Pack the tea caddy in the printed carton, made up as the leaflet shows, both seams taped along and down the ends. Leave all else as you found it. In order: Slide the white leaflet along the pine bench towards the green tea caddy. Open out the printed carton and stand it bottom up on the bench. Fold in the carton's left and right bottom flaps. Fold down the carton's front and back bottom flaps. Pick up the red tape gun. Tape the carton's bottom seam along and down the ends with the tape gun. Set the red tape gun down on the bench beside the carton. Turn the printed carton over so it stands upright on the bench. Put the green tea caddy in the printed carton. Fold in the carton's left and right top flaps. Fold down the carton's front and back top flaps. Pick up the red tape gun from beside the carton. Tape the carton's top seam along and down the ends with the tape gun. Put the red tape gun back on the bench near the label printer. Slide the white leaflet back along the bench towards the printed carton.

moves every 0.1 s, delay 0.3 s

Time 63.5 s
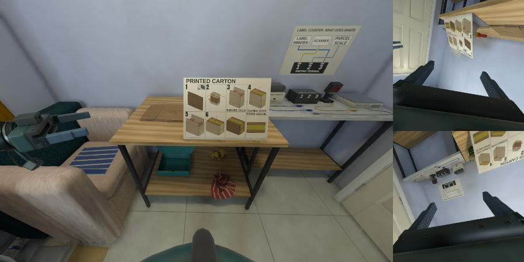C537 R608521292518529594403492521110e622550185 L421554330584507554446506584110e387596243 E502536

hold
E509504
E533513
E566527
E598540
E622550
E632554
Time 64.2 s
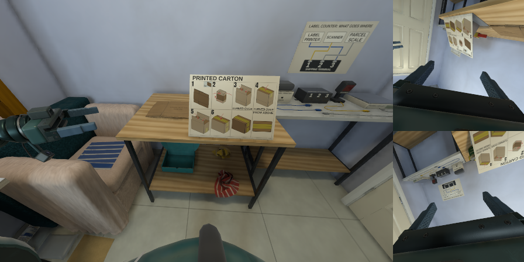C538 R611521288522529593403492525110e620549180 L426554334586507550450506586110e388595248 E505537

E626551
E606543
E573529
hold
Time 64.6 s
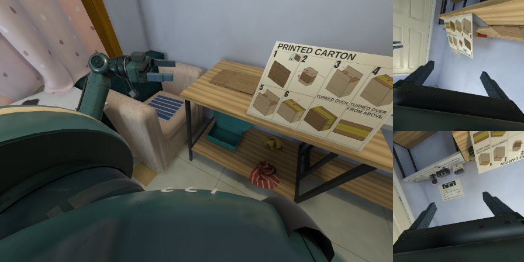C550 R627516224567529568431492572110e579544127 L492549360600507498502506600110e415590306 E536550

hold
hold
hold
hold
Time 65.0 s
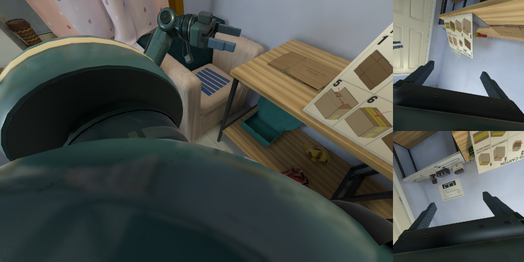C557 R619513187585529544456492589110e544542110 L533546358594507467532506594110e443588330 E554557

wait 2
E492498
E470493
E438484
E404475
E379468
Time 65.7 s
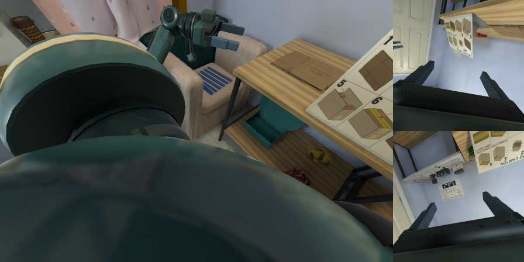C558 R619513187585529544456492590110e543542110 L533546357594507467533506594110e443588330 E554557

E366465
E368465
E385470
E415478
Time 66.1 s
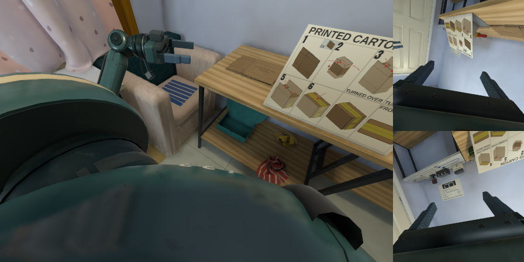C552 R627515228565529570428492569110e582544130 L488548360600507501499506600110e413590303 E534552

E451487
hold
hold
hold
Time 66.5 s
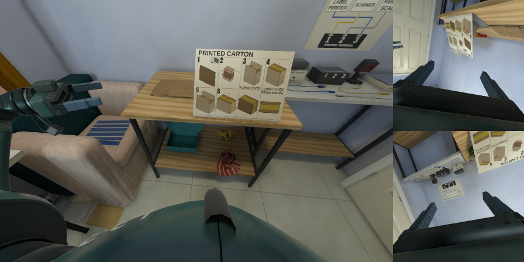C545 R611518289522529593403492525110e620547182 L426551335586507550449506586110e388592248 E505544

hold
hold
hold
R500499500 L500499500
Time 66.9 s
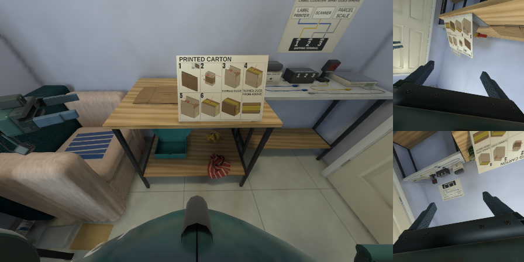C543 R606518297515529595402492517110e624547191 L418551328582507557443506582110e386593239 E500543

R500495500e500495500 L500495500e500495500
R500487500e500487500 L500487500e500487500
R500480500e500480501 L500480500e500480500
R500475500e502476502 L500475500e499476501
R500474500e502476502 L500474500e498476501
R500477500e501478501 L500476500e499478501
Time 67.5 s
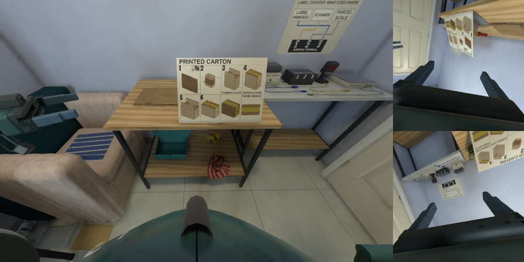C543 R606518297515529595402492517110e624548191 L417551328582507557443506582110e386594239 E500543

R500479500e500479500 L500479500e500479500
R500479500e500479500 L500479500e500479500
R500480500e500480500 L500480500e500480500
R500481500e500481499 L500481500e501481500
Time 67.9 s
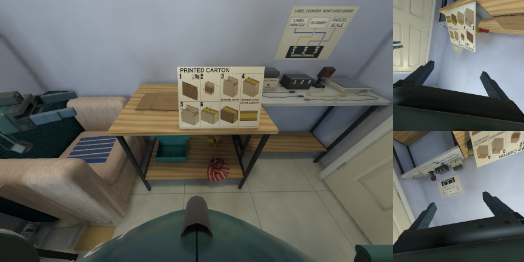C543 R606516297515529595402492517110e624547192 L417549328582507557443506582110e386593240 E500543

R500485500e497482496 L500486500e503483498
Re497489495 L500493500e503489498
hold
R500500500
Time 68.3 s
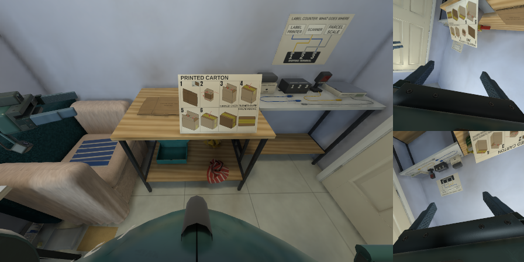C543 R606517297514529595402492517110e624547192 L417550328582507557443505582110e386593240 E500543

hold
hold
hold
L501500500
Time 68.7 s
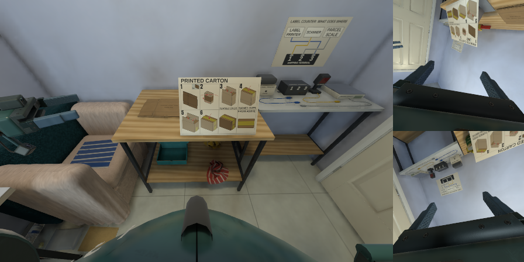C543 R606519297514529595402492517110e623547190 L417552328582507557443506582110e387593239 E500543

L503500501502501501500
L506501503504502503500
L510501504506504504500
L514502505509505505500e500499507
L518503506511506507500e499498508
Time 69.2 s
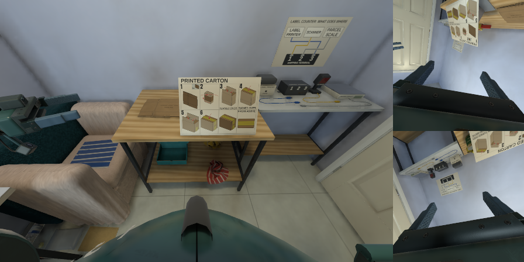C543 R606518297514529595402492517110e623547191 L418552329583507556444503583110e387593240 E500543

L522503507514507508500e500498511
L525503507516508509500e501498514
L528504507518509510500e502498515
L531504507520510511500e502497517
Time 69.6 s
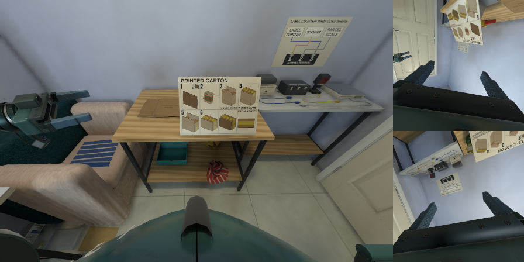C543 R606518297515529595402492517110e624547191 L425552331586507550451486586110e387593243 E500543

L534505506522511511500e502496518
L536506505524512512500e502495519
L537508504526513512500e502493520
L539509503528514512500e502492520
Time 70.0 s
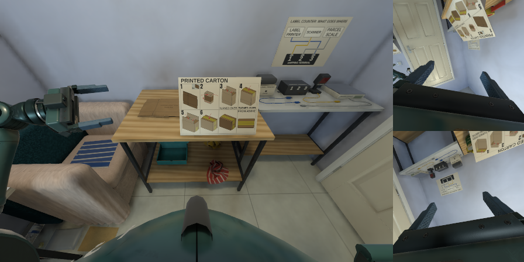C543 R606518297514529595402492517110e624547191 L438554334592508539468455584110e387592249 E500543

L539509501529514511500e502492520
L538511499530515511500e502491520
L538513497530515510500e502490519
L537514496531515510500e502489519
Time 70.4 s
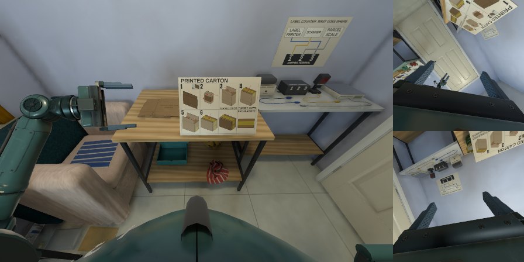C543 R606518297515529595402492517110e624547191 L455558336596513524495422562110e388589258 E500543

L534515494531516509500e502488518
L531517493530517508500e502487518
L528518492530516508500e502486517
L525519492529516507500e501486515
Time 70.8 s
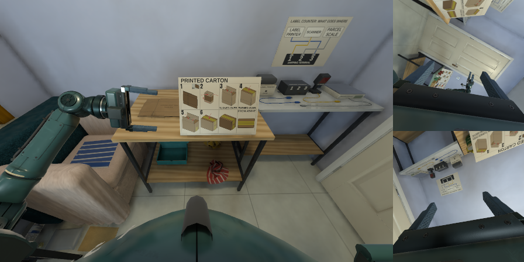C543 R606518297515529595402493517110e624547191 L470562335598519510516404525110e390585267 E500543

L522520492527516506500e501486514
L519521492526516506500e502486514
L515520492525515505500e501486512
L512519493523514504500e501487510
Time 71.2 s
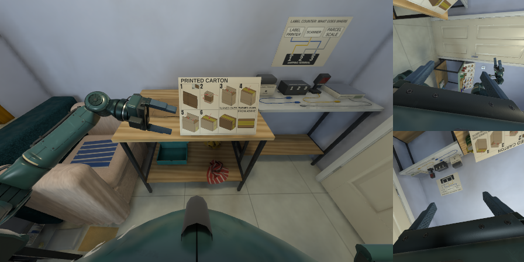C543 R606518297515529595402492517110e624547191 L484571331595530495527409470110e390579274 E500543

L509518494520513504500e501488509
L506517494518512504500e501489508
L504516495515511503500e501490507
L503513496513510502500e501491506
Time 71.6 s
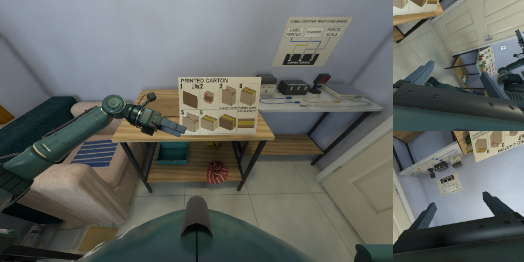C543 R606518297515529595402492517110e624547191 L490580328591540486522428434110e391574279 E500543

L502511497511508502500e501493505
L501509497508506502500e500493504
L500506498506505501500e500495503
L500504499e500497501
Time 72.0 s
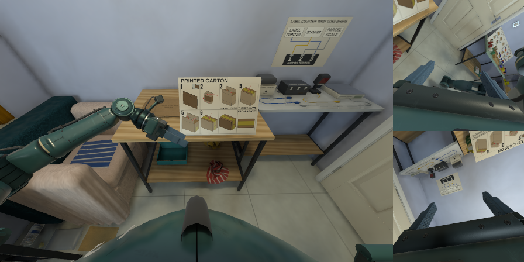C543 R606518297514529595402492517110e623547191 L492587326586547482513445417110e391569283 E500543

L500502500501501500500e500498501
L500500500
hold
hold
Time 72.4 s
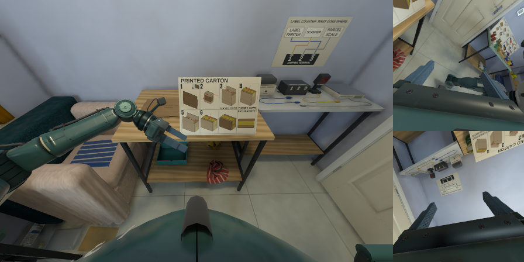C543 R606518297514529595402492517110e624547191 L492589325584550480508452413110e391567284 E500543

hold
R499500501500499500500
R495499503500497501500
R488498505501494502500
R480498508502490503500
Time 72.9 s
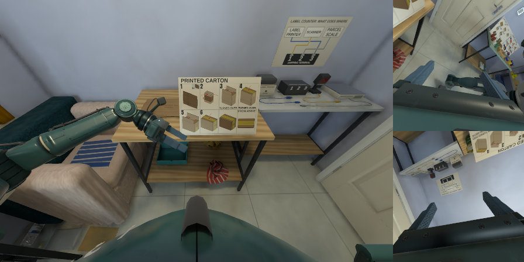C543 R606518297514529595402492517110e624547191 L492589325584550480508452413110e391567284 E500543

R474497510502486504500e504497507
R467494511503483505500e506497509
R461491511505481507500e507497514
R456488510506478509500e508497517
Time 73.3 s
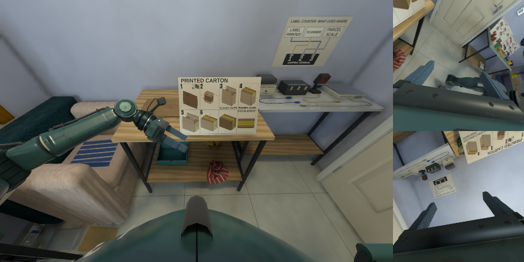C543 R599517300502528596401489506110e625547193 L492589325584550480508452413110e391567284 E500543

R454483507507476511500e509499518
R453477504508476514500e510498519
R453472501509476517500e509495522
R456468499509476519500e510497526
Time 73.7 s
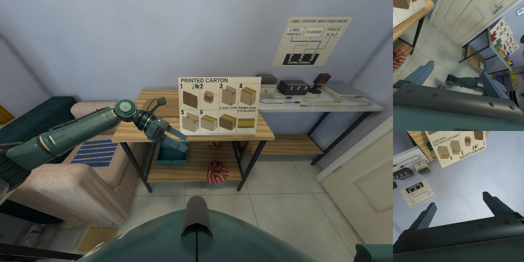C543 R582513304470519593406478475110e628546198 L492589325584550480508452413110e391567284 E500543

R463462499510478523500e509496528
R472459500509481526500e508495529
R481457503507484528500e507495532
R491459510504488530500e506495534
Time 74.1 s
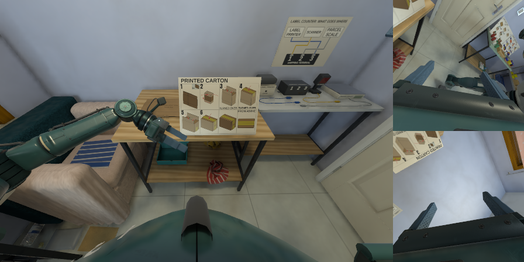C543 R562500304437495578430461441110e632544209 L492589325584550480508452413110e391567284 E500543

R501463519500493532500
R508472529495498532500
R512483538491502530500
R515498548485506527500
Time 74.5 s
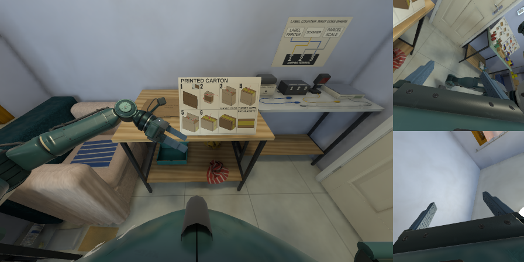C543 R556482307432460562465443426110e636542222 L492589325584550480508452413110e391567284 E500543

R515514554480509524500e497493537 Le499500500
R511529556475511520500
R507540555470512517500
R500550548467510514500
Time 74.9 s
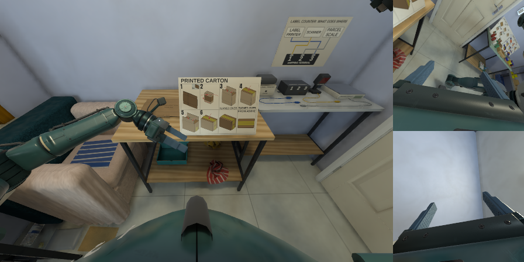C543 R561478325456448573491421439110e636538238 L492589325584550480508452413110e391567284 E500543

R495552535467508511500
R491552525467507509500
R487551515468506507500
R484550506469505505500
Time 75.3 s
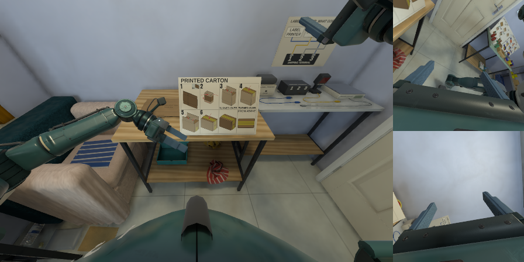C543 R563496346478478595505402479110e633534253 L492589325584550480508452413110e391567284 E500543

R483549498469504503500
R482546491470502500500
R483543485472501497500
R485538480474501496500
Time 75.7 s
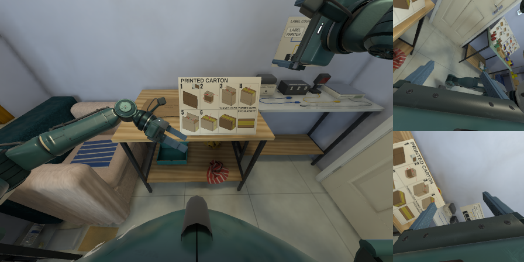C543 R557518352487523596514404525110e628530265 L492589325584550480508452413110e391567284 E500543

R487533477476500495500
R489527477478500494500
R492523478480499494500
R493518479483499494500
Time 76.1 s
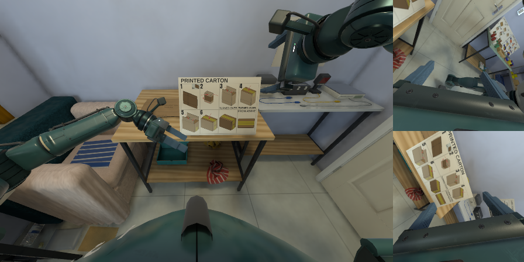C543 R551536344491561579511422561110e623526274 L492589325584550480508452413110e391567284 E500543

R495514481486499495500
R496510484489499496500
R498507488492499497500
R499504492495499498500
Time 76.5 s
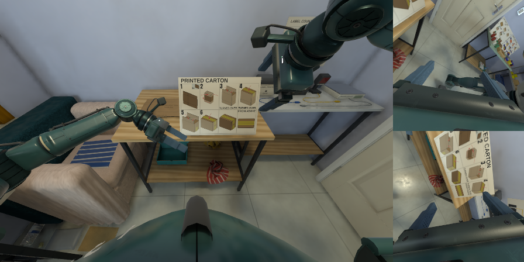C543 R547545335497581559503441581110e618523280 L492589325584550480508452413110e391567284 E500543

R500502496
R500500499499500499500
hold
R499500500500500500500
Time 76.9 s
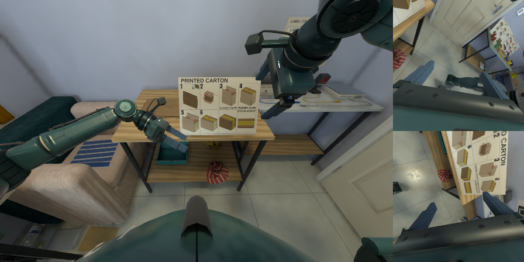C543 R547548330499586550500450586110e616521282 L492589325584550480508452413110e391567284 E500543

hold
B502501500
B508505499
B517510497
B526515495
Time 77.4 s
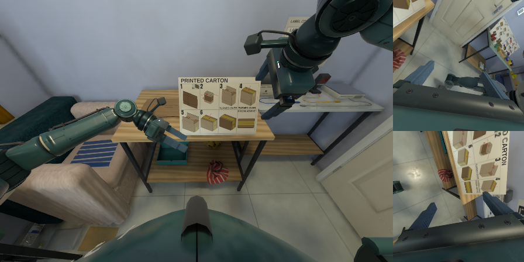C543 R547548330500587550500450587110e615521282 L492589325584550480508452413110e391567284 E500543

B535520494
B542525493
B548529491
B552531490
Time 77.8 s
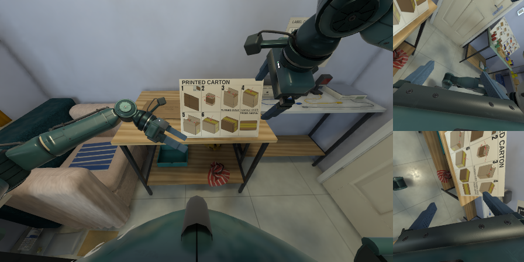C543 R547548330500587550500450587110e615521282 L492589325584550480508452413110e391567284 E500543

B556532490
B558533490
B557534490
B555533491
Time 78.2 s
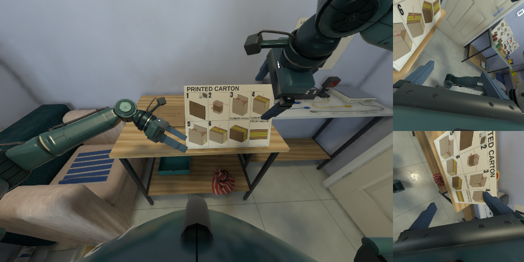C543 R547548330500587550500450587110e615521282 L492589325584550480508452413110e391567284 E500543

B552530491
R501500500 B547527492
B541524493
B533520494
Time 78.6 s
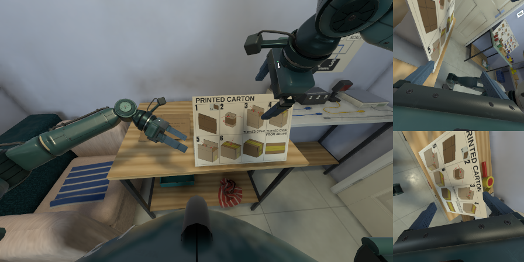C543 R547548330500587550500450587110e616521282 L492589325584550480508452413110e392567284 E500543

B525515495
B516509497
B507504499
hold
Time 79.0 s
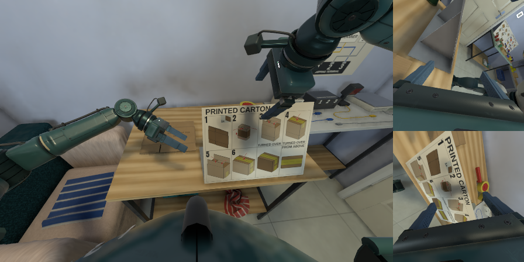C544 R547548330500587550500450587110e616521282 L492589325584550480508452413110e392567283 E500543

hold
hold
hold
hold
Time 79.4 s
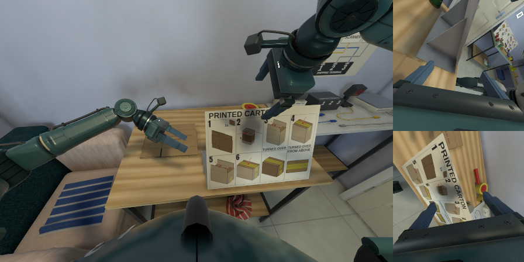C544 R547548330500587550500450587110e615521282 L492589325584550480508452413110e391567283 E500543

hold
R500500500500500500486 L510504498500500500481
R500500500500500500471 L519509496500500500462
L524511495
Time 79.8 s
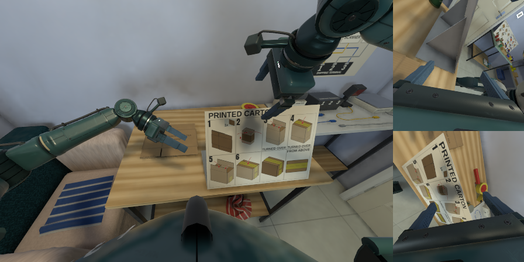C543 R547548330500587550500450587110e615521282 L492589325584550480508452413110e391567284 E500543

R500500500500500500469 L523511496500499500460
L522510496500499500467
R500500500500500500472 L521510496500499500462
L519510496
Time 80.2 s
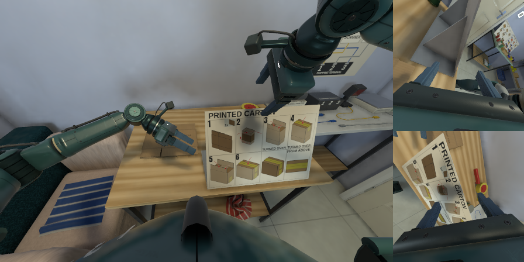C543 R547548330500587550500450587083e615521282 L500593323584550480508452413083e395569286 E500543

R500500500500500500475 L518510496500500500470
L516509497
R500500500500500500477 L515509497500500500477e509501506
L515509497e509501506
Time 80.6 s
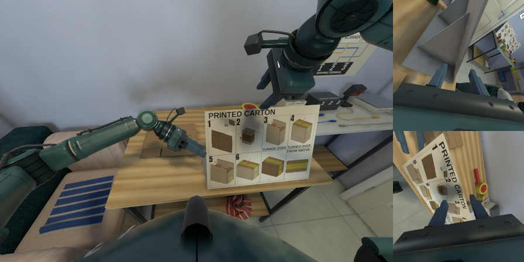C543 R547548330500587550500450587047e615521282 L509597322585550481509452413047e400572289 E500543

L514508497
L509505497
hold
hold
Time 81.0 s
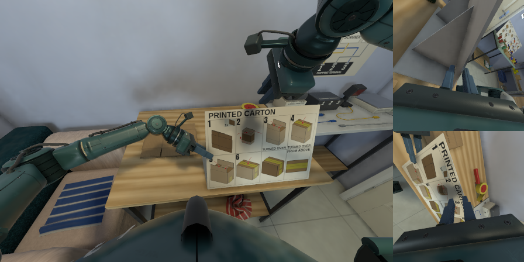C543 R547548330500587550500450587020e615521282 L516601320585550481509452413020e404573291 E500543

L500500500500500500480
hold
hold
hold
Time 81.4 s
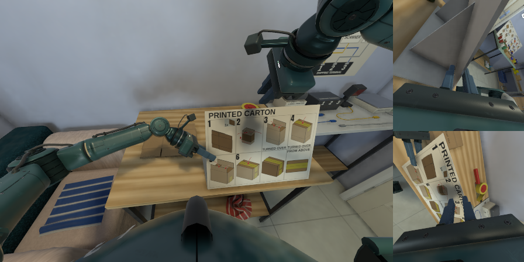C543 R547548330500587550500450587020e615521282 L517602320585550481509452413019e406574292 E500543

hold
hold
hold
L502500501
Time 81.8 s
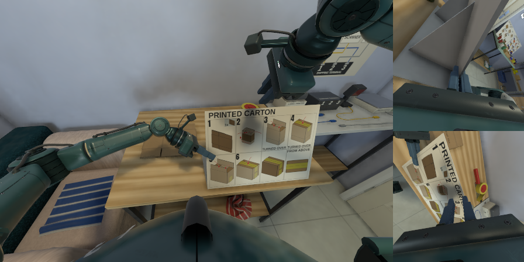C543 R547548330500587550500450587020e615521282 L517602320585550480508451413003e406574292 E500543

L503500501
L504500501
L504500501
L504500501
hold
L501500500
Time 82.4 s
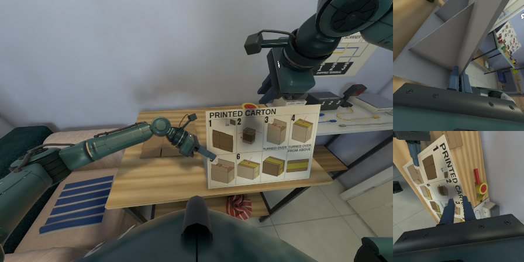C543 R547548330500587550500450587020e615521282 L518602320585550480508451413003e407574292 E500543

hold
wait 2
L516500501
L532500502
L539500502
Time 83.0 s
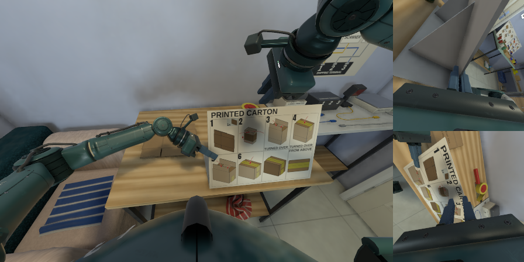C543 R547548330500587550500450587020e615521282 L520602320585550481509451413003e408575293 E500543

L537501503
L537500503
L538500503e533496511
L538500502e533495510
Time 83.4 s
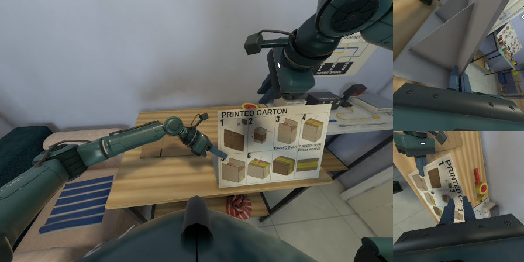C543 R547548330500587550500450587020e615521282 L530602321585550481509451413003e417575297 E500543

L537500502e534496508
L537501503
L537501503
L535501502
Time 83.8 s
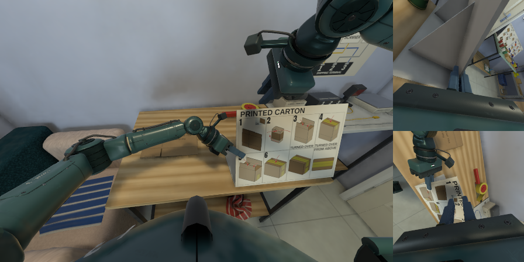C543 R547548330500587550500450587020e615521282 L547602322585550480509451413003e431575302 E500543

L531501502
L525501502
L518501502501500501523
L510501502
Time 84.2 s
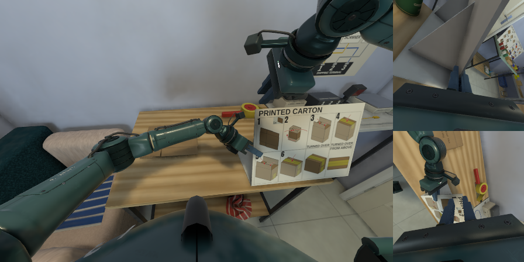C543 R547548330500587550500450587020e615521282 L563602323585550480509451413003e447574303 E500543

L503500501501499500500
L500499500
hold
hold
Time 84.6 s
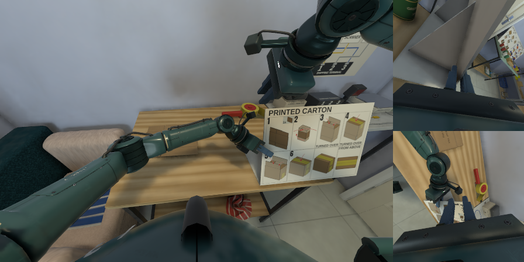C543 R547548330500587550500450587020e615521282 L571602324584550480509451413014e456573302 E500543

hold
hold
L485491504
L471483507500501500500e473490508
L466482509503504501500
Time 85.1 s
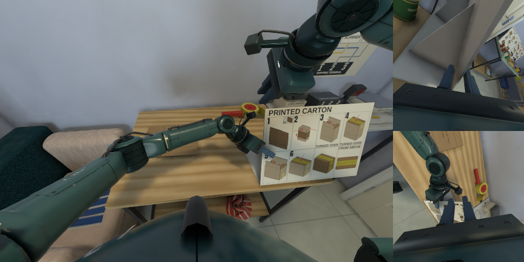C543 R547548330500587550500450587020e615521282 L571602324585550481509452413026e456574302 E500543

L469487508507508502497
L473495510512514503500
L475501511517519504500
L476505512521522505500
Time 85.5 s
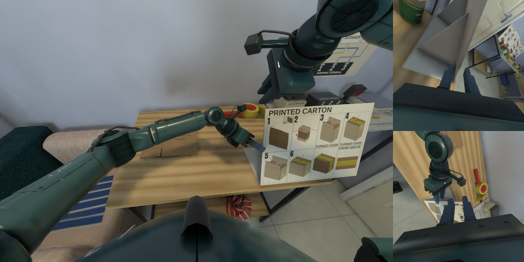C543 R547548330500587550500450587020e616521282 L560596327583552480506455411026e447570305 E500543

L477507513523524505496
L478507513523525505500
L477508514523525506500
L477507515523525506500e504483504
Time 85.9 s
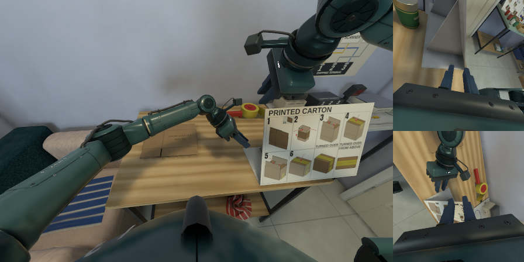C543 R547548330500587550500450587020e615521282 L548596331573563473481480404019e444566306 E500543

L477507515523525506495e502483504
L477507515523525506500e500486503
L477508516523525505500e496488502
L477507516523525505500
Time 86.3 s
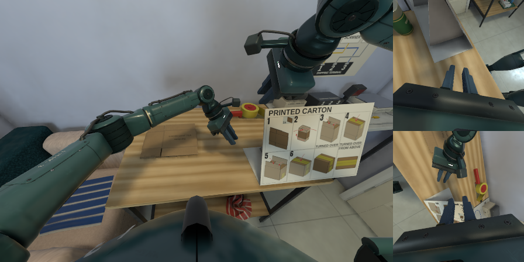C543 R547548330500587550500450587020e615521282 L540599337558576472451506413019e447560308 E500543

L477507516523525506496
L478506517523524506500
L478506518523524505500
L478505517523525505500
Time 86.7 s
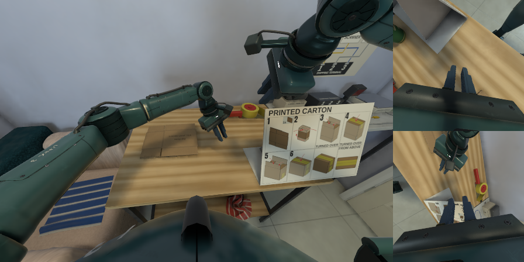C543 R547548330500587550500450587020e615521282 L528603345541590483419527449010e445555309 E500543

L478505518523525505500
L479505518523525506500
L479504518523524506497e478493498
L480504517523524505500
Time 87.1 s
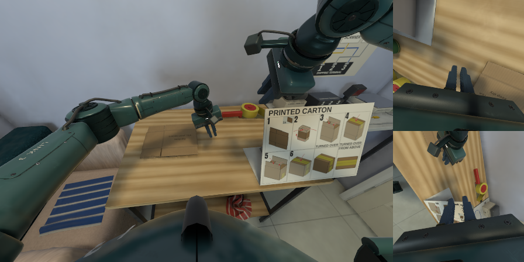C543 R547548330500587550500450587020e615521282 L520605351531595500406531487010e440553309 E500543

L480504518523525505490
L480504517522525505500
L482503516521523505500
L489502510513514503500
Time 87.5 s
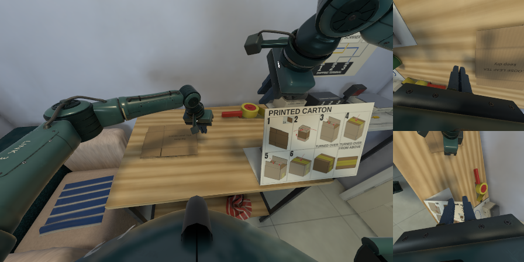C543 R547548330500587550500450587020e615521282 L510607359527594523407519532003e431550309 E500543

hold
hold
hold
hold
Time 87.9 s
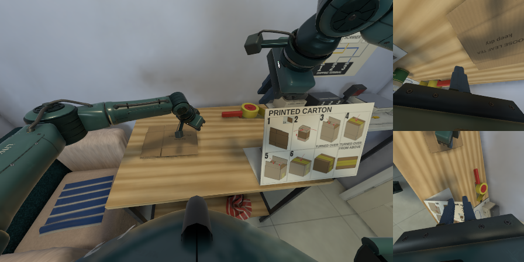C543 R547548330500587550500450587020e616521282 L503608366531587539422500562000e422551306 E500543

B500503500
B500510500
B501517500
B502523500
B503528501
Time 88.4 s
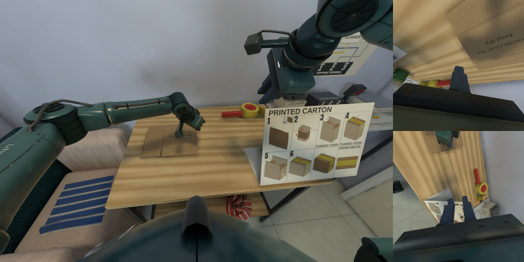C543 R547548330500587550500450587020e615521282 L503608366531587539422500562000e421551306 E500543

B503532501
B503534500
B503533500
B503532500
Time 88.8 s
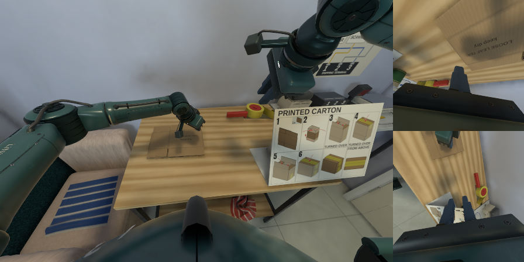C543 R547548330500587550500450587020e615521282 L503608366531587539422500562000e421551306 E500543

B503529500
B503524500
B502518501
B501512501
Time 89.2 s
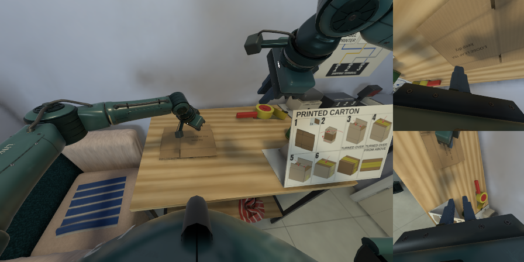C543 R547548330500587550500450587020e615521282 L503608366531587539422500562000e422551306 E500543

hold
hold
hold
hold
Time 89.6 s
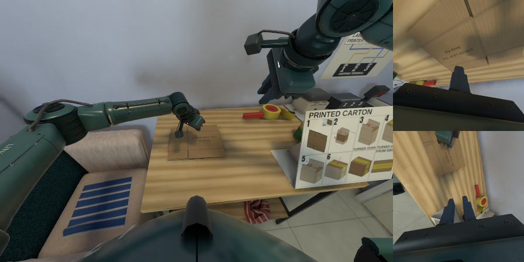C543 R547548330500587550500450587020e616521282 L503608366531587539422500562000e422551306 E500543

hold
hold
hold
R493520503 L501502501
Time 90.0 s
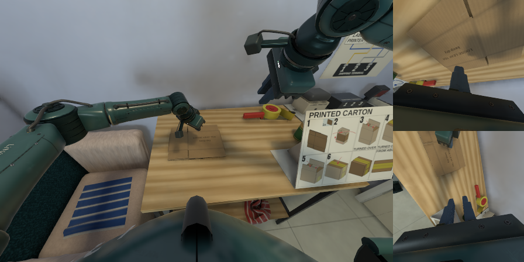C543 R547548330500587550500450587020e615521282 L503608366531587539422500562000e422551306 E500543

R486540505500499500500 L501505502
R483549507500498500500 L501507503
R484547507500498500500 L501506502
R484547506 L502506502
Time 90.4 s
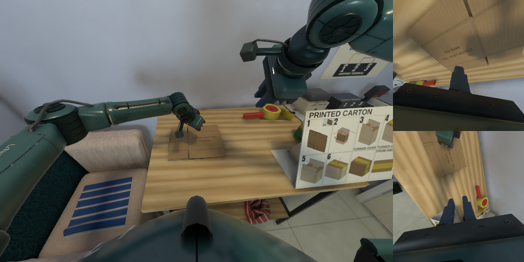C543 R545553331500587550500450587020e615522283 L504608366531587539422500562000e422551307 E500543

R483547506500498500500e490517513 L502506502
R483547506 L501506502
R484547506500499500500 L501506502
R484547506500498500500 L501506502
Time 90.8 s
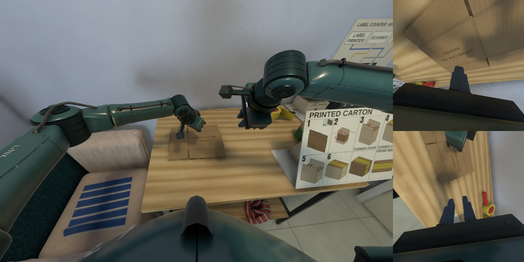C543 R537574334499587550498450587020e612531289 L504611367531587539422500562000e423553307 E500543

R484546506 L502506502
R484546506501499500500 L502505503
R484546505501498500500e483521510 L501505503
R485544505 L501505502
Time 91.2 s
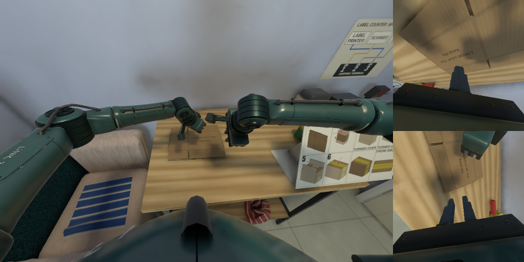C543 R531592336498587549495451587020e606540295 L505614368531587539422500562000e424554307 E500543

R487539505500499500500 L501505501
R491526503500499500500 L501504501
R496512501
L500500500
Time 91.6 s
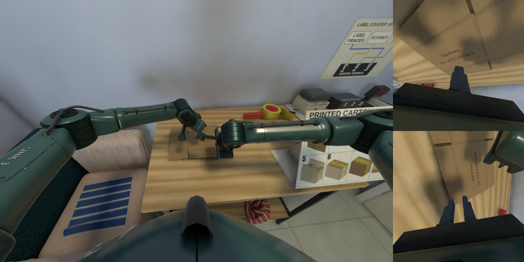C543 R523614339497587550494450586020e599550299 L505616369531587539422500562000e426555307 E500543

hold
R500500501
hold
R499502500 L500502501
R497509499 L502512503
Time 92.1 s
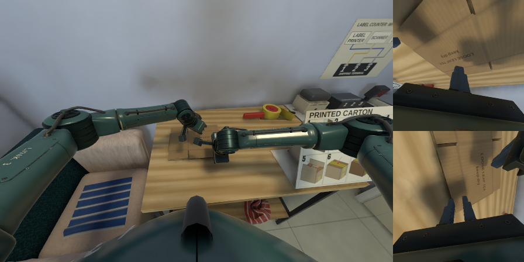C543 R522619339496587550493450586020e596554300 L506617369531587539422500562000e426556307 E500543

R495518499 L504523506
R496520499 L504525506
R497517500 L502522504
R498513500 L501516502501501500500
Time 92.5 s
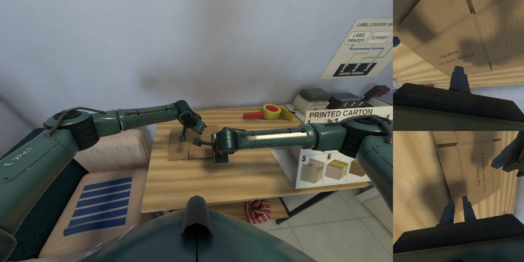C543 R521621339496586550493450586020e595555300 L506619370531587539422500562000e427557307 E500543

R499509501 L500512500
R500507503 L499513500
R500507506 L499515499
R500507508
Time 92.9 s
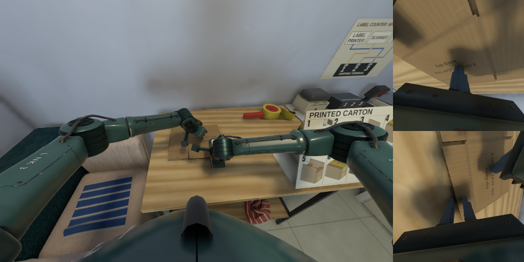C543 R519628339496587550493450586020e593560301 L507627372531587539422500563000e431562307 E500543

R500507511 L499516499
R500507514
R500507516
hold
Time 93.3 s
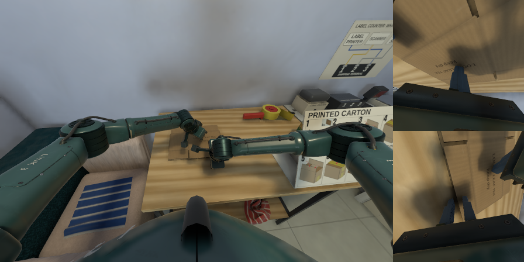C543 R519629340496587549493450587020e592560302 L507628373532586541422499563000e431563307 E500543

R499507509
hold
hold
R500505508502501501500
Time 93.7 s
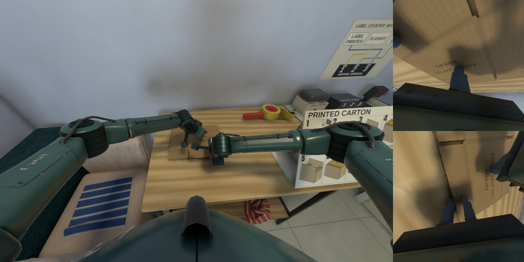C543 R519629342497587549493451587021e592560302 L507628373532585541422499563000e431563307 E500543

R500504506
R500502505
R500500504504500501500
R499498503508500501500
R500496502512500501500e502500499
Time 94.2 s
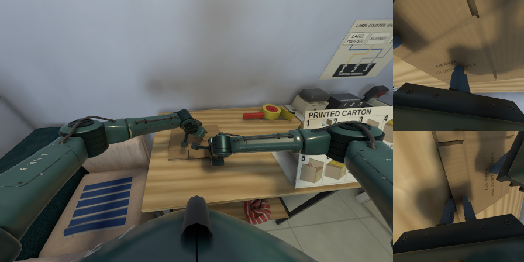C543 R519629342497587549493451587020e592560302 L507627372532586541422499563000e431563307 E500543

R500494503515500501500e502503498
R500493503517500501500
R500493504517500501500
R500491506515500501500
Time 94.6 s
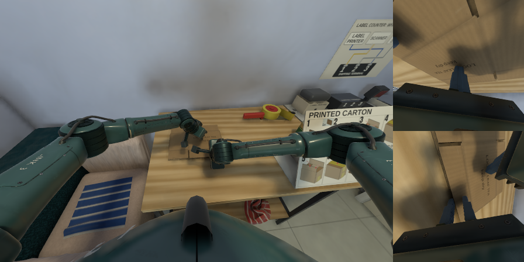C543 R519627342496580559494440580020e592560301 L507627372532586540422499563000e431562307 E500543

R499491509510500501500
R499494511504500501497
R499496514500500500500
R499498516497500500497
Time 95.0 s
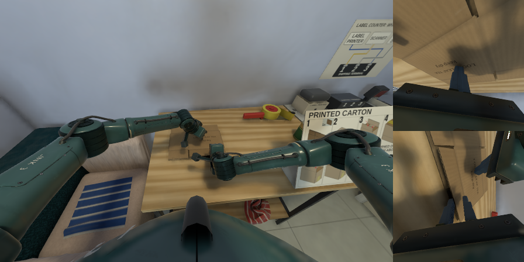C543 R519624342495565576495424565021e593564299 L507627372532586541422499563000e431562307 E500543

R499500515494500500500 L499516497497500501500
R500502513494500500483
R500504508497501500500
R500505503499501500500
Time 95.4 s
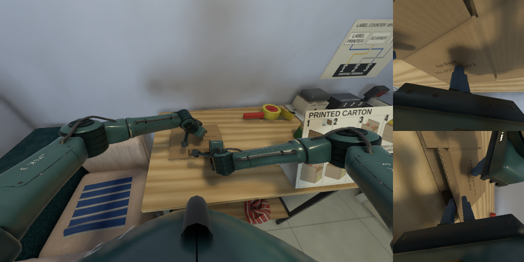C543 R519623346494567574495426567017e593563300 L507627373532585541422499563000e431563307 E500543

R500504501
R500504501499500500500
hold
hold
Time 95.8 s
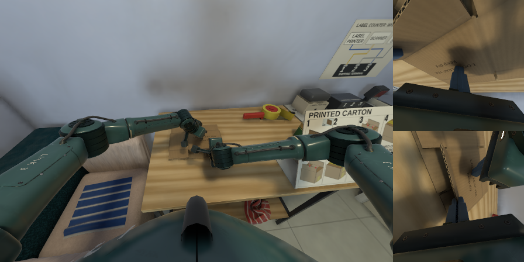C543 R519624348495570571495429570002e592562301 L507627373532585541422499563000e431563307 E500543

L487497491499501500500
R500504501497500500500 L475481484501501498500
R501503501494500499500 L471471478506497496500
R501503501492500499500 L473475469508492495500
R501502501489501499500 L474487462509487494500
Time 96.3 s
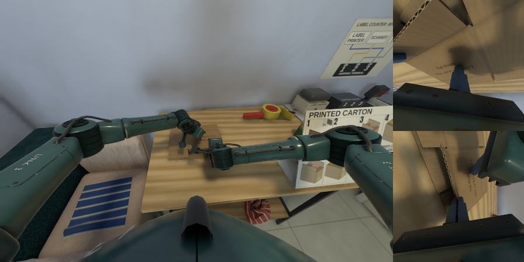C543 R518624347494570572495428569002e592562300 L503626370533585541423499563000e428562306 E500543

R501502501487501499500e496488505 L476495458511484493500
R501502501485501499500 L486502459513483492500
R501502501485500499500 L497509462514483493500
R500502501485500498500 L508517470515484494500
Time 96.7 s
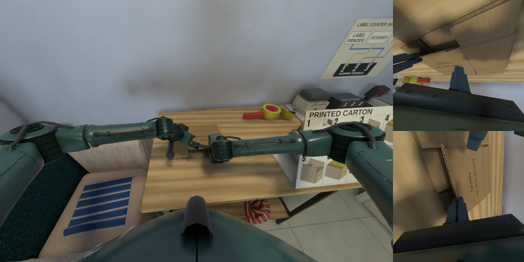C543 R519623348495577563494436577002e592560301 L492617356532576556414498552000e407560299 E500543

R500503501486500498500 L516520480514487494500
R500503500490500499500 L517518495509491496500
R500504499494500500500 L513515508505495498500
R500504498 L509513512
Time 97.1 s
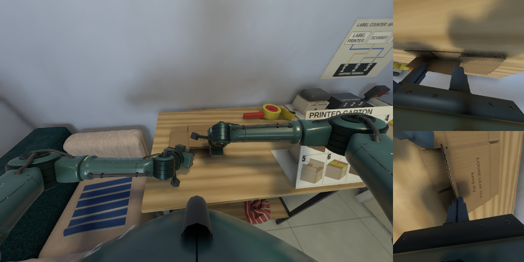C543 R519623349496588547493453588002e590555303 L492622341524559577405499530000e404575290 E500543

L506513509
L503514506
R500502498498500500500 L500518501
R498493497 L498518498
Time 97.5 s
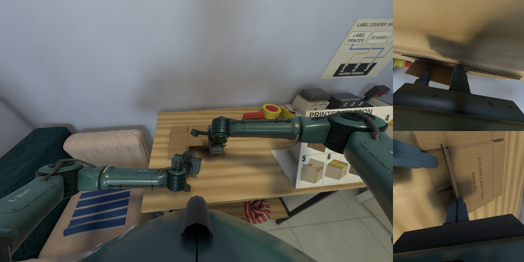C543 R519623350496591542493458590002e589554303 L498628344520552583403500523000e412584289 E500543

R495482497
R491476497
R487475497
R483475496
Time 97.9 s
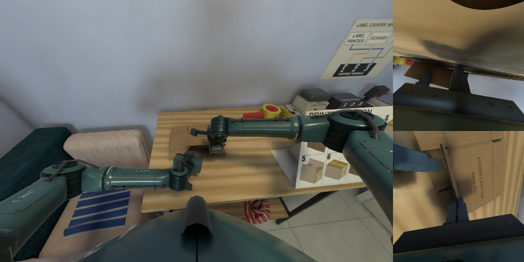C543 R518620350498590543493457590002e589554304 L499628346521549585403501524000e414585290 E500543

R480478496e488486506
R477481496
R475483496
R472486495
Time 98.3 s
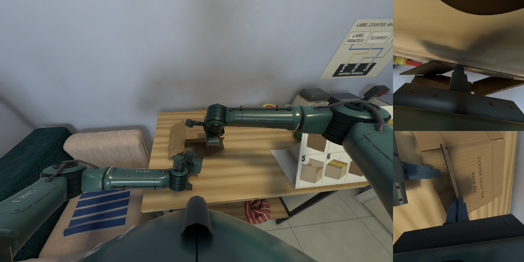C543 R514609350498590543493457590002e587549305 L499628346521549585403501524000e414585290 E500543

R471489495
R471493496
R471496496
R470499496497500501500
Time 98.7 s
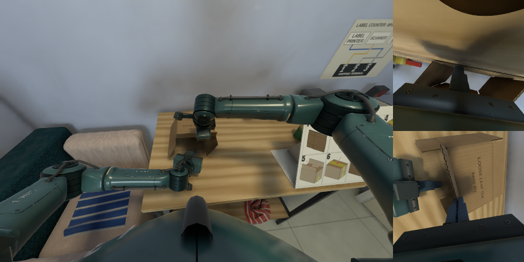C543 R504601349498590543493457590002e579544308 L499628346521549585403501524000e414586290 E500543

R470502496
R471505496
R472507496
R474509497e477503500
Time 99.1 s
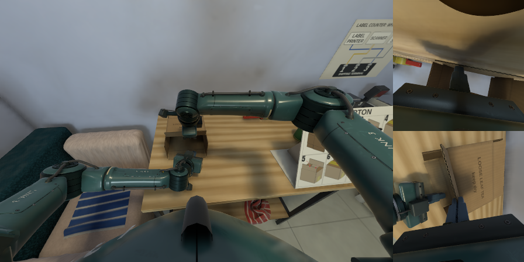C543 R493599348498591542493457590002e569543311 L499628346521549585403501524000e414586290 E500543

R476510497e477501500
R479510497e482505499
R481509497e483505499
R488505498e490502499 Le500499500
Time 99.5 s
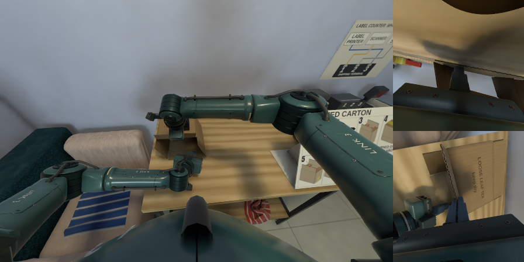C543 R482602347498591542493458590002e558546311 L499629346521549585403501524000e414586289 E500543

R493501497
hold
hold
R506493498
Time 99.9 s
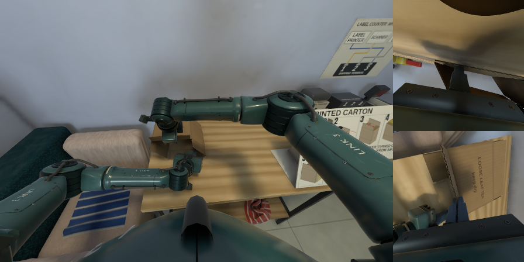C543 R477604347498591542493458591002e551546311 L499628346521549585403501524000e414585290 E500543

R517487499
R524486500
R526490501
R528495501
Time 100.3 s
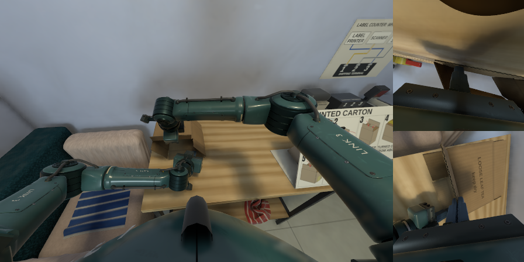C543 R480603347498591542493458590002e553546311 L499628346521549585403501524000e414585290 E500543

R529499501
R529503502
R527506502 L496517496
R517506501e517498497 L492510487495502502500
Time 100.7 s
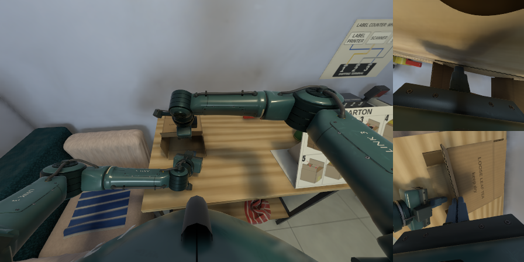C543 R492598347498591542493458590002e565543311 L499628346521549585403501524000e414585290 E500543

Re506497499 L487502478495504502500
R499500499497500501500 L483494477494504501500
R499498499496500501500 L480486481494503499510
R500492500496500501500 L473482486493503497507
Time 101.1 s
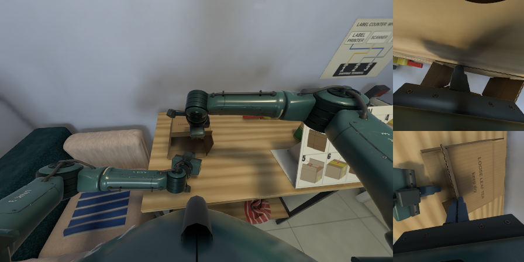C543 R501599348498591542493458590002e574542309 L497627342523550584403500526000e412584289 E500543

R500487501495500500500 L465482490491502496509
R499483501493500499500 L459483494488501494500
R499481501492500500500 L455483497486501493508
R500479501492502500500 L455481500485500493500
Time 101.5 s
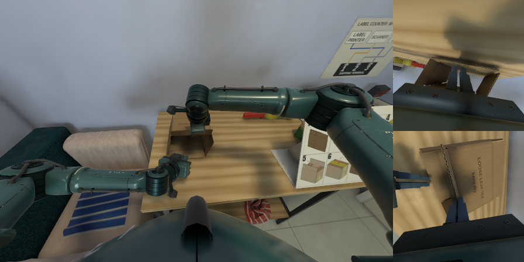C543 R501596348497592538493462592002e575541309 L487622334528557577405505530004e400578285 E500543

R500478501491504500500 L458479501484500492506
R500477502491508501500 L464478503483500492500
R501475503491511502500 L467478504482500492500
R501476501491513502500 L474476506482500491508
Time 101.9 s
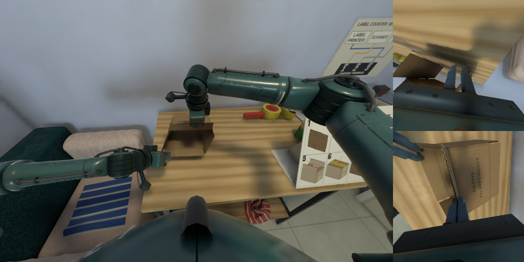C543 R500588348499596527495473596002e573538309 L468613333535569564406521528017e381562274 E500543

R501477501490516502500 L479475507481499491500
R502477500490518503500 L484474507481500491504
R505480496490522505500 L493474504481501490500
R509484492491525507500e512494498 L502476499482501491503
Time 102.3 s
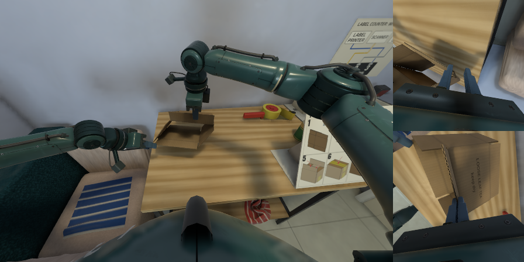C543 R501578349501599514513486598002e568533310 L455603335545578544411540520028e373548264 E500543

R515491489494528508500 L514481494485500493500e505501511
R520497485496529509500 L524486490488500494503e507502514
R522502482496530510500 L530492486490500495500
R523502481497530511500 L532492486492500496500
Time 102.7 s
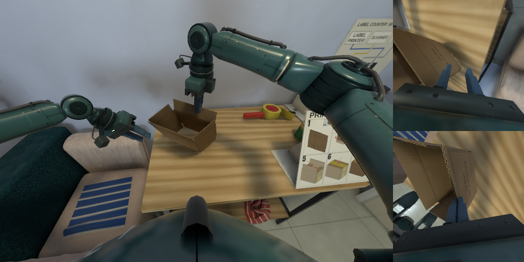C543 R504570347495600501547502588002e568531309 L453592336555580523417555508035e374545265 E500543

R523503481497530511500 L533493486492501496500
R523503481497531511500 L533493486491501496505
R524503482497531510500 L533493486491500495500
R524502482497530510500 L533492486492500495500
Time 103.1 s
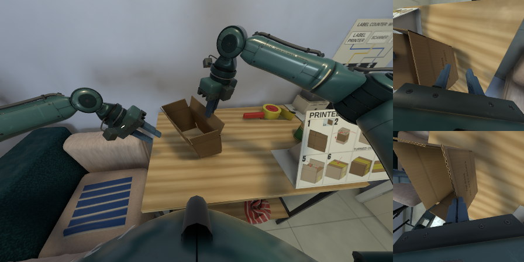C543 R513571339480598503580514559002e586534305 L466588330561578511421562499038e377545271 E500543

R524502482497530510500 L533492486492500496500
R525502483498531511500e537504468 L533492486492500496505e513497517
R525503483498531511500e536504465 L532492486492500496500
R525503482497530511500e533503463 L532492486492500496500
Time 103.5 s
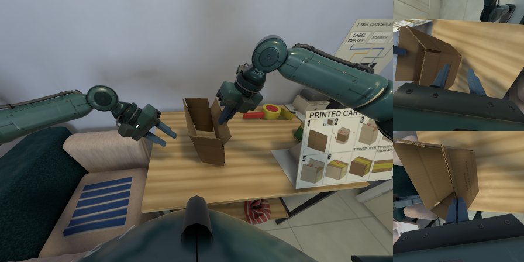C543 R524572331468594511594529516002e604539296 L481585324566575501426566491043e382546279 E500543

R525503483497530510500 L533493487492500496500
R526503483498530510500 L533493487492500495504
R527502483498530511500 L533492486492500495500
R526502483498529510500 L531492487492500496500
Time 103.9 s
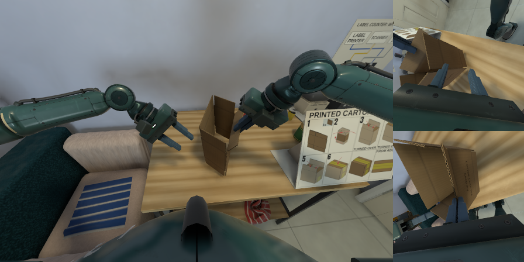C543 R535573323462589525585544472002e620541281 L495581318570571492429569483048e388545286 E500543

R516502489498519506500 L520494492495500497500
R505500497499507502500 L506498497
hold
R500500500
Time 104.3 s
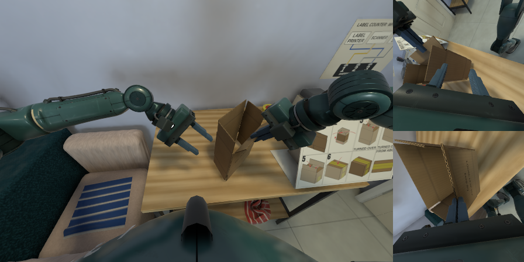C543 R544574317463585538561553442002e630542263 L507579313574565485433570476052e396547294 E500543

hold
B498499507
L500500500 B493497520
B487495536
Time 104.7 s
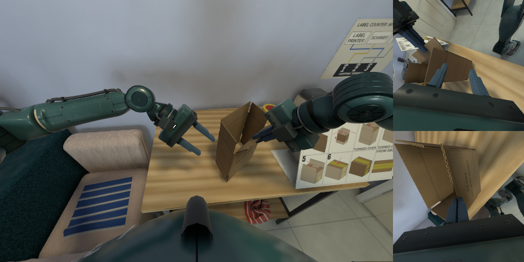C543 R546574316464585540557553437002e631542261 L509578312575564484434571475052e397548294 E500543

B483493549
B480491560
B477490567
B476489571
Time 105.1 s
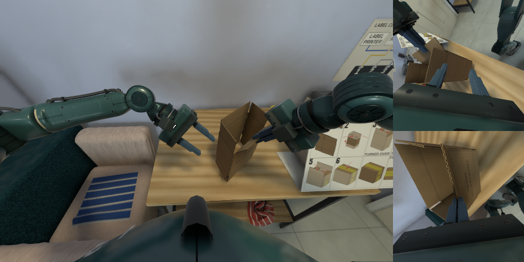C543 R546575316464585540557553437002e632542259 L509578312575564484434571475052e398548297 E500543

B477489570
B478490566
B480492559
B484493548
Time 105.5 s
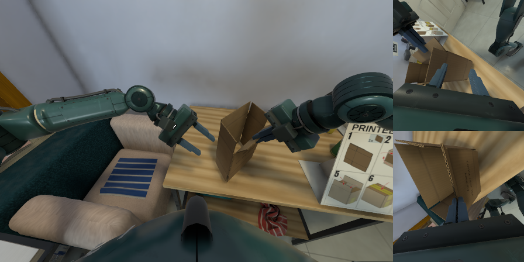C543 R546574316464585540557553437002e632542259 L509578312575564484434571475052e399548299 E500543

B489495534
B494497519
hold
hold
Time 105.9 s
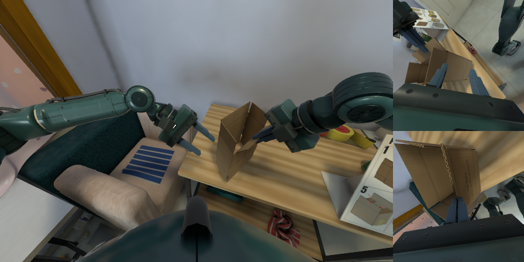C543 R546574316464585540557553437002e632542260 L509578312575564484434571475052e398548296 E500543

hold
hold
hold
R500501500
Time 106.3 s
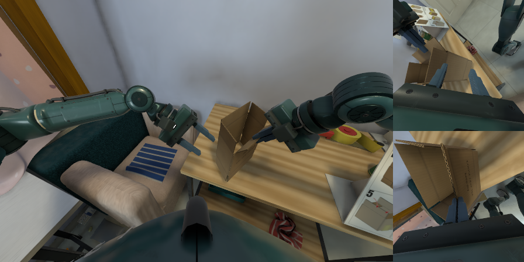C543 R546574316464585540557553437002e631542261 L509578312575564484434571475052e397548294 E500543

R500503500
R499505500
R499505500
R499505500
R500506500
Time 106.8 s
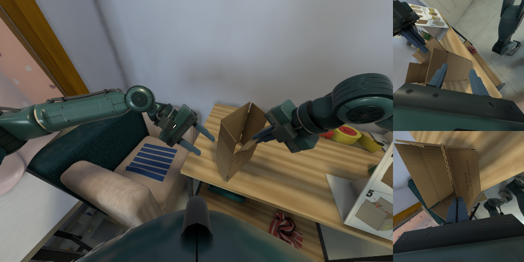C543 R546575316464585540557553437002e631542260 L509578312575564484434571475052e397548294 E500543

R500506500
R499505501
R499505500
R499505500
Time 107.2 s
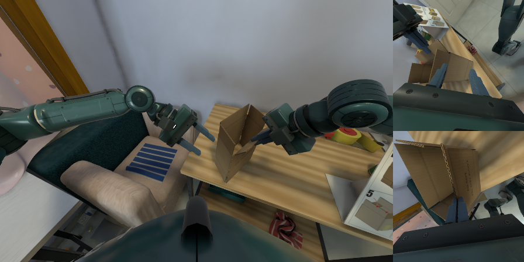C543 R545577316464585540557553437002e631543261 L509578312575564484434571475052e397548294 E500543

R500505500
R499505501
R499506500
R500500500
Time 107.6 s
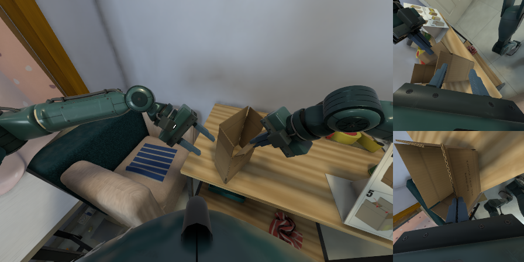C543 R545580316464585540557553437002e631544261 L509578312575564484434571475052e397548294 E500543

hold
hold
hold
hold
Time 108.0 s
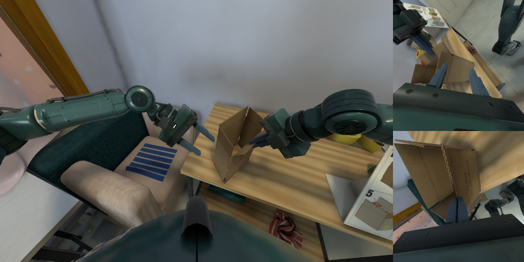C543 R545580316464584540557554438002e631544260 L509578312575564484434571475052e397548294 E500543

hold
R501500500500500500511
hold
R500500500
hold
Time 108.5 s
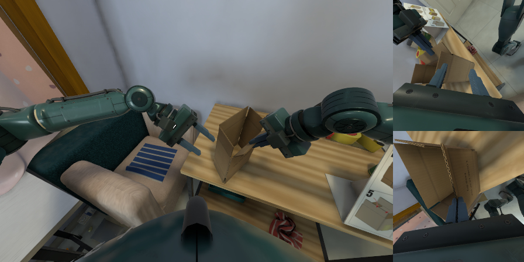C543 R545580316464584540557554438002e631544261 L509578312575564484434571475052e397548294 E500543

R500499500500500500513
R501498499
R503493497500499500516
R507485494
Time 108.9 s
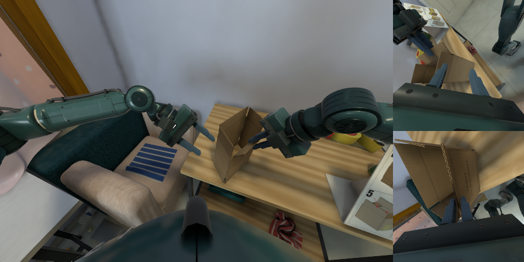C543 R545580316464584540557554438017e631544261 L509578312575564484434571475052e397548294 E500543

R513481498502496501509
R521485511505490502500
R527491525508483503505
R530497535509479503500
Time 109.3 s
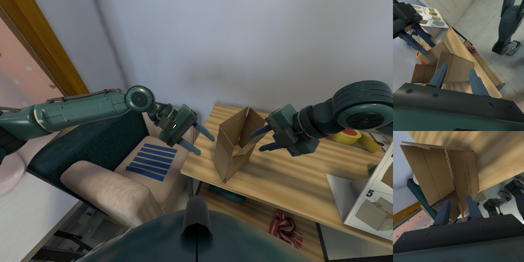C543 R547576314463584539558554439042e632543258 L509578312575564484434571475052e397548294 E500543

R530502540511477503503 L501502501
R526507542512476503500 L504504501
R520512542512475502500 L507507501
R512518543512475502500 L509510502
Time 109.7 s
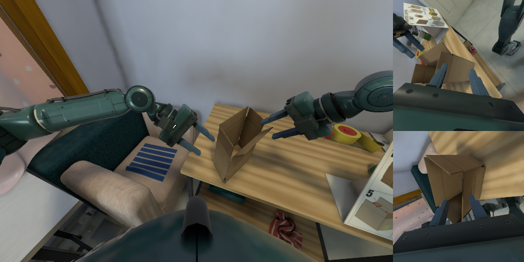C543 R557573324451579538567561458049e634542250 L509578312575564484434571475052e397548294 E500543

R507521543511475503500 L511512503
R503523540511476502500e480516542 L512513503
R501520533510480502500e479513538 L511511503
R501513521506488501500 L506507502
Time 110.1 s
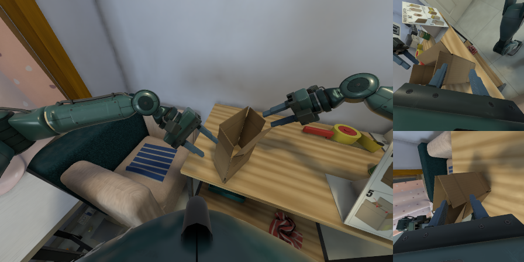C543 R566579344433569526571570500052e632547259 L512581313575564484434571475052e399549296 E500543

R501506509503495500500 L503503500
R500501503
hold
R500500500
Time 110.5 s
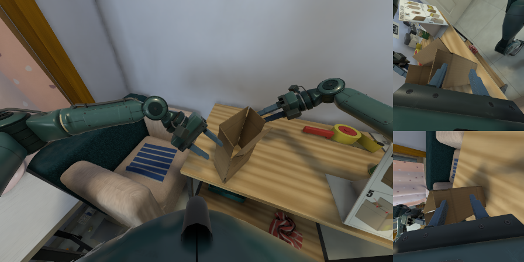C543 R566586356425564516566571525052e623553274 L516586314575564484434571475052e403551298 E500543

hold
R498500498 L503500501
R492500495 L510500503
R487500493 L516500505500501500500
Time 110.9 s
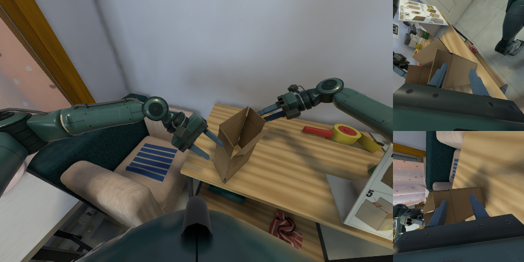C543 R566586357425564516566571526052e623553275 L516586314575564484434571475052e403551298 E500543

R485501492 L518501506
R483502493 L517502507
R481504492 L517503508500499500500e516497508
R483505492500498498497 L515503508500497502497e516494508
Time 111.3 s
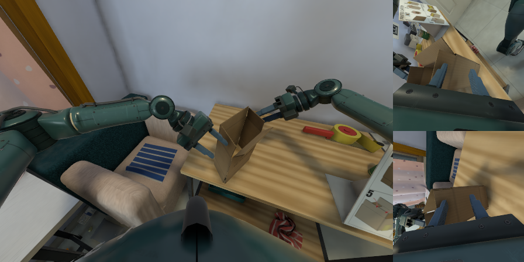C543 R563586355425564517566571525051e624553274 L521586315575564483434571475051e407552300 E500543

R486505493501495495500 L513503507499495505500e516490508
R488506494501492492500 L510505506498493508500
R491507494502490488500 L506506506497491511500
R494508494503489486497 L504506506497489513496
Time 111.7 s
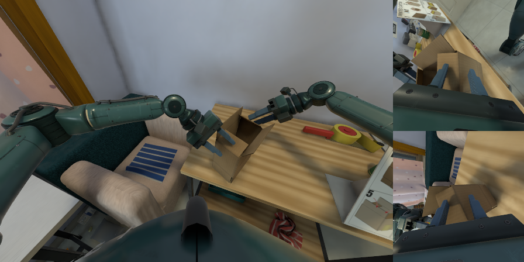C543 R557586352426566517567569526048e624554273 L527587318574566484433569474048e414551304 E500543

R494509494502488485500 L503507506497488515500
R495511494502487484500 L503507506497488515496
R496511496502487484497 L503508505497489515500
R498508497503488484494e491490513 L501509504497489515496
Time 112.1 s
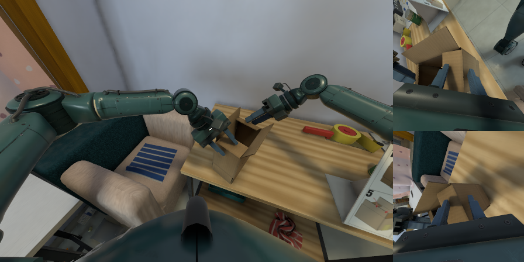C543 R555587351437577511574555538044e622552277 L529588319563577490426555461045e421543307 E500543

R499509497503490483500 L500509504497490516500
R500510497502490483495 L499510504497490516495
R501510497502491484500 L499510503497491516500e528486501
R501511497502492486490 L498510503497492515490e526488500
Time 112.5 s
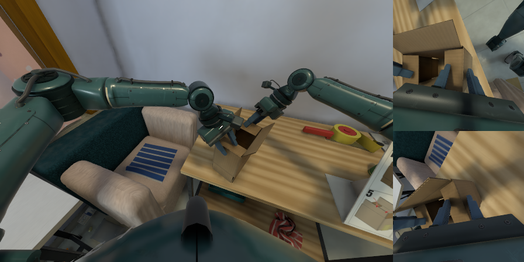C543 R554590350455589506577535554039e618549283 L530590320545589494423536447039e430535309 E500543

R502510498502494488490 L498509502497494512493
R501510498501495491490 L498509503498496509491
R501510499500497493500 L497508501498498506490
R501509499500498495492 L498506501499499504490
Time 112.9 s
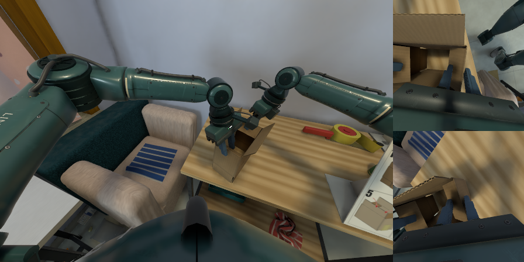C543 R555592350475597508576514564026e615546287 L529593320524597493424515436027e441529310 E500543

R501508500501499497500 L498506501498499503491
R501507500501500498494 L498505500499500502500
L499504502500500501494
R499506498498499500507 L500504502
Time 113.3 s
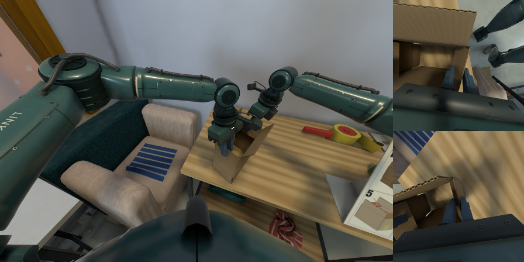C543 R556594350485598510574504567013e613545288 L528594320515598490425505434017e446528309 E500543

R500501501500500500500 L500501501500500500506
hold
hold
L500500499
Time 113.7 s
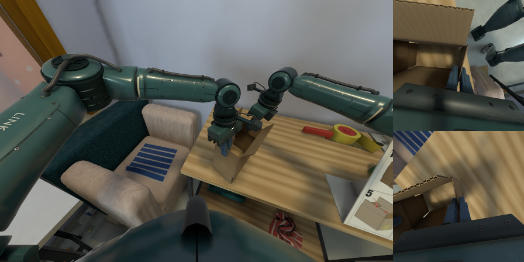C543 R557595351487598512574502567012e613545288 L527595319514598489425503434007e447528310 E500543

hold
R500499500500500500514 L500500500500500500514
R497498500498497502500 L503498500501497498500
R493496499496493504523 L507496501503493496515
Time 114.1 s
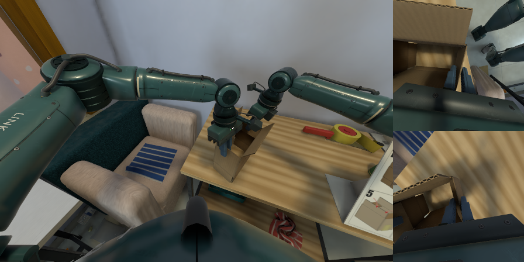C543 R557595351486598512575502566014e613545288 L527595319514598489425503434013e447528309 E500543

R492493499495492504500 L507492501504492496500
R494487498495494504510 L505487502504494496506
R497481498496497504500 L503481501504497496500
R500476499496499504503 L500475500504498496503
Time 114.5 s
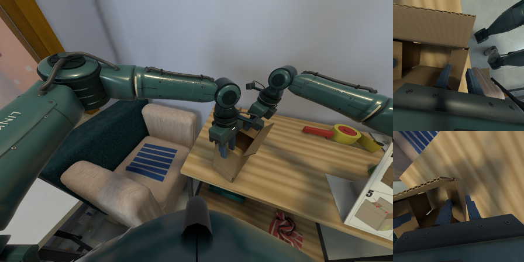C543 R555593350482598507570508571037e612545289 L529594319518598493430508429037e446527309 E500543

R503468502497500504500 L496468498503499496500e487481495
R506462504498501505500 L493462497502500495500e483480494
R509465500498506505500 L491465500499495495500e482487495
R512472494498512504500 L490472505495488496500e482491495
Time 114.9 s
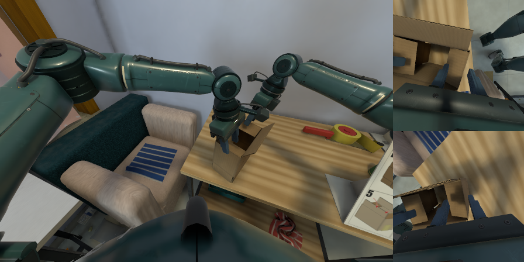C543 R554584350476597500566516573045e611543290 L529584319524597500434516427045e443523308 E500543

R513482485497519504500 L489482513491480496500e485496497
R512490478496525504500 L489490520489474496500e486500498
R511496475495528504500 L490496524488472495500
R511497474495529504500 L490497525487471495500
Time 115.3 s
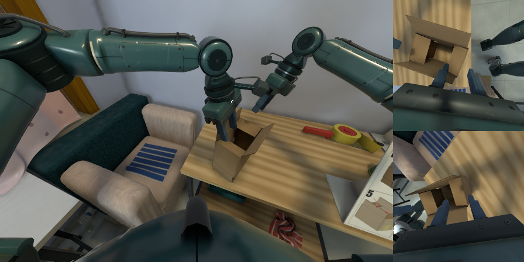C543 R558570349470595501574523563045e613538289 L525570321531595500445518418045e435516306 E500543

R510498475495529504500 L492498524487470496500
R508500475495529504500 L495499524487470496500e496502500
R505502475495529504500 L498501524488471496500e499501500
R503502475495529504500 L500502525488471496500e502502501
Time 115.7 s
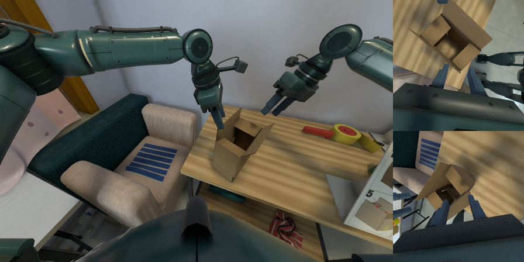C543 R563568338467594509592530526045e622538277 L521568331538592497486503401045e430518305 E500543

R500504475495529504500 L502504524488471496500e504504502
R498505476495528504500 L504505524488471495500e505503502
R498507476495528505500 L505506523487471495500
R498509478496526505500 L505508522488473495500
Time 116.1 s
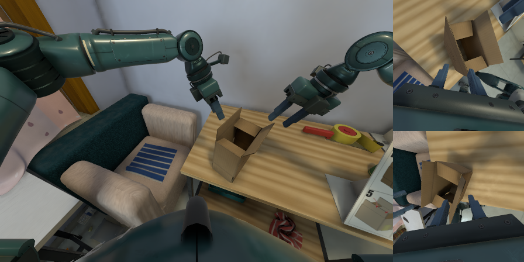C543 R565569327468593518592535482045e629539265 L520569341545589499530484406045e429519306 E500543

R498515483498521506500 L504515516488479495500
R498521489501514507503 L503521511489486493503
R498526495504507508500 L503525506491492492500
R499527499507502508500 L502527502492497492500
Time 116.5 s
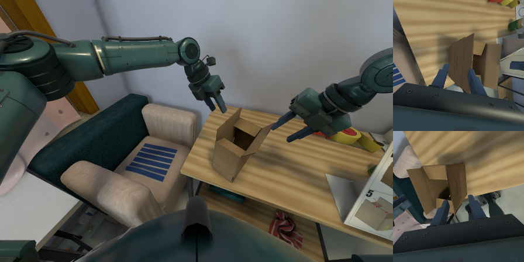C543 R564572317470592525575539446045e633539255 L522572351551586502562465430045e432521307 E500543

R500520501506500506500 L501520500495500494500
R500510501503500503500 L500510499498500497500
L500503500
R500501500
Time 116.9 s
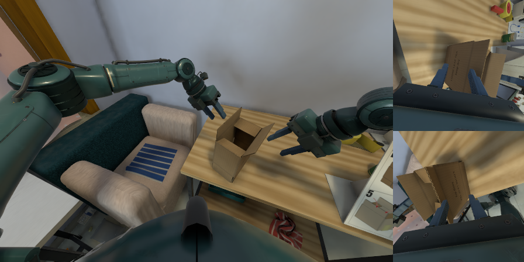C543 R563583315462586534564551442048e636541244 L523583353560580496564449443048e431531309 E500543

hold
hold
R495500506502498503500 L504500492497498497500e496498499
R489500513505497506500 L509500485495497494500
R484501516506497507500 L512501485494498493500
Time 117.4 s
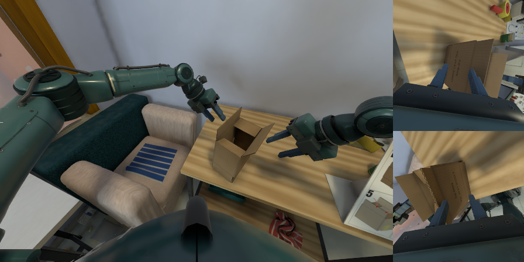C543 R563585315461585536563553443048e636541241 L523584353561579495563447443048e430534309 E500543

R481501517506499506500 L514502487494499493500
R480502517505500505500 L516502487495500494500
R481503515503500504497 L517503486496501496500
R484503514 L517503486
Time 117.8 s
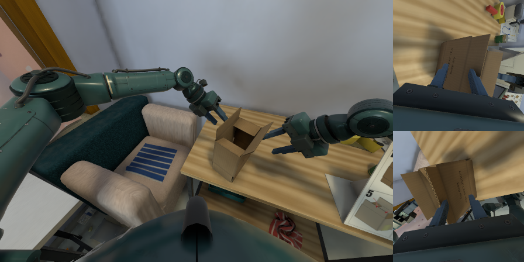C543 R559585320454580539561560449048e635542244 L527584348567574493561440449048e429535309 E500543

R485503512500500500495e495501522 L516504486501501501495
R489505509497500496500e493498525 L512506489504501505500
R491508506493500492496 L510507490507501508500
R493510504491500490500 L508509492508501511497
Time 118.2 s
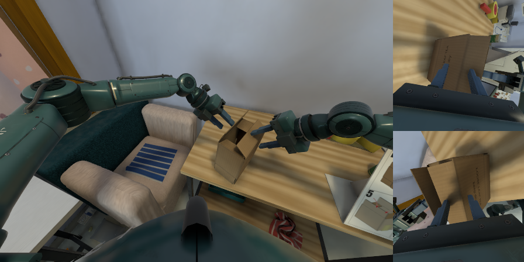C543 R552586326449575542557566451044e634544251 L532585344571569489557433452047e430539309 E500543

R495512502490500490495 L506510495508501512494
R497514501490500490500 L503511497508501511500e518479499
R497514501491499491500 L503512498507501509500
R497512501495499495500 L503511498504501506500
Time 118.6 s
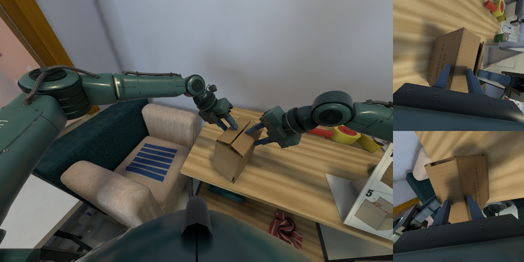C543 R549587329458583536564556446040e631543262 L535587342564577496564445447038e434532309 E500543

hold
R497507500499500500500
hold
hold
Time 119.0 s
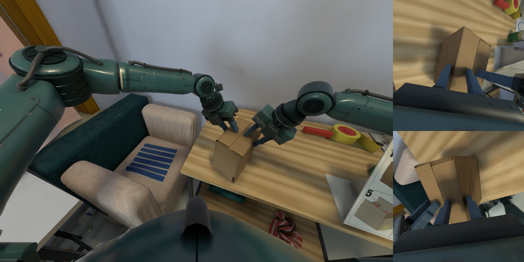C543 R549589329469591527570541441036e627542270 L535588342554584505570458441036e438525309 E500543

R499498499502500504508 L502501499496501498509
R501489498505500508511 L499491501493501494511
R506478494505500507500 L493479506495500494500
R512472490504499504500 L487473509498500496500
R517472491503497501500 L482473510
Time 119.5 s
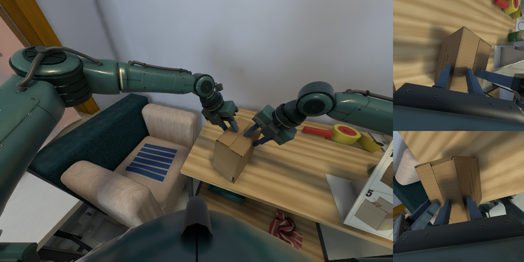C543 R549588328467590528569543442038e628542269 L535588341556583502569456442042e438526309 E500543

R519477494503494499500 L477476507500500501500e483486494
R522484500504489496500 L469482500502500503500e477481491
R524492505505485493504 L461488494504499505500
R526498511506481490500 L455494490505499507500
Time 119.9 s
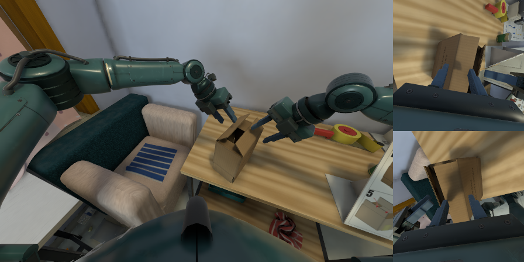C543 R553579325460586533566552446047e632540259 L531579344561579498565449444047e431527308 E500543

R527501514507478489506 L452497487506500508500
R528503515508478488500 L452499485506500508500e464484478
R529503515508478488500 L451498485506500509500
R529503515508477488500 L451497485506500509500
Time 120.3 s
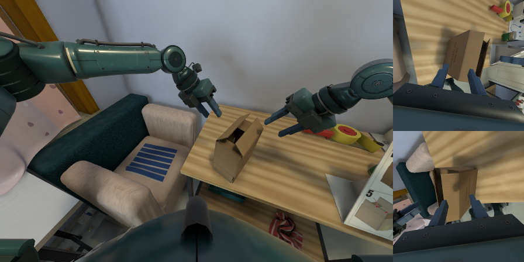C543 R564573327461587531581548466051e633540254 L514572342555583503569456443047e418519303 E500543

R528503515508477488503 L451498485507500509500
R528503515507477488500 L451498485507500508500e467493470
R528502516507478488500 L450498486506499508500e469495468
R528502516508478488500 L450498486506499509500e470500468
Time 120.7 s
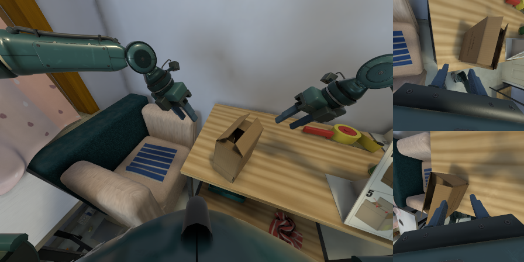C543 R576574334466589529593535502053e633540255 L492570336545589512574471439047e403513292 E500543

R529502516508477488504 L450498485506500509497e470505466
R529502515508477488500 L451497485506500509500e472508465
R526502514507479489500 L454498487506499508500e475511466
R516501509505487493500 L471499492504500505500
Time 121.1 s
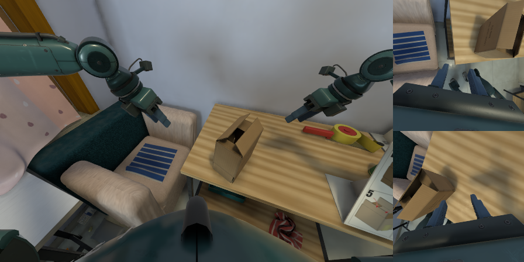C543 R588575341471592528591517537056e632540258 L471569330534592522577486438047e388512278 E500543

hold
R501501501500500499500
L500500501
R500500500
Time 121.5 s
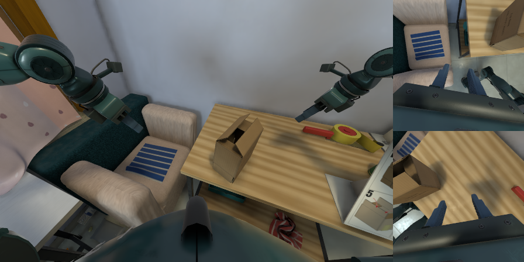C543 R599576346476593529578501563060e632541260 L453568324525592530578499438044e378516265 E500543

hold
hold
R500498500 L500498500
R500492500e500490499 L500493500e501492501
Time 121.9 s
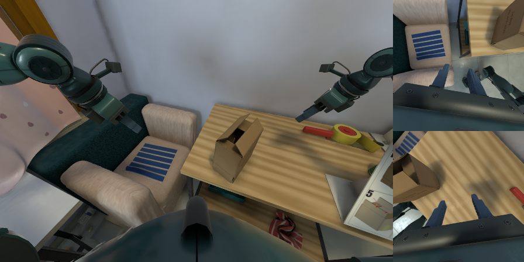C543 R599576346477593529578500563060e631541260 L453568324524592530578500437044e378516265 E500543

R500484500e500482499 L500485500e501483501
R500478500e500477500 L500478500e501478501
R500474500e500477500 L500474500e501477500
R500474500e500478501 L500474500e501478500
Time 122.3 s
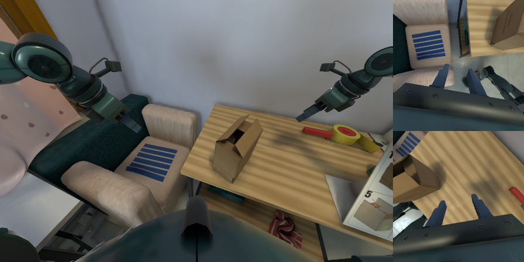C543 R599576346476593529578500563060e631541260 L453568324524593529578500437044e378517264 E500543

R500478500e500480500 L500477500e501479501
R500479500e500479500 L500479500e500478501
R500478500e500477500 L500479500e500478500
R500479500e500478499 L500479499e500478500
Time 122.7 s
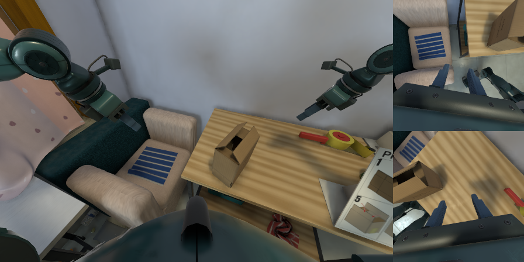C543 R599574346477593529578500563060e631541260 L453566324524592530578500437044e378517265 E500543

R500484500e501479499 L500484500e500479501
R500492500e500487500 L500492500
hold
hold
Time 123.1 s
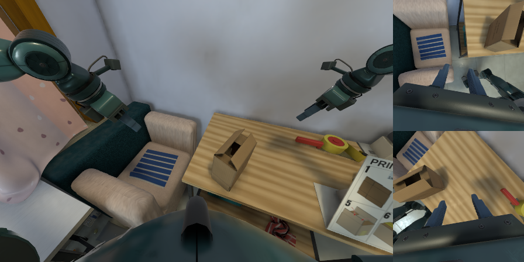C543 R599575346476593529578500563060e631541260 L453567324524592530578500437044e378517265 E500543

hold
hold
hold
B499499501
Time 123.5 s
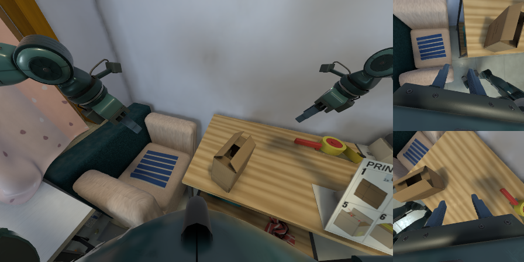C543 R599576346477593529578500563060e631540260 L453568324524593529578500437044e378516265 E500543

B498497503
B497493505
B495489508
B494486510
B492484513
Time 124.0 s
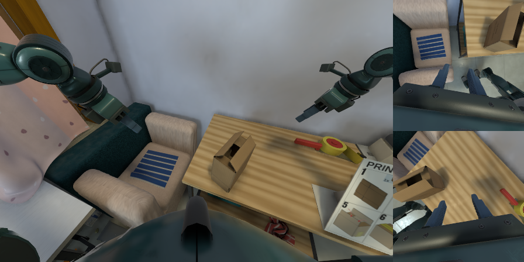C543 R599576346477593529578500563060e631540260 L453568324524592529578500437044e378516265 E500543

B491481515
B489478517
B488475519
B487473521
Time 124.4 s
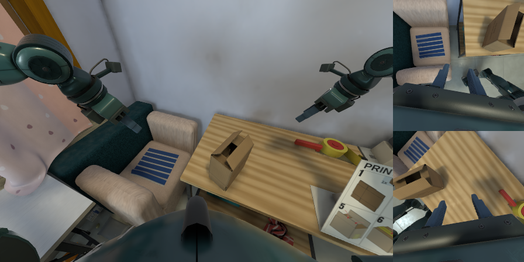C543 R599576346477593529578500563060e631540259 L453568324524592529578500437044e377516266 E500543

B486470523
B485468525
B485466526
B484465527
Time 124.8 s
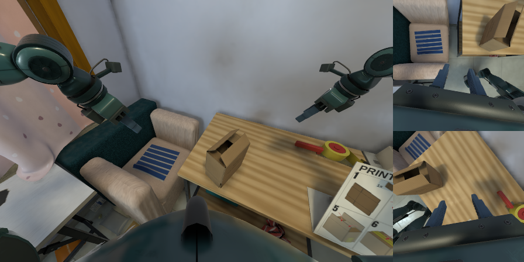C543 R599576346477593529578500563060e630540260 L453568324524592530578500437044e377516266 E500543

B483464528
B482462529
B482461530
B482461531
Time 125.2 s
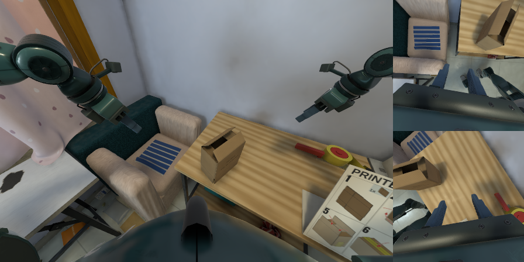C543 R599576346477593529578500563060e630540259 L453568324524592529578500437044e376516267 E500543

B482460531
B482460531
B482460530
B482461530
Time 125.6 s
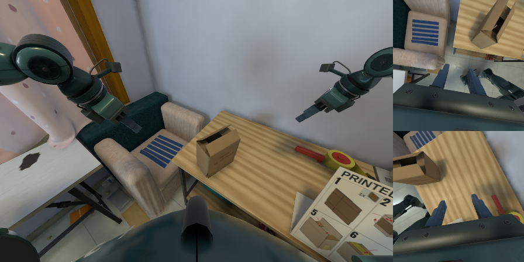C543 R599576346477593529578500563060e630540259 L453568324524592530578500437044e376516267 E500543

B482462530
B483463529
B483464527
B484466526
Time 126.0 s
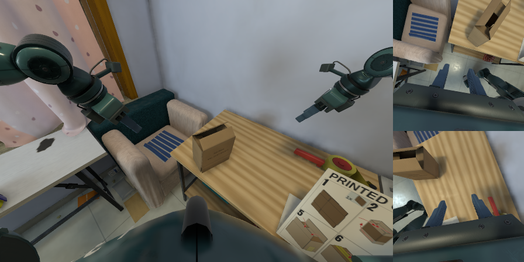C543 R599576346477593529578500563060e630540259 L453568324524592530578500437044e376516267 E500543

B485468525
B486470524
B487472522
B488474520
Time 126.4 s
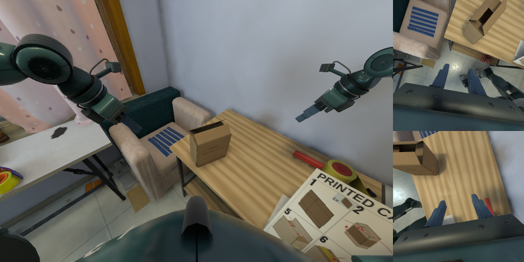C543 R599576346476593529578500563060e630540260 L453568324524592530578500437044e376516267 E500543

B489476518
B490479516
B491483514
B493486511
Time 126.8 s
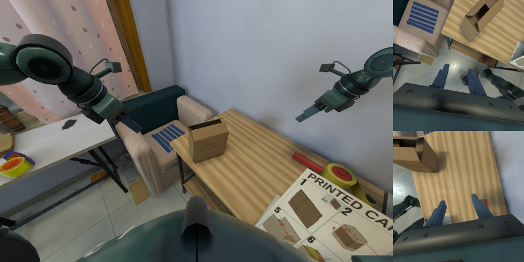C543 R599576346476593529578500563060e630540260 L453568324524592530578500437044e377516266 E500543

B495489509
B496492506
B497495504
hold
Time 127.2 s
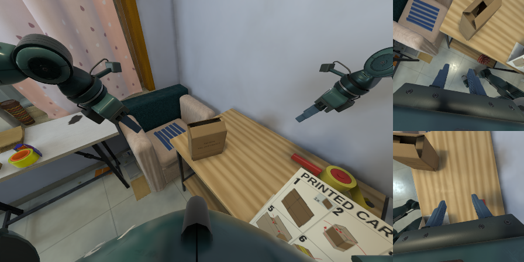C543 R599576346477593529578500563060e631540260 L453568324524592530578500437044e377516265 E500543

hold
hold
hold
hold
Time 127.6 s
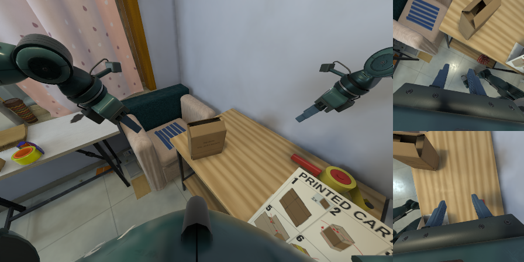C543 R599576346476593529578500563060e631540260 L453568324524592530578500437044e378516265 E500543

R518513496
R536527492
R544533490500501500500
R544532490
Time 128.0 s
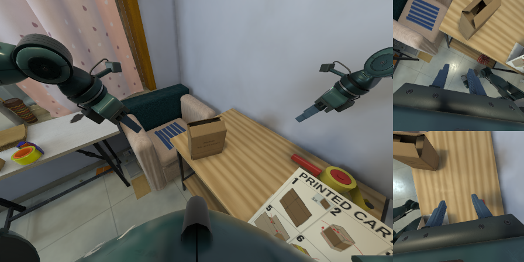C543 R599576346476593529578500563060e631540260 L453568324524592530578500437044e378516265 E500543

R543532490
R543532490
R543531489501501499500
R542531490
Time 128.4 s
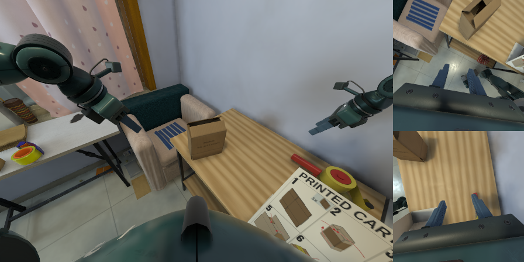C543 R618590342476593529578501562060e634542252 L453568324524592529578500437044e378516265 E500543

R539533491
R535536492500501499497
R526540494
R516544496500500499497
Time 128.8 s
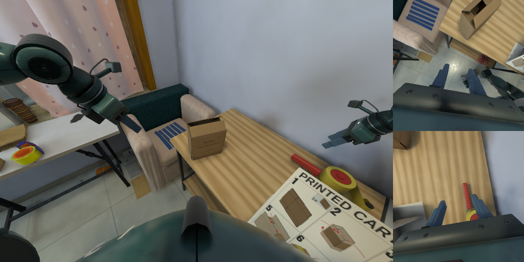C543 R636604338477593530579500562060e635544249 L453568324524592530578500437044e378516265 E500543

R507546498e496511513
R503543500e495511514
R501529501
R500515499
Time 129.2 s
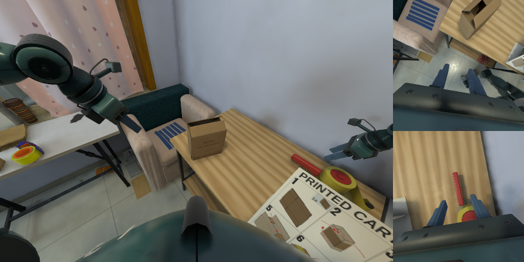C543 R646622336477593530579500562056e634548252 L453568324524592530578500437044e378516265 E500543

R500504500
R500501500
hold
hold
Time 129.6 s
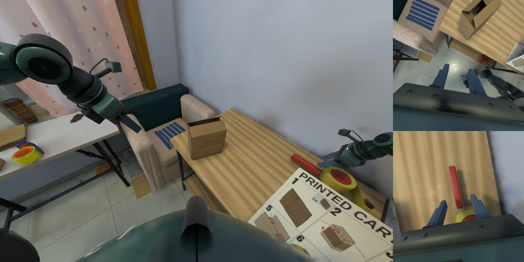C543 R646633336477593530579500562056e632552256 L453568324524592529578500437044e378516265 E500543

R499513500500500500496
R498526501500500500491
R497532501
R498530500500499500496
R499525500
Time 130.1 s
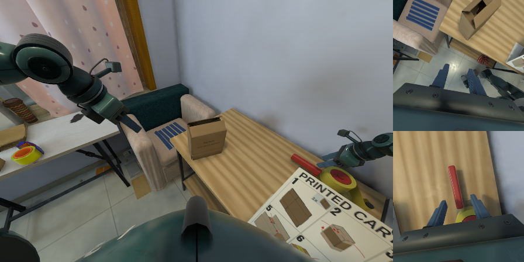C543 R646635336477593530579500562055e632553257 L453568324524592530578500437044e378516265 E500543

R499521500500500500497
R499517500
R500513500500500499500
R500507500
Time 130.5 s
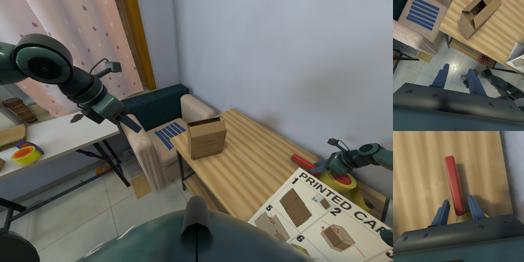C543 R645648336476593530578500562043e628560262 L453568324524592530578500437044e378516265 E500543

hold
R500500500
hold
R500500500500500500460
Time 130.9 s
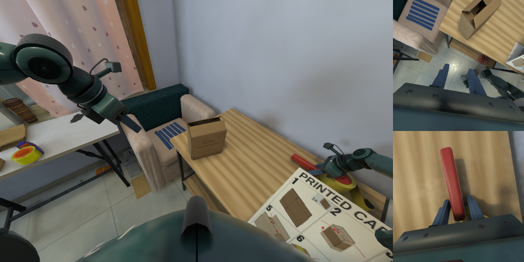C543 R645654336477593530578500562040e626564264 L453568324524592529578500437044e378516265 E500543

hold
hold
hold
hold
hold
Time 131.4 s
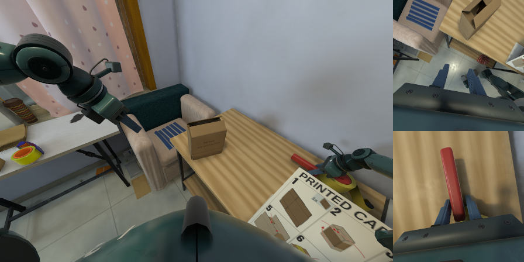C543 R645654336477593530578499562029e626564264 L453568324524592529578500437044e378516265 E500543

R500499500
R500496500
R501489500
R501473500
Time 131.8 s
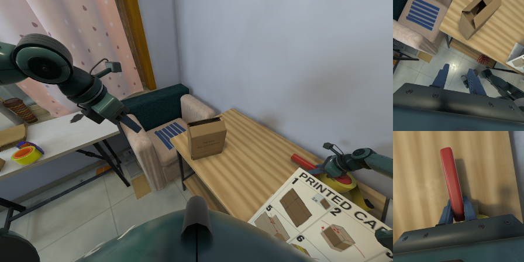C543 R645654336477593529578500562022e626564264 L453568324524593529578500437044e378516265 E500543

R500458501
R496449500500500501500e513470484
R489448499500500502500
R480452498500501504500
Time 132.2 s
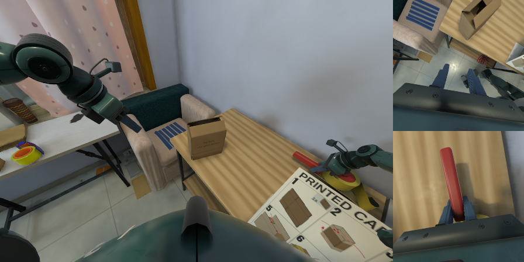C543 R645646336477592530578500562022e628561261 L453568324524593529578500437044e378516264 E500543

R472455498500501506500
R466456498500501507500
R463457499500502507500
R462458499500502507500
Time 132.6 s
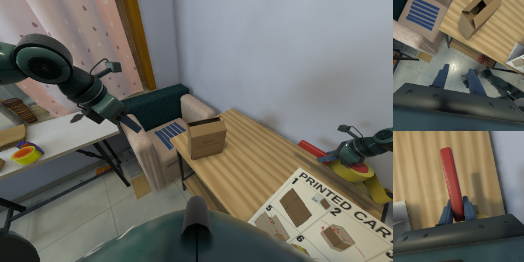C543 R638625335473591531579503561022e633549252 L453568324524593529578500437044e378516265 E500543

R461457498500501507500
R462457498500501508500
R462457498501501508500
R461458499501501508500
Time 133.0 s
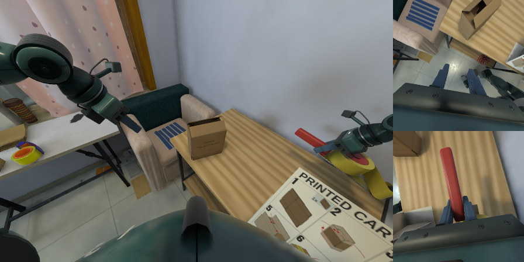C543 R623607335465588532581511558022e635544244 L453568324524593529578500437044e378516265 E500543

R460460499500502508500
R458462499500502508500
R456464500500502509500
R453467501501502510500
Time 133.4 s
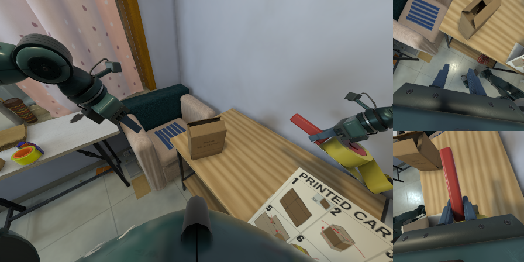C543 R606589334456583535580519556022e636542240 L453568324524593529578500437044e378516265 E500543

R452471502501502511500
R450473502501502511500
R449473503501503511500
R449474503500503511500
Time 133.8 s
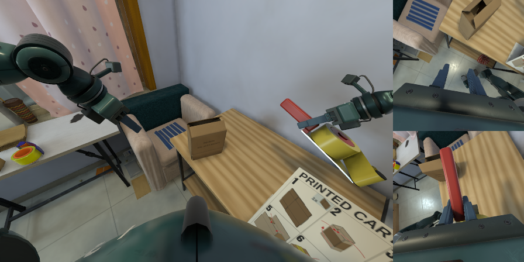C543 R587575334446576537579530553022e636541241 L453568324524593529578500437044e378516265 E500543

R449475503500503512500e497498518
R449475502501502512500e497497520
R449475502501502511500e495497522 Le500499499
R450475503501503511500
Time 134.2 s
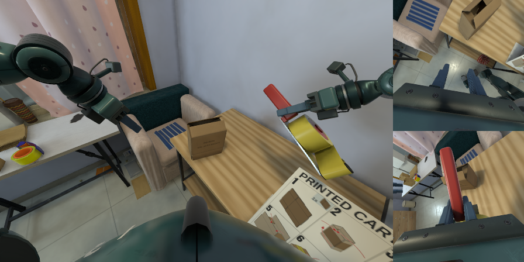C543 R565564335436565541575543550022e635542246 L453568324524593529578500437044e378516265 E500543

R454476503501503511500
R471485501500502507500
R490494500
hold
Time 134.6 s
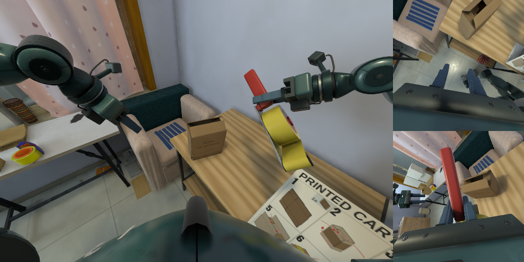C543 R543554336428552545569555548022e633541256 L453569324524593529578500437044e378516264 E500543

hold
hold
hold
R501500500499500499500 B500501499
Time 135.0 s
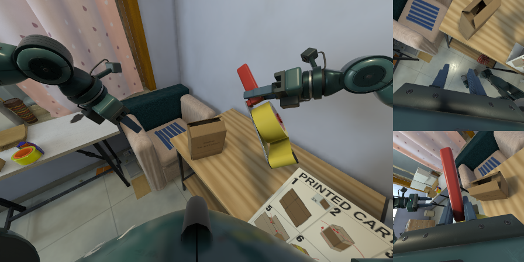C543 R538551336426549546567557547022e631541260 L453568324524593530578500437044e378516264 E500543

B501503497
R500499499 B503506494
B504509490
B506511487
B507514484
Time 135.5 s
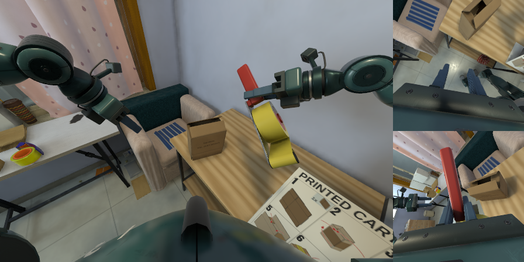C543 R538551336426549546567557547022e631541260 L453568324524593530578500437044e378516264 E500543

B508517480
B509520477
B511522475
B512525472
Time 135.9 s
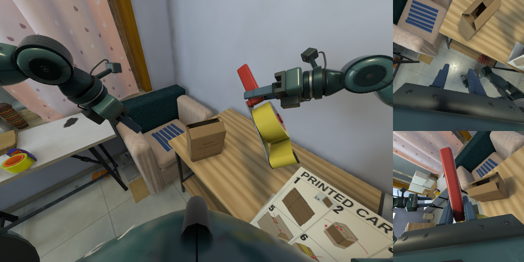C543 R538551336426549546567557547022e632541261 L453568324524593529578500437044e378516263 E500543

B513527469
B514529467
B515530465
B516532463
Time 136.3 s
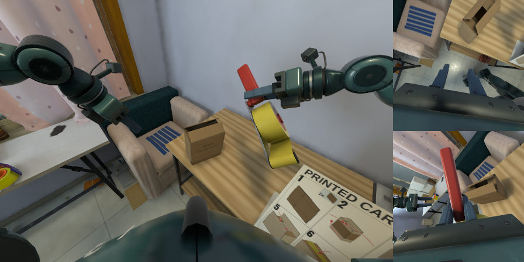C543 R538551336426549546567557547022e632541261 L453569324524593529578500437044e379516262 E500543

B516534461
B517535459
B518536457
B519537457
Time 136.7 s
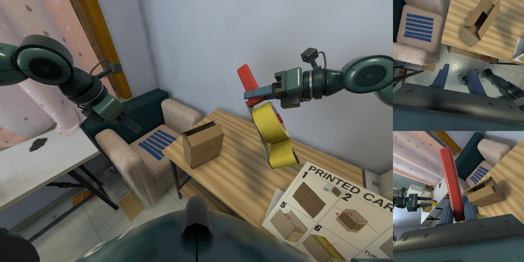C543 R538551336426549546567557547022e633541261 L453568324524593529578500437044e379516262 E500543

B519538456
B519539455
B519539455
B520539455
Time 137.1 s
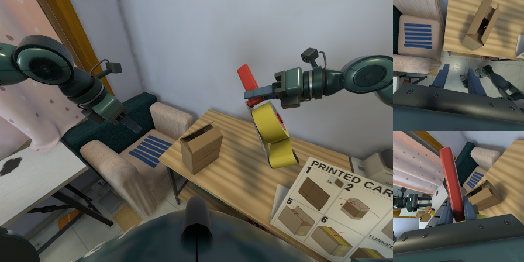C543 R538551336426549546567557547022e633541261 L453569324524593529578500437044e379516261 E500543

B520539455
B519538456
B518537457
B518537457
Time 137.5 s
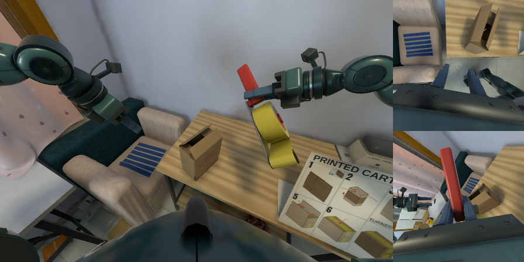C543 R538551336426549546567557547022e633541261 L453568324524593529578500437044e379516261 E500543

B518536458
B518535460
B517533462
B515532464
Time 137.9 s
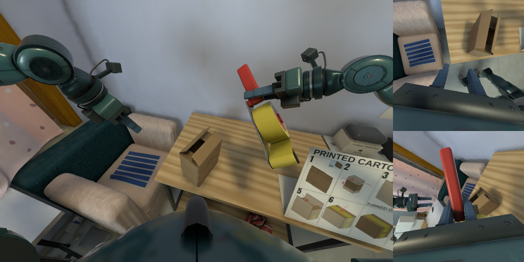C543 R538551336426549546567557547022e633541261 L453568324524593529578500437044e379516262 E500543

B514530465
B513528468
B513525470
B511523473
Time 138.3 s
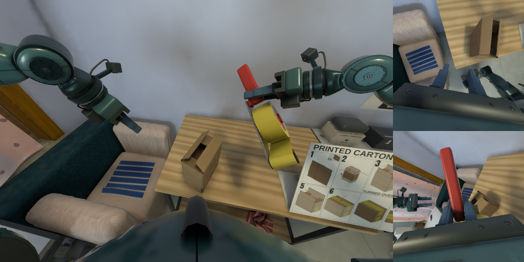C543 R538551336426549546567557547022e631541260 L453569324524593529578500437044e378516264 E500543

B510521476
B509518479
B507516482
B506513485
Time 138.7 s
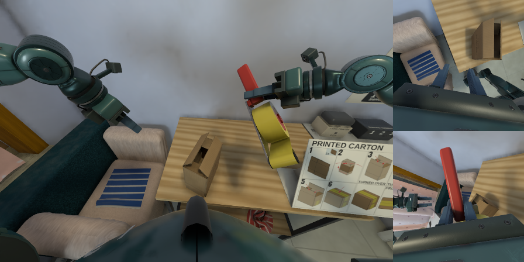C543 R538551336426549546567557547022e632541261 L453569324524593529578500437044e379516263 E500543

B505510489
B503507492
B502504495
hold
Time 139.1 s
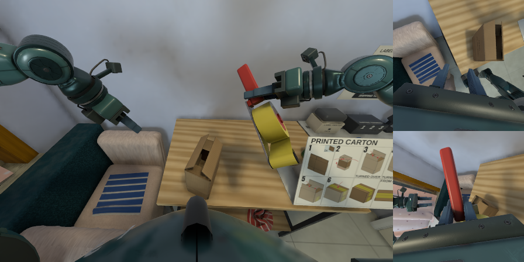C543 R538551336426549546567557547022e632541260 L453569324524593529578500437044e378516264 E500543

hold
hold
hold
hold
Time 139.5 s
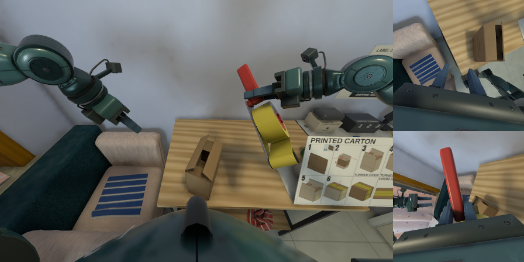C543 R538551336426549546567557547022e631541260 L453569324524593529578500437044e378516264 E500543

R500502500 L500503500
R500508500e500509500 L500509500e500509500
R500516499e500518500 L500517500e500518500
R500522499e500522499 L500523500e500523500
R500526500e500523499 L500527500e500524500
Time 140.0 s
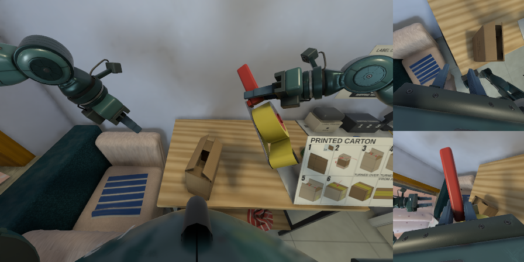C543 R538552336426549546567557547022e631541260 L453569324524592530578500437044e378516264 E500543

R500525500e500523499 L500525499e500523500
R500523500e500523500 L500523500e500523500
R500521499e500522500 L500522500e500523500
R500521499e500522500 L500522500e500523500
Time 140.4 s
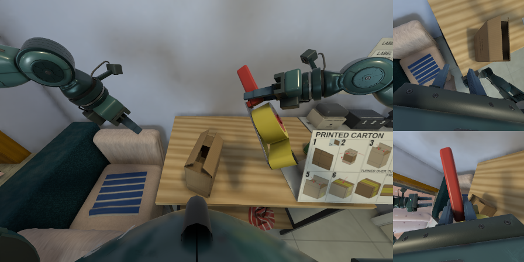C543 R538552336426549546567557547022e631541260 L453570324524593529578500437044e378516265 E500543

R501519500e500522500 L500520500e500522499
R501514500e500520501 L500515500e500519499
R500507500
L500501499
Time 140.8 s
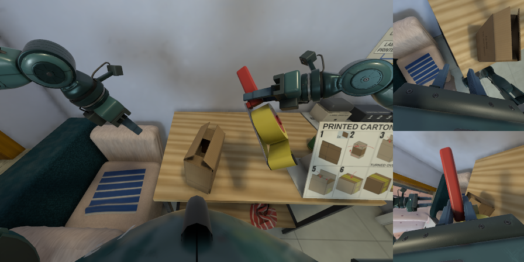C543 R538553336426549546567557547022e631541260 L453570324524593529578500437044e378516265 E500543

R500499499
hold
hold
R492495520500501505500 L513502498500498500500
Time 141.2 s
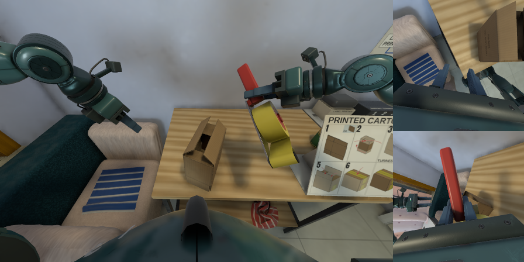C543 R538551336426549546567557547022e631541260 L453568324524592530578500437044e378516264 E500543

R484489540502503511500 L527503495500495500500
R482488548502503513500 L533504495501494500500
R483487547502503513500 L533503494501495499500
R484488545502504513500 L533503494501495499500e525482520
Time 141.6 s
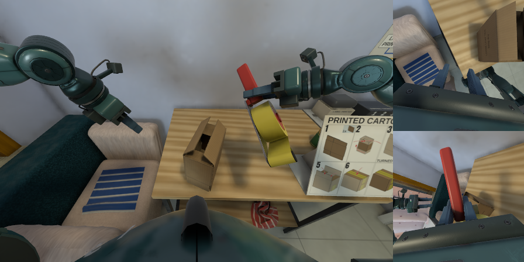C543 R537551340425547547566559547022e630541263 L455569324524592530579500438044e379515266 E500543

R486492546502504514500e479512528 L533503494500494499500e528481520
R490497545502504514500e479518525 L533503494500494499500e530482520
R495502544503504514500e477527522 L533503494501494500500
R500509541503504514500e475534519 L534503494501495500500
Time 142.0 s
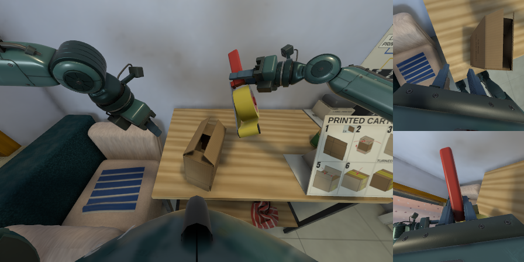C543 R529545360420529552555569546022e622546277 L469570322521592533584500445044e389507275 E500543

R505516540502504515500e472542515 L535503494501495499500
R509522538502504515500e468546511 L535503493501494499500
R512527536502503514500e464544509 L534504494501494499500
R512527531501503513500e464536507 L530505495500495499500
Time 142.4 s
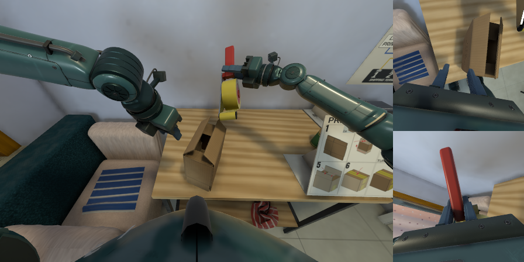C543 R526546379418510557542578547022e612557287 L484572319518592536588501453044e403500284 E500543

R510527526501503511500e466528506 L526507495500496499500
R507524519501503509500e471520505 L520508496500497500500
R505523513500502507500e477514503 L515510497501498500500
R502521506500501504500e484510501 L509511498501498500500
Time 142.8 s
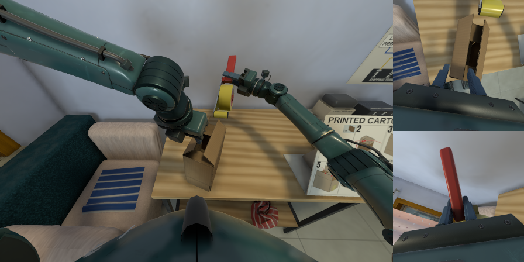C543 R530556395421491560527583548022e597575291 L499573317516591538592500461044e420495290 E500543

R500519501500500502500e490508499 L504513498
R499518498e494508497 L502514499
R498518497e496508497 L500516500
R498518497e496508496 L499518500
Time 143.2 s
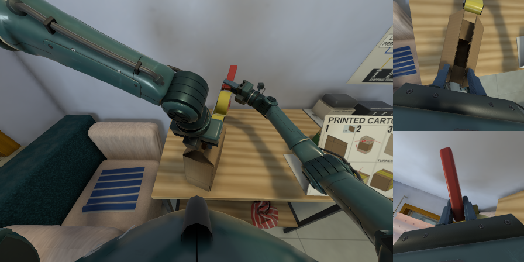C543 R533567401424481562520585550022e586582293 L506578315515591540594500465044e429495293 E500543

R498518497499500501500 L499518500
R498517497 L499518499499500500500
R499515498 L499518499
R499510499 L498517499
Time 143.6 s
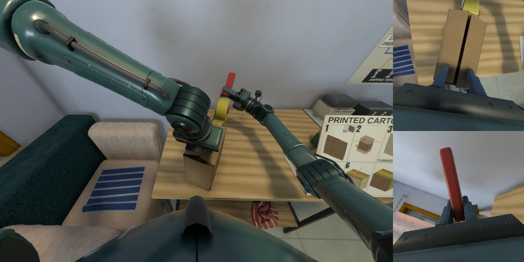C543 R533575400424481562519585550022e584586291 L506583316515590540594500465043e432497296 E500543

R499506501 L498518500
hold
hold
hold
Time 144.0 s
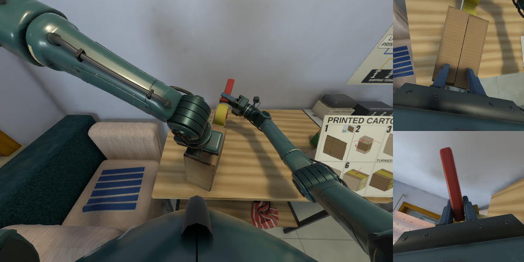C543 R532581399424480562519585550022e582589291 L507585316515590542594500465043e433498297 E500543

hold
hold
R501501502
R501501503
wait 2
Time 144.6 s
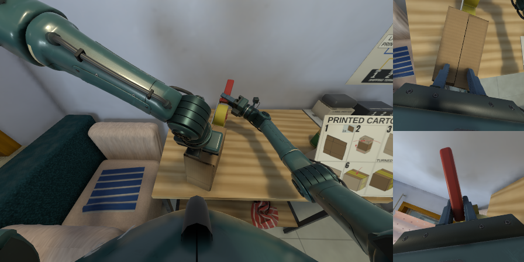C543 R532581399424480562519585550022e581589291 L507585316515590542594501465043e433498297 E500543

R500501502
hold
R500501501
R499501500
R499502499
R499502498
R498501497499500501500
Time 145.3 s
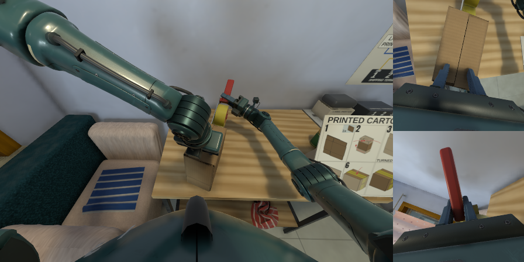C543 R532581399424480562519585550022e581588291 L507585316515590542594501465043e433498297 E500543

R498501498
R499501498
R499502498498500500500
R498502497
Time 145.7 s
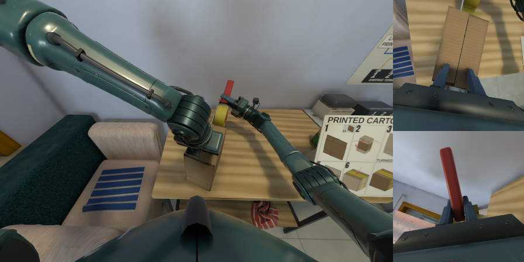C543 R532582398424480562519585550022e582590289 L507585316515590542594501465043e433498297 E500543

R498501497499500501500
R497502497
R496502498
R496501499496499502500
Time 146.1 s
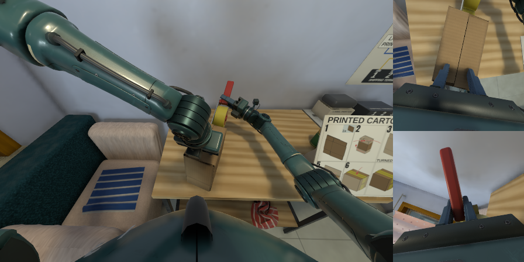C543 R531582396425481563519585549022e583591288 L507585316515590542594501465043e433498297 E500543

R497498501492499503500
R498494503489499505500
R498493502487499506500
R497495500489499505500
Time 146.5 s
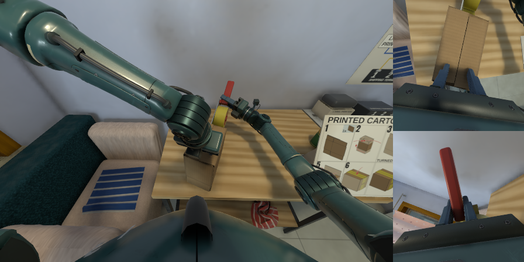C543 R531582396425480563520585549022e583592287 L507585316515590542594501465043e433498297 E500543

R496498499
R496500498495498503500
hold
hold
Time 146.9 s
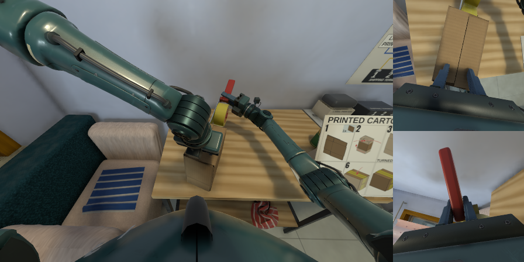C543 R532579397427485566516591539022e587589288 L507585316515590541594501465043e433498297 E500543

R494492498497497502500
R492482498498496502500
R491467493507496498500
R490458486517497494500
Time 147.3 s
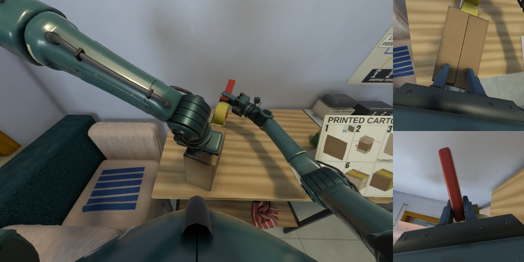C543 R532579397427485566516591538022e587589288 L507585316515590541594501465043e433498297 E500543

R489455480521498492500e507499497
R488458476522498492500e508500495
R486462471522498492500
R485466466522499492500
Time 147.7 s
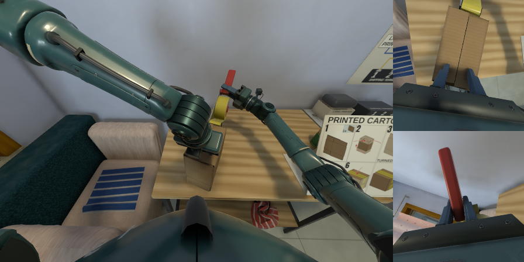C543 R530566395424480561520583552022e588587289 L507585316515590541594501465043e433498297 E500543

R483468462522499492500
R482471461522498492500
R482475460522498492500e504505492
R482479458522499492500e505506491
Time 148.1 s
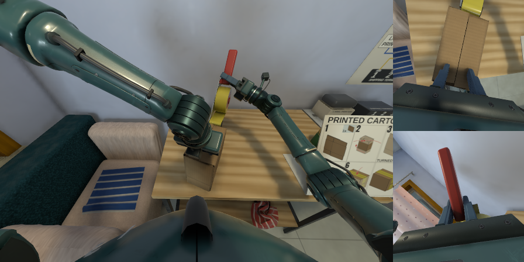C543 R526549383420470551530554579023e590588286 L507585316515590542594501465043e433498297 E500543

R481485456523499492500e503509489
R481492457521498492500e501510489
R488498473512499495500e501507492
R495501490e501503496
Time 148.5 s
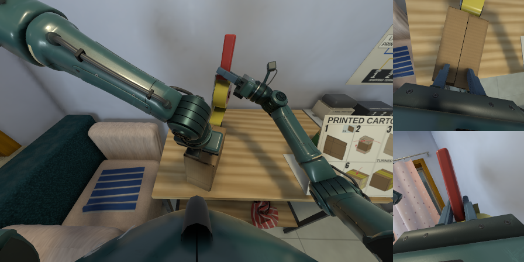C543 R519539365415465538535515592023e592591283 L507585316515590542594501465043e433498297 E500543

Re501500499
R498502501497498501500
hold
hold
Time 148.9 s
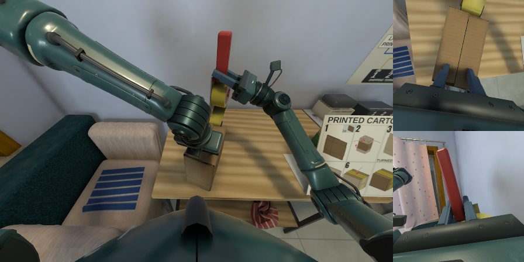C543 R514536353412464530535490593023e592594280 L507585316515590542594501465043e433498297 E500543

hold
R499503500497500502500
R499504498498500503500
R496503492
R493501485498499502500
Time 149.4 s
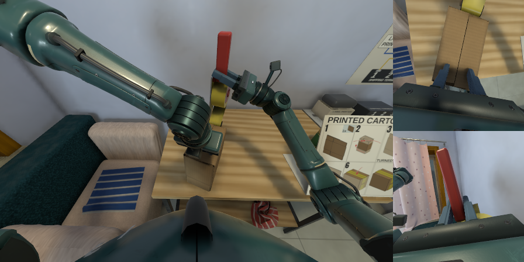C543 R514536353411464529534490593023e592594280 L507585316515590542594501465043e433498297 E500543

R491501481498499501500
R491502481
R491502481497498502500
R490501480497498502500
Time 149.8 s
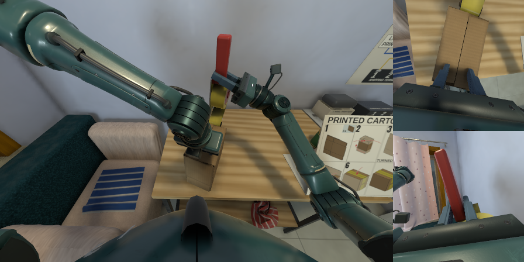C543 R513537350412463529536487593024e591596277 L507585316515590542594501465043e433498297 E500543

R490501480497499502500
R490502480497499502500
R490503480496499502500
R490503481496499502500
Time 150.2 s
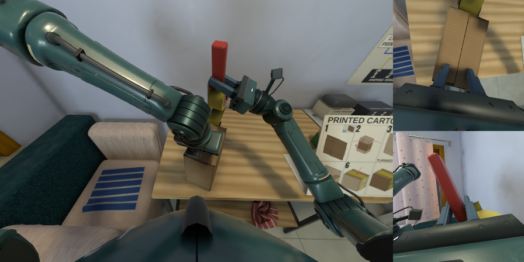C543 R510537341411464527535484592028e593598274 L507585316515590542594501465043e433498297 E500543

R490504481
R491505483494498502500
R494507491
R498507500
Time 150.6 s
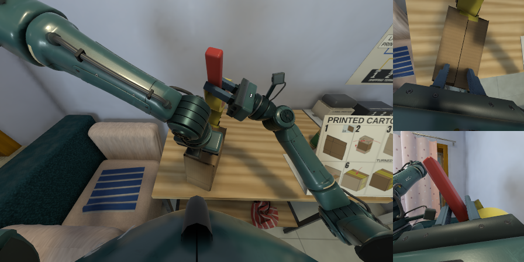C543 R507536333411463526536479591031e595599271 L507585316515590542594501465043e433498297 E500543

hold
R500508504
hold
R502505509
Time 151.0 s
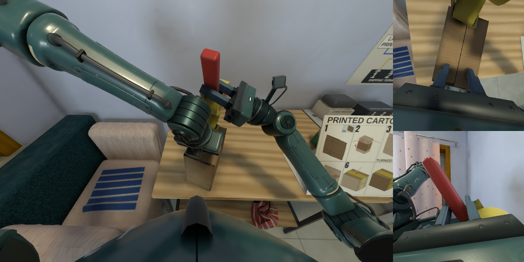C543 R505536328411463525535480592031e597599270 L507585316515589542594501465043e433498297 E500543

R504503515
R506502518496500500500
R506502518
R505501518
R505501518
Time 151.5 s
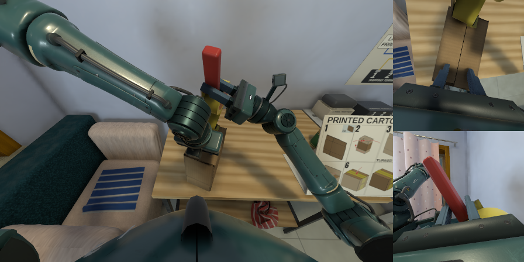C543 R506535330411463526534482592030e596598271 L507585316515589542594501465043e433498297 E500543

R505501517
R506502517
R507501518498501500500
R506500518497500500500e500494507
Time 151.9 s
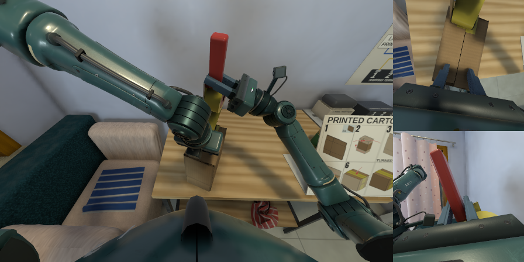C543 R508533336411463526534482592024e595597274 L507585316515590542594501465043e433498297 E500543

R505499517496500501500e500494507
R506498517496500502500e499496506
R506498516496500503500e499496506
R505498516495501503500e499496505
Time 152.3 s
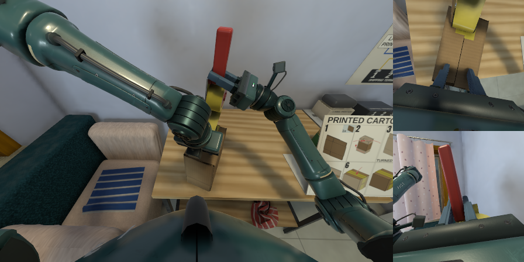C543 R510533341411464527534485593022e594596277 L507585316515590542594501465043e433498297 E500543

R505499515494501502500
R504500513494500502500
R503500509
R501501505498500501500
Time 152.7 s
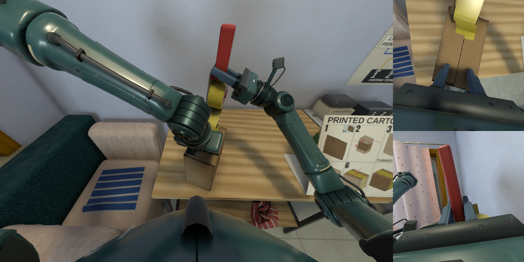C543 R512532348412463529534492594022e594594279 L507585316515590542594501465043e433498297 E500543

hold
R500501502
hold
hold
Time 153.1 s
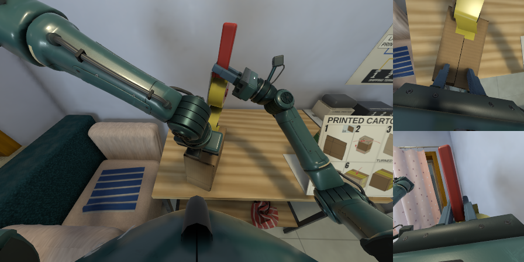C543 R514532352413463532535500594022e594593280 L507585316515590542594501465043e433498297 E500543

R500501501501500500500
R500502500
R499502500501500500500
R499501500502500499500
R499501499502500499500
R499501499502501500500
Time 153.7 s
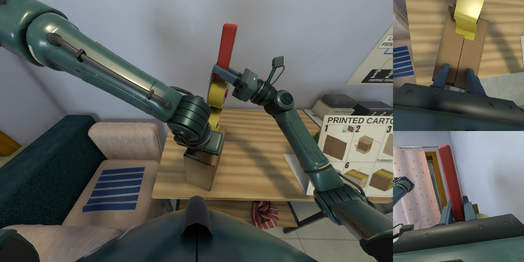C543 R514533351413463532535499594022e594593279 L507585316515590542594501465043e433498297 E500543

R498502497502501500500
R496501491
R495501488501500499500
R495501487502500499500
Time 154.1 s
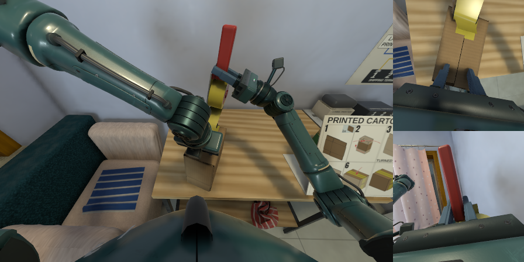C543 R513533350413463532536496593022e593594279 L507585316515590542594501465043e433498297 E500543

R494501487
R494501488501500500500
R494501488502500500500
R494501487502499499500
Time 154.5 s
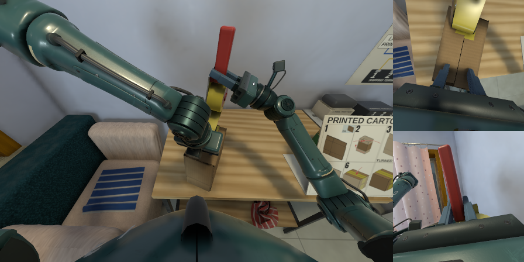C543 R511533344413463531536494593022e595595276 L507585316515590542594501465043e433498297 E500543

R494501487
R494501487501500499500
R494501487502500500500
R495501487502500500500
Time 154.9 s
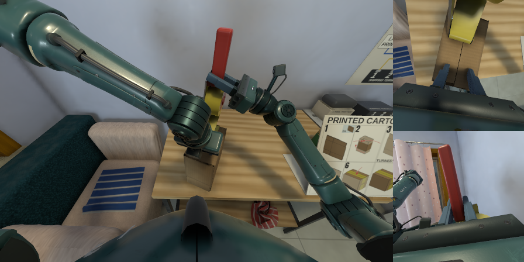C543 R509533338412463530535492593022e596596274 L507585316515590542594501465043e433498297 E500543

R496501491
R498501497501500499500
R499502501
hold
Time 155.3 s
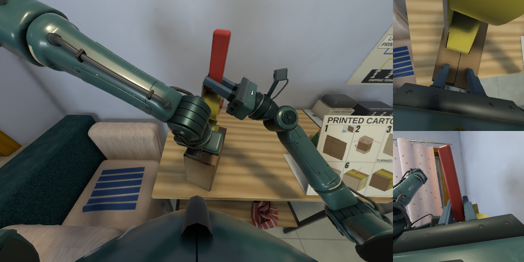C543 R507533331412462529535490593022e598596272 L507585316515590542594501465043e433498297 E500543

R500502503500500500500
hold
R501502504 L498518502 B499500500
R501501505 L498518503 B497501499
R501501506 L499518505 B496502499
R501502508 L499518506 B495503499
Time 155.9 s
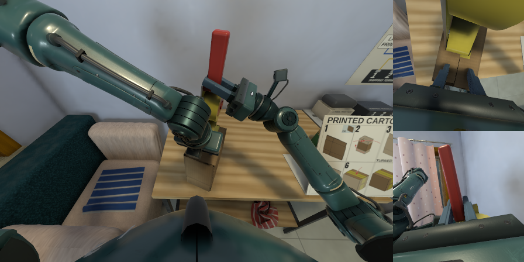C543 R506533331412463529535490593022e599596271 L507585316515590542594501465043e433498297 E500543

R501502509500499500500 L500518507 B493503498
R502502511 L500518509497500500500 B492503497
R502502511 L500518510 B491504497
R502502513 L501518511497500500500 B490504498
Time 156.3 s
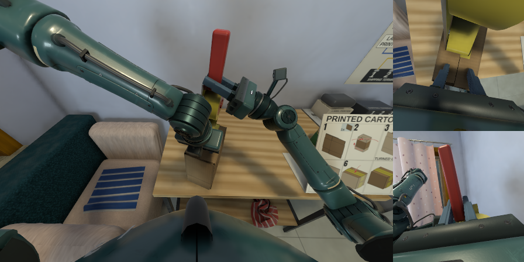C543 R507533333412463529535490593022e598597272 L507585318515590542594501465043e433499298 E500543

R502502514501499499500 L501518512 B489505497
R503502515 L501518513497499500500 B488505497
R503502515500499500500 L501518514 B487505497
R503502516 L501518515 B486506496
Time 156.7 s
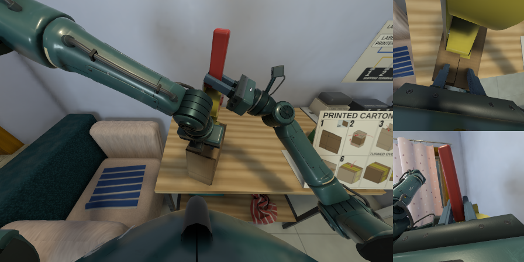C543 R507533337412463528534490593022e595597275 L508585322515590542594501466043e434500299 E500543

R503502517 L501518516 B486506496
R502502517 L501518516497499500500e506510506 B485506496
R503502518500499500500 L502518516 B485507496
R503502517e496495509 L502518516 B485507496
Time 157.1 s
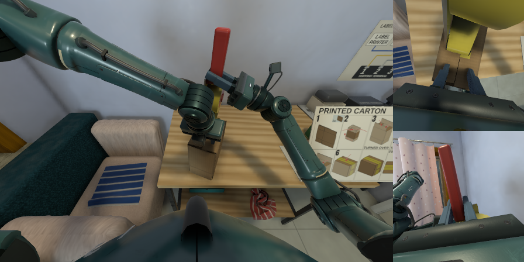C543 R509533343411463527533489594022e592597278 L509585328514590542594500467043e434502300 E500543

R502502518500499500500e496494508 L501518517497499500500 B485507496
R503502518e494496508 L501518517 B485506496
R503502518500499500500 L501518517498499500500 B485506496
R503502518 L501518516 B485506496
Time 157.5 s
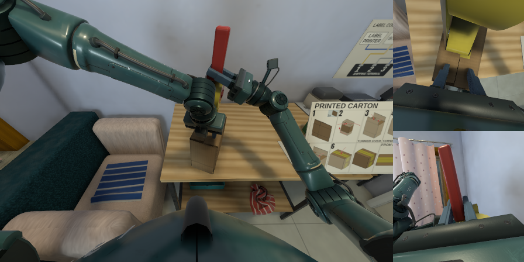C543 R510533349411463526532489594022e590595281 L511585335514590542595500468043e436503301 E500543

R503502517 L501518516 B485507496
R503502516500499500500 L501518516497499500500 B486506496
R502502516 L500518515 B487506496
R502502516 L500518514 B488505497
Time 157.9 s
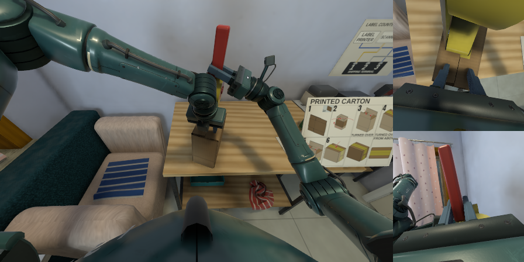C543 R511533356411463525530489595022e587593285 L512585341513590542595501469043e438506303 E500543

R502502514 L500518513498499500500 B488505497
R502502513 L500518512 B489505497
R502503512500499500500 L500518511 B490504497
R501503511 L499518509 B492504498
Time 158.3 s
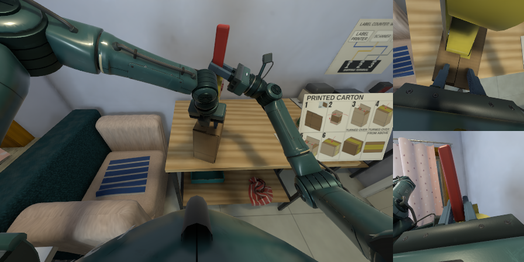C543 R512533362410463524529489595022e584591289 L513585347513590542595500470043e439508304 E500543

R502503510 L499518508 B493503498
R501503509 L499518507497500500500 B494503498
R501503507 L499518506 B495502499
R501503506 L499518504 B496501499
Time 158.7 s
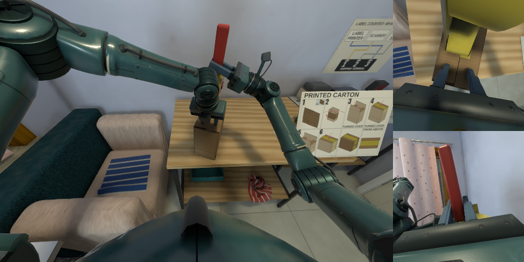C543 R512533366410462523529489595022e581589291 L514585351512590543596501471043e440510305 E500543

hold
L499518501
R500503503 L499518500497500500500
hold
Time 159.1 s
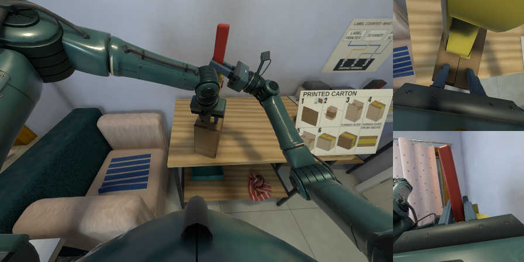C543 R513533368410462523529489595022e580588292 L514585353512590543596500472043e441511305 E500543

hold
R500502502 L499500502500500500500
R498503496503500496500 L495489502499502500500
R497505490506501493500 L489478502500505500484
R497505490506501494500 L475478505504514502500
R499505496503500496500 L464485511509523503468e455495490
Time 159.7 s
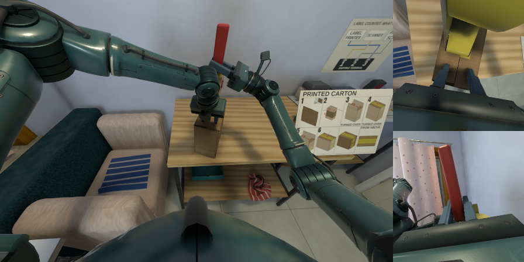C543 R513533368410462523529490595022e580588291 L514585353512590543596501472044e441511304 E500543

R500505499 L459490515511528504500e449500488
R500505499 L460492515513530505481e450507487
R500505497 L467494516513531505500e456512487
R498505494 L476496516513531505492e466515490
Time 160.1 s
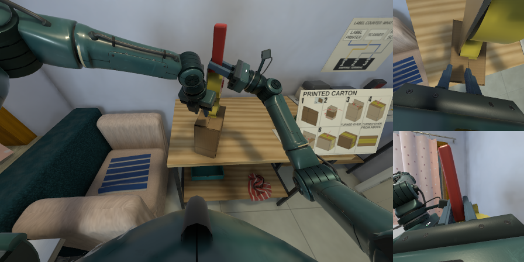C543 R511533364408467521528482594022e582588291 L504577355518587545588506453026e428508301 E500543

R497505491 L488498516513531505500e477517495
R497505488 L497499516514531505500e486519500
R496505486 L504500517514531505500e493521504
R495505485 L508501516514531505500
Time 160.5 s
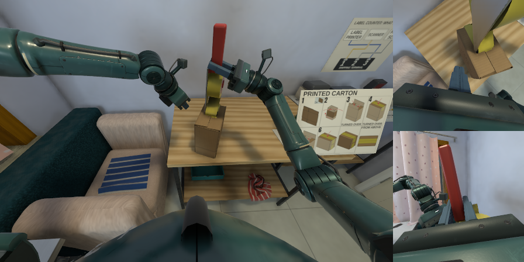C543 R511533363408468521528481594022e583588290 L490574362534580549557523422000e409513296 E500543

R495505485 L510502515513530505500
R496505486 L511503514512528504500
R496505488 L515504510511523504500
R497505491 L520506505509518503500
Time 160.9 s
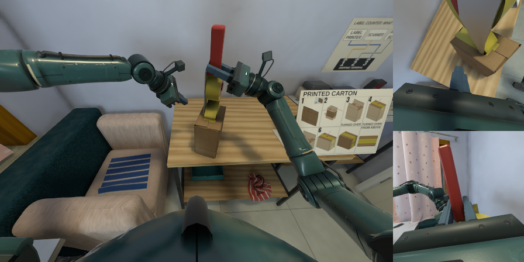C543 R509533358408468521528481594022e585591287 L490573368549575545520541411000e405522297 E500543

R498505494 L526508501505512502500e517507509
R499505497 L528511498502506501500e519502509
L528513496
L525515496501500500500
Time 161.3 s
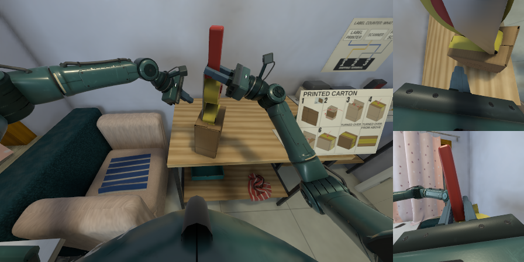C543 R508533351408468521528480594022e587593284 L497575373561571535481556419000e409532302 E500543

L518517497
L511519498
L506520499
R500505499 L502519500
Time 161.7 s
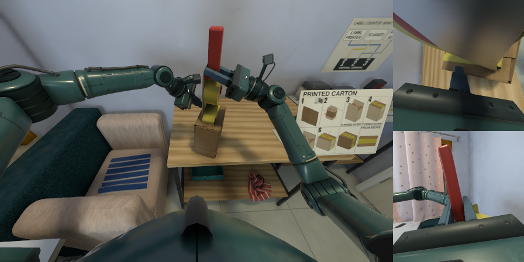C543 R507534351408468521528480594022e587593284 L509580371562571534477558422000e417533305 E500543

R498505493501500500500 L501519500
R496505488503500499500 L499518500
R494506484504500498500 L499518500
R493507482504500498500
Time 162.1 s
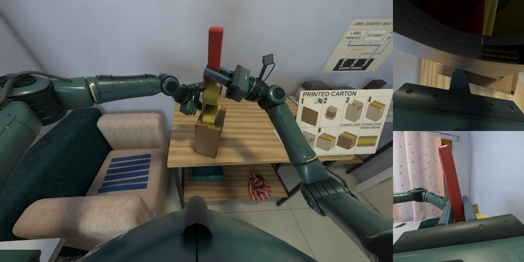C543 R507534350408468521528480594022e587593284 L513585371563569535478559423000e419536307 E500543

R492509478507500498500e506507489
R492512474510500497500e506509486
R490516469513499495500
R488521465516499494500
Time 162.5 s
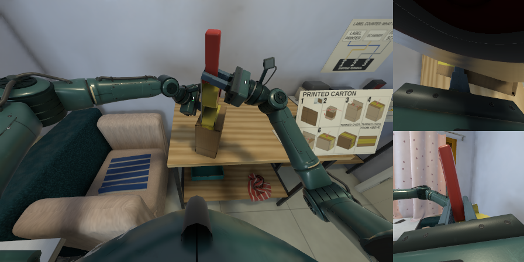C543 R505534343407469519528473592022e588595281 L513585371564568536478560423000e419536307 E500543

R487525461519500493500
R487529460520500493500
R487532461521500492500
R488535464522499492500e504512474
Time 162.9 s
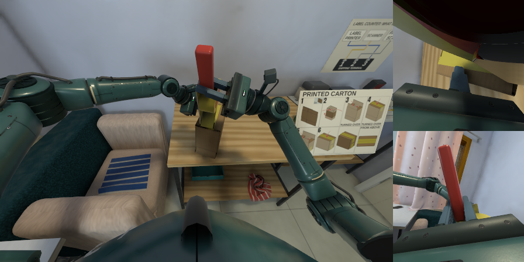C543 R501537329405472511525448582022e590599276 L513585371564568536478560423000e419536307 E500543

R489538467522499493500e504511473
R491541470522500493500
R491545473521500493500
R492547476521500492500
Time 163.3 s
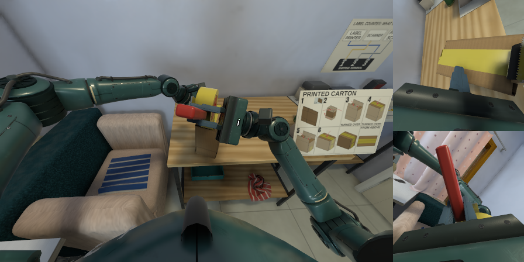C543 R496547313402480504518422559022e590604266 L513585371564568536478560423000e419536307 E500543

R492549477522499492500
R493546479521500493500
R497528488513500496500
R499508496
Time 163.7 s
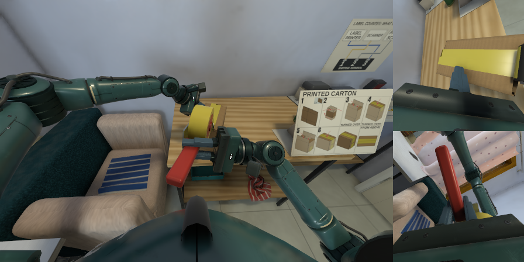C543 R492567298400493497506402520023e592609254 L513585371564568536478560423000e419536307 E500543

R500500501501500500500
hold
hold
R501500504
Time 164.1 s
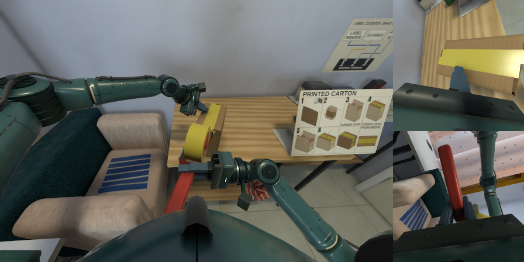C543 R490579291400500496500400501022e593610245 L513585371564568535478560423000e419536307 E500543

R502500506
R502499507
R502499508501500499500
R502500508
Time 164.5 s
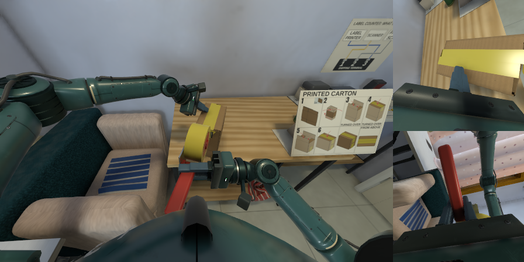C543 R490579292400500496500400501022e593610245 L513585371564568535478560423000e419536307 E500543

R502500507
R502500508
R502500507502500500500
hold
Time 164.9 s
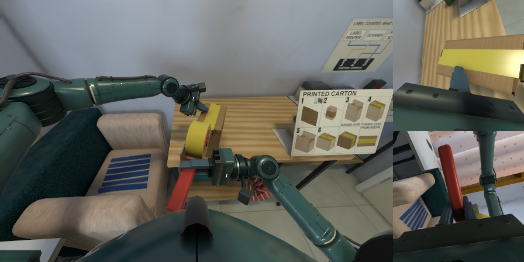C543 R490579294400500496500400501022e593610247 L513585371564568536478560423000e419536307 E500543

hold
R501505505
R501510505
R502513505
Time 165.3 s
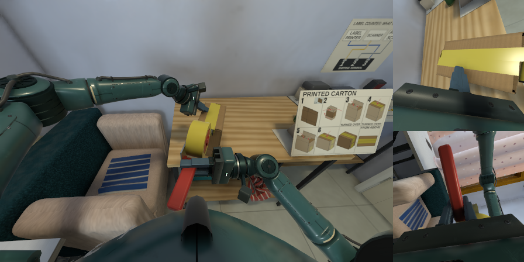C543 R491579295400500496500400501022e593610248 L513585372564568536479561423000e419536307 E500543

R502513505
R501513505
R501513505
R502513505
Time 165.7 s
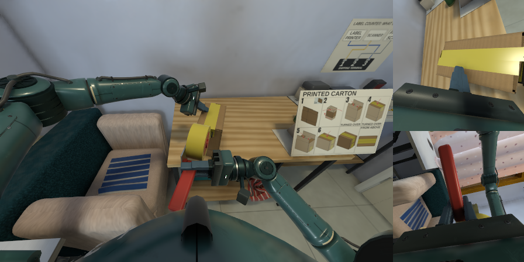C543 R491583295400500495500400500022e592610246 L513585372564568536479561423000e419536307 E500543

R502513505
R502513505
R502512505
R502508505
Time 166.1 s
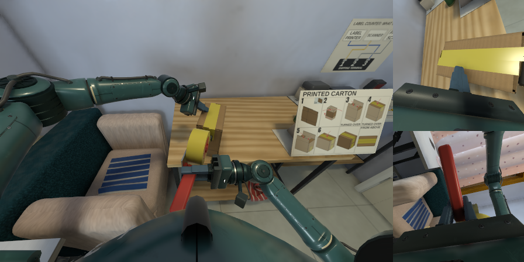C543 R491588295400500495500400500022e592611244 L513585372564568536478561423000e419536307 E500543

hold
hold
hold
R503480511490501503500
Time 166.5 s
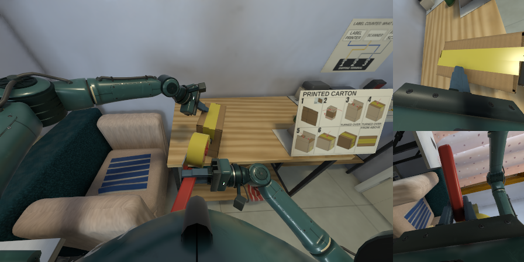C543 R491591295400499495500400500022e591612242 L513585372564568536478561423000e419536307 E500543

R505460518479501506500
R507453522477501507500
R508453523477500508500
R508455525477500508500
R508457527477501508500
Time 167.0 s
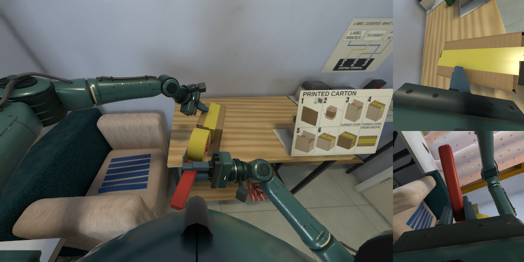C543 R491583297400495496505402518022e591611245 L513585372564568536479561423000e419536307 E500543

R509461530476501508500e502490526
R510464533475500508500e503489526
R511468536475500508500e501489525
R511472537476500508500e501489523
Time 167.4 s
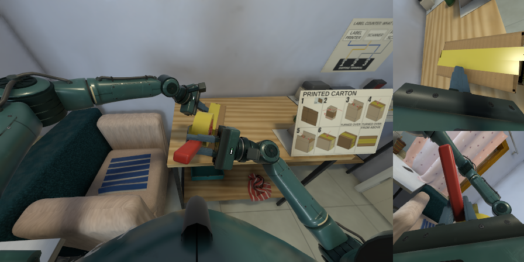C543 R494564307401483501515417553022e590609255 L513585371564568536478561423000e419536306 E500543

R510478534480500507500e501490519
R509484530483500506500e501491515
R508490527487501505500
R507494524490501503500
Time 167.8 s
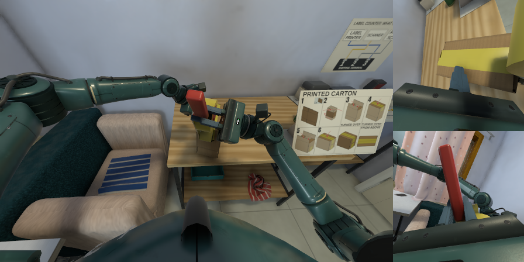C543 R499550321404474510523445580022e591604266 L513585371564568536478561423000e419536306 E500543

R504497516
R502500507501500500500
hold
hold
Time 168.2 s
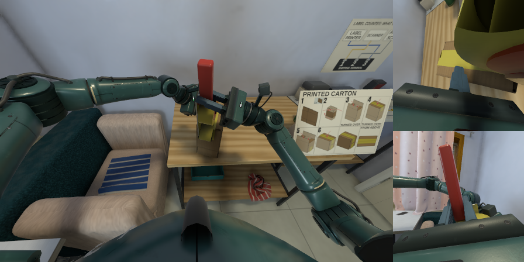C543 R502545332406470517527469591022e592600272 L513585372564568536478561423000e419536307 E500543

R497501491506500498500 L498516499
R493499481509500497500 L498514499
R492495477508500498500 L497508498e503496501
R493491479506500498500 L497500498
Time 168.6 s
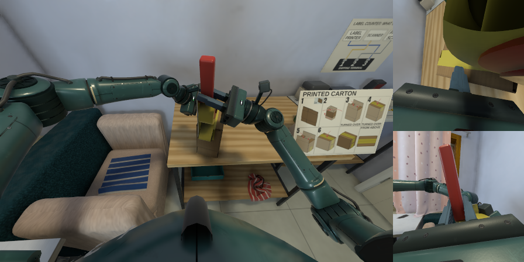C543 R502544333407469518527471592022e591600272 L513585372564568536478561423000e419536307 E500543

R494485482505500498500 L495488497
R496479486505500499500 L490476495
R497478491504499499500e508486512 L478470493
R499479496e508485513 L467473490
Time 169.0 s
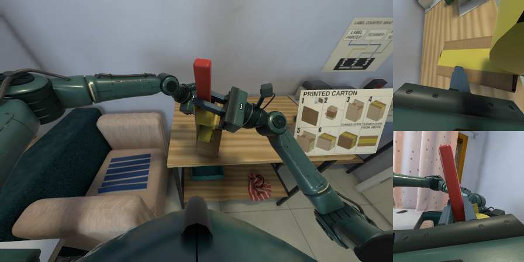C543 R500542324406471515526461588022e593600270 L512584371563570535477559422000e419534306 E500543

R500480500501500499500 L460475488499499500500
R503482503500501499500 L457478485498498500510e464489477
R508485508499501496500 L458483482496494500507
R513490512497502493500 L461488479493489500510
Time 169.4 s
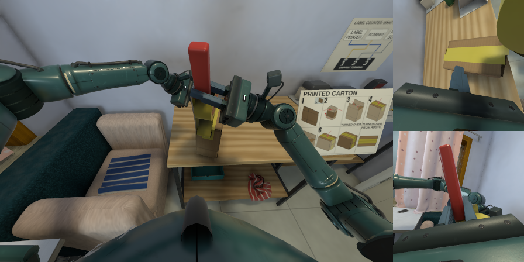C543 R498534320405471513525457587022e597595275 L503574368562571534477558422000e410529302 E500543

R519496518495503490500 L465494476489483499500
R525501523494503487500 L468498472487478499512
R529504526493504485500 L471502470485474499500e481484475
R532506528492504484500 L472504469483471499508e484485476
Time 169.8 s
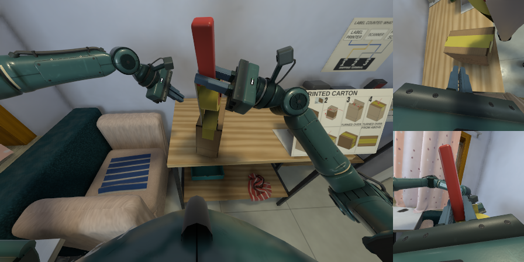C543 R502528323404478516524458588022e602586279 L485566360559572536485553417008e396524291 E500543

R533507528491504483500 L472505468482470499500e486489478
R533508528491504483500 L472505467482471499508e486492478
R532508527492505483500 L472505467483471498500e488494479
R533508528492505483500 L472505466483470499509
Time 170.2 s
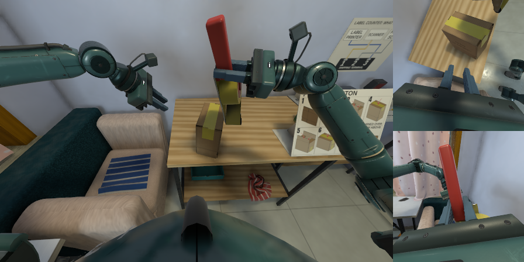C543 R514530335403501522520464591022e610574281 L472566348546579540520535408028e387519280 E500543

R533507528491504483500 L473505466482471499500
R532507525491504484500 L475504469483473499500
R520504515495503489500 L484503480490483499500
L494501493496494500500
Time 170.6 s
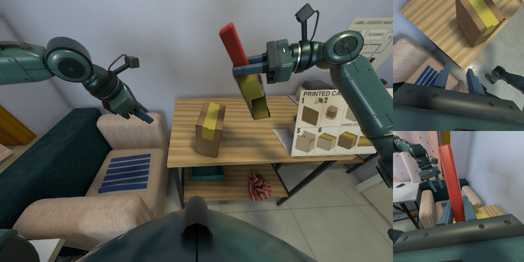C543 R528534347408529527519472594022e614562283 L460567333531588536559512420044e381516270 E500543

hold
hold
hold
hold
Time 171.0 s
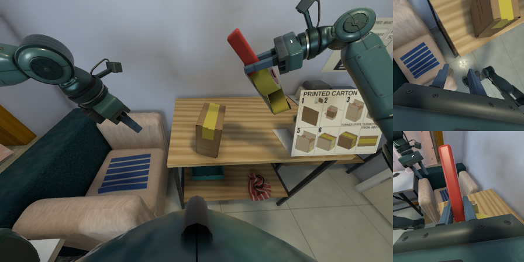C543 R537535354415545527519477596022e613556287 L453568325524593529578500438045e378517265 E500543

R499499499500500499500
R499498498
hold
L500500499
hold
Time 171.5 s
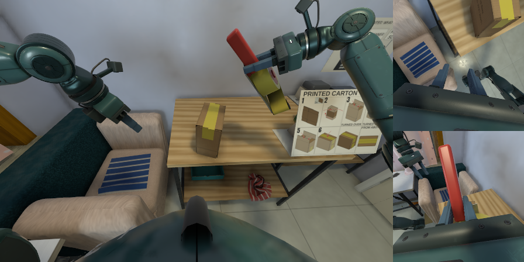C543 R537535354415545527519478596022e613556286 L453568325524593529578500437045e378517266 E500543

hold
B501500500
B509499497
B523496493
B537493489
B548491486
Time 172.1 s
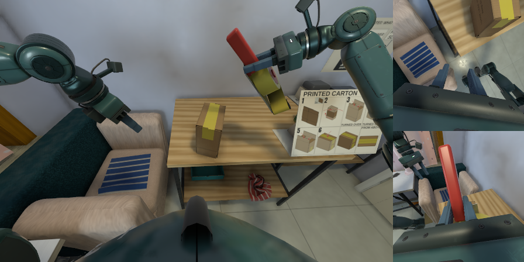C543 R537535354415545527519477596022e613555287 L453568325524593529578500437045e378517265 E500543

B553491484
B552491485
B545492487
B532494490
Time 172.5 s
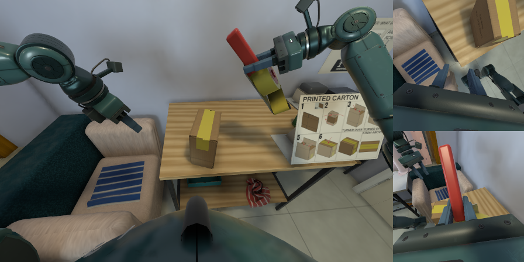C543 R537535354415545527519477596022e612555284 L453568325524593529578500437045e377517262 E500543

B516497495
hold
hold
hold
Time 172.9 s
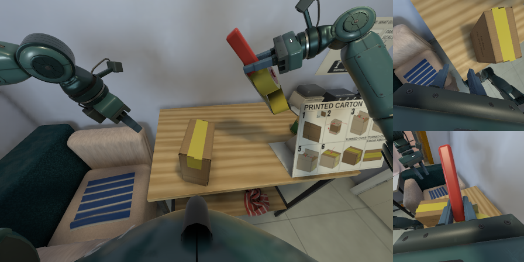C544 R537536354415545527519478596022e612555285 L453569325523593528578500437045e378517264 E500543

hold
hold
hold
R499502501500500498500
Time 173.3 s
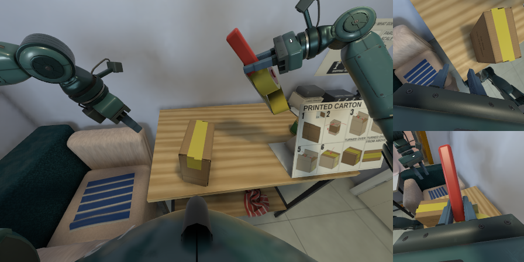C543 R537535354415545527519477596022e613555287 L453568325524593529578500437045e378517266 E500543

R495519511496502491500
R490536520492504485500
R488544524490504482500
R489545524490504481500
R490545522491505482500
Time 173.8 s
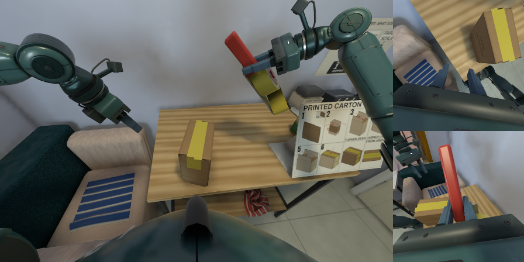C543 R536539356418550527519479596022e611555288 L453568325524593529578500437045e378517266 E500543

R491546520492505483500
R493547518493504485500
R494548516493503486500e477499513
R495549514494503488500
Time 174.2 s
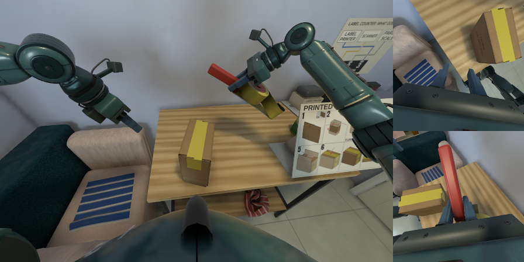C543 R531558366435573522521489597022e601552297 L453568325523593529578500437045e378517266 E500543

R495548513495503489500
R496548511495502489500
R496548511495502490500
R496548510496502491500
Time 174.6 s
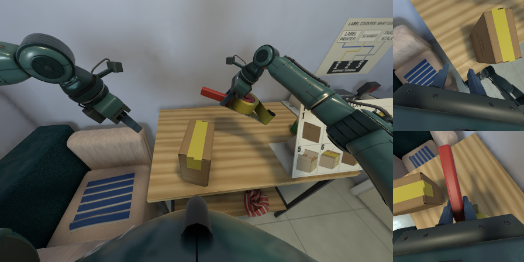C543 R528580373452586516524495597022e591553302 L453568325524593529578500437045e378517266 E500543

R497547508497502492500
R498544505498502494500
R499541502
R501536500500500498500
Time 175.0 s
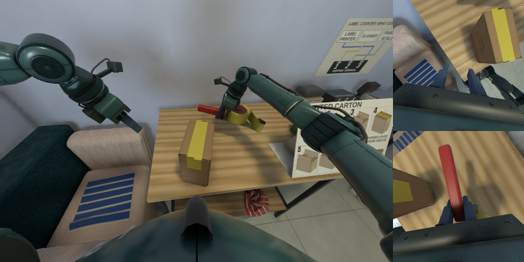C543 R526601378464593511526499597022e579558306 L453568325523593529578500437045e378517266 E500543

R501530500
R500522500
R500516500
R501511500
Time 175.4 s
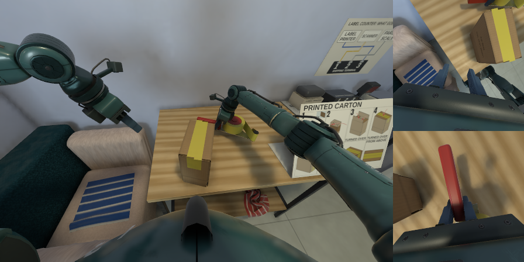C543 R525620380468594509527500596022e572564306 L453568325524593529578500437045e378517266 E500543

R501510500500501499522
R501506500
hold
hold
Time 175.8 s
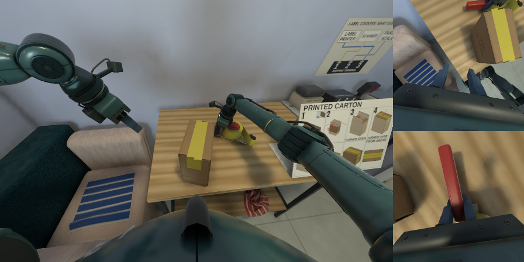C543 R525628380468594509527500596022e569567305 L453568325524593529578500437045e378517266 E500543

hold
hold
hold
hold
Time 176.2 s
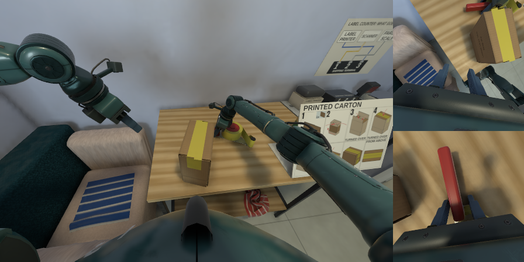C543 R525629380469595510528499596044e569568305 L453568325524593529578500437045e378517266 E500543

R500479500e509488503
R499458500
R500448499
R501451497
R504455492500502501500
R506460485499505501500
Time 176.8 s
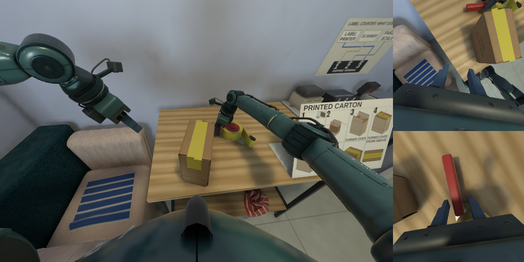C543 R525621380469595510528499596044e572563306 L453568325524593529578500437045e378517266 E500543

R509465478500507501500
R512469472500509501500
R515473466500511502500e540496483
R516476462500512502500e540495480
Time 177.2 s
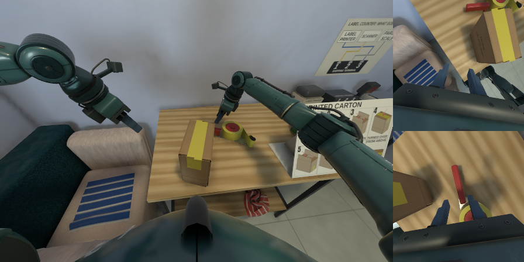C543 R527601376469595511531499595044e581557306 L453568325524593529578500437045e378517266 E500543

R517478460499513501500
R517478459499513501500
R517477459500513502500
R517477459500513502500
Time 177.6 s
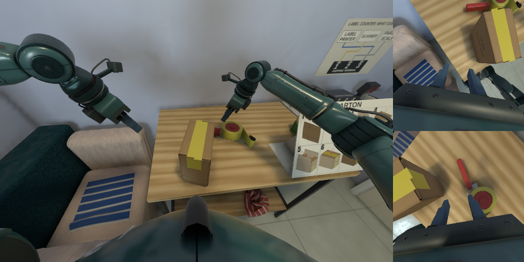C543 R533589362470594517546498589044e598555298 L453568325524593529578500437045e378517266 E500543

R517477459499513501500
R517477460499513501500
R518477460500512501500
R517479462500511501500
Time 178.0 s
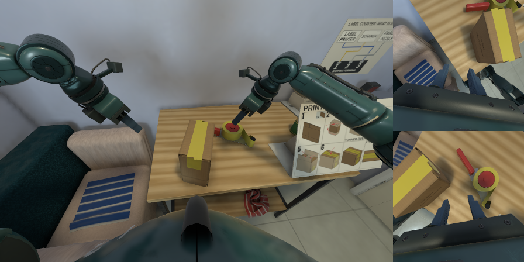C543 R541579344473593524563499578044e612553288 L453568325524593529578500437045e378517266 E500543

R510487476499508501500
hold
hold
hold
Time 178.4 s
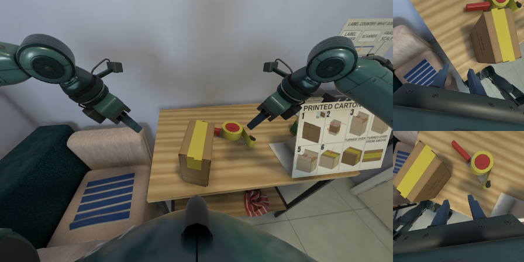C543 R549569327477593529576499565044e621549278 L453568325524593529578500437045e378517266 E500543

R495511500496501513500e509505485 L507511503494501489500
R490522500492503525497 L513522506488501477497
R490526500491504530500 L514526509485501472500
R489525500491504530500 L514525509486501472500
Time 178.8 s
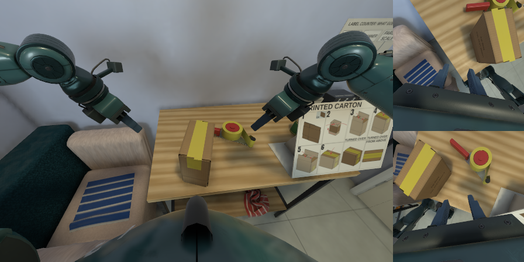C543 R549568325477593529578500562044e622548277 L453568325524593529578500437045e378517266 E500543

R490524500490505530500 L514524508486501473500
R490524500490505530500 L514523509486501473500
R488524501491505529500 L516523509486501473500
R485524502491505529500 L519523508486502473500
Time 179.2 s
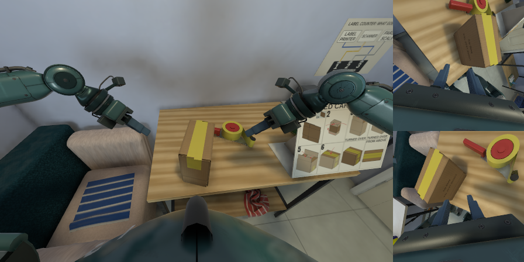C543 R544578325443580519573539556041e628554264 L459579328557581510569459440042e376528268 E500543

R482523503491504529500 L523522507486502473500e513544518
R480523504491504529500 L525521507486501473500e518555517
R477523504491504528500 L526521506486501473500e523559514
R476523503491504526500 L527522505486501475500e529562509
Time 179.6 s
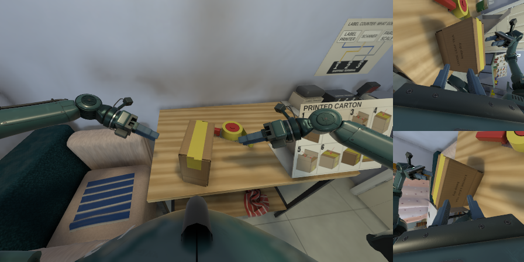C543 R538588325414550514551575543041e630562256 L466589331585552493543424452042e379542274 E500543

R477523503493503521500e471549494 L525523503489501481500e529555505
R478524503496502514500e469546493 L522524501493500488500e526542502
R481522502498501506500e475531497 L519522499497500494500e520529500
R483518502 L517519497e516521499
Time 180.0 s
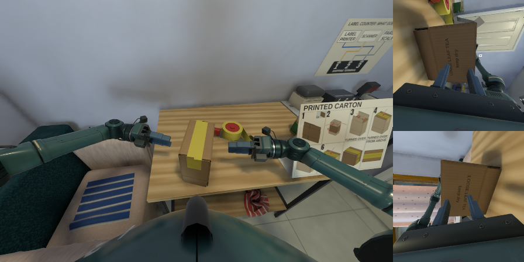C543 R529598326402512515516595528041e622580255 L478598334598513484507405470042e389567281 E500543

R486511502500500500500 L514512497e510514498
R489505502 L511505498e506508498
R494501501 L506501499
R498500501
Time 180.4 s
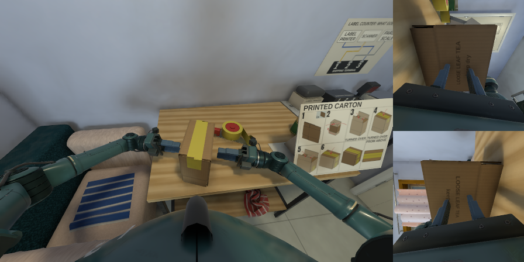C543 R520607327401500517504597524041e611594254 L486607334598500483495403476042e398581281 E500543

hold
R500500500
L500500500
hold
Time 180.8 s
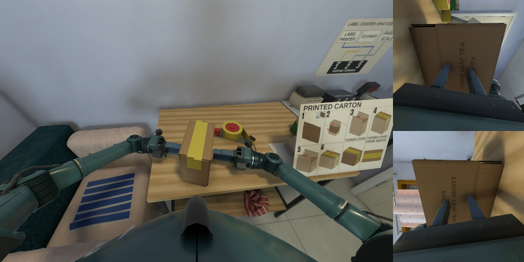C543 R517608328401500517504597524041e609596255 L489608333599500483496403476042e400583281 E500543

hold
R501500500
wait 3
R501501499517500497500 L502500498517500497500e504513492
R501500498531500494500 L503500497532499495500e508524485
R500500498523499495500 L502501498523499496500
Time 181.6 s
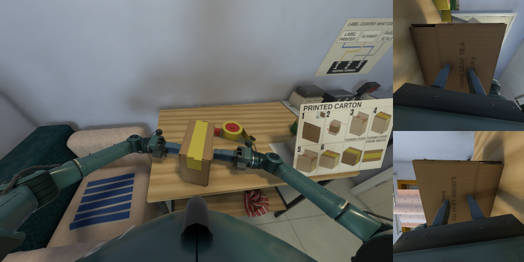C543 R518608328401500517504597524041e609596255 L489608333599500483496403476042e400583281 E500543

hold
R500500501501500500500 L500500501501500500500
hold
hold
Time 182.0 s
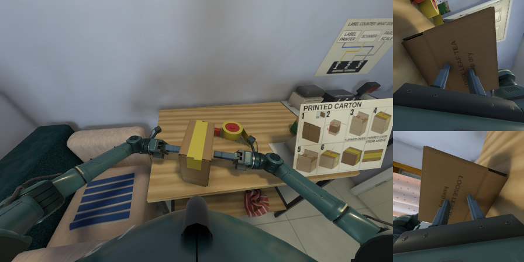C543 R518608328401500516509585552041e608598254 L490608333599500484491415449042e402589277 E500543

R498500500 L502500499
R496500500 L504500499
R495500501 L505500499
R495500501 L505500499
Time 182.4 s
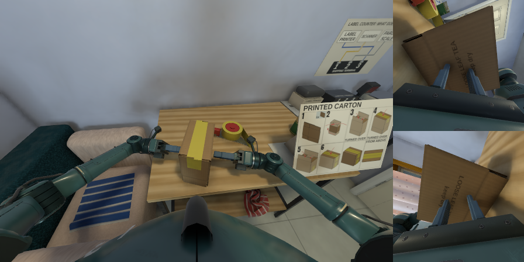C543 R518608328401500516509585552041e608598254 L490608333599500484491415448042e402589277 E500543

R495500501 L506500499
R495498500 L506498498
R496486500 L505486498
R496473501 L505472498
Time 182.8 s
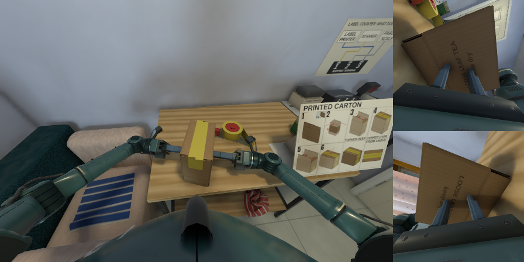C543 R517608328401500516509585552041e607598254 L491608333599500484492415448042e402590277 E500543

R496466501 L504466498
R497467500497501500500 L505468499497501500500
R497479500483501503500 L505480498483501502500
R496492501468500506500 L504492498468500505500
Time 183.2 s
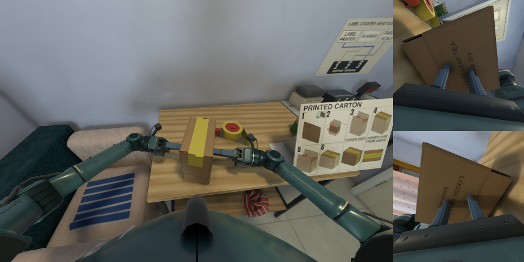C543 R517603328401500516508585552041e609596255 L491603333599500484492415448042e401588277 E500543

R496499501460500508500 L504498498460500507500
R497500500459501508500 L505499498458501507500
R497500500458501508500 L505499498458501507500
R496499501458500507500 L504500498458501506500
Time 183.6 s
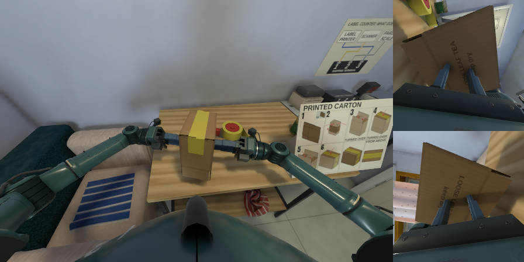C543 R517594328401500516505595530041e613592257 L491594333599500484495405470042e398584278 E500543

R496499501459500507500 L504500498459501506500
R497499500459501508500 L505500497459501506500
R497499500459501508500 L505499497458501507500
R497499501458501508500 L505500497458501506500
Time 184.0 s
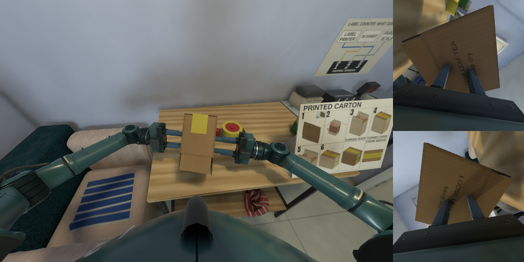C543 R517594328401500516495595469041e615588259 L491594333599500484505405531042e396581279 E500543

R497499502458501508500 L505499498458501506500
R496500501459501509500 L504499497458501506500
R497499502459501508500 L504499497458501506500
R497500502458501508500 L505499497458501506500
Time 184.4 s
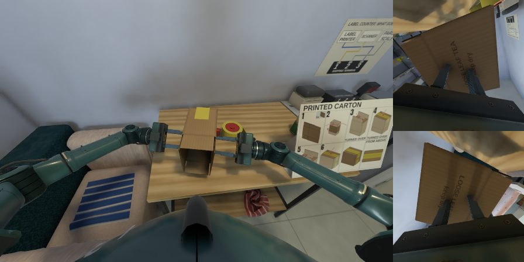C543 R517594328401501516488559420041e618583261 L491594333599500484513441580042e395578281 E500543

R497500501459502508500 L505499497458501506500
R497500501459502507500 L504499496458501505500
R497500501458501507500 L505499496458501505500
R497500502458501507500 L505498497458501506500
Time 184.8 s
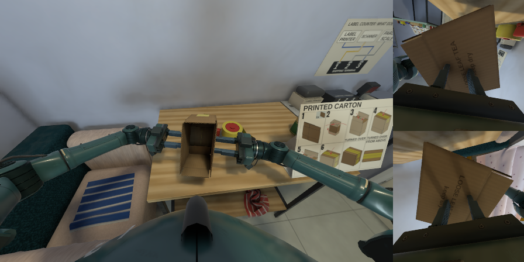C543 R517594328401500515485499401041e619579264 L491594333599501485515500599042e394574283 E500543

R497500502458501507500 L505498498458502506500
R496503500461502507500 L504500498461502505500
R494515499476504504500 L502511498476503503500
R491527499491505501500 L500523499491505500500
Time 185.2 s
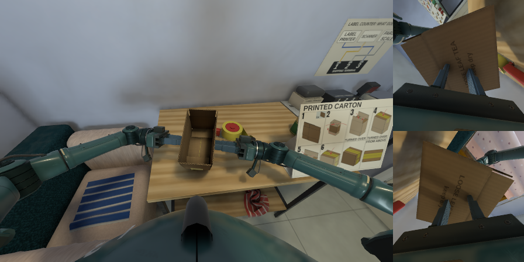C543 R517594328401499515488441420041e620577265 L491594333599501485511559580042e394574283 E500543

R490531498498506500500 L499527500498506499500
R491527499499505499500 L500523500500505499500
R494521500 L502517499500503499500
R495516500500502499500 L503512498
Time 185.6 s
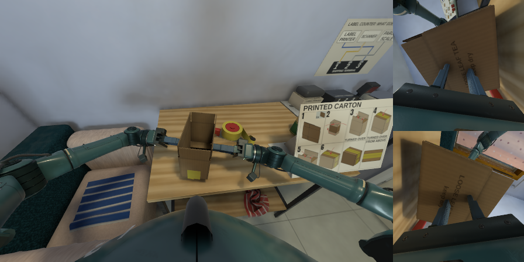C543 R515599327402499519491415447041e618581264 L490600334598501481509585552042e397576284 E500543

R496510500 L504506498
L505502498500501499500
hold
R498504499
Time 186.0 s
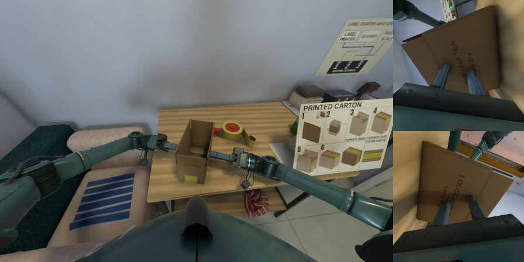C543 R514607327403498523489415448042e615586261 L489608334597501477511585552042e402579285 E500543

R499504499 L505500497
R504504498499500498500e502501495 L500500498500501500500
R511502497499500497500e506499490 L493497499
R518487496e512493486 L484485502e491500493
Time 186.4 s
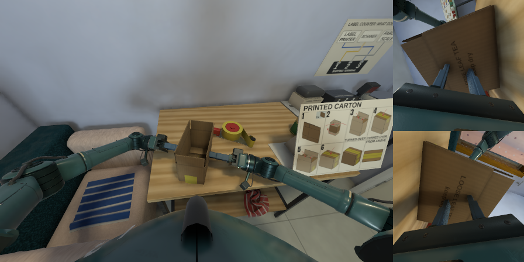C543 R513608327403498524489415448042e615587261 L489609334597500477512585552042e402580286 E500543

R520474495502500498500e515488484 L480473503503500499500e488500490
R518466495512500497500e513489484 L482466503512500497500e489500490
R514463497522500495500e509495484 L487463503522501495500e492503491
R509464498531500492500e502504485 L491464502531501492500e499510491
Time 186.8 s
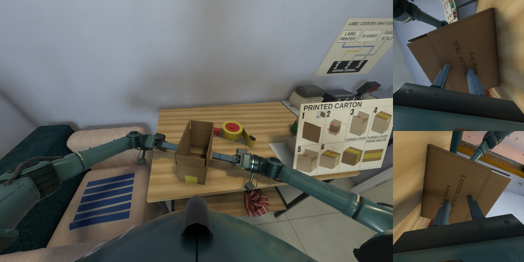C543 R518607326403501524487415449041e617586257 L486606334597500476513585551042e400579284 E500543

R506466499538500490500e497509487 L494467501537500490500e505515492
R505468500540499490500e497506493 L496470501540500490500e505510495
R504470500539497490500 L497472500539502492500e502502501
R503474502537494490500 L499476499536504495500
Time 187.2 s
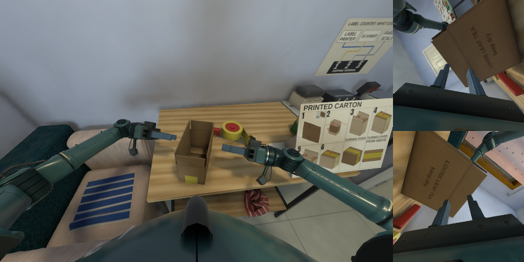C543 R524592324403502524480435426041e621584251 L479591335597500475519564574042e397581280 E500543

R503477504536491490503 L502481497534506498500
R503482506533487490500 L505487495530508502500
R502486508530484490503 L508492494527510506500
R501491510528481489500 L511498493524512510500
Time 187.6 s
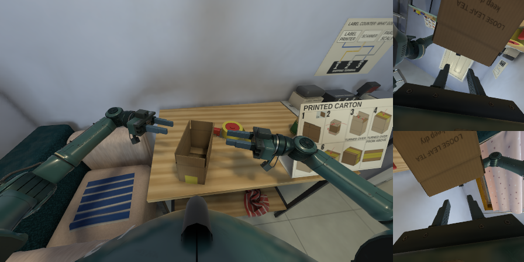C543 R526579324402502521479491403041e620585250 L478579335596504473526510596042e398583280 E500543

R501495511527478488503 L512502492522512513500
R502496512526477487500 L512503492522512514500
R502496512526478487503 L511503492522512514500
R503497513526478487500 L511503493522513514500
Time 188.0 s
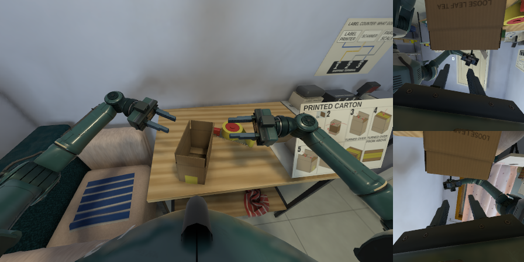C543 R527573328401512501504539408046e615585263 L481575333590525465541474587042e401578286 E500543

R503497514527478487503 L511503494522513515500
R504497514527478487500 L511503494522512514500
R505498514526478487503 L510502494522512514500
R505498516526478486500 L510502495522512514500
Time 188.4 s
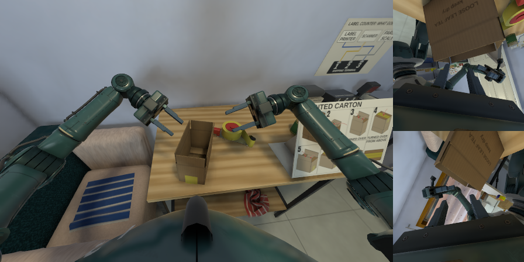C543 R529571333409535477541567438052e606579282 L486576330575555463563459566042e404571292 E500543

R505497517527478486503e487465522 L510501496522512514500
R505496518527478487500e494462515 L510501496522512514500
R506496519527478487503e495463512 L510500497522512514503
R506497519527478487500e496466509 L511500497522512514500
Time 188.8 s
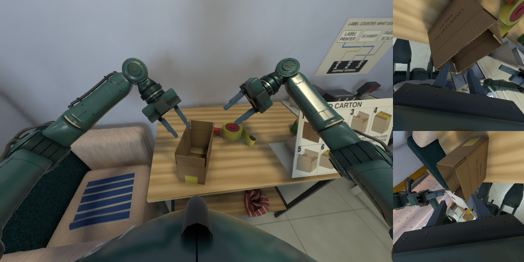C543 R531570340428562468568572485058e597567295 L491577327554580473582457537042e408564298 E500543

R506496520527478487503e497469506 L511499497522512514500
R507495521527478487500e497475504 L511499497522512514500
R506494521527478487503 L510498498522512514500
R505494520525479488500 L510498498521512513500e517480508
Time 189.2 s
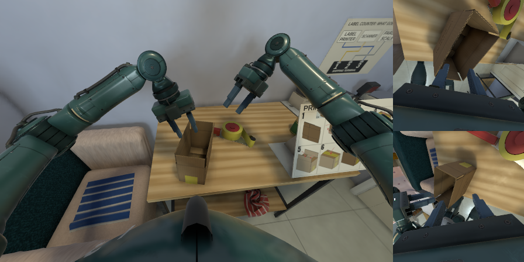C543 R533569348452585478577553536064e594551301 L495578326532595495595468508045e414557303 E500543

R504494519522482490500 L510497498518511512500e515476507
R502496513515488493500 L507498499512507508500e510478504
R501498506508494496500 L503499500506503503500e503485501
L500500500502501501500
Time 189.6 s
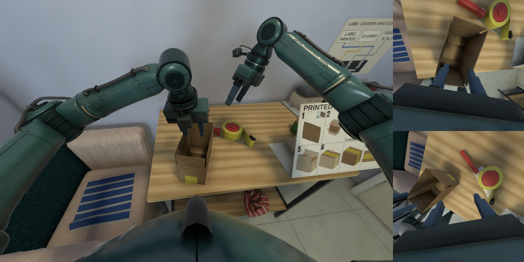C543 R536567358473596501564517575070e593543303 L500577325513596523598491483045e421549307 E500543

hold
R500500501 L501500500
hold
R500500500
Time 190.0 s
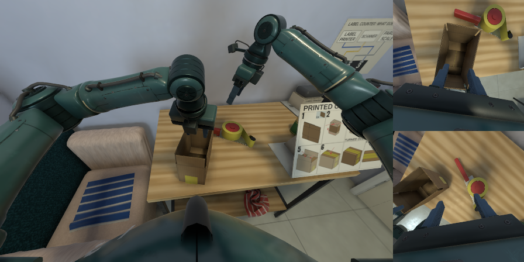C543 R536565361479597513555501583070e594542302 L502576325508594534597501476045e424542308 E500543

hold
Re502496499 Le499500500
Re505486497 Le500499500
R500499500e507479495
Re506477495
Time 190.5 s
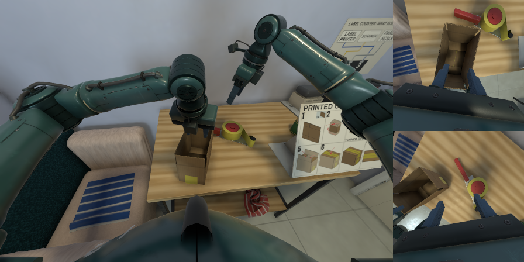C543 R536565361479597513556501583070e593542302 L502576325508594534597501476045e424542308 E500543

Re505475494
Re504476494
R500499501501500500500e502479495
Re501477494
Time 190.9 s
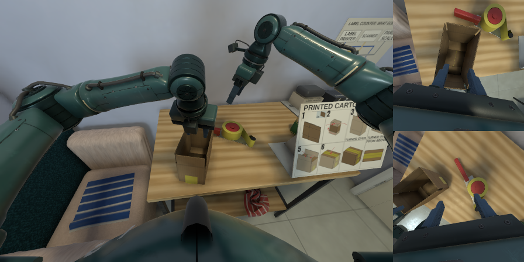C543 R536566361479597513556501583070e596534301 L502576325508594534597501476045e424542308 E500543

Re499476494
Re498477494
Re497479494
R500499500
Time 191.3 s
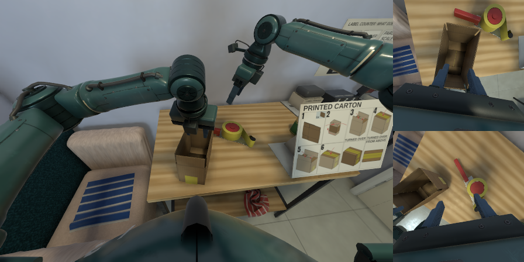C543 R536566361479597513556501583070e597524298 L502576325508594534597501476045e424542308 E500543

hold
hold
hold
hold
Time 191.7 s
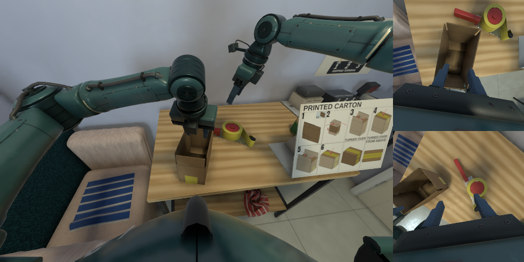C543 R536566361479597513556501583070e596516296 L502576325508594534597501476045e424542308 E500543

B499499501
B499496503
B499493504
B499491506
B498489508
R500500500 B498486509
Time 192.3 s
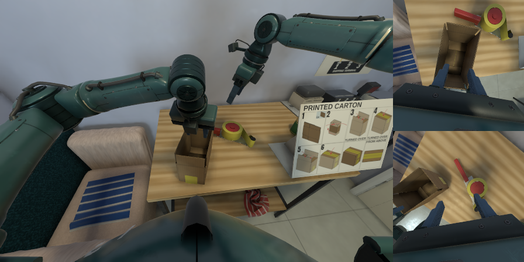C543 R536566361479597513556501583070e596516296 L502576325508594534597501476045e424542308 E500543

B498484511
B498482512
B497479514
B497477516
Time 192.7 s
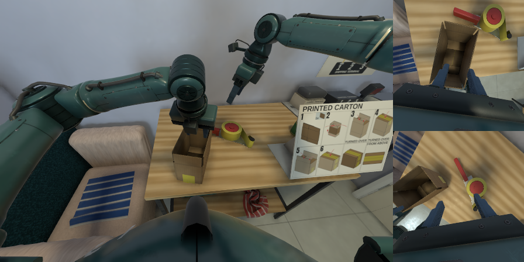C543 R536566361479597513556501583070e596516296 L502576325508594534597501476045e424542308 E500543

B497475517
B497473518
B496471519
B496470521
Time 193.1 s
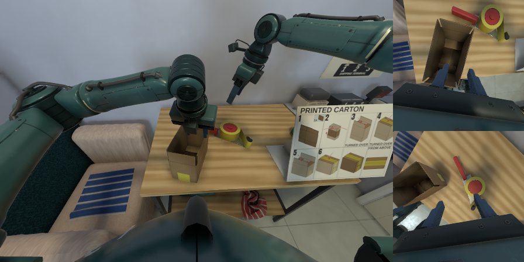C543 R536566361479597513556501583070e596516296 L502576325508594534597501476045e424542308 E500543

B496468522
B496466523
B496465523
B496464524
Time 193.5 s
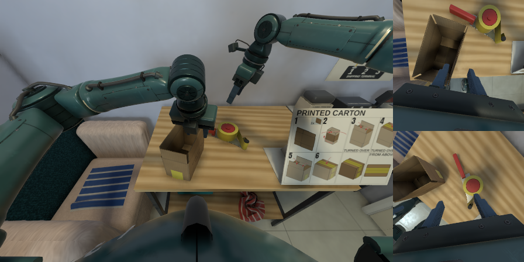C543 R536566361479597513556501583070e595516296 L502576325508594534597501476045e424542308 E500543

B495463525
B495462526
B495461526
B495461526
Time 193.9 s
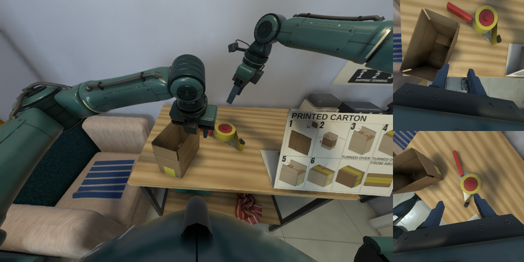C543 R536566361479597513556501583070e596516296 L502576325508594534597501476045e424542308 E500543

B495460527
B496460528
L500500500 B496460527
B495460527
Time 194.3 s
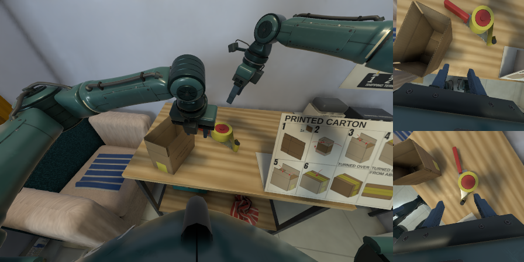C543 R536566361479597513556501583070e595516296 L502576325508594534597501476045e424542308 E500543

B495460527
B495460527
B495461526
B495462526
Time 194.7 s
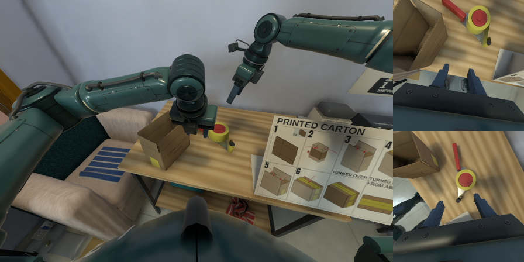C543 R536566361479597513556501583070e596516296 L502576325508594534597501476045e424542308 E500543

B496462525
B496463525
B496464524
B496466523
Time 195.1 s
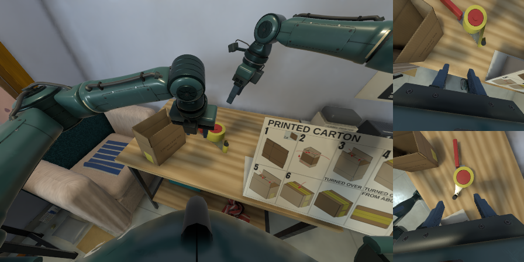C543 R536566361479597513556501583070e595516296 L502576325508594534597501476045e424542308 E500543

B496468522
B496469521
B496470520
B496472519
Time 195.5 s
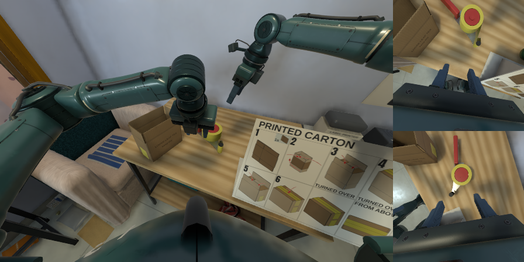C543 R536566361479597513556501583070e595516296 L502576325508594534597501476045e424542308 E500543

B497475517
B497477516
B497478515
B497480513
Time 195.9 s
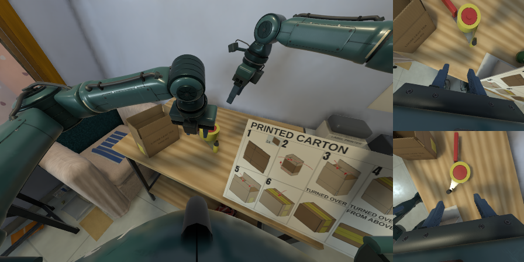C543 R536566361479597513556501583070e595516296 L502576325508594534597501476045e424542308 E500543

B498483511
B498486510
B498488508
B499490507
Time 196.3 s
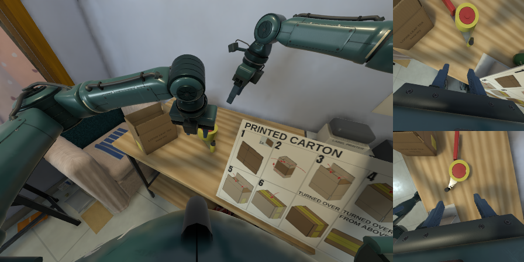C543 R536566361479597513556501583070e595516296 L502576325508594534597501476045e424542308 E500543

B499493505
B499495503
hold
hold
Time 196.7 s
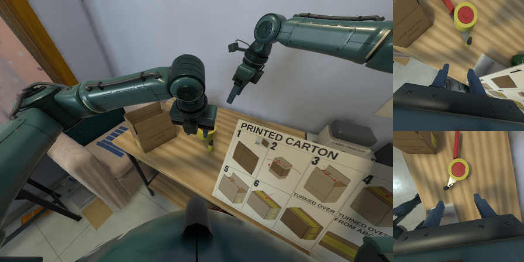C543 R536566361479597513556501583070e595516296 L502576325508594534597501476045e424542308 E500543

hold
R518503490500500500505 L485498500500504500500
R538505480500500500509 L470495500501508500500
R547506476500501500500 L464493500501509499500
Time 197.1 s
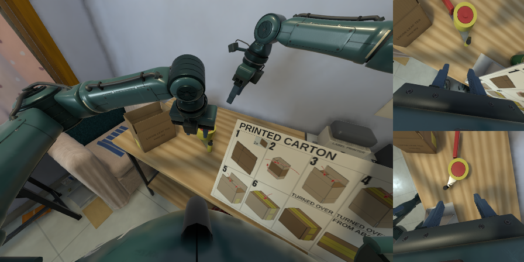C543 R536566361479597513556501583070e595516296 L502576325508594534597501476045e424542308 E500543

R545506477500501499505e536505470 L464493500500509499500
R544507477e532506470 L464494500500509500500
R545506477500500499505e530509469 L464494500501509500500
R546507477e528512468 L464494500501509500500
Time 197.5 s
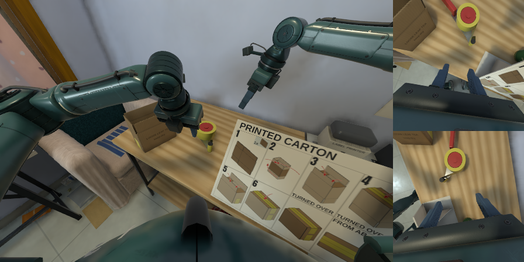C543 R549567355479597513556501583079e607518289 L491574325511593534594500467045e412542304 E500543

R545506477500501500505e525512467 L464495500500509500500
R544507477 L464494500500509500500
R544507476499501499504 L465494500500509500500
R542508477 L466494500501508500500
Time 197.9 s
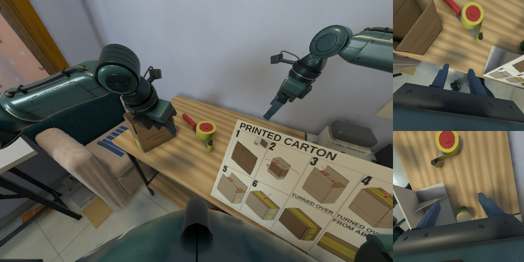C543 R569570345479597514556500583089e621522275 L476572325517593533589500454045e396543294 E500543

R538512480500500499503 L469495501501507500500
R529522485 L476496500500506500500
R518532490500501500503 L485497500500504500500
R507539495 L493499501
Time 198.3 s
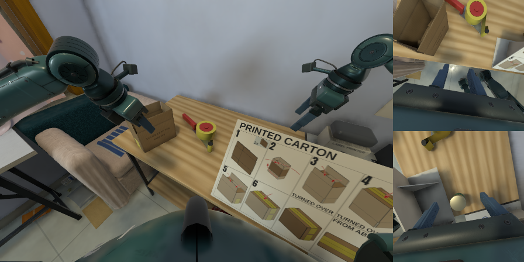C543 R588573335480597514557500582098e630529260 L460569325521593530582500443045e383544281 E500543

R501539498
R499528500
R499514500
hold
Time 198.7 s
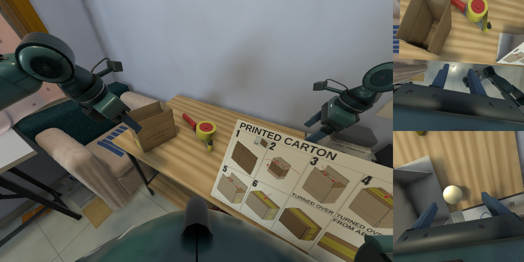C543 R596586330480597514558500581104e634535252 L453568325523593529578500438045e379544274 E500543

R500501500
hold
hold
hold
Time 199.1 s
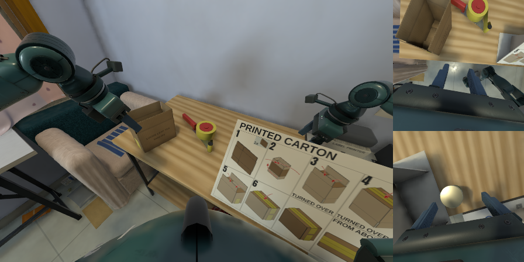C543 R596594329480597514558500582104e634537252 L453568325523593529578500438045e379544274 E500543

hold
hold
R499499501
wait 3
R496514498500500499497e499498502
R491528496500500499496
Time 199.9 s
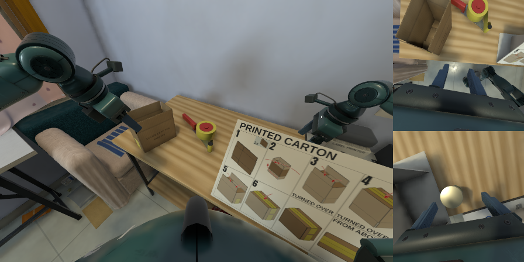C543 R595593330480597514558500581104e634536252 L453568325523593529578500438045e379544274 E500543

R490532495
R491530495
R492525496
R493521498500499500496
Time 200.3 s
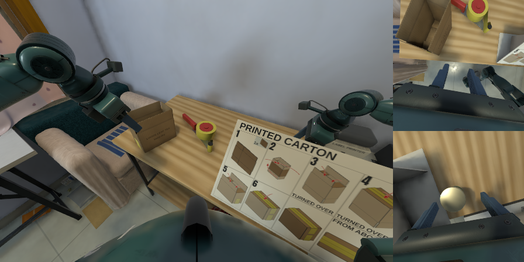C543 R593601329481597514558500581100e634536253 L453568325523593529578500438045e379544274 E500543

R495517499
R497513499
R498507499
hold
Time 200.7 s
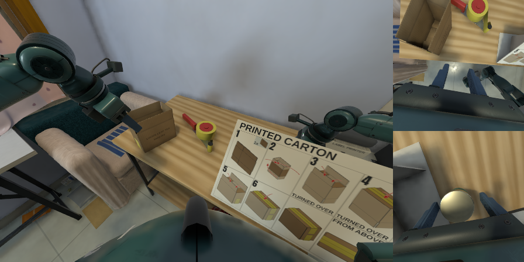C543 R590612327481597514557500582096e633538255 L453568325523593529578500438045e379544274 E500543

R500500500
hold
R500500500500501500464
hold
hold
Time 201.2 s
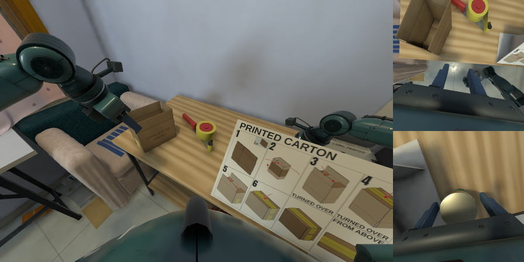C543 R589614327481597514557500582096e633539256 L453568325523593529578500438045e379544274 E500543

hold
hold
hold
R501499500500500500490
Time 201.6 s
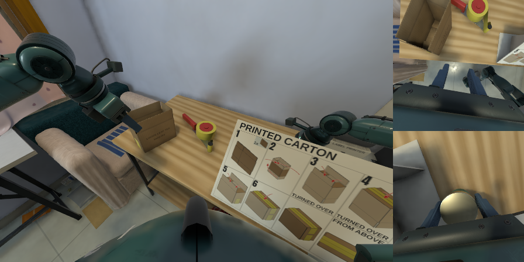C543 R589614327481597514558500581073e633539256 L453568325523593529578500438045e379544274 E500543

R501496500500500500490
R502490501
R504476502
R507462502
R508453502
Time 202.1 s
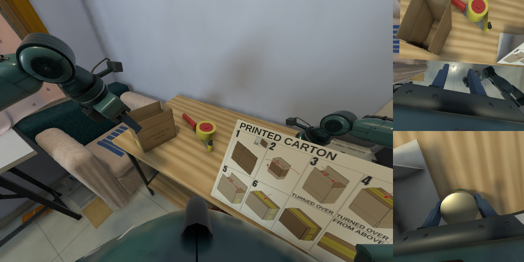C543 R589614327481597514558500581072e633539255 L453568325523593529578500438045e379544274 E500543

R507450502
R503452504499499501500e499488500
R498456506
R489461510500499500500
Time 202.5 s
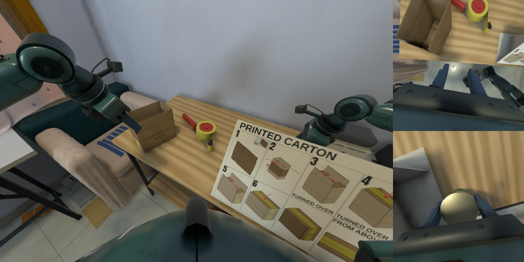C543 R592599328481597515558499582072e634537252 L453568325523593529578500438045e379544274 E500543

R481467512
R472473515500498500500
R465478518
R459481520500498500500e482480531
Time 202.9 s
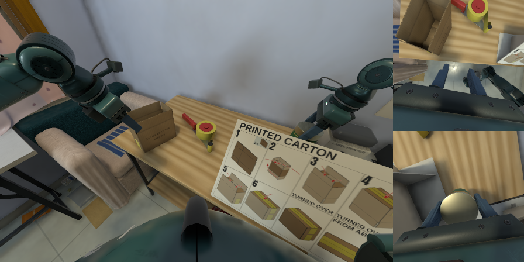C543 R591580331480597514557500582072e632532255 L453568325523593529578500438045e379544274 E500543

R456483521501497500500e478480533
R455483521501497500500e475481533
R455485521500498500500e473484532
R457485520500498501500e472486530
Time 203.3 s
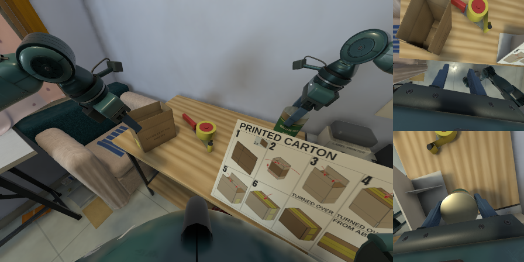C543 R577570338480597513555500584072e626525267 L453568325523593529578500438045e379544274 E500543

R462487517500498501500e473488525
R475491511
R488495506501499500500
hold
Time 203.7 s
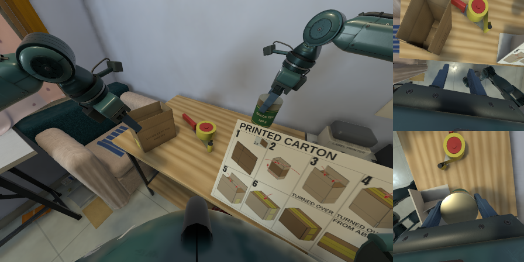C543 R558564347480597512552500586072e614517281 L453568325523593529578500438045e379544274 E500543

hold
hold
hold
hold
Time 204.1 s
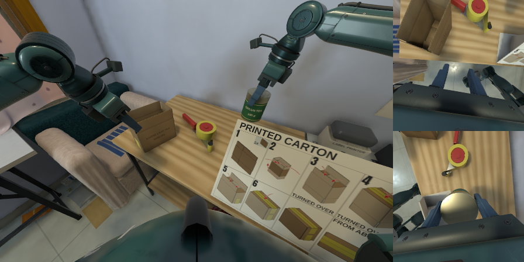C543 R550561350479597512550500586072e609515286 L453568325523593529578500438045e379544274 E500543

B501502499
B502506499
B502509498
B503512498
B504514497
B505517497
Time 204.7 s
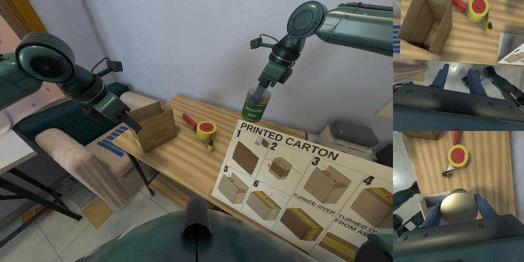C543 R551561350479597512550500586072e610515285 L453568325523593529578500438045e379544274 E500543

B505519496
R499499500 B506522496
B507524495
B508527494
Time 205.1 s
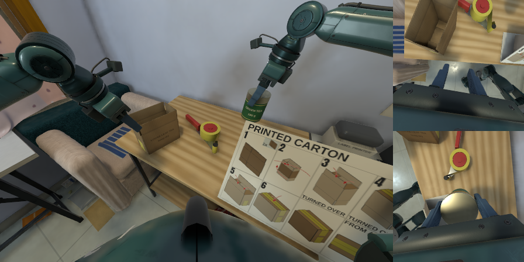C543 R551561350479597512550500586072e610515285 L453568325523593529578500438045e380544274 E500543

B508529494
B509531494
B509532494
B510533493
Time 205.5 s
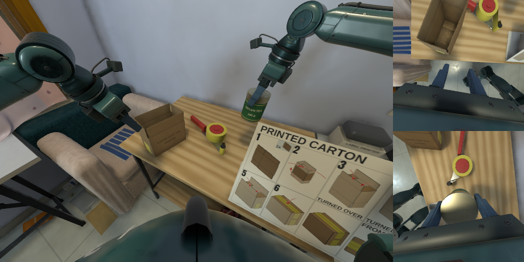C543 R550561350479597512550500586072e610515285 L453568325523593529578500438045e380544274 E500543

B510535493
B511537493
B511538492
L499500500 B511538492
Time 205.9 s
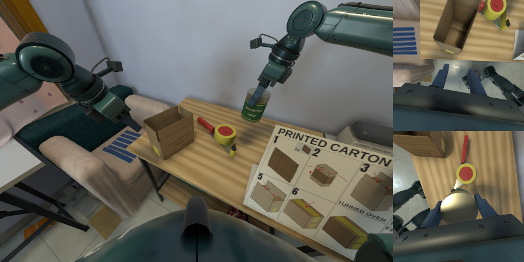C543 R550561350479597512550500586072e611515285 L453568325523593529578500438045e380544274 E500543

B511539492
B511540492
B511540492
B512539492
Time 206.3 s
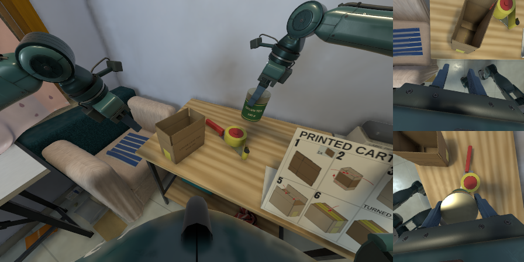C543 R550561350479597512550500586072e611515285 L453568325523593529578500438045e381544273 E500543

B512539492
B511539492
B511538492
B511537493
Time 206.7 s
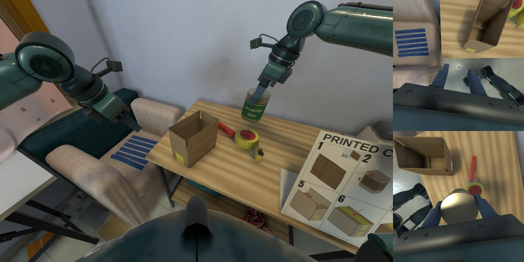C543 R551561350479597512550500586072e611515285 L453568325523593529578500438045e381544273 E500543

B510536493
B510535493
B510533493
B509531494
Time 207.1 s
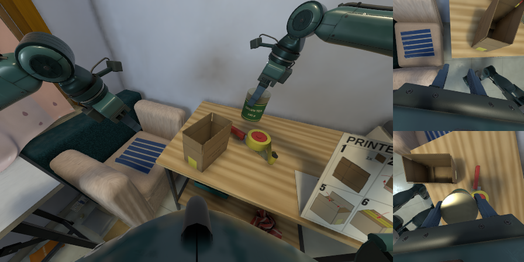C543 R550561350479597512550500586072e611515285 L453568325523593529578500438045e380544273 E500543

B508530494
B508528494
B507526495
B507523495
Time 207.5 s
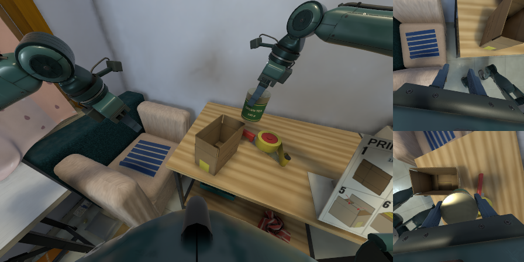C543 R550561350479597512550500586072e611515285 L453568325523593529578500438045e380544273 E500543

B506521496
B505518496
B504516497
B504513497
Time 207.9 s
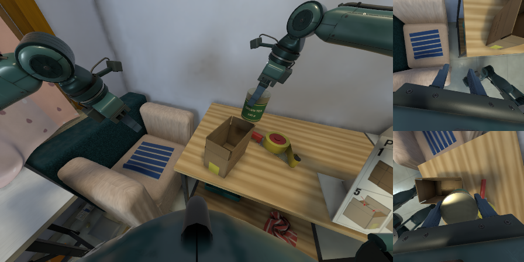C543 R551561350479597512550500586072e610515286 L453568325523593529578500438045e380544274 E500543

B503510498
B502507499
B501504499
hold
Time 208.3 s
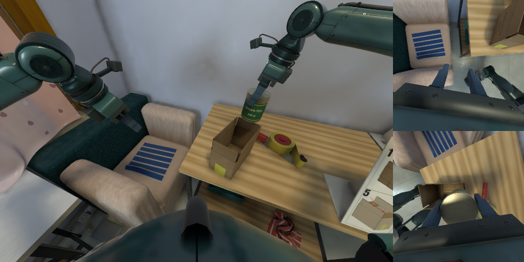C543 R551561350479597512550500586072e610515286 L453568325523593529578500438045e379544274 E500543

hold
hold
hold
R498500497500501500500
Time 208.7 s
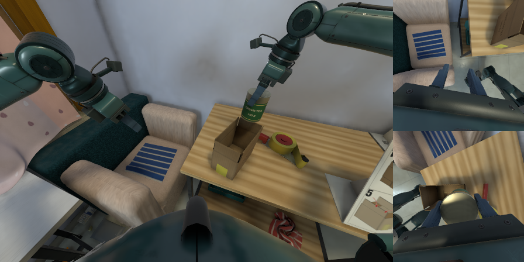C543 R550561350479597512550500586072e609515286 L453568325523593529578500438045e379544274 E500543

R487504483500507500500
R476510470500513500500
R476517470500513500500
R483524479499509500500
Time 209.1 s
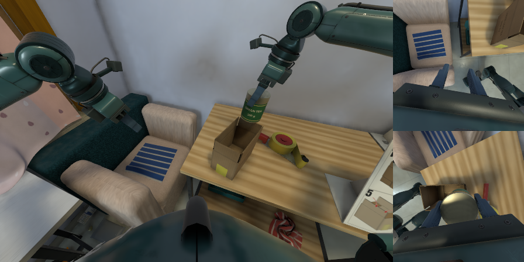C543 R550561349479597513552500585072e609515285 L453568325523593529578500438045e379544274 E500543

R492531489499505501500e501504501
R497536496e501509503
R500537500500500500500
R501538501
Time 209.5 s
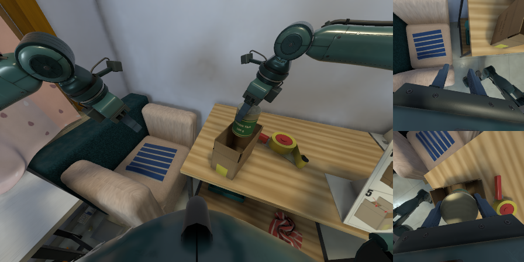C543 R541570338482597516565499576072e611515284 L453568325523593529578500438045e379544274 E500543

R500537501
R500537500
R500536499e498512506
R500534500e497510506
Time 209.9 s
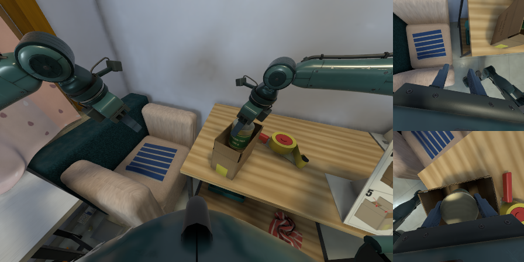C543 R541584338482597516566500575072e611520286 L453568325523593529578500438045e379544274 E500543

R500529500
R501525500
R500519500
R500515500
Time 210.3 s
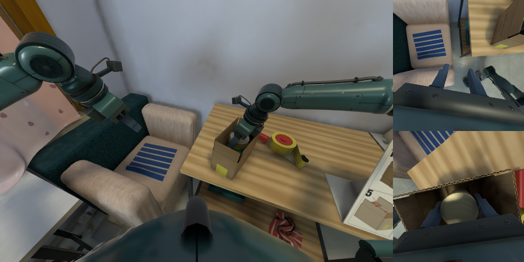C543 R541602338482597516566500575072e610526289 L453568325523593529578500438045e379544274 E500543

R500512500
R500510500500500500520
R500506500
hold
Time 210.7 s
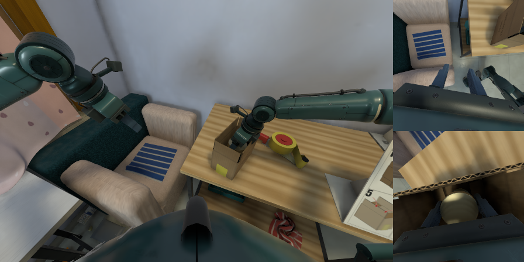C543 R541610338482597516566500575072e610530290 L453568325523593529578500438045e379544274 E500543

hold
hold
hold
R500477500500500500495
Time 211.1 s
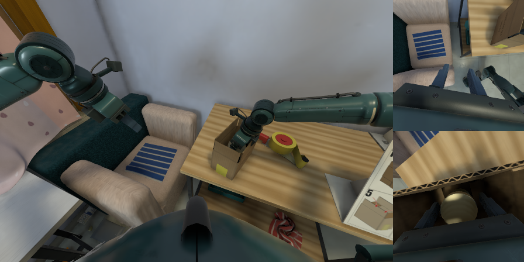C543 R540612338481597516566500575092e609532291 L453568325523593529578500438045e379544274 E500543

R500455500500500500491e503477492
R501447500 L501500499501501500500
R501450501499500501495 L503501499501502500500
R503457504498501503500 L510503499503506499500
R507466507497501505495 L517505498506511499500
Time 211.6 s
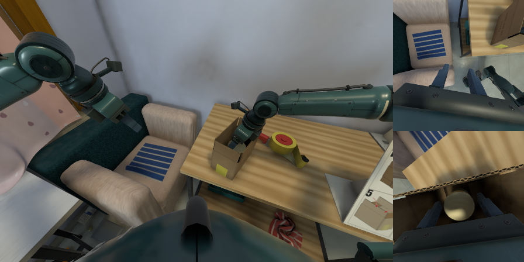C543 R541603338481597516566500575083e610527289 L453568325523593529578500438045e379544274 E500543

R510477511496501507500 L524507496509516499500
R513485515495502510494 L532510495512520499503
R515493519494502512500 L539512494514525498500
R517498521494502513495 L543513492515528497500
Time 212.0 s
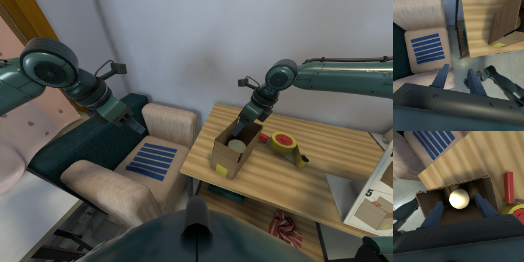C543 R542584339478596514566504575073e613522285 L457569324527591532572503431045e379545275 E500543

R518500521494502513500e502511501 L544513491516529497500
R519500521494503513494 L545513491517529497503
R518500521493503513500 L545513491516529497500
R517502521493502514497 L545514490516529498500e516515514
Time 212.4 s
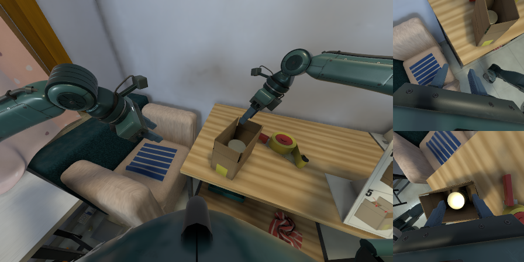C543 R548580347462592507566522572062e615526284 L473574322542583537544517412048e382550278 E500543

R516506519494502514500 L544516490517529497500e518514513
R514511516494503513500 L544518489516529497500
R510519512494503513500 L543521489516528497500
R507527509493502513500 L543525489516528497500
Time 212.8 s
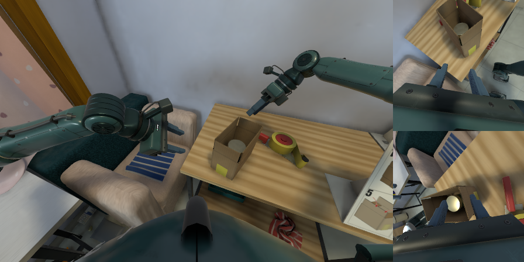C543 R556580356444583499562543566053e614532287 L493580318560573533504539408051e388557284 E500543

R505530507494502513500 L541526490515527498500
R503529505495502511500e488531507 L535524491514524498500
R502521502496502507500e491525505 L523516494509516498500
R500511500498501504500e495515503 L511508497504508499500
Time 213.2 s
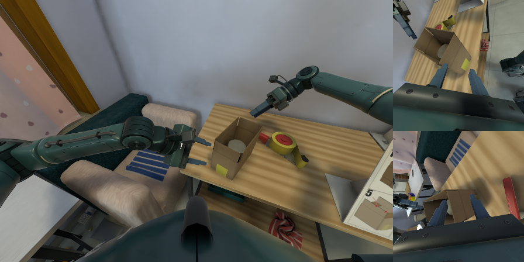C543 R561587362428569493553561558053e609541292 L512589313575563520469560427051e397566290 E500543

R500503500 L503503499502503500500
hold
hold
L500500500
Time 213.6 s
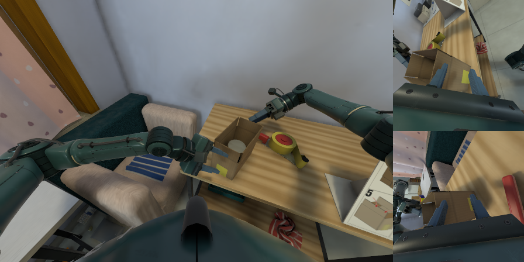C543 R561596363420559491546571554053e605552294 L523596310580559509454570446051e404569293 E500543

R499500500 L501500501500499500500
R495500496499496500500 L505500504500496500500
R491500492499493500500 L508500507499493500500
R489500490500495500500 L510500510
R490499489 L509500511500498500500
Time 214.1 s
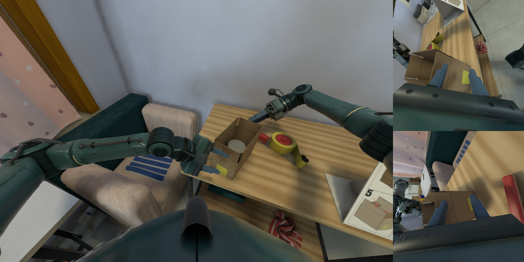C543 R561597363420559491546571554053e605552294 L523597310580559509454571447051e405569294 E500543

R495500492 L506500508
R497500496 L502499504501500500503
L500499502500500500503
hold
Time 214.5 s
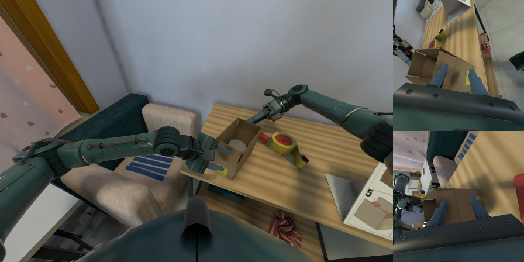C543 R558597359421559486543571556053e606552293 L527597313579559514457570443050e409571295 E500543

hold
hold
hold
R494501494500499500497 L505501507
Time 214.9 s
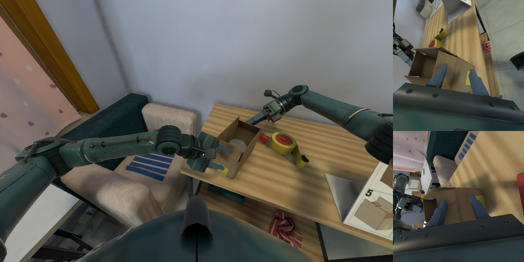C543 R557597359421559486543571556053e607552292 L527597314579560514457570443052e409571296 E500543

R490503488 L510503513501500500497
R489505486501499498500 L511503514500499502500
R490505488502498496500 L509503513498498504500
R493505491503497492500 L506505510497497508500
R496506494504496488495 L504507508495495512496
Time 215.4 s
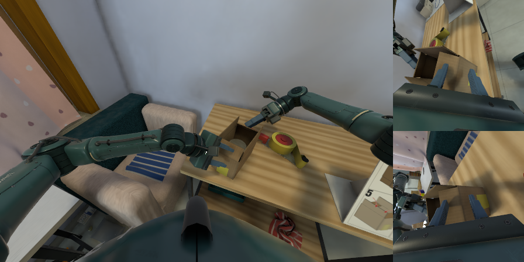C543 R555597356421560486543570557049e609552291 L530598317579560514457570443049e412571297 E500543

R497507494505494485500 L502507506494494515500
R497507495506494484497e500486501 L501507504493494516500
R497508496507494484500e498485504 L500507503492495517500
R498509496506494484495 L500509503492495517494
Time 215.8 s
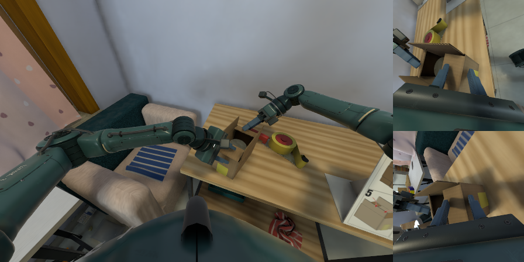C543 R553599353431571487550560563045e612550289 L532600321569571514451560437045e419568301 E500543

R499511495506495483500 L499512504492495518500
R500514496506495482492 L497516502491495519494
R501517496506496483500 L496519502490496519500
R502520497506497483488 L495522501489497518490
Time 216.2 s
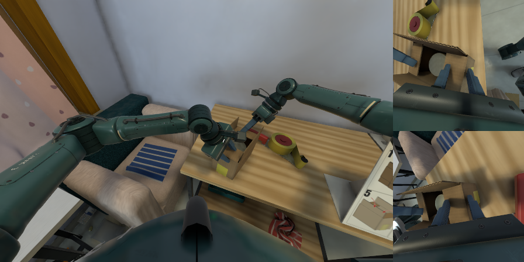C543 R553601353450586492556539573041e612544290 L533600322551586511444542428039e429561307 E500543

R504522498505498485500 L494521500490498516500
R505523499505498487481 L497511500493499511490
R506523500504498490500 L497506499495499508492
R507523501503499493475 L497504499496499505490
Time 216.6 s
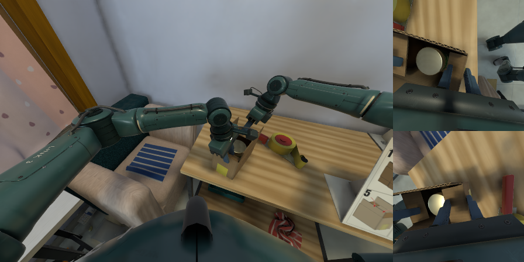C543 R553601353471596500560518578038e611539292 L532605322528596501440518422028e441556310 E500543

R503518501502499496500 L498504499497500503500
R501510500502499497500 L498504498498500502500
R500507500 L499503500499500501500
hold
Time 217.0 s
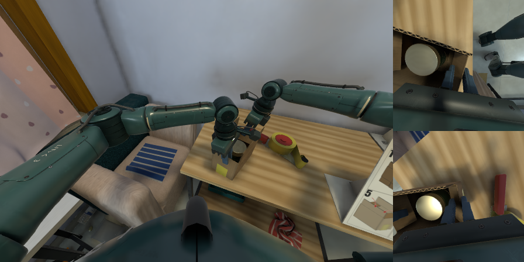C543 R555605353482598507561506579013e609538291 L530607320517598494440505420016e446555309 E500543

R500505499
hold
hold
R500500500500500500500 L500500500
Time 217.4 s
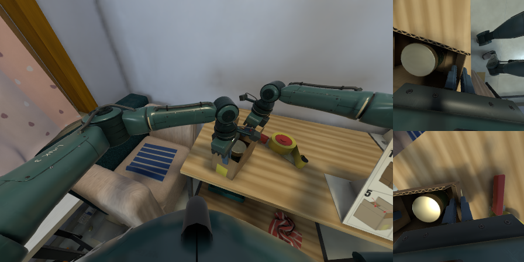C543 R555606354484598508560503580012e609538292 L530607319516598492439503421011e447555309 E500543

hold
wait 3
R499498498498500502515 L502498503502500498516
R497495496496500503525 L503494505504500497526
R497491495495500503500 L503489506505500497500
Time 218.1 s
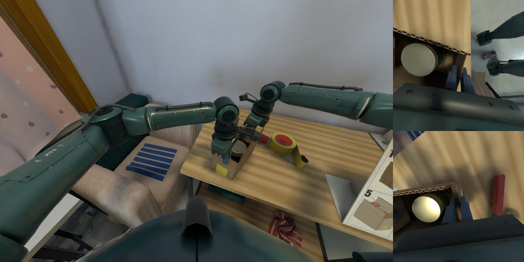C543 R555606353484598508560503580012e610538291 L530607319516598492439504421011e447555309 E500543

R498487496495500503517 L502486504504500497521
R500482498495500504500 L500481502504500496500
R502475500496500504500 L499475500504500496506
R504467502497502504500 L496468498503502496500
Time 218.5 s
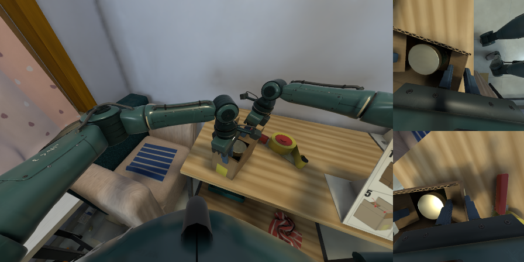C543 R554604352481598504560509579035e609538292 L531604321519598497439509421030e446554309 E500543

R506462504498506504500 L493463496502503496500
R509466500498511505500e507486492 L491465500499498495500
R511472494497517505503 L490472505495491495500
R511483486496523504500 L489483513491482495500
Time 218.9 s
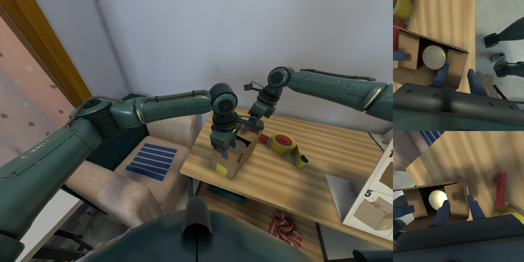C543 R555593352475597498560517578043e610536291 L530594321525597502439517422045e442550310 E500543

R511492480496527504500 L489492521488475496500e488498499
R511496477495528504500 L489496524487471496500e490500499
R510497476495529504500 L490497524488470495500
R507498476495529504500 L492498524488471495500
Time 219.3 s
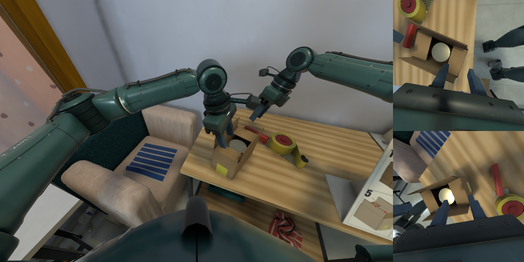C543 R559581349469595501576524560046e615531285 L526581323532595500452517414045e436547310 E500543

R506500477495529504500 L494499525487471496500
R503502477495529504500 L498501524487471496500
R501503477495529504500 L500503524488470495500
R499504477495528504500 L502504523488470495500
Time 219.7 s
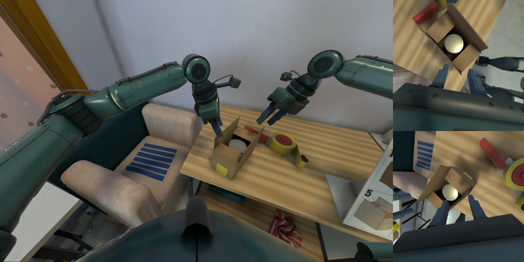C543 R563580341466594508592531526046e625532273 L522580332538592498489503401045e432548309 E500543

R497506477495528504500e509501479 L504505524488471496500
R496507478495528504500 L505506523488472496500
R495509480496526505500 L504509521488474495500
R496516485499520506500 L504515516489479494500
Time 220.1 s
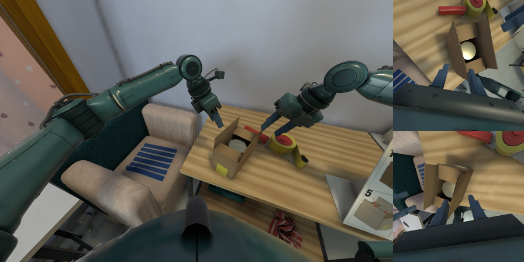C543 R564581329467593518590536478046e630534262 L521580344546589500537480409045e432550309 E500543

R498522491502514508503 L504521511490486493503e501514498
R498527496504507509500 L503526505491493492500e498519496
R499527499506502508500 L501527501492498491500e497521495
R500519500505500505500 L500519500495500494500e499516496
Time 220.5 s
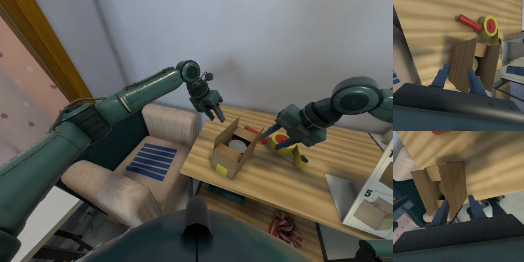C543 R562586321469591526573540445046e633536255 L523585353552585502565462434045e435554309 E500543

R500510500503500503500 L500510500498500497500e499507498
Le500504499
hold
hold
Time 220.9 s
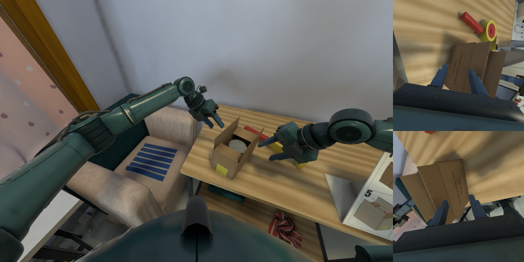C543 R561596320461585534564552444049e635540248 L524595354561579496564448444048e434561307 E500543

R491500507504500504500 L510500492496501496500
R483501514507501508500 L519501485493501492500
R481502517507501509500 L521503483492501491500
R482502516506500507497 L519502484494501493497
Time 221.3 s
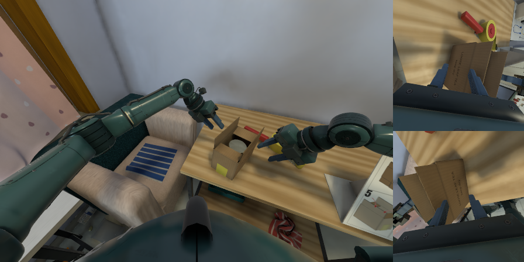C543 R561597320460585535564553444049e635540247 L524596354562579496564447444048e434562307 E500543

R482503515504500504500 L518503484497501496500
R484503514501500501496 L518503484499501499496
R487503510497500496500 L514504487503501504500
R492506507493500492497 L510507491507500508500
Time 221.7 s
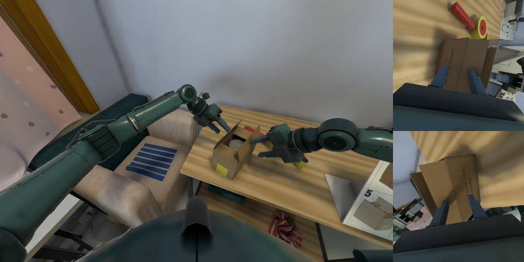C543 R554598326451576543556565449046e634541251 L531597348570570488557435450046e437567305 E500543

R495508504491500490500e489491528 L508508493509501510500
R495510504491500490495e486491529 L505510495509501511495
R496512503491500490500 L503510498509501511500e506487505
R497512502492500492500 L502511498508500510500
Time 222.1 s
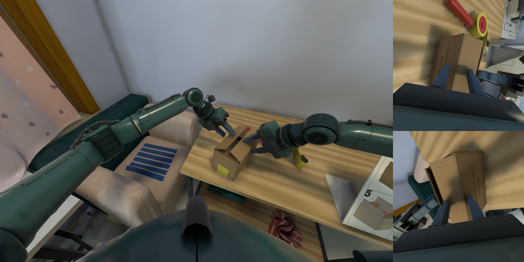C543 R550599330456580540560560446041e631540261 L535598345567574492560440447041e438567306 E500543

R497511502495499495500 L501510499
L501508499
hold
R497507502500500501500 L501508499500501502500
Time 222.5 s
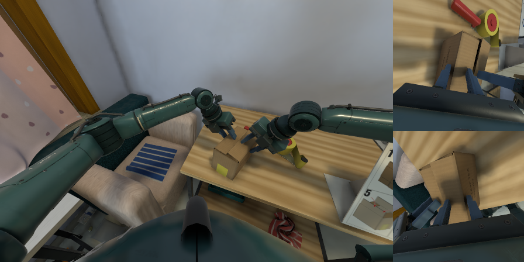C543 R550601330469590529567543440038e626535271 L536600344555584502567458440036e440562308 E500543

hold
R497506502
R498504502500500502508 L501506499499500501509
R499496501503500505500 L499498500496500497500
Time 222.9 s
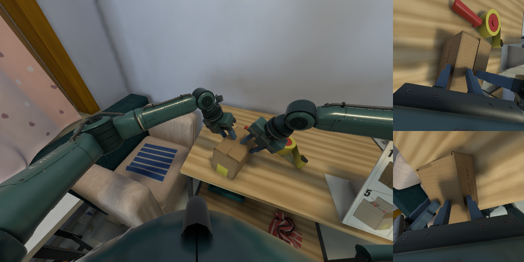C543 R550601330470591528568541439038e625535273 L537600344554584503568459439036e440562308 E500543

R502486498507500507505 L497488503493501494511
R508475493506500506500 L491477507494500495500
R513471489504499504500 L486472511497500497500
R514472491503496501500 L480471511
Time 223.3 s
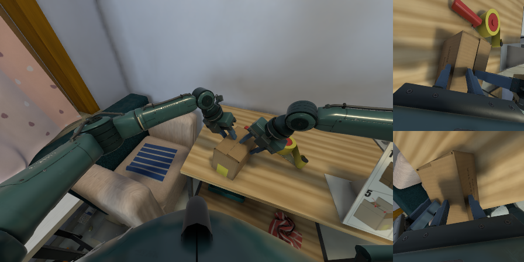C543 R549601330467590529567544440045e626536271 L537600344556583501567455440037e440562307 E500543

R514476495503493498500 L474474506501500501500
R512483504505487495500 L467480498503499503500
R511491512506482493504 L460485492504499505500
R509496518507478491500 L454488488506499507500e459488492
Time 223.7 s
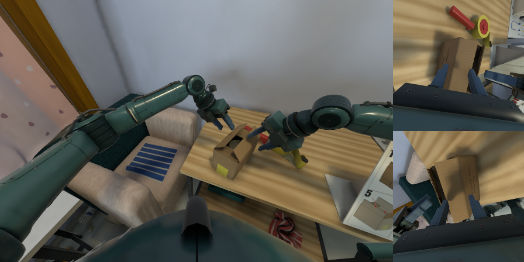C543 R554589327461585535565552445047e632536259 L531589347561579496564448443047e436559308 E500543

R509498520507476489500 L452490485506499508500e458487489
R509499521508475488500 L451491483506499508500e459488486
R509499521508475488503 L451491484506499508500
R509499521508475489500 L450491484506500509500
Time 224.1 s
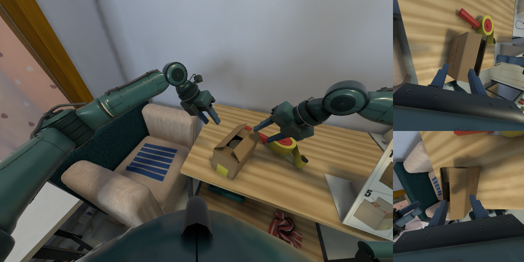C543 R558584330461586533579550464052e632535259 L517582345556583501567455441047e421554306 E500543

R509499521508475489500 L450490484506500509497
R510499521509475489500 L451490484506499508500
R510499521509474488504e492495514 L451491484506499508500
R509499521508475488500e491494515 L450491484507499508500
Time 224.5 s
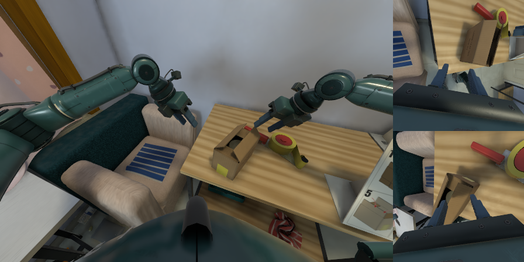C543 R563584340464589528593536507055e629534266 L493577338544589511573471438047e404550298 E500543

R509498521508475488500e490496516 L450490484507499508500
R510499521508475489500e491498514 L450490484506499508500
R509499520508477490500 L454491485505499508500
R505499513505485493500 L472494490503500505500
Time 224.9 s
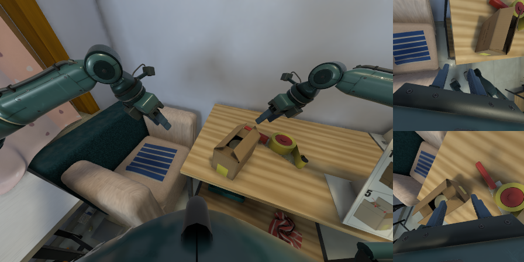C543 R567583349468591526587517546059e625532272 L471573331534592522577487437044e388546287 E500543

L490498497501500502500
L499500501500500501500
hold
hold
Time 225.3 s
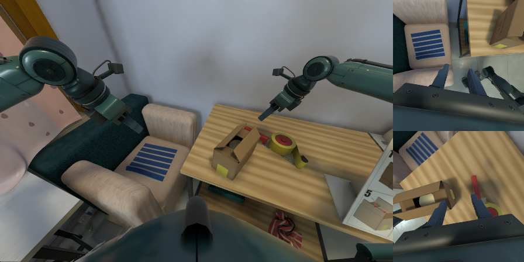C543 R570583357472593525569501572059e622532278 L453569325524593529578499438044e378543273 E500543

hold
R517505511
R532511521
R535518522 L501500500
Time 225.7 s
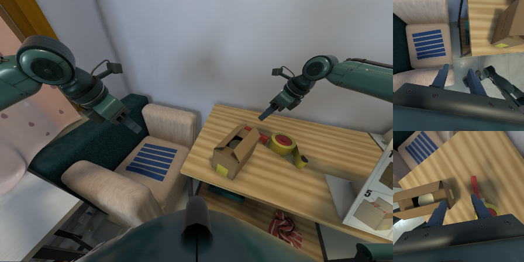C543 R570583357473593525569500572059e621532278 L453569325523593529578500438044e378543273 E500543

R528522518
R519530512
R510537507501500499497e497511505
R504541503e498511503
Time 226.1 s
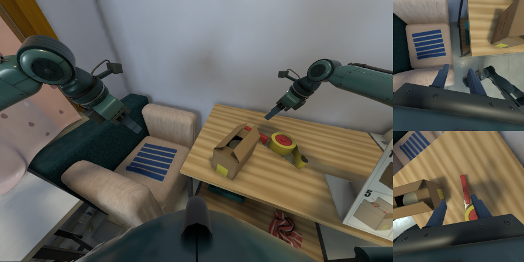C543 R582589365472593525569501572059e620534279 L453569325523593529578500438044e378543273 E500543

R502538501
R501527500
R500513500
hold
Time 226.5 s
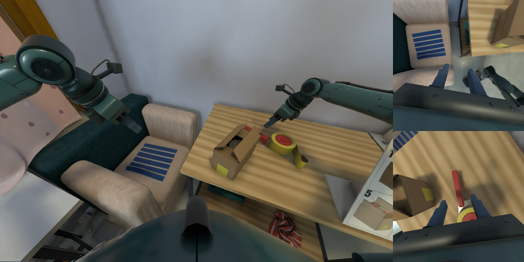C543 R586604367473593525569500573056e619540282 L453569325523593529578500438044e378543274 E500543

R500501500
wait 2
R499513500500500500496
R499527500500500500492
R499533501
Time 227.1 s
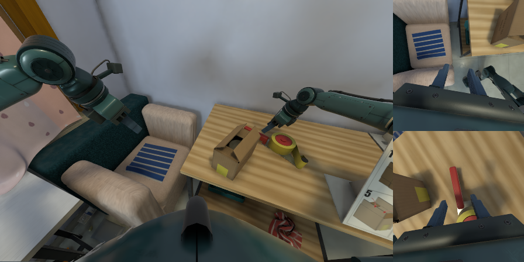C543 R586610368473593526569500572056e618543282 L453569325523593529578500438044e378543274 E500543

R500529501500499500496
R500524501
R499520500500500500497e496507503
R500517500e496504504
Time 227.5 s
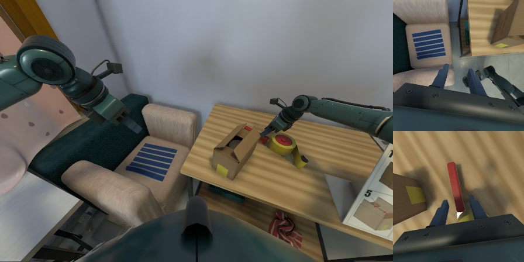C543 R585619368473593525569500573048e617547284 L453569325523593529578500438044e378543273 E500543

R500513500
R500507500
hold
hold
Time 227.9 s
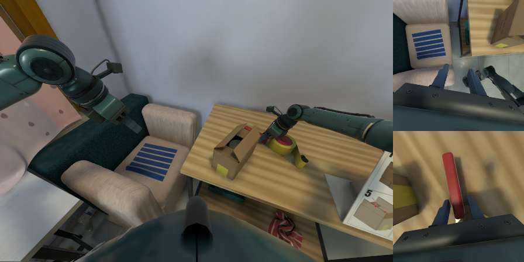C543 R585628368472593525568501573041e615550286 L453569325523593529578500438044e378543274 E500543

R500500500500500500460
hold
hold
hold
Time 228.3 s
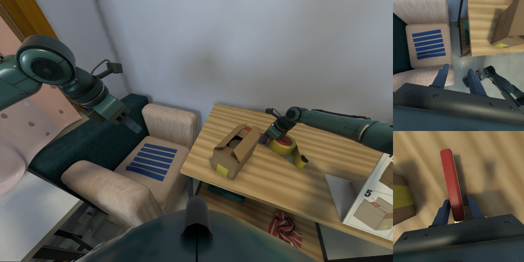C543 R585630368472593525568501573040e615551286 L453569325523593529578500438044e378543274 E500543

hold
hold
R500499500
R500496500
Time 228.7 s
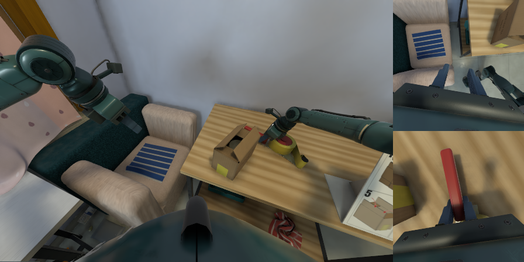C543 R585630368472593525569501573022e614551286 L453569325523593529578500438044e378543274 E500543

R500489501
R501472501
R500457500
R497448497500500501500
R492447493500501503500e509478490 Le499500500
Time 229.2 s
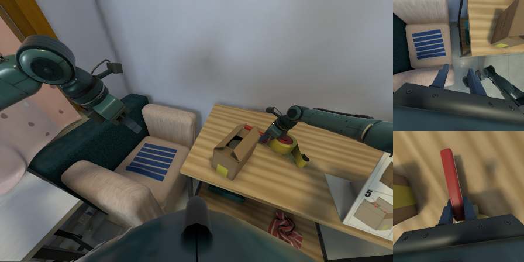C543 R585627368472592525568501573022e615551285 L453569325523593529578500438044e378543273 E500543

R486448489500502505500e510478488
R480451485499502508500
R477453482499503510500
R475453480500504511500
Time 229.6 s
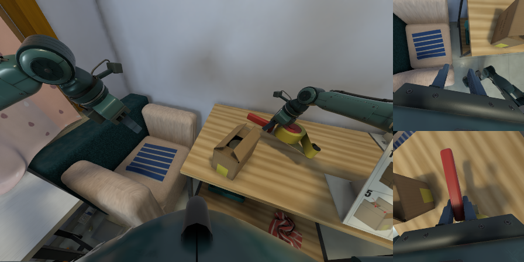C543 R583606366469591527570503572022e619542281 L453569325523593529578500438044e378543273 E500543

R473453480500504511500
R471455479500504512500
R468461479500504515500e507493486
R464466478500505518500
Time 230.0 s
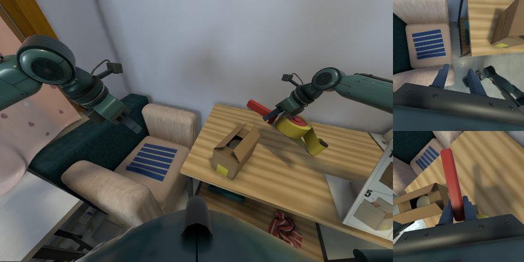C543 R573586358457586529572513568022e624537274 L453569325523593529578500438044e378543273 E500543

R459473477499507521500
R454478477500508523500
R451483477500509525500
R454486478500508525500
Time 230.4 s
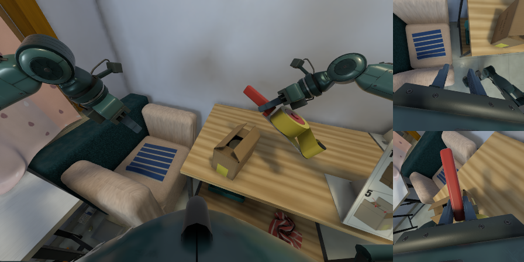C543 R558569349441573533572530562022e628535267 L453569325523593529578500438044e378543273 E500543

R471491485500505516500
hold
hold
hold
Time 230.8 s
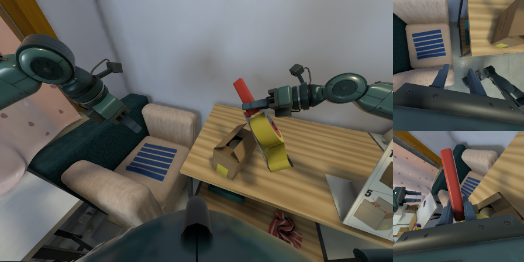C543 R539563339424549542565555553022e631538261 L453569325523593529578500438044e378543274 E500543

R500500500499500500500 B500500499
B503502491
B509504475
B515507458
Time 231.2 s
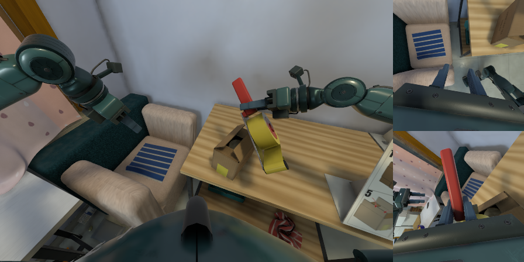C543 R538563339423548543564556553022e631538260 L453569325523593529578500438044e378543273 E500543

R500500501 B519509445
B522511437
R500499499499500499500 B523511434
B522510437
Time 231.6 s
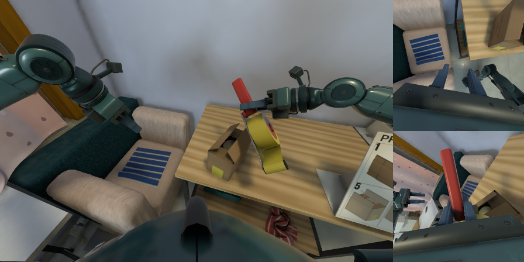C543 R538563339423547543564556553022e631538262 L453569325523593529578500438044e377543270 E500543

B519509446
B514507460
B508504476
hold
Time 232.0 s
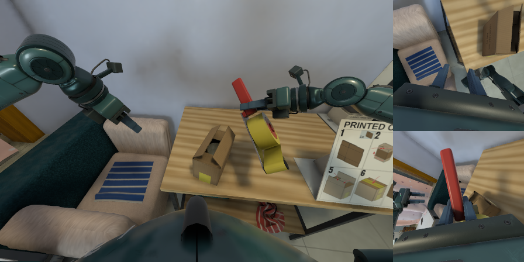C543 R538563339423548542564556553022e631538262 L453569325523593529578500438044e378543270 E500543

hold
hold
hold
hold
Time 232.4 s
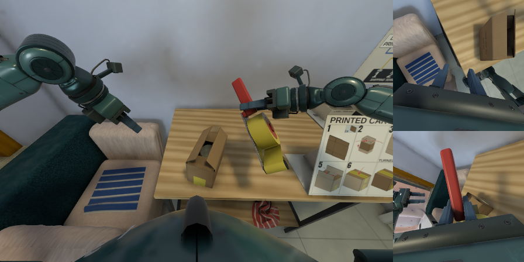C543 R538563339423548542564556553022e631538260 L453569325523593529578500438044e378543274 E500543

hold
R493493521500502506500 L516505498500498500500
R485487543501504512500 L532510496501495500500
R482487553502505515500 L539512496501494499500
R484487552502506515500 L539512495501494499500
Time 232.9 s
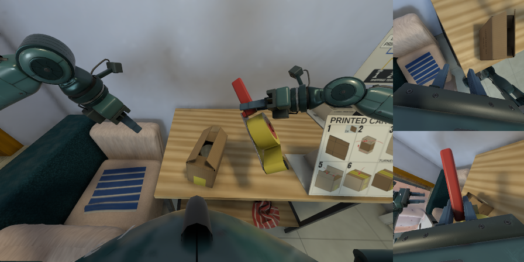C543 R538563339423548543564556553022e631538261 L453569325523593529578500438044e378543273 E500543

R487489549502506515500e478518533 L538511494501494499500
R491494548501505515500e477526529 L538511494501495500500
R496502547501505515500e475537525 L539511495501495500500
R502509546502506516500e472548519 L540511495501494499500
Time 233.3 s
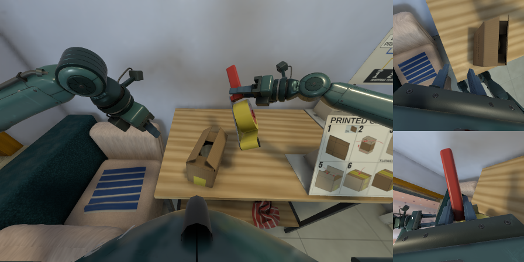C543 R531557359418530549555567550022e624543275 L468573323521592532583500444044e387545285 E500543

R508517543502506516500e467556514 L540512495501494499500
R513523540501506516500e461558510 L540512495500494499500
R515528536501506516500 L538513495500495499500
R515531531501505514500e454542507 L534513495501495499500
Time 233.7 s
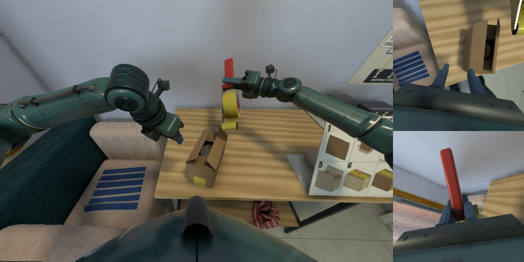C543 R528557380417509555542576549022e613558286 L485578321519592536588501452044e402546298 E500543

R512529524501504512500e459529507 L527513496501496499500
R509527518500503509500e466517506 L521513497501497500500
R505524511500502506500 L514514498
R501523504499501504500 L508515498500499500500
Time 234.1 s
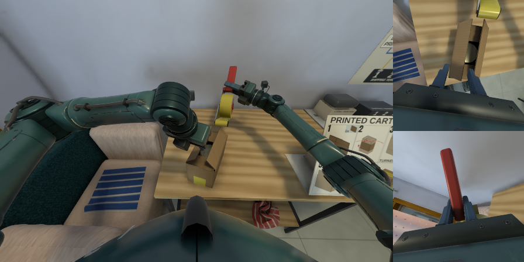C543 R534568396422489562528583549022e595580289 L502584319517591538591500459044e419548306 E500543

R499521500 L503516499
R499519497 L501516499
R498519496500500501500 L500517499
R498519497 L500518500
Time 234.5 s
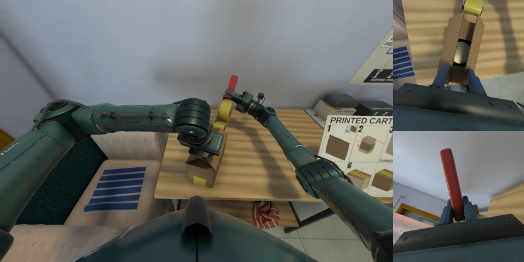C543 R537579401425481564521585549022e583586291 L509590318515591539593501463044e426551308 E500543

R498518497 L499519500500500500500e498507498
R498516497 L499518500e498507498
R499511499 L499514500e498505499
R500505501 L499514500
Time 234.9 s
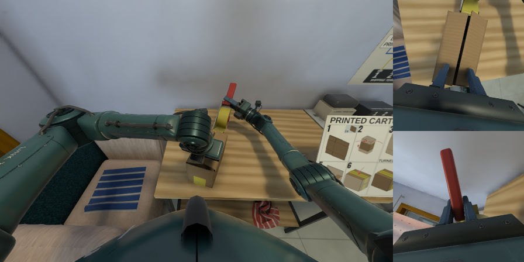C543 R537587400426480564520585549022e580589291 L509596318516591539593500463044e426555307 E500543

R500502501
R500500501
hold
hold
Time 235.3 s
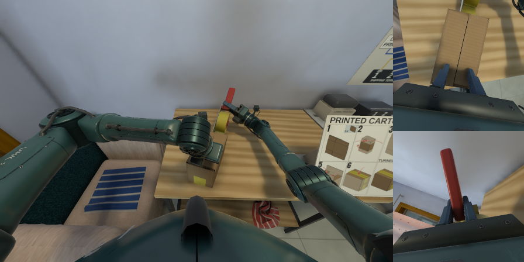C543 R536592400426480564520585549022e578590291 L509598318516590541593500463043e426555307 E500543

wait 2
R500500502
hold
R500501502
hold
R500500502499500501500
hold
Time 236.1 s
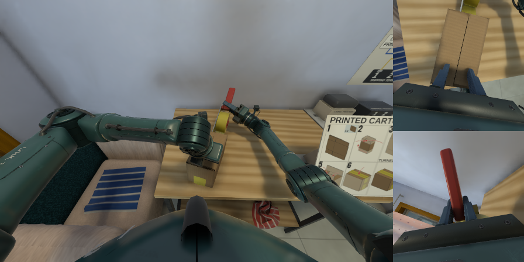C543 R536592400426480564520585549022e578590291 L509597318516590541593500463043e426555307 E500543

R500501500
R499501498
R499502497
R498502497498500501500
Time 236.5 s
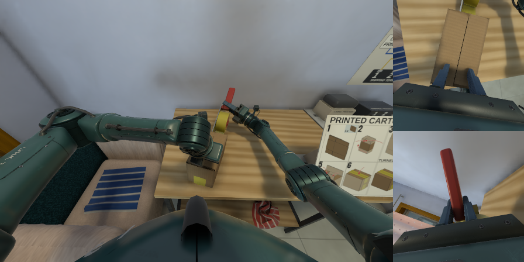C543 R536592400426480564520585549022e578590291 L509597318516590541593500463043e426555307 E500543

R498502497
R498501496
hold
R497504498497499501500
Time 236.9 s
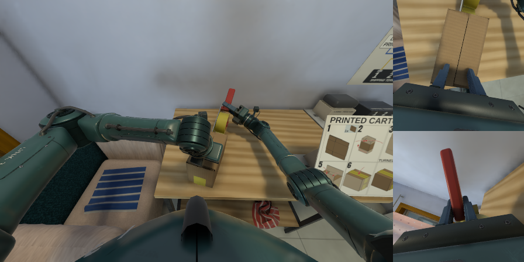C543 R536593398426480565520585549022e579591289 L509597318516590541593500463043e426555307 E500543

R498502499494499502500
R499498501491499504500
R500495502489499505500
R499494502487499506500
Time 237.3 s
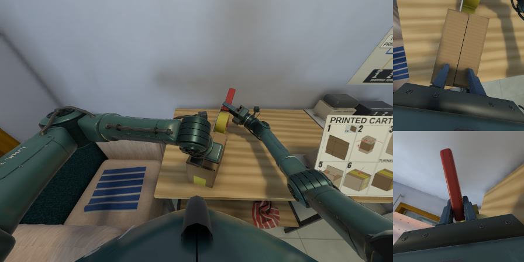C543 R536593398427480565520585549022e579592288 L509597318516590541593500463043e426555307 E500543

R499496500489499505500
hold
R497500498
hold
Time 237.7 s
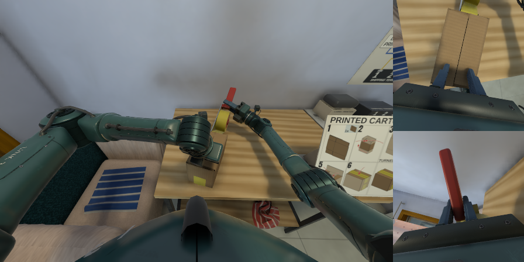C543 R537590399428484567516591539022e581591288 L509597318516590541593501463043e426555307 E500543

hold
R496492498496498502500
R495481498497497502500
R494467493506498498500
R492458486516499493500
R490455481520499492500e511501493
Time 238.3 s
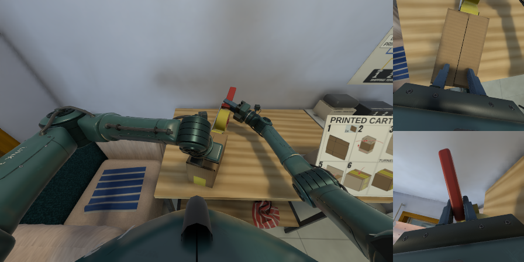C543 R536589399427485567516591538022e582591288 L509597318516590541593500462043e426555307 E500543

R489457477521499491500
R490460474524499490500
R488465470524499490500
R486467467524500490500
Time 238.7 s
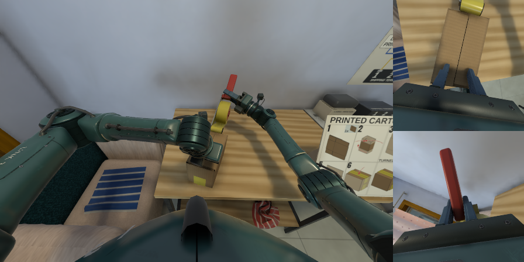C543 R533573394425478562522580556022e586591287 L509598318516590541593500462043e426555307 E500543

R485469464525500491500
R484473462525500491500e503508490
R483477461524499490500
R483484459524499490500
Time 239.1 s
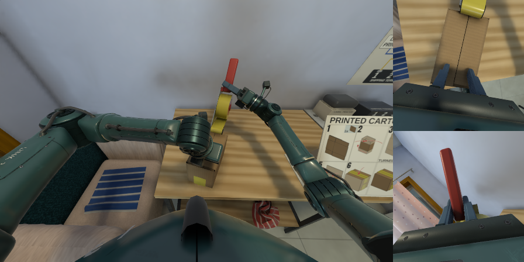C543 R528557381420469552532550580022e589593282 L509598318516590541593500462043e426555307 E500543

R483491460522500491500
R488496475513500495500
hold
hold
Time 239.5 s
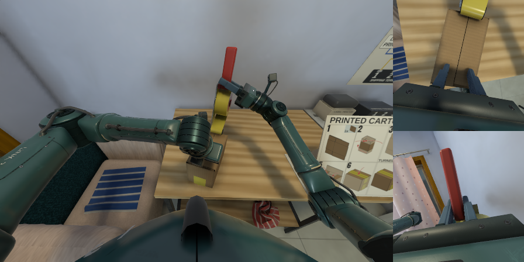C543 R521547363415464538537512592022e590597277 L509598318516590541593500462043e426555307 E500543

R501501502501500500500
R500500502
hold
R500500501
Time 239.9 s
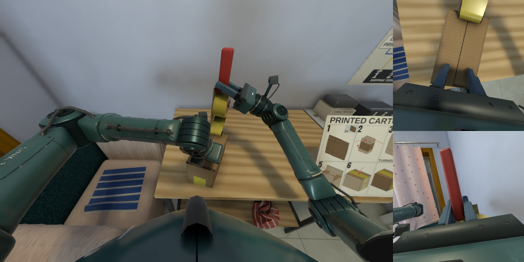C543 R518546356413464534537499593022e590599275 L509598318516590541593500462043e426555307 E500543

R500502500
R500502500501500500500
R499501500
R499502499501500500500
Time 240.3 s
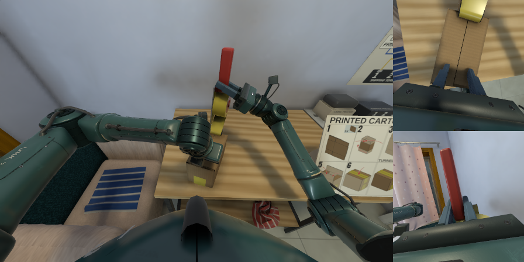C543 R518546356413463534537499593022e590599275 L509598318516590541593500462043e426555307 E500543

R499502499502500500500
R500502499
R500502500501500499500
R499502499501500499500
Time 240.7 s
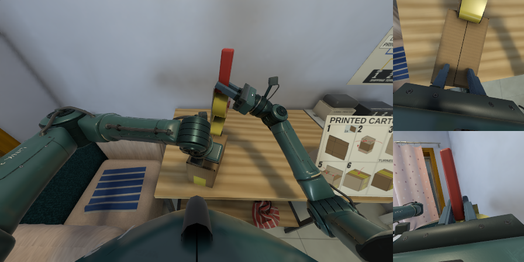C543 R518546355413463534537498593022e589600274 L509598318516590541593500462043e426555307 E500543

R497502494502500499500
R495501488
R494501485501500499500
R494501485502500499500
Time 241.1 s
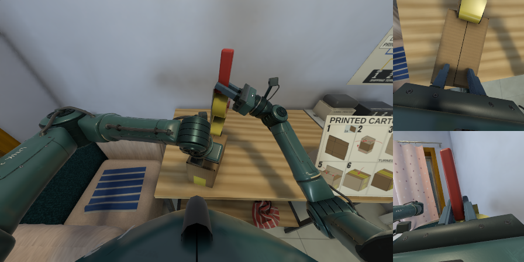C543 R518546354413463533537496593022e589600274 L509598318516590541593500462043e426555307 E500543

R493500485
R493500485
R494500485502500500500
R494501485
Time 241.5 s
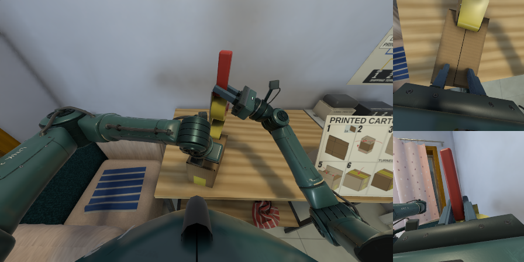C543 R515546348413463532537493593022e590602270 L509598318516590541593500462043e426555308 E500543

R494500485502500499500
R493500485
R494500486502500499500
R494500486
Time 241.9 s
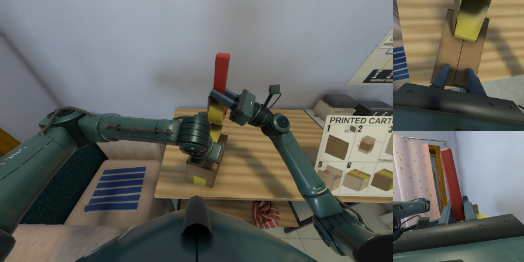C543 R512546341413462532538491592022e591604266 L509598318516590541593500462043e426555307 E500543

R496500492
hold
R500500501
hold
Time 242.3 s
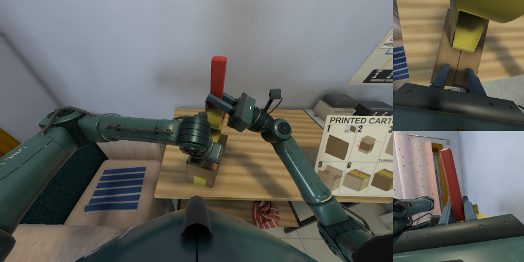C543 R510546334412463531537488592022e593604263 L509598318516590541593500462043e426555307 E500543

hold
R500500503 L499514501 B499500500
R501500504 L499514503 B498501500
R501500505 L500514504 B496501499
R501500506 L500514506 B495502498
R501500507500499500500 L500514507 B494502498
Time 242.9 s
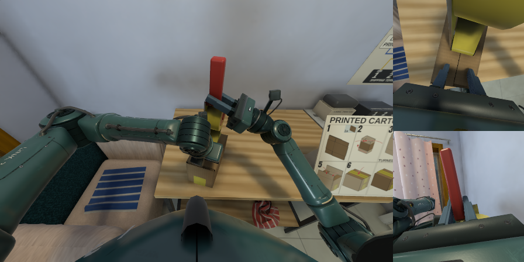C543 R509546333412463531537488592022e593605263 L509598318516590541593500462043e426555308 E500543

R501500509 L500514508 B493503498
R501500511 L501514509498499500500 B491503498
R501500511 L501514511 B490504497
R502500512501499500500 L501514512 B489504497
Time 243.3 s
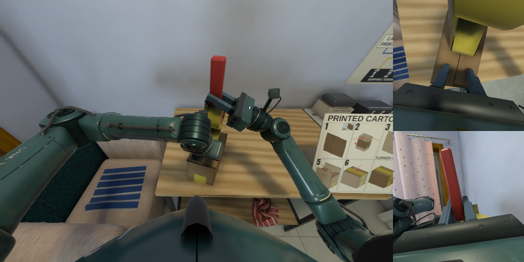C543 R510546335412463530536489592022e592604264 L510598321516590541593500463043e426555308 E500543

R502501514 L501514513 B488504497
R501501515 L501514514498499501500 B487505497
R501501515500500500500 L501514514 B487505496
R502501516500499500500 L501514515 B486505496
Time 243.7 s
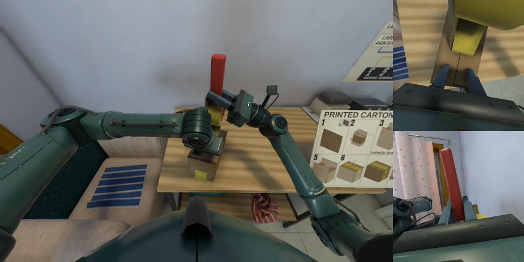C543 R510546340412463529535488593022e590604268 L510598325516590541593500464043e427555308 E500543

R502501516 L501514516 B485505496
R502501517500499500500e497494511 L501514516498499500500 B485506496
R502501517 L501514516 B485506495
R502501517 L501514516 B484506495
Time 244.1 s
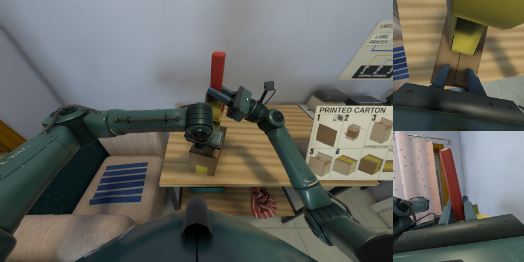C543 R511546346411463528534488593022e587603272 L511598331515590541594501465043e428555309 E500543

R502501517500499500500 L501514516498499501500 B484506496
R502501517 L501514516 B485506496
R501501517 L501514515497499500500 B485506496
R501501516500499500500 L500514515 B485505496
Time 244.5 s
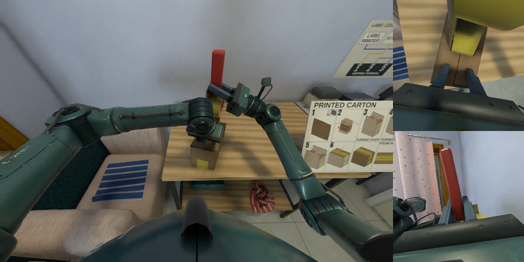C543 R512546353411463527533488593022e585601277 L512598338515590542594500466043e429554309 E500543

R501501515 L500514515 B486505496
R502501515 L500514514498499501500 B486505496
R501501515 L500514513e503502500 B487505496
R501501514 L500514512e502501500 B488505497
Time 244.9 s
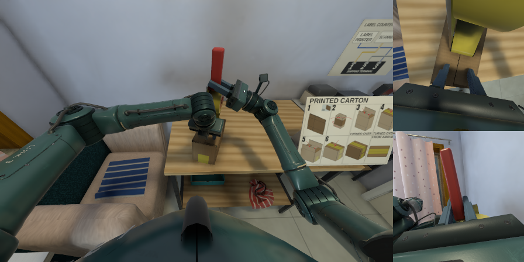C543 R512546359411463525532488594022e582598281 L513598345514590542595500467043e431554309 E500543

R501501513500499500500 L500514511497499500500 B489504497
R501501511 L499514510 B490504497
R501501510 L499514508 B491503497
R500501509 L499514507 B492503498
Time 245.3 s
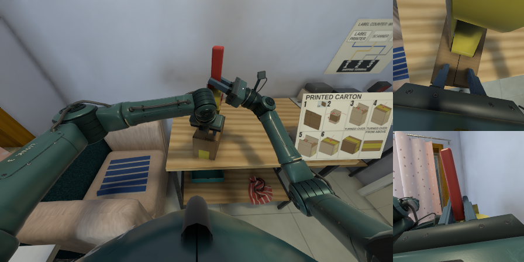C543 R513546364411463525532488594022e580596284 L514598350514590542595500468043e433553309 E500543

R500501508 L499514505 B494502499
R501501507 L499514504 B495502499
R501501505 L498514503 B496501499
R500501503501499500500 L498514501
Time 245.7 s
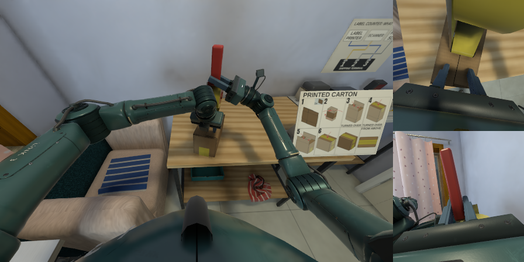C543 R513546369410463524531488594022e578594288 L514598354514590542595500469043e435553310 E500543

B499501500
R500501502
L498514499
L497514499497499501500
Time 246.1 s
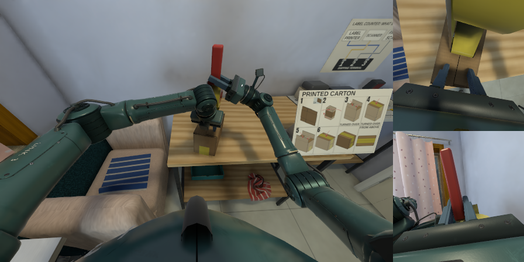C543 R513546370410463524530488595022e577593289 L514598356513590542595500469043e435553310 E500543

R500501502
hold
hold
hold
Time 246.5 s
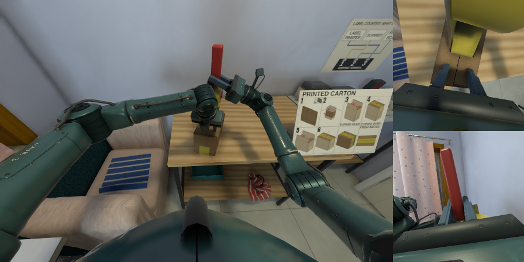C543 R513546370410463524530488595022e577593289 L515598356513590542595500469043e436553309 E500543

R499502496504500499500 L494488501500502500500
R498503492507501498500 L487477503500505501484
R498503493506501498500 L475475509504514502500
R499504497 L464485512509523504468
R499504499 L459490516512528504500
R499504499 L460492516513530504480
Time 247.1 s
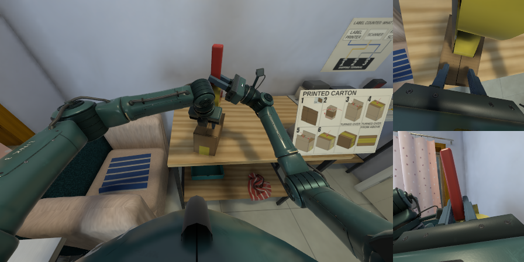C543 R513545368410463522530483594022e577593288 L512593356514590542594501466044e433550309 E500543

R499504496 L468494516513531504500e460497483
R498504494 L477496516513531505492
R497504491 L489497517513531505500
R496504488 L498499516513531505500
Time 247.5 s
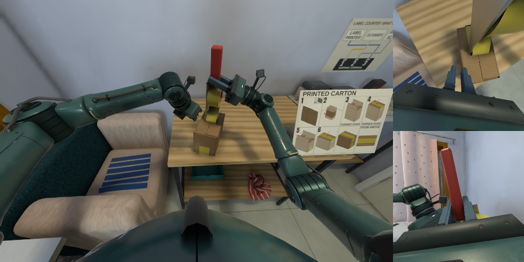C543 R512546367410463522530481593022e577594287 L496587362527584548573515434008e413549304 E500543

R495504486 L504500516514531505500
R495504485 L508500515514531504500
R495504485 L511501514513530504500
R495504486 L512502513512527504500
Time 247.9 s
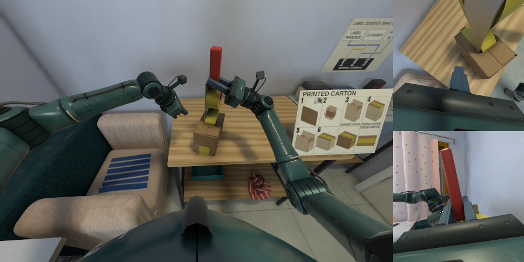C543 R511546363410463522530480593022e578596285 L490586369544577547534534412000e405549299 E500543

R496504488 L516504509511523504500
R497504491 L520507505509518503500
R498504494 L524509500505511502500e517503507
R499504497 L528510497503506501500
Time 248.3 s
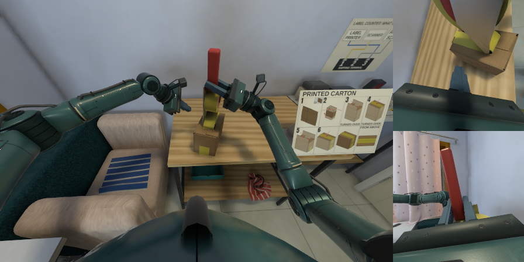C543 R509546356410463522530480593022e579599281 L494586375558572538493551414000e409553301 E500543

L528512496
R500504500 L525515495
L517517496
L511519498
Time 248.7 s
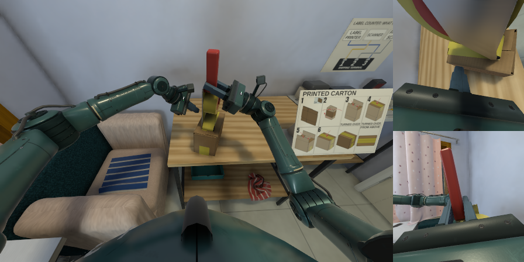C543 R508546353410463521530480593022e580600279 L504590375563571532475558422000e417555304 E500543

L505520499
L503519499
L502519499
L501518499
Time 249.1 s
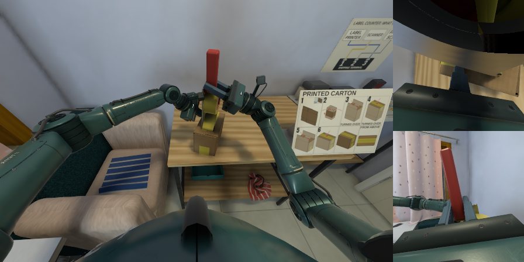C543 R508546353410463521530480593022e580600279 L512597374563571533475558422000e422558305 E500543

hold
hold
R498504495501500499500
R495505487503500499500e506504491
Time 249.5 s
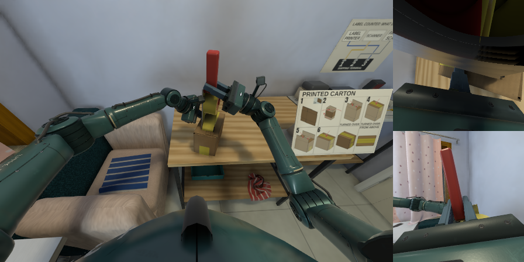C543 R508546353410463521530480593022e580601279 L513598374564569534476560424000e422560306 E500543

R494505483504500498500e507505489
R494506481504500498500
R492508478507500497500
R491512474511500496500
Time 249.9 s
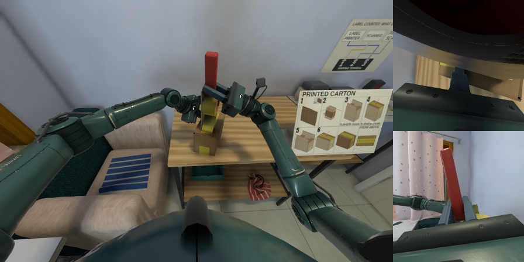C543 R507546349409463520530476592022e581602278 L513598374564569534476560424000e422560306 E500543

R489516469514499495500
R487520464516499494500
R486525461519500493500e503512475
R486529459521500492500
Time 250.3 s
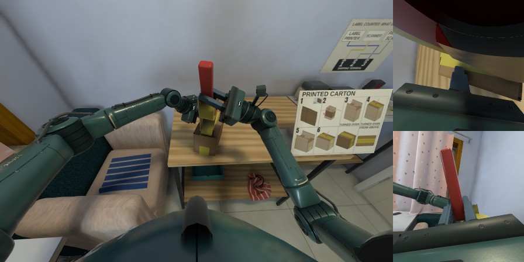C543 R504547340408465516529463588022e582605273 L513598375564569534476560424000e422560306 E500543

R486532461521500492500
R487535463521499492500
R489539467522499492500
R490543470522499491500
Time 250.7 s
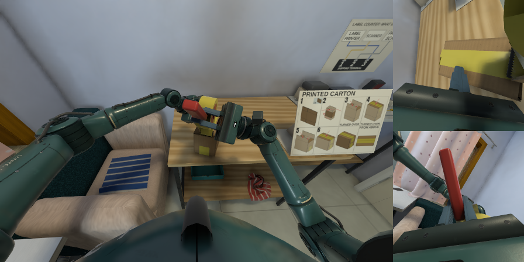C543 R497556320404473504523428566022e582609264 L513598375564568534476560424000e422560306 E500543

R490547473521500491500
R491549475521500491500
R492550477521500491500
R493547480520500492500
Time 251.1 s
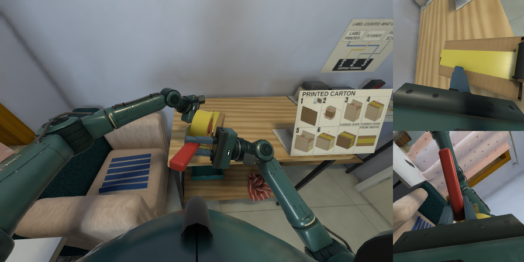C543 R493572305401486495512406532022e583613253 L513598374564569534476560424000e422560305 E500543

R496528488514500495500
R499509496
hold
hold
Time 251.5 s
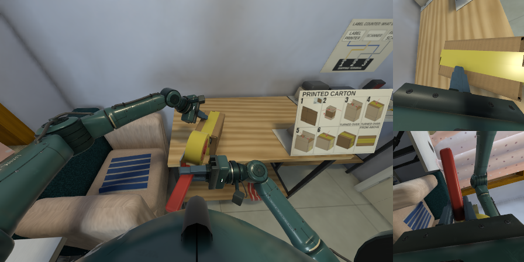C543 R489591295400499493501400502022e584615241 L513598374564569534476560424000e422560305 E500543

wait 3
R501500503
hold
hold
R500500501
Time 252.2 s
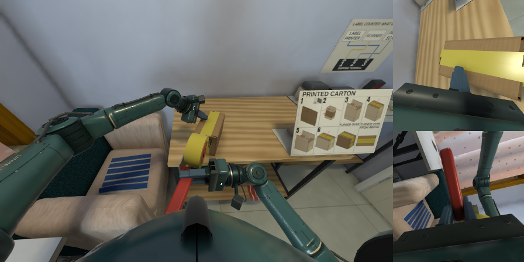C543 R489592294400500493500400500022e584615240 L513598374564569534476560424000e422560305 E500543

hold
R501500502
R501500505
R502500507
R502500507
R502500506501500499500
R502500506
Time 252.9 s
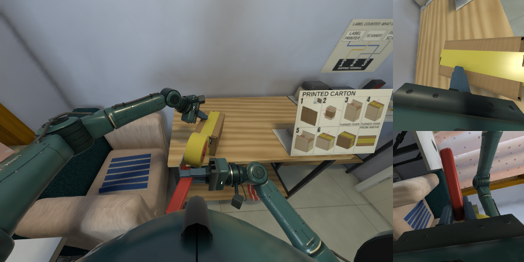C543 R489592295400500493500400500022e584614240 L513598374564569534476560424000e422560305 E500543

R502500508
hold
R502501507502500500500
hold
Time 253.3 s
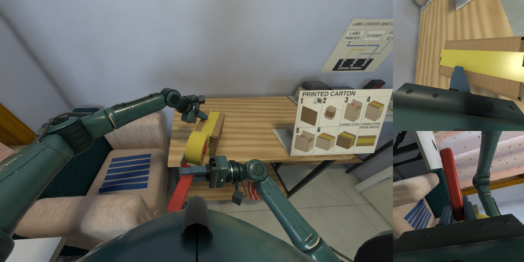C543 R490592297400500493500400501022e584614242 L513598375564569534476560424000e422560306 E500543

R502503506
R502508506
R502512506
R502513506
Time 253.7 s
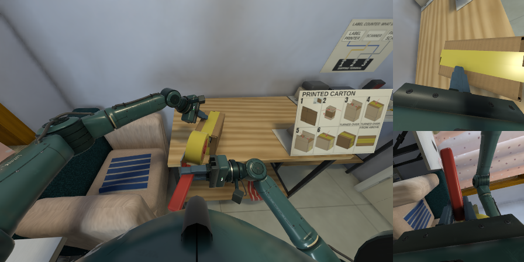C543 R490592297400500492500400501022e584614242 L513598375564568535476561424000e422560306 E500543

R502513506
R502513505
R502513505
R502513506
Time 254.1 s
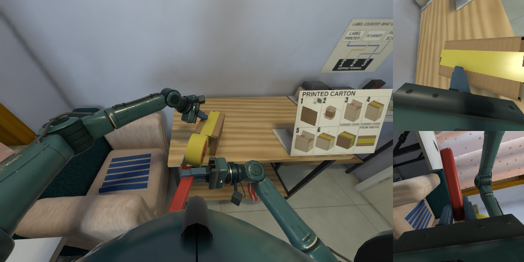C543 R490595297400500491500400500022e583615241 L513598375564568535477561424000e422560306 E500543

R502512506
R502513505
R502510505
hold
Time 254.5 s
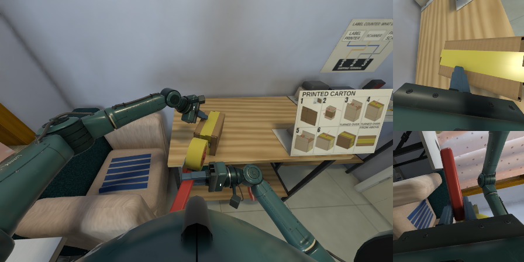C543 R490601297400499491500400500022e583615239 L513598375564568535477561424000e422560305 E500543

R502502506
hold
hold
R504480512490502503500
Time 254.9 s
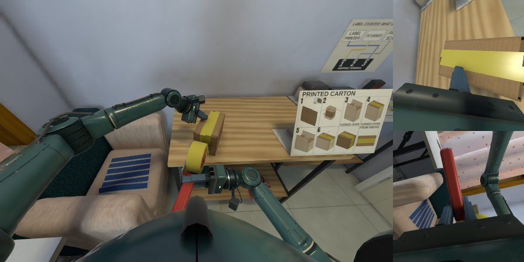C543 R490604297400500491500400500022e582615238 L513598375564568535477561424000e422560305 E500543

R506460518479502506500
R508452522476502508500
R508453524477502508500
R509455526477502508500
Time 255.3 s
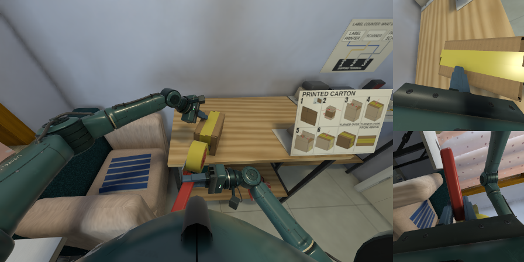C543 R490604297400499491501400503022e582615239 L513598375564568535477561424000e422560306 E500543

R509457527477502508500
R510461530477501509500
R511464534476500509500e501494524
R512468536475500509500e503492525
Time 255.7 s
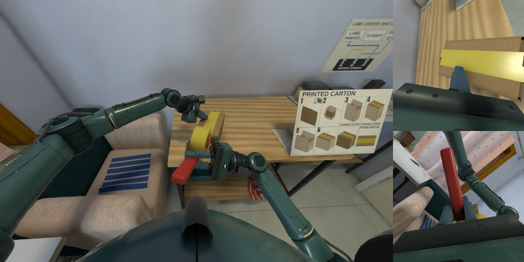C543 R493581306401484497513412545022e582614246 L513598375564568535477561424000e422560305 E500543

R512471536476500508500
R511478534480501507500
R510484531483501506500
R509490528487501505500
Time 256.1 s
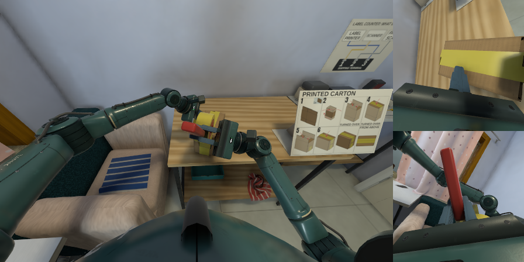C543 R497566320404472506523437574022e582612257 L513598375564568535476561424000e422560305 E500543

R508493524491501504500
R505497516497501502500
R502499508
hold
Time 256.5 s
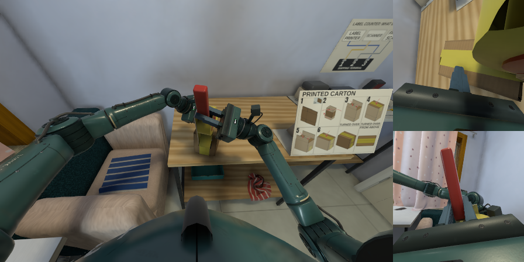C543 R501558333407467515527465590022e582609264 L513598375564568535477561424000e422560305 E500543

hold
R497500491507501498500 L500516498
R493499481509501497500 L500514498
R492496477508500498500e506503490 L500508497
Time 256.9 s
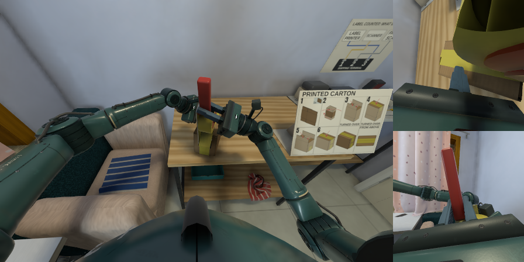C543 R503557336408465518528472592022e582608266 L513598375564568535477561424000e422560305 E500543

R492493479506500498500 L499501497
R494487482505500498500 L496490497
R495480485504499499500 L491478496e492485501
R496478490504499499500 L481471494e481482497
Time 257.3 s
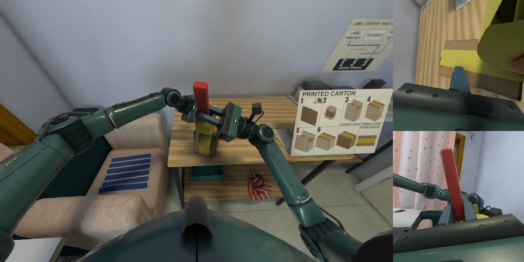C543 R500556329407466516528463589022e583609262 L513597374564569534476560423000e422559305 E500543

R498479495 L470473491
R501479500 L461475489499500500500
R504480502500501499500 L457477487498499500510
R510483504498502498500 L459480484497495500507
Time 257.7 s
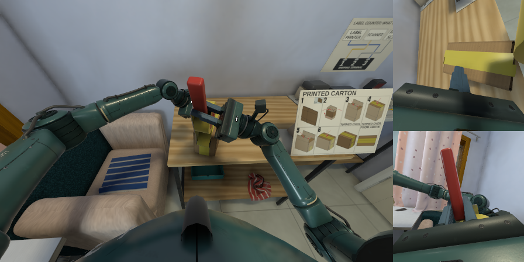C543 R498549323406467513527458587022e586607264 L509590372563571533475558423000e417554304 E500543

R518486507497503497500 L462482481495491500509
R528489510494505494500 L467485478492487499500
R537492513492506492500 L470490476489482499508e473486480
R544494515491507490500 L473493473487478499500
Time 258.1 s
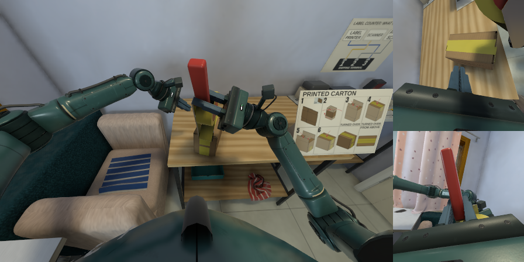C543 R500541323406469515527459587022e590603269 L492580366561571533478556420004e402551297 E500543

R548496516489508489500e544464491 L475494471486476499507
R551496517488508489500e541461488 L475495470485475499500
R552496517488508489500 L475495469485474499507
R551497517489508488500 L475495469485474499500
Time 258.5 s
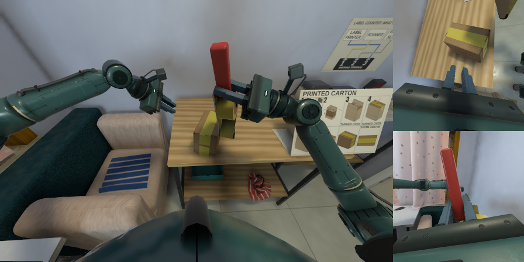C543 R515538329405483526531466589022e605592268 L478574356553576538501544410016e390545289 E500543

R551497517489508488500 L476494469485474499507
R552498516488508488500 L476494469485474499500
R552498516488508488500 L476495468485474499507
R551498516488508488500 L475495468485475499500
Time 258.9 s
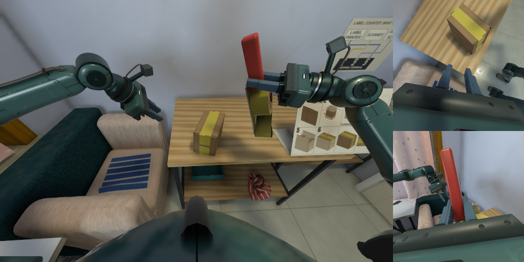C543 R537537337408506539537477590022e621576263 L467572343540583539537524410030e383541281 E500543

R548498515489508489500 L477495470485476499500
R530499509493505493500 L486497481491485500500
R510500503
R500501501
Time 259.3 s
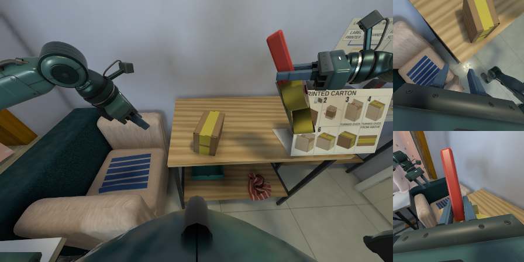C543 R560536344417530547545487588022e627563261 L456570329527590533569506428044e378538274 E500543

R499501500500500499500 L500500500499500500500
R500500500
hold
R500499500499499499500 L500499500
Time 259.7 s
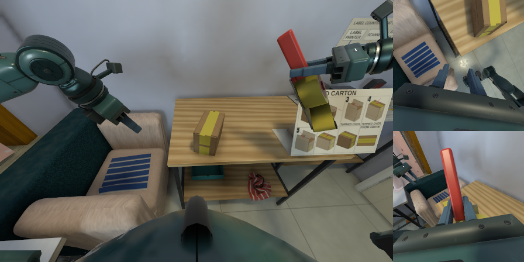C543 R568536346421537549548489587022e628560262 L453569325523593530578501437044e377537271 E500543

R499495499e501492500 L500495500e500493499
R499487499500500499500e501485498 L500489500e500486499
R500480499e501479499 L500481500e500480499
R500475500e500479502 L500476499e500479500
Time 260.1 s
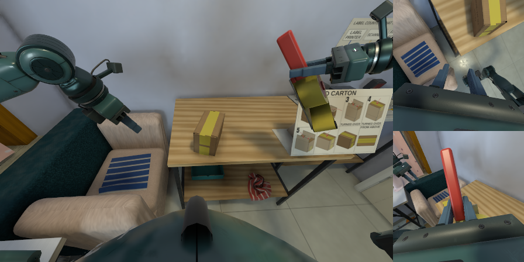C543 R568536346421538548548490587022e628560262 L453569325523593529578500438044e377537272 E500543

R501477500e499481503 L500477500e500481501
R500478500e499480501 L500479500e500481500
R500478499e500478500 L500478500e500479500
R500479499e500479499 L499480500e500479499
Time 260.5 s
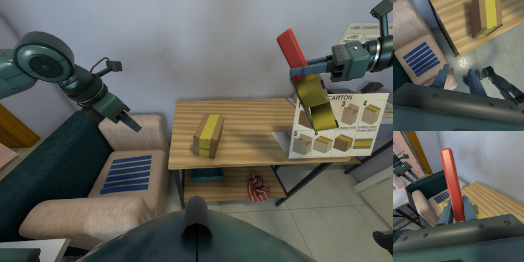C543 R568534346421538548548490587022e628559263 L453567325523593529578500438044e377535272 E500543

R500479499e500478499 L499480500e500479499
R499479500e501478499 L500480500e500478499
R500484500e501482499 L500484499e500482499
R501491500e501488497 L500491500e499489499
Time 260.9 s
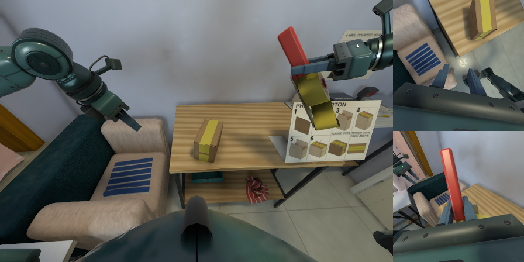C543 R568534346421538548548490587022e628559263 L453567325523593529578500438044e377536272 E500543

L500498500
hold
hold
hold
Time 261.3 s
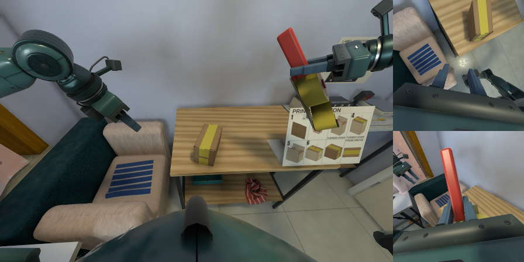C543 R568535346421538548548490587022e628559262 L453568325523593529578500438044e377536271 E500543

hold
Re503493496
Re507484490
Re508480489
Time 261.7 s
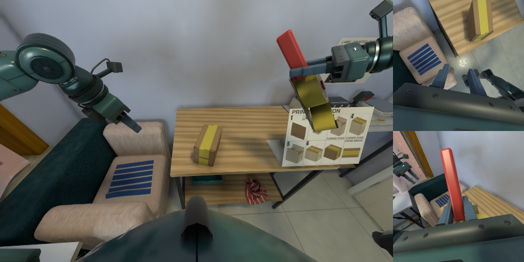C543 R568536346421538548548490587022e628559262 L453568325523593529578500438044e377536271 E500543

Re507481490
Re505482493
Re504483494
Re504485493
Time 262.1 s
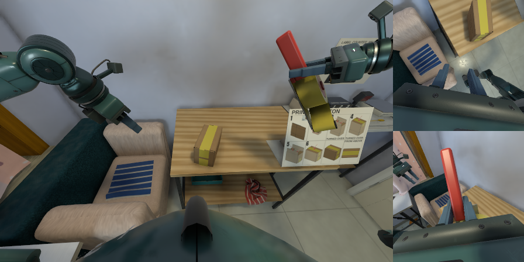C543 R568536346421538548548490587022e631554259 L453569325523593529578500438044e377536271 E500543

R500498499e503488494
Re502490496
R500499500500500498500e502489496
Re501489495
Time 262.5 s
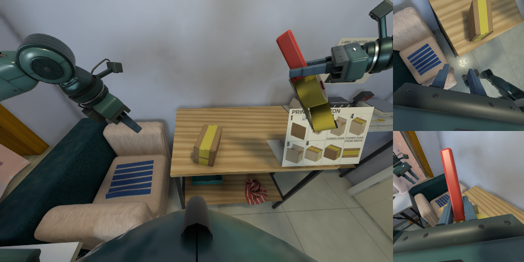C543 R568536346421538548548490587022e633547256 L453568325523593529578500438044e377536271 E500543

hold
hold
hold
hold
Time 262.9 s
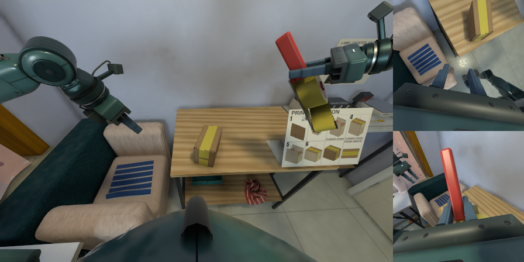C543 R568537346421539548548490587022e633543254 L453569325523593529578500437044e377536271 E500543

B500499501
B500497503
B499494505
B499491508
R501499499 B499489510
B498487512
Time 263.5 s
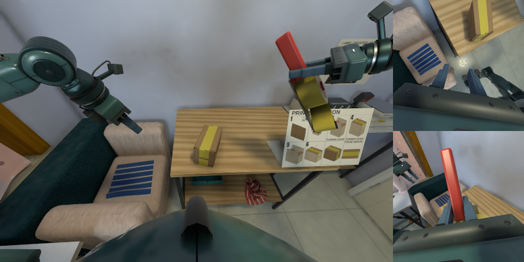C543 R568537346421539548548490587022e633543254 L453569325523593529578500438044e377536271 E500543

B498485514
B498483516
B498481518
B498479520
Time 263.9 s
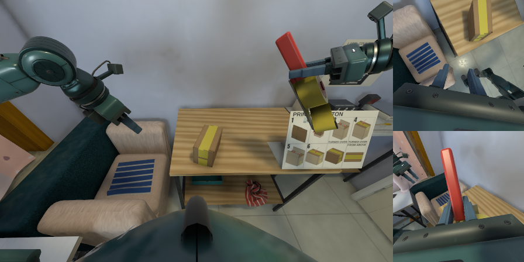C543 R568537346421539548548490587022e633543253 L453569325523593529578500438044e376536272 E500543

B497476522
B497474523
B497473525
B497471527
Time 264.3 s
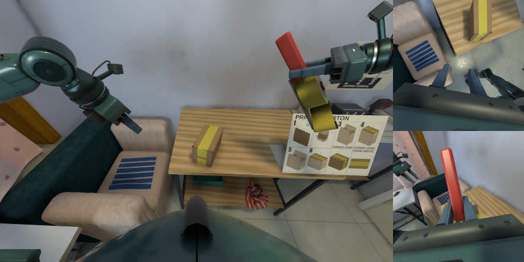C543 R568537346421539548548490587022e632543253 L453569325523593529578500438044e376536272 E500543

B497470528
B497468530
B497466531
B496465532
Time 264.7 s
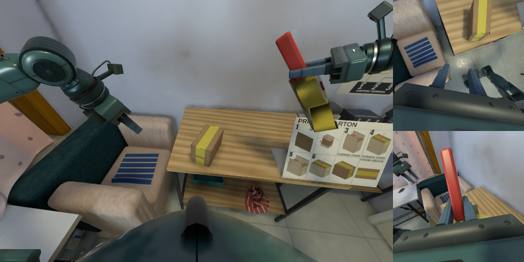C543 R568537346421539548548490587022e632543253 L453569325523593529578500438044e376536273 E500543

B496464533
B497463534
B497462535
B496462536
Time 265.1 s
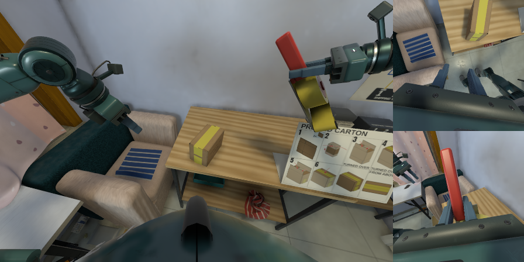C543 R568537346421539548548490587022e632543253 L453569325523593529578500438044e375536273 E500543

B496461536
B496460537
B496459537
B496459537
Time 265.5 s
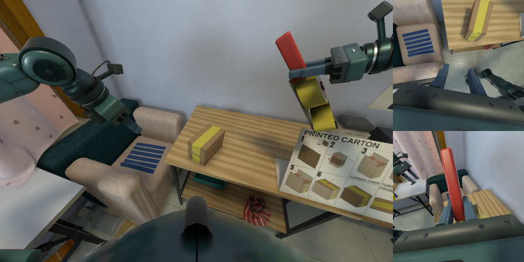C543 R568537346421539548548490587022e632543253 L453569325523593529578500438044e375536273 E500543

B496460537
B496460537
B497460537
B497461537
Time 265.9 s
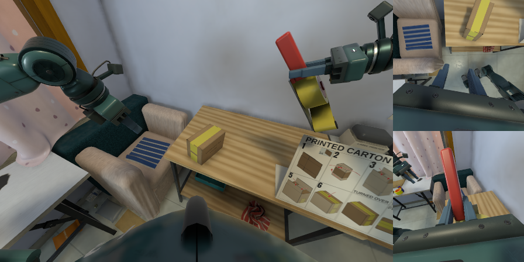C543 R568537346421539548548490587022e631543253 L453569325523593529578500438044e375536273 E500543

B496461536
B496461535
B496462535
B497464534
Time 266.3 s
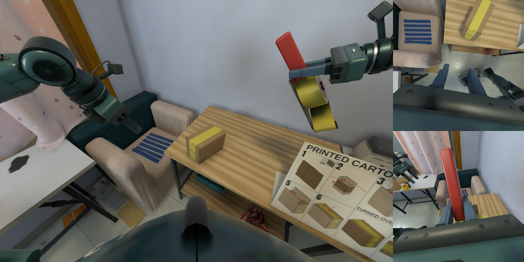C543 R568537346421539548548490587022e631543253 L453569325523593529578500438044e375536273 E500543

B497465533
B497465532
B496466531
B496468529
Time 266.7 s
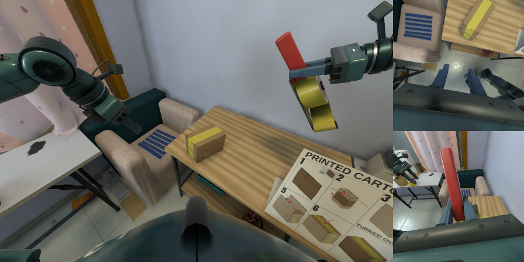C543 R568537346421539548548490587022e633543254 L453569325523593529578500438044e377536271 E500543

B497470528
B497472526
B497474524
B497475523
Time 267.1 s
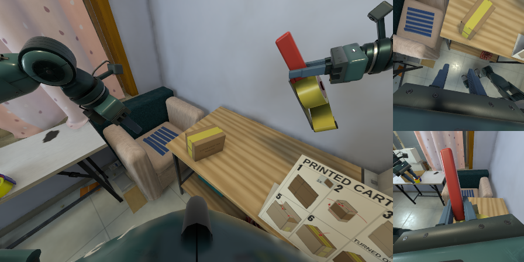C543 R568537346421539548548490587022e632543253 L453569325523593529578500438044e376536273 E500543

B498477522
B498479519
B498482517
B498484515
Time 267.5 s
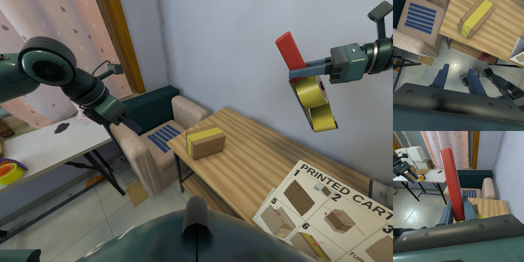C543 R568537346421539548548490587022e632543253 L453569325523593529578500438044e376536273 E500543

B498486513
B498488511
B499490509
B499492507
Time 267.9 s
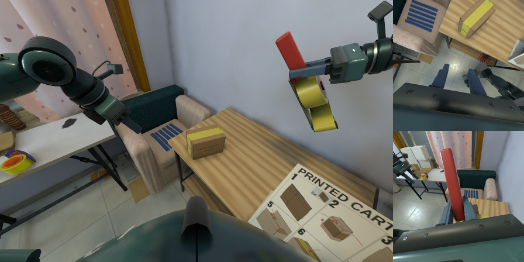C543 R568537346421539548548490587022e633543254 L453569325523593529578500438044e376536272 E500543

B500495505
B500497503
hold
hold
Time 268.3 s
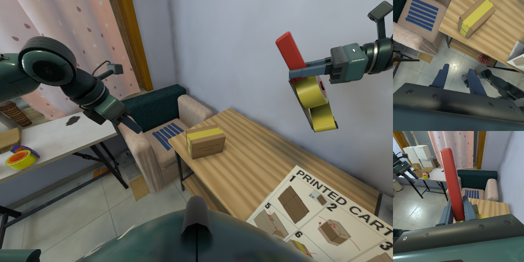C543 R568537346421539548548490587022e633543254 L453569325523593529578500438044e377536271 E500543

hold
R518515498496503495500
R536532497492506492500
R545539496490506491500
R545538496490506490500
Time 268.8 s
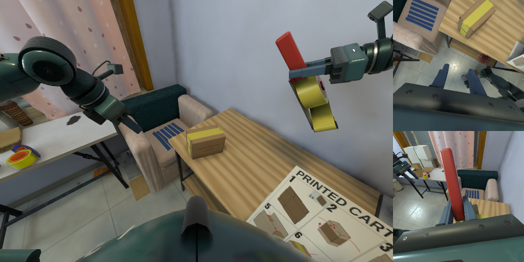C543 R568537346421539548548490587022e633543254 L453569325523593529578500438044e377536271 E500543

R543537496490507490500
R543538496490507490500
R544537496490506490500
R543537496490506490500
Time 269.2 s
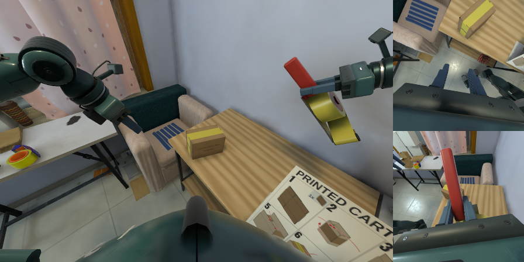C543 R585552345431554548554495584022e635543248 L453569325523593529578500437044e377536271 E500543

R541538496491507490500
R539540495491506490500
R537542496492505491500
R533544496492505492500
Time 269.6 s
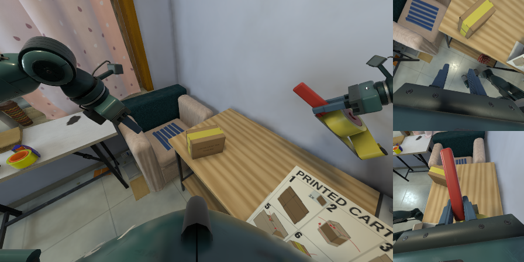C543 R604568344444570545562499578022e635543245 L453569325523593529578500438044e377536271 E500543

R530546496493505492500
R529546496494505493500
R527547496494505493500
R526548497494504493500
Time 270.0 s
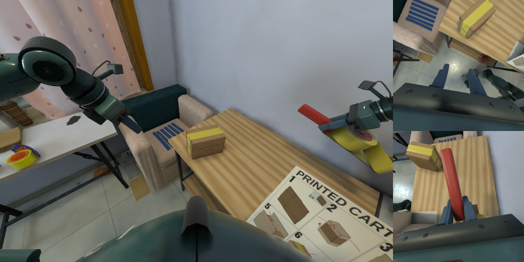C543 R618584342455579541567500574022e635545246 L453569325523593529578500438044e377536271 E500543

R526548497493504493500e496510515
R526547497493504494500e494511516
R523546497495504494500e494514516
R518547496496503495500e493516516
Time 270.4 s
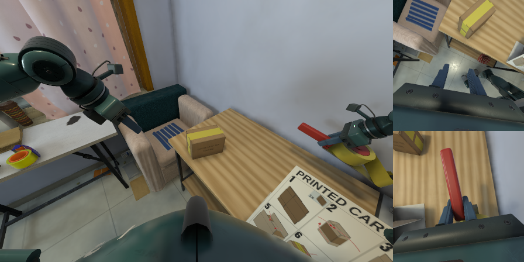C543 R632608341466587536573500569022e634549249 L453569325523593529578500438044e377536271 E500543

R512546498497502496500e492518518
R507543499498502497500
R503539499498501497500
R501533499
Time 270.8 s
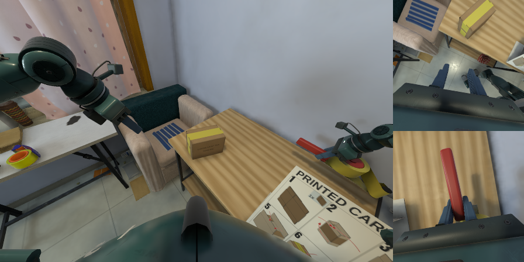C543 R641629340474592530576500565022e631555256 L453570325523593529578500437044e377536271 E500543

R500526499
R501519499
R501514499
R500511500500500500522
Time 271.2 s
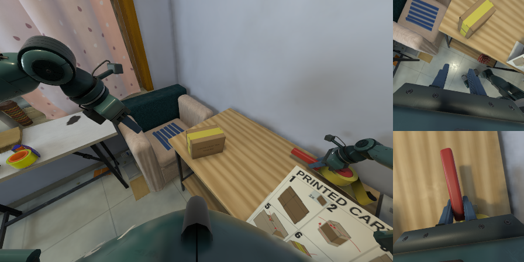C543 R643647340476593529577500564022e627564263 L453569325523593529578500438044e377536271 E500543

R500506500
hold
hold
hold
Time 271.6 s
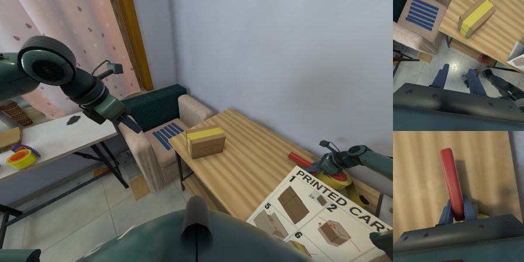C543 R643654340476593529577500564023e623568266 L453569325523593529578500438044e377536271 E500543

hold
hold
hold
hold
hold
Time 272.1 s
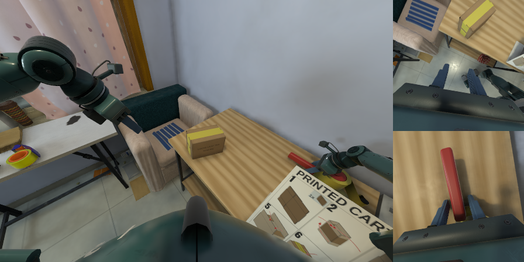C543 R643654340476593529577500564044e623569266 L453569325523593529578500438044e377536271 E500543

R500500499
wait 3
R500478500
R500456500
R500447499
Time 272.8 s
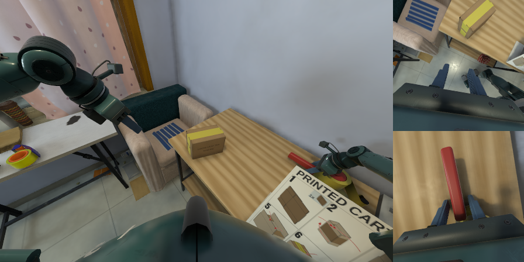C543 R643654339476593529577500564044e623569266 L453569325523593529578500438044e377536271 E500543

R498449497499500501500
R498452493499500502500
R497454488499500503500
R495456481498500503500
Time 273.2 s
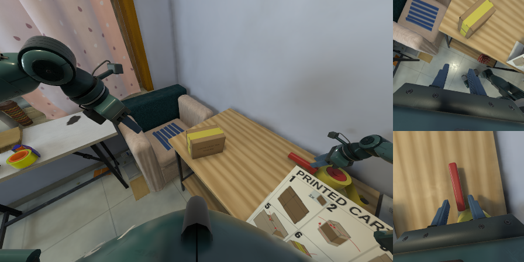C543 R643637339476593529577500564044e629560260 L453569325523593529578500438044e377536272 E500543

R494458476498500504500
R492460471497500505500
R492461468497500506500
R491461467497500506500
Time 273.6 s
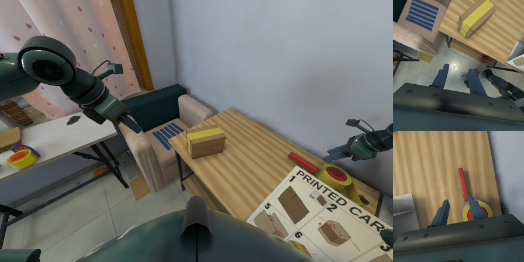C543 R642617332474593527577504564044e634550249 L453569325523593529578500438044e377536271 E500543

R491461466497500506500
R491462466496500506500
R491463466496500506500e498489471
R491466465496500506500
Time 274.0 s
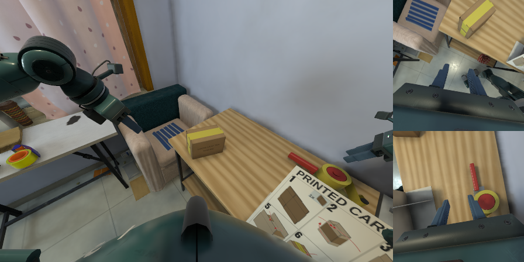C543 R638600318467592523577512563044e636541236 L453569325523593529578500438044e377536271 E500543

R490471463496500507500
R488478461496500507500
R487483459496500507500
R486490455496500508500
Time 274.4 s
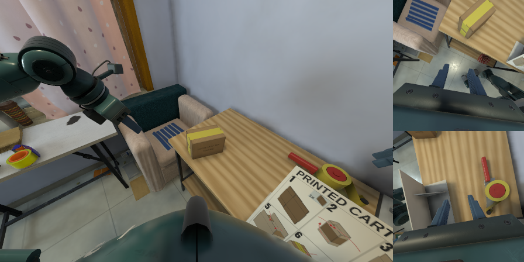C543 R634585303460590518576521561044e635535223 L453569325523593529578500437044e377536271 E500543

R485496453496500508500
R484500452495501508500
R484502451495501508500
R485503453495500507500
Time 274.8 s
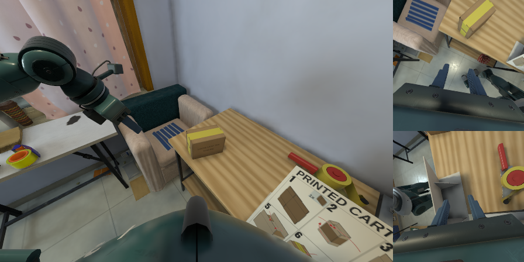C543 R629578284451586513574533559044e631529208 L453569325523593529578500437044e377536271 E500543

R486503459496500506500
R491502473497500505500
R496501486
hold
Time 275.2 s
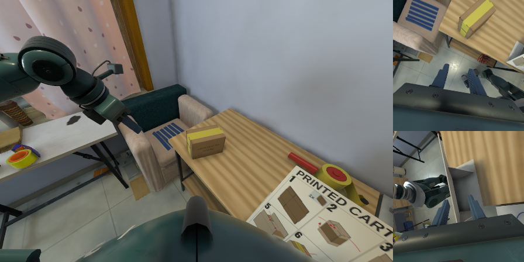C543 R622579264443582508570544556044e623525193 L453569325523593529578500438044e377536271 E500543

hold
R500500500
hold
R499501500499500500495
R495507500
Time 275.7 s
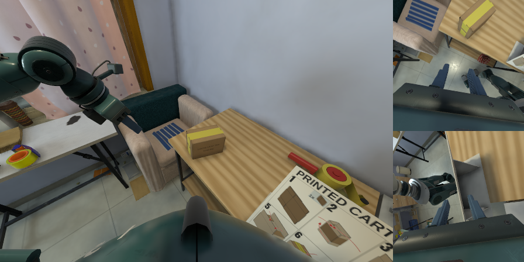C543 R620579258440580507569547555044e620524188 L453569325523593529578500438044e377536271 E500543

R490513501500500500491
R489515501
R489515501500500500495
R488515501
R488516502500500500495
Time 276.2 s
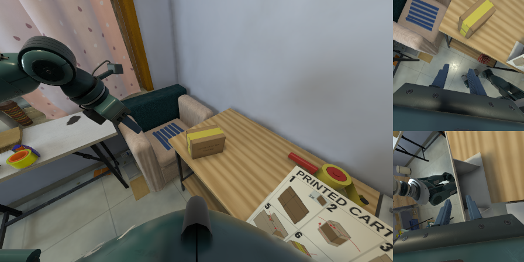C543 R617582258440580506569548554034e620524188 L453569325523593529578500438044e377536271 E500543

R488516501
R489515501500500500496
R488515501
R489514501
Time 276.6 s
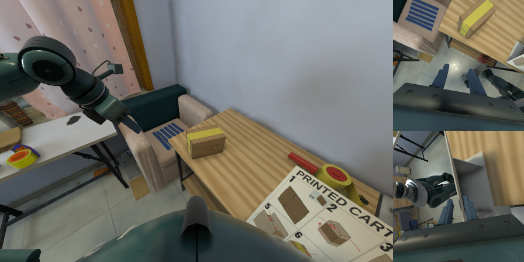C543 R612589259440580506569548554024e620524188 L453569325523593529578500438044e377536271 E500543

R493509501
R498503500
hold
R500500500500500500480
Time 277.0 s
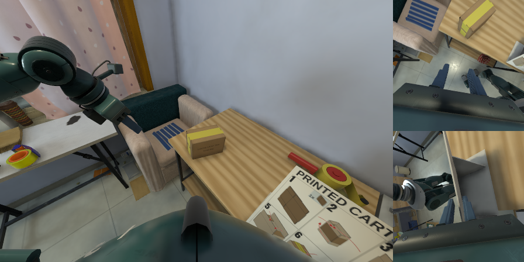C543 R607595259439579506569548554020e620525189 L453569325523593529578500438044e377536271 E500543

hold
hold
hold
hold
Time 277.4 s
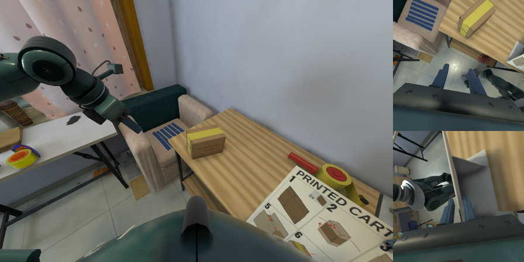C543 R607596259440579506569548555015e620525189 L453569325523593529578500438044e377536271 E500543

hold
hold
hold
R492500512
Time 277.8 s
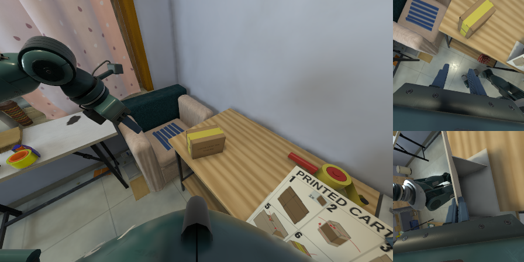C543 R606596259438579505568550554003e621525189 L453569325523593529578500438044e377536271 E500543

R483500524
R479501530
R479501530
R479500529
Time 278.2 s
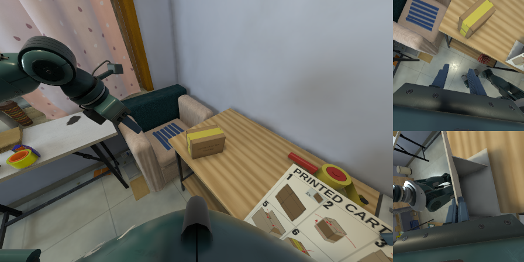C543 R604596262439579505568550554003e622526191 L453569325523593529578500438044e377536272 E500543

R479500529
R479500529
R479501529
R480501529
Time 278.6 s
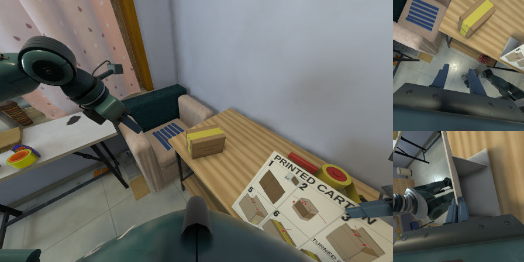C543 R595596275439579505568549554003e628528200 L453569325523593529578500438044e377536271 E500543

R480500529
R479500529
R479500529
R479501529501501500500
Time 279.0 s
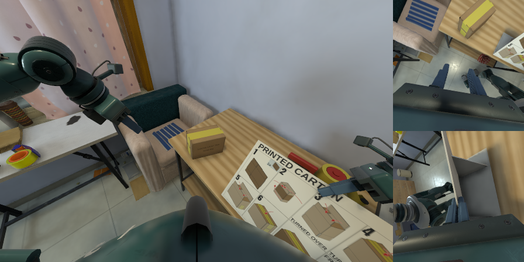C543 R586596287439579504568549554003e633532212 L453569325523593529578500438044e377536271 E500543

R481501526501501500527
R488500516
R496499506
R500499500
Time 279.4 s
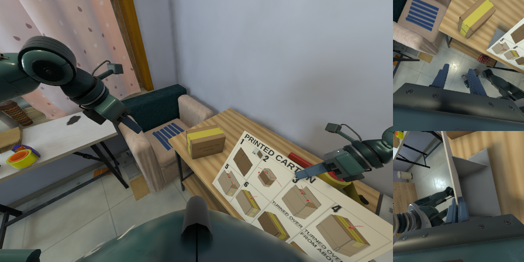C543 R577596299439579505568549554003e636537226 L453569325523593529578500438044e377536271 E500543

hold
hold
hold
hold
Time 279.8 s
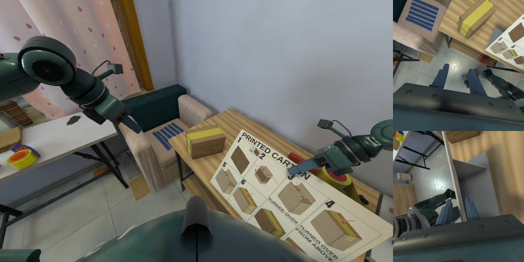C543 R575596302440580506569548554030e636539231 L453569325523593529578500437044e377536271 E500543

R500500500
R502498500500500500505
R512485499
R522470497500500500506
R527464496
R528463497500500500505
R527463497e499500492
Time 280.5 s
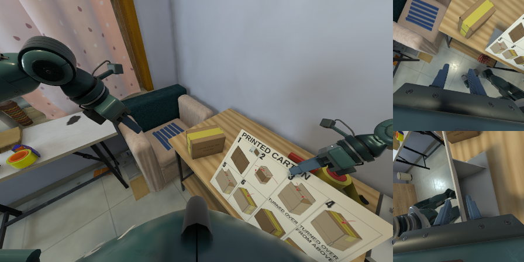C543 R577594302440580506569548554035e636538229 L453569325523593529578500438044e377536271 E500543

R525466497e500504494
R516479498e500503498
hold
hold
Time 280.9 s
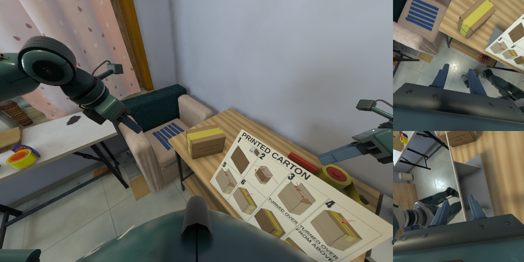C543 R589578300440580506569548554044e635536223 L453569325523593529578500438044e377536271 E500543

hold
hold
R500500500
hold
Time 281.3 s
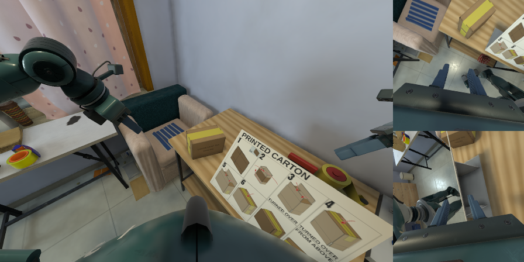C543 R593573300440580506569548554044e635538223 L453570325523593529578500437044e377536271 E500543

hold
hold
hold
hold
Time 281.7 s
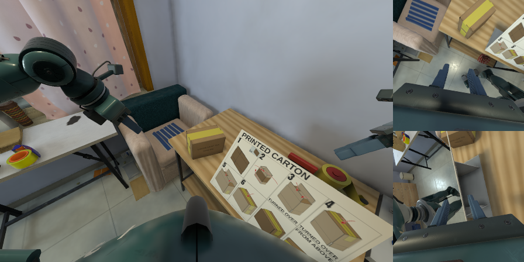C543 R593573300440580506569548554044e635538223 L453570325523593529578500438044e377536271 E500543

hold
hold
hold
hold
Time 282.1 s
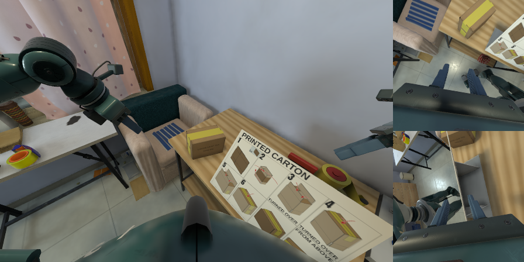C543 R593573300440580506569548554044e635538223 L453570325523593529578500438044e377536271 E500543

done
